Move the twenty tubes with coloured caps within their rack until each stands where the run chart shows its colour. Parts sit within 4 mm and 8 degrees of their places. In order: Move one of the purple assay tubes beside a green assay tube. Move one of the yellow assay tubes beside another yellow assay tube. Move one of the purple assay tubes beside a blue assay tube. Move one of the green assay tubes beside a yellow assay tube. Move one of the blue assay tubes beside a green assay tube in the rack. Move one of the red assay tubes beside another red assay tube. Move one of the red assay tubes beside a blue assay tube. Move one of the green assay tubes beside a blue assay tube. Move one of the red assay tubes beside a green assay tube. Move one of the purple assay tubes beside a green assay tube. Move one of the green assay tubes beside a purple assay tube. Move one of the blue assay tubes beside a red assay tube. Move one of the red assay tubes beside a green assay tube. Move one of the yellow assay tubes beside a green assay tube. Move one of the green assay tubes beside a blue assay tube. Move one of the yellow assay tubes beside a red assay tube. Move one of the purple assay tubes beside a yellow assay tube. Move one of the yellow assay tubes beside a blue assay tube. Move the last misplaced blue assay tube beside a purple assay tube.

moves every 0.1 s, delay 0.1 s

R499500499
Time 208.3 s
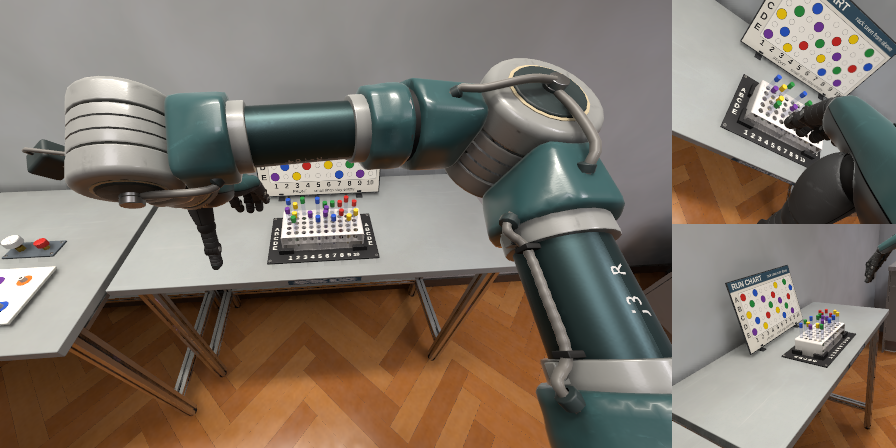C544 R459572322500600500506500600096t515488623i521606624m504606625r487607622l472604602e540527309

B503503500
B512512500
B523523501
B534534501
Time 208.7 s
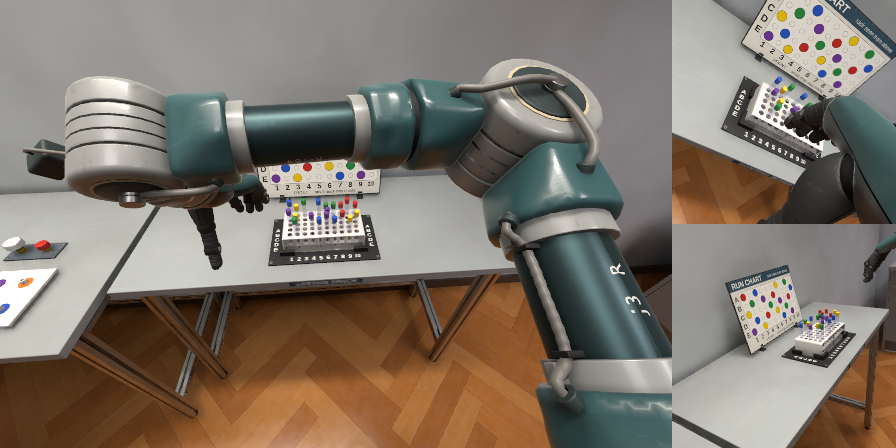C544 R458572323499600500506500600096t515488623i521606624m504606625r487607622l472604602e540527310

B540541501
B543543501
B540540501
B533533501
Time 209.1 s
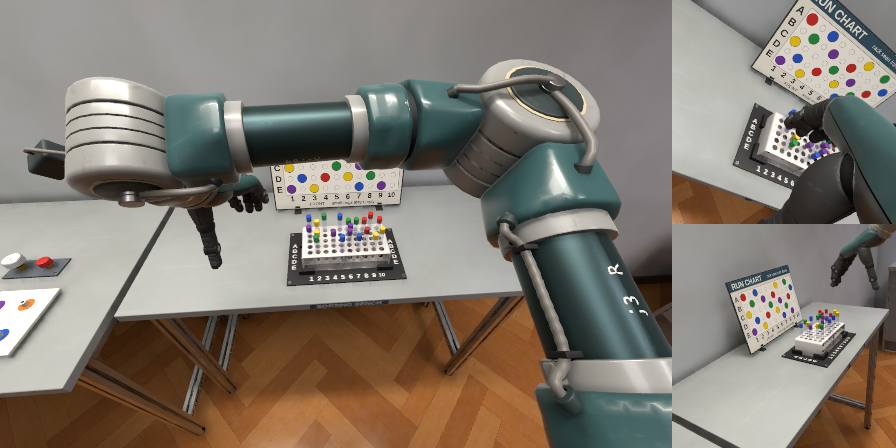C544 R458573322500600499506501600096t515488623i521606624m504606625r487607622l472604602e542527306

B522523500
B510510500
hold
hold
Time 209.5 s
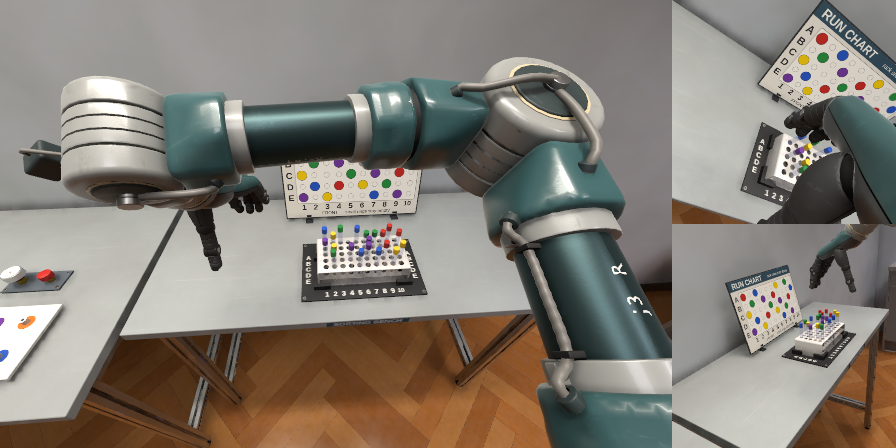C544 R459573321500600499506501600096t515488623i521606624m504606625r487607622l472604602e541527308

R502499499
hold
hold
hold
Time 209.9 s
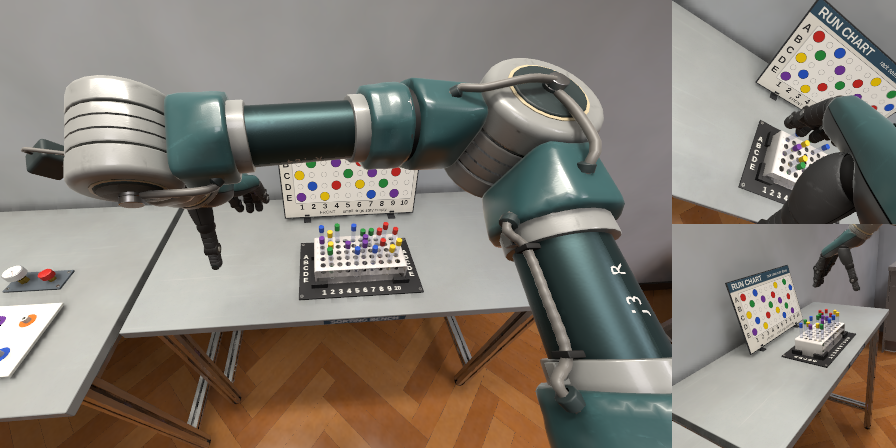C544 R459572322500600500506500600096t515488623i521606624m504606625r487607622l472604602e540527309

hold
hold
hold
Ri498500500m500487500r500495501
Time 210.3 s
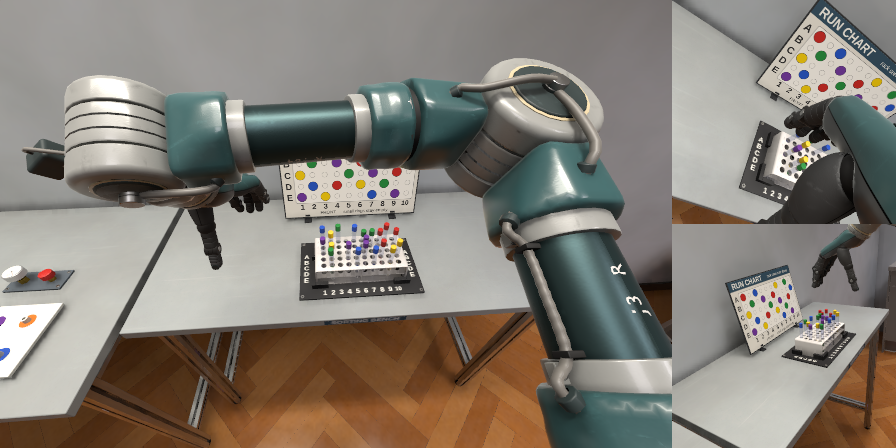C544 R459572322500600500506500600096t515488623i521606624m504606625r487607622l472604602e540527309

Ri496500500m500461491r500472499l501485506
Ri495500500m501444468r501440477l505454502
Rm502456454r502443452l507438477
Ri498500500m502479462r506470449l506455454
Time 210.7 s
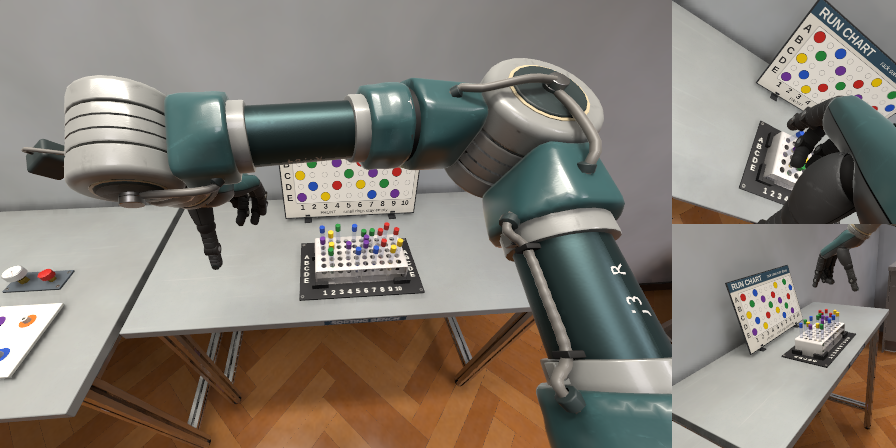C544 R459572322500600500506500600077t515488623i517605624m505554603r485556609l472568608e540527309

Rm501495481r502493473l504484459
Rr500500493
Rm500500498r500500496l501500495
R500501500t500504501i500496501l501501498
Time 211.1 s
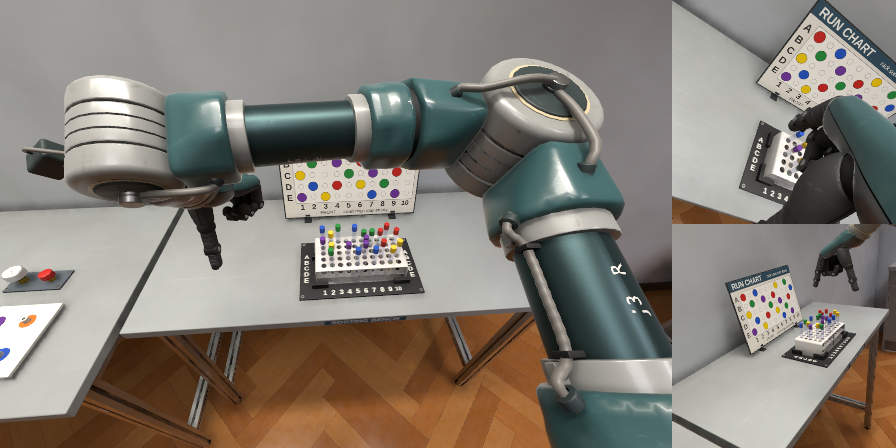C544 R459572322500600500506500600072t515488623i515605624m506543575r491540570l478539561e540527309

R501502501t500510502i500490502e503497499
R503503503t500512501i500488501e506492497
R506505507t500513500i500487500e509492497
R509508510500499500500t500510500i500489500e512499499
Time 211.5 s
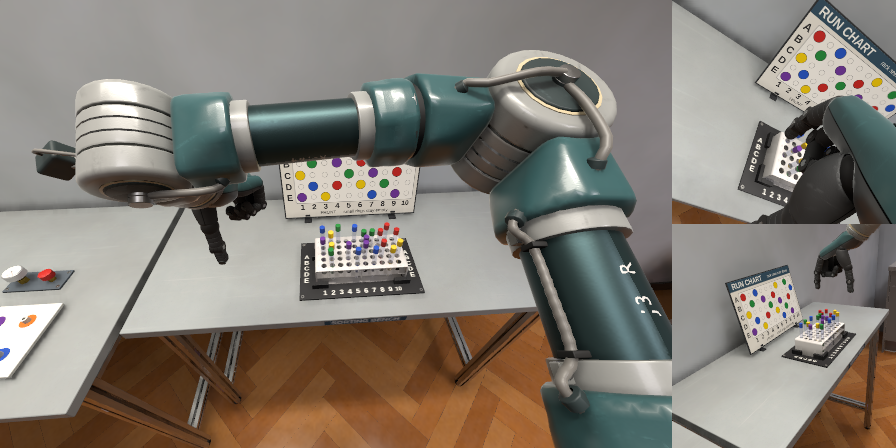C544 R460573323500600500506500600054t515499625i515593626m506544574r491540566l479539560e541525308

R512512514500498500500t500511500i500488500
R515515518t500512500i500488500
R518518522500498500500t500511500i500488500
R520520525t500510500i500488500
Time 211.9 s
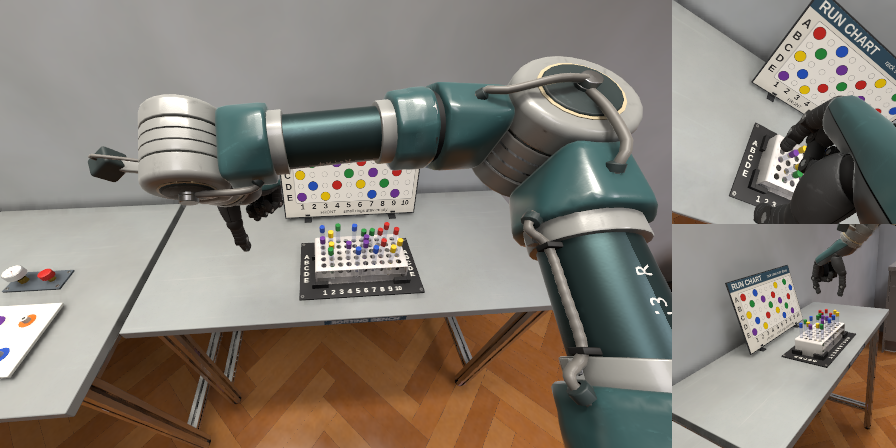C544 R465578330500600499504501600032t515514625i515578625m506543574r491540566l479539560e547526309

R522522527501498500500t500509500i500489500
R522524527501498500500t500509500i500494500e525524503
R522524526501498500500t500500499e524525502
R521524525500498500500t500505499i500493499m500500499r499500499l500500499e520523501
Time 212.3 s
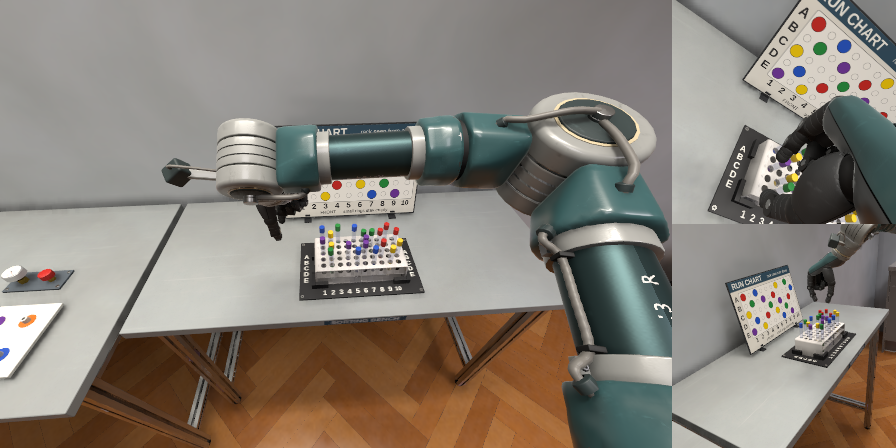C544 R475589342500600500501500600015t515524625i516566626m506543574r491540566l479539560e558536310

R520523525500498500500t500504500i500498500m500501500r499500500l500499500e519518499
R518524523500498500500t500504500m500500501
R518524522501498500500t500499500i500501500m500500501
R517523521501498500500t499502500i499501500
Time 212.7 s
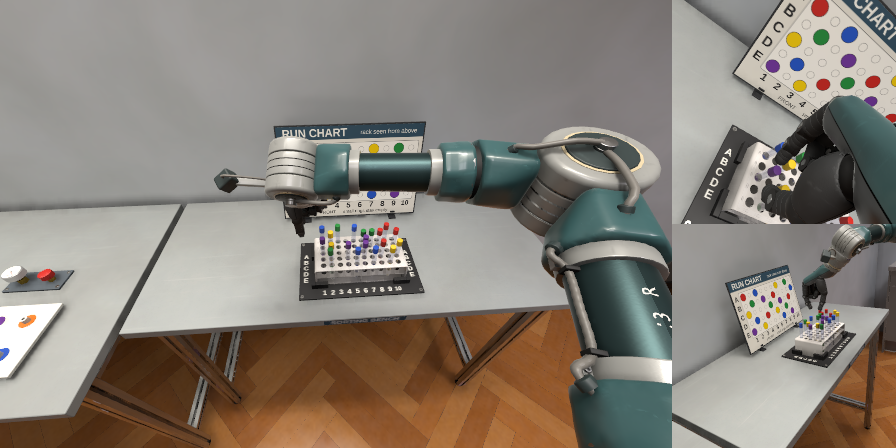C544 R482598351500600499498501600011t515528624i516564626m506544575r490540566l479539560e564542309

R515523518501498500500
R512520516501498500500t500502500
R509518512l500501500
R507514509500499500500
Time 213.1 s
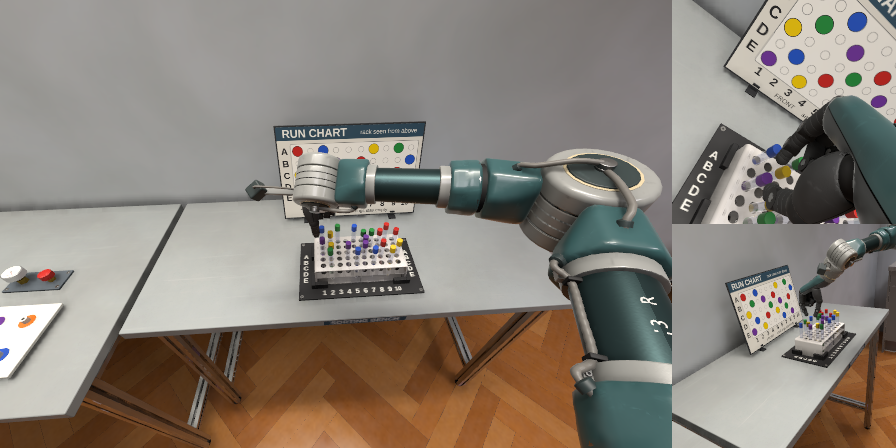C544 R488607359500600500495500600010t515529624i515564625m506544575r490540566l479539560e569547309

R505512506500499500500
R503508504
R501505502
R500503500
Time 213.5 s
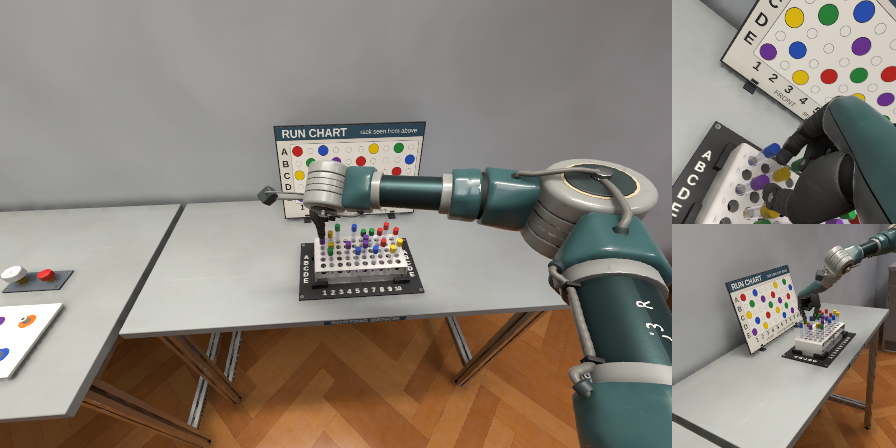C544 R490611362500600500494500600010t515529624i515564625m506544575r490540566l478539560e570550308

R499501499500499500500
hold
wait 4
R498499498
hold
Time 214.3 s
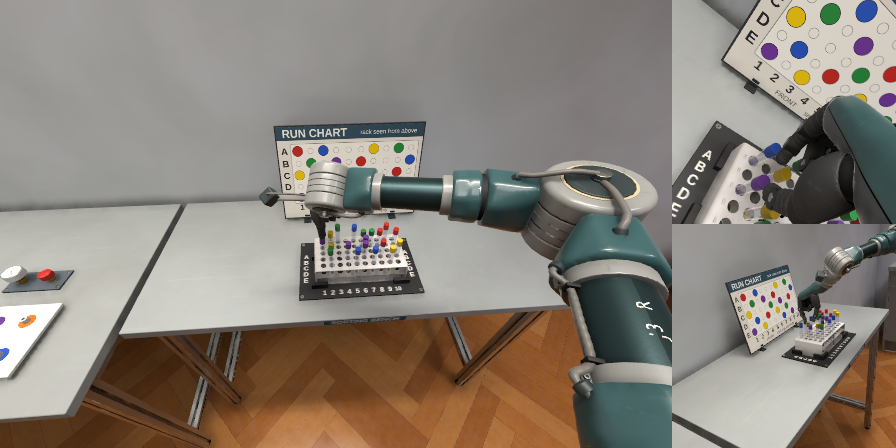C544 R490612362499600500493500600010t515529624i515564625m506544575r490540566l478539560e570551308

hold
R499500498
hold
R499502498
R500507498500500499500
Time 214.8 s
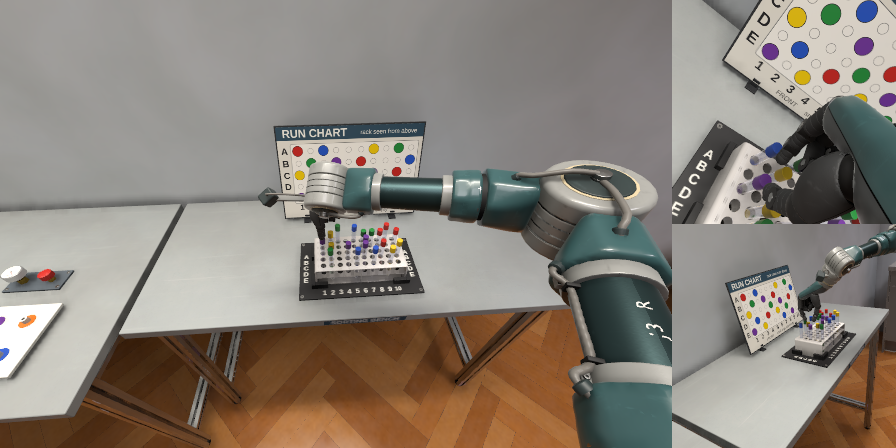C544 R490612361499600500493500600010t515529624i515564625m506544575r490540566l478539560e570551308

R500513497
R500518498
R499516498t500504500i501495500
R499509499
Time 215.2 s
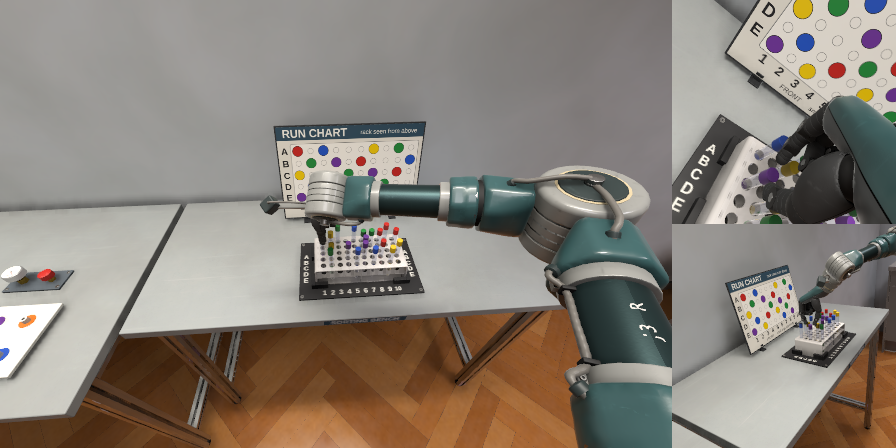C544 R490617361500600500493500600009t515529624i515564626m506544575r490540566l478539560e570554309

R499502499t500504500i501494500
R499498499t500504500i500495500
R499495499t500501499i500498499
R499488499t501507498i501493497m500500498r500501499l501500499
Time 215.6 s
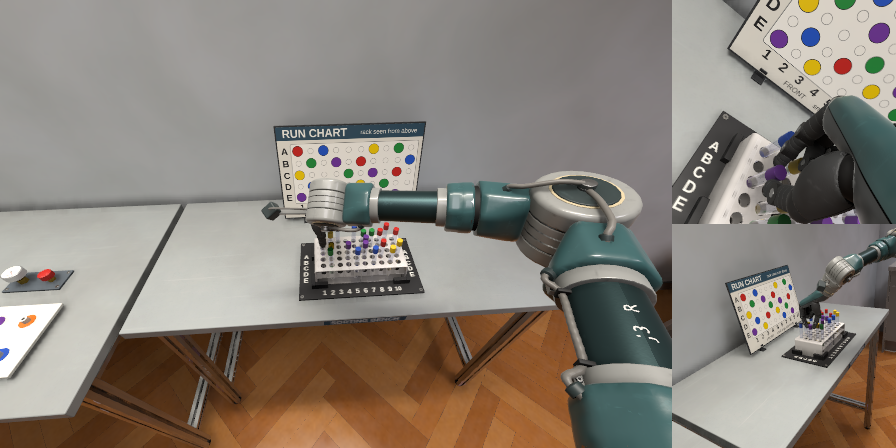C544 R490619361500600500493500600004t515533625i516559626m506544575r490540566l478539560e570554309

R499478499t501512496i502488495m500500497r500500497l501500497
R499463499t501514495i502487495m500500497
R499452498m500500497r500500497l501500497
R499447497t501511497i502489497m500500497r500500497
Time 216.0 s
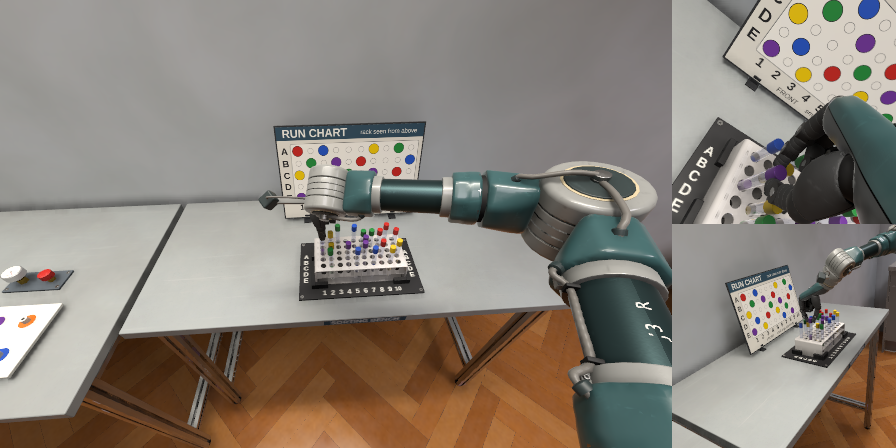C544 R490610361500600500493500600002t515534624i516558625m506544572r490540564l479540558e571550308

R499450495t500507498i501493498m500500497r500500497l500500498
R499459490t500505499i501495498m500500497r500500497l500500498
R499473485i501495498m500500497l500500498
R499489481m500500497r500501498l500501498
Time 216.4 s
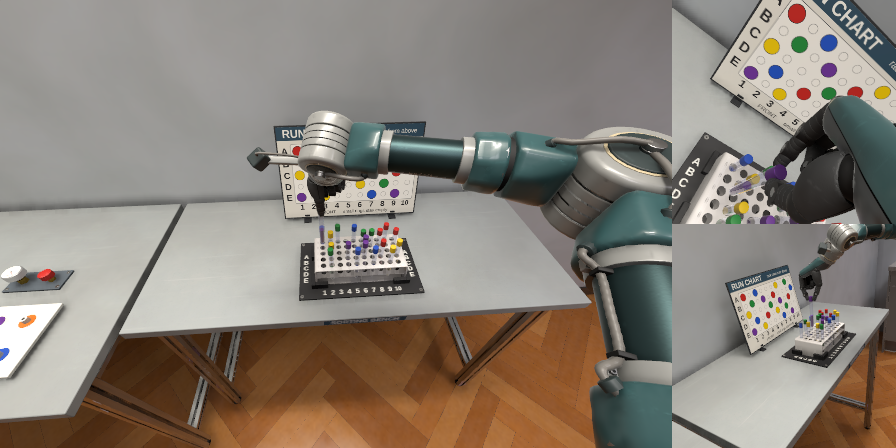C544 R490591359500600500493500600002t515534624i516558625m506544568r490540560l479540555e572540306

R499505482
R499521486
R500531491r500502499
R500532495
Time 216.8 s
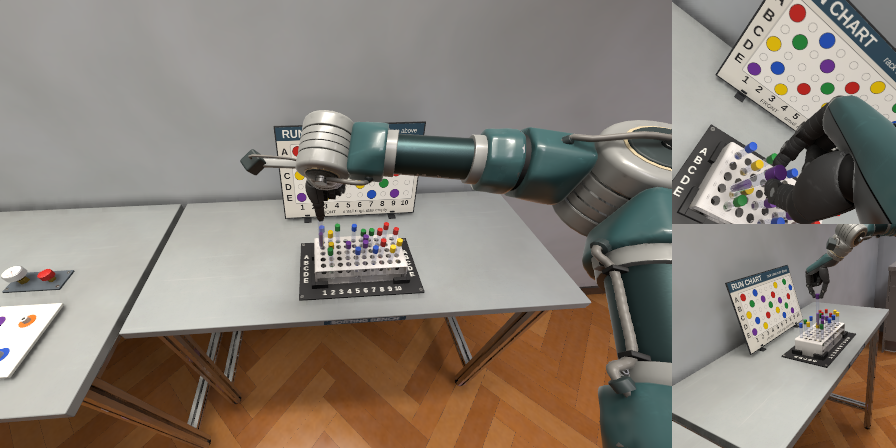C544 R491591353500600500493500600003t515533624i516558625m507544566r490541558l478541553e573539306

R499525498
R498513499
hold
hold
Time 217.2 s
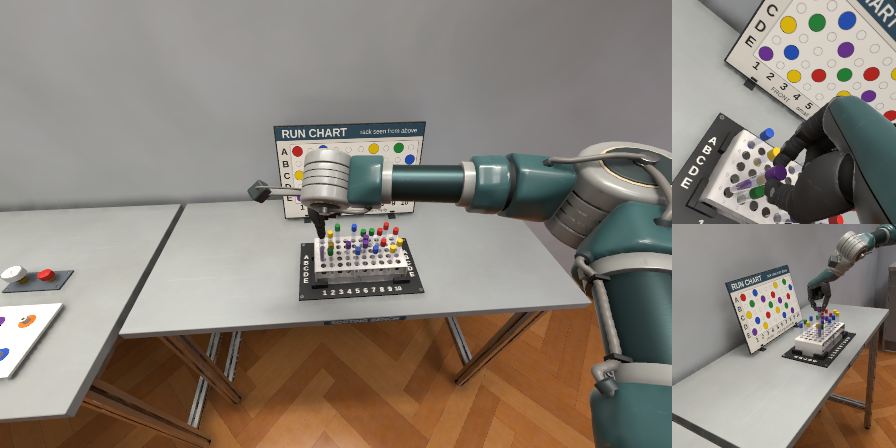C544 R491601352500600500493500600003t515533624i516558625m507544566r490542558l478541553e573544306

R500502497
R501505497
R500508497
R499510499
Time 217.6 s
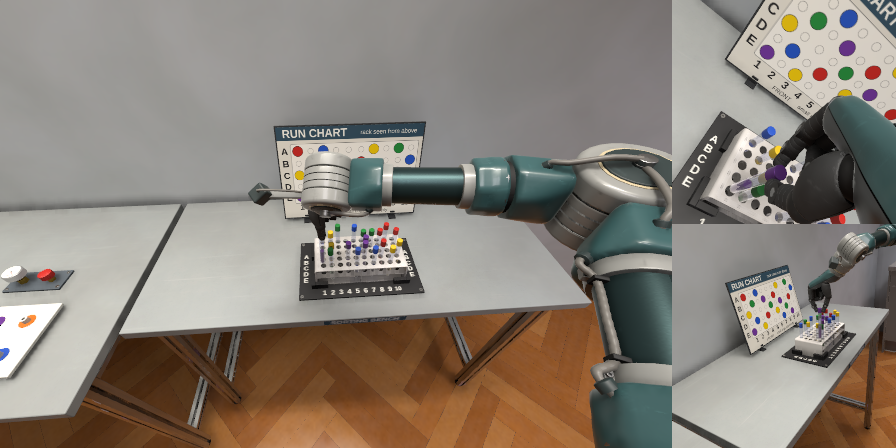C544 R491602351500600500493500600003t515533624i516558625m507544566r490542558l478541553e574545306

R499516499
R499522499
R499525499
R499524499501501500500
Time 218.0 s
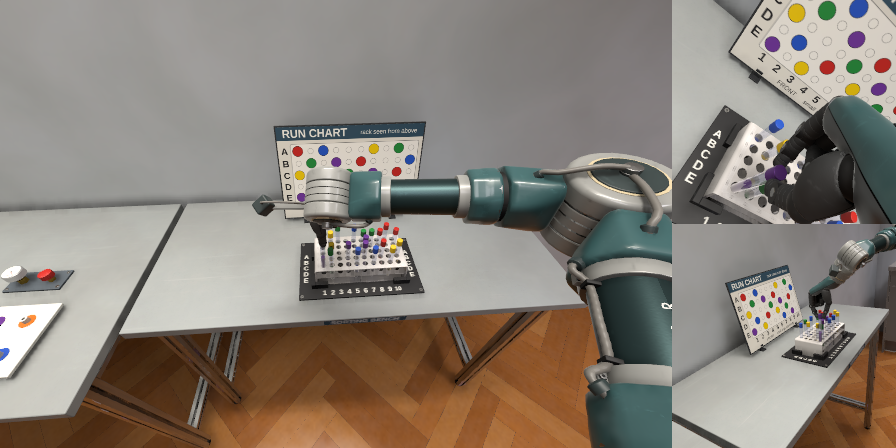C544 R491609351500600500493500600003t515533624i516558625m507544566r490542558l478541553e574548307

R499521499t501506499
R499516499t501504499i500496499
R499510499t500501500i500499500
R499506499t500499500i500501500
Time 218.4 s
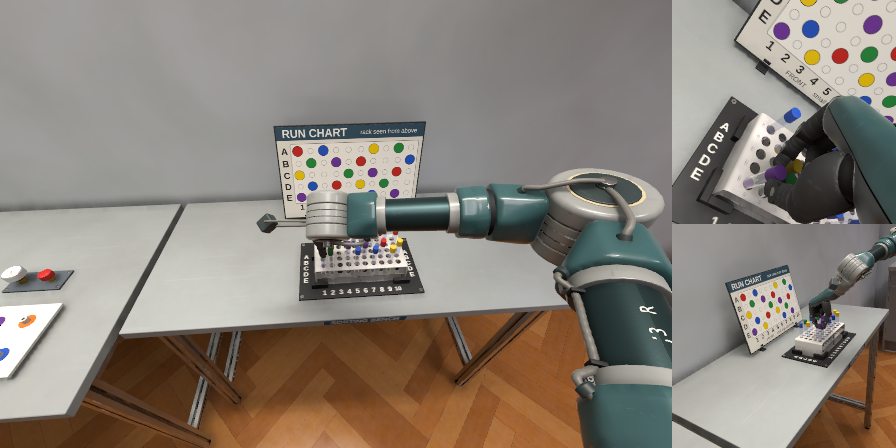C544 R491618351500600500494500600003t515533624i516559625m507544566r490542558l478541553e573554307

Ri500501500
Rt500498500i500502500
Rt500497500i500502500
Rt500498500
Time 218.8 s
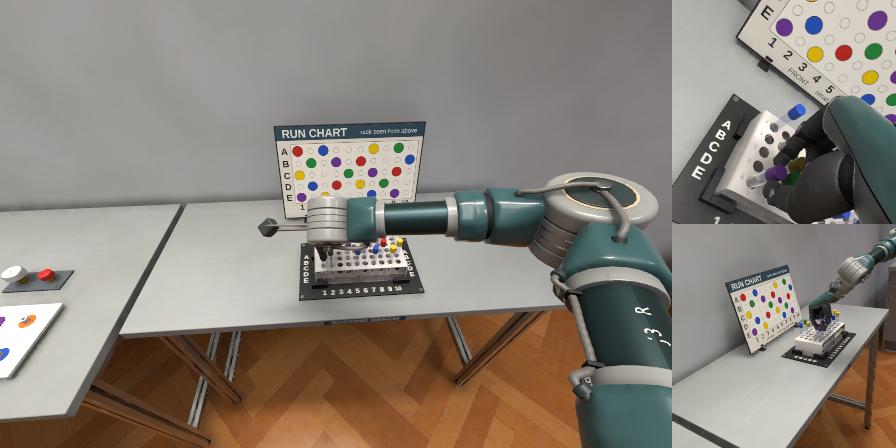C544 R491619351500600500494500600006t515531624i516561625m507544566r490542558l478541553e573554307

R499498499i499503500m500500502r500498503l500500502
R499490499m500501504r500497504l500500503
R499482500m500500504r500499506l500499503
R501480506m500501504r500500504l500500503
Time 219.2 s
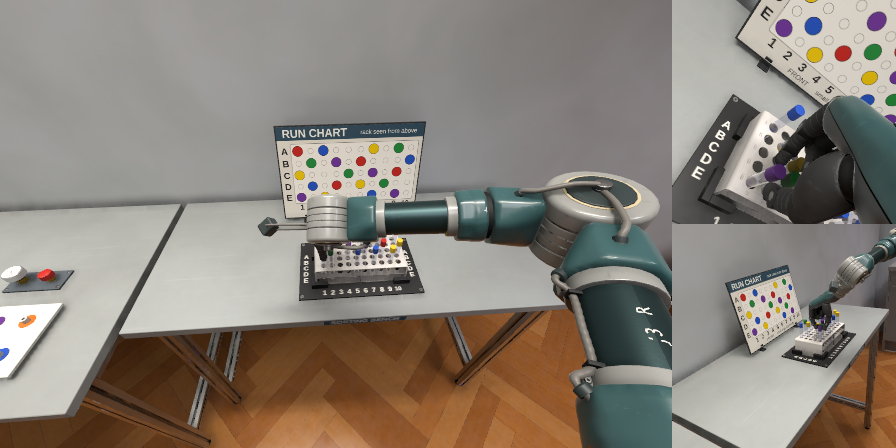C544 R491618351500600500494500600009t515530624i515563625m507544568r490540560l478541555e573553307

R503484514m500500502r500501503
R506492525m500500502r500500502l500500502
R508500531m500500502
R508505528r500500501
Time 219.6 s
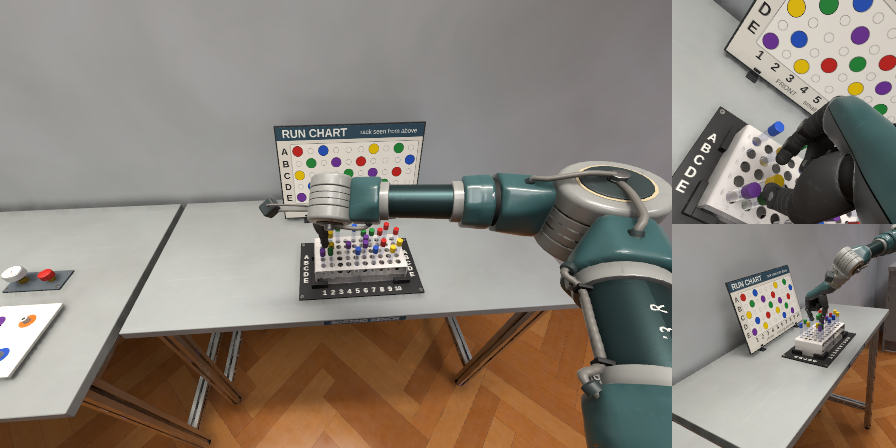C544 R492612357500600500494500600009t515530624i515564625m507544571r490540565l478540558e573550307

R506507520m499500502l501499501
R502505510
R500502503500500500500m500499501
hold
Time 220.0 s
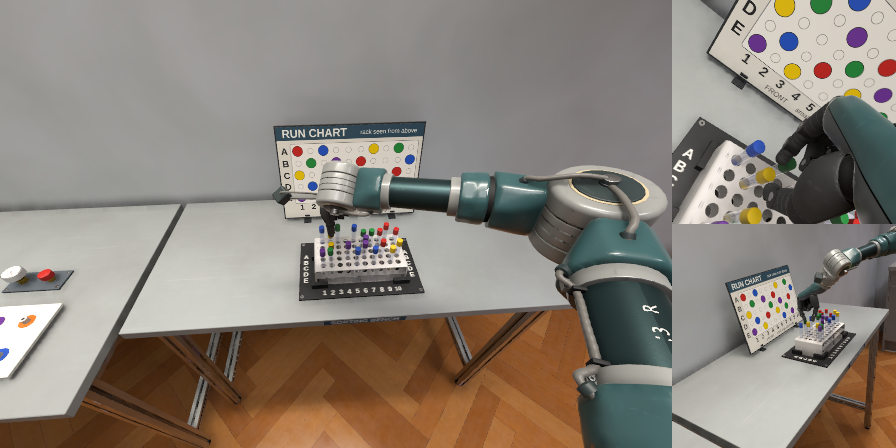C544 R495614366500600500494500600009t515530624i515564625m506544574r490540566l479539559e573552307

hold
R499508499
R499516499t500503500i500497500
R499514499t500505500i500495500
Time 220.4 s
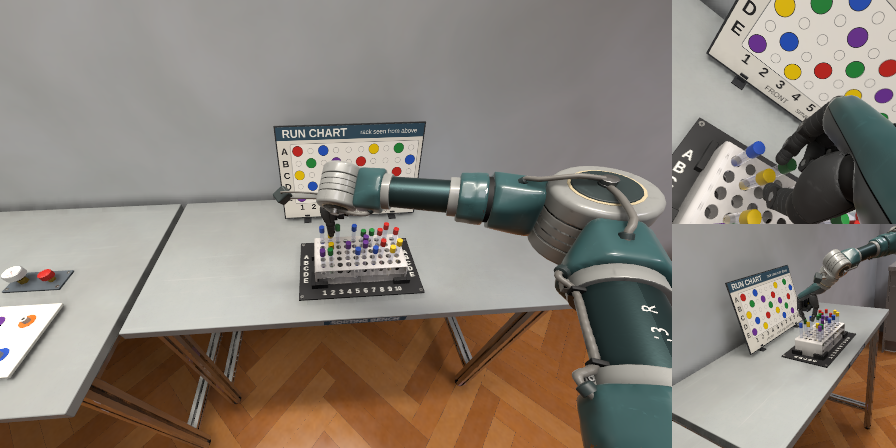C544 R495615366500600500494500600009t515530624i515564625m506544574r490540566l479539559e573552307

Rt500505500i500495500
R498499499t500505500i501495500
R498497498t500502499i500497499
R499490499t501506498i501493498m500500499r500500499l500500499
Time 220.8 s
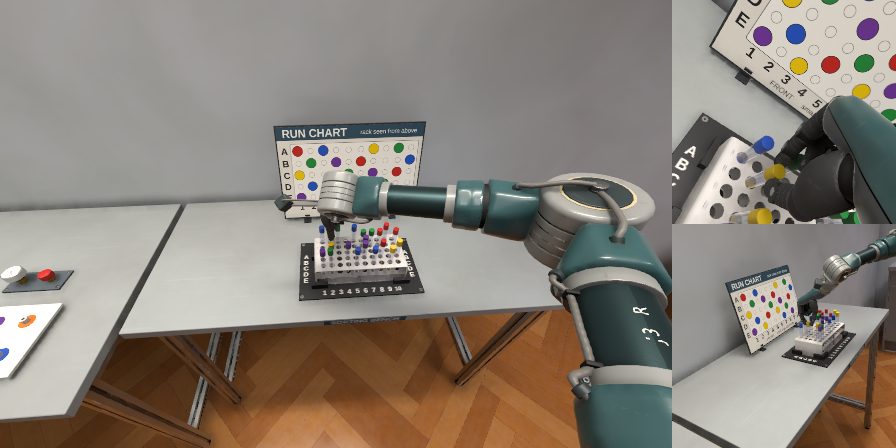C544 R495618366500600500494500600003t515534625i515560626m506544574r490540566l479539559e572554308

R499483499t501511496i502489496m500500497r500500497l500500497
R499475499t501513496i502488496l501500497
R499471498t501513496i502487496m500500497r500500497
R499470498i502487495m500500497r500500497l501501498
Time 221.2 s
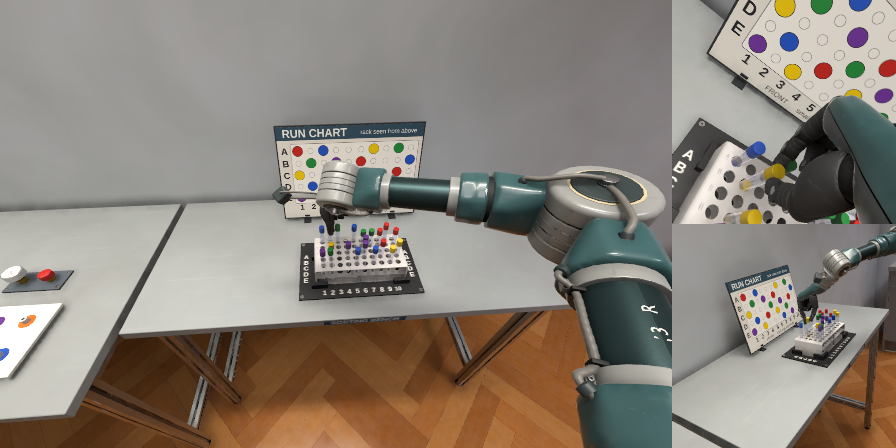C544 R495612366500600500494500600001t515535624i516558625m507544572r490540563l479539557e573551307

R498473498m500500497l500500498
R494480495t501514495m500500497r500500497l500500498
R489488490t502514495m500500497l500500498
R487496487i502487495m500500497r500501497l500501498
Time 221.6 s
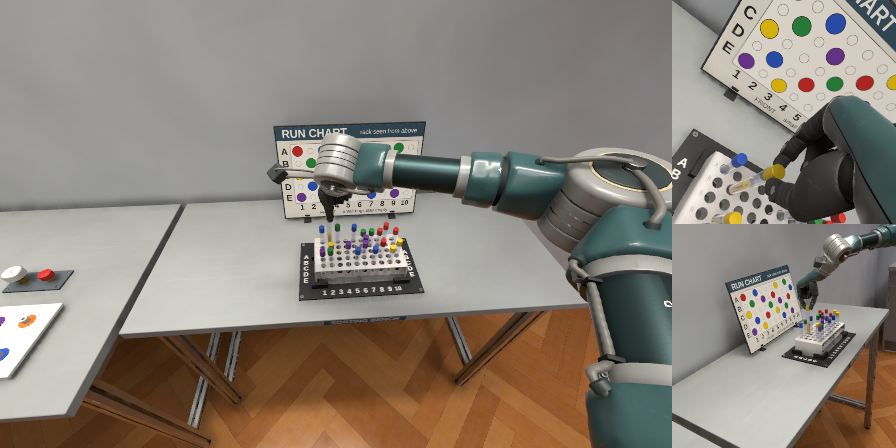C544 R494602366500600500494500600001t515535624i516558625m507544568r490540560l479539554e573546307

R487499488m500500497l500501498
R491501492
Rm500501498r499501499l500501499
hold
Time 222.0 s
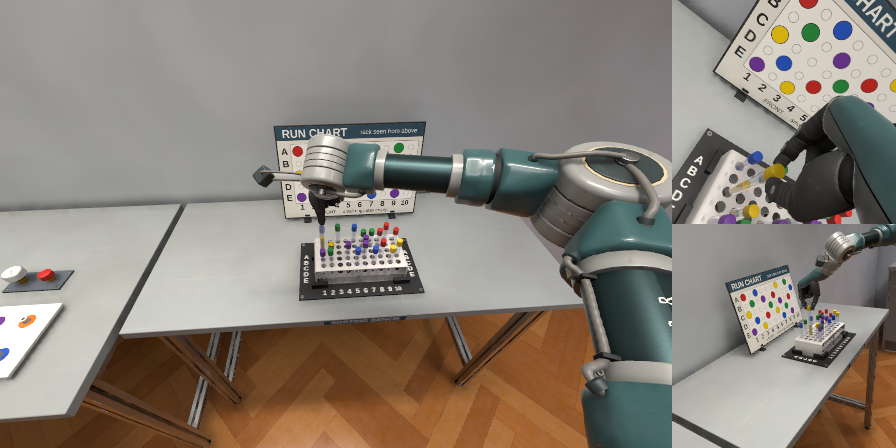C544 R490601361500600500494500600001t515535624i516558625m507544564r491541558l479541552e571545308

hold
R500506499m500500499r500501499
R500514500
R500521499500499500500
R500524498
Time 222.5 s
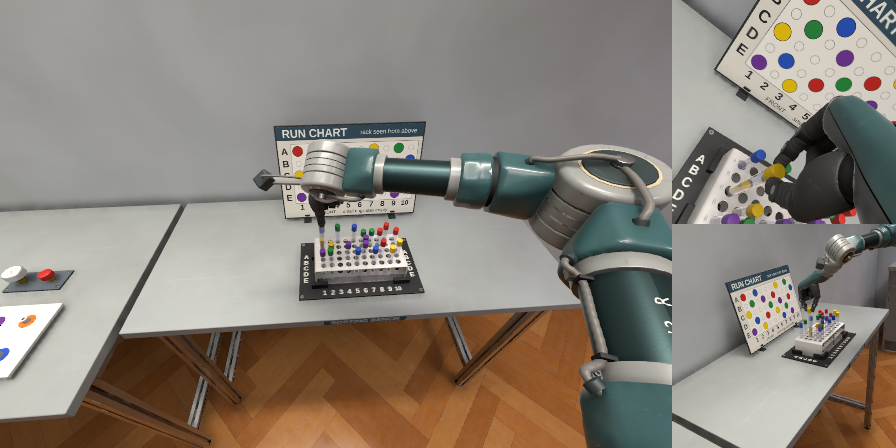C544 R490605362500600500494500600001t515535624i516558625m507545563r490542556l478541551e571548308

R500525498
R499524498
R499520498
R499515498t501510497i502490497
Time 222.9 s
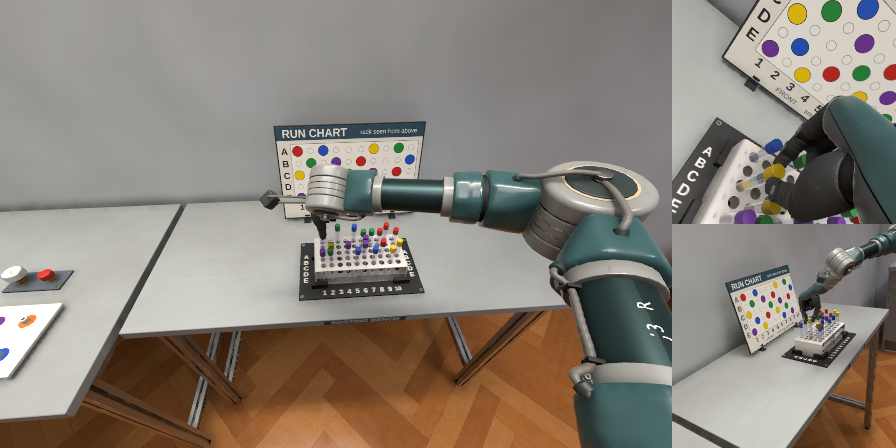C544 R491614361500600500493500600001t515535624i516558625m507545563r490542556l478541551e571552308

R499510498t500503499i500496499
R499506499t500499500i500501500
R499503499t500499500i500501500
Rt500499500i500502500
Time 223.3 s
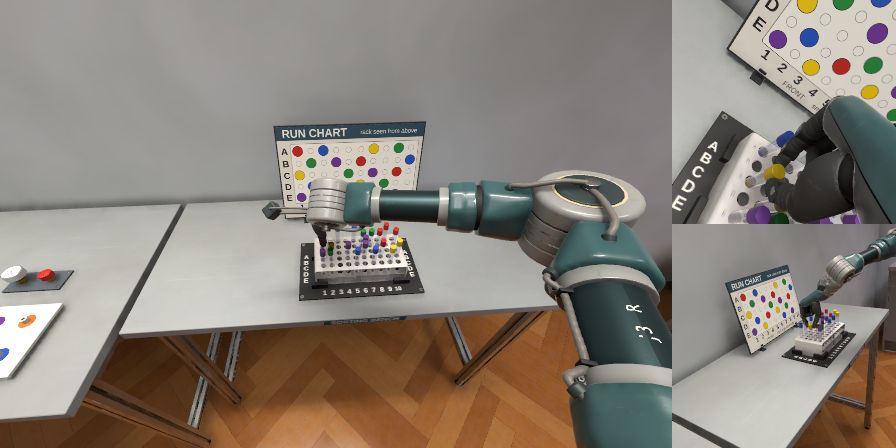C544 R490619361500600500493500600004t515533624i516560625m507545563r490542556l478541551e570554308

Rt500498500i499502500
Rt500497500i499503500
Rm500500502r500499501l500499501
R499495499r500499504l500499504
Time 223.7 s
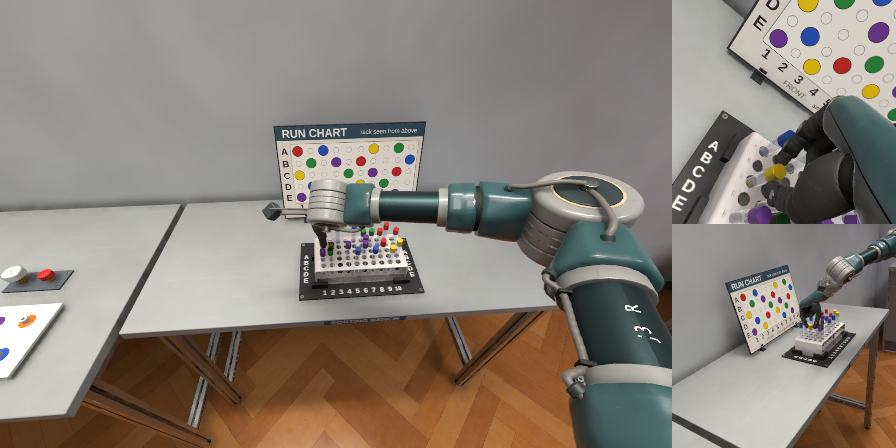C544 R491619361500600500493500600008t515531624i515563626m507545563r490542557l478541551e570554308

R499486499i500501500m500499507l500499503
R503480498t500499500m500499504r500499507l501499506
R510480496m499499507r500499505
R520487494m499500505r500499504l501499504
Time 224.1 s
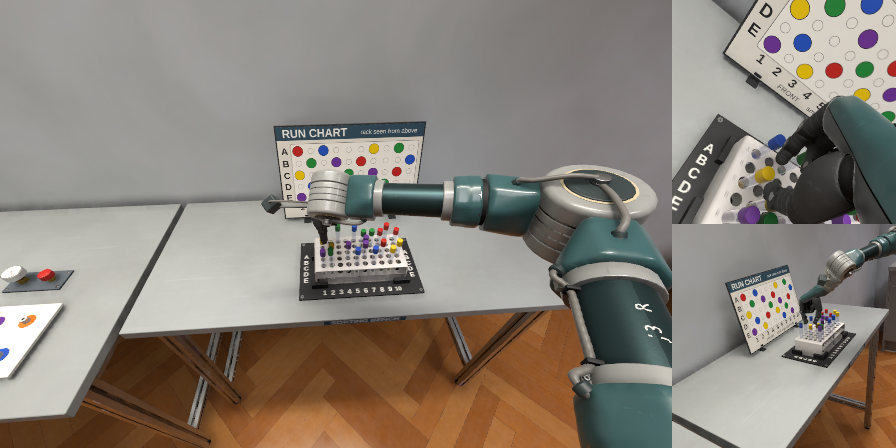C544 R492614360500600500493500600009t515530624i515564626m507544568r490540563l479539557e571552308

R530496492m500500505r500500502
R532503491l500500501
R526506492m500500501
R515506495
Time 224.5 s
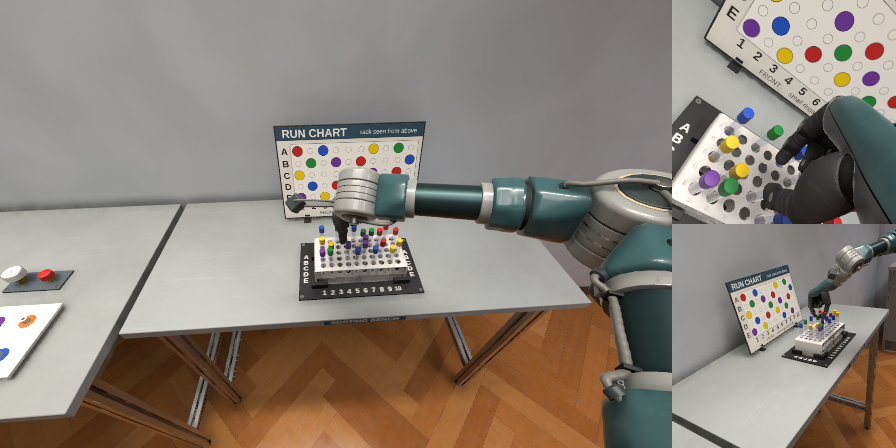C544 R503612358500600500493500600009t515530624i515564626m507543574r490540566l479539560e581550303

hold
hold
hold
hold
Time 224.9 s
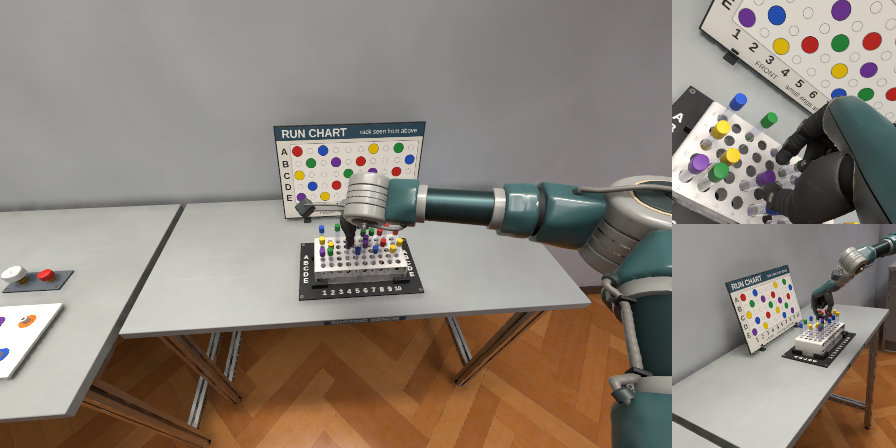C544 R506613357500600500493500600009t515530624i515564626m506543574r490540566l479539560e585551301

R500510498
R500518499t500502501i500496500
R499515499t500504501i500494500
Rt501505500i501494500
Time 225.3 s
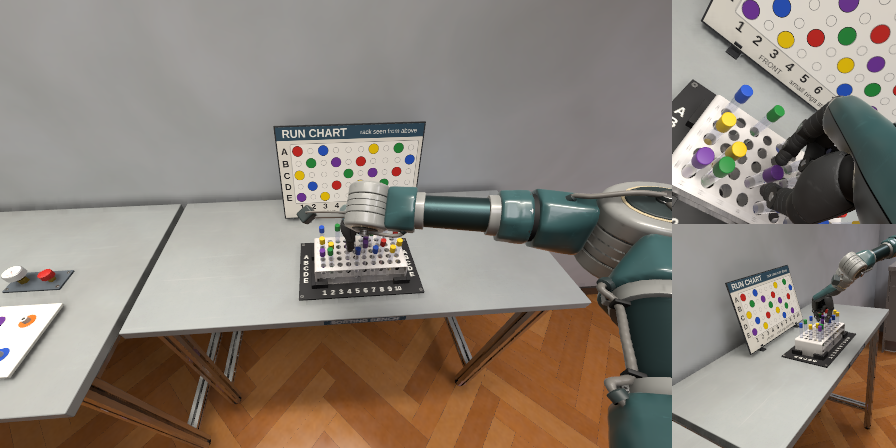C544 R506618357500600500493500600006t515531625i515561626m506543574r490540566l479539560e584554301

R499498499t500506500i501494500
R499496499t500504499i500496499
R499490499t501509497i501491497m500500499r500500499l500500499
R499483499t501514495i502487494m500500497r500500497l501500497
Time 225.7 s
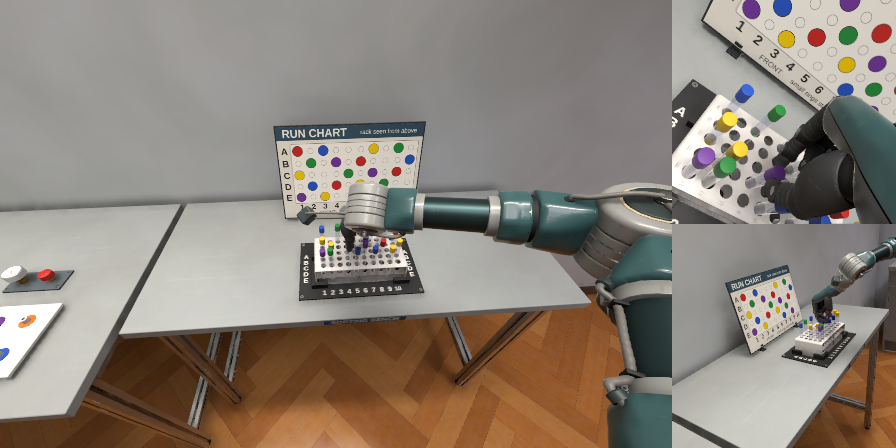C544 R506618357500600500493500600003t515533625i516559626m506543574r490540566l479539560e585554301

R499474499t502516495i503485494
R499468499m500500497r500500497l501500497e501482498
R499467498i502486495m500500497r500500497e500481498
R499471500t502514495m500500497r500500497l500500498e500484498
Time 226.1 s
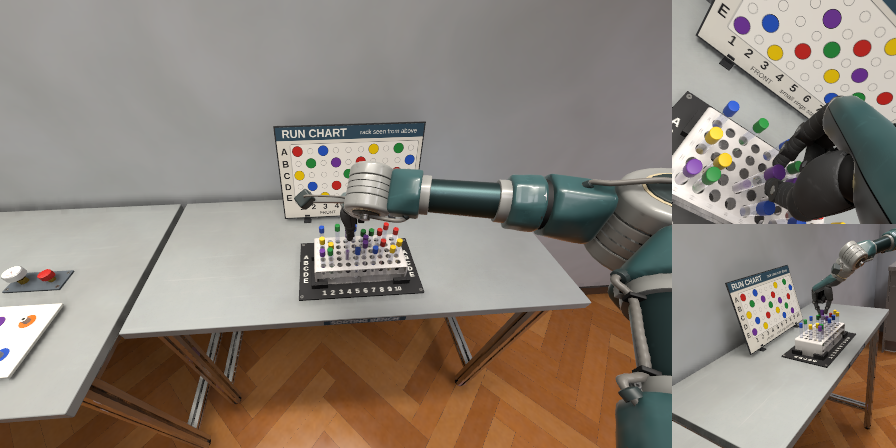C544 R506607357500600500493500600001t515534624i517558625m506544570r490540562l479539556e585549301

R498481509m500500497r500500497l500500498
R498490519
R497498524m500500497r500501497l500501498
R497502522
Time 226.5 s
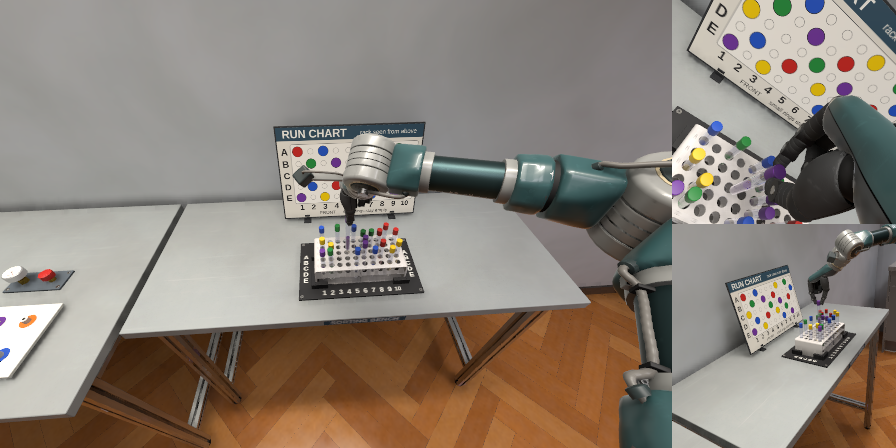C544 R506600362500600500493500600001t515534624i516558625m506544567r490540559l479539554e584544301

R498502513m500500497l500501498
R498500504
Rm500501498r499501499l500501499
hold
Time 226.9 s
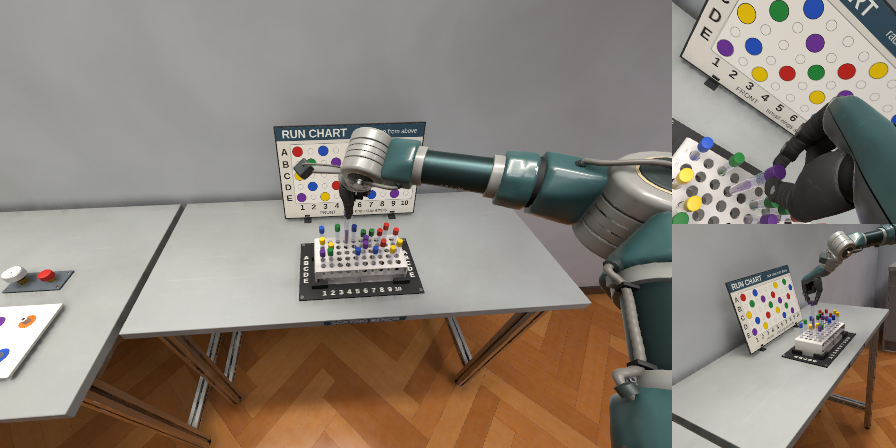C544 R505601367500600500493500600001t515534624i516558625m507544564r490541557l479541552e581545303

R499501499
R499507499r500502499
R499514499
R499520499
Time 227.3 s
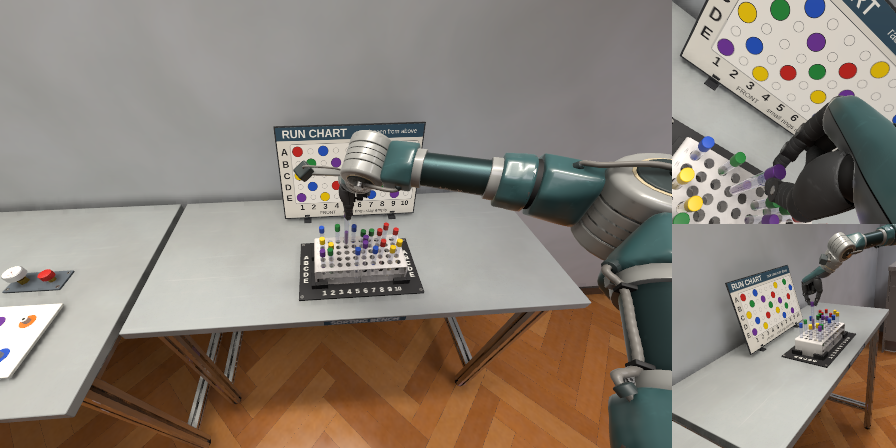C544 R505603367500600500493500600002t515534624i516558625m507545563r490543556l478541551e581546303

R499524498
R500525498
R500524498
R500520499
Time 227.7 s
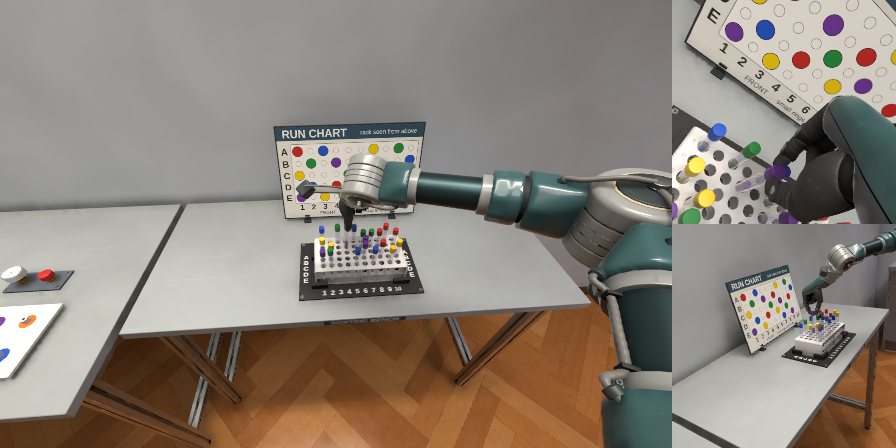C544 R505613367500600500493500600002t515535624i516558625m507545563r490543556l478541551e581550303

R500516499t501511497i502489496
R499510499t500504499i500496499
R499505499t500499500i500501500
R499502498500501500500t500499500
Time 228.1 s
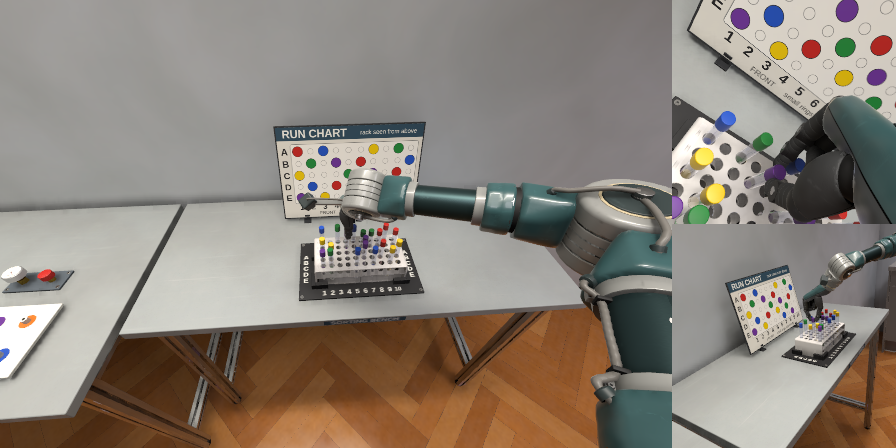C544 R506619367500600500493500600004t515533624i516559626m507545563r490543556l478541551e581554304

Rt500498500i500502500
R499500499t500498500i499502500
Rt500496500i499504500
Rt500498500m500500502r500499502l500499502
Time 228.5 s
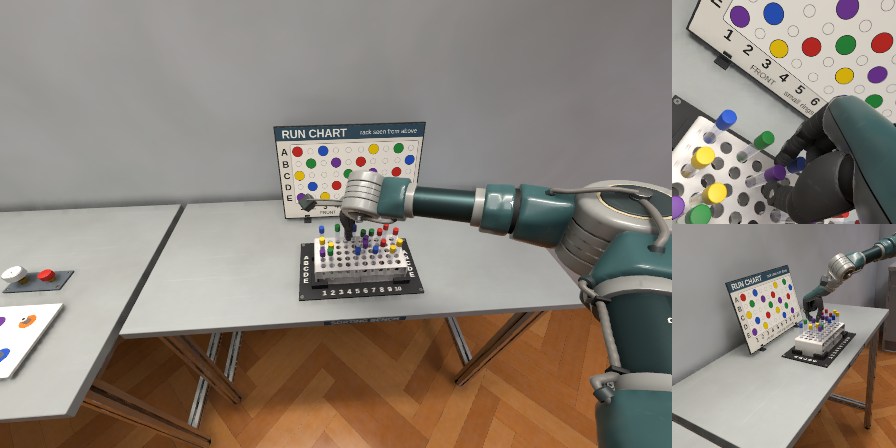C544 R506619367500600500494500600007t515531625i515561626m507545563r490543556l478541551e581554304

R499495499m500500504r500497503l500499504
R499487499m500499504r500499505l500499503
R497482500m500499507r500499503l501499505
R494485502
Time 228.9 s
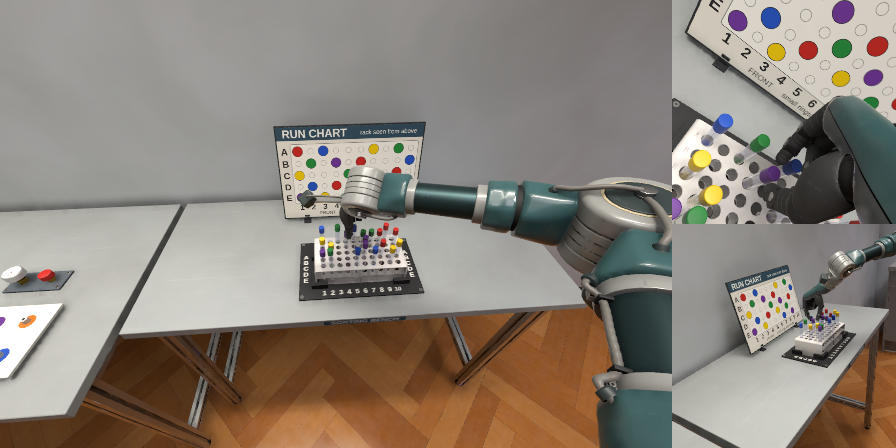C544 R506616367500600500494500600010t515529624i515564626m507544567r490541560l478540555e581553304

R489492507m500501504r500500502l501499504
R482499513m500500502r500500502l500500502
R482502513m499500502r500500502
R489502507r500500502
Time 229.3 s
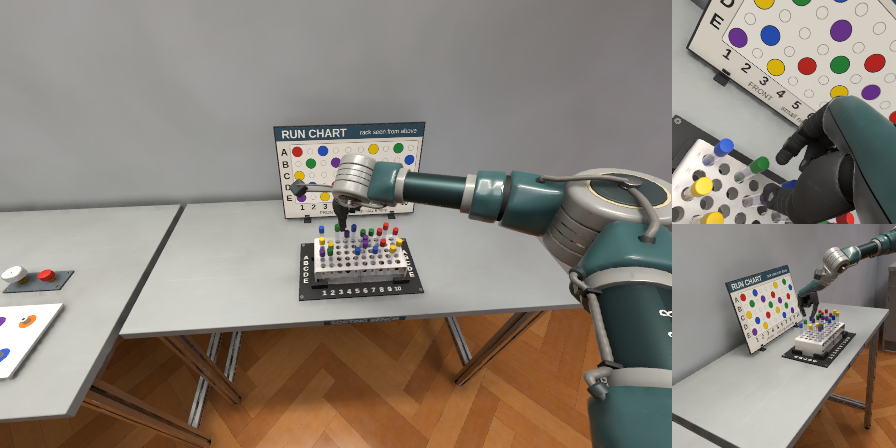C544 R501613371500600500494500600010t515529625i515564626m507544573r490541563l478539559e577552306

Rr500500502
Rm500500501r500500502
hold
hold
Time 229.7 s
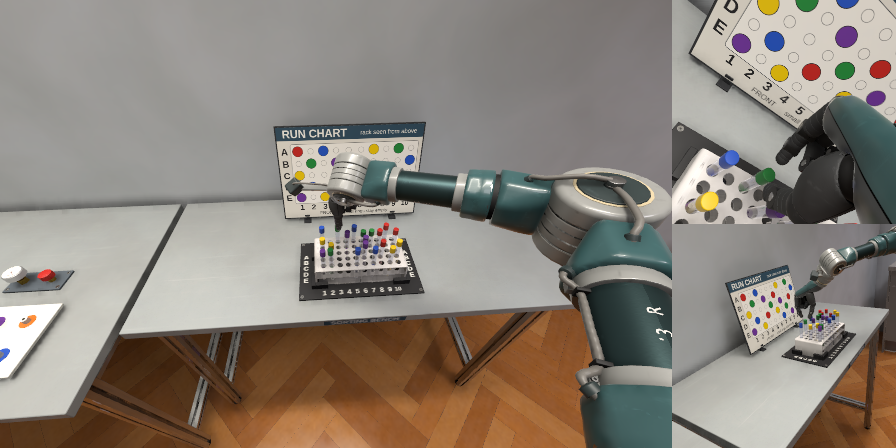C544 R500614372500600500494500600009t515529625i515564626m506543574r490541565l478539559e574552307

R499510500
R499518499t501503500i501496500
R499515498t501506500i501494500
Rt500505500i500494500
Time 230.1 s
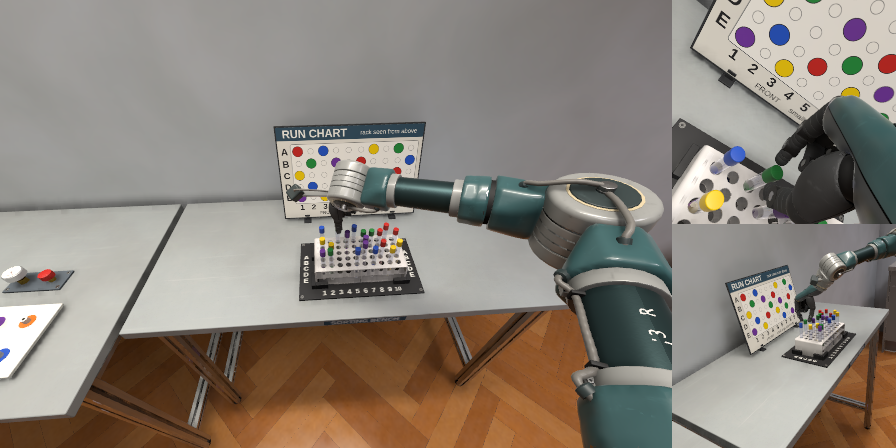C544 R500618372500600500494500600007t515531625i516562626m506543574r490541565l478539559e574554307

R499498497t500505500i501494500
R500496497t500503499i501495499
R500491498t501509497i502490496m500500498r500500499l501500498
R500484499t502514495i502486494m500500497r500500497
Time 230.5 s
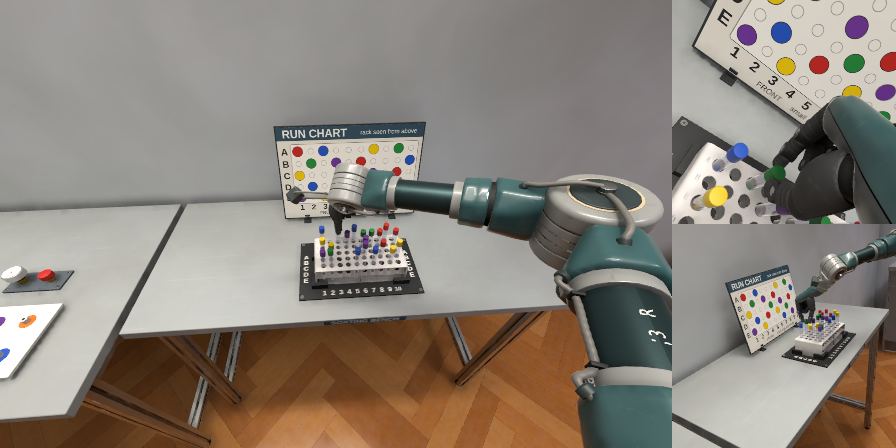C544 R500618371500600500494500600003t515533625i516558626m506544574r490541565l478539559e574554307

R499475499t502515495m500500497l501500497
R499470498t502516495i502486495m500500497r500500497
R499469498m500500497r500500497l501500498
R498473498m500500497l500500498
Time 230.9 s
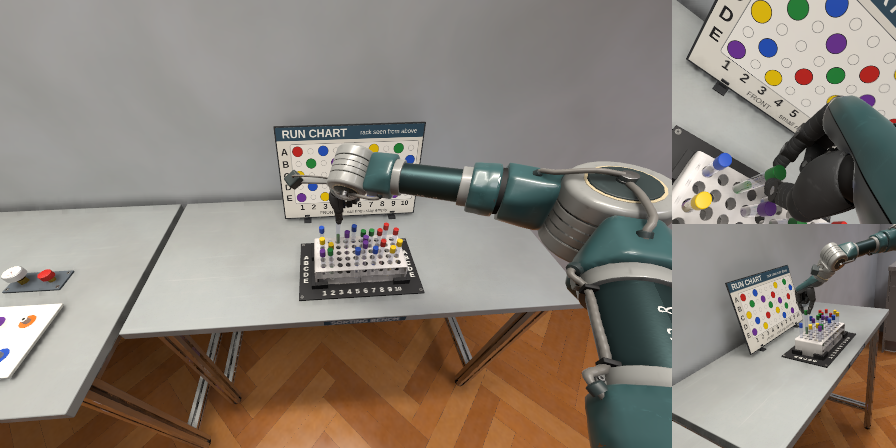C544 R500608371500600500494500600001t515534624i516558625m506544570r490541562l479539556e575550306

R493480495m500500497r500500497l500500498
R488488490
R485496487m500500497r500501497l500501498
R486500488
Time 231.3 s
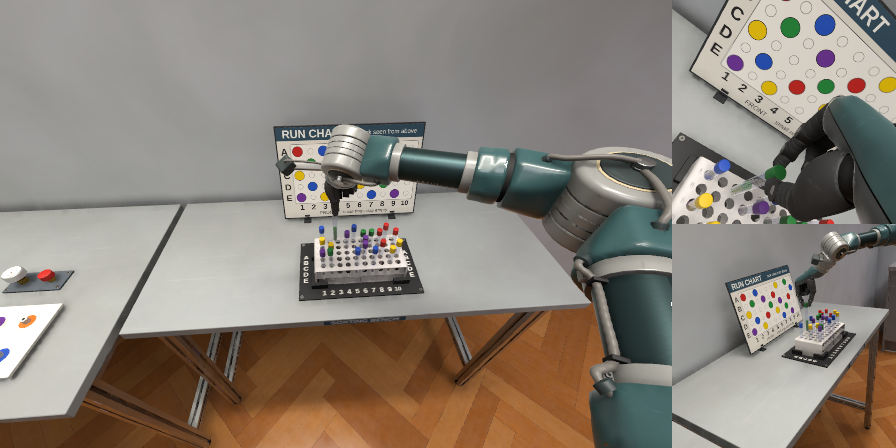C544 R496601368500600500494500600001t515534624i516558626m506544567r490541558l479540553e574545306

R491501492m500500497l500501498
Rr499501499
hold
Rm500501498r500501499l500501499
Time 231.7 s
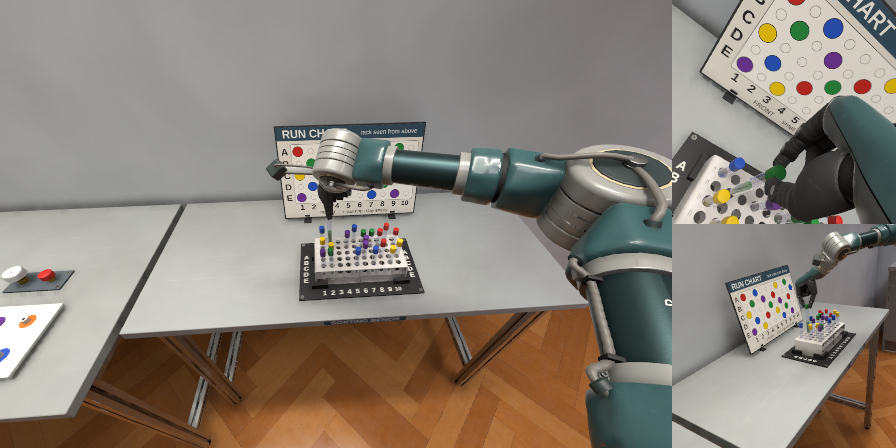C544 R495601367500600500494500600001t515534624i516558626m506544564r490542557l478541551e573545307

R499501499
R499507499
R499514499
R499520499
R500523499
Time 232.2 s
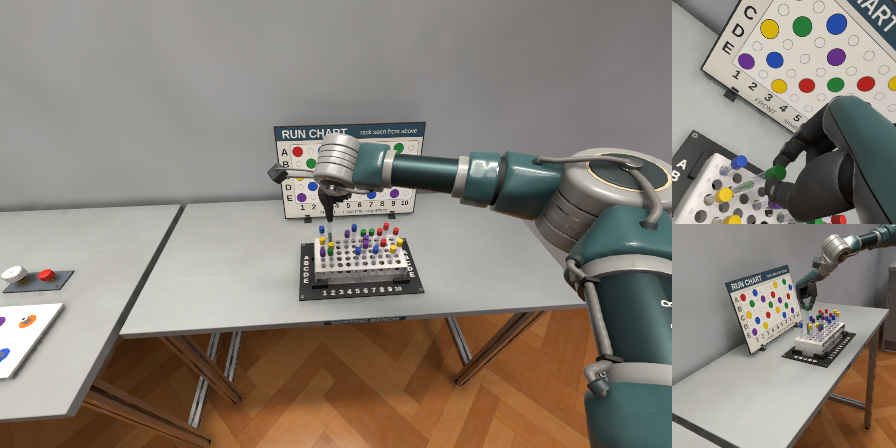C544 R495604367500600500494500600002t515534624i516558626m506545562r490542556l478542551e573547307

R500525498
R500524498
R500520498
R500516498t502511496i502489496
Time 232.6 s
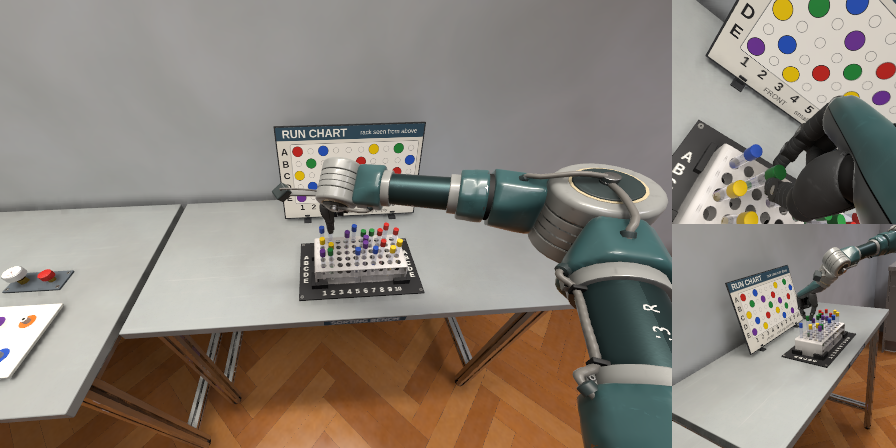C544 R495614366500600500494500600002t515534624i516558626m506545562r490542556l478542551e573552307

R500510499t501504499i501496499
R499506499t500499500i500501500
Rt500499500
Rt500498500i499502500
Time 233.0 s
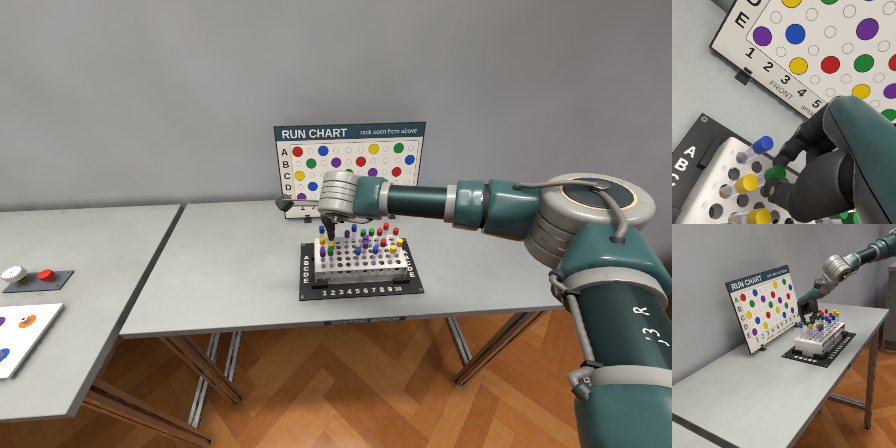C544 R495619366500600500494500600004t515533625i516559626m506545562r490542556l478542551e572554308

R499500499t500498500i499502500
Rt500496500i499505500m500500502r500499501l500499501
Rt500498500r500497503
R499495499m500499507r500498506l501498505
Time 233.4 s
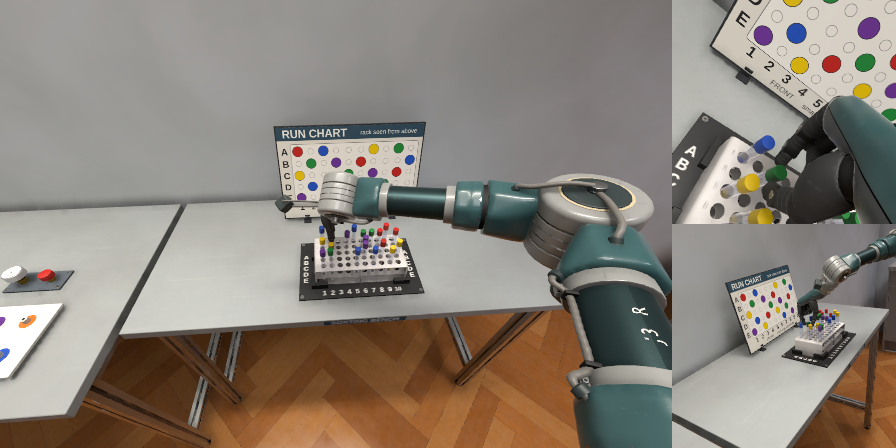C544 R495619366500600500494500600009t515530625i515563626m506545563r490542557l478541551e572555308

R499487499m500497506l501499504
R497483500m500499507r500500504
R495486502m500501504l500500502
R490492506m500501504r500500502
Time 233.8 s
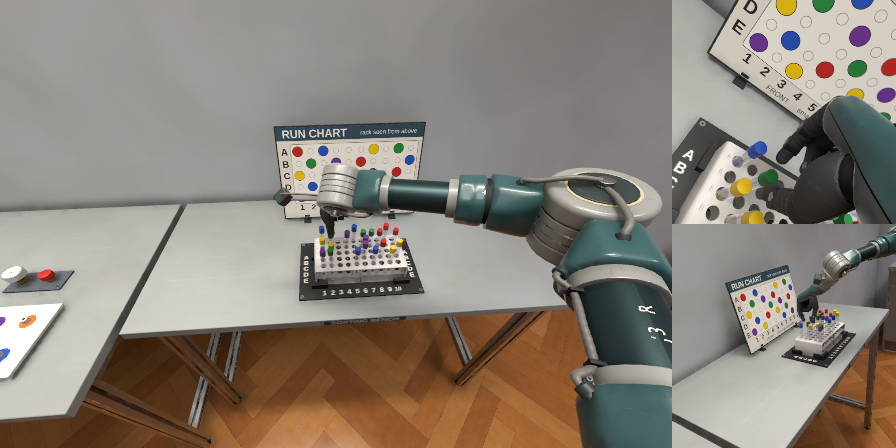C544 R494614367500600500494500600010t515529625i515565626m507543572r490540563l479540556e572552308

R484498511r500500502l500500502
R483502511r500500502
Rl500500502
Rr500500501
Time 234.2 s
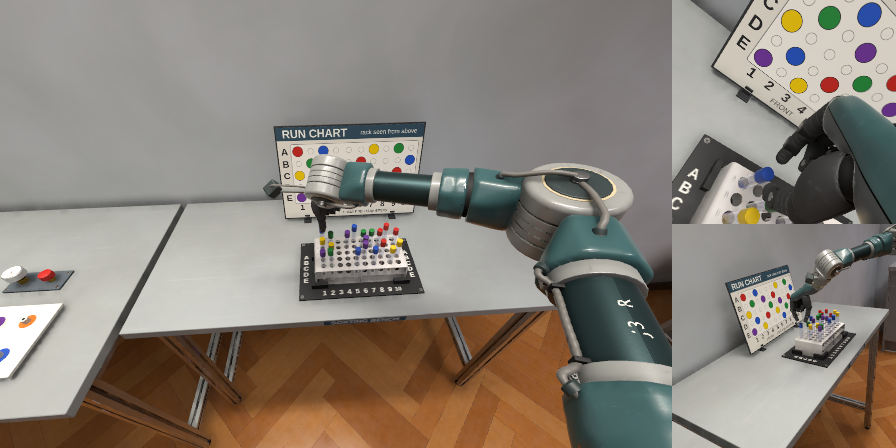C544 R490614371500600500494500600010t515529625i515565626m507544574r490540565l478540558e567552309

hold
Rl501500501
hold
R498502499
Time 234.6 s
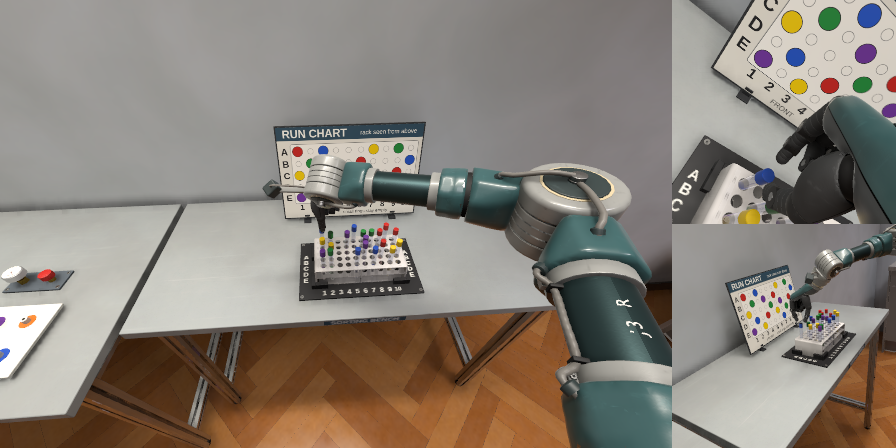C544 R490614371500600500494500600010t515529625i515565626m507544574r490540566l479539559e566552310

R498510499
R499517499t500503500i500495500
R499513499t500506500i501493500
Ri501493500
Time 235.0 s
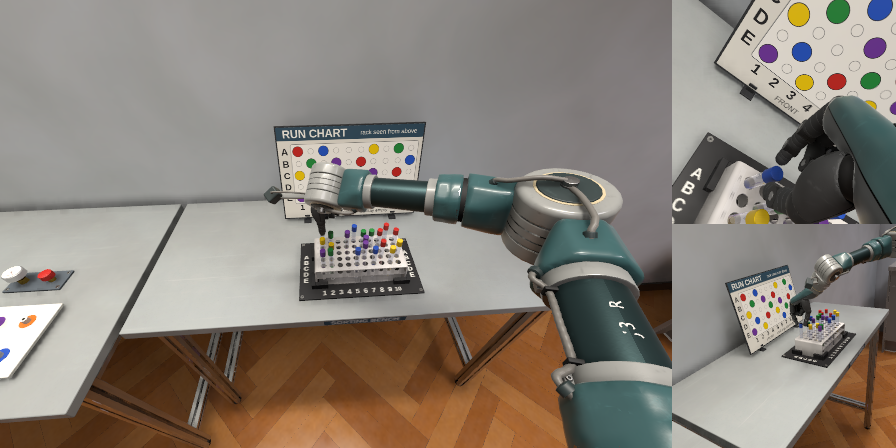C544 R490619371500600500494500600007t515531625i515563626m507544574r490540566l479539560e566554310

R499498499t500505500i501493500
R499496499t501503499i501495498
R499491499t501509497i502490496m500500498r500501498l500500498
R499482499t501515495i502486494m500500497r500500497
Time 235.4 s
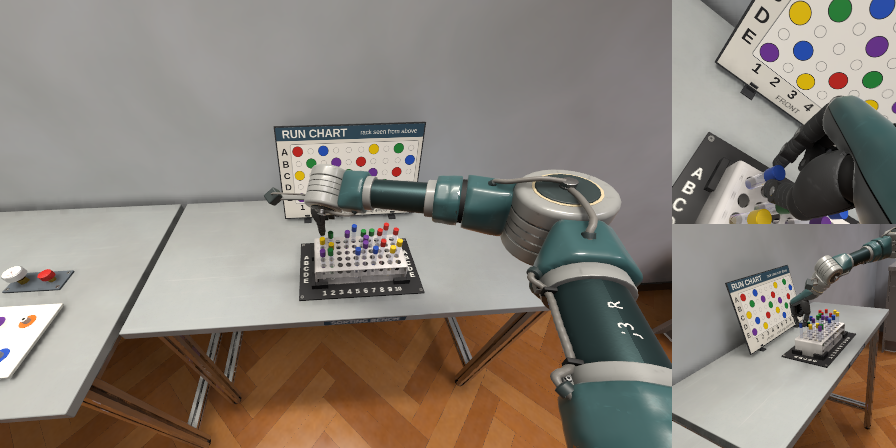C544 R489618371500600500494500600003t515533625i516558626m507544574r490540566l479539559e566555310

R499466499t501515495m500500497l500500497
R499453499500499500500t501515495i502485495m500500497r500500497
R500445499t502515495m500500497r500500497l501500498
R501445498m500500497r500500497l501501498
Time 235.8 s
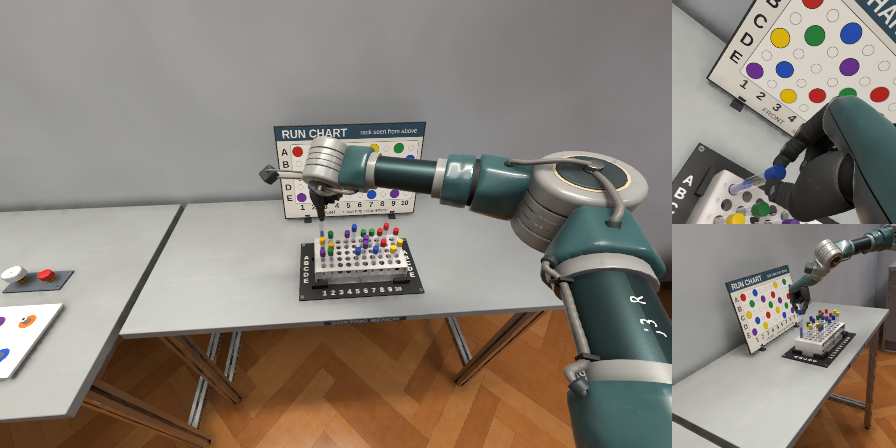C544 R490601371500600500493500600000t515539623i517553624m507544569r491540561l479540556e567546309

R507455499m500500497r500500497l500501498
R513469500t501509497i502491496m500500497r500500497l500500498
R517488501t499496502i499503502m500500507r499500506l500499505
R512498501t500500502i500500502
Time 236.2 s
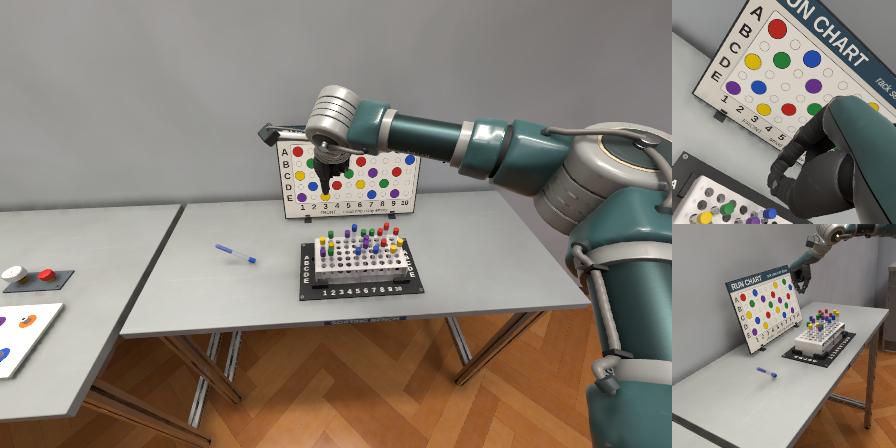C544 R494587371500600500493500600000t515540623i517551624m507544566r491540559l479540554e570540307

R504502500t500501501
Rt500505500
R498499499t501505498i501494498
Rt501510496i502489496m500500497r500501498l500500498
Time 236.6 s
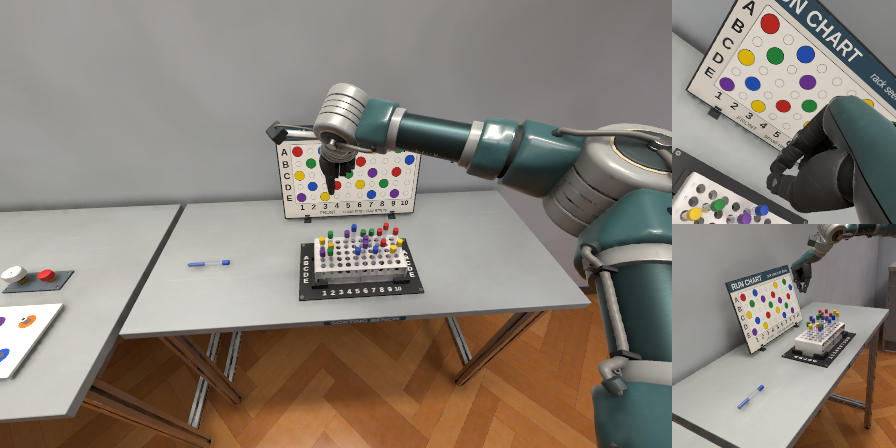C544 R496588371500600500493500600000t515540625i517552626m507544574r490540566l479539559e572540306

R497500499500500501500t501510496i502488496r500500498
R486504498500500503500t500504498i500496498m500500498
R473507497500500506500t500493500i498508500m500500502r500500501l500500501
R462510496500500510500t500488500i498516501r500500502
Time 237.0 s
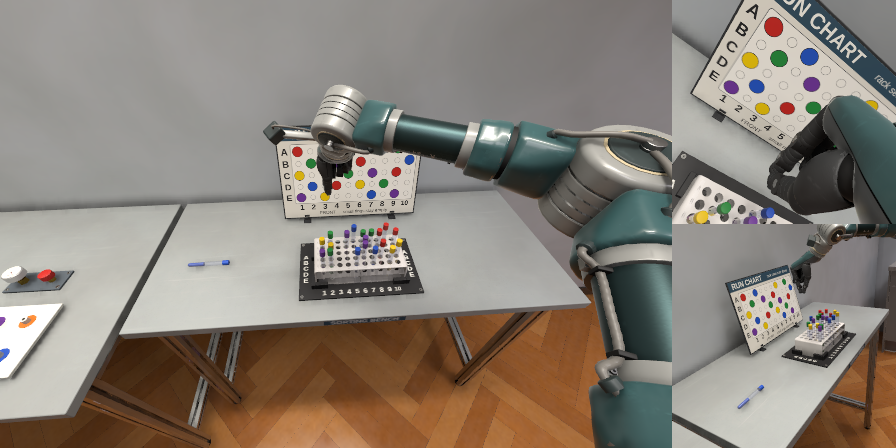C544 R492589371497600500493500600000t515539624i517550625m507544572r490540564l478539558e571540307

R456512495499500513500i498516500
R452514495499500514500i499509500l501500501
R451515495499500513500r500500501
R450515495500500513500
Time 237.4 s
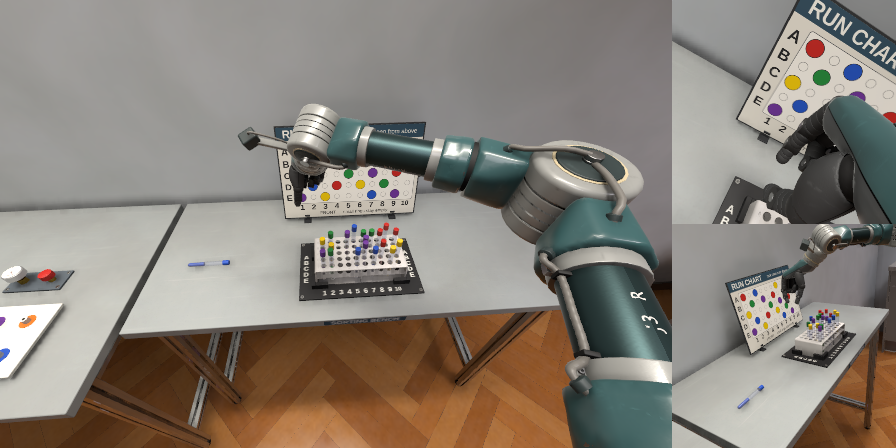C544 R474594370480598498493500600011t515529624i515566626m507544574r490540566l479539559e564546310

R450514495500500514500
R450514496500500514500
R450514496499500514500
R450515495499500514500
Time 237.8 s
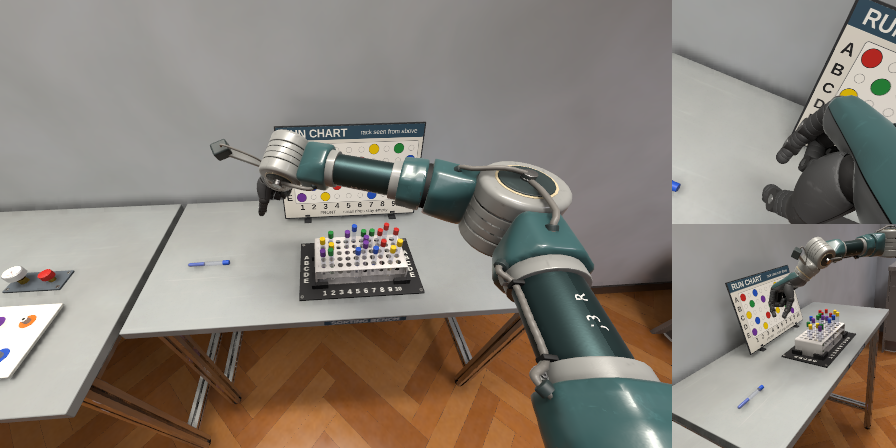C544 R454599368462592497493500600012t515528624i515566626m507544574r490540566l479539560e553554313

R451516495500501514500
R452518495500501514500
R456521496500500513500
R463528497500500511500
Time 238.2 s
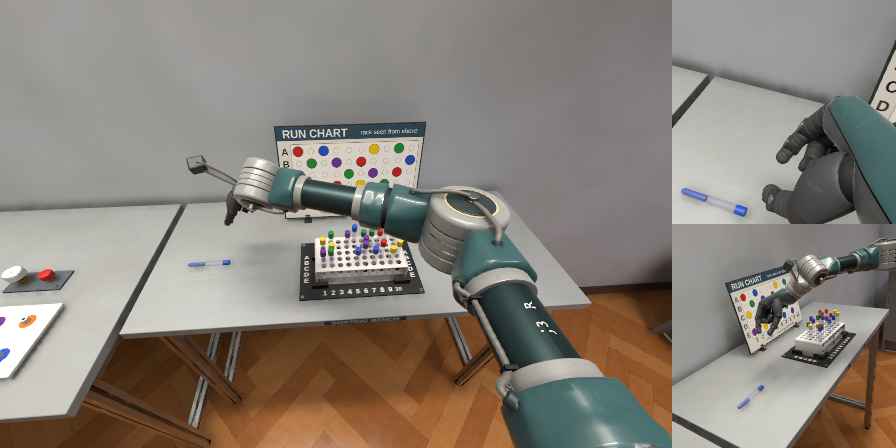C544 R433606367445583496493500600012t515528624i515566626m507544574r490540566l479539560e542563314

R472536497500500508500
R483544498
R493549499
R498550499
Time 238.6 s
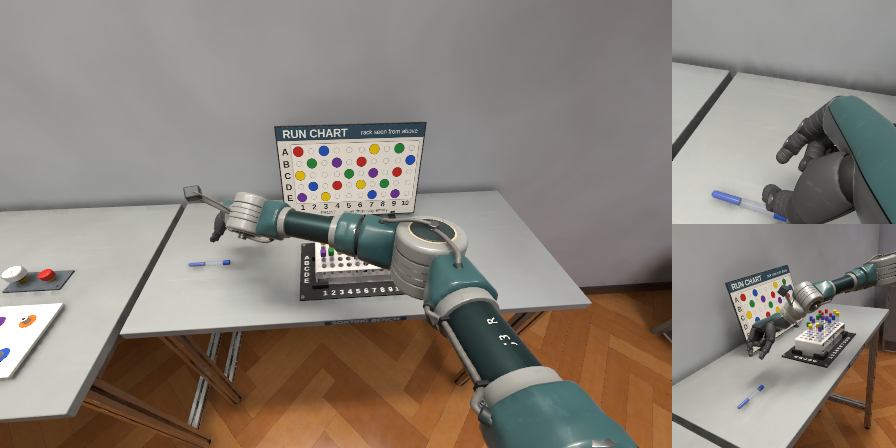C544 R423621366437578495493500600012t515528624i515566626m507544574r490540566l479539560e533575311

R500547499
R500540498
R501530498
R501516499
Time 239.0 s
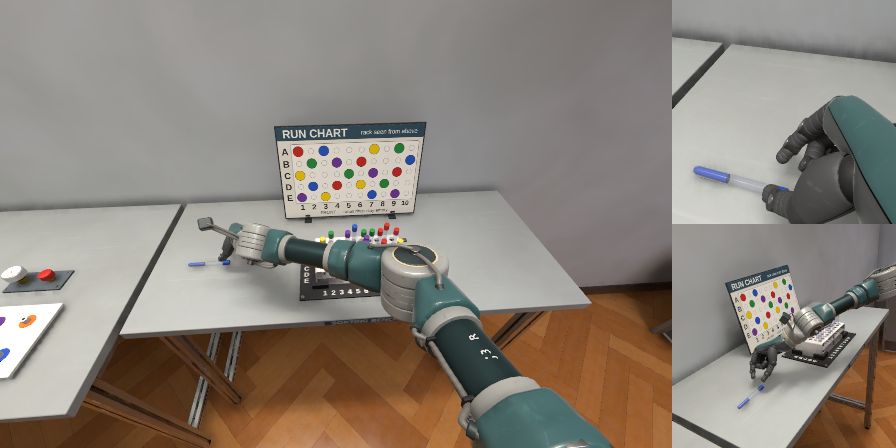C544 R422639366437578495493500600012t515528624i515566626m507544574r490540566l479539560e529585308

hold
R500500499
hold
R500501499
R499505498
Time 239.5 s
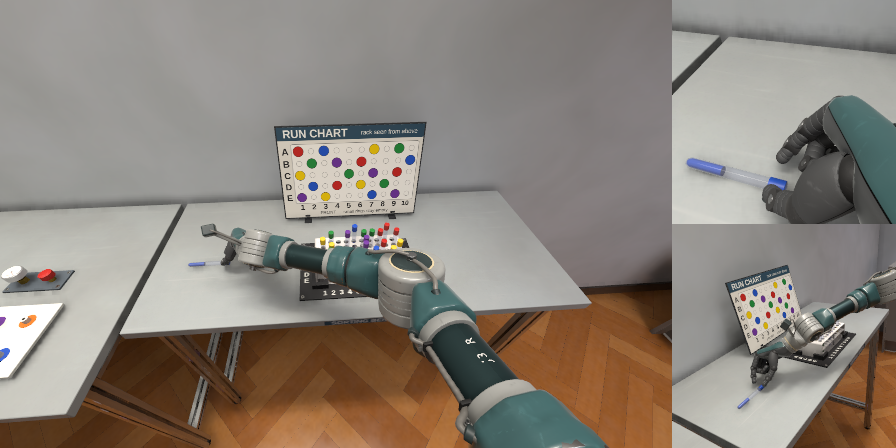C544 R422642366437578496493500600012t515528624i515566626m507544574r490540566l479539560e528587307

R498510497
R498511497
R500509499
R501505499
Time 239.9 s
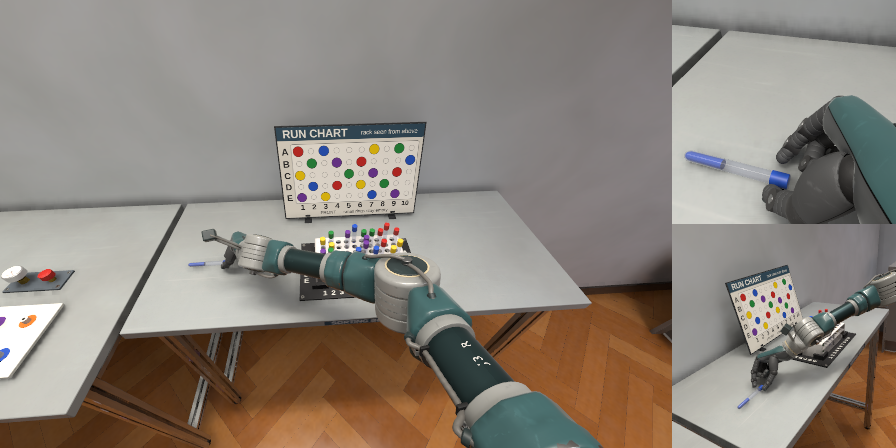C544 R422645365437578496493500600012t515528624i515566626m507544574r490540566l479539560e527589306

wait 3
R501503499t499500501
R501504499
R500500499
Ri499500499
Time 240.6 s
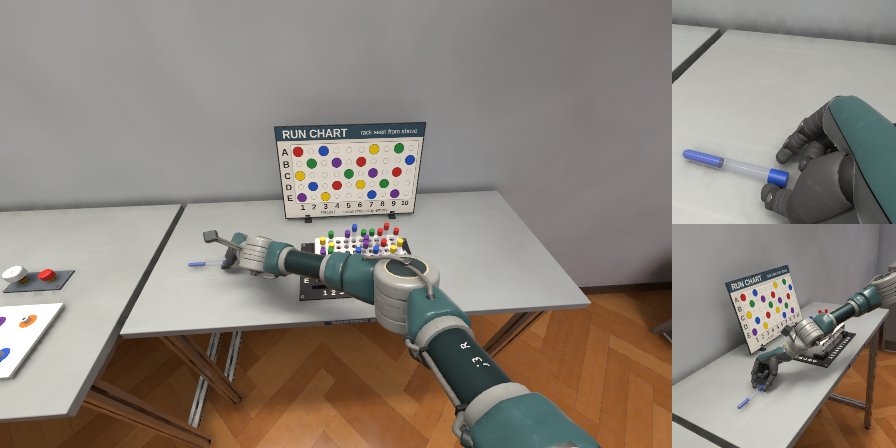C544 R422646366437577496493500600011t516529625i515566626m507544574r490540566l479539560e526590306

hold
Rt498500500
Ri500501501
hold
Rt498504499
R501500499500501501500t499506500i500494500
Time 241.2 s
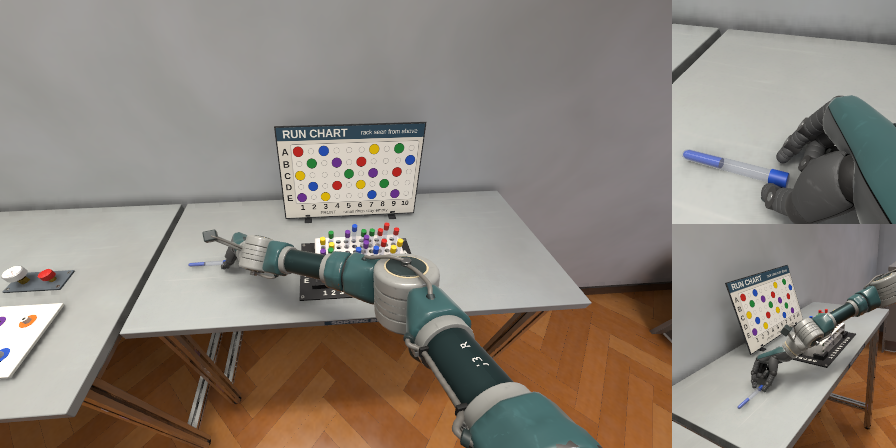C544 R422646366437578496493500600011t516529625i515566626m507544574r490540566l479539560e526589306

hold
Rt500505500i501493500
R500499499t499506500i501493500
R500497499t499503499i500497499
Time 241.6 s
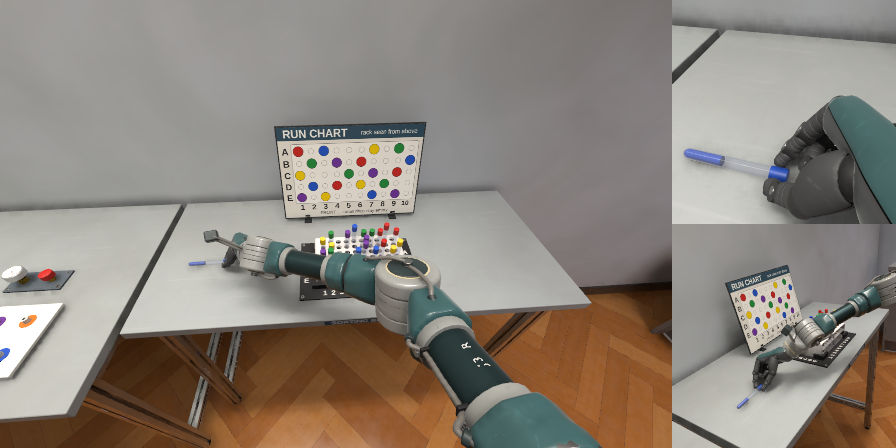C544 R422646366436577496494500600003t516534625i515560626m507544574r490540566l479539560e527590306

R499494499t500507497i501493497r500500499
R499493499t501511496i502489496m500500497r500500497l500500497
R500493499t501508498i501493498
R500491499m500500497r500500497
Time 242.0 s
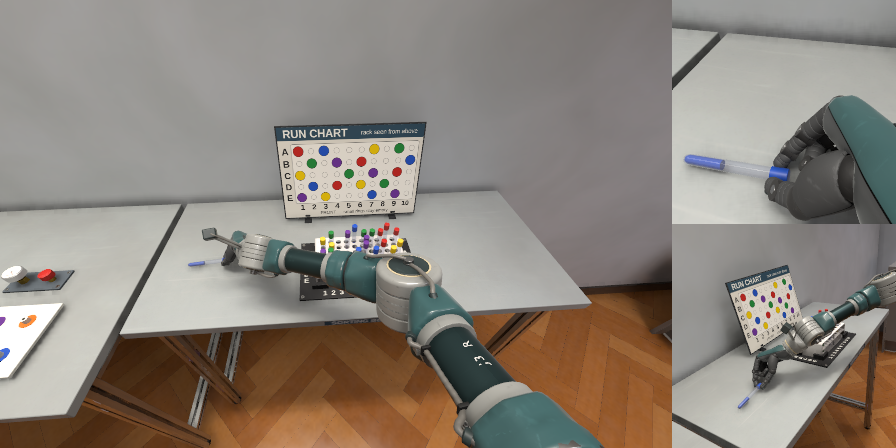C544 R422644366436577496494500600001t515535625i516559626m507544572r490540564l479539558e527589306

R500487498m500500497r500500497l501500498
R500483498m500500497l501501498
R500482499m500500497r500500497l500501498
R500482499
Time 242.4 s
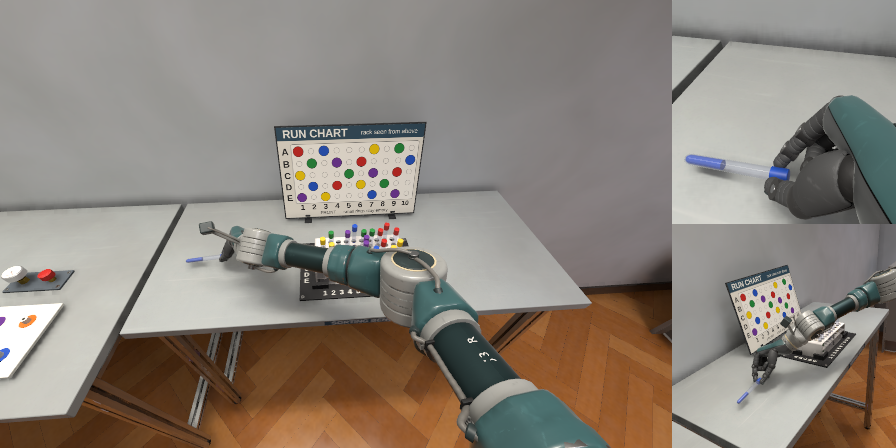C544 R422637365436577496494500600002t515535625i516559626m507544568r490540561l479540555e529586308

R500484499m500500497r500501498l500501498
R500489499
hold
Rt502507498r500502499
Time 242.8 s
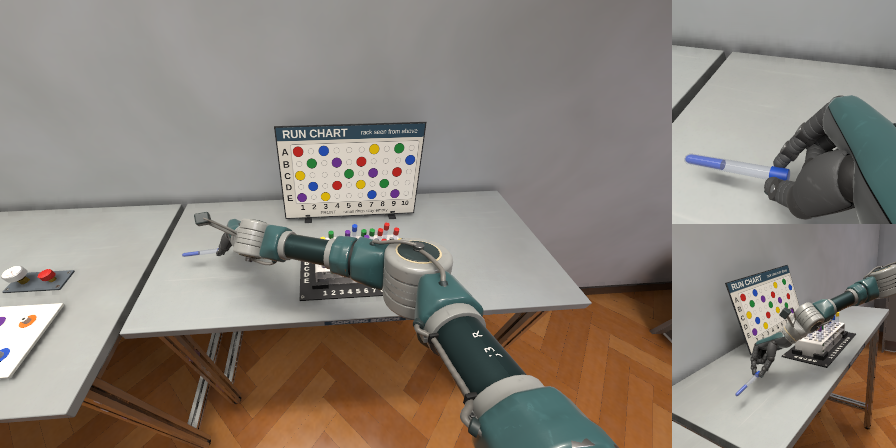C544 R422633365436577496494500600002t515535625i516559626m507544566r490541559l478541553e530583309

hold
hold
hold
hold
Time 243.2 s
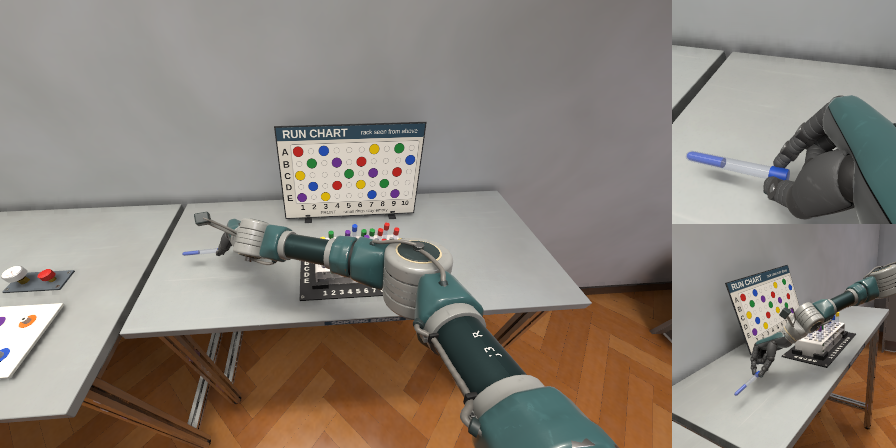C544 R422633366436577496494500600002t516535625i516559626m507544565r490542558l479541553e530583309

R501500499
hold
hold
hold
R506490499501499497500
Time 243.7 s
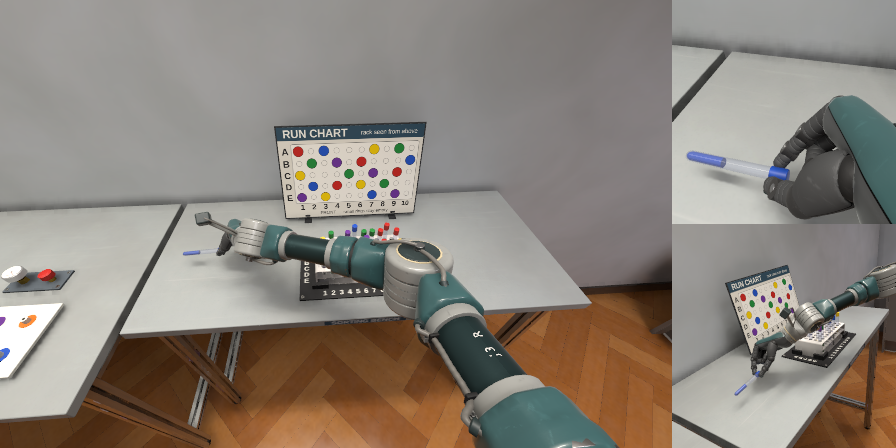C544 R422633366436577496494500600002t516535625i516559626m507544565r490542558l479541553e530583309

R512479499502499492500
R518467500502498487500t501508497
R521463500503498484500
R524460501503497482500t501510497i502491497m500500499r500500499l500500499
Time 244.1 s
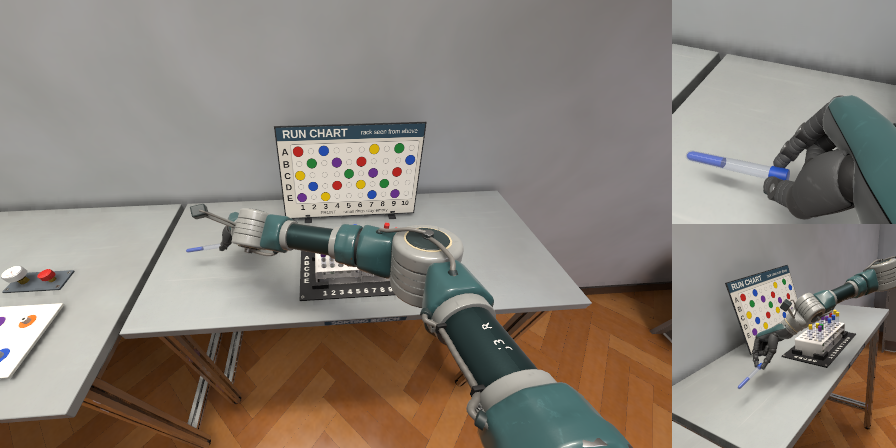C544 R427627366444583497492499600002t516535625i516559626m507544565r490542558l479541553e533576311

R525461500503497481500t501511497i502490497m500500498
R526463500503497481500t501512496i502488496r499501498l500500499e506473503
R527468500503498481500t501513495i501487495e506479501
R528473500503498481500t502515495i502486495m500501499l500501499e505478501
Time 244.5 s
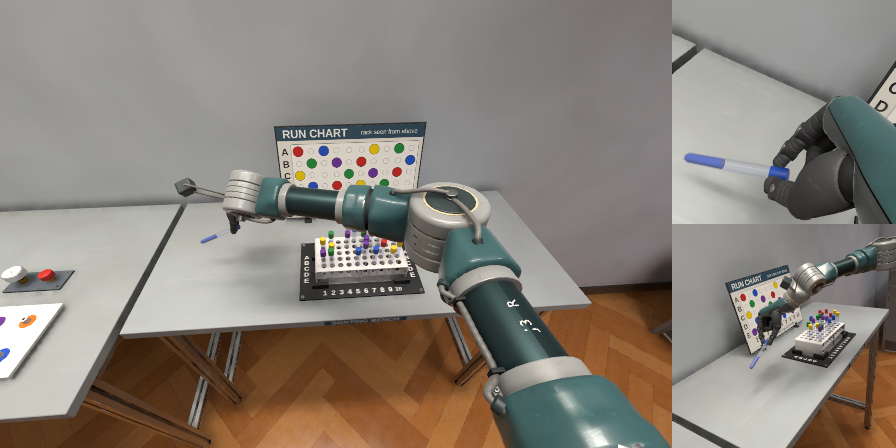C544 R438612367467594500488496599001t516536624i516559626m507544564r490543557l478541552e536561314

R528475501503497481500
R528476500503497481500
R529476501503498482500t501513496i501488496
R529477500503498482500t501512496i501489496
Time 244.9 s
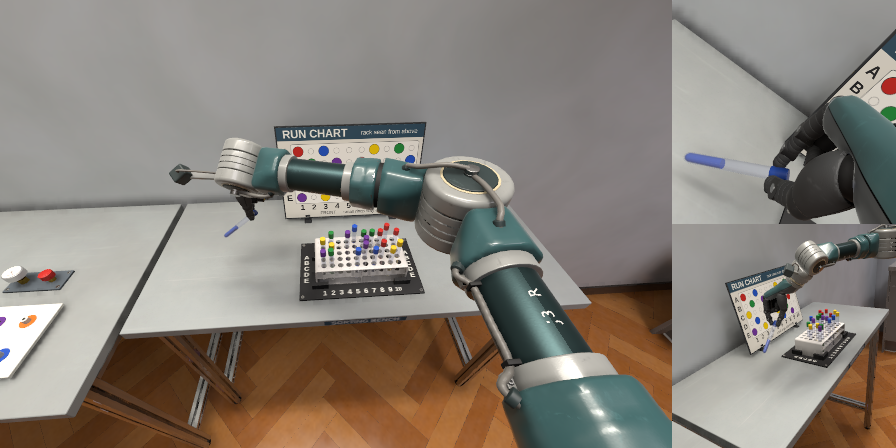C544 R451602368493600504483495598001t516536624i516558626m507545563r489543556l478542551e538551314

R529478500503498481500t501510497i501490497
R529479500503497481500t501506498i501494498
R529482500503497481500m500499501r500500501l501499501
R532487501503498481500
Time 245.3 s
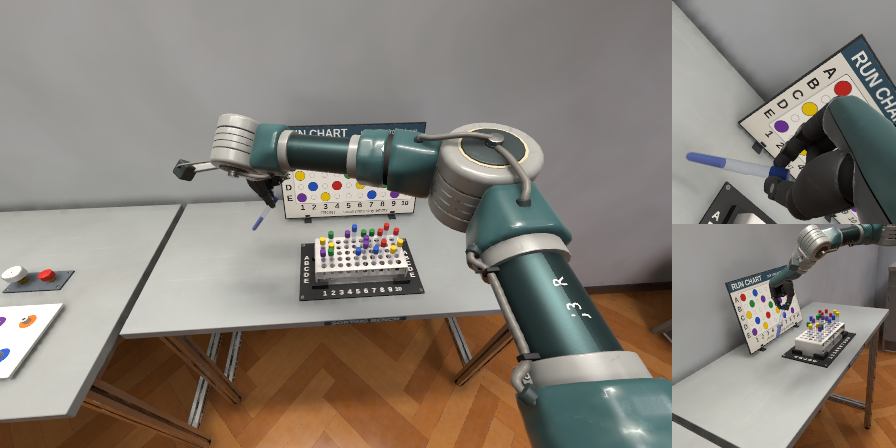C544 R465592368521597509478495597002t516535624i516559626m507545563r489543556l478542551e541539312

R535493501503498482500t501507498m500499501r500499501
R537498501503497482500m499500501
R538501501504497481500
R537505501504498481500
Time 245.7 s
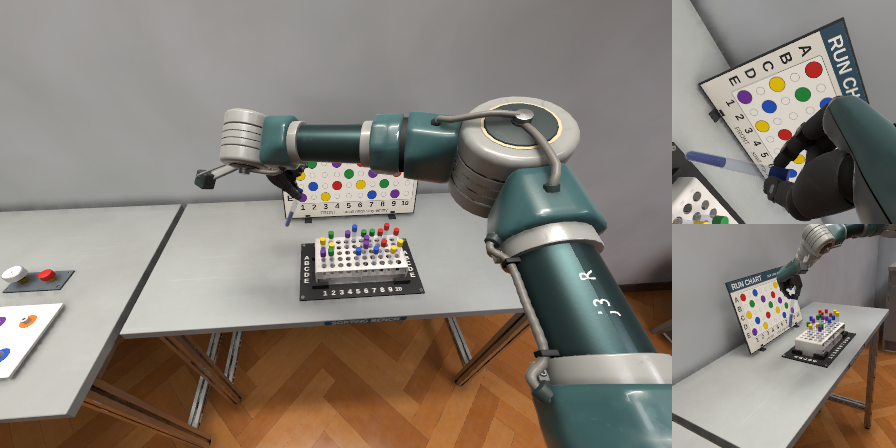C544 R479589370542590514474497597002t516535624i516559625m507544564r490542557l478541552e544535311

R535508501503498482500
R530515501502498485500
R524522501502499489500
R517527500502499493500
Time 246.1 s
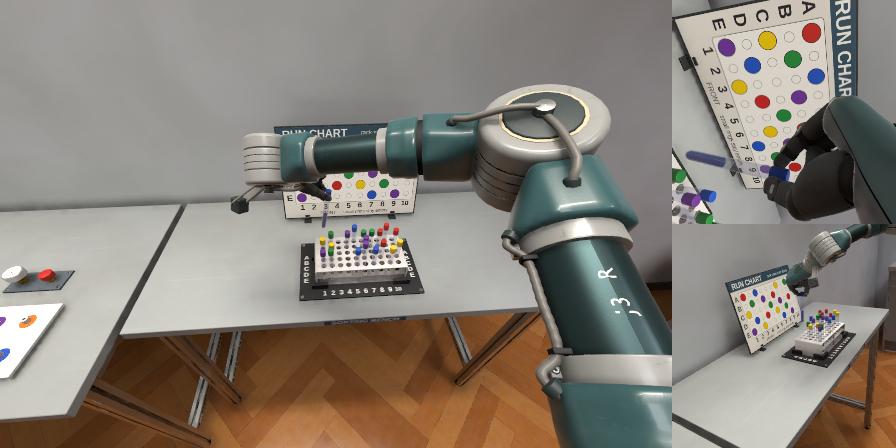C544 R494592371562576520470499595002t516535624i516559625m506545565r490542557l478541552e548533310

R511525499501500496500
R505516499500500498500
hold
hold
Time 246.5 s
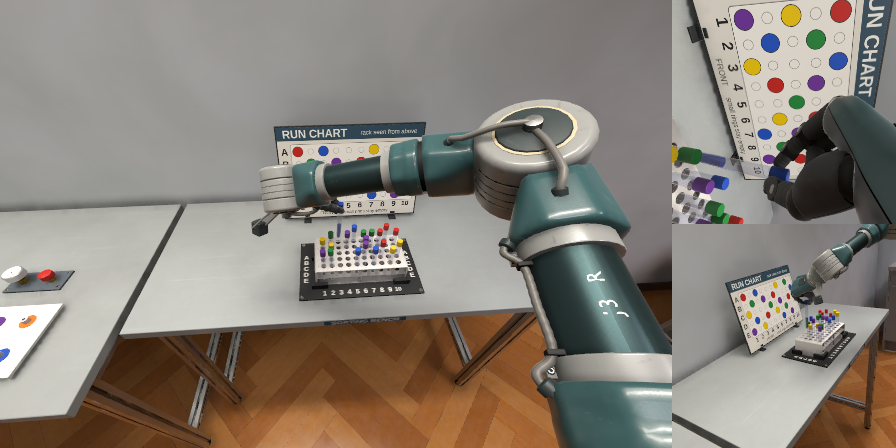C544 R500602371567571521470500595002t516535624i516559625m506545565r490542557l478541552e549536311

hold
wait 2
R498499499
hold
hold
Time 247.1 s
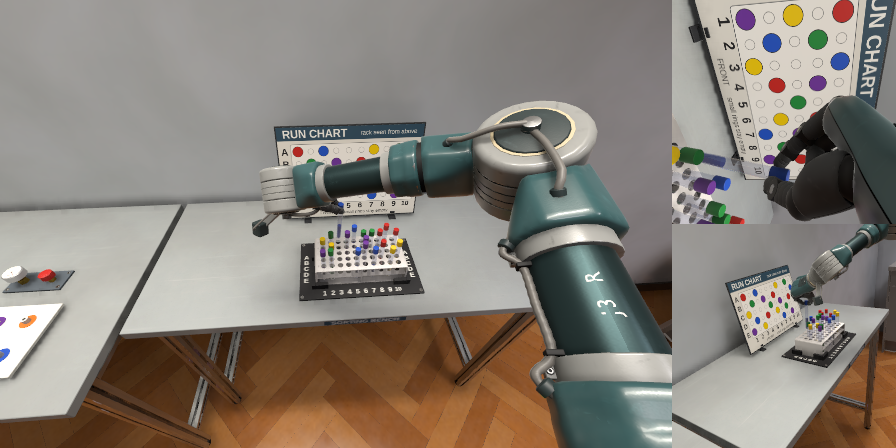C544 R500602371567571521470500595002t516535624i516559625m506545565r490542557l478541552e549536311

hold
R497503498503496497500
R495507497505493495500
R495510496503494496500e499509502
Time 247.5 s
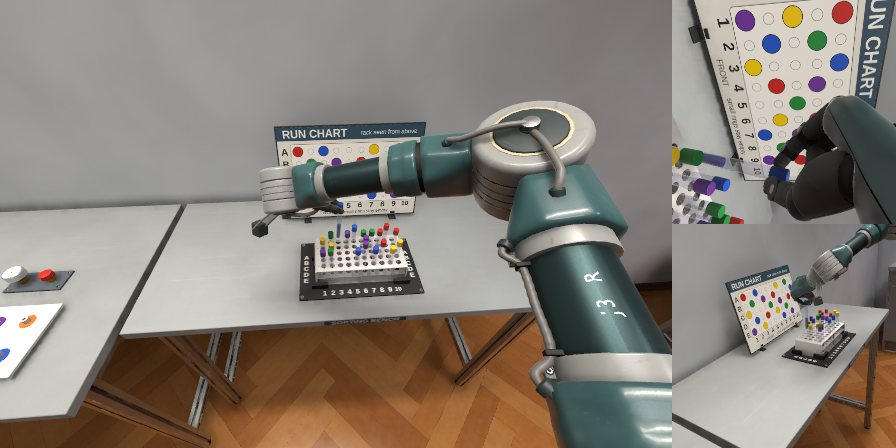C544 R499602371567570523468499595002t516535624i516559625m506545565r490542557l478541552e549536311

R498511498e500510502
R500512499
R500513500
R499516499
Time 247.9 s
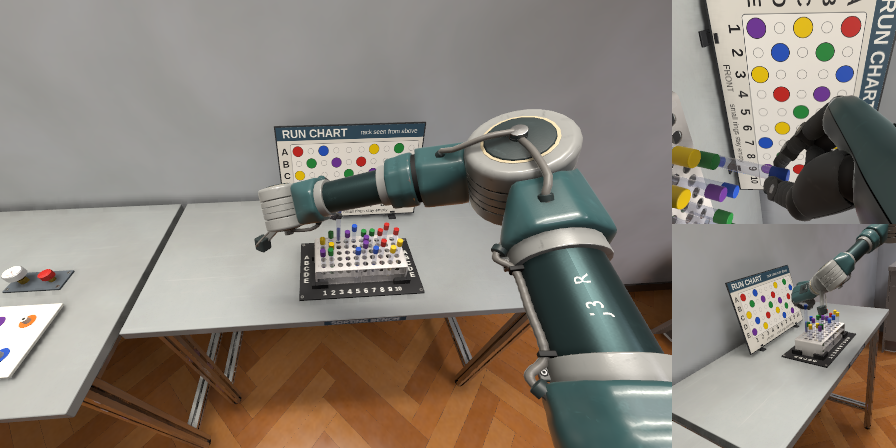C544 R499606371568567529463498593002t516535624i516559625m506545565r490542557l478541552e548539312

R499520499
R499521499
R499520499
R499517499501500500500
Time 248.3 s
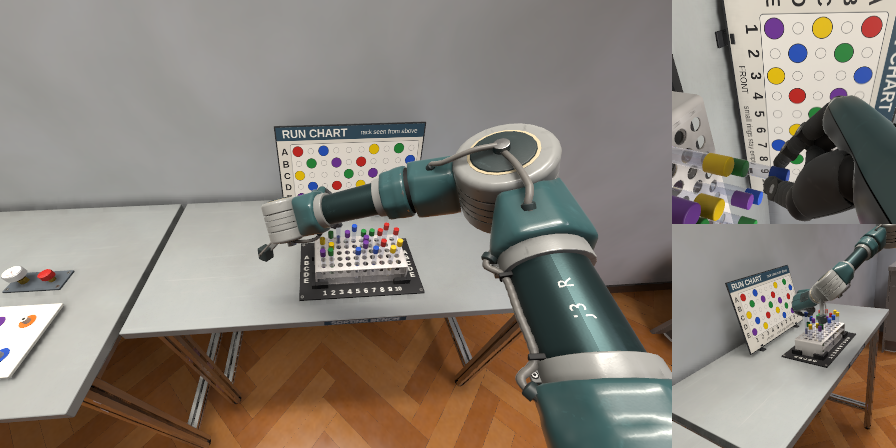C544 R499614371568567529463498593002t516535624i516559625m506545565r490542557l478541552e547543313

R499514499t500505499i500495499r500500501
R499509499t500502500i500498500r500500501
R500505499t500499500i500501500r500500499
Rt500499500r500500499
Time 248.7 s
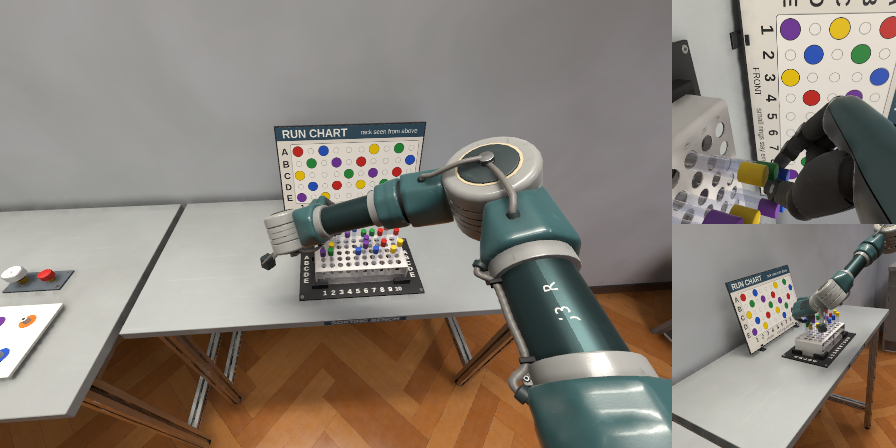C544 R499620371568567529463497593002t516535625i516560626m506545565r490542558l478541552e546547313

Rt500498499i500502499
Rt500498500i499503500
Rt500496500i499504500
Rm500500502r500500502l500499502
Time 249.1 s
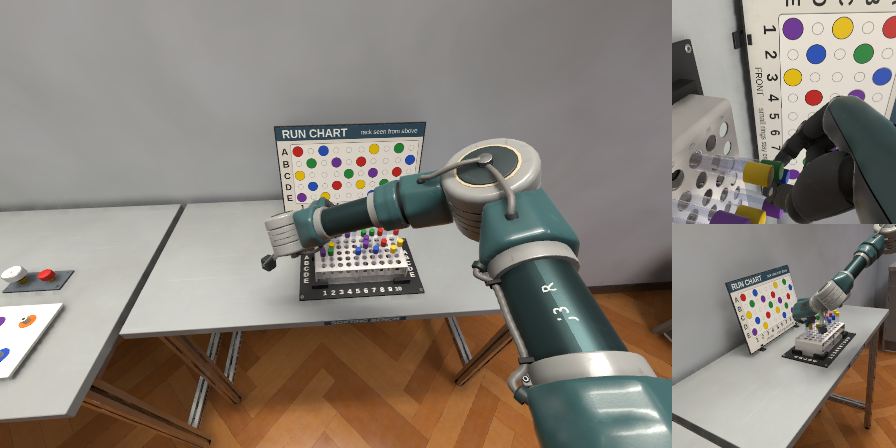C544 R499620371568567529463497593006t516533624i516562625m506545565r490542557l478541552e546547313

R500494499r500500504
R501485499t499499500m500498505r500499503l500498505
R504478498499501503500m500499504r500497504
R509477498498503509500r500498504l500500503
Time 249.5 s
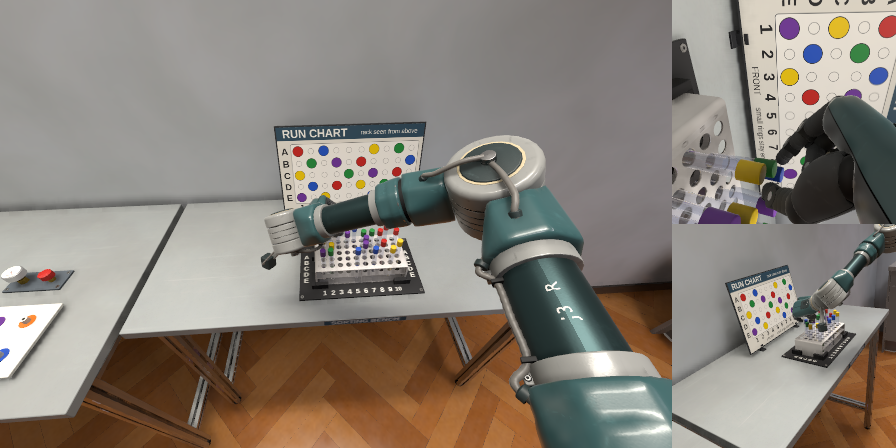C544 R499618371568567529463497593010t516529624i515565626m506544567r490542560l478540555e546546313

R514481499497505514500m500500502l501500502
R519485500496506516500m500500502r500500502l501500502
R521488499495506517500m500500502
R521489498495506518500m500500502r500501501
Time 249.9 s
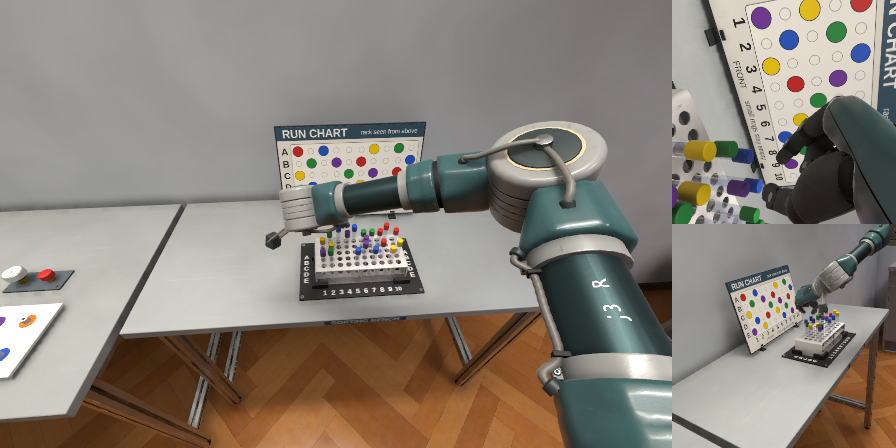C544 R504611370558578522469496595010t515529625i515565626m506543571r490539564l479539559e557541311

R522492498496506519500m500500502r500501501
R524496498496506518500m500500502
R526500498495506518500m500501502
R526502498495506518500
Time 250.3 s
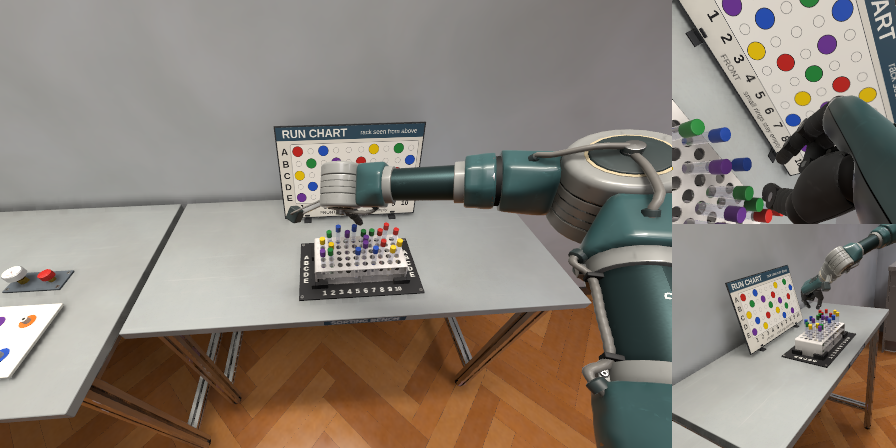C544 R514608370534593512480495598010t515529625i515565626m506543573r490540566l479539559e578542304

R527504498495506518500
R525504498496506518500
R521506498496506516500
R516511498497505513500
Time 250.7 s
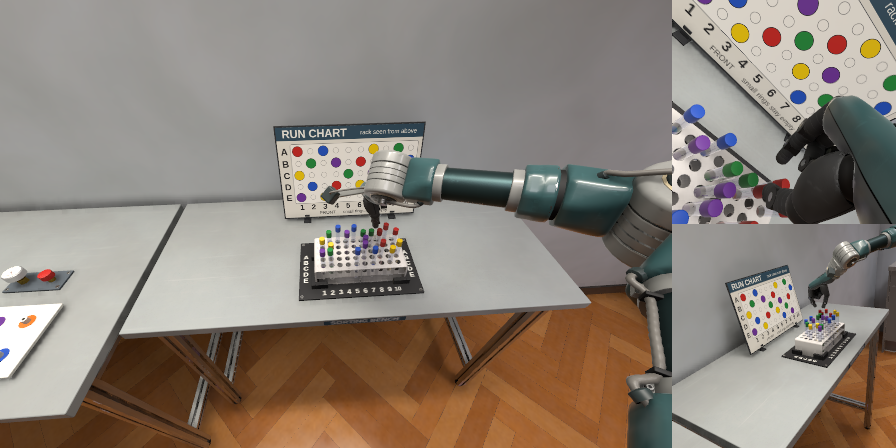C544 R522609369513599504488498599010t515529625i515565626m506544574r490540566l479539559e589546298

R509510499498503508500
R503506499
R500501499500500501500
hold
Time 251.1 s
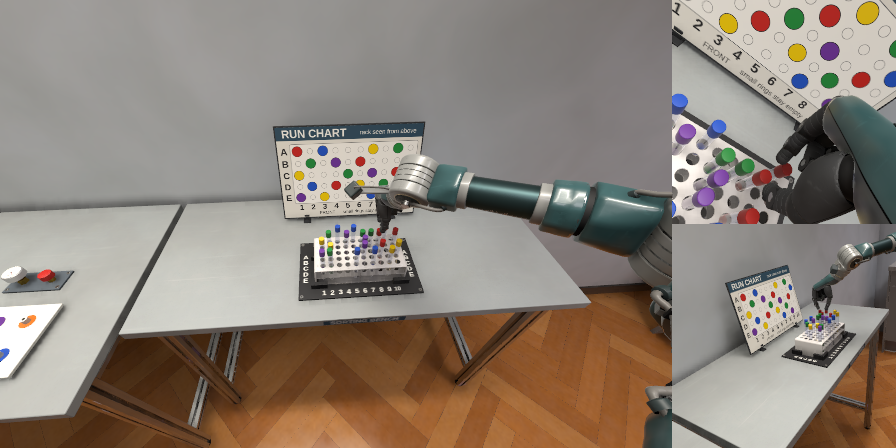C544 R526613369500600500493500600010t515529625i515565626m506544574r490540566l479539559e594550294

hold
R498510499
R497519499t500503500i500496500
R497517499t500505500i501494500
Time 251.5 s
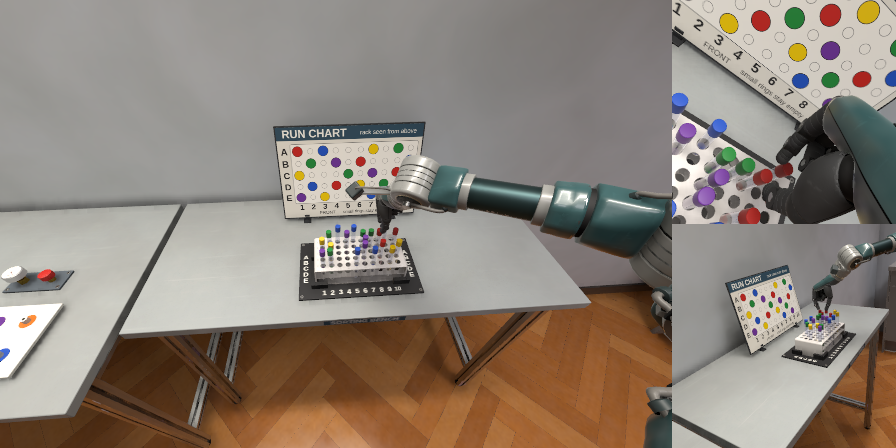C544 R527614369500600500493500600010t515529625i515565626m506544574r490540566l479539559e594550294

Rt500505500i501494500
R499498499t500505500i501494500
R499496498t500501499i500498499
R499490498t501507498i501493498m500500499r500500499l500500499
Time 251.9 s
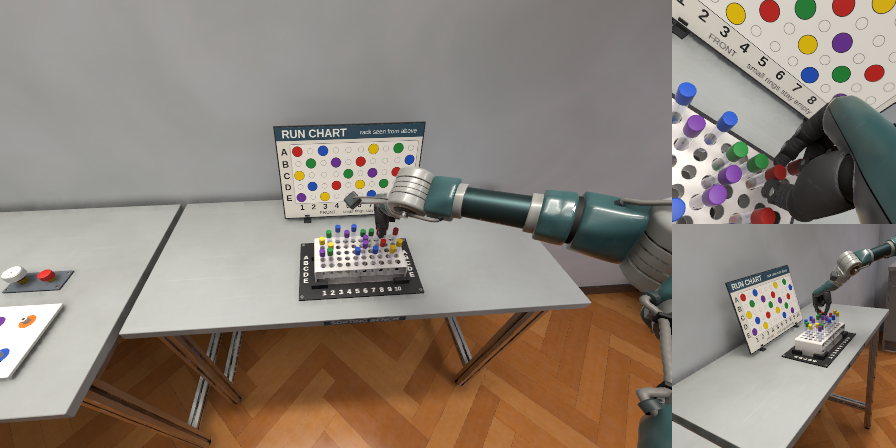C544 R526618369500600500493500600003t515533625i516559626m506544574r490540566l479539559e594552295

R499483499t501512496i502488496m500500497r500500497l500500497
R499475499t501515495i502486495l501500497
R499470499m500500497r500500497
R498470499t501515495i502486494m500500497r500500497l501501498
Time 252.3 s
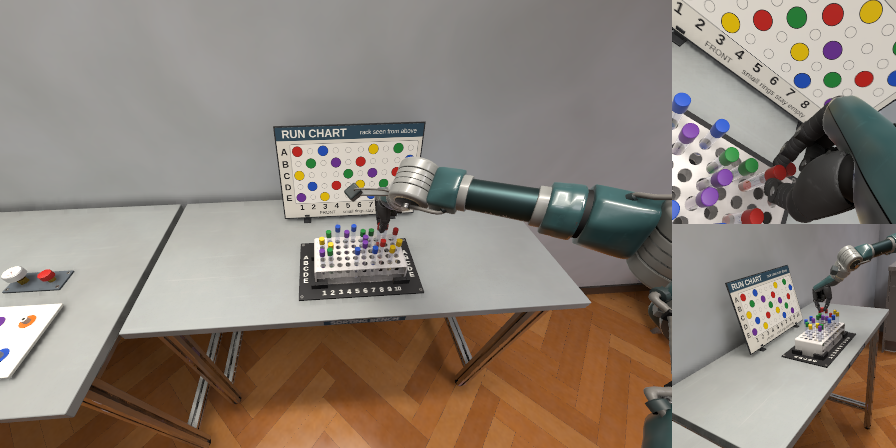C544 R526613369500600500493500600002t515534624i516558626m506544572r490540563l479539557e594550294

R499473498t501513496i502488495m500500497l501501498
R504481495t501508498i501492498m500500497r500500497l500500498
R510488491t501507498i501494498m500500497l500500498
R513495489i501493498m500500497r500501498
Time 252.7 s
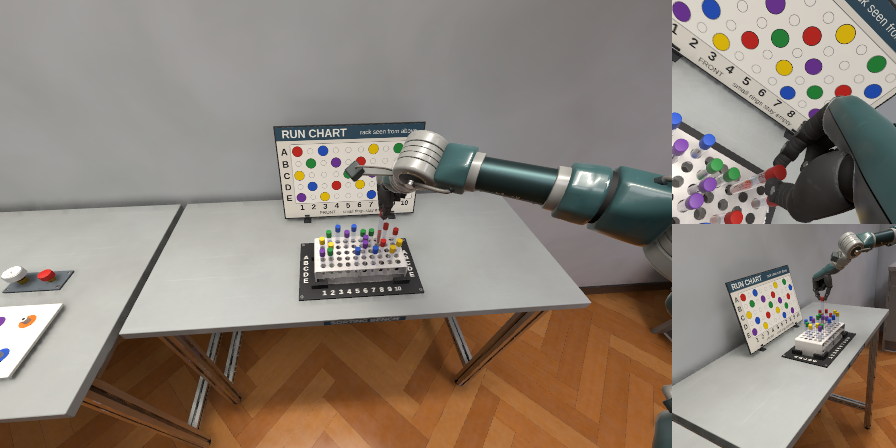C544 R527602368500600500493500600002t515534624i516558625m507544568r490540560l479540554e596545293

R512499490t501507498m500500497l500501499
R506501494
R501500497
hold
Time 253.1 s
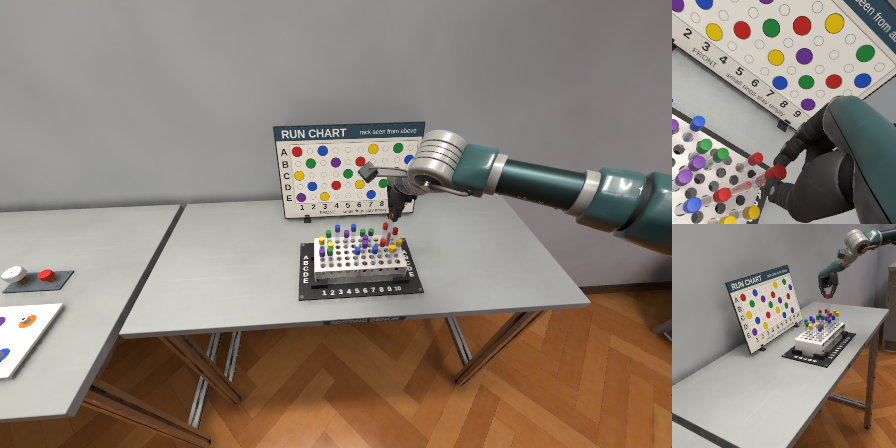C544 R531601365500600500493500600002t515534624i516559626m507544565r490541558l479541553e599545289

hold
R499506499
R499514499
R499522499
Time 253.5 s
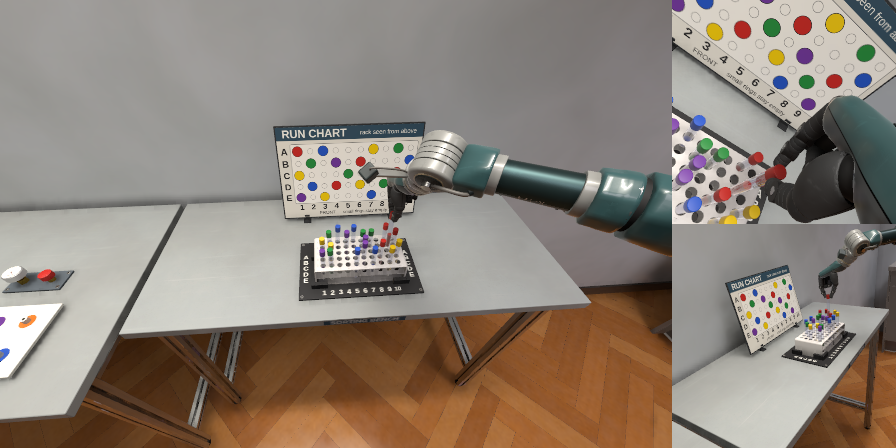C544 R532602365500600500493500600002t515534624i516559626m507544565r490541558l479541553e600545289

R499524498
R500525498
R499524497
R499520498
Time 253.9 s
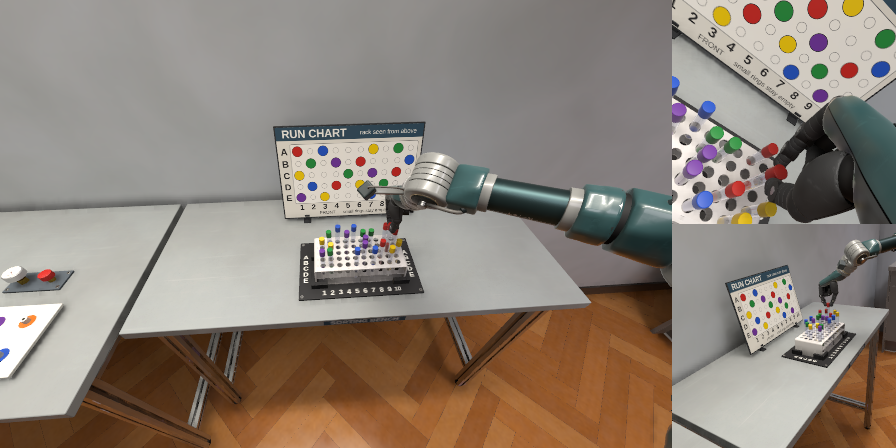C544 R532611364500600500493500600002t515534624i516559626m507544565r490541558l479541553e600550289

R499516498t501505499i501494499r500501500
R499510499t500502500i500498500
R499506499t500499500i500501500r500499500
R499502499t500499500r500499500
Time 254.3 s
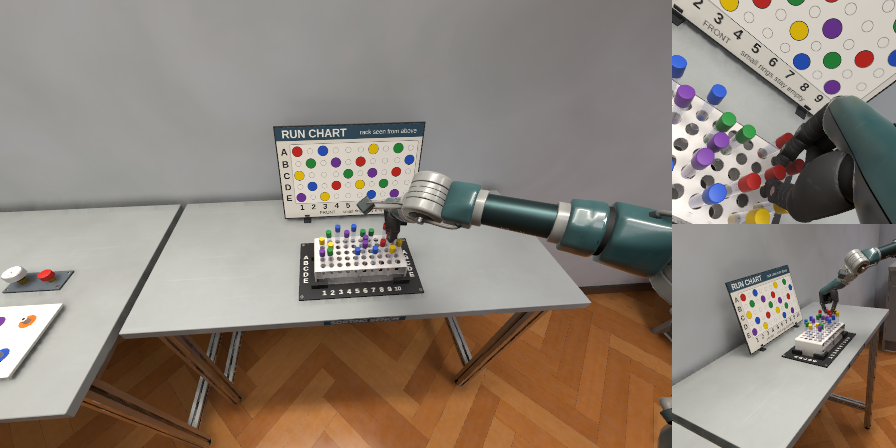C544 R532618364500600500493500600003t515533625i516559626m507544565r490542558l479541553e599553290

Rt500498499i500502499
Rt500498500i499503500
Rt500497500i499504500
R499498499t500498500m500500502r500500502l500500502
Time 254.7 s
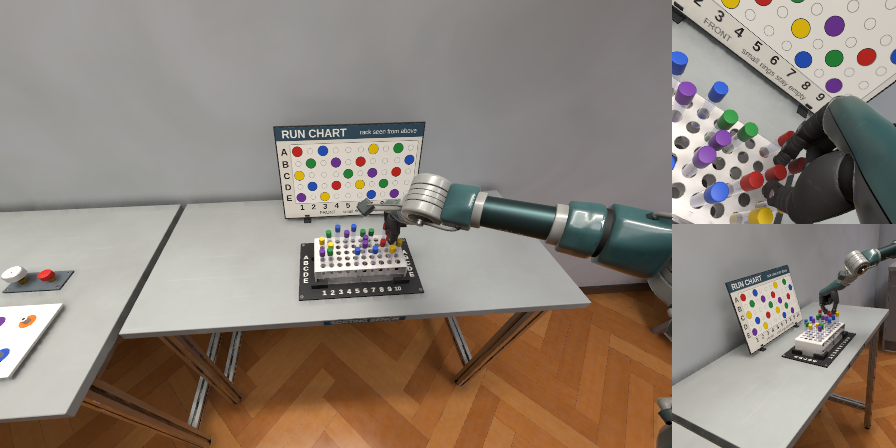C544 R532619364500600500493500600006t515531624i515561625m507544565r490541558l479541553e599554290

R499491499l500499504
R498483499m500499507r499501504
R496483497r500500504l500500503
R494489493m500501504r500501503l500500502
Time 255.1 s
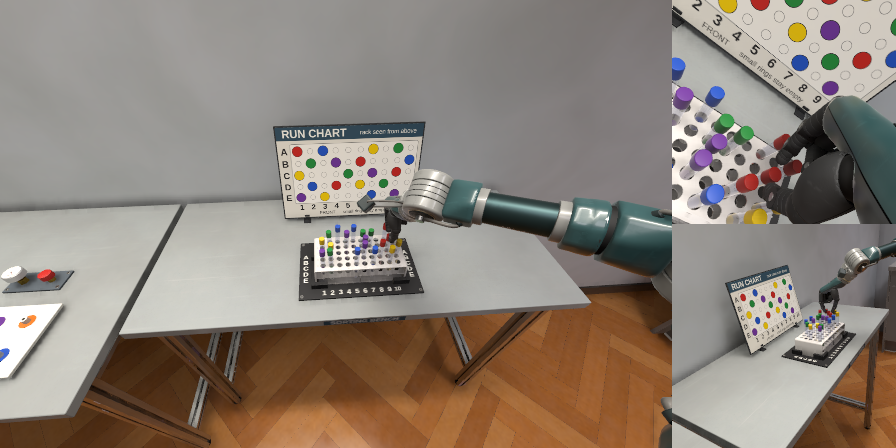C544 R532616364500600500493500600009t515530624i515564626m507543568r490541561l478540556e600552289

R489496489m500500502r500500502l500500502
R486500486m499500502r500500502
R488502489
Rm500500502r500499501l501499501
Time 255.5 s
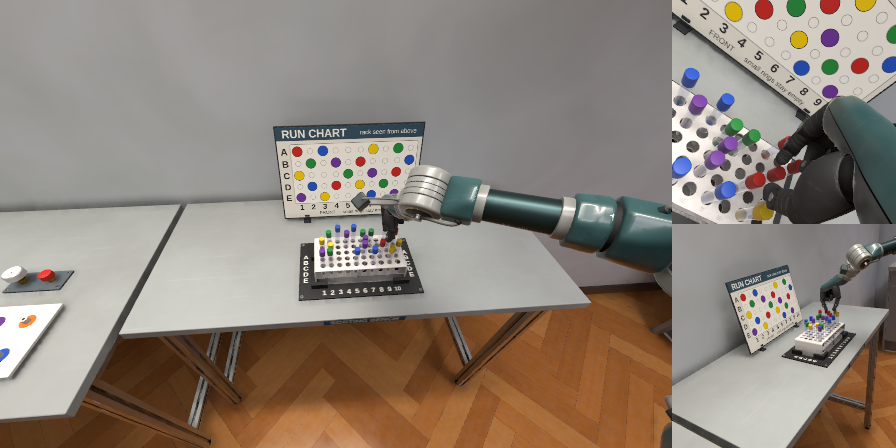C544 R528613361500600500493500600009t515530624i515564626m507543573r490541565l478540559e599551290

Rr500499501
hold
R499501499
R499509499
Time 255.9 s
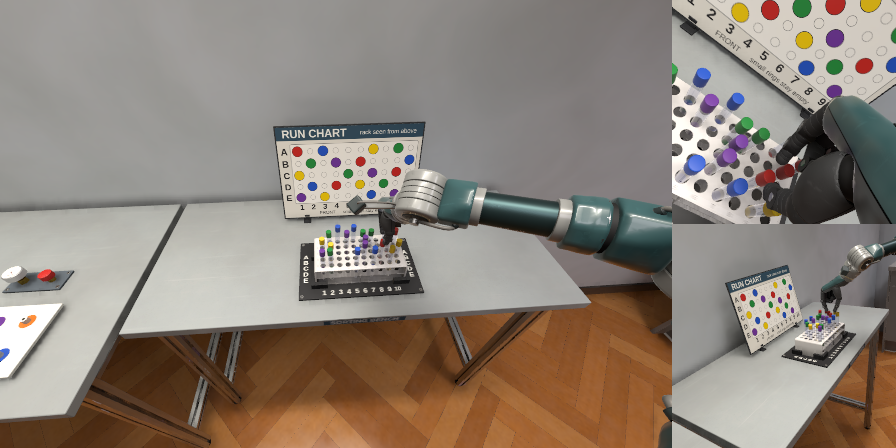C544 R527614359500600500493500600009t515530624i515564626m507543574r490540566l479539560e599551290

R499517498t500502500i500496500
R499514498t500504500i501494500
R499504498t500504500i501493500
Rt500504500i501493499e501496499
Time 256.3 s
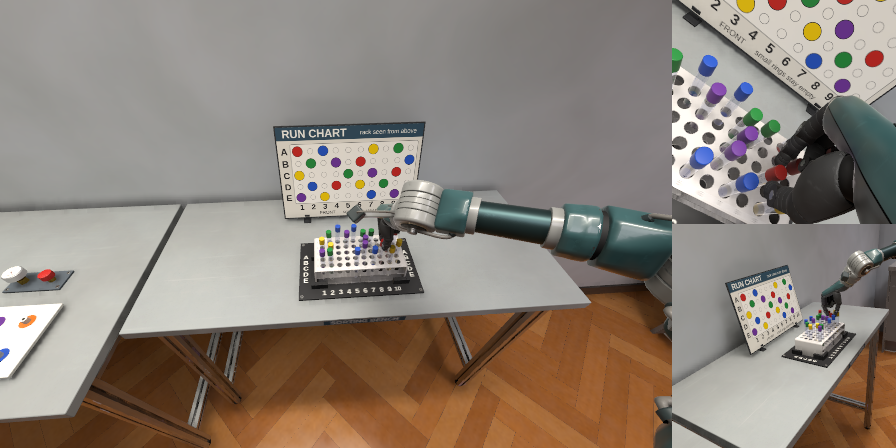C544 R527619359500600500493500600004t515532624i516560626m507543575r490540566l479539560e599554290

R499496498t500501500i500496499
R498490498t501507498i501493497m500500498r500500499l500500499
R498481499t501513496i502488496m500500497r500500497l500500497
R498467499t502515495i502487495m500500497l501500497
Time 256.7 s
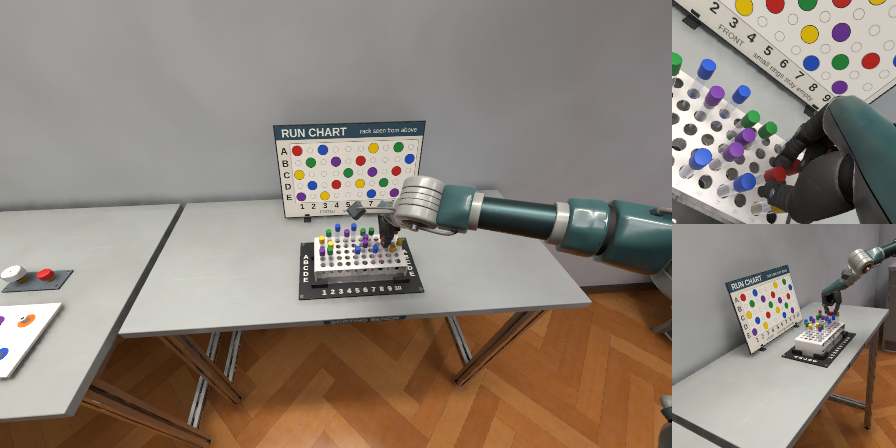C544 R527615359500600500493500600003t515533624i516557625m507543573r490540566l479539559e599551290

R498455499t502515495i503486495m500500497r500500497
R497446499m500500497r500500497l501501497
R495444498t501510497i501490497m500500497r500500497
R488450498t501506499i500493498m500500497r500500497l500500498
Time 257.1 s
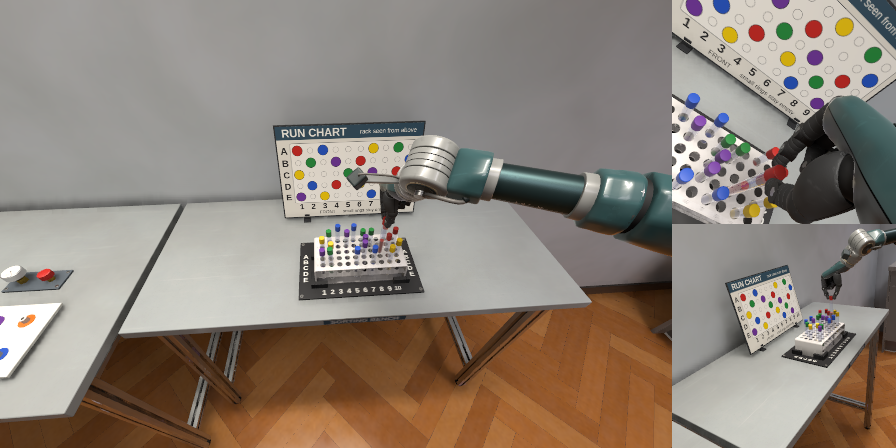C544 R527597359500600500493500600001t515534624i517557626m507543569r490540561l479539555e599544289

R480460498m500500497r500501497l500500498
R472475498m500500497l500501499e481483513
R468489498m500501498l500501499
R466506498i501494498r499502499
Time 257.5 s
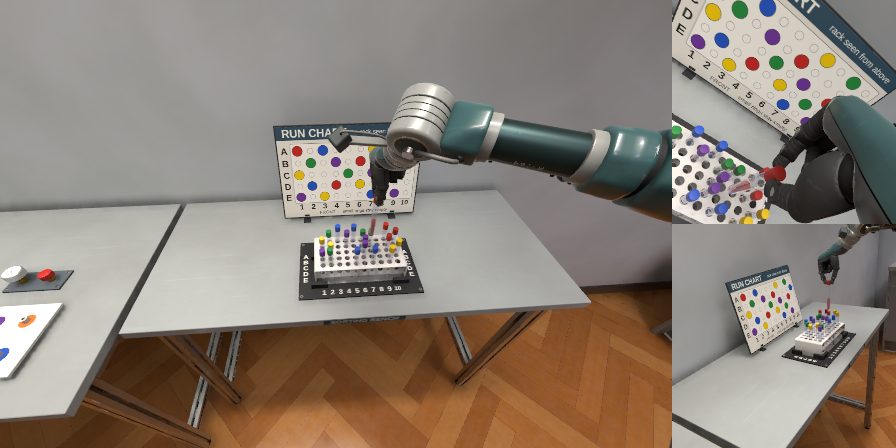C544 R518584359500600500493500600003t515533625i516558626m507544566r491541558l479540553e594537292

R469518498
R476528498
R485533498
R492533498
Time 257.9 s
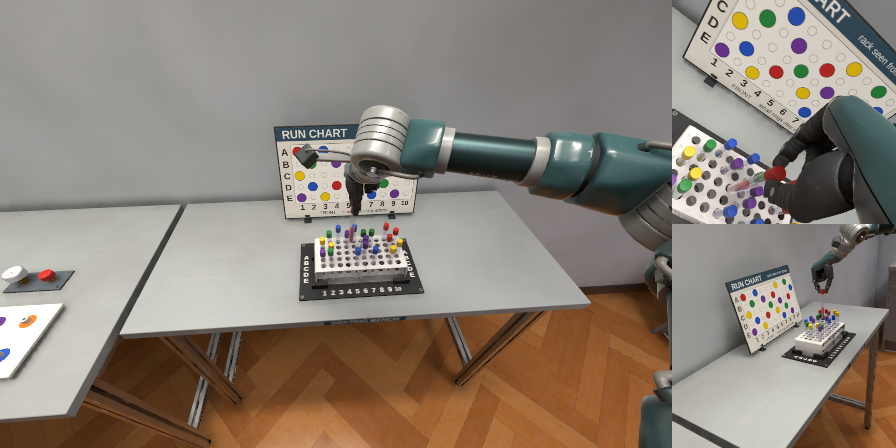C544 R508592358500600500493500600003t515533625i516558626m507544565r490542558l479541553e587538298

R497527498
R499516499
R499506499
hold
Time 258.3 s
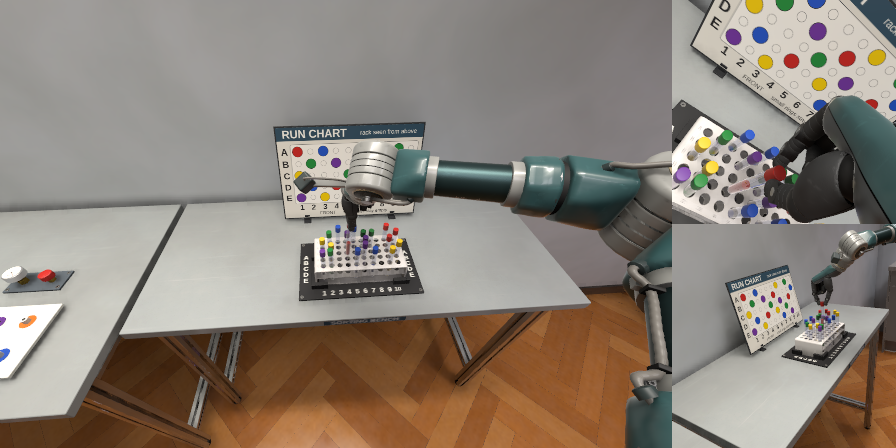C544 R507601358500600500493500600003t515533625i516558626m507544565r490542558l479541553e585543300

hold
R499506499
R499513498
R499521498
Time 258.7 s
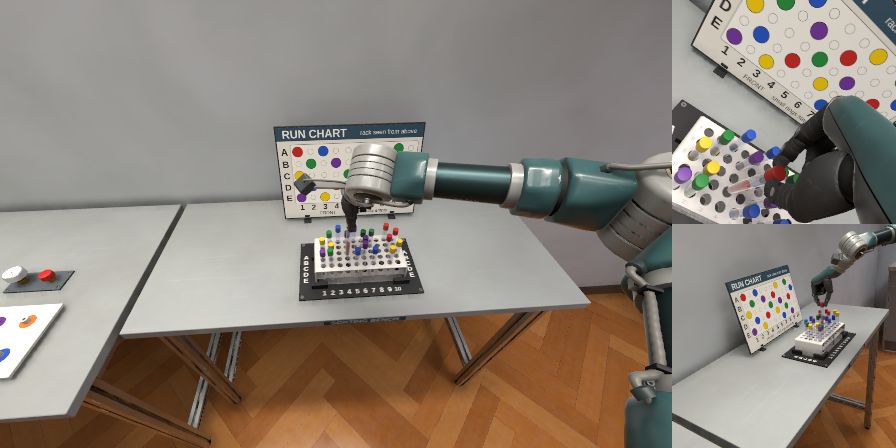C544 R507603358500600500493500600003t515533625i516558626m507544565r490542558l479541553e585544300

R499524499
R498526499
R498524499
R498520498t502507498
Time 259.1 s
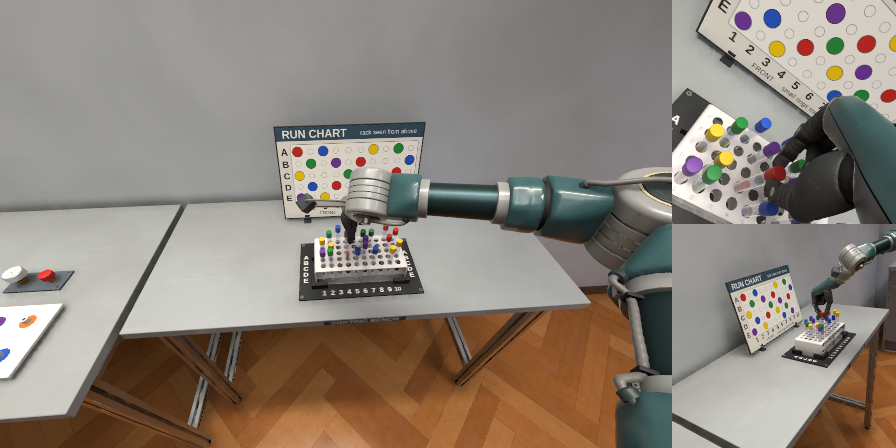C544 R506614358500600500493500600003t515533625i516558626m507544565r490542558l479541553e585550301

R499516498t502505498i500495498
R499510499t500502500i500498500
R499506499t499499500i500501500
Rt499499500
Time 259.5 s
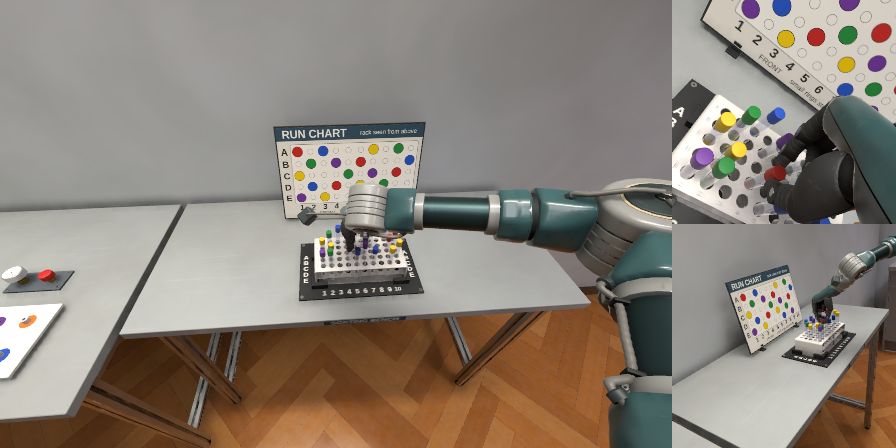C544 R506619358500600500493500600004t515532625i516559626m507544565r490542558l479541553e584552302

Rt500498500i500502500
Rt500498500i500503500
Rt500496500i499505500m500500501r500499501l500500501
Rt500498500m500500502r500500503l500500503
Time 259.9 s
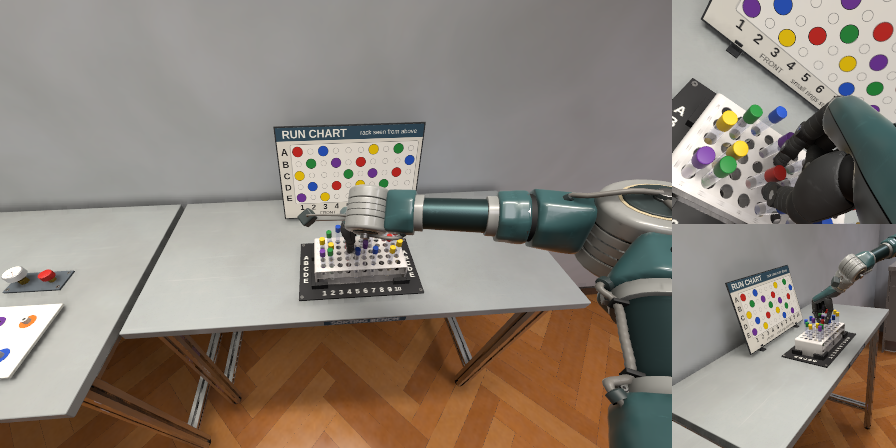C544 R506619357500600500493500600008t515530625i516561626m507544565r490542558l479541553e584553302

R499495499r500500504
R499486499m500498505r500500504l500500503
R502480502
R509481507t501501500m500499504r500500502l500500502
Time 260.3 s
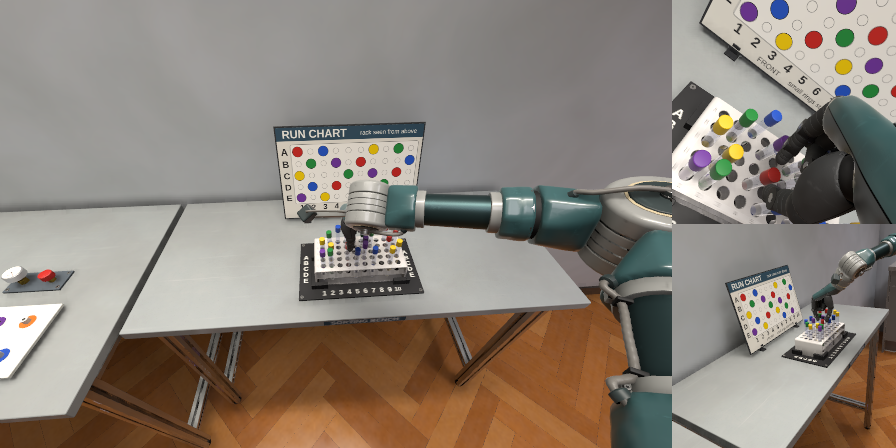C544 R506616357500600500493500600010t515528625i515565626m507543569r490542562l478540556e585552301

R520487514r500500502e509490493
R529495520500501500500t500501500m499500502l500500501e513497491
R531502521m499501502e513501491
R525507517r500499501l501499501e509505494
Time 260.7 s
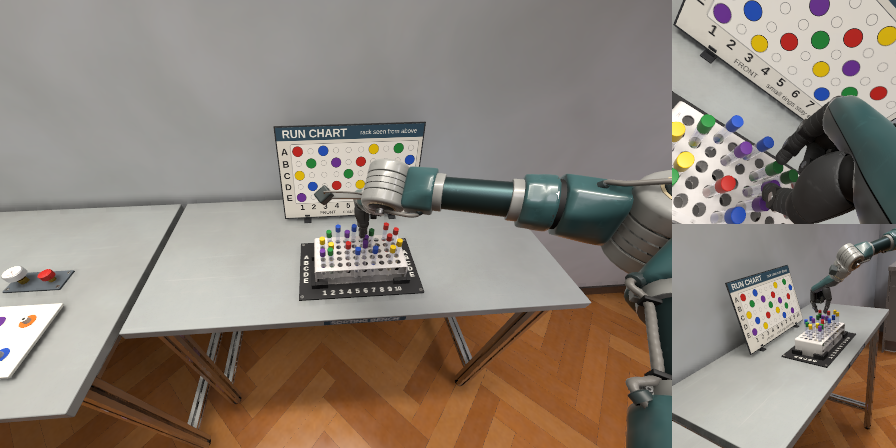C544 R517612365500600500494500600009t515529625i515565626m506543573r490542564l478540558e590548298

R515506511
R506503504r500499501
Rm500500501l500500501
hold
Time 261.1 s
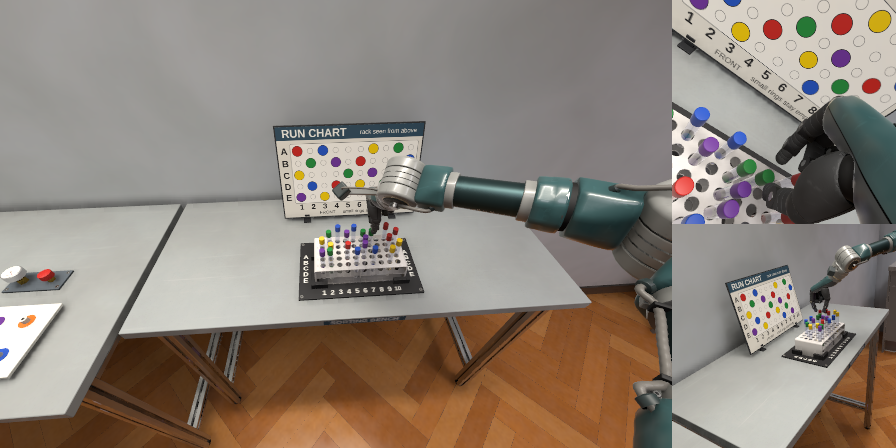C544 R521613368500600500494500600009t515530625i515565626m506543574r490541565l479539559e591549297

hold
R499510499
R499518499t500504500i500495500
R498515499t500506500i501493500
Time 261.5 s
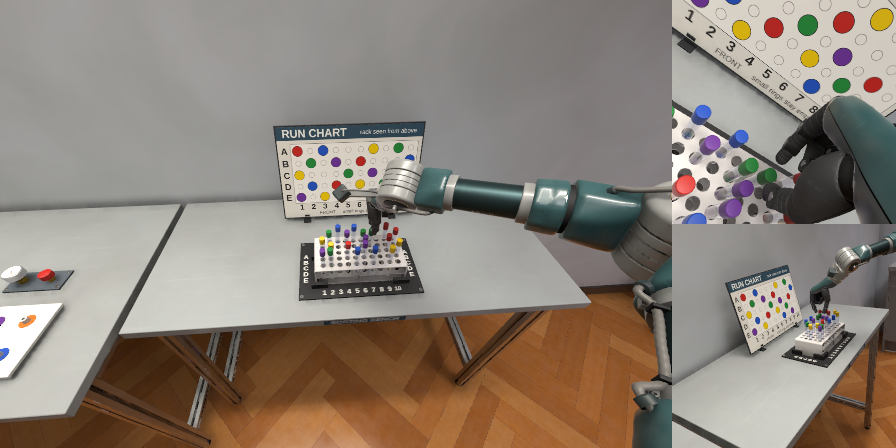C544 R521616368500600500494500600009t515530625i515565626m506543574r490540566l478540560e591549297

R498504499t500506500i501493500
Rt500505500i501492500
R499496498t501505498i501493498m500500499
R499490499t501511496i502488495m500500497r500500498l501500498
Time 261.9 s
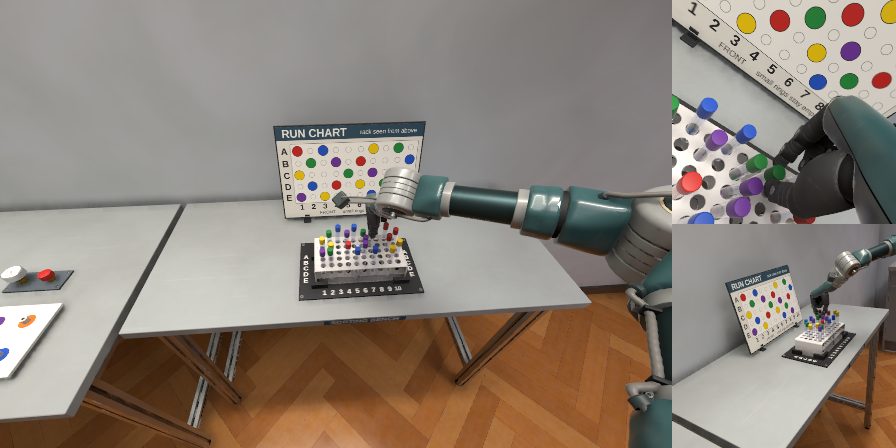C544 R521618368500600500494500600002t515533625i516558627m506543574r490540566l478540560e591551297

R499483499t502516494i503485493r500500497
R499474499i502486494m500500497r500500497l501500497
R499468498m500500497r500500497
R499466499t501514495m500500497r500500497l500500498
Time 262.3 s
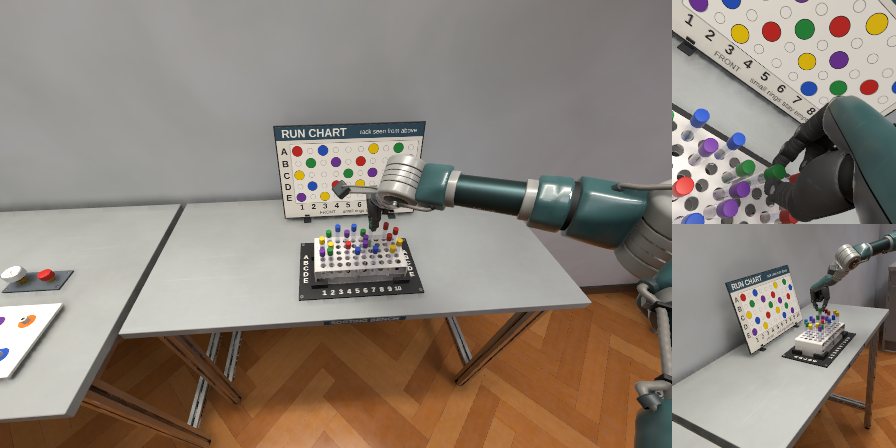C544 R521611368500600500494500600001t515535624i516558626m506543571r490540563l479540557e591549297

R499471497m500500497r500500497l500500498
R504481491
R510490483m500500497r500501497l500501498
R514498478
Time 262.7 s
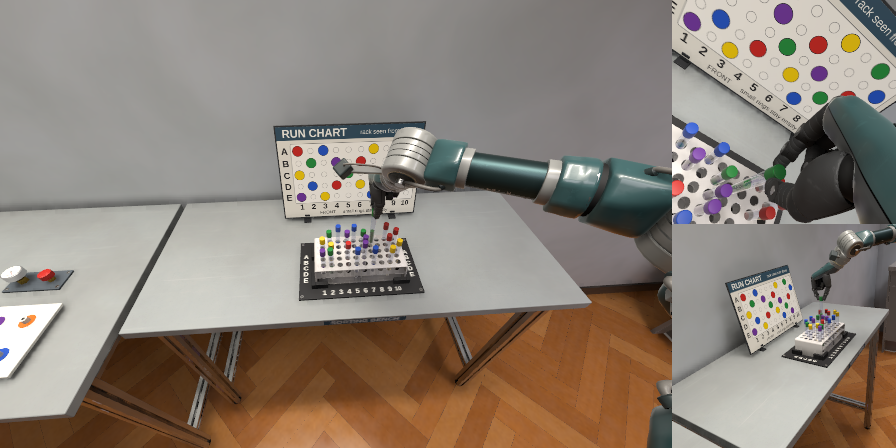C544 R522601366500600500494500600001t515534624i516558626m506544568r490540560l479540555e593543295

R513501478m500500497r500501498l500501498
R507502485
Rm500501498r500501498l500501498
hold
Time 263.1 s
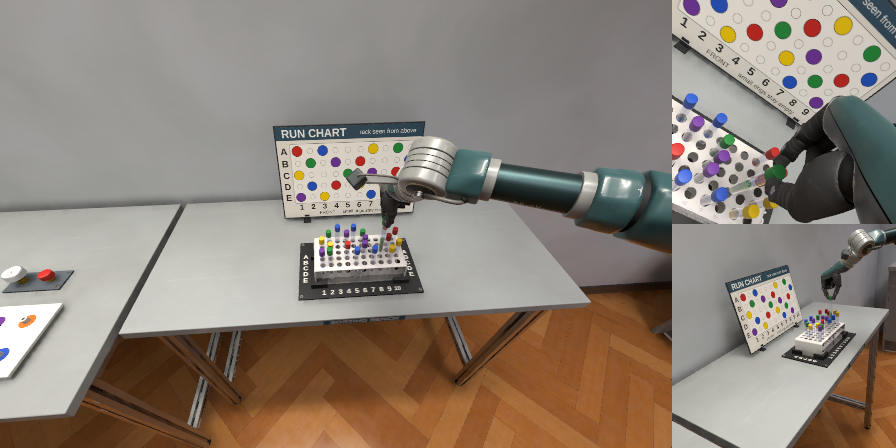C544 R527601359500600500494500600001t515534624i516558626m506544565r490541557l478541552e599544289

hold
R499507499
R499514498
R499521498
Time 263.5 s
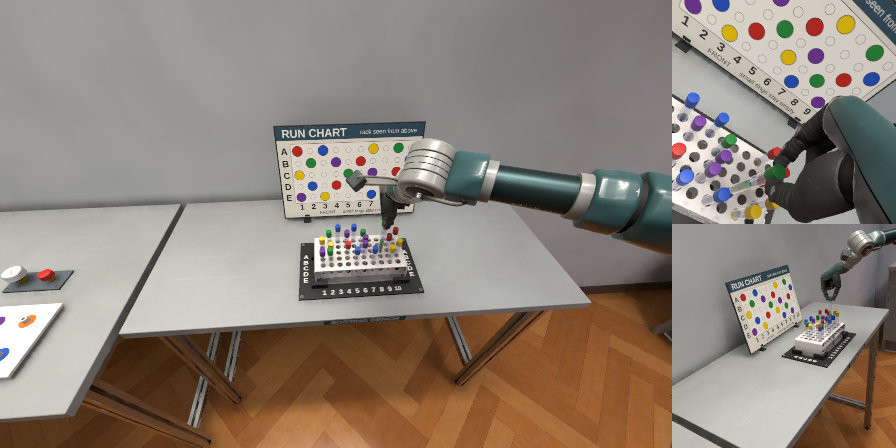C544 R527603359500600500494500600002t515535624i516558626m506545564r490542556l478542551e599544289

R499524498
R500525499
R500524498
R499520498
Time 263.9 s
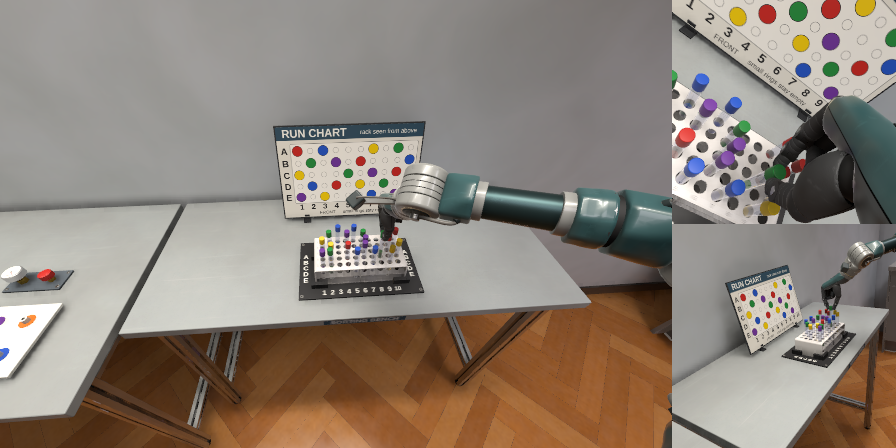C544 R527612359500600500494500600002t515535624i516558626m506545564r490542556l478542551e599549290

R499516498t502511497i502489497m500500499r500501500
R499510499t501504499i501496499
R499506499t500499500i500501500m500500501r500499500
Rt500499500m500500501r500499500
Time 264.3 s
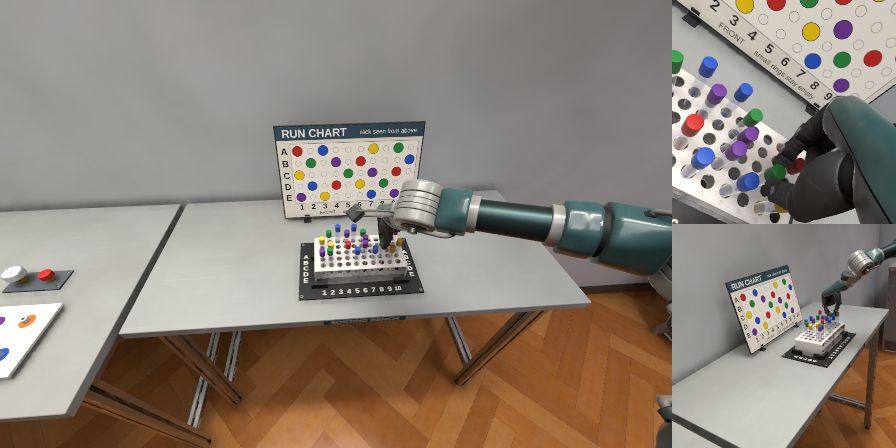C544 R527618359500600500494500600003t515534624i516559626m506545563r490543556l478542551e599552291

Rt500498500i500501500
Rt500498500i500502500
Rt500496500i499504500
Rt500497500
R499495499t500499500m500499505r500499504l500499501e501494499
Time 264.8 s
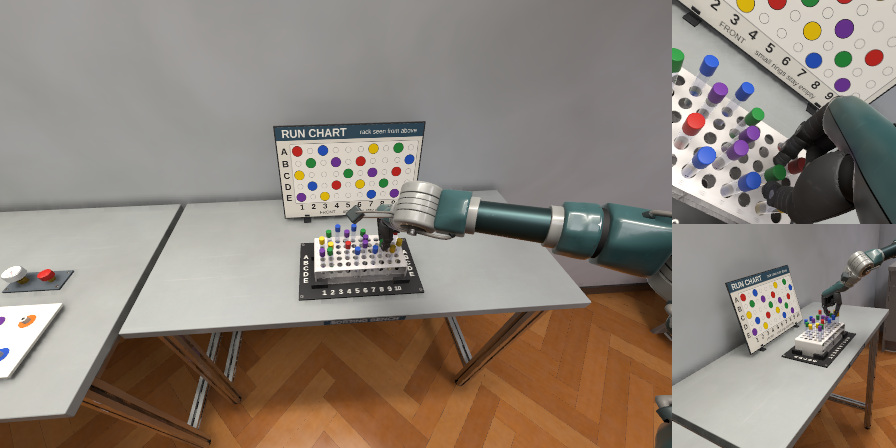C544 R527619359500600500494500600008t515531624i516561626m506545564r491542556l478542551e599552291

R499486499m500500504l501498505
R501479502i500501499m500499506r500499507l500499504
R505480507m500500505l500499502
R512487514m500500505r499500504l501498503
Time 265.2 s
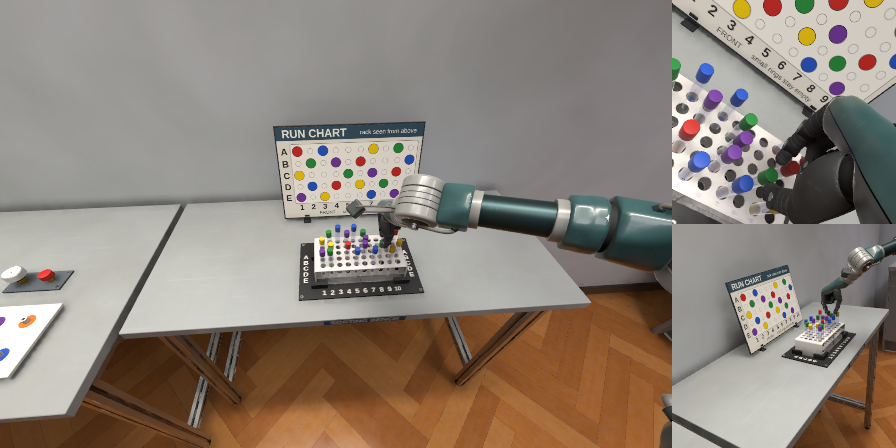C544 R527615359500600500494500600010t515529624i515564626m506544569r491540561l478540555e599549290

R518496520m500500502
R519503520m500500502r500500502
R516507516l500500501
R510506510r500500501
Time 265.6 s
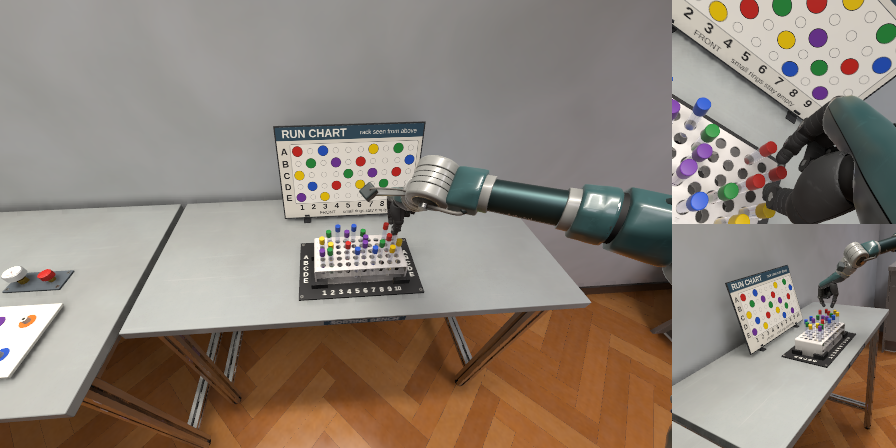C544 R534612367500600500494500600010t515529624i515565625m507544573r490540565l479538558e599549289

R504503504l500501501
hold
Rl500501501
hold
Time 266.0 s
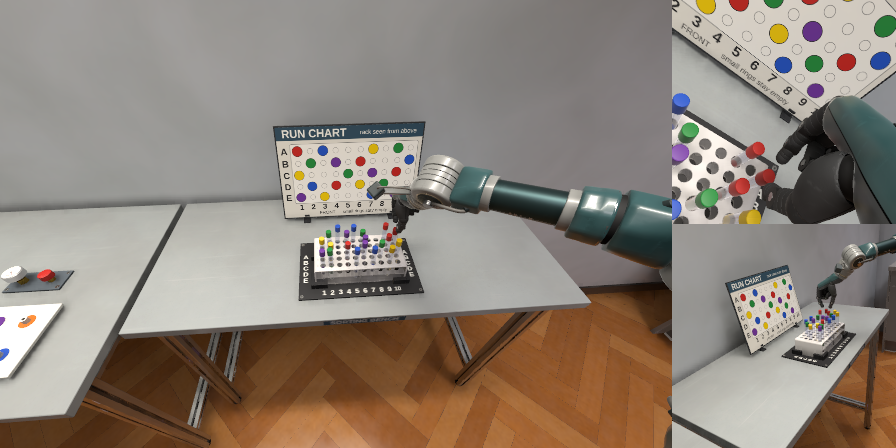C544 R536614369500600500494500600010t515529624i515565625m507544574r490540566l479539559e600550289

R499505499
R499514499
R499516499t500505500i500496500
hold
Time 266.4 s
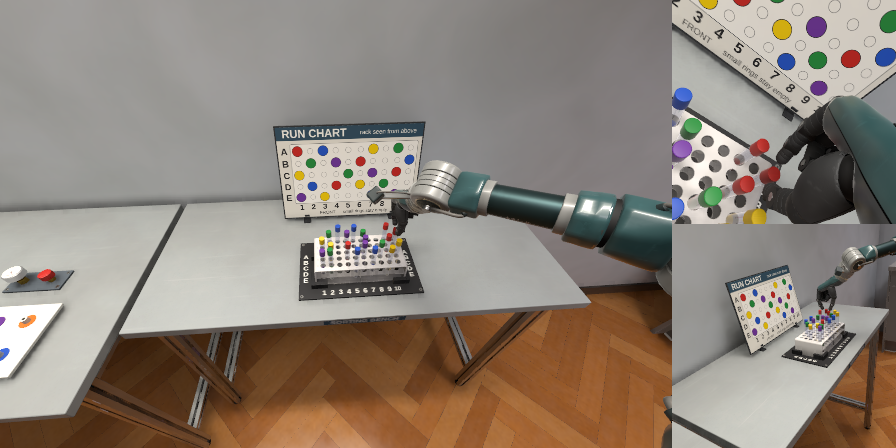C544 R537617369500600500494500600009t515530624i515565625m507544574r490540566l479539559e600551290

Rt500505500i500496500
R498497499t500504500i500496500
R499493499i500498500
R499487499t501504499i501496499m500500499r500500499
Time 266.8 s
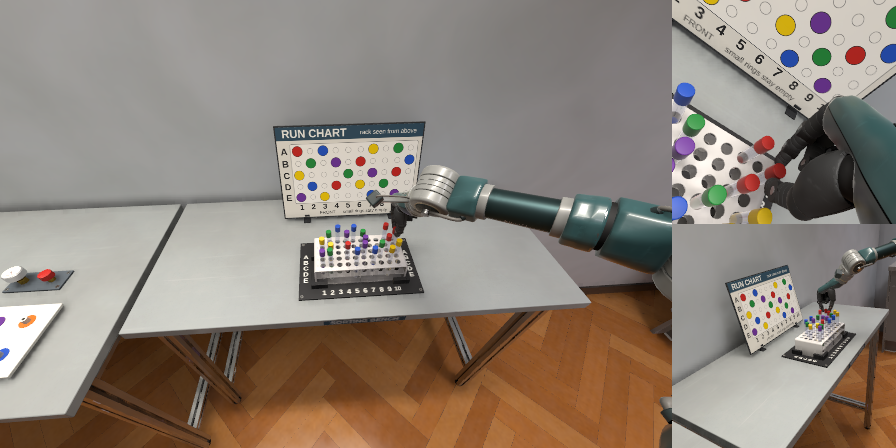C544 R536618369500600500494500600003t515534625i515561626m507544574r490540566l479539559e599552290

R499477499500504500500t501509497i502492497m500500497r500500497l500500498
R499468499500511500500t501512496i502488496l501500497
R498460499500517500500t501512496m500500497r500500497
R498455499500520500500t501513496i502487496m500500497r500500497l501501498e490477506
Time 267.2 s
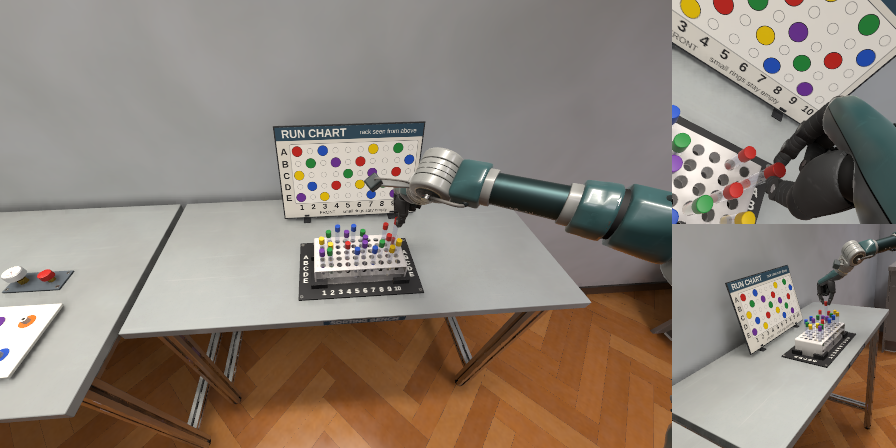C544 R537608369500600500504500600001t515536624i516560625m507544571r490540563l479539557e599548290

R496454499500521500500t501514495i502486495m500500497r500500497l501500498e486474508
R492454499500520500500m500500497r500500497l500500498
R484459499499520499500m500500497r500500497l500500498
R475464499499520499500m500500497l500500498
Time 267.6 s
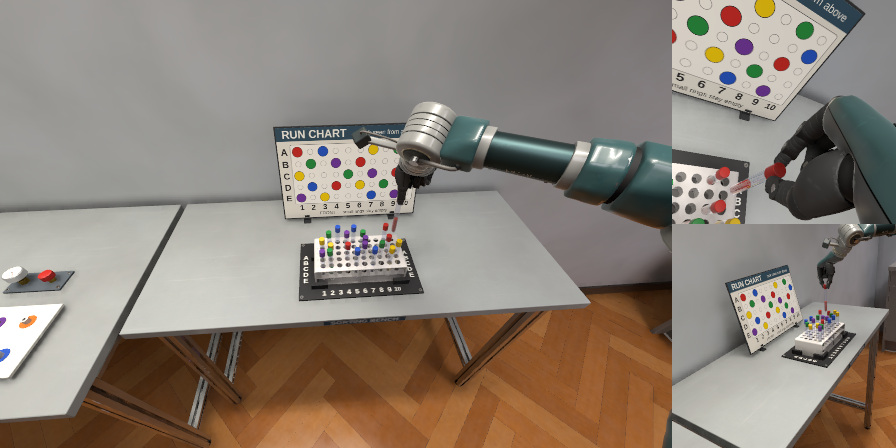C544 R534589370500600500535500594001t515536624i516559625m507544567r490540559l479540554e591537294

R465472500500520499500
R457479501500520500500m500500497r500501498l500501498
R452486501500520500500
R450492501500520500500
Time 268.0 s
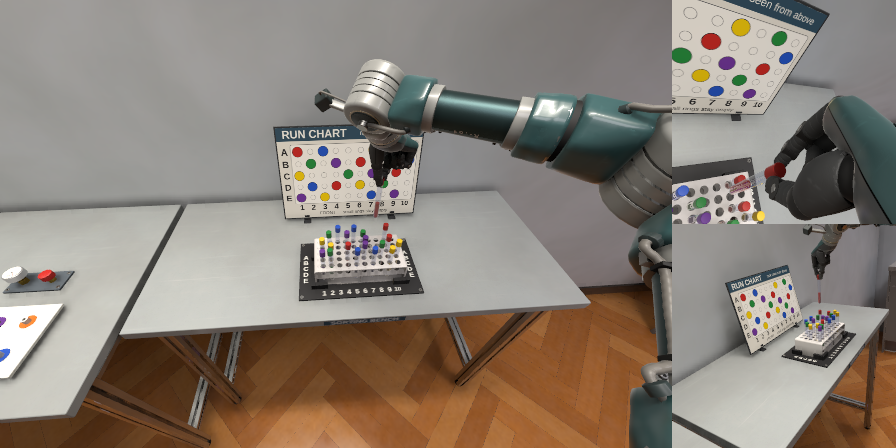C544 R518579370500600500560500580001t515536624i516559625m507544564r490541557l479541552e573530303

R450499500500520500500m500501499r500501499l500501499
R450505500500520500500
R454511500500520499500
R461516500500520499500r499502499
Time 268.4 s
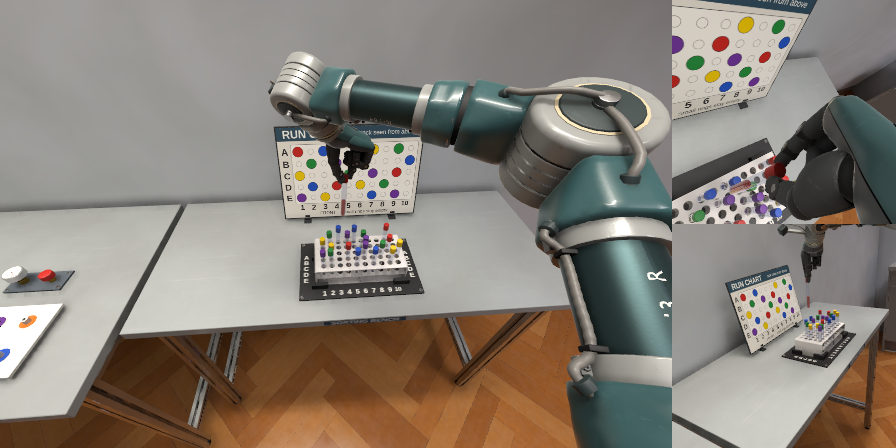C544 R501580371500600500578500562001t515536624i516559625m507545563r490541556l478541551e555530309

R471521500500520500500
R481525500500520500500
R490528499500520500500
R496530499501520500500
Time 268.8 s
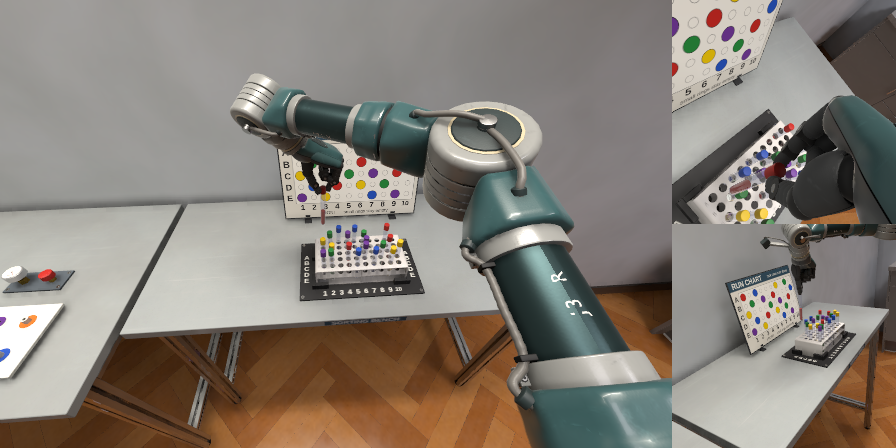C544 R491591371500600499594500534001t515536624i516559625m507545563r490543556l478542551e533539312

R499529498501519500500
R500526498500519500500
R500518498500516500500
R500509499
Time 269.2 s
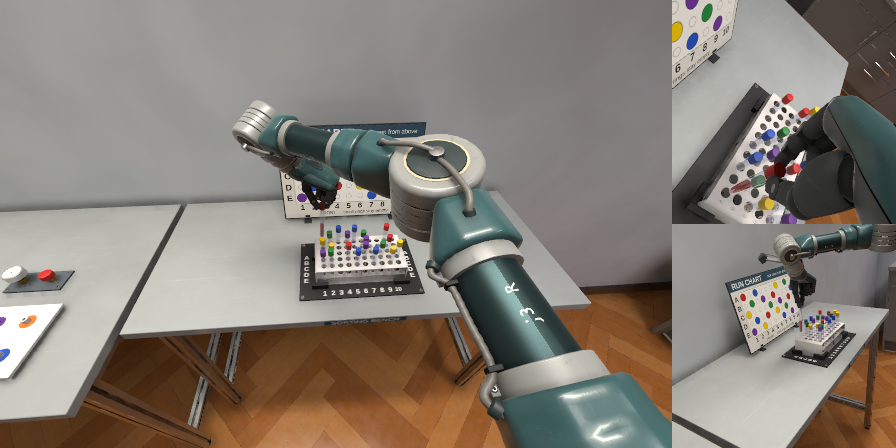C544 R490601371500600500599500511001t515536624i516559625m507545563r490543556l478542551e527545312

hold
hold
R500499498500500500500
R500503499
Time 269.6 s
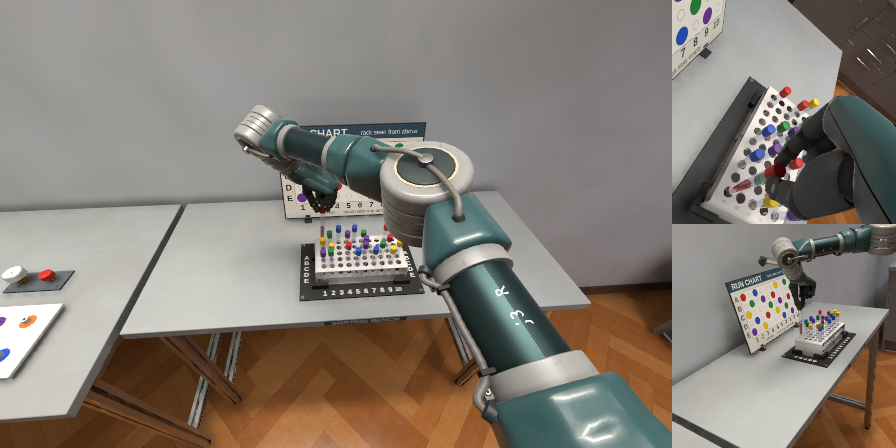C544 R490602371500600500600500507001t515536624i516559625m507545563r490543556l478542551e525547312

R499510499
R499518499
R499523498
R499525498
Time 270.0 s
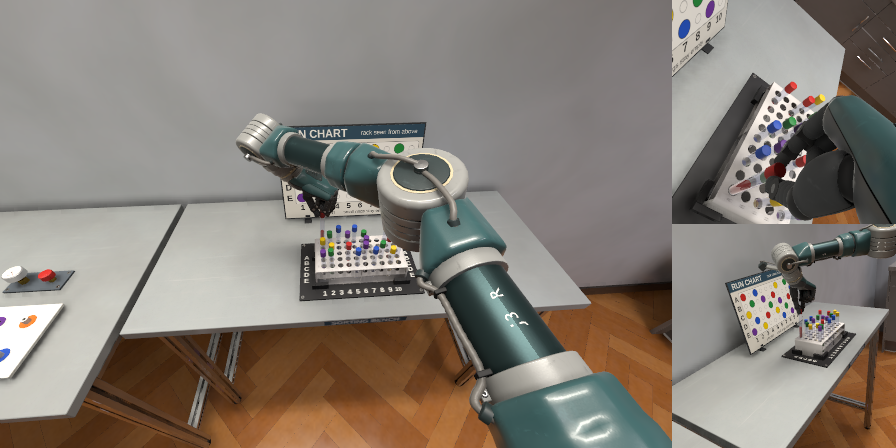C544 R490607371500600500600500507001t515536624i516559625m507545563r490543556l478542551e525549312

R498524497
R498522498e496518500
R499518498
R500513498t501507498i501493498
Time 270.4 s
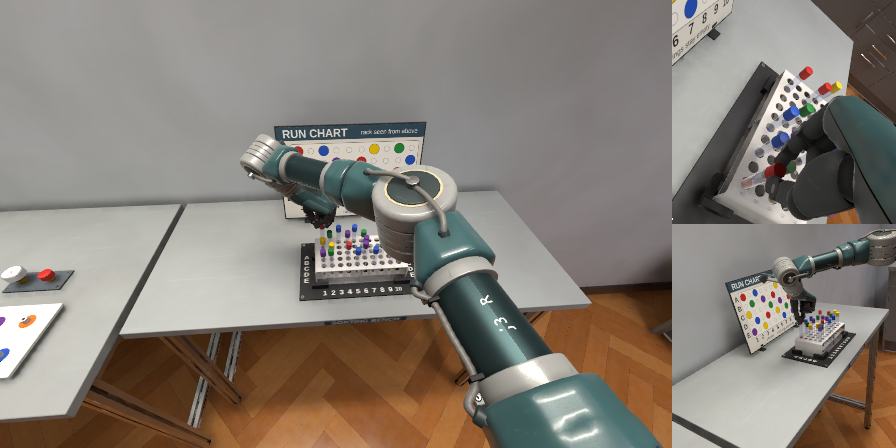C544 R490616371500600500600500507001t515536624i516559625m507545563r490543556l478542551e524554312

R500507499t500501500i500500501
R500504498t500499500i500501500
Rt500498500i500501500
Rt500498500i500502499
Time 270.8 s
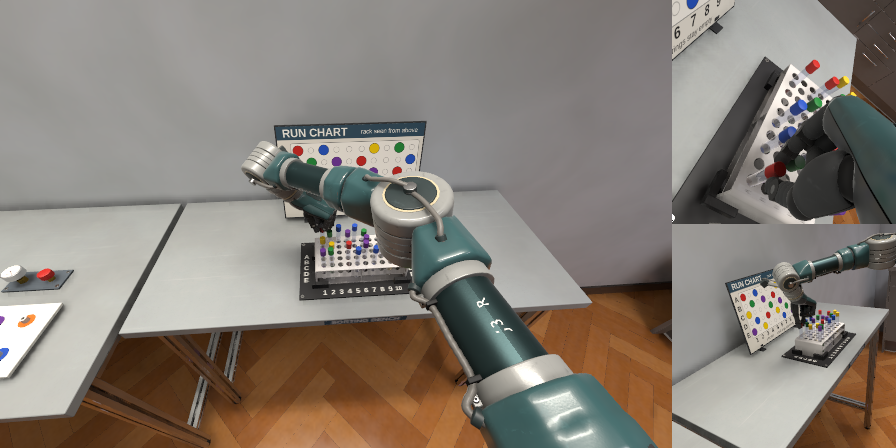C544 R490619370500600500600500507003t515535624i516561626m507545563r490543556l478542551e524557312

R500500499t500497500i500503500
Rt500497500m500500501
R500498499t500497500m500501504r500499502l500499501
R500490499t500498500m500499506r500498506l501498505
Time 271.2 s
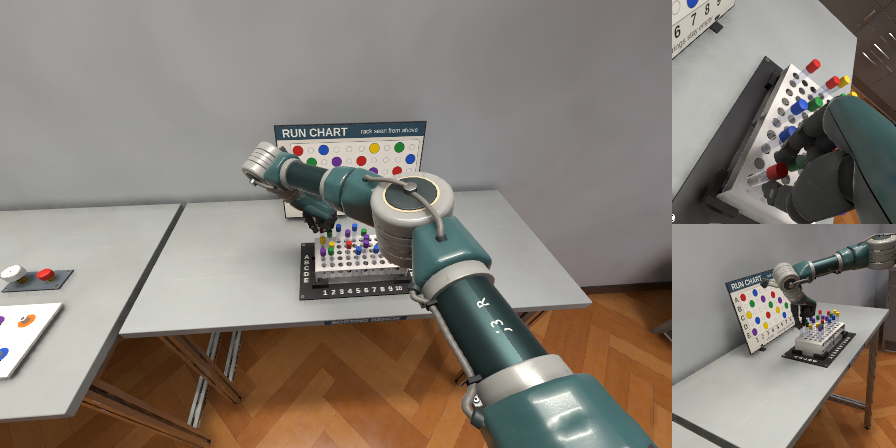C544 R490619370500600500600500507008t515531624i516564626m507545563r490543556l478542551e524557312

R501482498m500497506r500499505l500499504
R507479496t500499500m499499506r500498504l500499503e510492503
R516483494m499500505r500498504l501498503
R531490491m500500502
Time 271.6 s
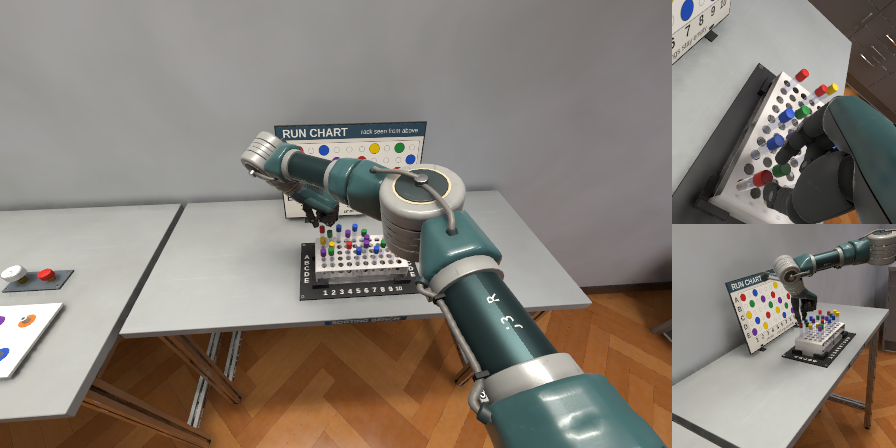C544 R491613370500600500600500507009t515530624i516564626m506543571r490540562l478539555e526555313

R543496487m500500502r500500502l501499502e550486503
R549501485r500501502e552477499
R547503485l500501501e545472495
R537505488e532481495
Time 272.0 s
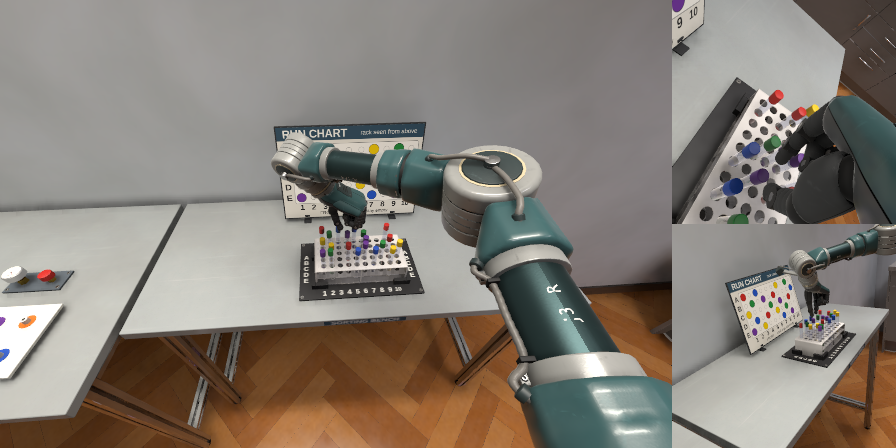C544 R508612365500600500600500507009t515530624i516564626m506543574r490540565l479538558e544549313

R524506492l500501501
R511504496
hold
hold
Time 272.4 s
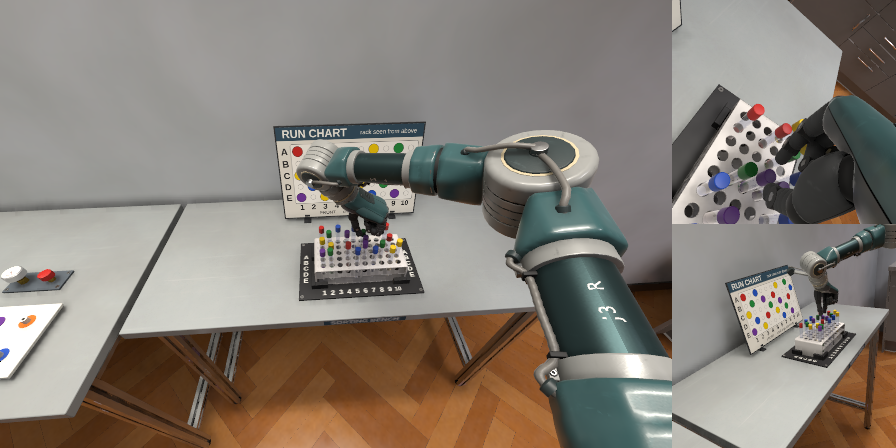C544 R517614363500600500600500507009t515530624i516564626m506543574r490540566l479539559e555544312

hold
R498509498
R498517498t501503500i500497500
R498514499t500505500i500495500
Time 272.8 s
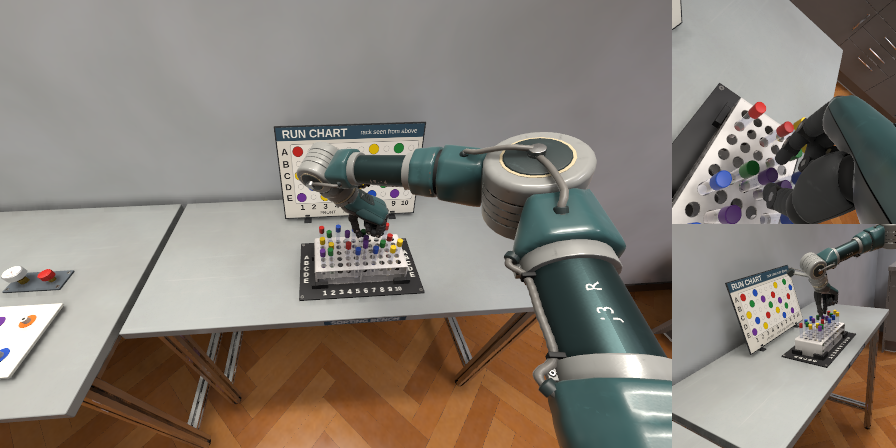C544 R517617363500600500600500507009t515530624i516564626m506543574r490540566l479539559e555544312

Rt500505500i500494500
R498498499t500505500i500494500
R497497498t500502499i500497499
R498491499t501507497i501492497m500500499r500500499l500500499
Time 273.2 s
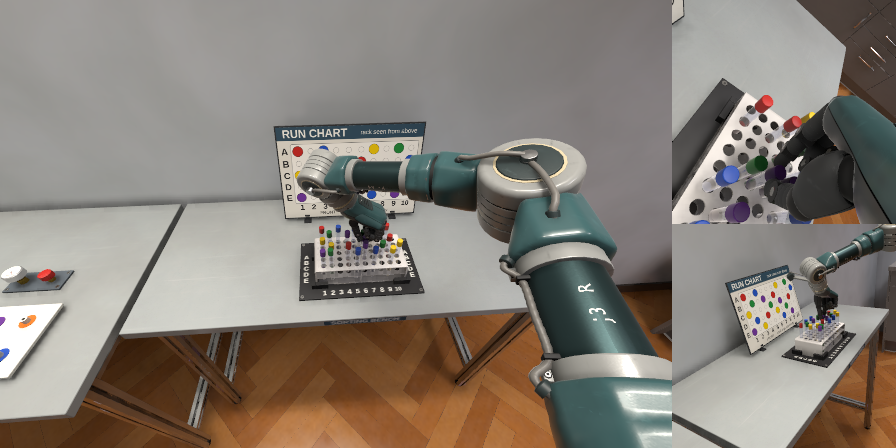C544 R517618363500600500600500507003t515533625i515559626m506543574r490540566l479539559e554546312

R498483500t501513496i502487495m500500497r500500497l501500497
R499473499t501515495i502487495
R499467498i502487495m500500497r500500497l501501497
R499467499m500500497r500500497e498477496
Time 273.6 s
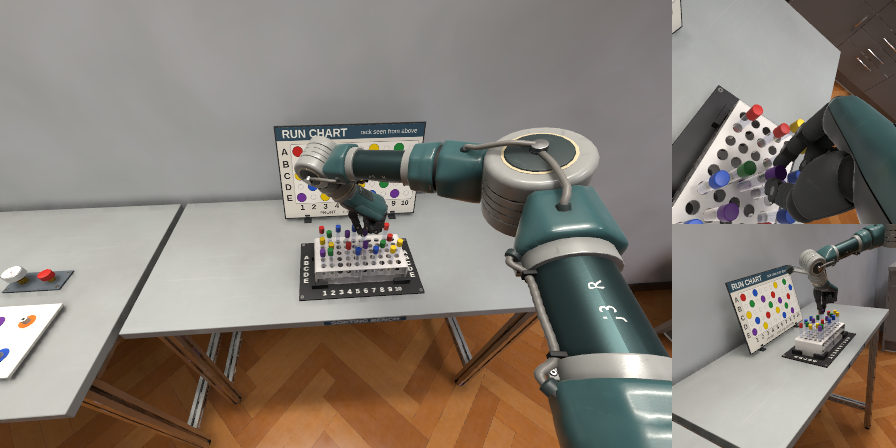C544 R517609363500600500600500507001t515535624i516558625m506544571r490540563l479539556e555541311

R500472499m500500497l500500498e497478496
R509482500i502486495m500500497r500500497l500500498e505484495
R519493499e514494496
R517498499m500500497r500501497l500501498e512497497
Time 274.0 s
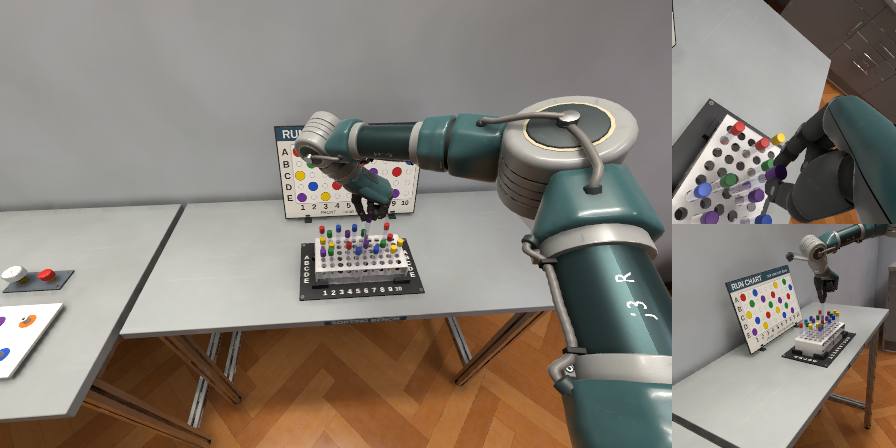C544 R521601363500600500600500507001t515535624i516558625m506544568r490540559l479540553e558534309

R507500499
Rt502514496m500500497r500501498l500501498
hold
hold
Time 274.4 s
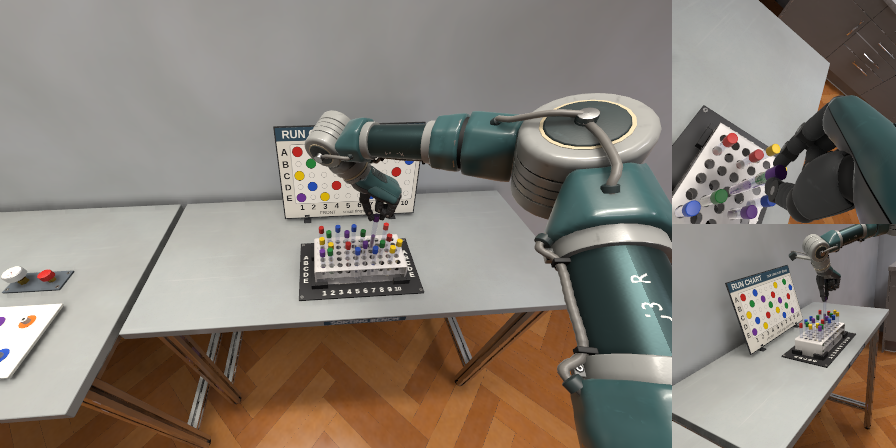C544 R522601363500600500600500507001t515535624i516558625m507544565r490541557l478541551e558534309

Rm500501498r500501499l500501500
R500503499
R499509500
R499517500
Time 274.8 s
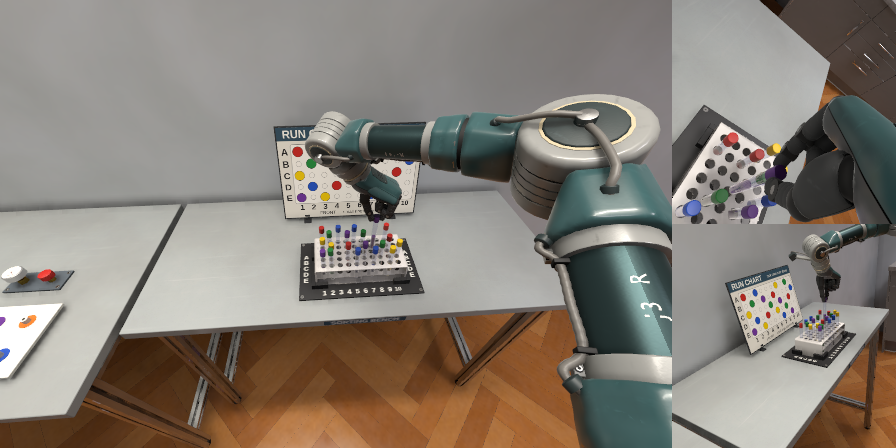C544 R522603363500600500600500507002t515535624i516558625m507545563r490542556l478542551e558535309

R498522500
R498524499
R498525498
R498522498
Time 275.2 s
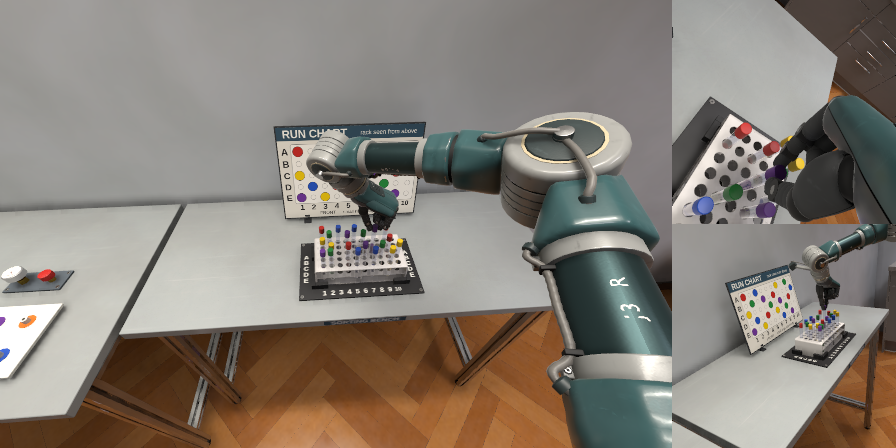C544 R522611363500600499600500507002t515535624i516558625m507545563r490542556l478542551e558539310

R498518499
R498512499t500507498i501493498
R499508499t500499500i500499500
R499503499i500501500
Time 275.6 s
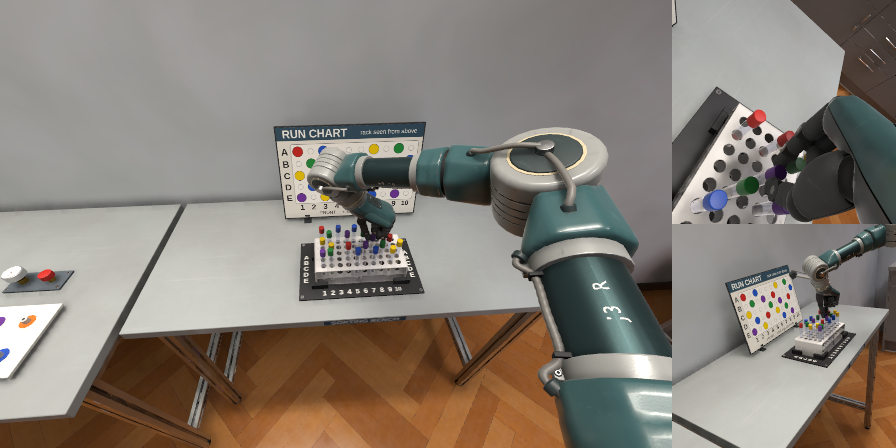C544 R522619363500600500600500507003t515534624i516559626m507545563r490542556l478542551e557543311

R499501499t500499500i500501500
Rt500499500i500502500
Rt500497500i499503500
Rt500496500i499503500
R499497499t500498500m500499503r500499502l500499502
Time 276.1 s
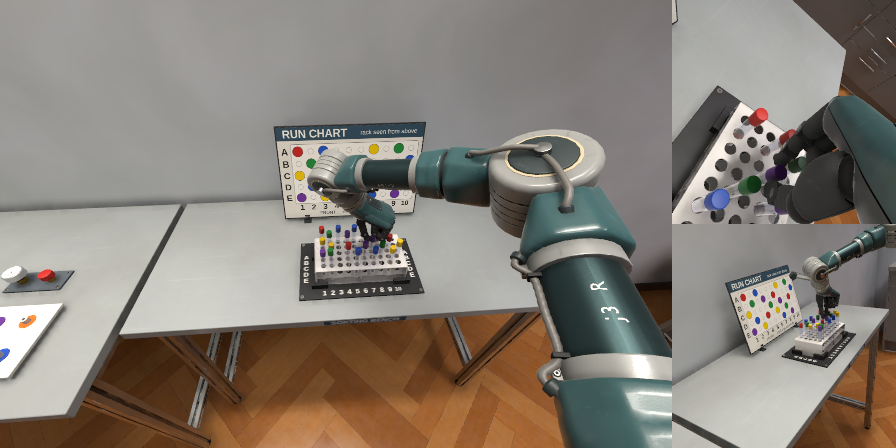C544 R522619363500600500600500507006t515532624i515561626m507545562r490542556l478542551e557544311

R499490499t500499500i500502500m500499504r500499504
R499484499m500499508l501498505
R496484501r500499506l500499504
R492489504l500500503
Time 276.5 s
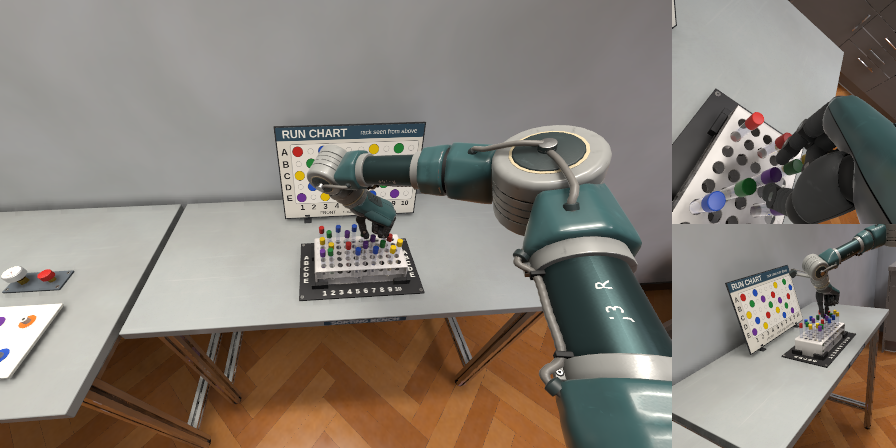C544 R522616363500600500600500507010t515529624i515565626m507544567r490541560l478540554e557542311

R485496509m500500502r500500504l500500502
R483501512m500500502r500500502
R487503508m500500502r500500502l501500501
Rm499500502l501500501
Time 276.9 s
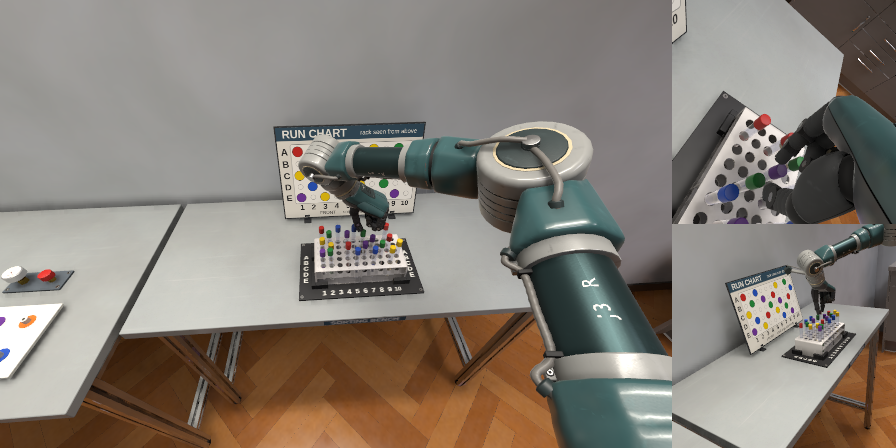C544 R517614367500600499600500507010t515529624i515565626m507543572r490540565l478540558e551542312

hold
Rm500500501l500499501
hold
hold
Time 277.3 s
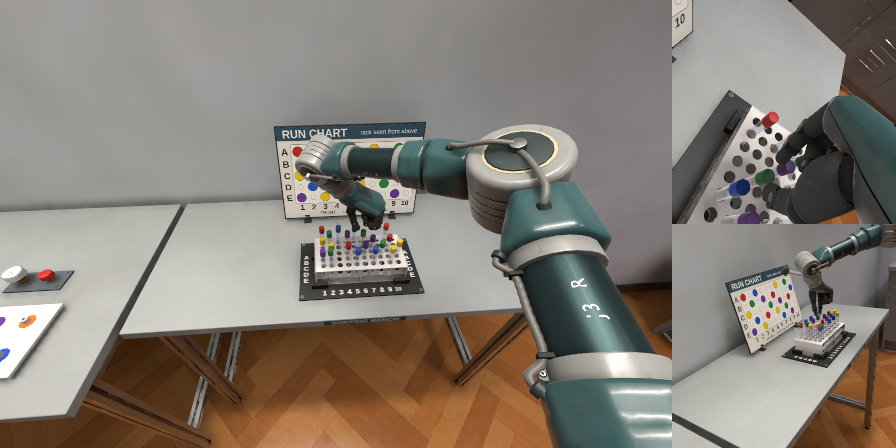C544 R516614367500600500600500507010t515529624i515565626m506543574r490540566l479540559e550543312

R499506499l500500501
R499515499t500501500i500498500
R499516499t500505500i500493500
hold
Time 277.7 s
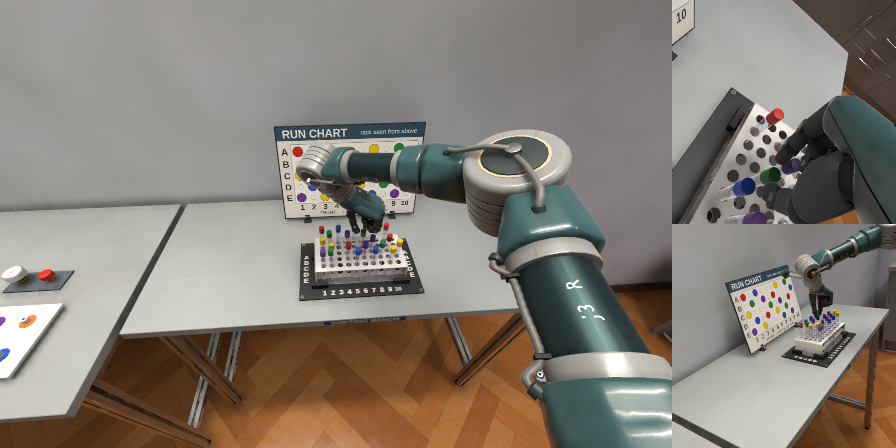C544 R516618368500600500600500507009t515530624i515564626m506543574r490540566l478539560e550544313

R499500499t500505500i501493500
R499497499t500501499i500496499
R499493499t501507498i502492497m500500499r500500499l501500499
R499486499t501513496i502487495m500500497r500500497l501500497
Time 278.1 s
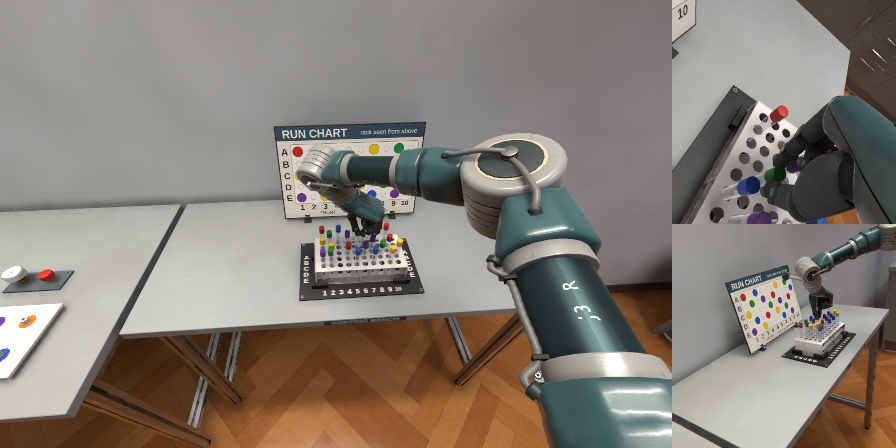C544 R516618368500600500600500507003t515532624i516558626m506543574r490540566l479539560e550545313

R499478498t502516495i503486495
R499472498i502487495m500500497r500500497l501500497
R499470499i502486495m500500497r500500497
R499471499m500500497l500500498
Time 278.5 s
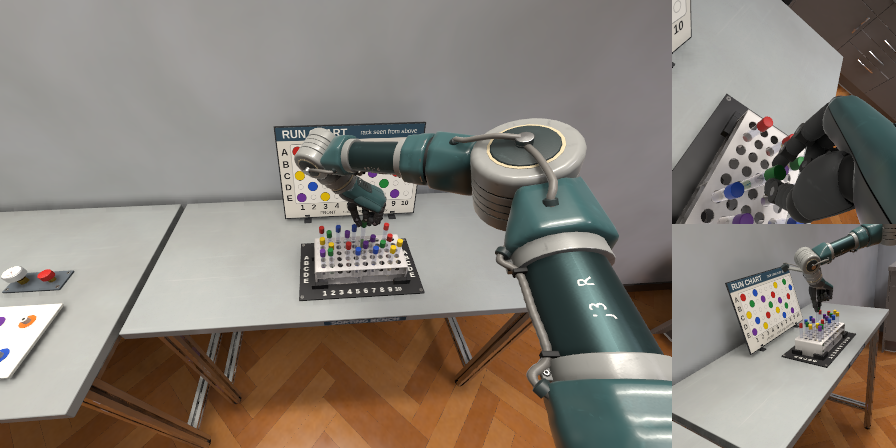C544 R516609368500600500600500507002t515534624i516557626m507543570r491540563l479539556e550541312

R496477496m500500497r500500497l500500498
R492485491
R489493487m500500497r499500497l500501498
R488498486
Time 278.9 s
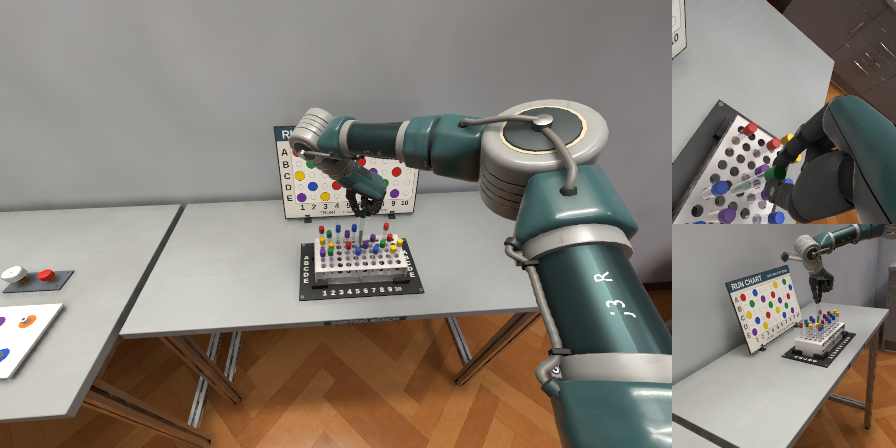C544 R514601365500600500600500507002t515534624i516557626m507544567r490540559l479540554e551535311

R490501490m500500497r500501498l500501498
R495501495
hold
Rm500501499r499501499l500501499
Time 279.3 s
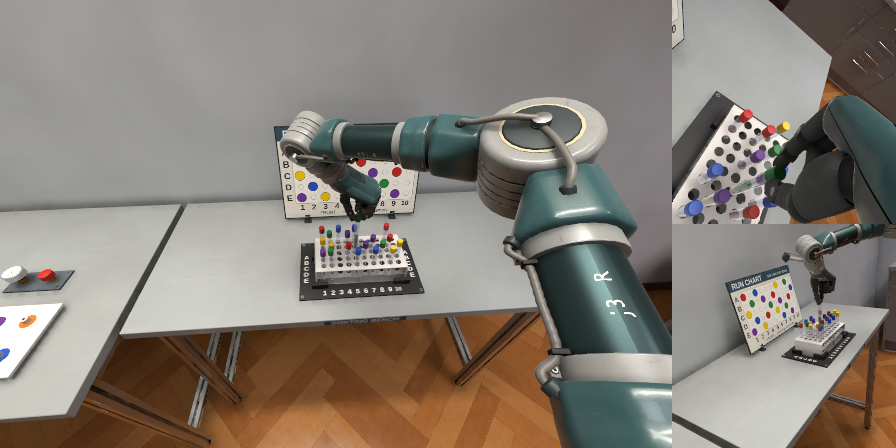C544 R512601363500600500600500507002t515534624i516557626m507544564r491541557l479541552e550535311

hold
R499504498
R499510498r500502499
R499518498
R499523499
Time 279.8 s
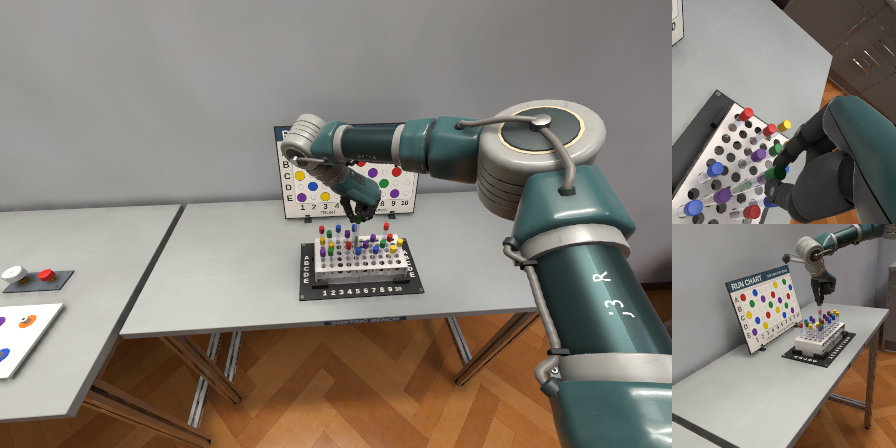C544 R512603362500600500600500507002t515534624i516557626m507545563r490542556l478542551e550536311

R498525499
R498524499
R498521499
R498517499t502514496
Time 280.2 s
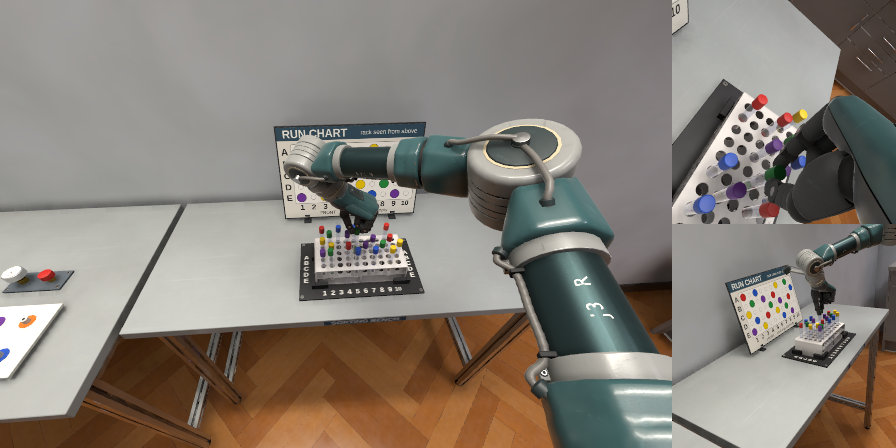C544 R512614362500600499600500507002t515534624i516557626m507545563r490543556l478542551e549543312

R498512499t501507498i501493498
R499508499t500500499i500501500
Rt500499500
Rt500499500i500501500
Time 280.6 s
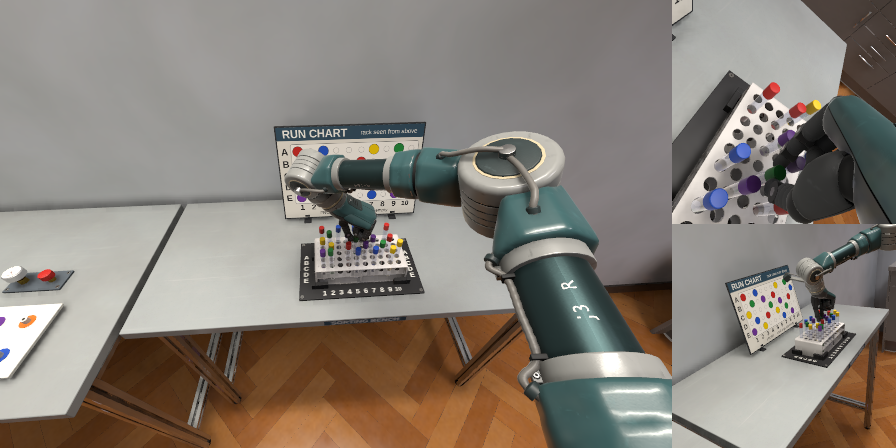C544 R511619362500600500600500507003t515533624i516558626m507545563r490543556l478542551e549545313

Rt500498500i500502500
Rt500497500i499503500
Rt500496500i499504500
R499498499t500499500i499504499m500499504r500499502l500499501
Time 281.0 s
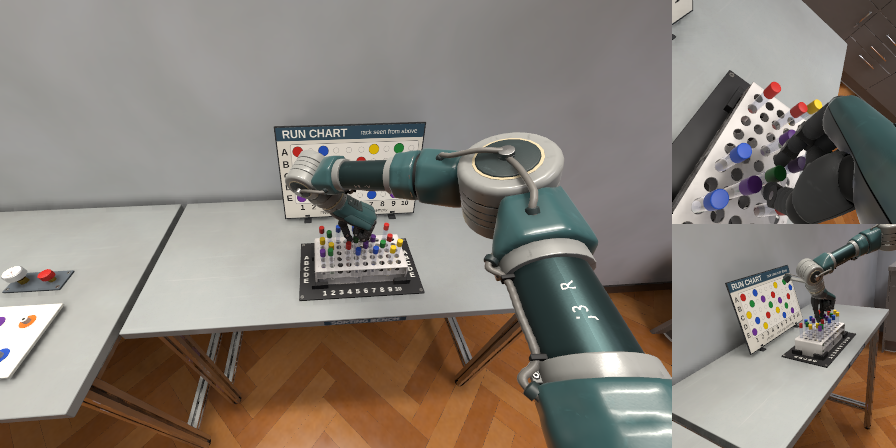C544 R512619362500600500600500507008t515530624i515561626m507545563r490543556l478542551e549545313

R499491499r500498506l501498505
R499482500i500501500m500498505r500499504l500499504
R499480508m499500506r500497504l500499503
R497484516r500498504l500500502
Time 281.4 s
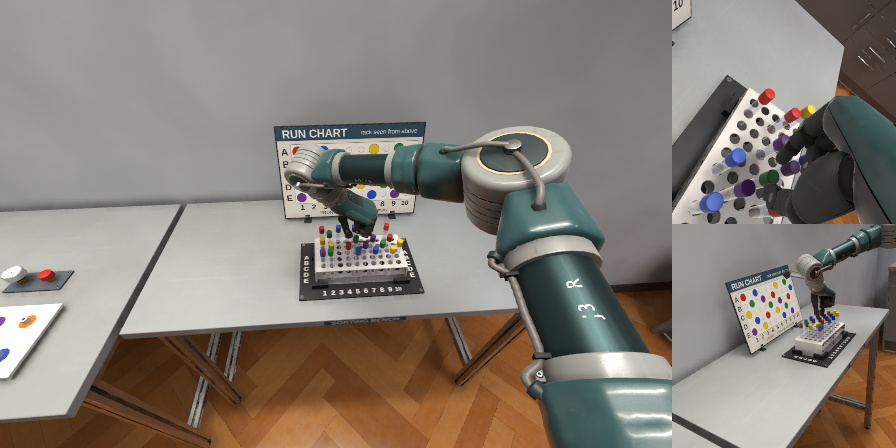C544 R512615363500600500600500507009t515529624i515565625m507543568r490541561l478540555e549543312

R496496522m500501504
R497505521l501500502
R498508513m500500502r500501502
R499503504501500500500l500500502
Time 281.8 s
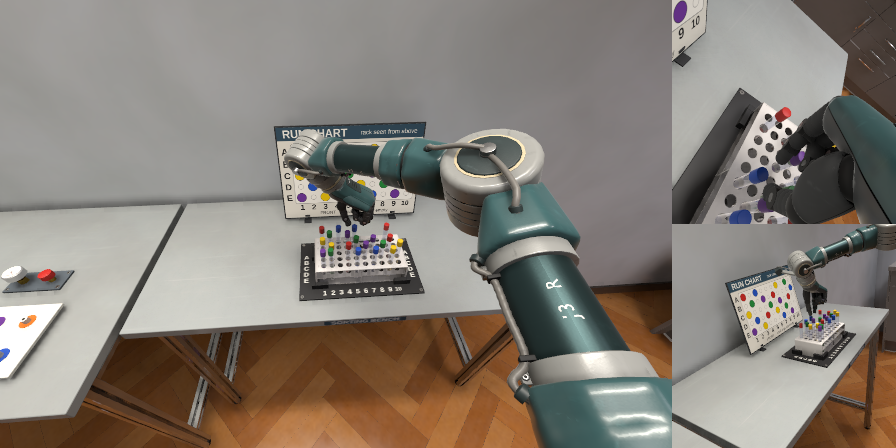C544 R511614372500600499600500507010t515529624i515564626m507544573r490539565l479540558e543545313

hold
hold
hold
R499509500l501499501
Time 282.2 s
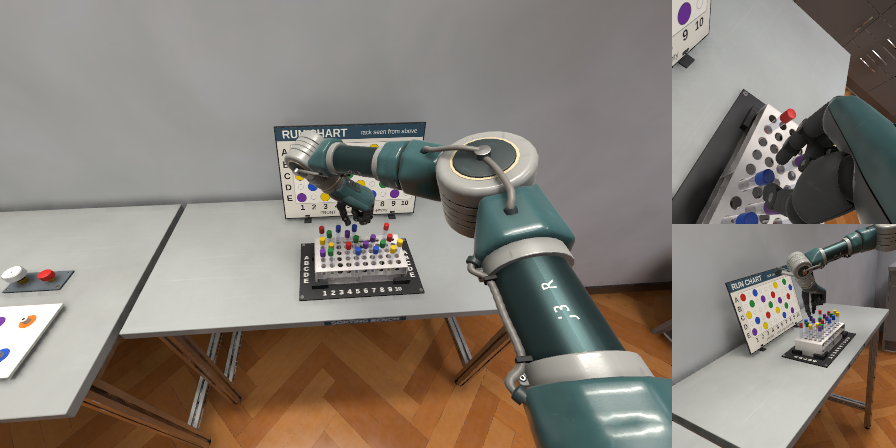C544 R511614372500600500600500507010t515529624i515564626m506543574r490540566l478540559e542545313

R499517500t500502500i500497500
R499515499t500504500i500494500
Rt500504500
R499498498t500504500i501494500
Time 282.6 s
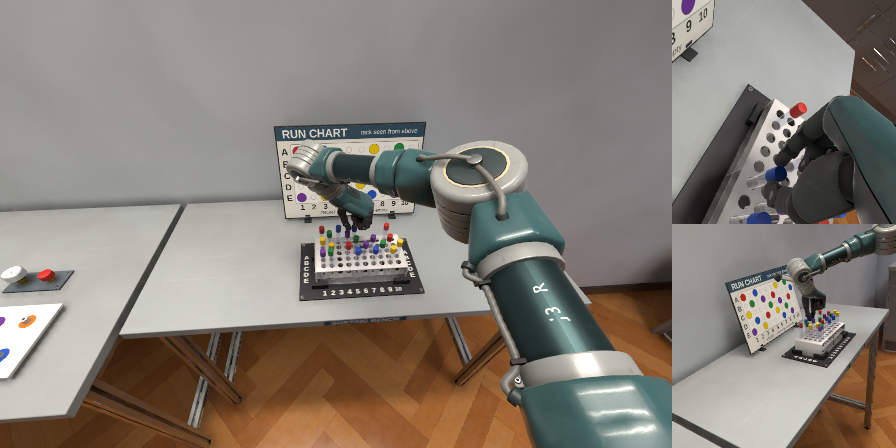C544 R511619372500600500600500507004t515532624i515560626m506543574r490540566l479539560e542548313

R499496499t500499500i500497500
R499490499t501505499i501493498l500500499
R499482499t501511497i502489496m500500497r500500497l500500497
R499470498t502515495i503487494l501500497
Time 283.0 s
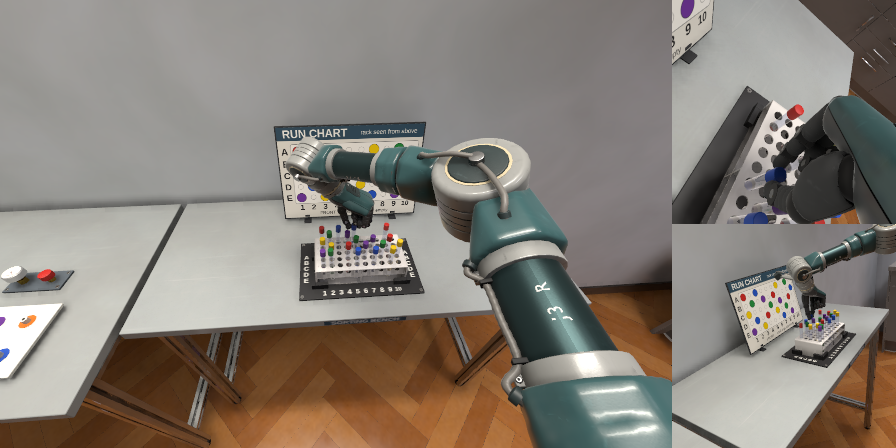C544 R511616372500600500600500507003t515532624i516557626m506543574r490540566l479539559e542547313

R499462498i502488495m500500497r500500497
R501456498t501511497i501491497m500500497r500500497l501501497
R505456498t501506499i500495499m500500497
R517459497m500500497r500500497l500500498
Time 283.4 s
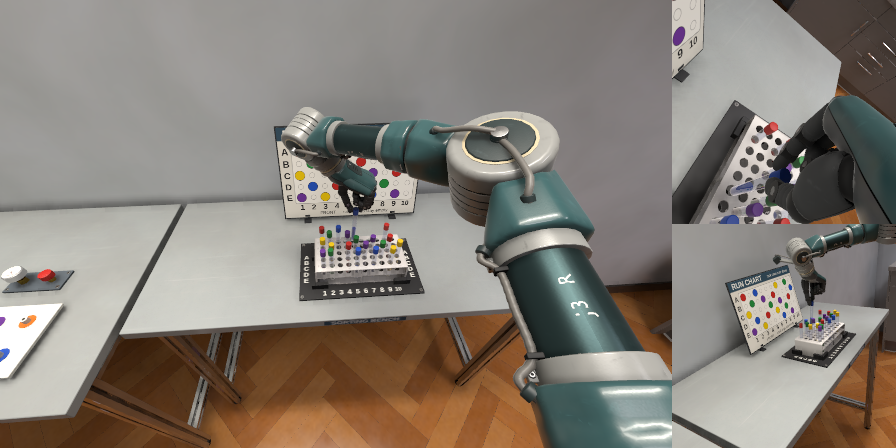C544 R511601372500600500600500507000t515535624i516556625m506544570r490540561l479539555e543539312

R529464495m500500497r500501498l500501498
R541473494m500500497
R546482493e537484489
R544495494r499501499e532485488
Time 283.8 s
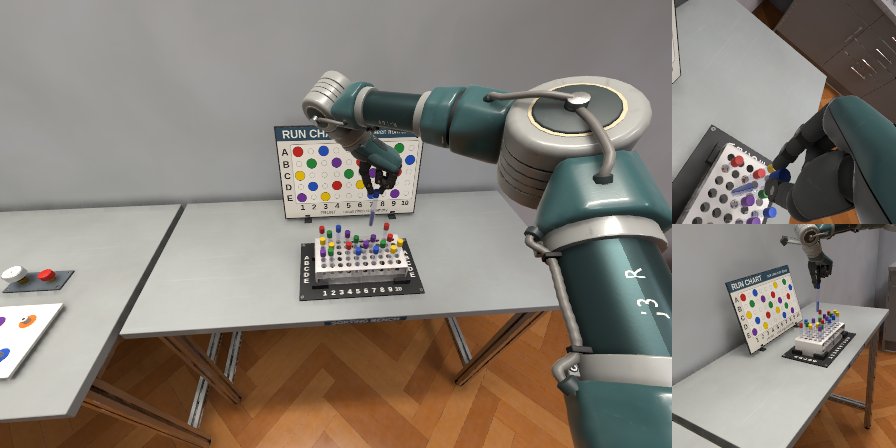C544 R524588371500600500600500507001t515534624i516557626m506544566r490541559l479541553e553530309

R536506495e525491490
R522519496e515503497
R510528498m500501500r500501499
R502531499
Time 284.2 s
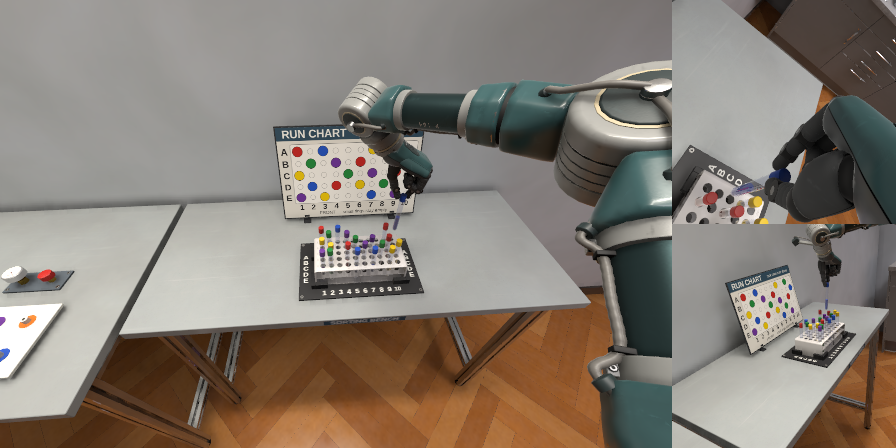C544 R537594369500600500600500507001t515534624i516557626m506544565r490541558l479541553e565528306

R500527499
R499516499
hold
hold
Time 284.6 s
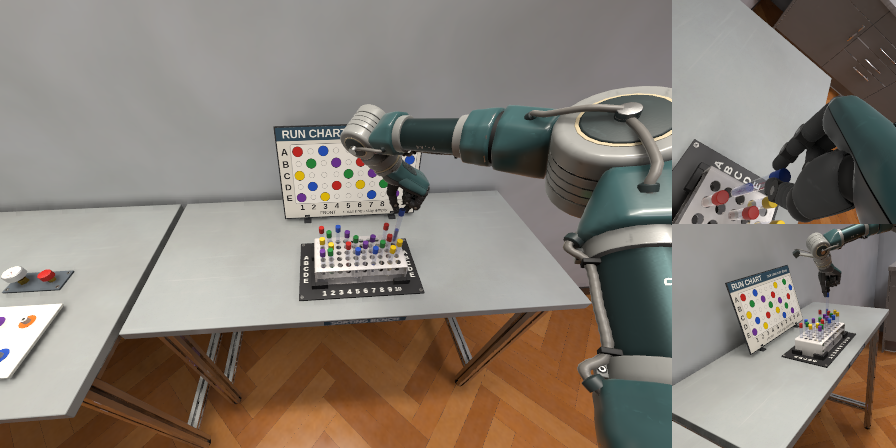C544 R538601369500600500600500507001t515534624i516557626m506545565r490542558l479541553e565532306

hold
R499502500
R499505501
R499508501
R499510500
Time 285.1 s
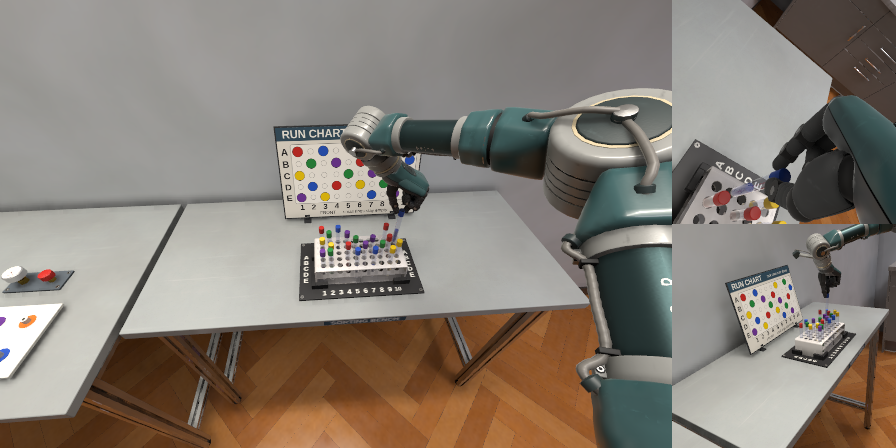C544 R538602370500600500600500507001t515534624i516557626m506545565r490542558l479541553e565532307

R498516500
R498521500
R498525500
R499524500
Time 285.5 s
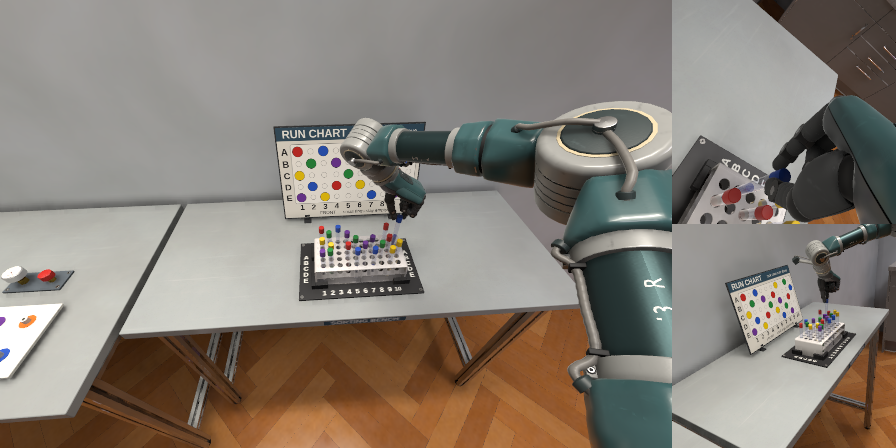C544 R537609370500600500600500507001t515534624i516557626m506545565r490542558l479541553e564536308

R499520499
R499514499t501505499i501496499
R498510498t500502500i500499500
R499506499t500499500i500501500
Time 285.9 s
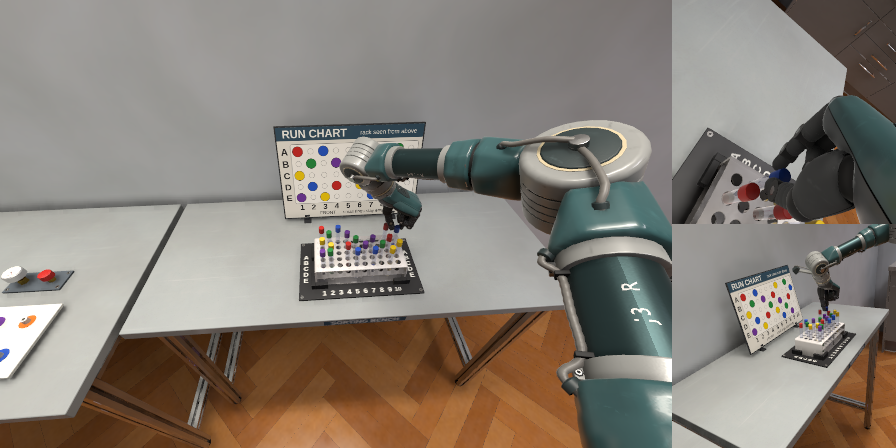C544 R537617370500600500600500507001t515534624i516557626m506545565r490542558l479541553e563541309

R499502499t500498500
Rt500498500i500502500
Rt500497500i499503500
Rt500496500i499506500m500500501r500500501l500500501
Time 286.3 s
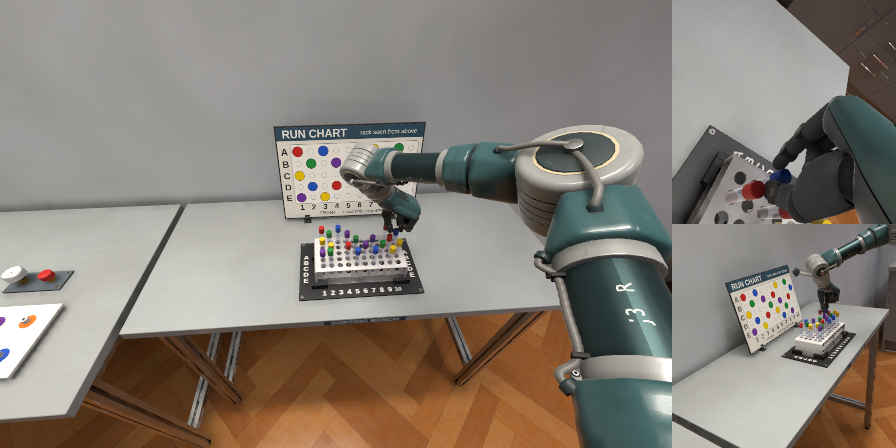C544 R537619370500600500600500507004t515532625i516558626m506545566r490542558l479541553e563542309

Rt500498500m500500502r500498503l500499504
R499495499t500499500m500497505r500497504
R499487499m500498505r500498503l500499504
R497482499m500499504r500500502
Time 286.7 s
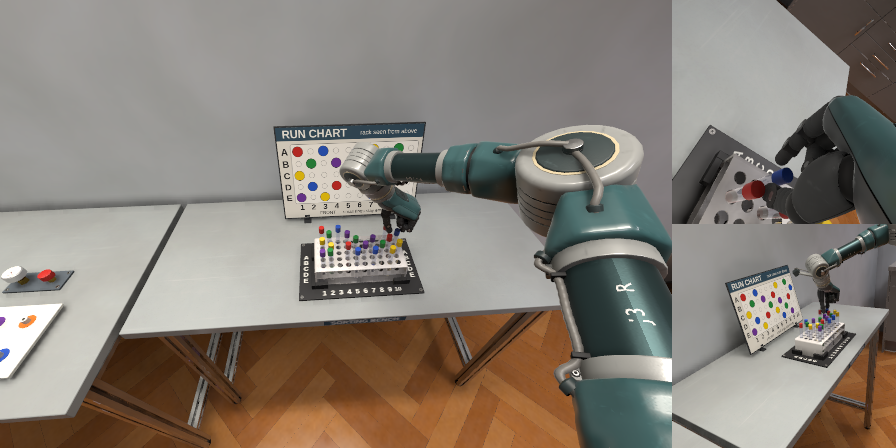C544 R537619370500600500600500507009t515529625i515564626m507544568r490540561l478540556e563541309

R494485501r500500502
R489493504m500500502r500500502l501500502
R483499508r500500502
R483502507m500501502
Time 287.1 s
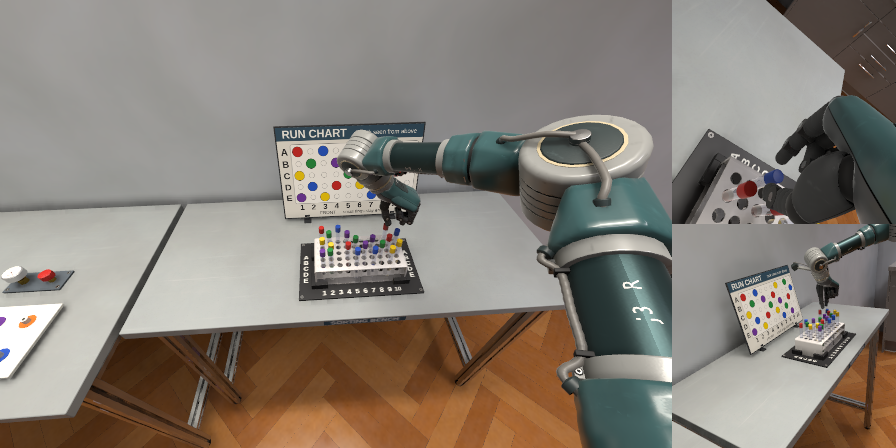C544 R535613372500600500600500507009t515529625i515564626m507543573r490539564l479539559e560540310

R490502504r500501501
R497500500r500501501
hold
hold
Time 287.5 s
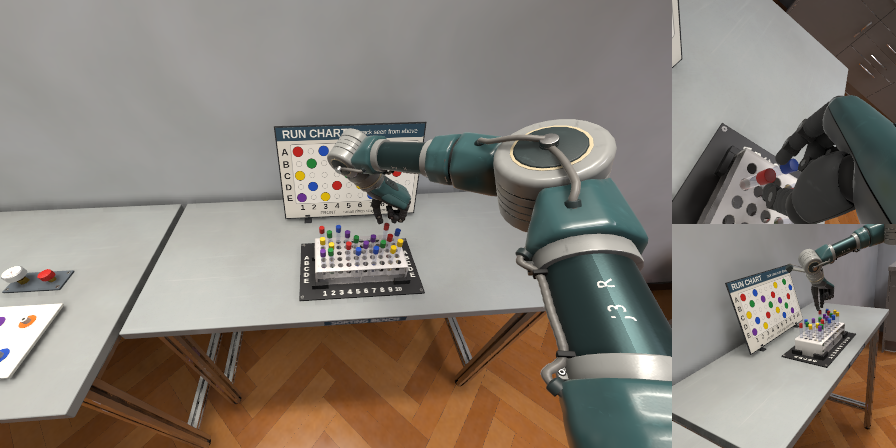C544 R531614373500600500600500507010t515529625i515564626m507544574r490540566l479539560e557541311

hold
R499509499
R500517499t500504500i500496500
R500515499t500506500i500494500
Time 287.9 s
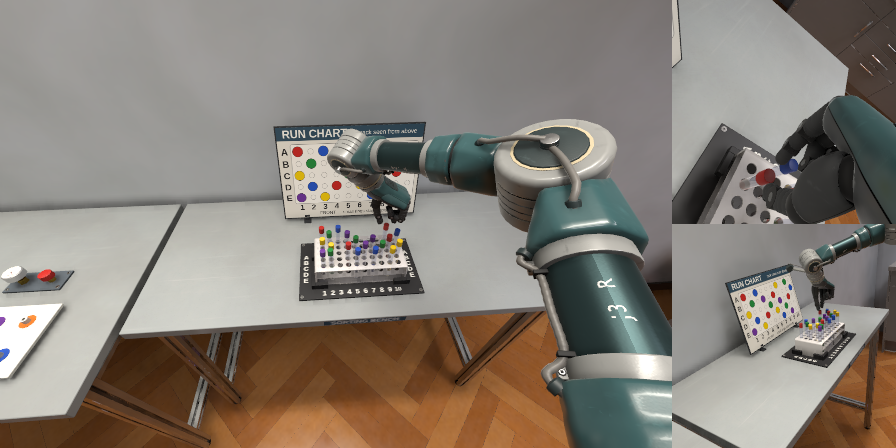C544 R531615374500600500600500507010t515529625i515564626m507544574r490540566l479539560e557541311

Ri500493500
R499498499t500505500i501493500
R499496499t501504498i501495498
R499490499t501510497i502490496m500500498r500500498l500500498
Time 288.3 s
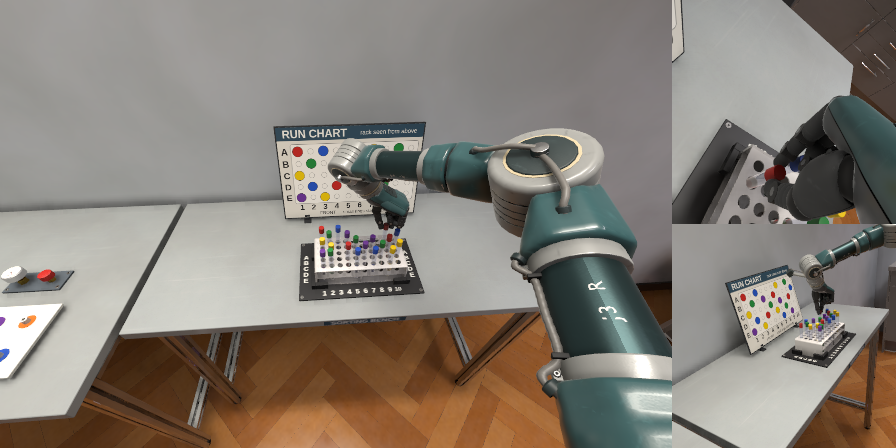C544 R532619374500600500600500507003t515533625i515559627m507544574r490540566l479539560e557543311

R499483499t502515495i503486494m500500497r500500497
R499475498t501515495m500500497r500500497l501500497
R499472498t501516495i502486495m500500497r500500497
R499470498m500500497r500500497l501500497
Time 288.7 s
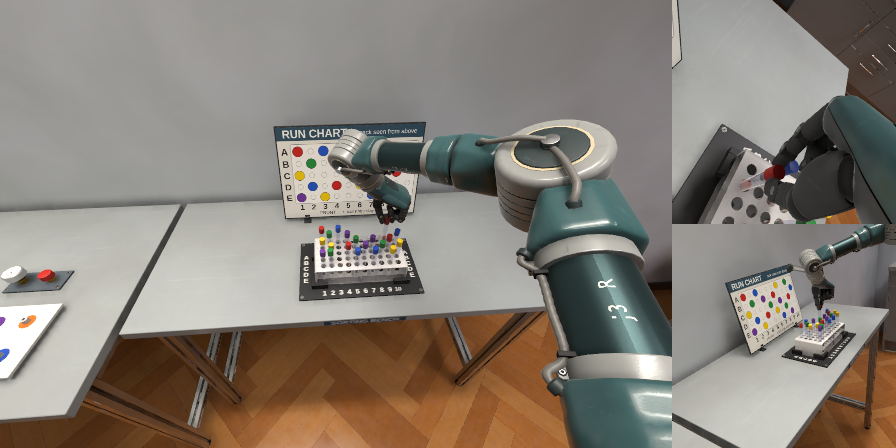C544 R532613374500600500600500507001t515534624i517558626m507544572r490540563l479539558e558540310

R498473498t502515495m500500497r500500497
R492479496
R484486493m500500497r500501497l500500498
R473493490
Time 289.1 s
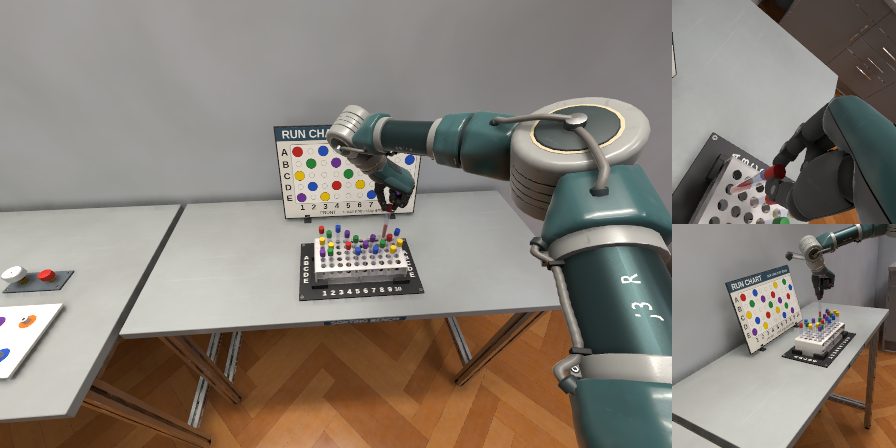C544 R530602373500600500600500507001t515535624i516558626m507544568r491540560l479539554e557534309

R467498487m500500497l500501498
R469502488m500500497r499501498
R477503491
R488502495t503514495m500501498r499501499l500501499
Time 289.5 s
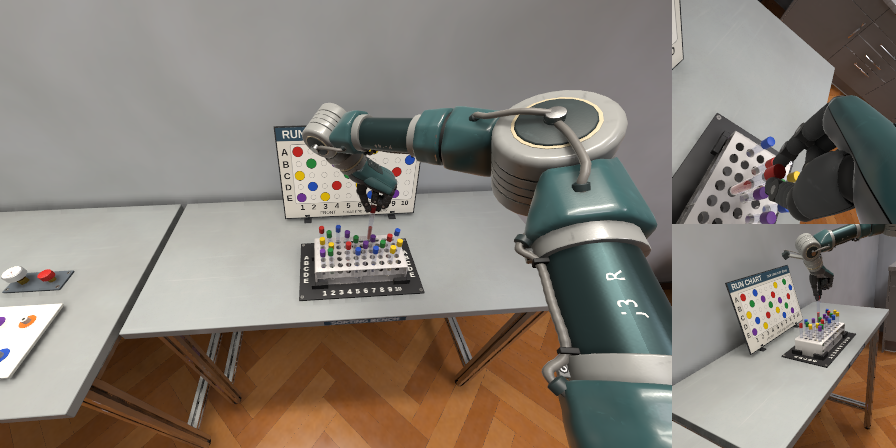C544 R519601369500600500600500507001t515535624i516558626m507544564r490541557l479540552e551534310

hold
hold
Rr500501499l500501499
hold
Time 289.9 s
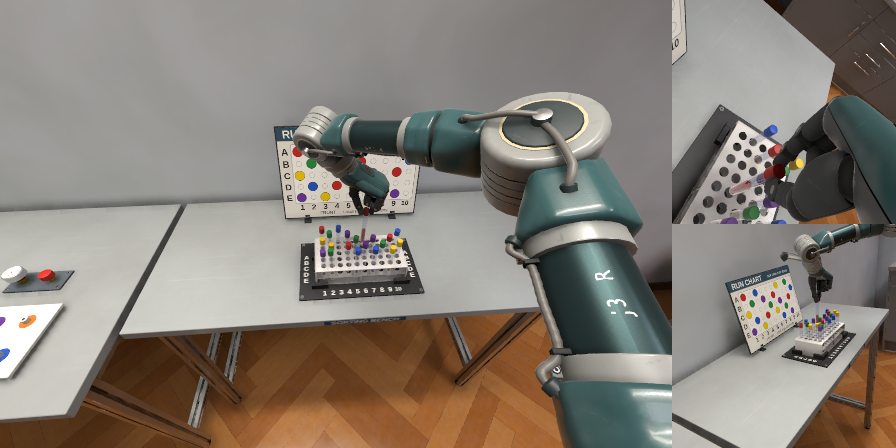C544 R517601368500600500600500507002t516535624i516558626m507545563r490542556l478541552e550534310

R499503498
R499509498
R499517498
R499522499
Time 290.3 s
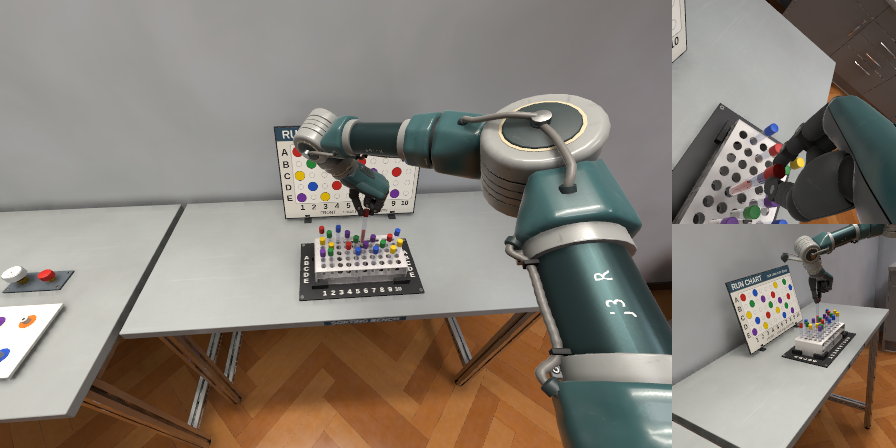C544 R517603368500600500600500507002t516535624i516558626m507545563r490543555l478542551e550535311

R498525498
R497525498e494512503
R497522498
R498518498
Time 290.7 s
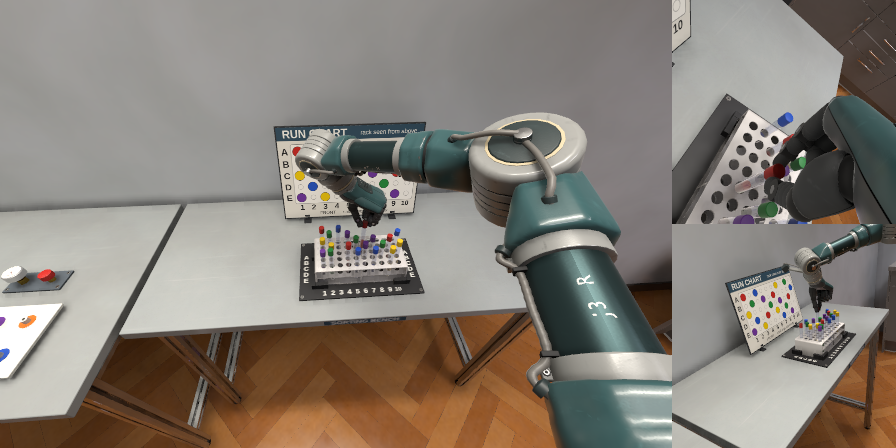C544 R517613367500600500600500507002t516535624i516558626m507545563r490543555l478542551e549540312

R499513498t501507498i501492498
R499508498t499500500i500499500
R499503499t500499500i500501500
Rt500499500i500501500
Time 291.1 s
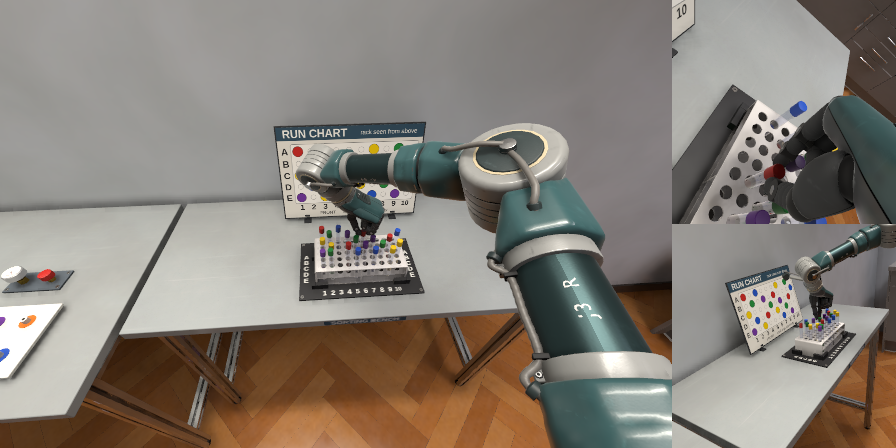C544 R516619367500600500600500507003t515534624i516559626m507545563r490543555l478542551e549543312

R499500499t501498500i500502500
Ri500503500
Rt500496499i499504499
R499498499t499498500m500499504r500500503l500498503
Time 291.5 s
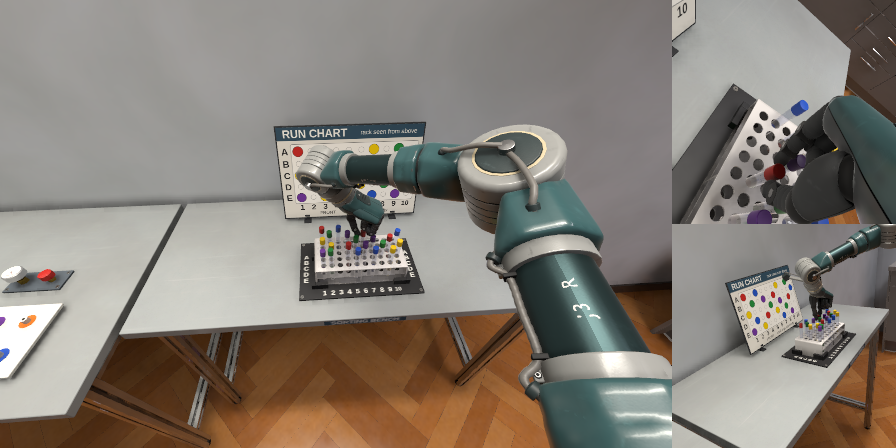C544 R516619367500600500600500507007t516531624i516562626m507545563r490543555l478542551e549543312

R499491499r500499504l500499503
R498482498m500499508r500498507l501498505
R490480494m499500505r500499504l501500503
R480483488l500500503
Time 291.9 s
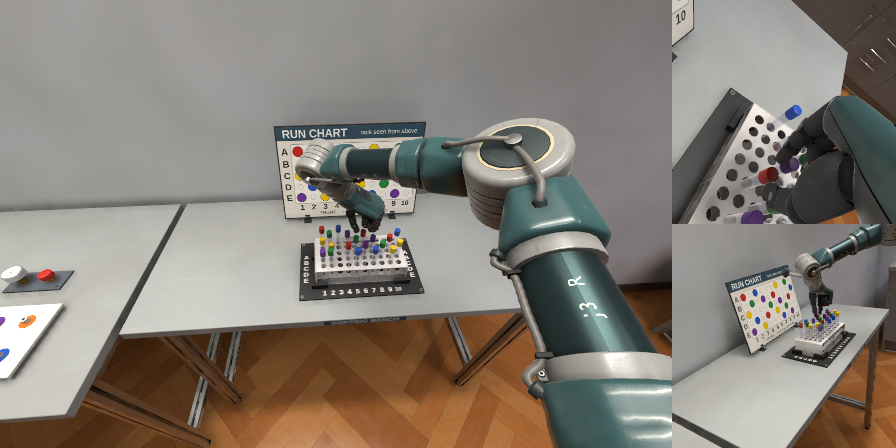C544 R516615367500600500600500507009t515529624i515565625m507543569r490541561l478540555e549541312

R465491481m500500502r500500502l500500502
R456499477m500500502
R458507478m500500502r500500502l500500501e474511503
R468508483m500500502r500500502l500500501e482517503
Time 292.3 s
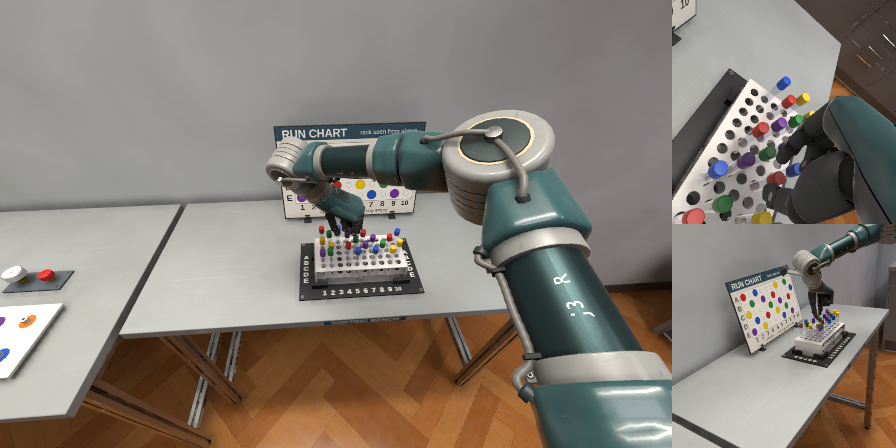C544 R500613359500600500600500507010t515530625i515565625m506543572r490541564l478540558e540540313

R483506490m500500502e491514502
hold
Rl501499501
hold
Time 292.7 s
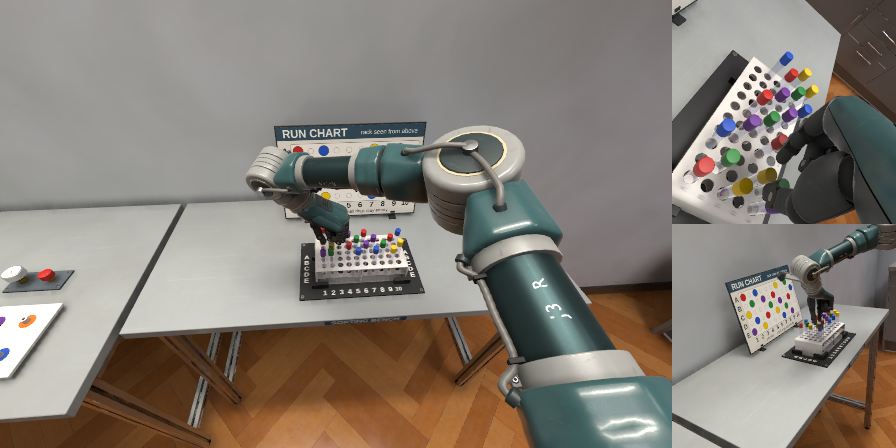C544 R496614356500600500600500507009t515530625i515565625m506543574r490541565l478540559e538543313

hold
hold
R500509499e500512502
R500518499t500503500i500498500e501523503
R500516498t500505500i500496500e502520502
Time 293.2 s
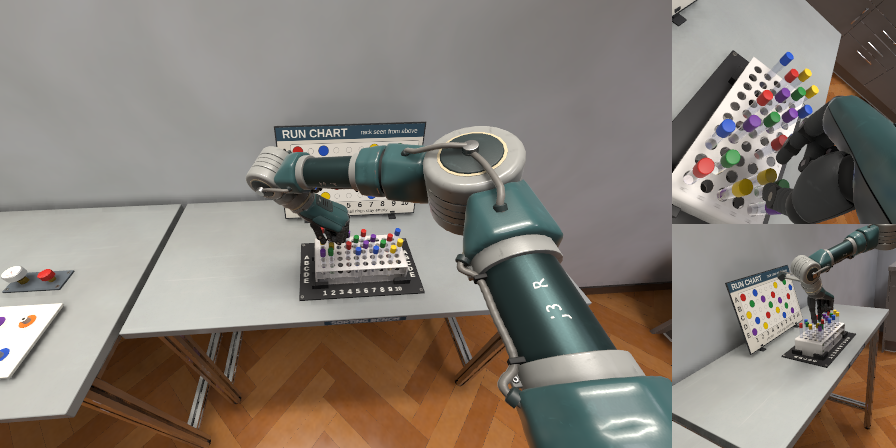C544 R496615357500600500600500507009t515530625i515565625m506543574r490541566l479539559e538545313

R500505499t500505500i500496500e502512501
R500498498t500505500i501495500
R500497498t500505500i501495500
R500493499t500503499i500497499
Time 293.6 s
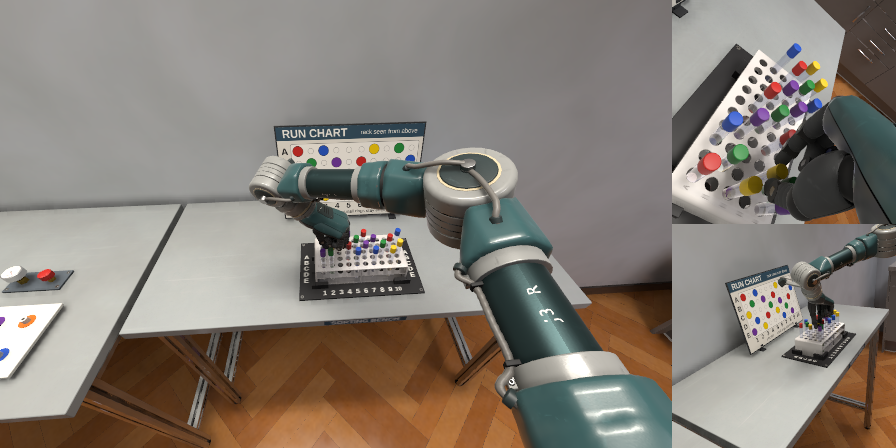C544 R496619356500600500600500507003t515534625i516561626m506543574r490541566l479539559e539550314

R499488499500499500500t501508497i501492497m500500498r500500498l500500498
R499483499500492500500t502514495i502487495m500500497r500500497e502484499
R499479499500485499500t501514495m500500497l501500497
R500474499500480499500t501515495i502487495m500500497r500500497
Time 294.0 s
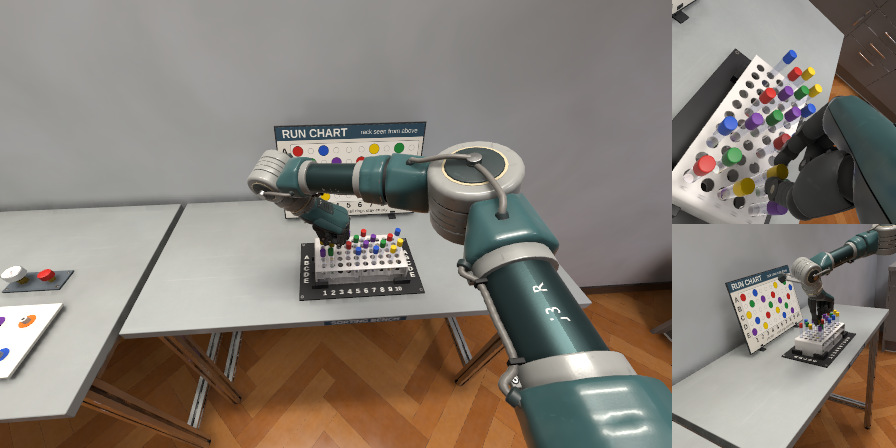C544 R496615356500600500599500511001t515535624i516560625m506544572r490541564l479539558e540547313

R500473499500480500500t501514495m500500497r500500497l501501498
R499471499500480501500m500500497l501501498
R499471499500480500500t502514495m500500497r500500497l500500498
R499471499500480500500m500500497l500500498
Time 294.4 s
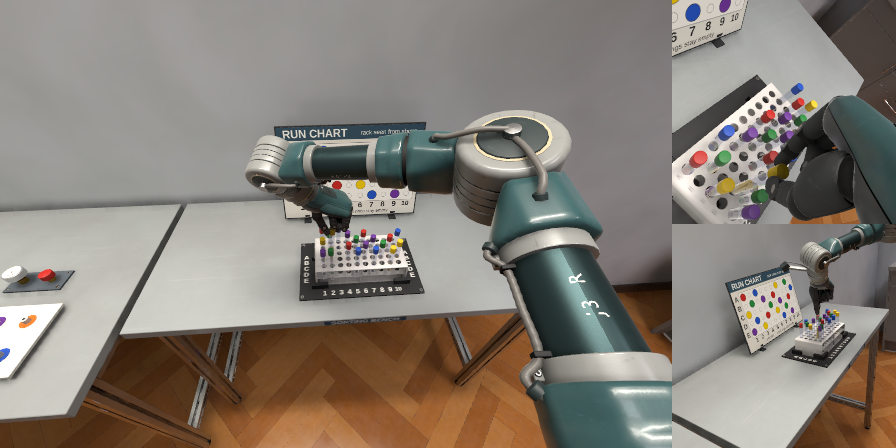C544 R496604356500600500593500538001t515536624i516560625m507544569r490541561l479540555e546538312

R499472498500480500500
R499474499501480500500m500500497r500501498l500501498
R500478499501480500500
R501483498500480500500
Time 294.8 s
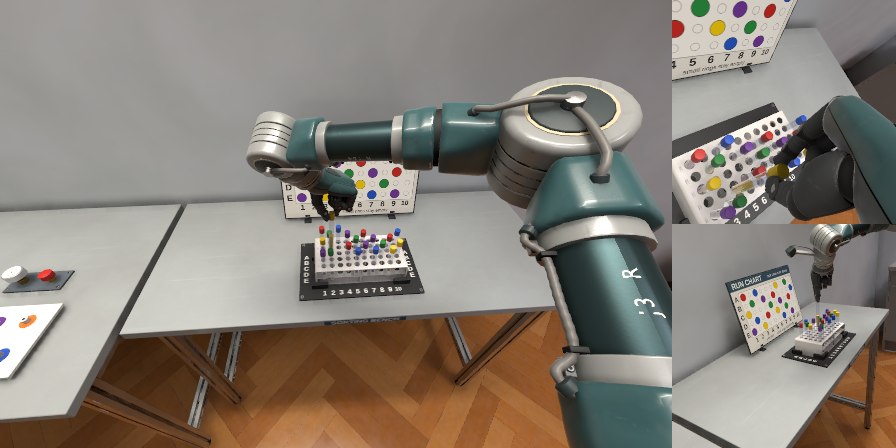C544 R496592356500600500576500565001t515536624i516560625m507544565r490541558l479540552e554528308

R502486496500480500500m500501498r500501499l500501499
R504492495500480500500
R505498494500480500500
R506505494500480500500r499501499
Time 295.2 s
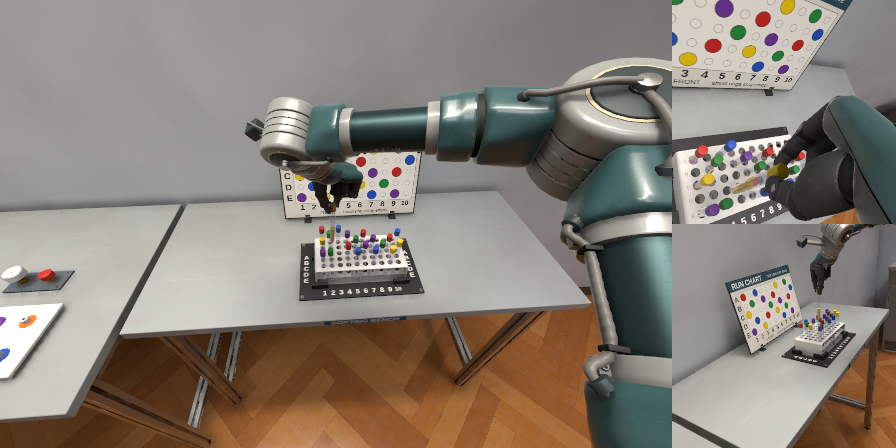C544 R498587355500600500554500584001t515536624i516560625m507545562r490542557l478542551e563526305

R506510494500480500500
R506515494500480500500
R505518494500480500500
R503520496500480500500
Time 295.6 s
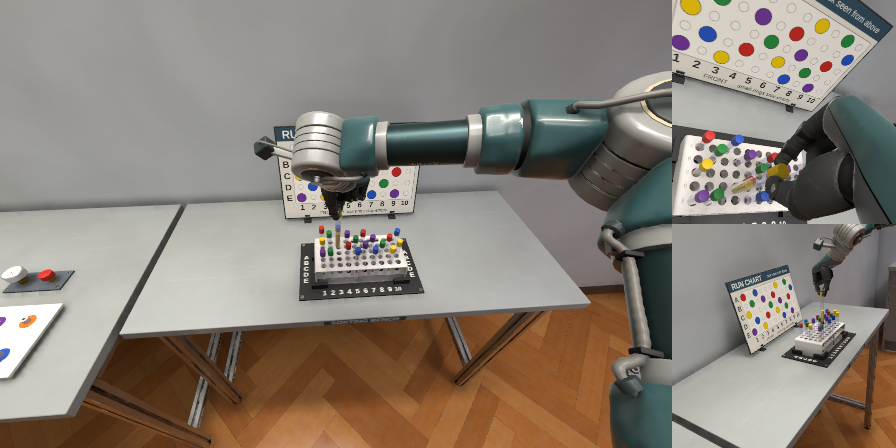C544 R500592353500600500529500596001t515536624i516560625m507545562r490543556l478542551e573529303

R501521497500480500500
R500519498500480500500
R499515499500482500500
R499508499501488500500
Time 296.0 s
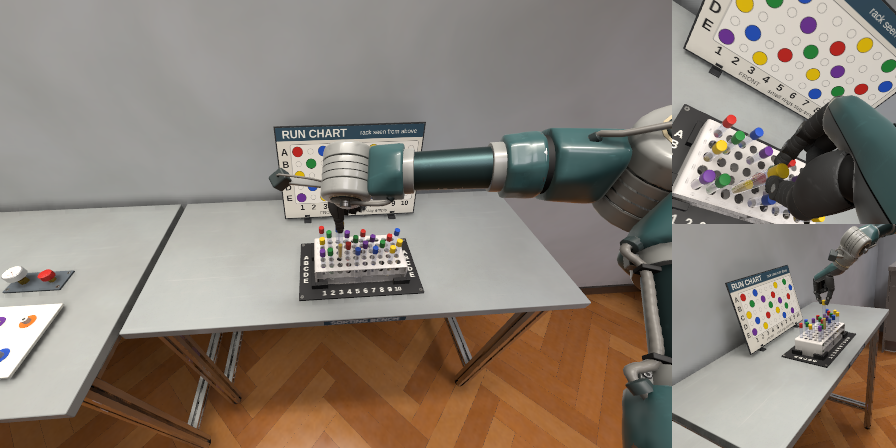C544 R501599352500600500504500600001t515536624i516560625m507545562r490543556l478542551e578534302

hold
hold
hold
R499502498
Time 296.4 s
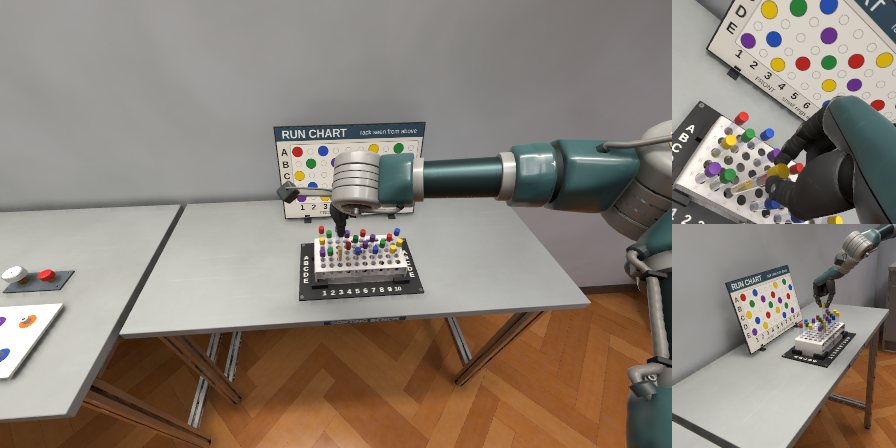C544 R501602352500600501493499600001t515536624i516560625m507545562r490543556l478542551e581535301

R498505497
R498508497
R498510498
R499516499
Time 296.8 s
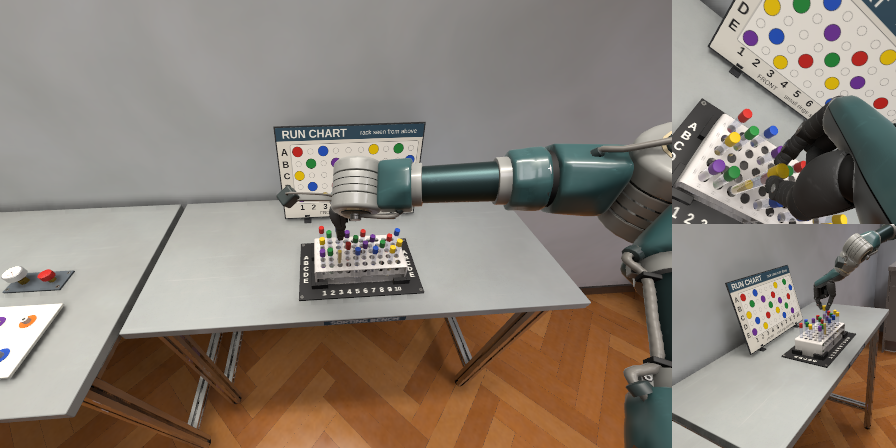C544 R501605352500600501493499600001t515536624i516560625m507545562r490543556l478542551e581537301

R499522499
R499526498
R499524498
R499520498
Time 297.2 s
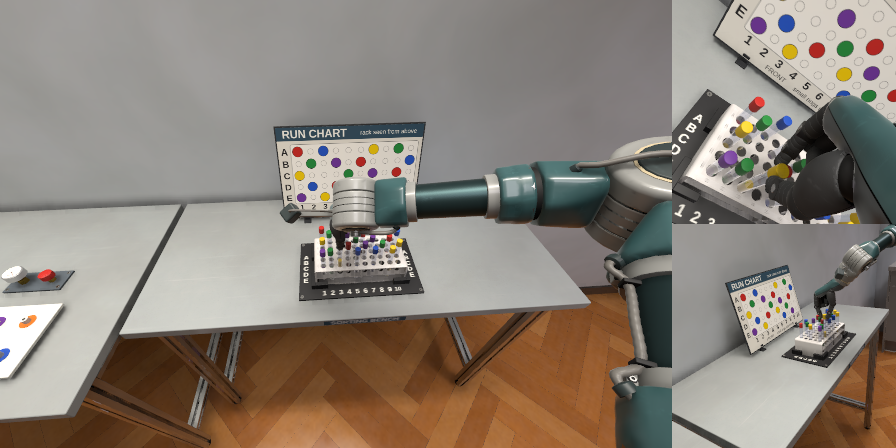C544 R501613352500600500493500600001t515536624i516560625m507545562r490543556l478542551e580541303

R499515498t502510497i502490497
R499510498t501503499i501496499
R499506499t500499500i500501500
R499503499i499501500
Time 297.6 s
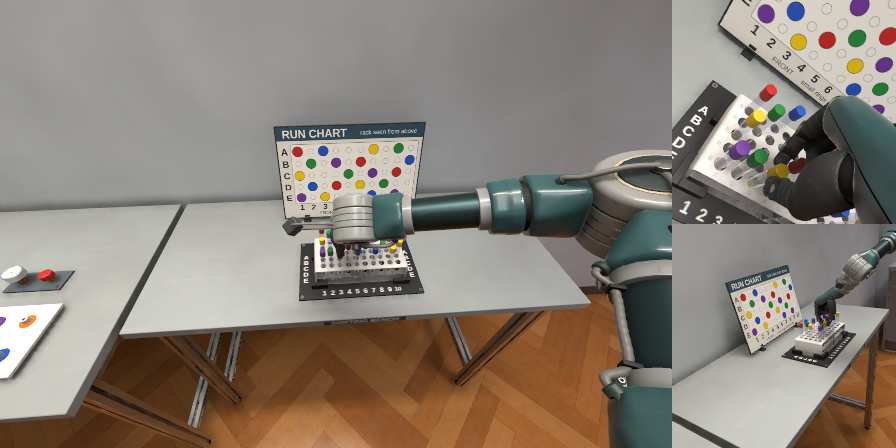C544 R501619351500600501493499600003t515535624i516561625m507545562r490543556l478542551e580545304

Rt500499500i500502500
Rt500498500i500502500
Rt500497500i500502500
R499498499t500497500m500500502r500499501l500499501
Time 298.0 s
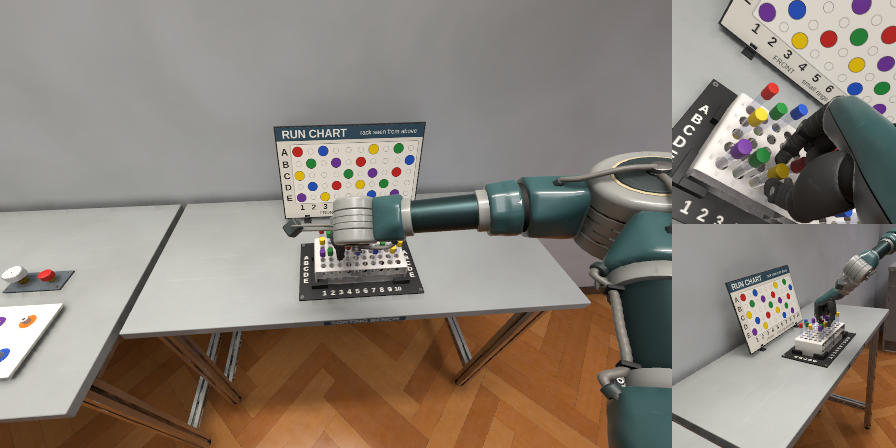C544 R501619351500600501493499600006t515533624i516563625m507545562r490543556l478542551e580545304

R499491499t500497500r500497503l500500503e499492499
R498484499m500500505r500498506l500499503
R496483499m500499508r500499504l501498506
R492488500r500500503
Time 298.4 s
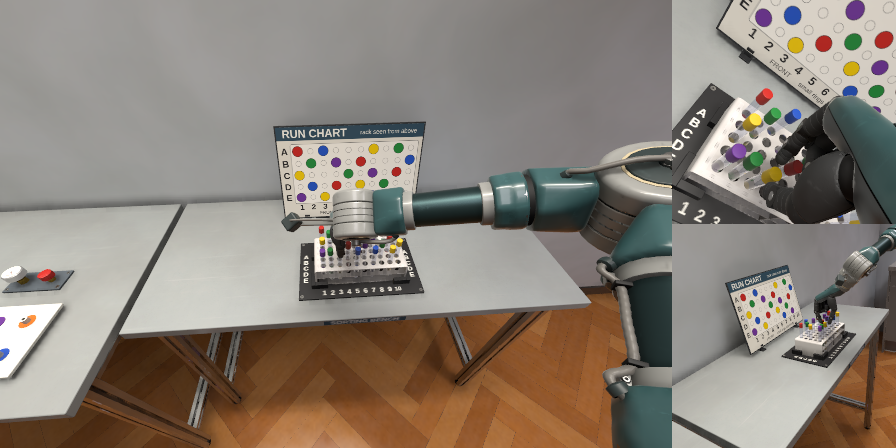C544 R501615351500600501493499600009t515530624i516564625m507545566r490540560l478541554e580543303

R487496501m499501504r500500502l500500503
R483502502m499500502r500500502l500500502
R487503501m500500502r500500502
Rr500500502
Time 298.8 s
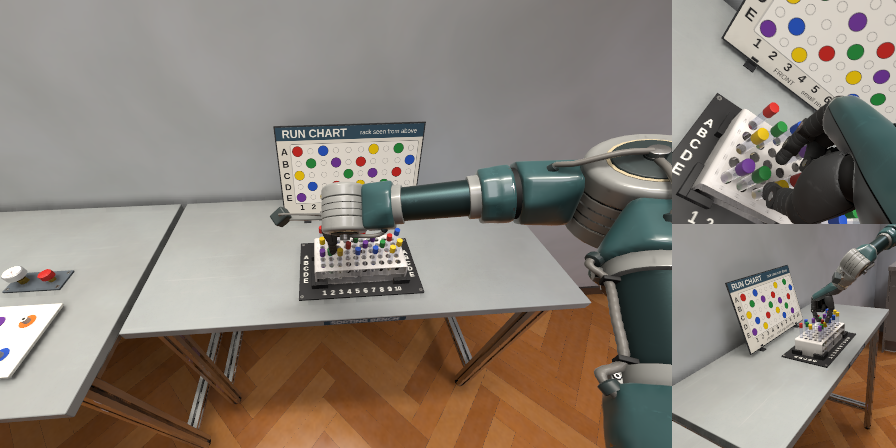C544 R496614352500600500493500600009t515530624i516564625m506544573r490540564l478539559e575542305

R499499499500500500500m500500502r500500502l501500501
hold
R499501499
R499510499
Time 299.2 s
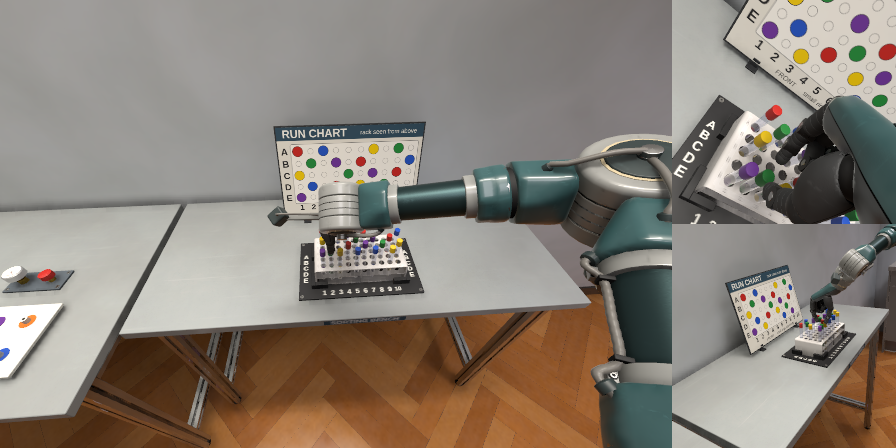C544 R496614352500600500493500600009t515530624i516564625m506544574r490540566l479539560e575542305

R500518498t500502500i500498500
R500514498t500504500i500495500
R500504498t500504500
R499498498t500504500i500495500
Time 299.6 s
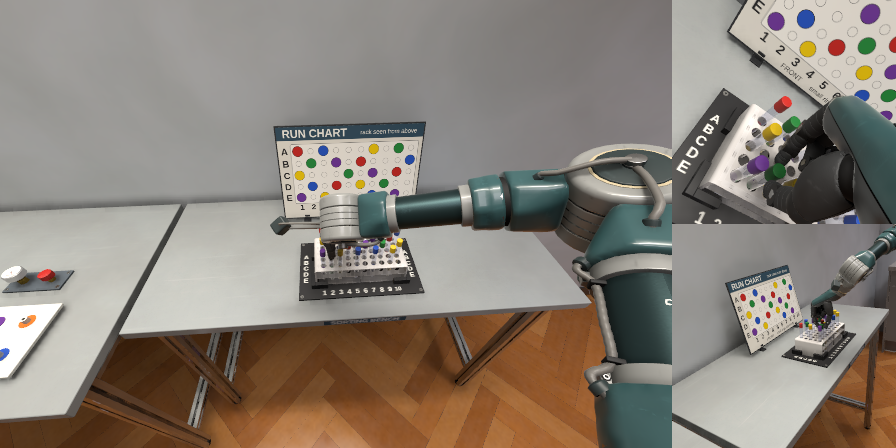C544 R496619352500600500493500600005t515533624i516561626m506544574r490540566l479539560e575545306

R499497498t500502500
R500491498t500504498i501495498m500500499l500500499
R501482498t501510497i502490496m500500497r500500497l500500497
R500466499t501514495i502487495
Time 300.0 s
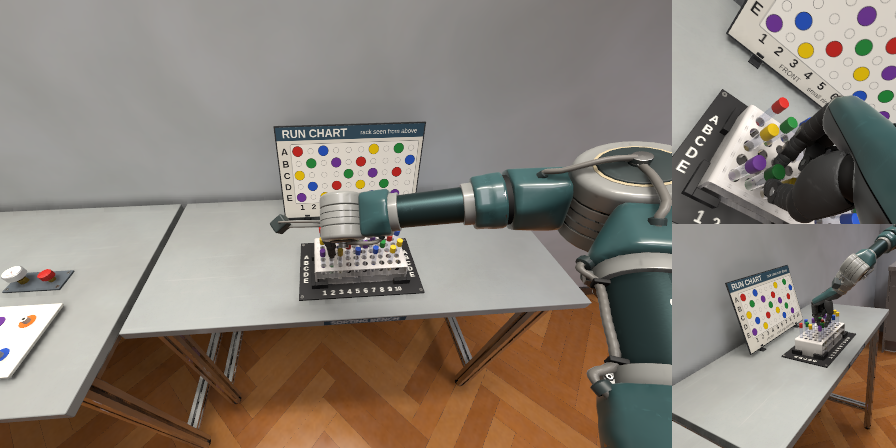C544 R496617351500600500493500600003t515533624i516558625m506544574r490540566l479539559e575544305

R499453499m500500497r500500497l501500497
R499444499m500500497r500500497l501501498
R499443498m500500497l501501498
R500451500m500500497r500500497l500500498
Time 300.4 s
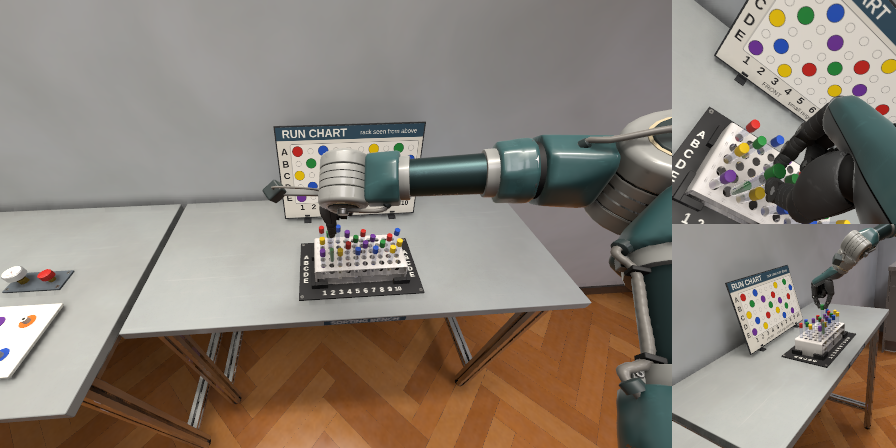C544 R496598351500600501493499600001t515535624i516558625m506544570r490540561l479540556e577535303

R503463502
R513481509m500500497r500501497l500500498
R524494516e516500491
R537504524m500500497r500501498l500501498
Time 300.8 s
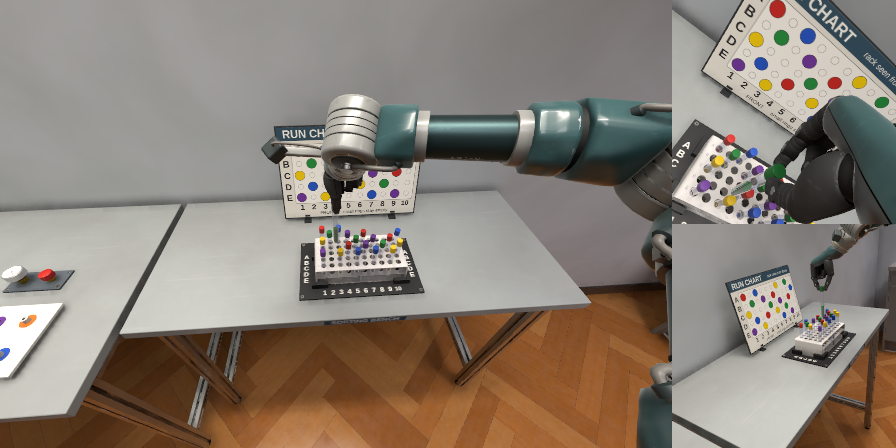C544 R502585355500600500493500600002t515535624i516558625m506544566r490541558l479540553e581528299

R545507529
R550509531m500500497r500501499
R548510531500500500500
R541518526t502513496m500501499r500502499l500501499
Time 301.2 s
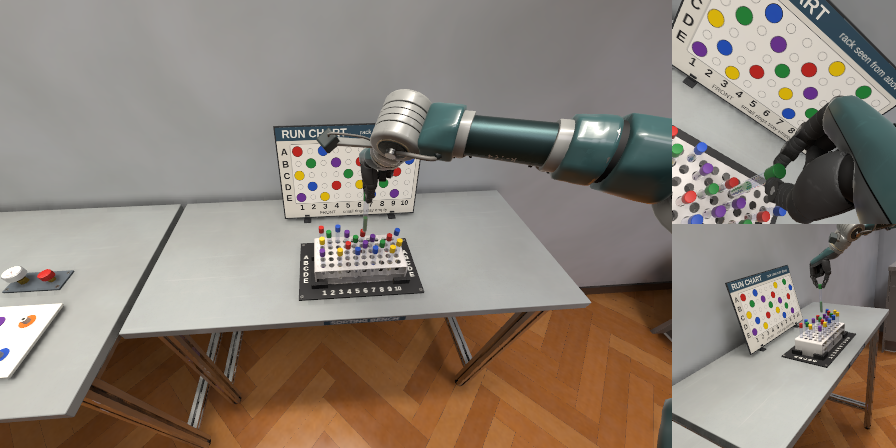C544 R521589368500600500493500600002t515535624i516558625m506545563r490541557l478541552e590534294

R531527521
R519530512
R508526505
R502515500
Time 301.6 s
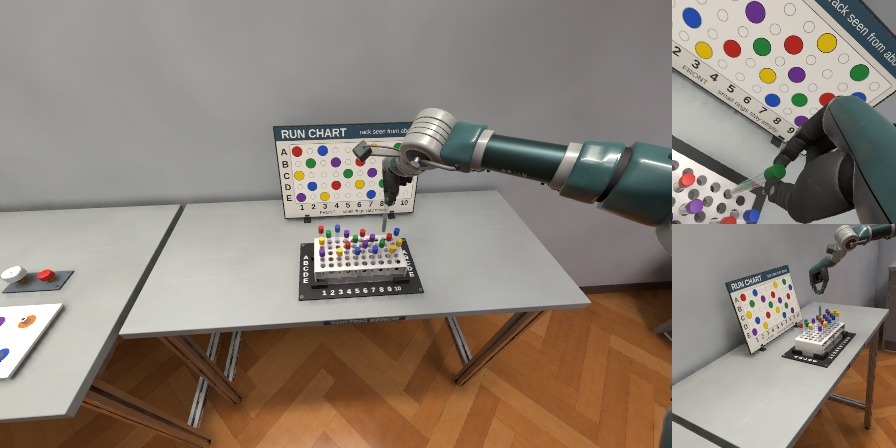C544 R530600374500600500493500600002t515535624i516558625m507545563r490543556l478542551e593540293

R499506499
hold
hold
R500506500
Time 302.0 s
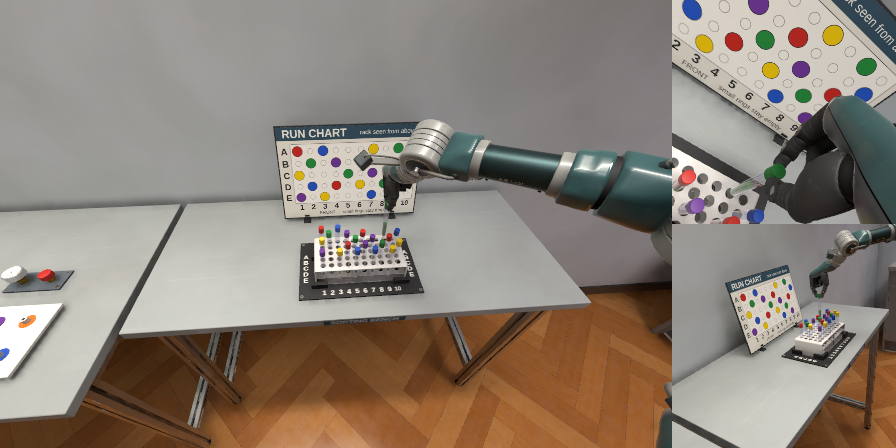C544 R530601374500600500493500600002t515535624i516558625m507545563r490543556l478542551e594541293

R501513500
R501521499
R501524498e500509502
R500525497e499507502
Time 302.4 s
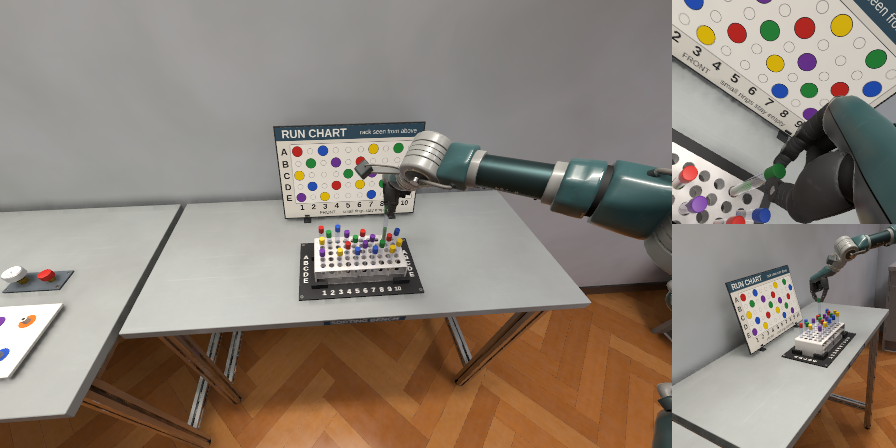C544 R531609374500600500493500600002t515535624i516558625m507545563r490543556l478542551e594544294

R500523497e499508502
R500520497e500512502
R500515498t501510497i502490497e499509502
R499510499t500503499i500497499e498505502
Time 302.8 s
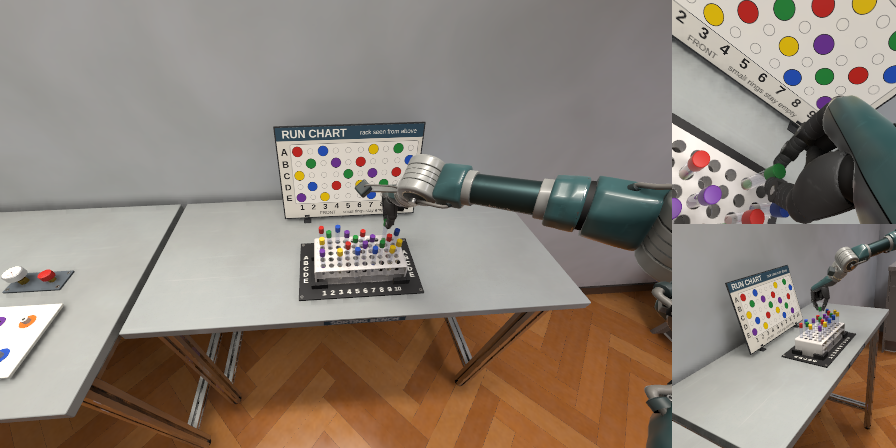C544 R531617374500600500493500600002t515535624i516558625m507545563r490543556l478542551e594547294

R499506499t500499500i500501500e498504502
Rt500499500i500501500e500504501
Rt500498500i500502500
Rt500498500
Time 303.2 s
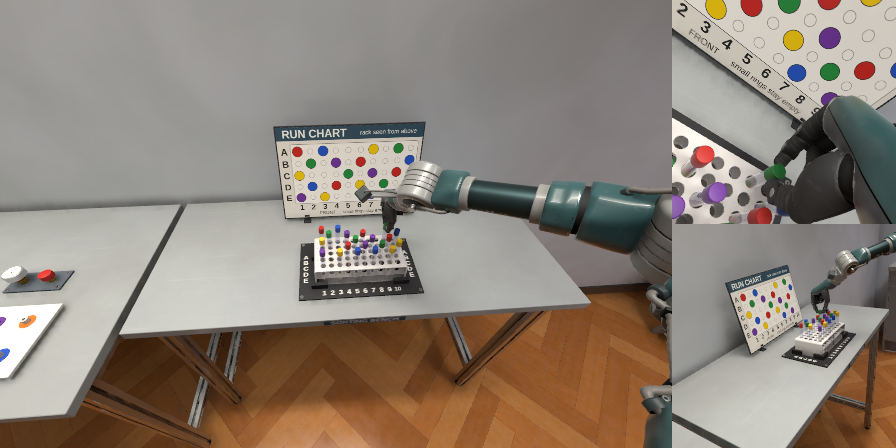C544 R531619374500600500493500600005t515533624i516560625m507545563r490543556l478542551e594549295

Rt500498500i499502500
R498497499i499502500m500499503r500499502l500499502
R498490499t500499500i499502500m500500504r500499504l500499503
R499482497t500499500i500502500m500499507r500497505l501498506
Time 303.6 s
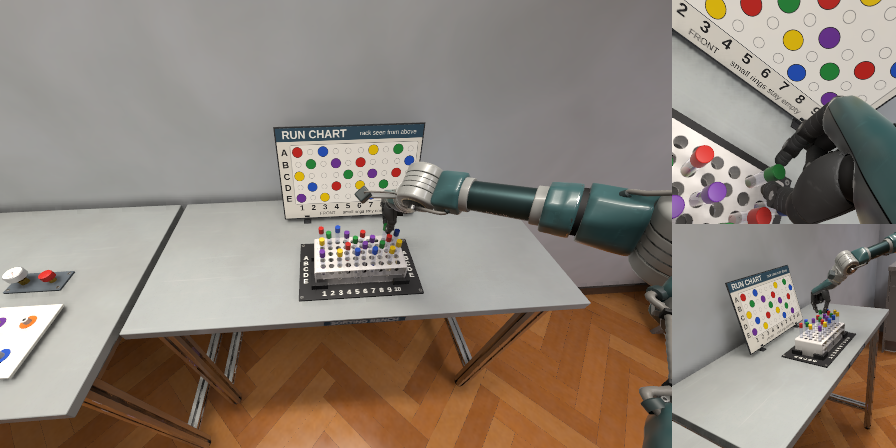C544 R531618374500600500493500600008t515531624i515563625m507545566r490542558l478541553e594549294

R500480489m500500504r500499506l501499504
R500483479m500498505l500500503
R500491467m500499504r500501503l500500502
R501500459r500500502
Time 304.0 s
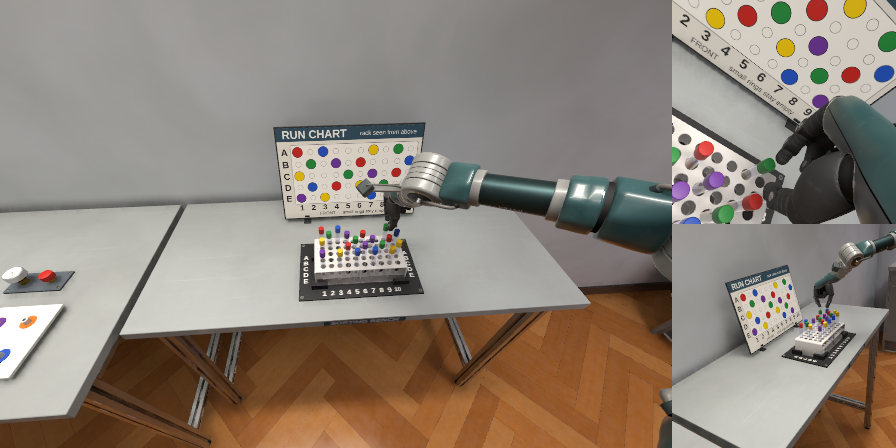C544 R532612368500600500493500600009t515530624i515564625m507543571r490541564l478540557e596546292

R501506461
R500508471m499501501r500499501l501500501
R499506484
Rm500500501
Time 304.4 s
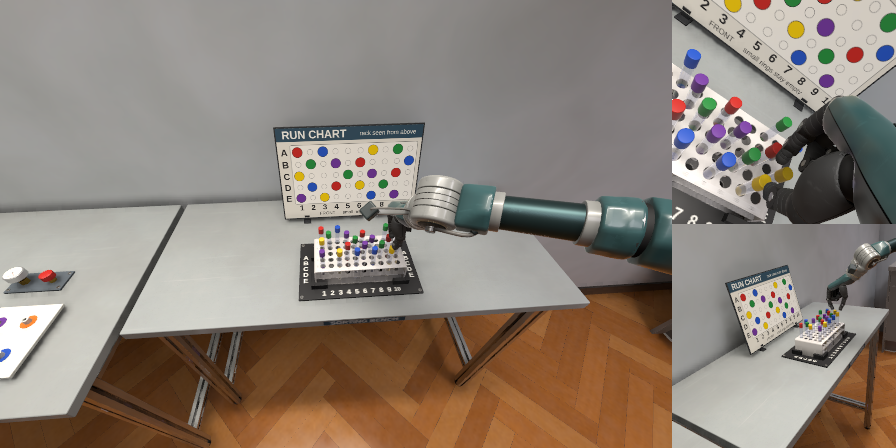C544 R532614355500600500493500600009t515530624i515564625m506544574r490540566l479540559e603547286

Rl500499501
hold
R499501499
R499509499
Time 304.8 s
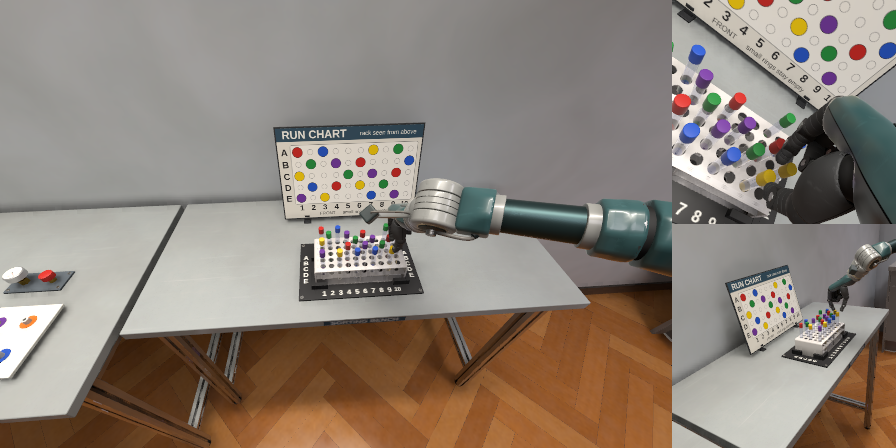C544 R532615354500600500493500600009t515530624i515564625m506543574r490540566l479539560e603547285

R499517499t500502500i500497500e499505502
R499514499500500499500t500504500i500495500
R499504500i500495500
R499498499t500503500i501495500
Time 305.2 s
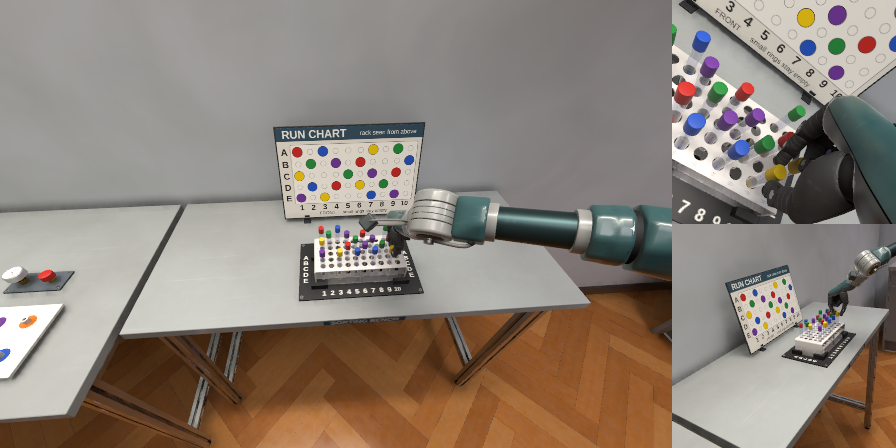C544 R532619354500600500493500600005t515533624i515561626m506543574r490540566l479539560e602548286

R499496499t500499500i500498500
R499490499t501504499i501494498m500500499l500500499
R499481499t501510497i501490496m500500497r500500497l501500497
R499467498t501508498i501494498
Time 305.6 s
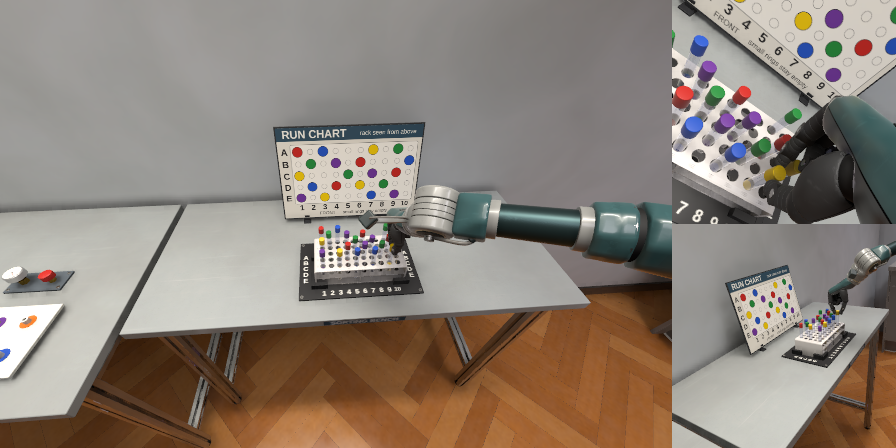C544 R532615354500600500493500600003t515533624i516557625m506543573r490540565l479539559e603546286

R499454499t501509497i501494498m500500497r500500497l501501497
R498446499t501509498m500500497r500500497l501500497
R497444501i501493498m500500497l500500498
R494450505i501492498m500500497r500500497l500500498e494478499
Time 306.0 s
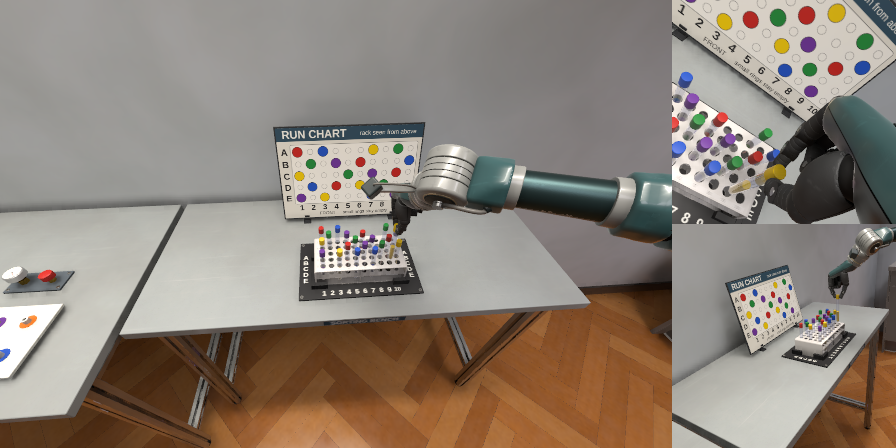C544 R532598354501600500493500600002t515534624i516558625m507544570r491540561l480539555e603540284

R491460511m500500497r499500497l500500498e490481504
R487476517i501491497m500500497l500501498e485488511
R484489522t501509497m500500497r500501498l500501498e483495516
R483505524i502491497m500500497e481502519
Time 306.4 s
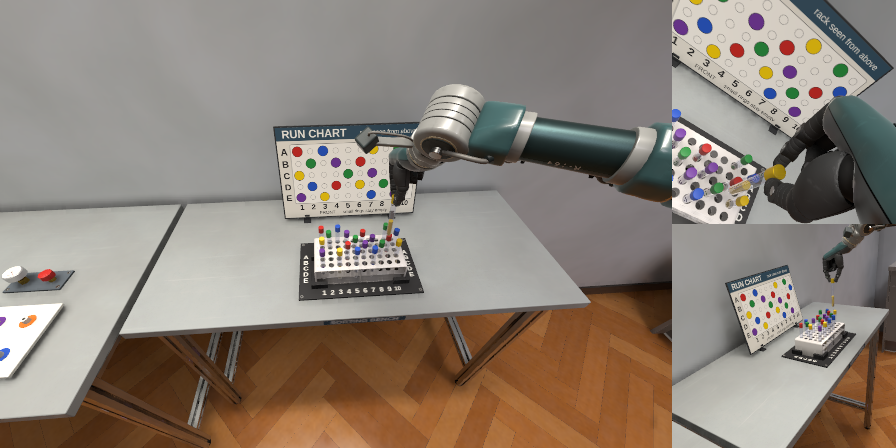C544 R529584360501600500493500600002t515534624i516558625m507544566r490540558l479540553e599532286

R483517524l500501499e481507520
R485528523t501510497i502490497m500501498r499501499e483514519
R486532520t501512496i502488495l500501499e484516518
R490533514t501513496i502487495r500502499e489516513
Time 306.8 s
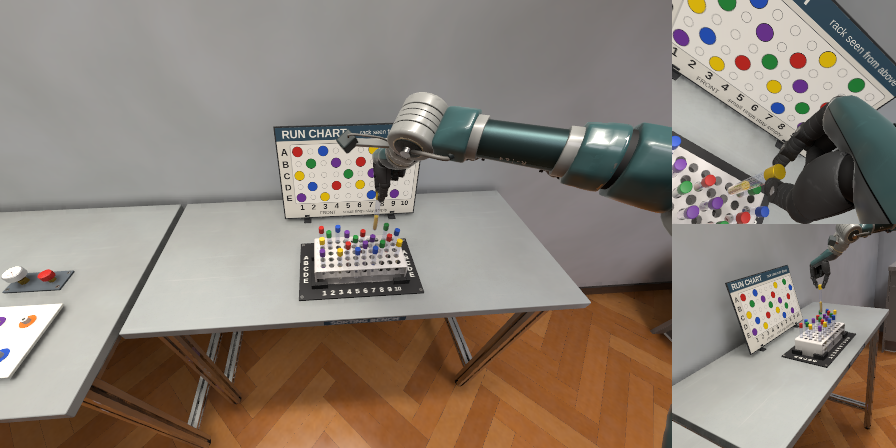C544 R523592370501600500493500600002t515534624i517558626m507545563r490541557l478541551e591534293

R493527508e492513509
R496516503r500502499
R498506500
hold
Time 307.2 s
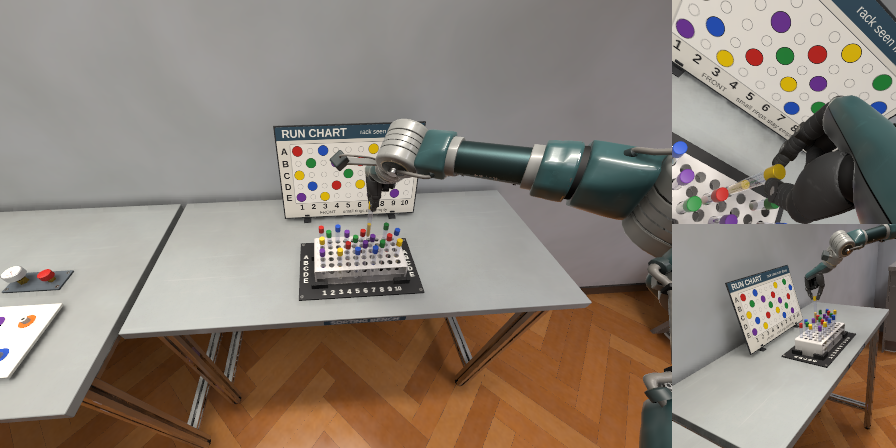C544 R520601373501600500493500600002t515534624i517558625m507545563r490543556l478541551e587539297

hold
R501502500
R502505501
R501508500
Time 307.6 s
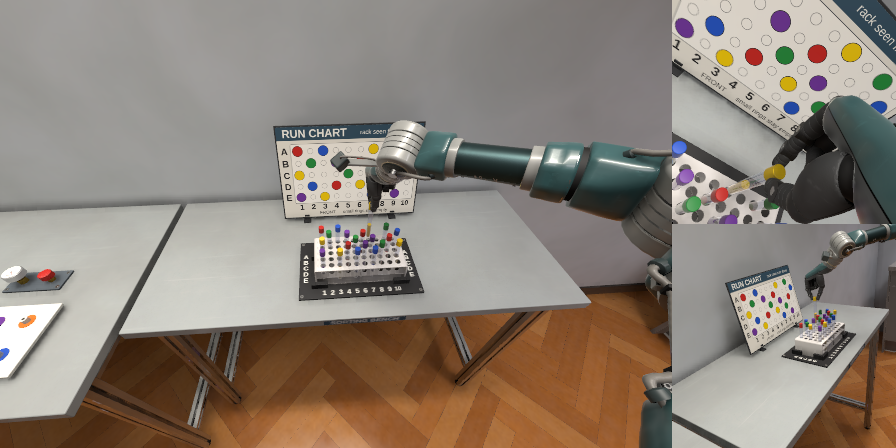C544 R521602374501600500493500600002t515534624i517558625m507545563r490543556l478541551e588539298

R500510499
R499516498
R499522497
R498525497t502513496
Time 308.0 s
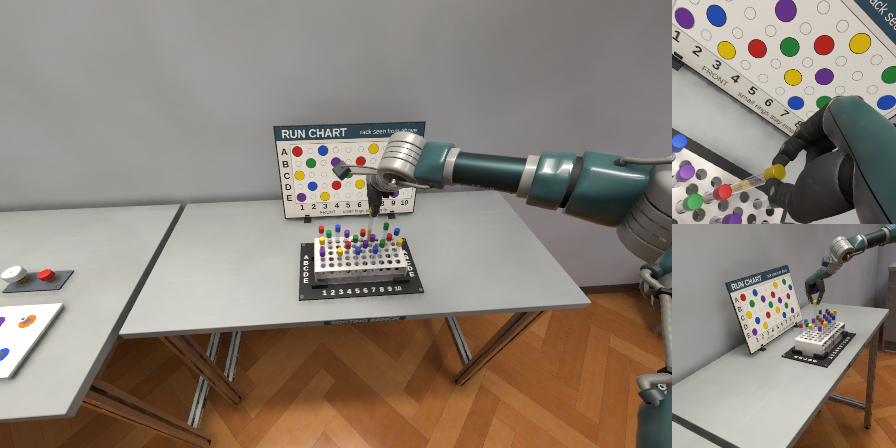C544 R521607374501600500493500600002t515534624i517558625m507545563r490543556l478541551e588542298

R498524498
R498520498
R499515498t502510497i501491497
R499510498t500503499i500497499
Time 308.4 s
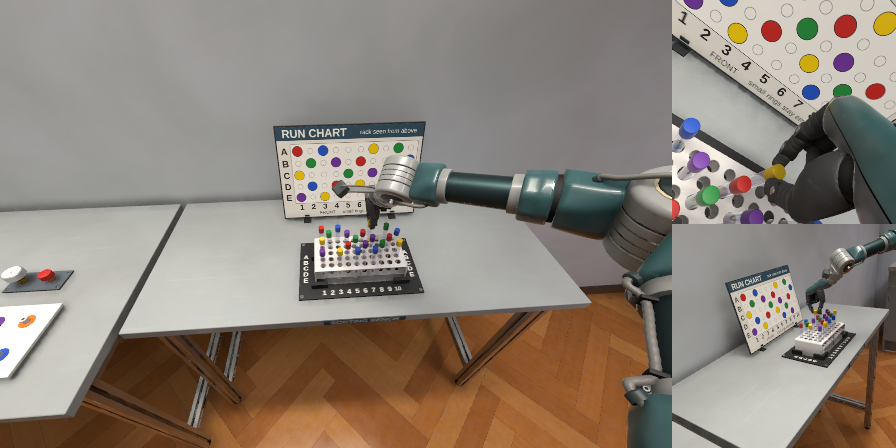C544 R521617373501600500493500600002t516534624i517558625m507545563r490543556l478541551e587547299

R499506499t500499500i500501500
Rt500499500i500501500
Rt500498500i500501500
Rt500498500i500502500
Rt500497500i500503500
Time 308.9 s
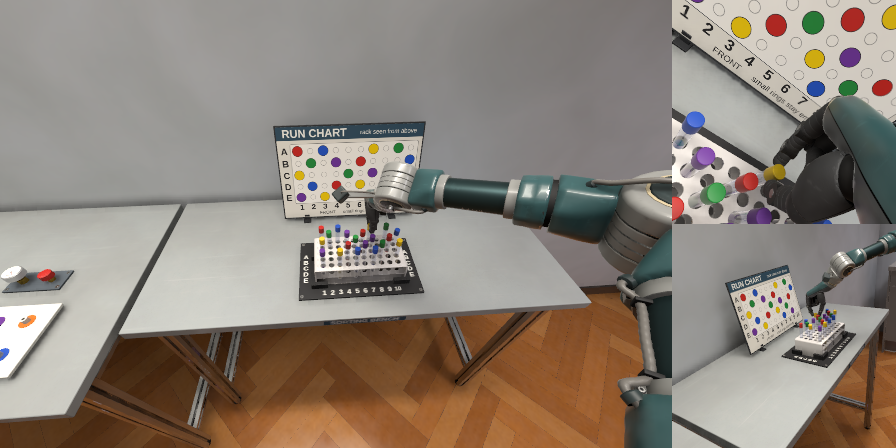C544 R521619373501600500493500600006t515531624i517560625m507545563r490543556l478541551e587548299

Rt500498500m500500502r500499502l500499501
R499495499i499502500m500499506r500498504l500499503
R499486499i499502500r500497505l501498506
R498480495i499501500m500500505r500499506
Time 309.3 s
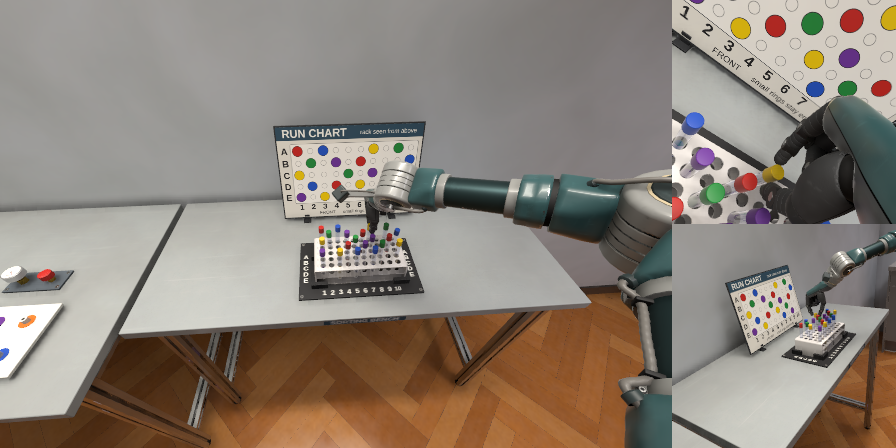C544 R521618373501600500493500600009t515530624i516563626m507544567r490542559l478540553e587548299

R496480487m499501504l500500503
R493487478r500501503l500500503
R489496470m500500502r500500502l500500502
R489503469m500500502r500500502
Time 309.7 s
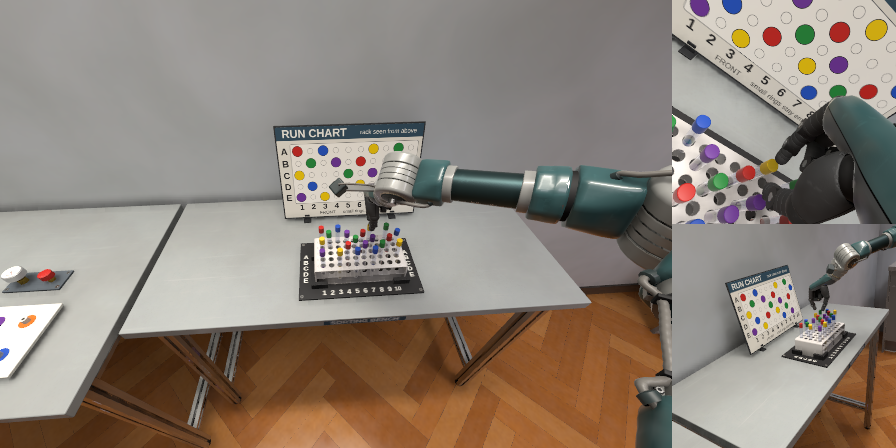C544 R519611367501600500493500600010t515530624i516564626m506545571r490541564l478539558e589544297

R491507473l500500501e504499497
R494507482m500500502r500499501
hold
Rm500499501
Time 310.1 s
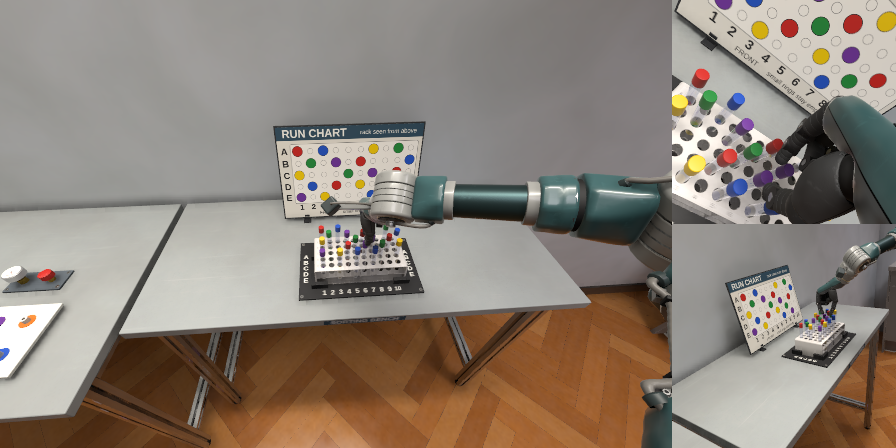C544 R517614358501600500493500600010t515529624i516564626m506544574r490540566l478539559e591544296

R499500499
hold
hold
R499510499
R499518499t500502500i500497500
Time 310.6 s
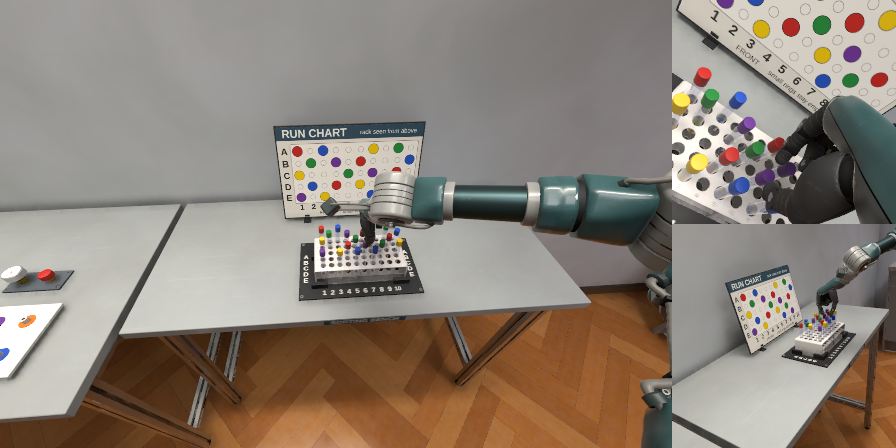C544 R517614358501600500493500600009t515529624i516564626m506543574r490540566l478539559e591544296

R499515499t500504500i500495500
Ri500494500
R499498499t499504500i500494500
R499496499t499499500i500497500
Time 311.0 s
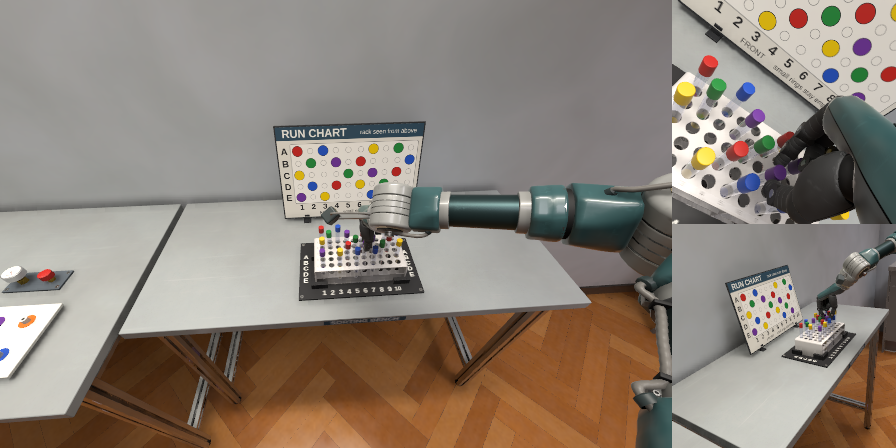C544 R516619358500600500493500600004t515532624i516559626m506543574r490540566l478539559e590547297

R499490499t500505499i501494498m500500499
R499482499t502511497i502490496m500500497r500500497l501500497
R499466499t502515495i502487495
R499453498i502488495m500500497r500500497
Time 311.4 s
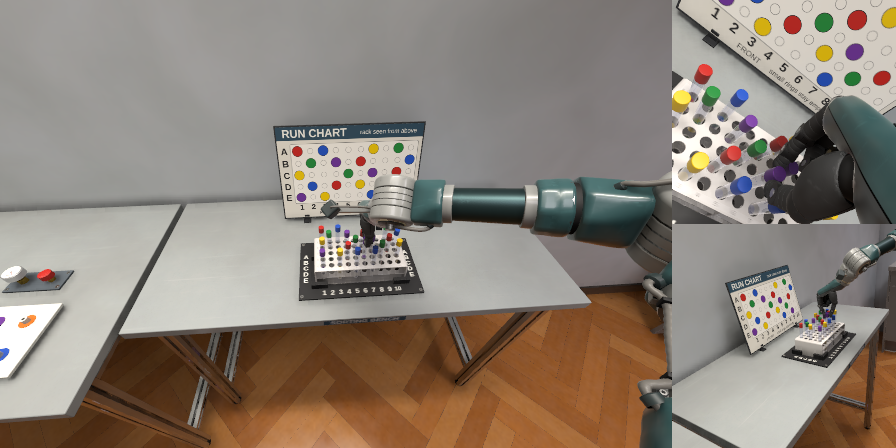C544 R517614358501600500493500600002t515533624i516557625m506544572r490540564l479539558e591545296

R498444498500500501500t502515495i502487495m500500497r500500497l501501498
R499444498m500500497r500500497l501501498
R506451498i502486495m500500497r500500497l500500498e505478489
R515463496m500500497r500500497l500500498e511483485
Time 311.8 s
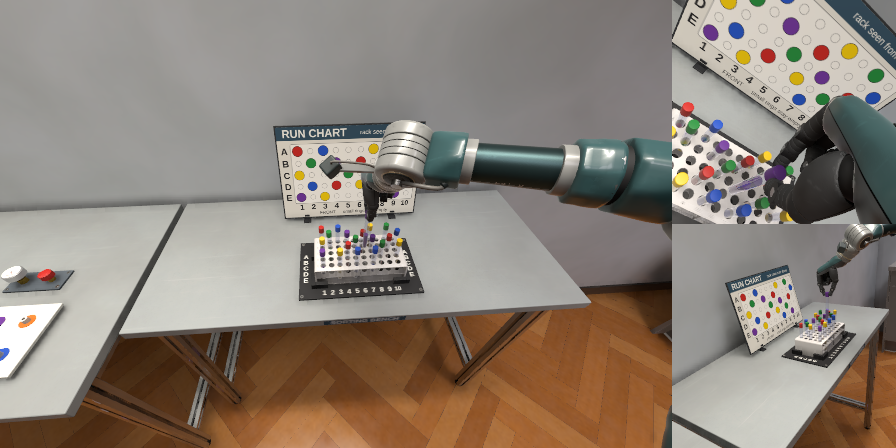C544 R517592358500600500493500600002t515534624i516557625m506544569r490540561l479540555e592536293

R526479493
R533494492m500500497r500501498l500501498
R530509493
R521519495
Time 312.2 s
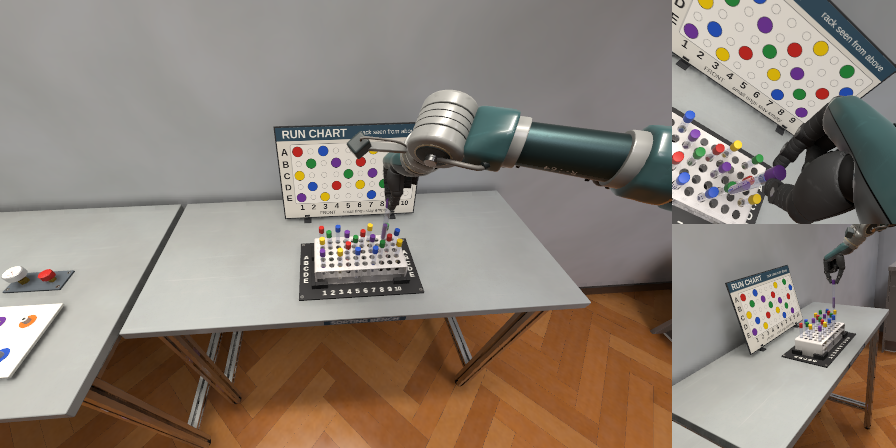C544 R529586356500600500494500600002t515534624i516557625m506544565r491541558l479541552e601533284

R510527496m500501498r499501499l500501499
R503530498500500499500
R499529499
R498524499r500501499
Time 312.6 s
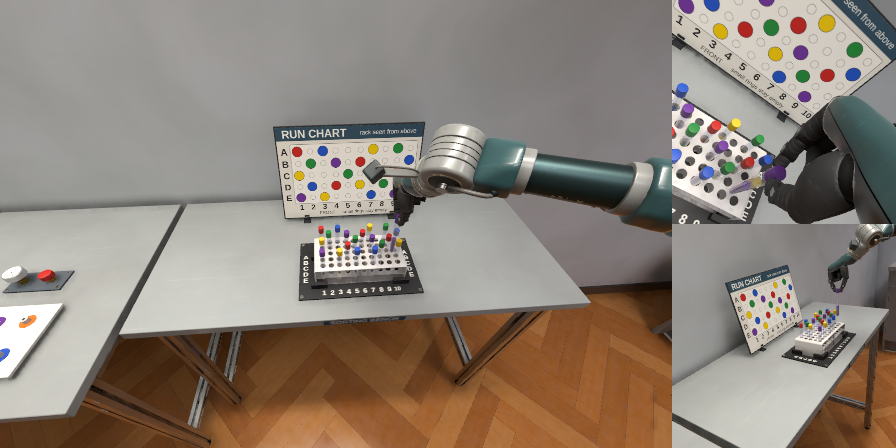C544 R532596355500600500493500600002t515534624i516557625m507545563r490541557l478542551e603538283

R499514499
hold
R499500499
hold
R499501499
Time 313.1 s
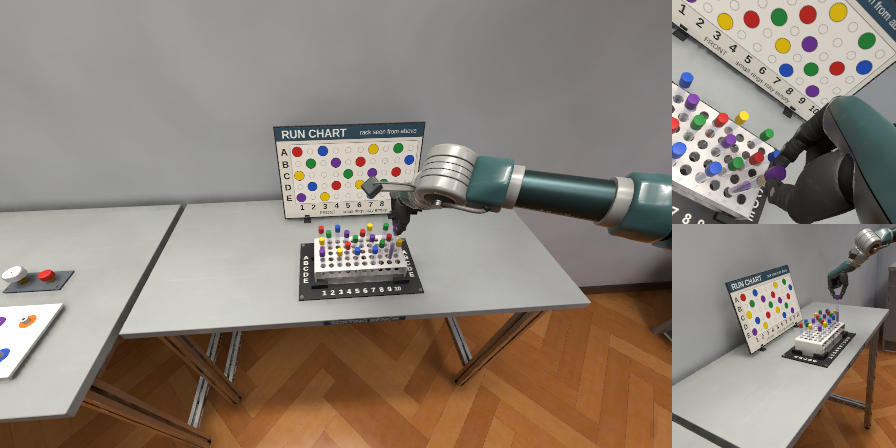C544 R532601355500600500493500600002t515534624i516557625m507545563r490542556l478542551e603541284

R500506500
R500513500
R500520499
R499524498e500508502
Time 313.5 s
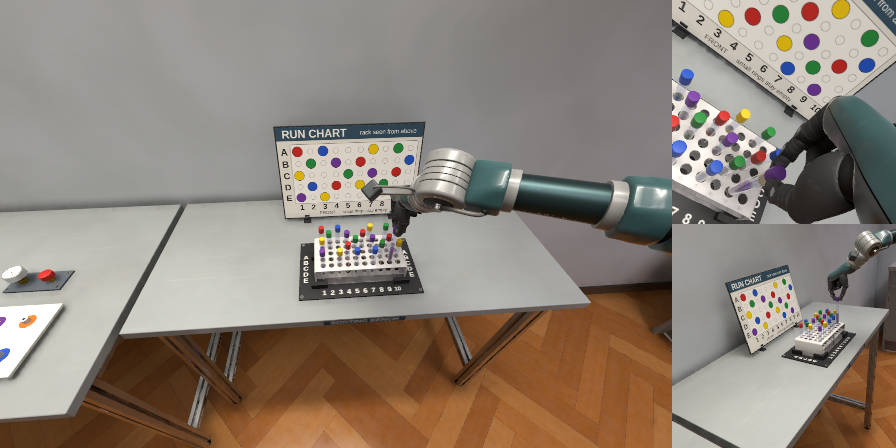C544 R532604355500600500493500600002t515534624i516557625m507545563r490542556l478542551e603542284

R499525498
R499524498
R499520498
R499515498t502511497i502490497r500501500
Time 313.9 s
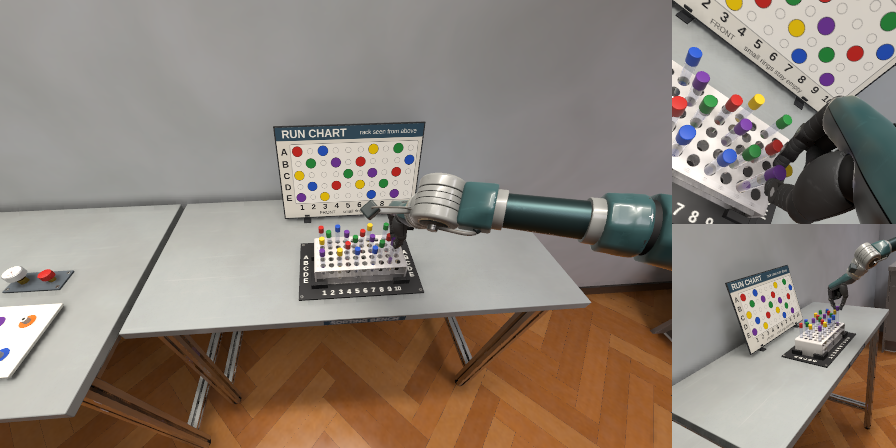C544 R533614355500600500493500600002t515534624i516557625m507545563r490542556l478542551e603546285

R498510498t501504499i501497499
R498506499t500499500i500501500r500499500
Rt500499500r500499500
Rt500498500i500501500
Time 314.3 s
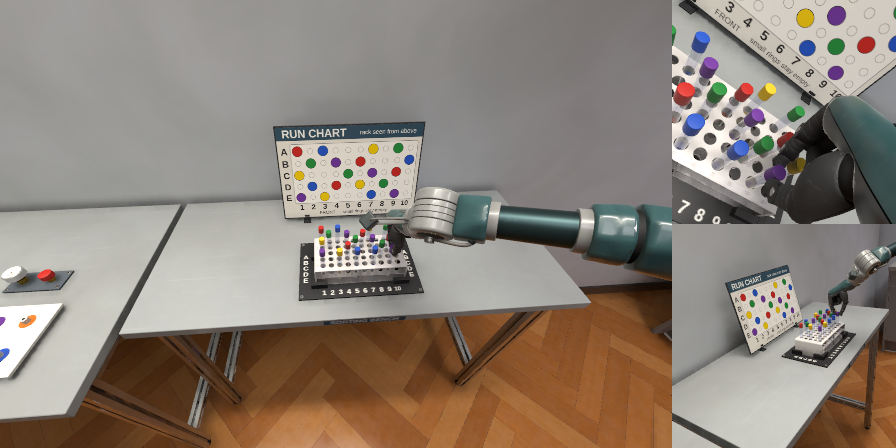C544 R532619354500600500493500600005t515532624i516559626m507545563r490542556l478542551e603548286

R499500499t500498500i499502500
Rt500497500i499503500
Ri499504500m500500501r500500501l500500501
R499494499t500499500m500498504r500500503l500499501
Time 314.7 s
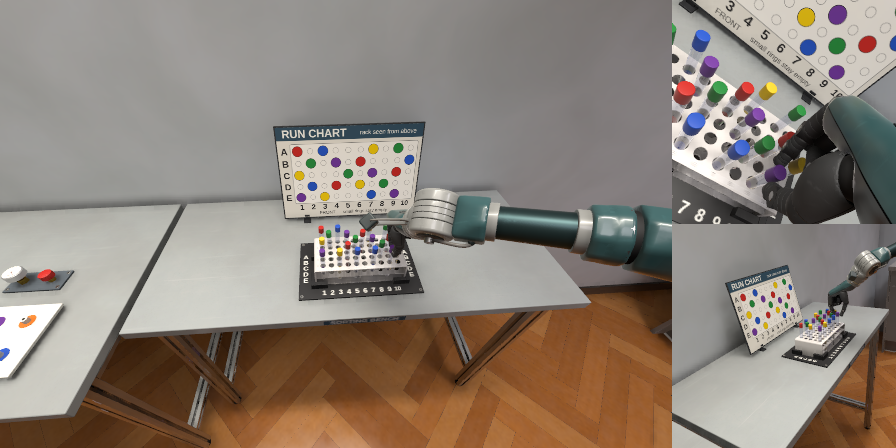C544 R532619354500600500493500600009t515530624i515561626m507545563r490542556l478542551e602548286

R499486499m500499504r500499503l501498505
R500483500m500499507r500499507l500499503
R502486502l500499502
R507492507m500501504l500500502
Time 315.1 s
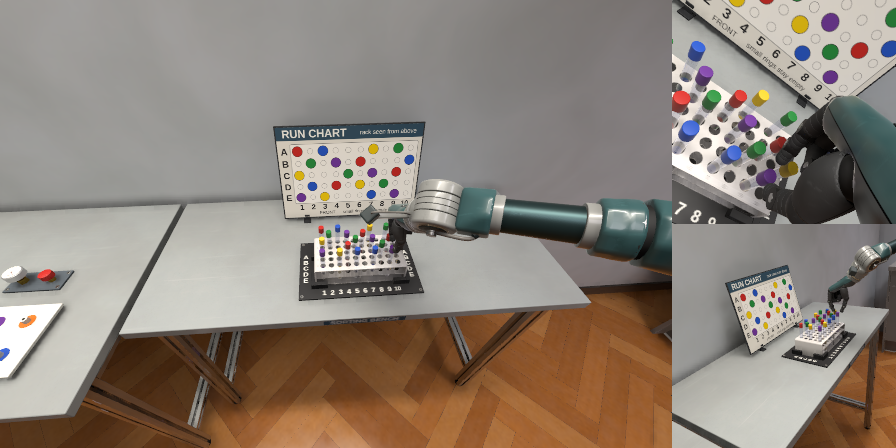C544 R533614355500600500493500600010t515529624i515564626m507543570r490540562l478540555e603546286

R512498513m500500502r500500502
R511502512m500500502r500500502
R506502506l500500502
Rm499500502
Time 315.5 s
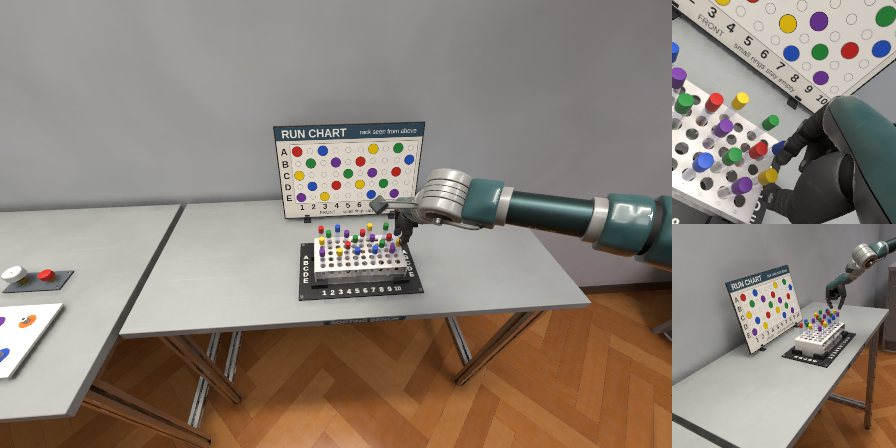C544 R537614359500600500493500600010t515529624i515564626m507543573r490540566l478540557e603546285

hold
Rm500500501
R499505499l501499501
R499514500
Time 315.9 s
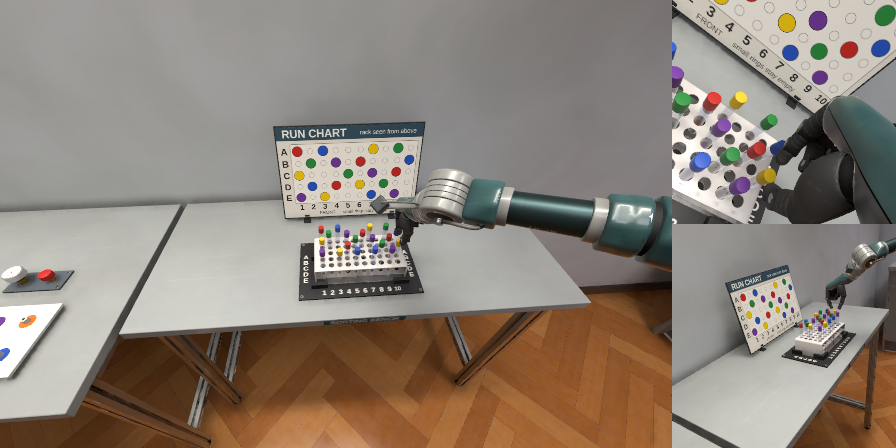C544 R537614359500600500493500600009t515529624i515564626m506543574r490540566l478540559e604546285

R499516500t500504501i501494500
Rt500504500
Rt500505500i501493500
R499498499t500506500i501493500
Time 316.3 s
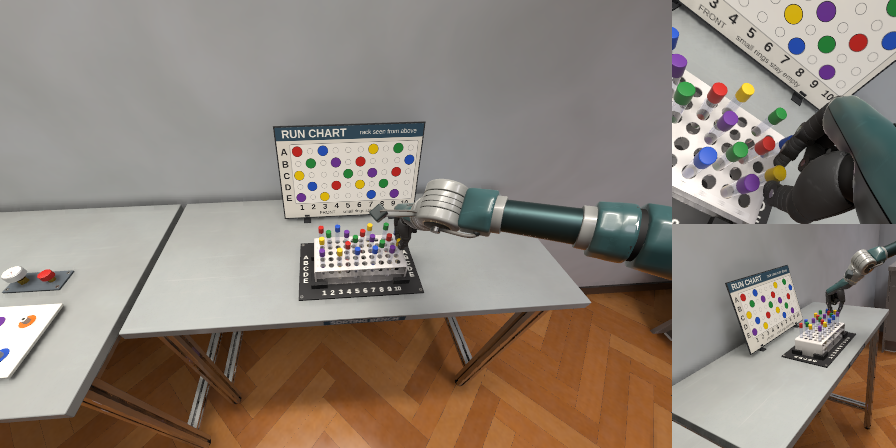C544 R537619360500600500493500600004t515532625i516559626m507543574r490540566l479539559e603549285

R499494499t500504499i500495498
R499487499t501509497i502490496m500500497r500500497l500501498
R499475499t502515494i503486493e502486496
R499463498m500500497r500500497l501500497
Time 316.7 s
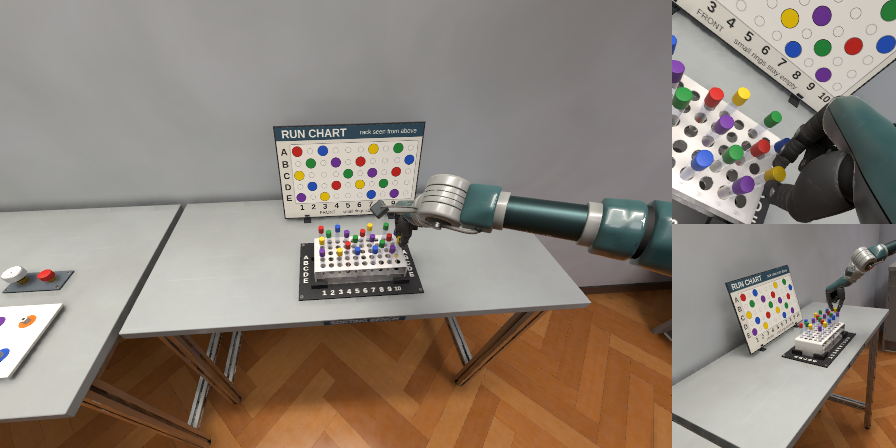C544 R537615360500600500493500600002t515533625i516557626m507543573r490540565l479540558e603548285

R498453498t502516495i502485495m500500497r500500497l501500498
R498449498m500500497r500500497l501500498
R494450499t502515496m500500497r500500497l500500498
R488455499
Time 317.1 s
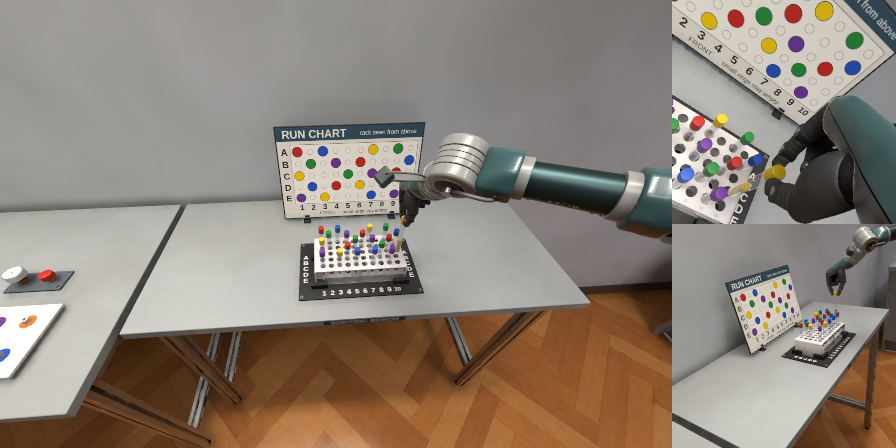C544 R537597359500600500493500600001t515534624i517557626m507543569r490540561l479540555e604540283

R476465498t502512496i502486495m500500497r500500497l500500498
R465478498t501508498i501491497m500500497l500501498e480483515
R458493497t501507498i500492497r499501498
R459507498t501507498m500501498l500501499
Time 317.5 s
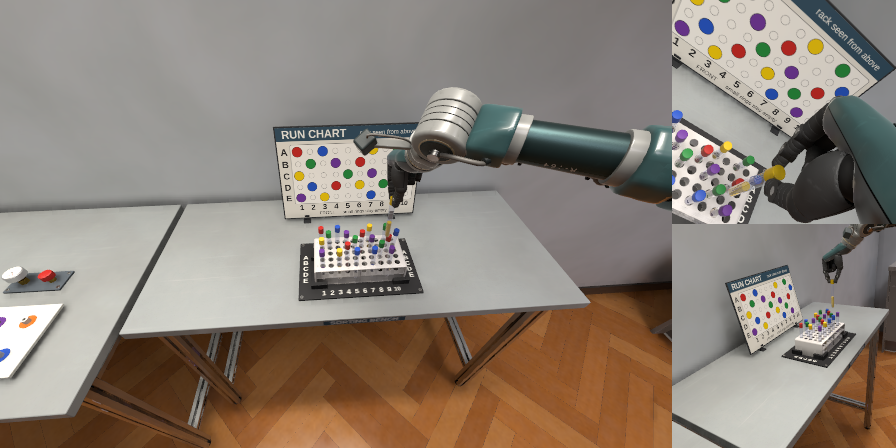C544 R527585359500600500493500600002t515533625i517557626m507544565r491540558l479540553e599533286

R469520498m500501499r500502500
R483531498m500501500
R493534498
R498531499
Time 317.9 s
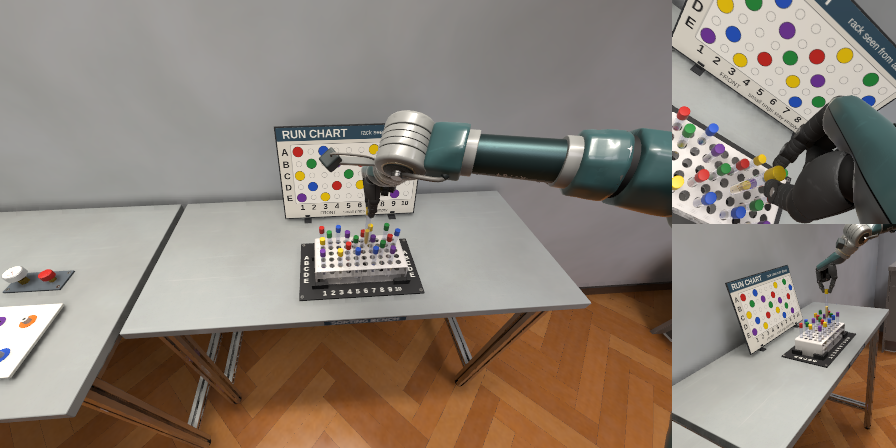C544 R517594358500600500493500600003t515533625i516557626m507545565r490542558l478541552e592533293

R499522499
hold
hold
R499499499
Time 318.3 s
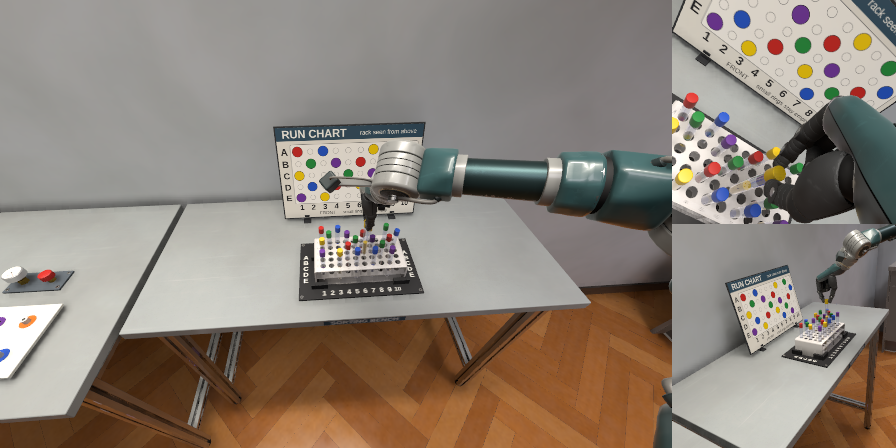C544 R516602358500600500493500600003t515533625i516557626m507545565r490542558l479541552e591538295

hold
R499503499
R499510500
R499517499
R499523499
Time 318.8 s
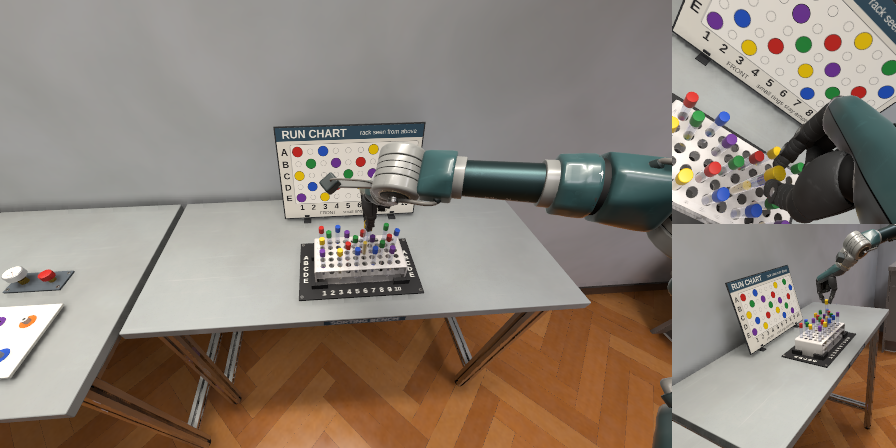C544 R516603359500600500493500600003t515533625i516557626m507545565r490542558l479541552e591539295

R499525498
R499525498e498509503
R499522498e498509503
R499517498
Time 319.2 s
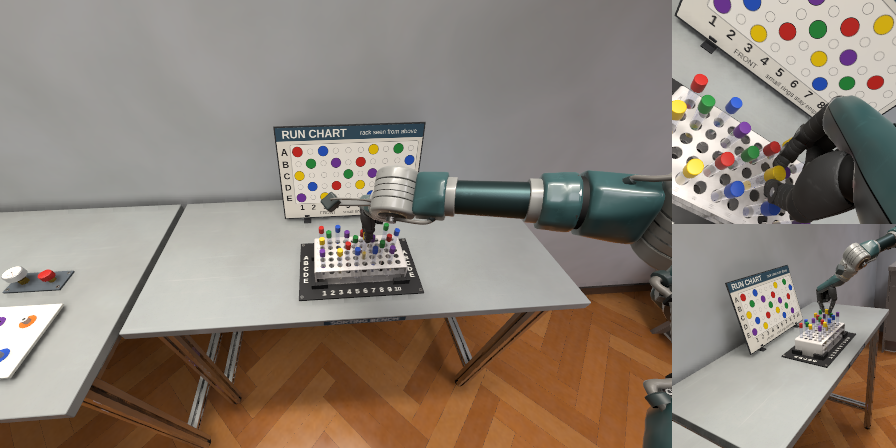C544 R517613358500600500493500600003t515533625i516557626m507545565r490542558l479541552e591543296

R499513499t501504499i501496499
R500508499t500501500i500499500
R499504499t500499500i500501500
R499501499t500498500i500501500
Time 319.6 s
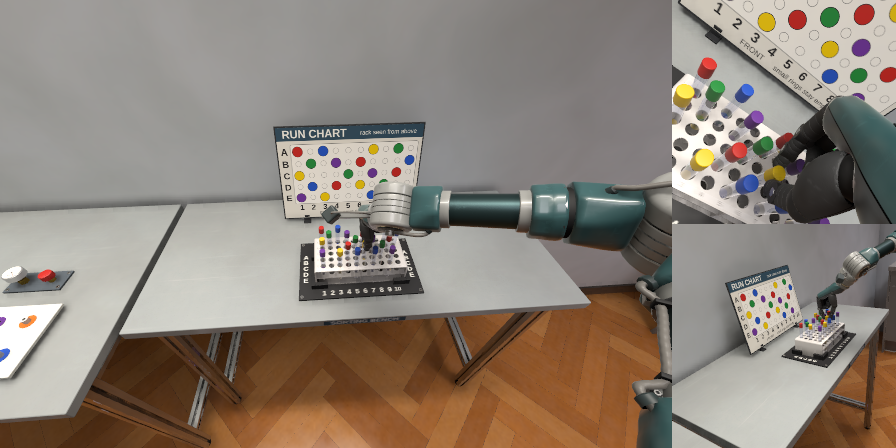C544 R517619358500600500493500600004t515532625i516558626m507545565r490542558l479541552e590546297

Rt500498500i500502500
Rt500497500i499503500
Rt500497500i499506500m500500502r500499502l500499502
R499498499t500499500m500501504r500499505l500499504
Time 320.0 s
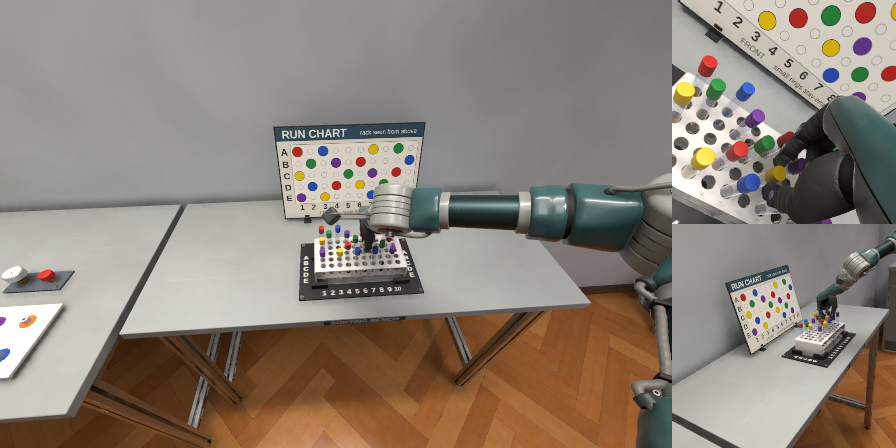C544 R517619358500600500493500600009t515529625i515561626m507545565r490542558l478541552e590547297

R499491499i500503500m500499506l500499503
R499484498m500500504r499500503
R497483496r500500502l500500502
R493488493i500499499m499500502r500500502l500500503
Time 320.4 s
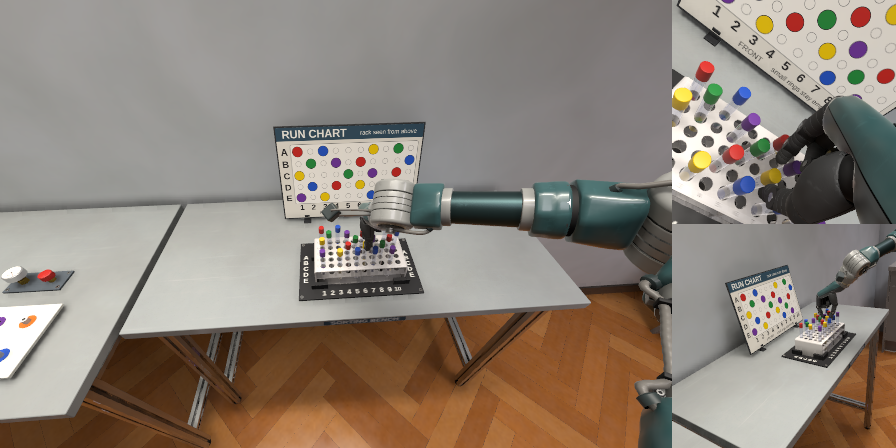C544 R517616358500600500493500600011t515529625i515565626m507544570r490541563l478540556e591545296

R487496487r500500502l500500502
R484502483l500500502
R488503487m500500502r500499501l501500501
Rr500499501
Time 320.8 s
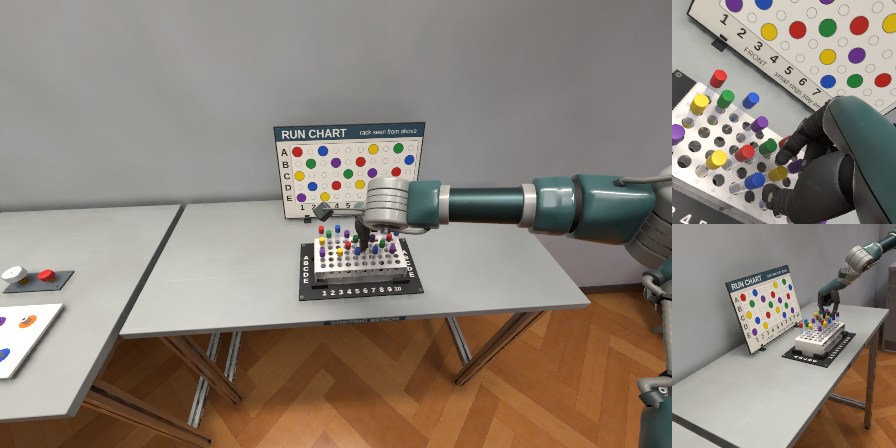C544 R513614354500600500493500600010t515529625i516564625m506544572r490541565l478540558e589544297

Rm500499501
Rm500499501
R499501499
R499509499
R499517499t500504499i500498500
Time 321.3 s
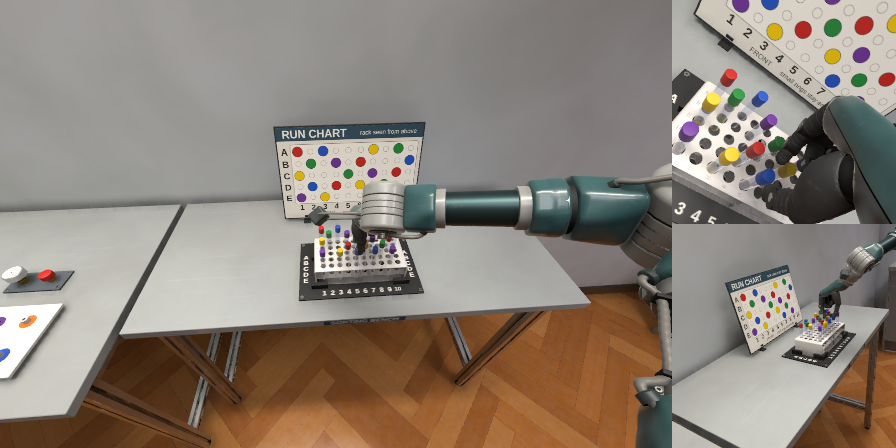C544 R512614353500600500493500600010t515529625i515564625m506543574r490540566l479540559e589544298

R499514499t500506499i500496500
Rt500506500
R499498499i500496500
R499496499t500501500i500498500
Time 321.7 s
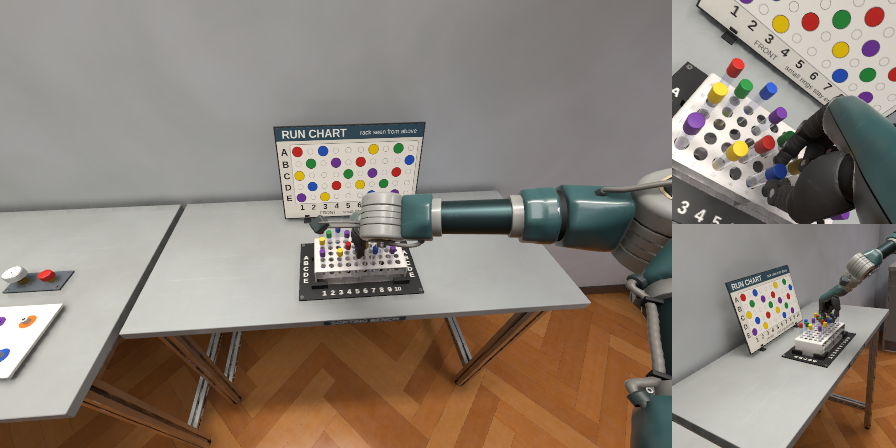C544 R512619353500600500493500600004t515534624i516561625m506543575r490540566l479540559e589547298

R499490499t501503499i501496499m500500499
R499482499t501507497i501493497m500500497r500500497l500500498
R499469499t501505498i501495498
R498458498t500507498i500494498m500500497r500500497l500500497e501476494
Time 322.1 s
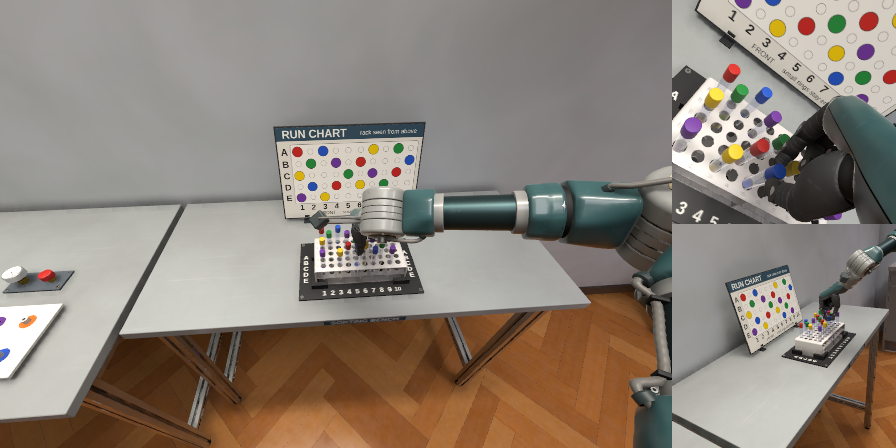C544 R512615353500600500493500600002t515534624i516559625m506543573r490540565l479540559e589545298

R498451498i501494499m500500497r500500497
R498449499m500500497r500500497l501501498
R495452500t501507498i501493498m500500497r500500497l501501498
R489459502m500500497r500500497l500501498
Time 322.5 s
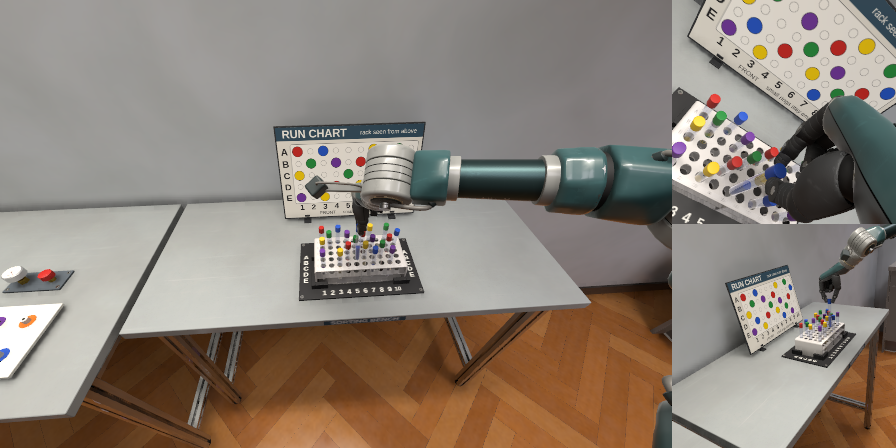C544 R512594353500600500493500600002t515535624i516559625m506544569r490540561l479540555e589533294

R480472504t501508498i501492498m500500497r500501497l500500498
R474485506m500500497l500500498
R471501507m500500497l500501498
R472514506i501492497r499501499
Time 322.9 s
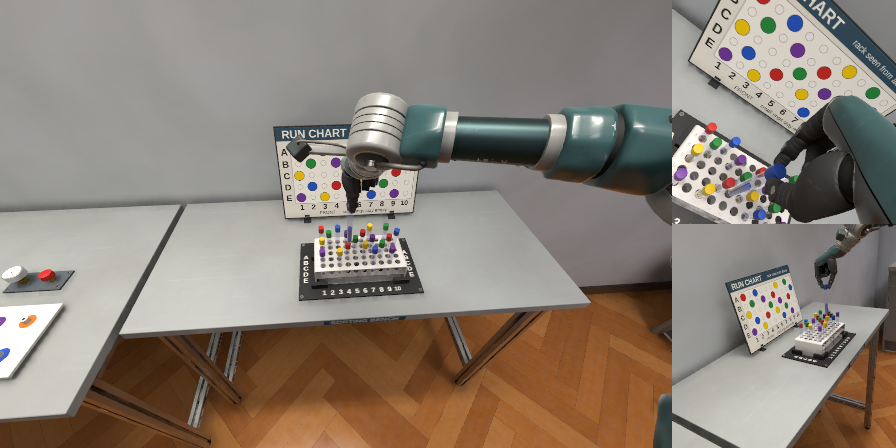C544 R505585355500600500493500600002t515535624i516559626m506544566r490541558l479541553e584529297

R478526504t501509497m500501498
R485533503i501491497r500501499l500500499
R492534501t501510497r500501499e492513508
R497528500e497512505
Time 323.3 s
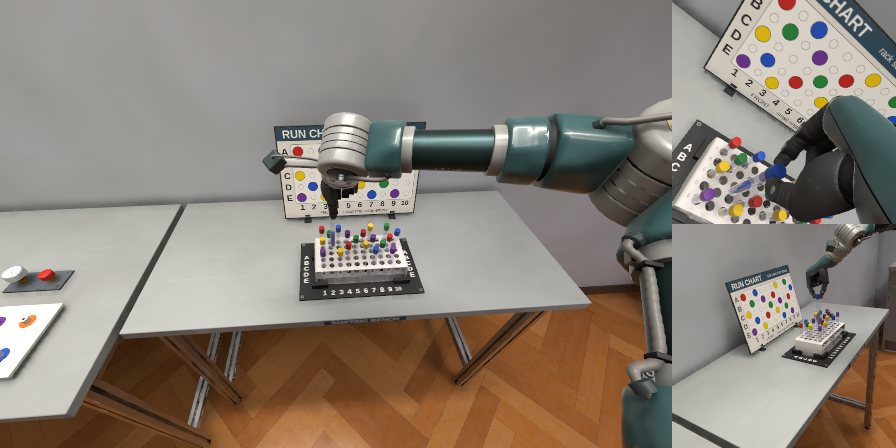C544 R496596357500600500493500600002t515535624i516559625m506545563r490542557l478542551e575534303

R499515499t501510497i502490496r500501499e498508503
R499506498i502489496
Rt501511497
hold
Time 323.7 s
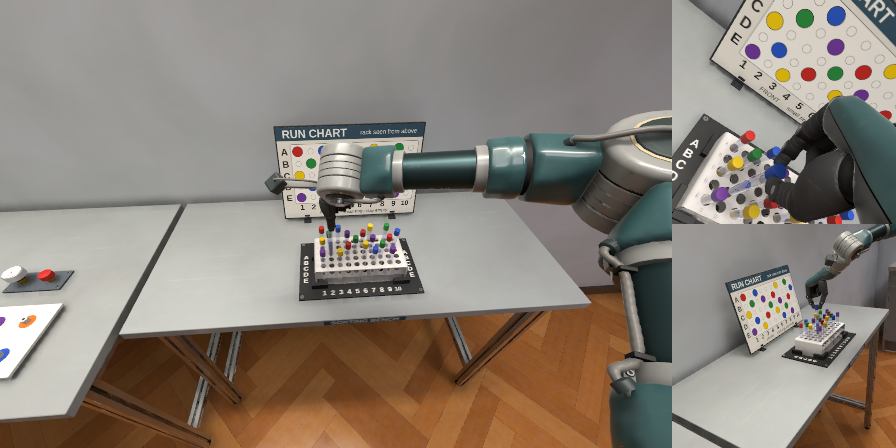C544 R496602357500600500493500600002t515535624i516559625m506545563r490543556l478542551e575536304

R499500499
R499506500t502512496i502489496
R500514500i502488496
R500521499
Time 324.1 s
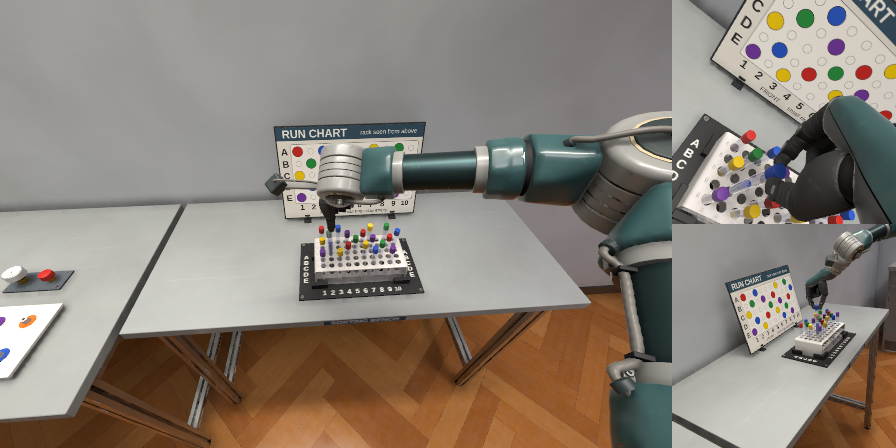C544 R496602357500600500493500600002t515535624i516559625m506545563r490543556l478542551e575536304

R500524498t501512496
R499525497t501513496i502487496
R498524497
R498520497i502486495
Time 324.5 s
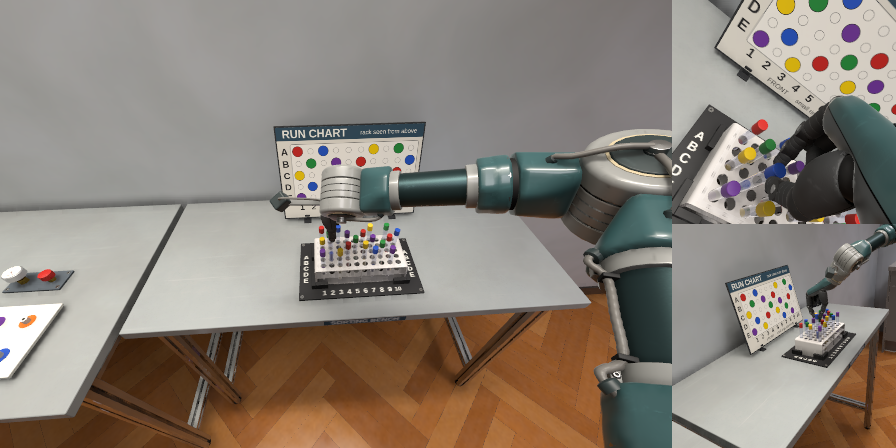C544 R496613357500600500493500600001t515536624i516559625m506545563r490543556l478542551e575542306

R499516498t501510497i501490497
R499510498t500503499i500497499
R499506499t500499500i500501500
R499502499t500499500i500501500
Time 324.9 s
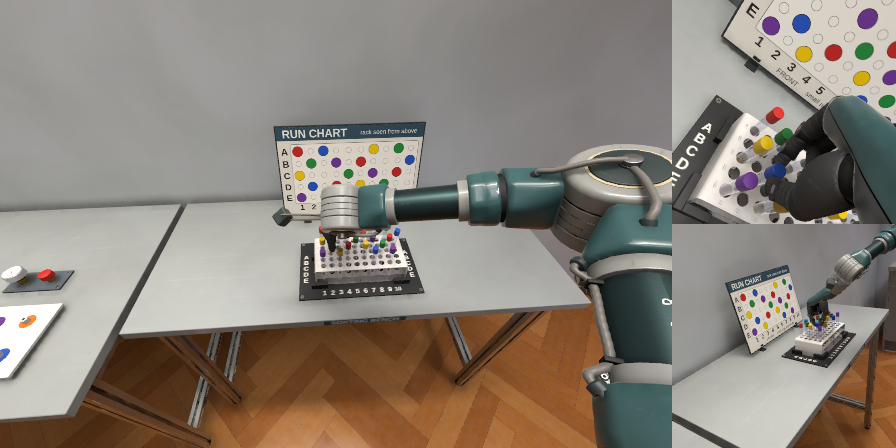C544 R496619356500600500493500600002t515535624i516559626m506545563r490543556l478542551e574545306

Rt500499500i500502500
Rt500498500i500502500
Rt500497500i500503500
R499500499t500497500m500500502r500499502l500499501
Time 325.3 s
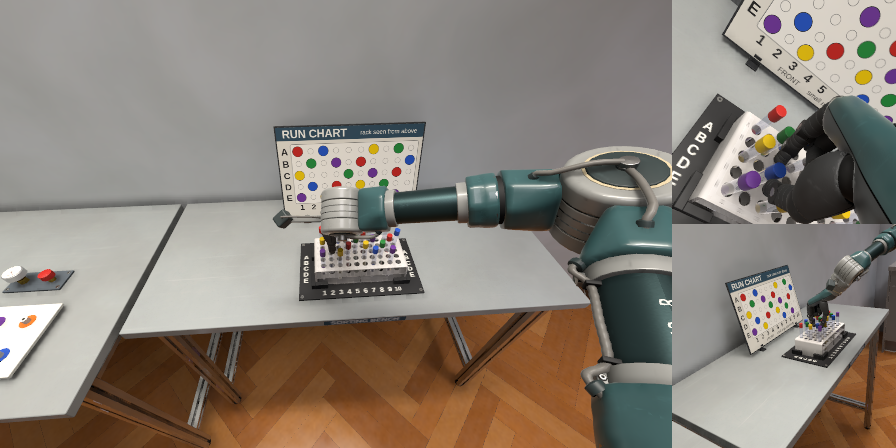C544 R496619356500600500493500600006t515533624i516562626m506545563r490543556l478542551e574545306

R499496499i499501500m500498504r500498504l500499504
R499487499t500498500m500499507l501498506
R501476499t500495500i499504500m500500504r500499506
R504467498t500490500i499509500m500500502l500500502
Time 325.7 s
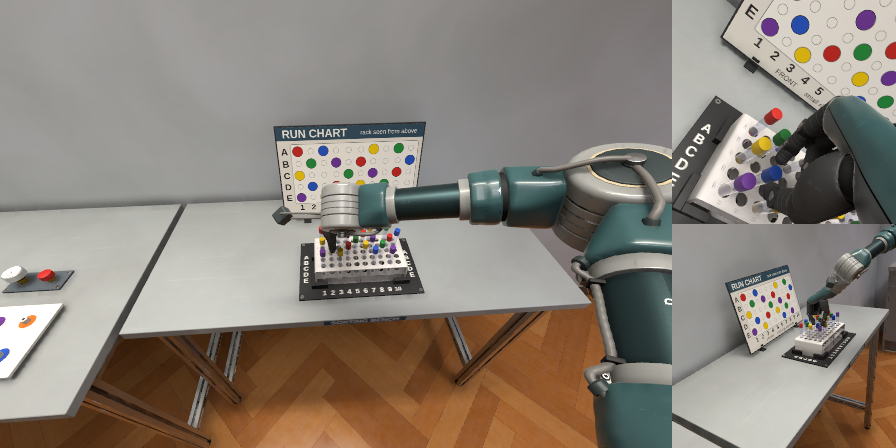C544 R496616356500600500493500600009t515530624i515564626m506543568r490541560l478540555e574544306

R511462498t501486500i500514500m500500502r500500504l500500502
R520460498t500489500
R527461498m500500505r500500502
R532462498l501500501
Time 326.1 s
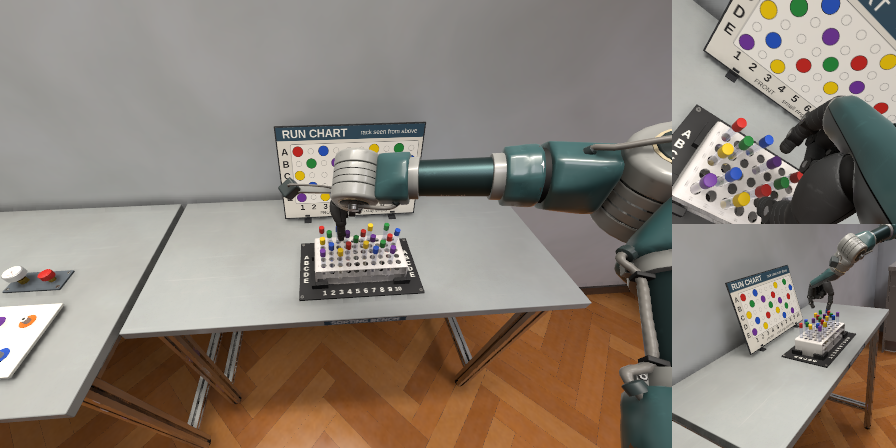C544 R502601356500600500493500600030t515516624i515578626m506543571r490541565l478539558e580537302

R532464498t500499500l501500501e527484477
R530467498e524486478
R525472498l500500501
R517478499
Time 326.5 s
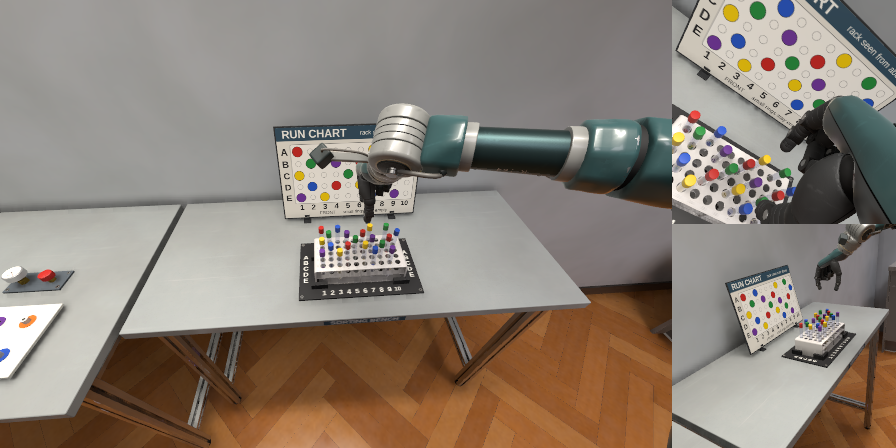C544 R515587356500600500493500600032t515514624i515579626m506543575r490541566l479539559e590531293

R509485499
R503492499
hold
hold
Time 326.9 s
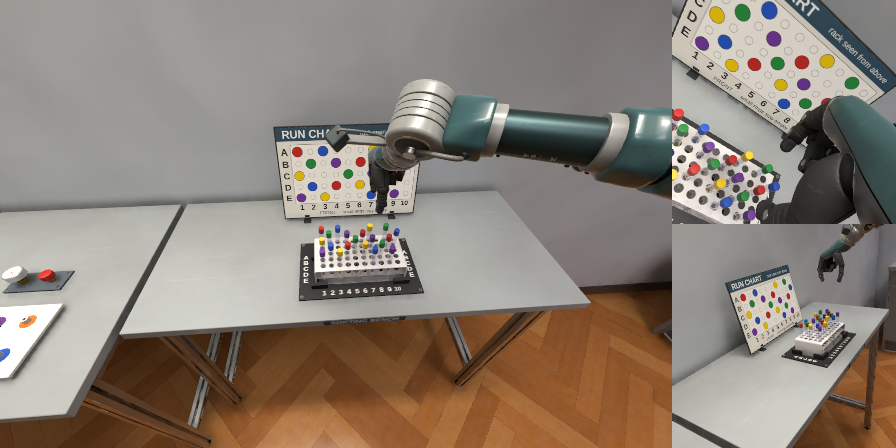C544 R519582356500600500493500600032t515514624i515579626m506543575r490541566l479539560e594529289

hold
hold
hold
hold
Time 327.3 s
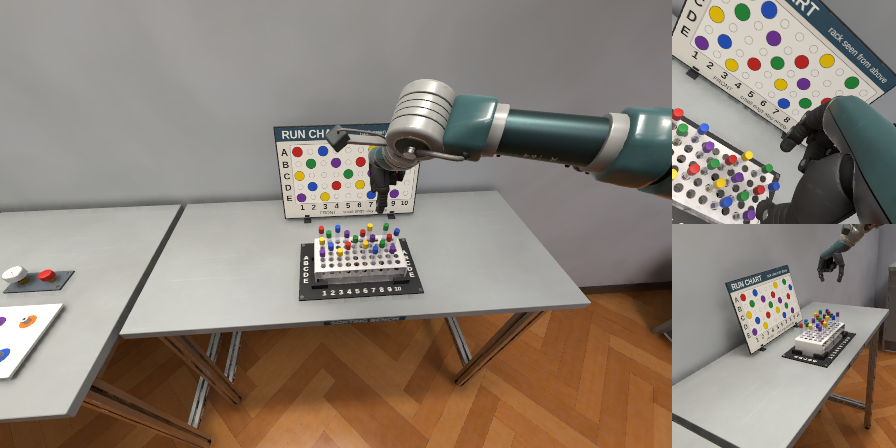C544 R519582356500600500493500600032t515514624i515579626m506543575r490541566l479539560e594529289

hold
hold
hold
hold
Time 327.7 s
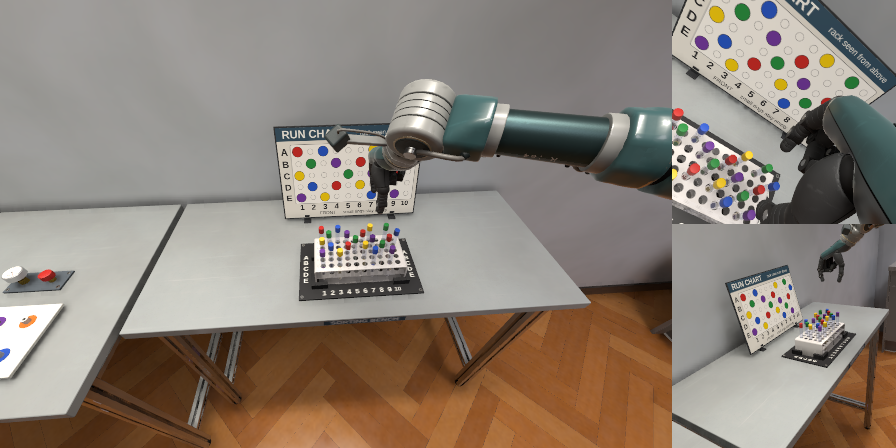C544 R519582356500600500493500600032t515514624i515579626m506543575r490541566l479539560e594529289

done
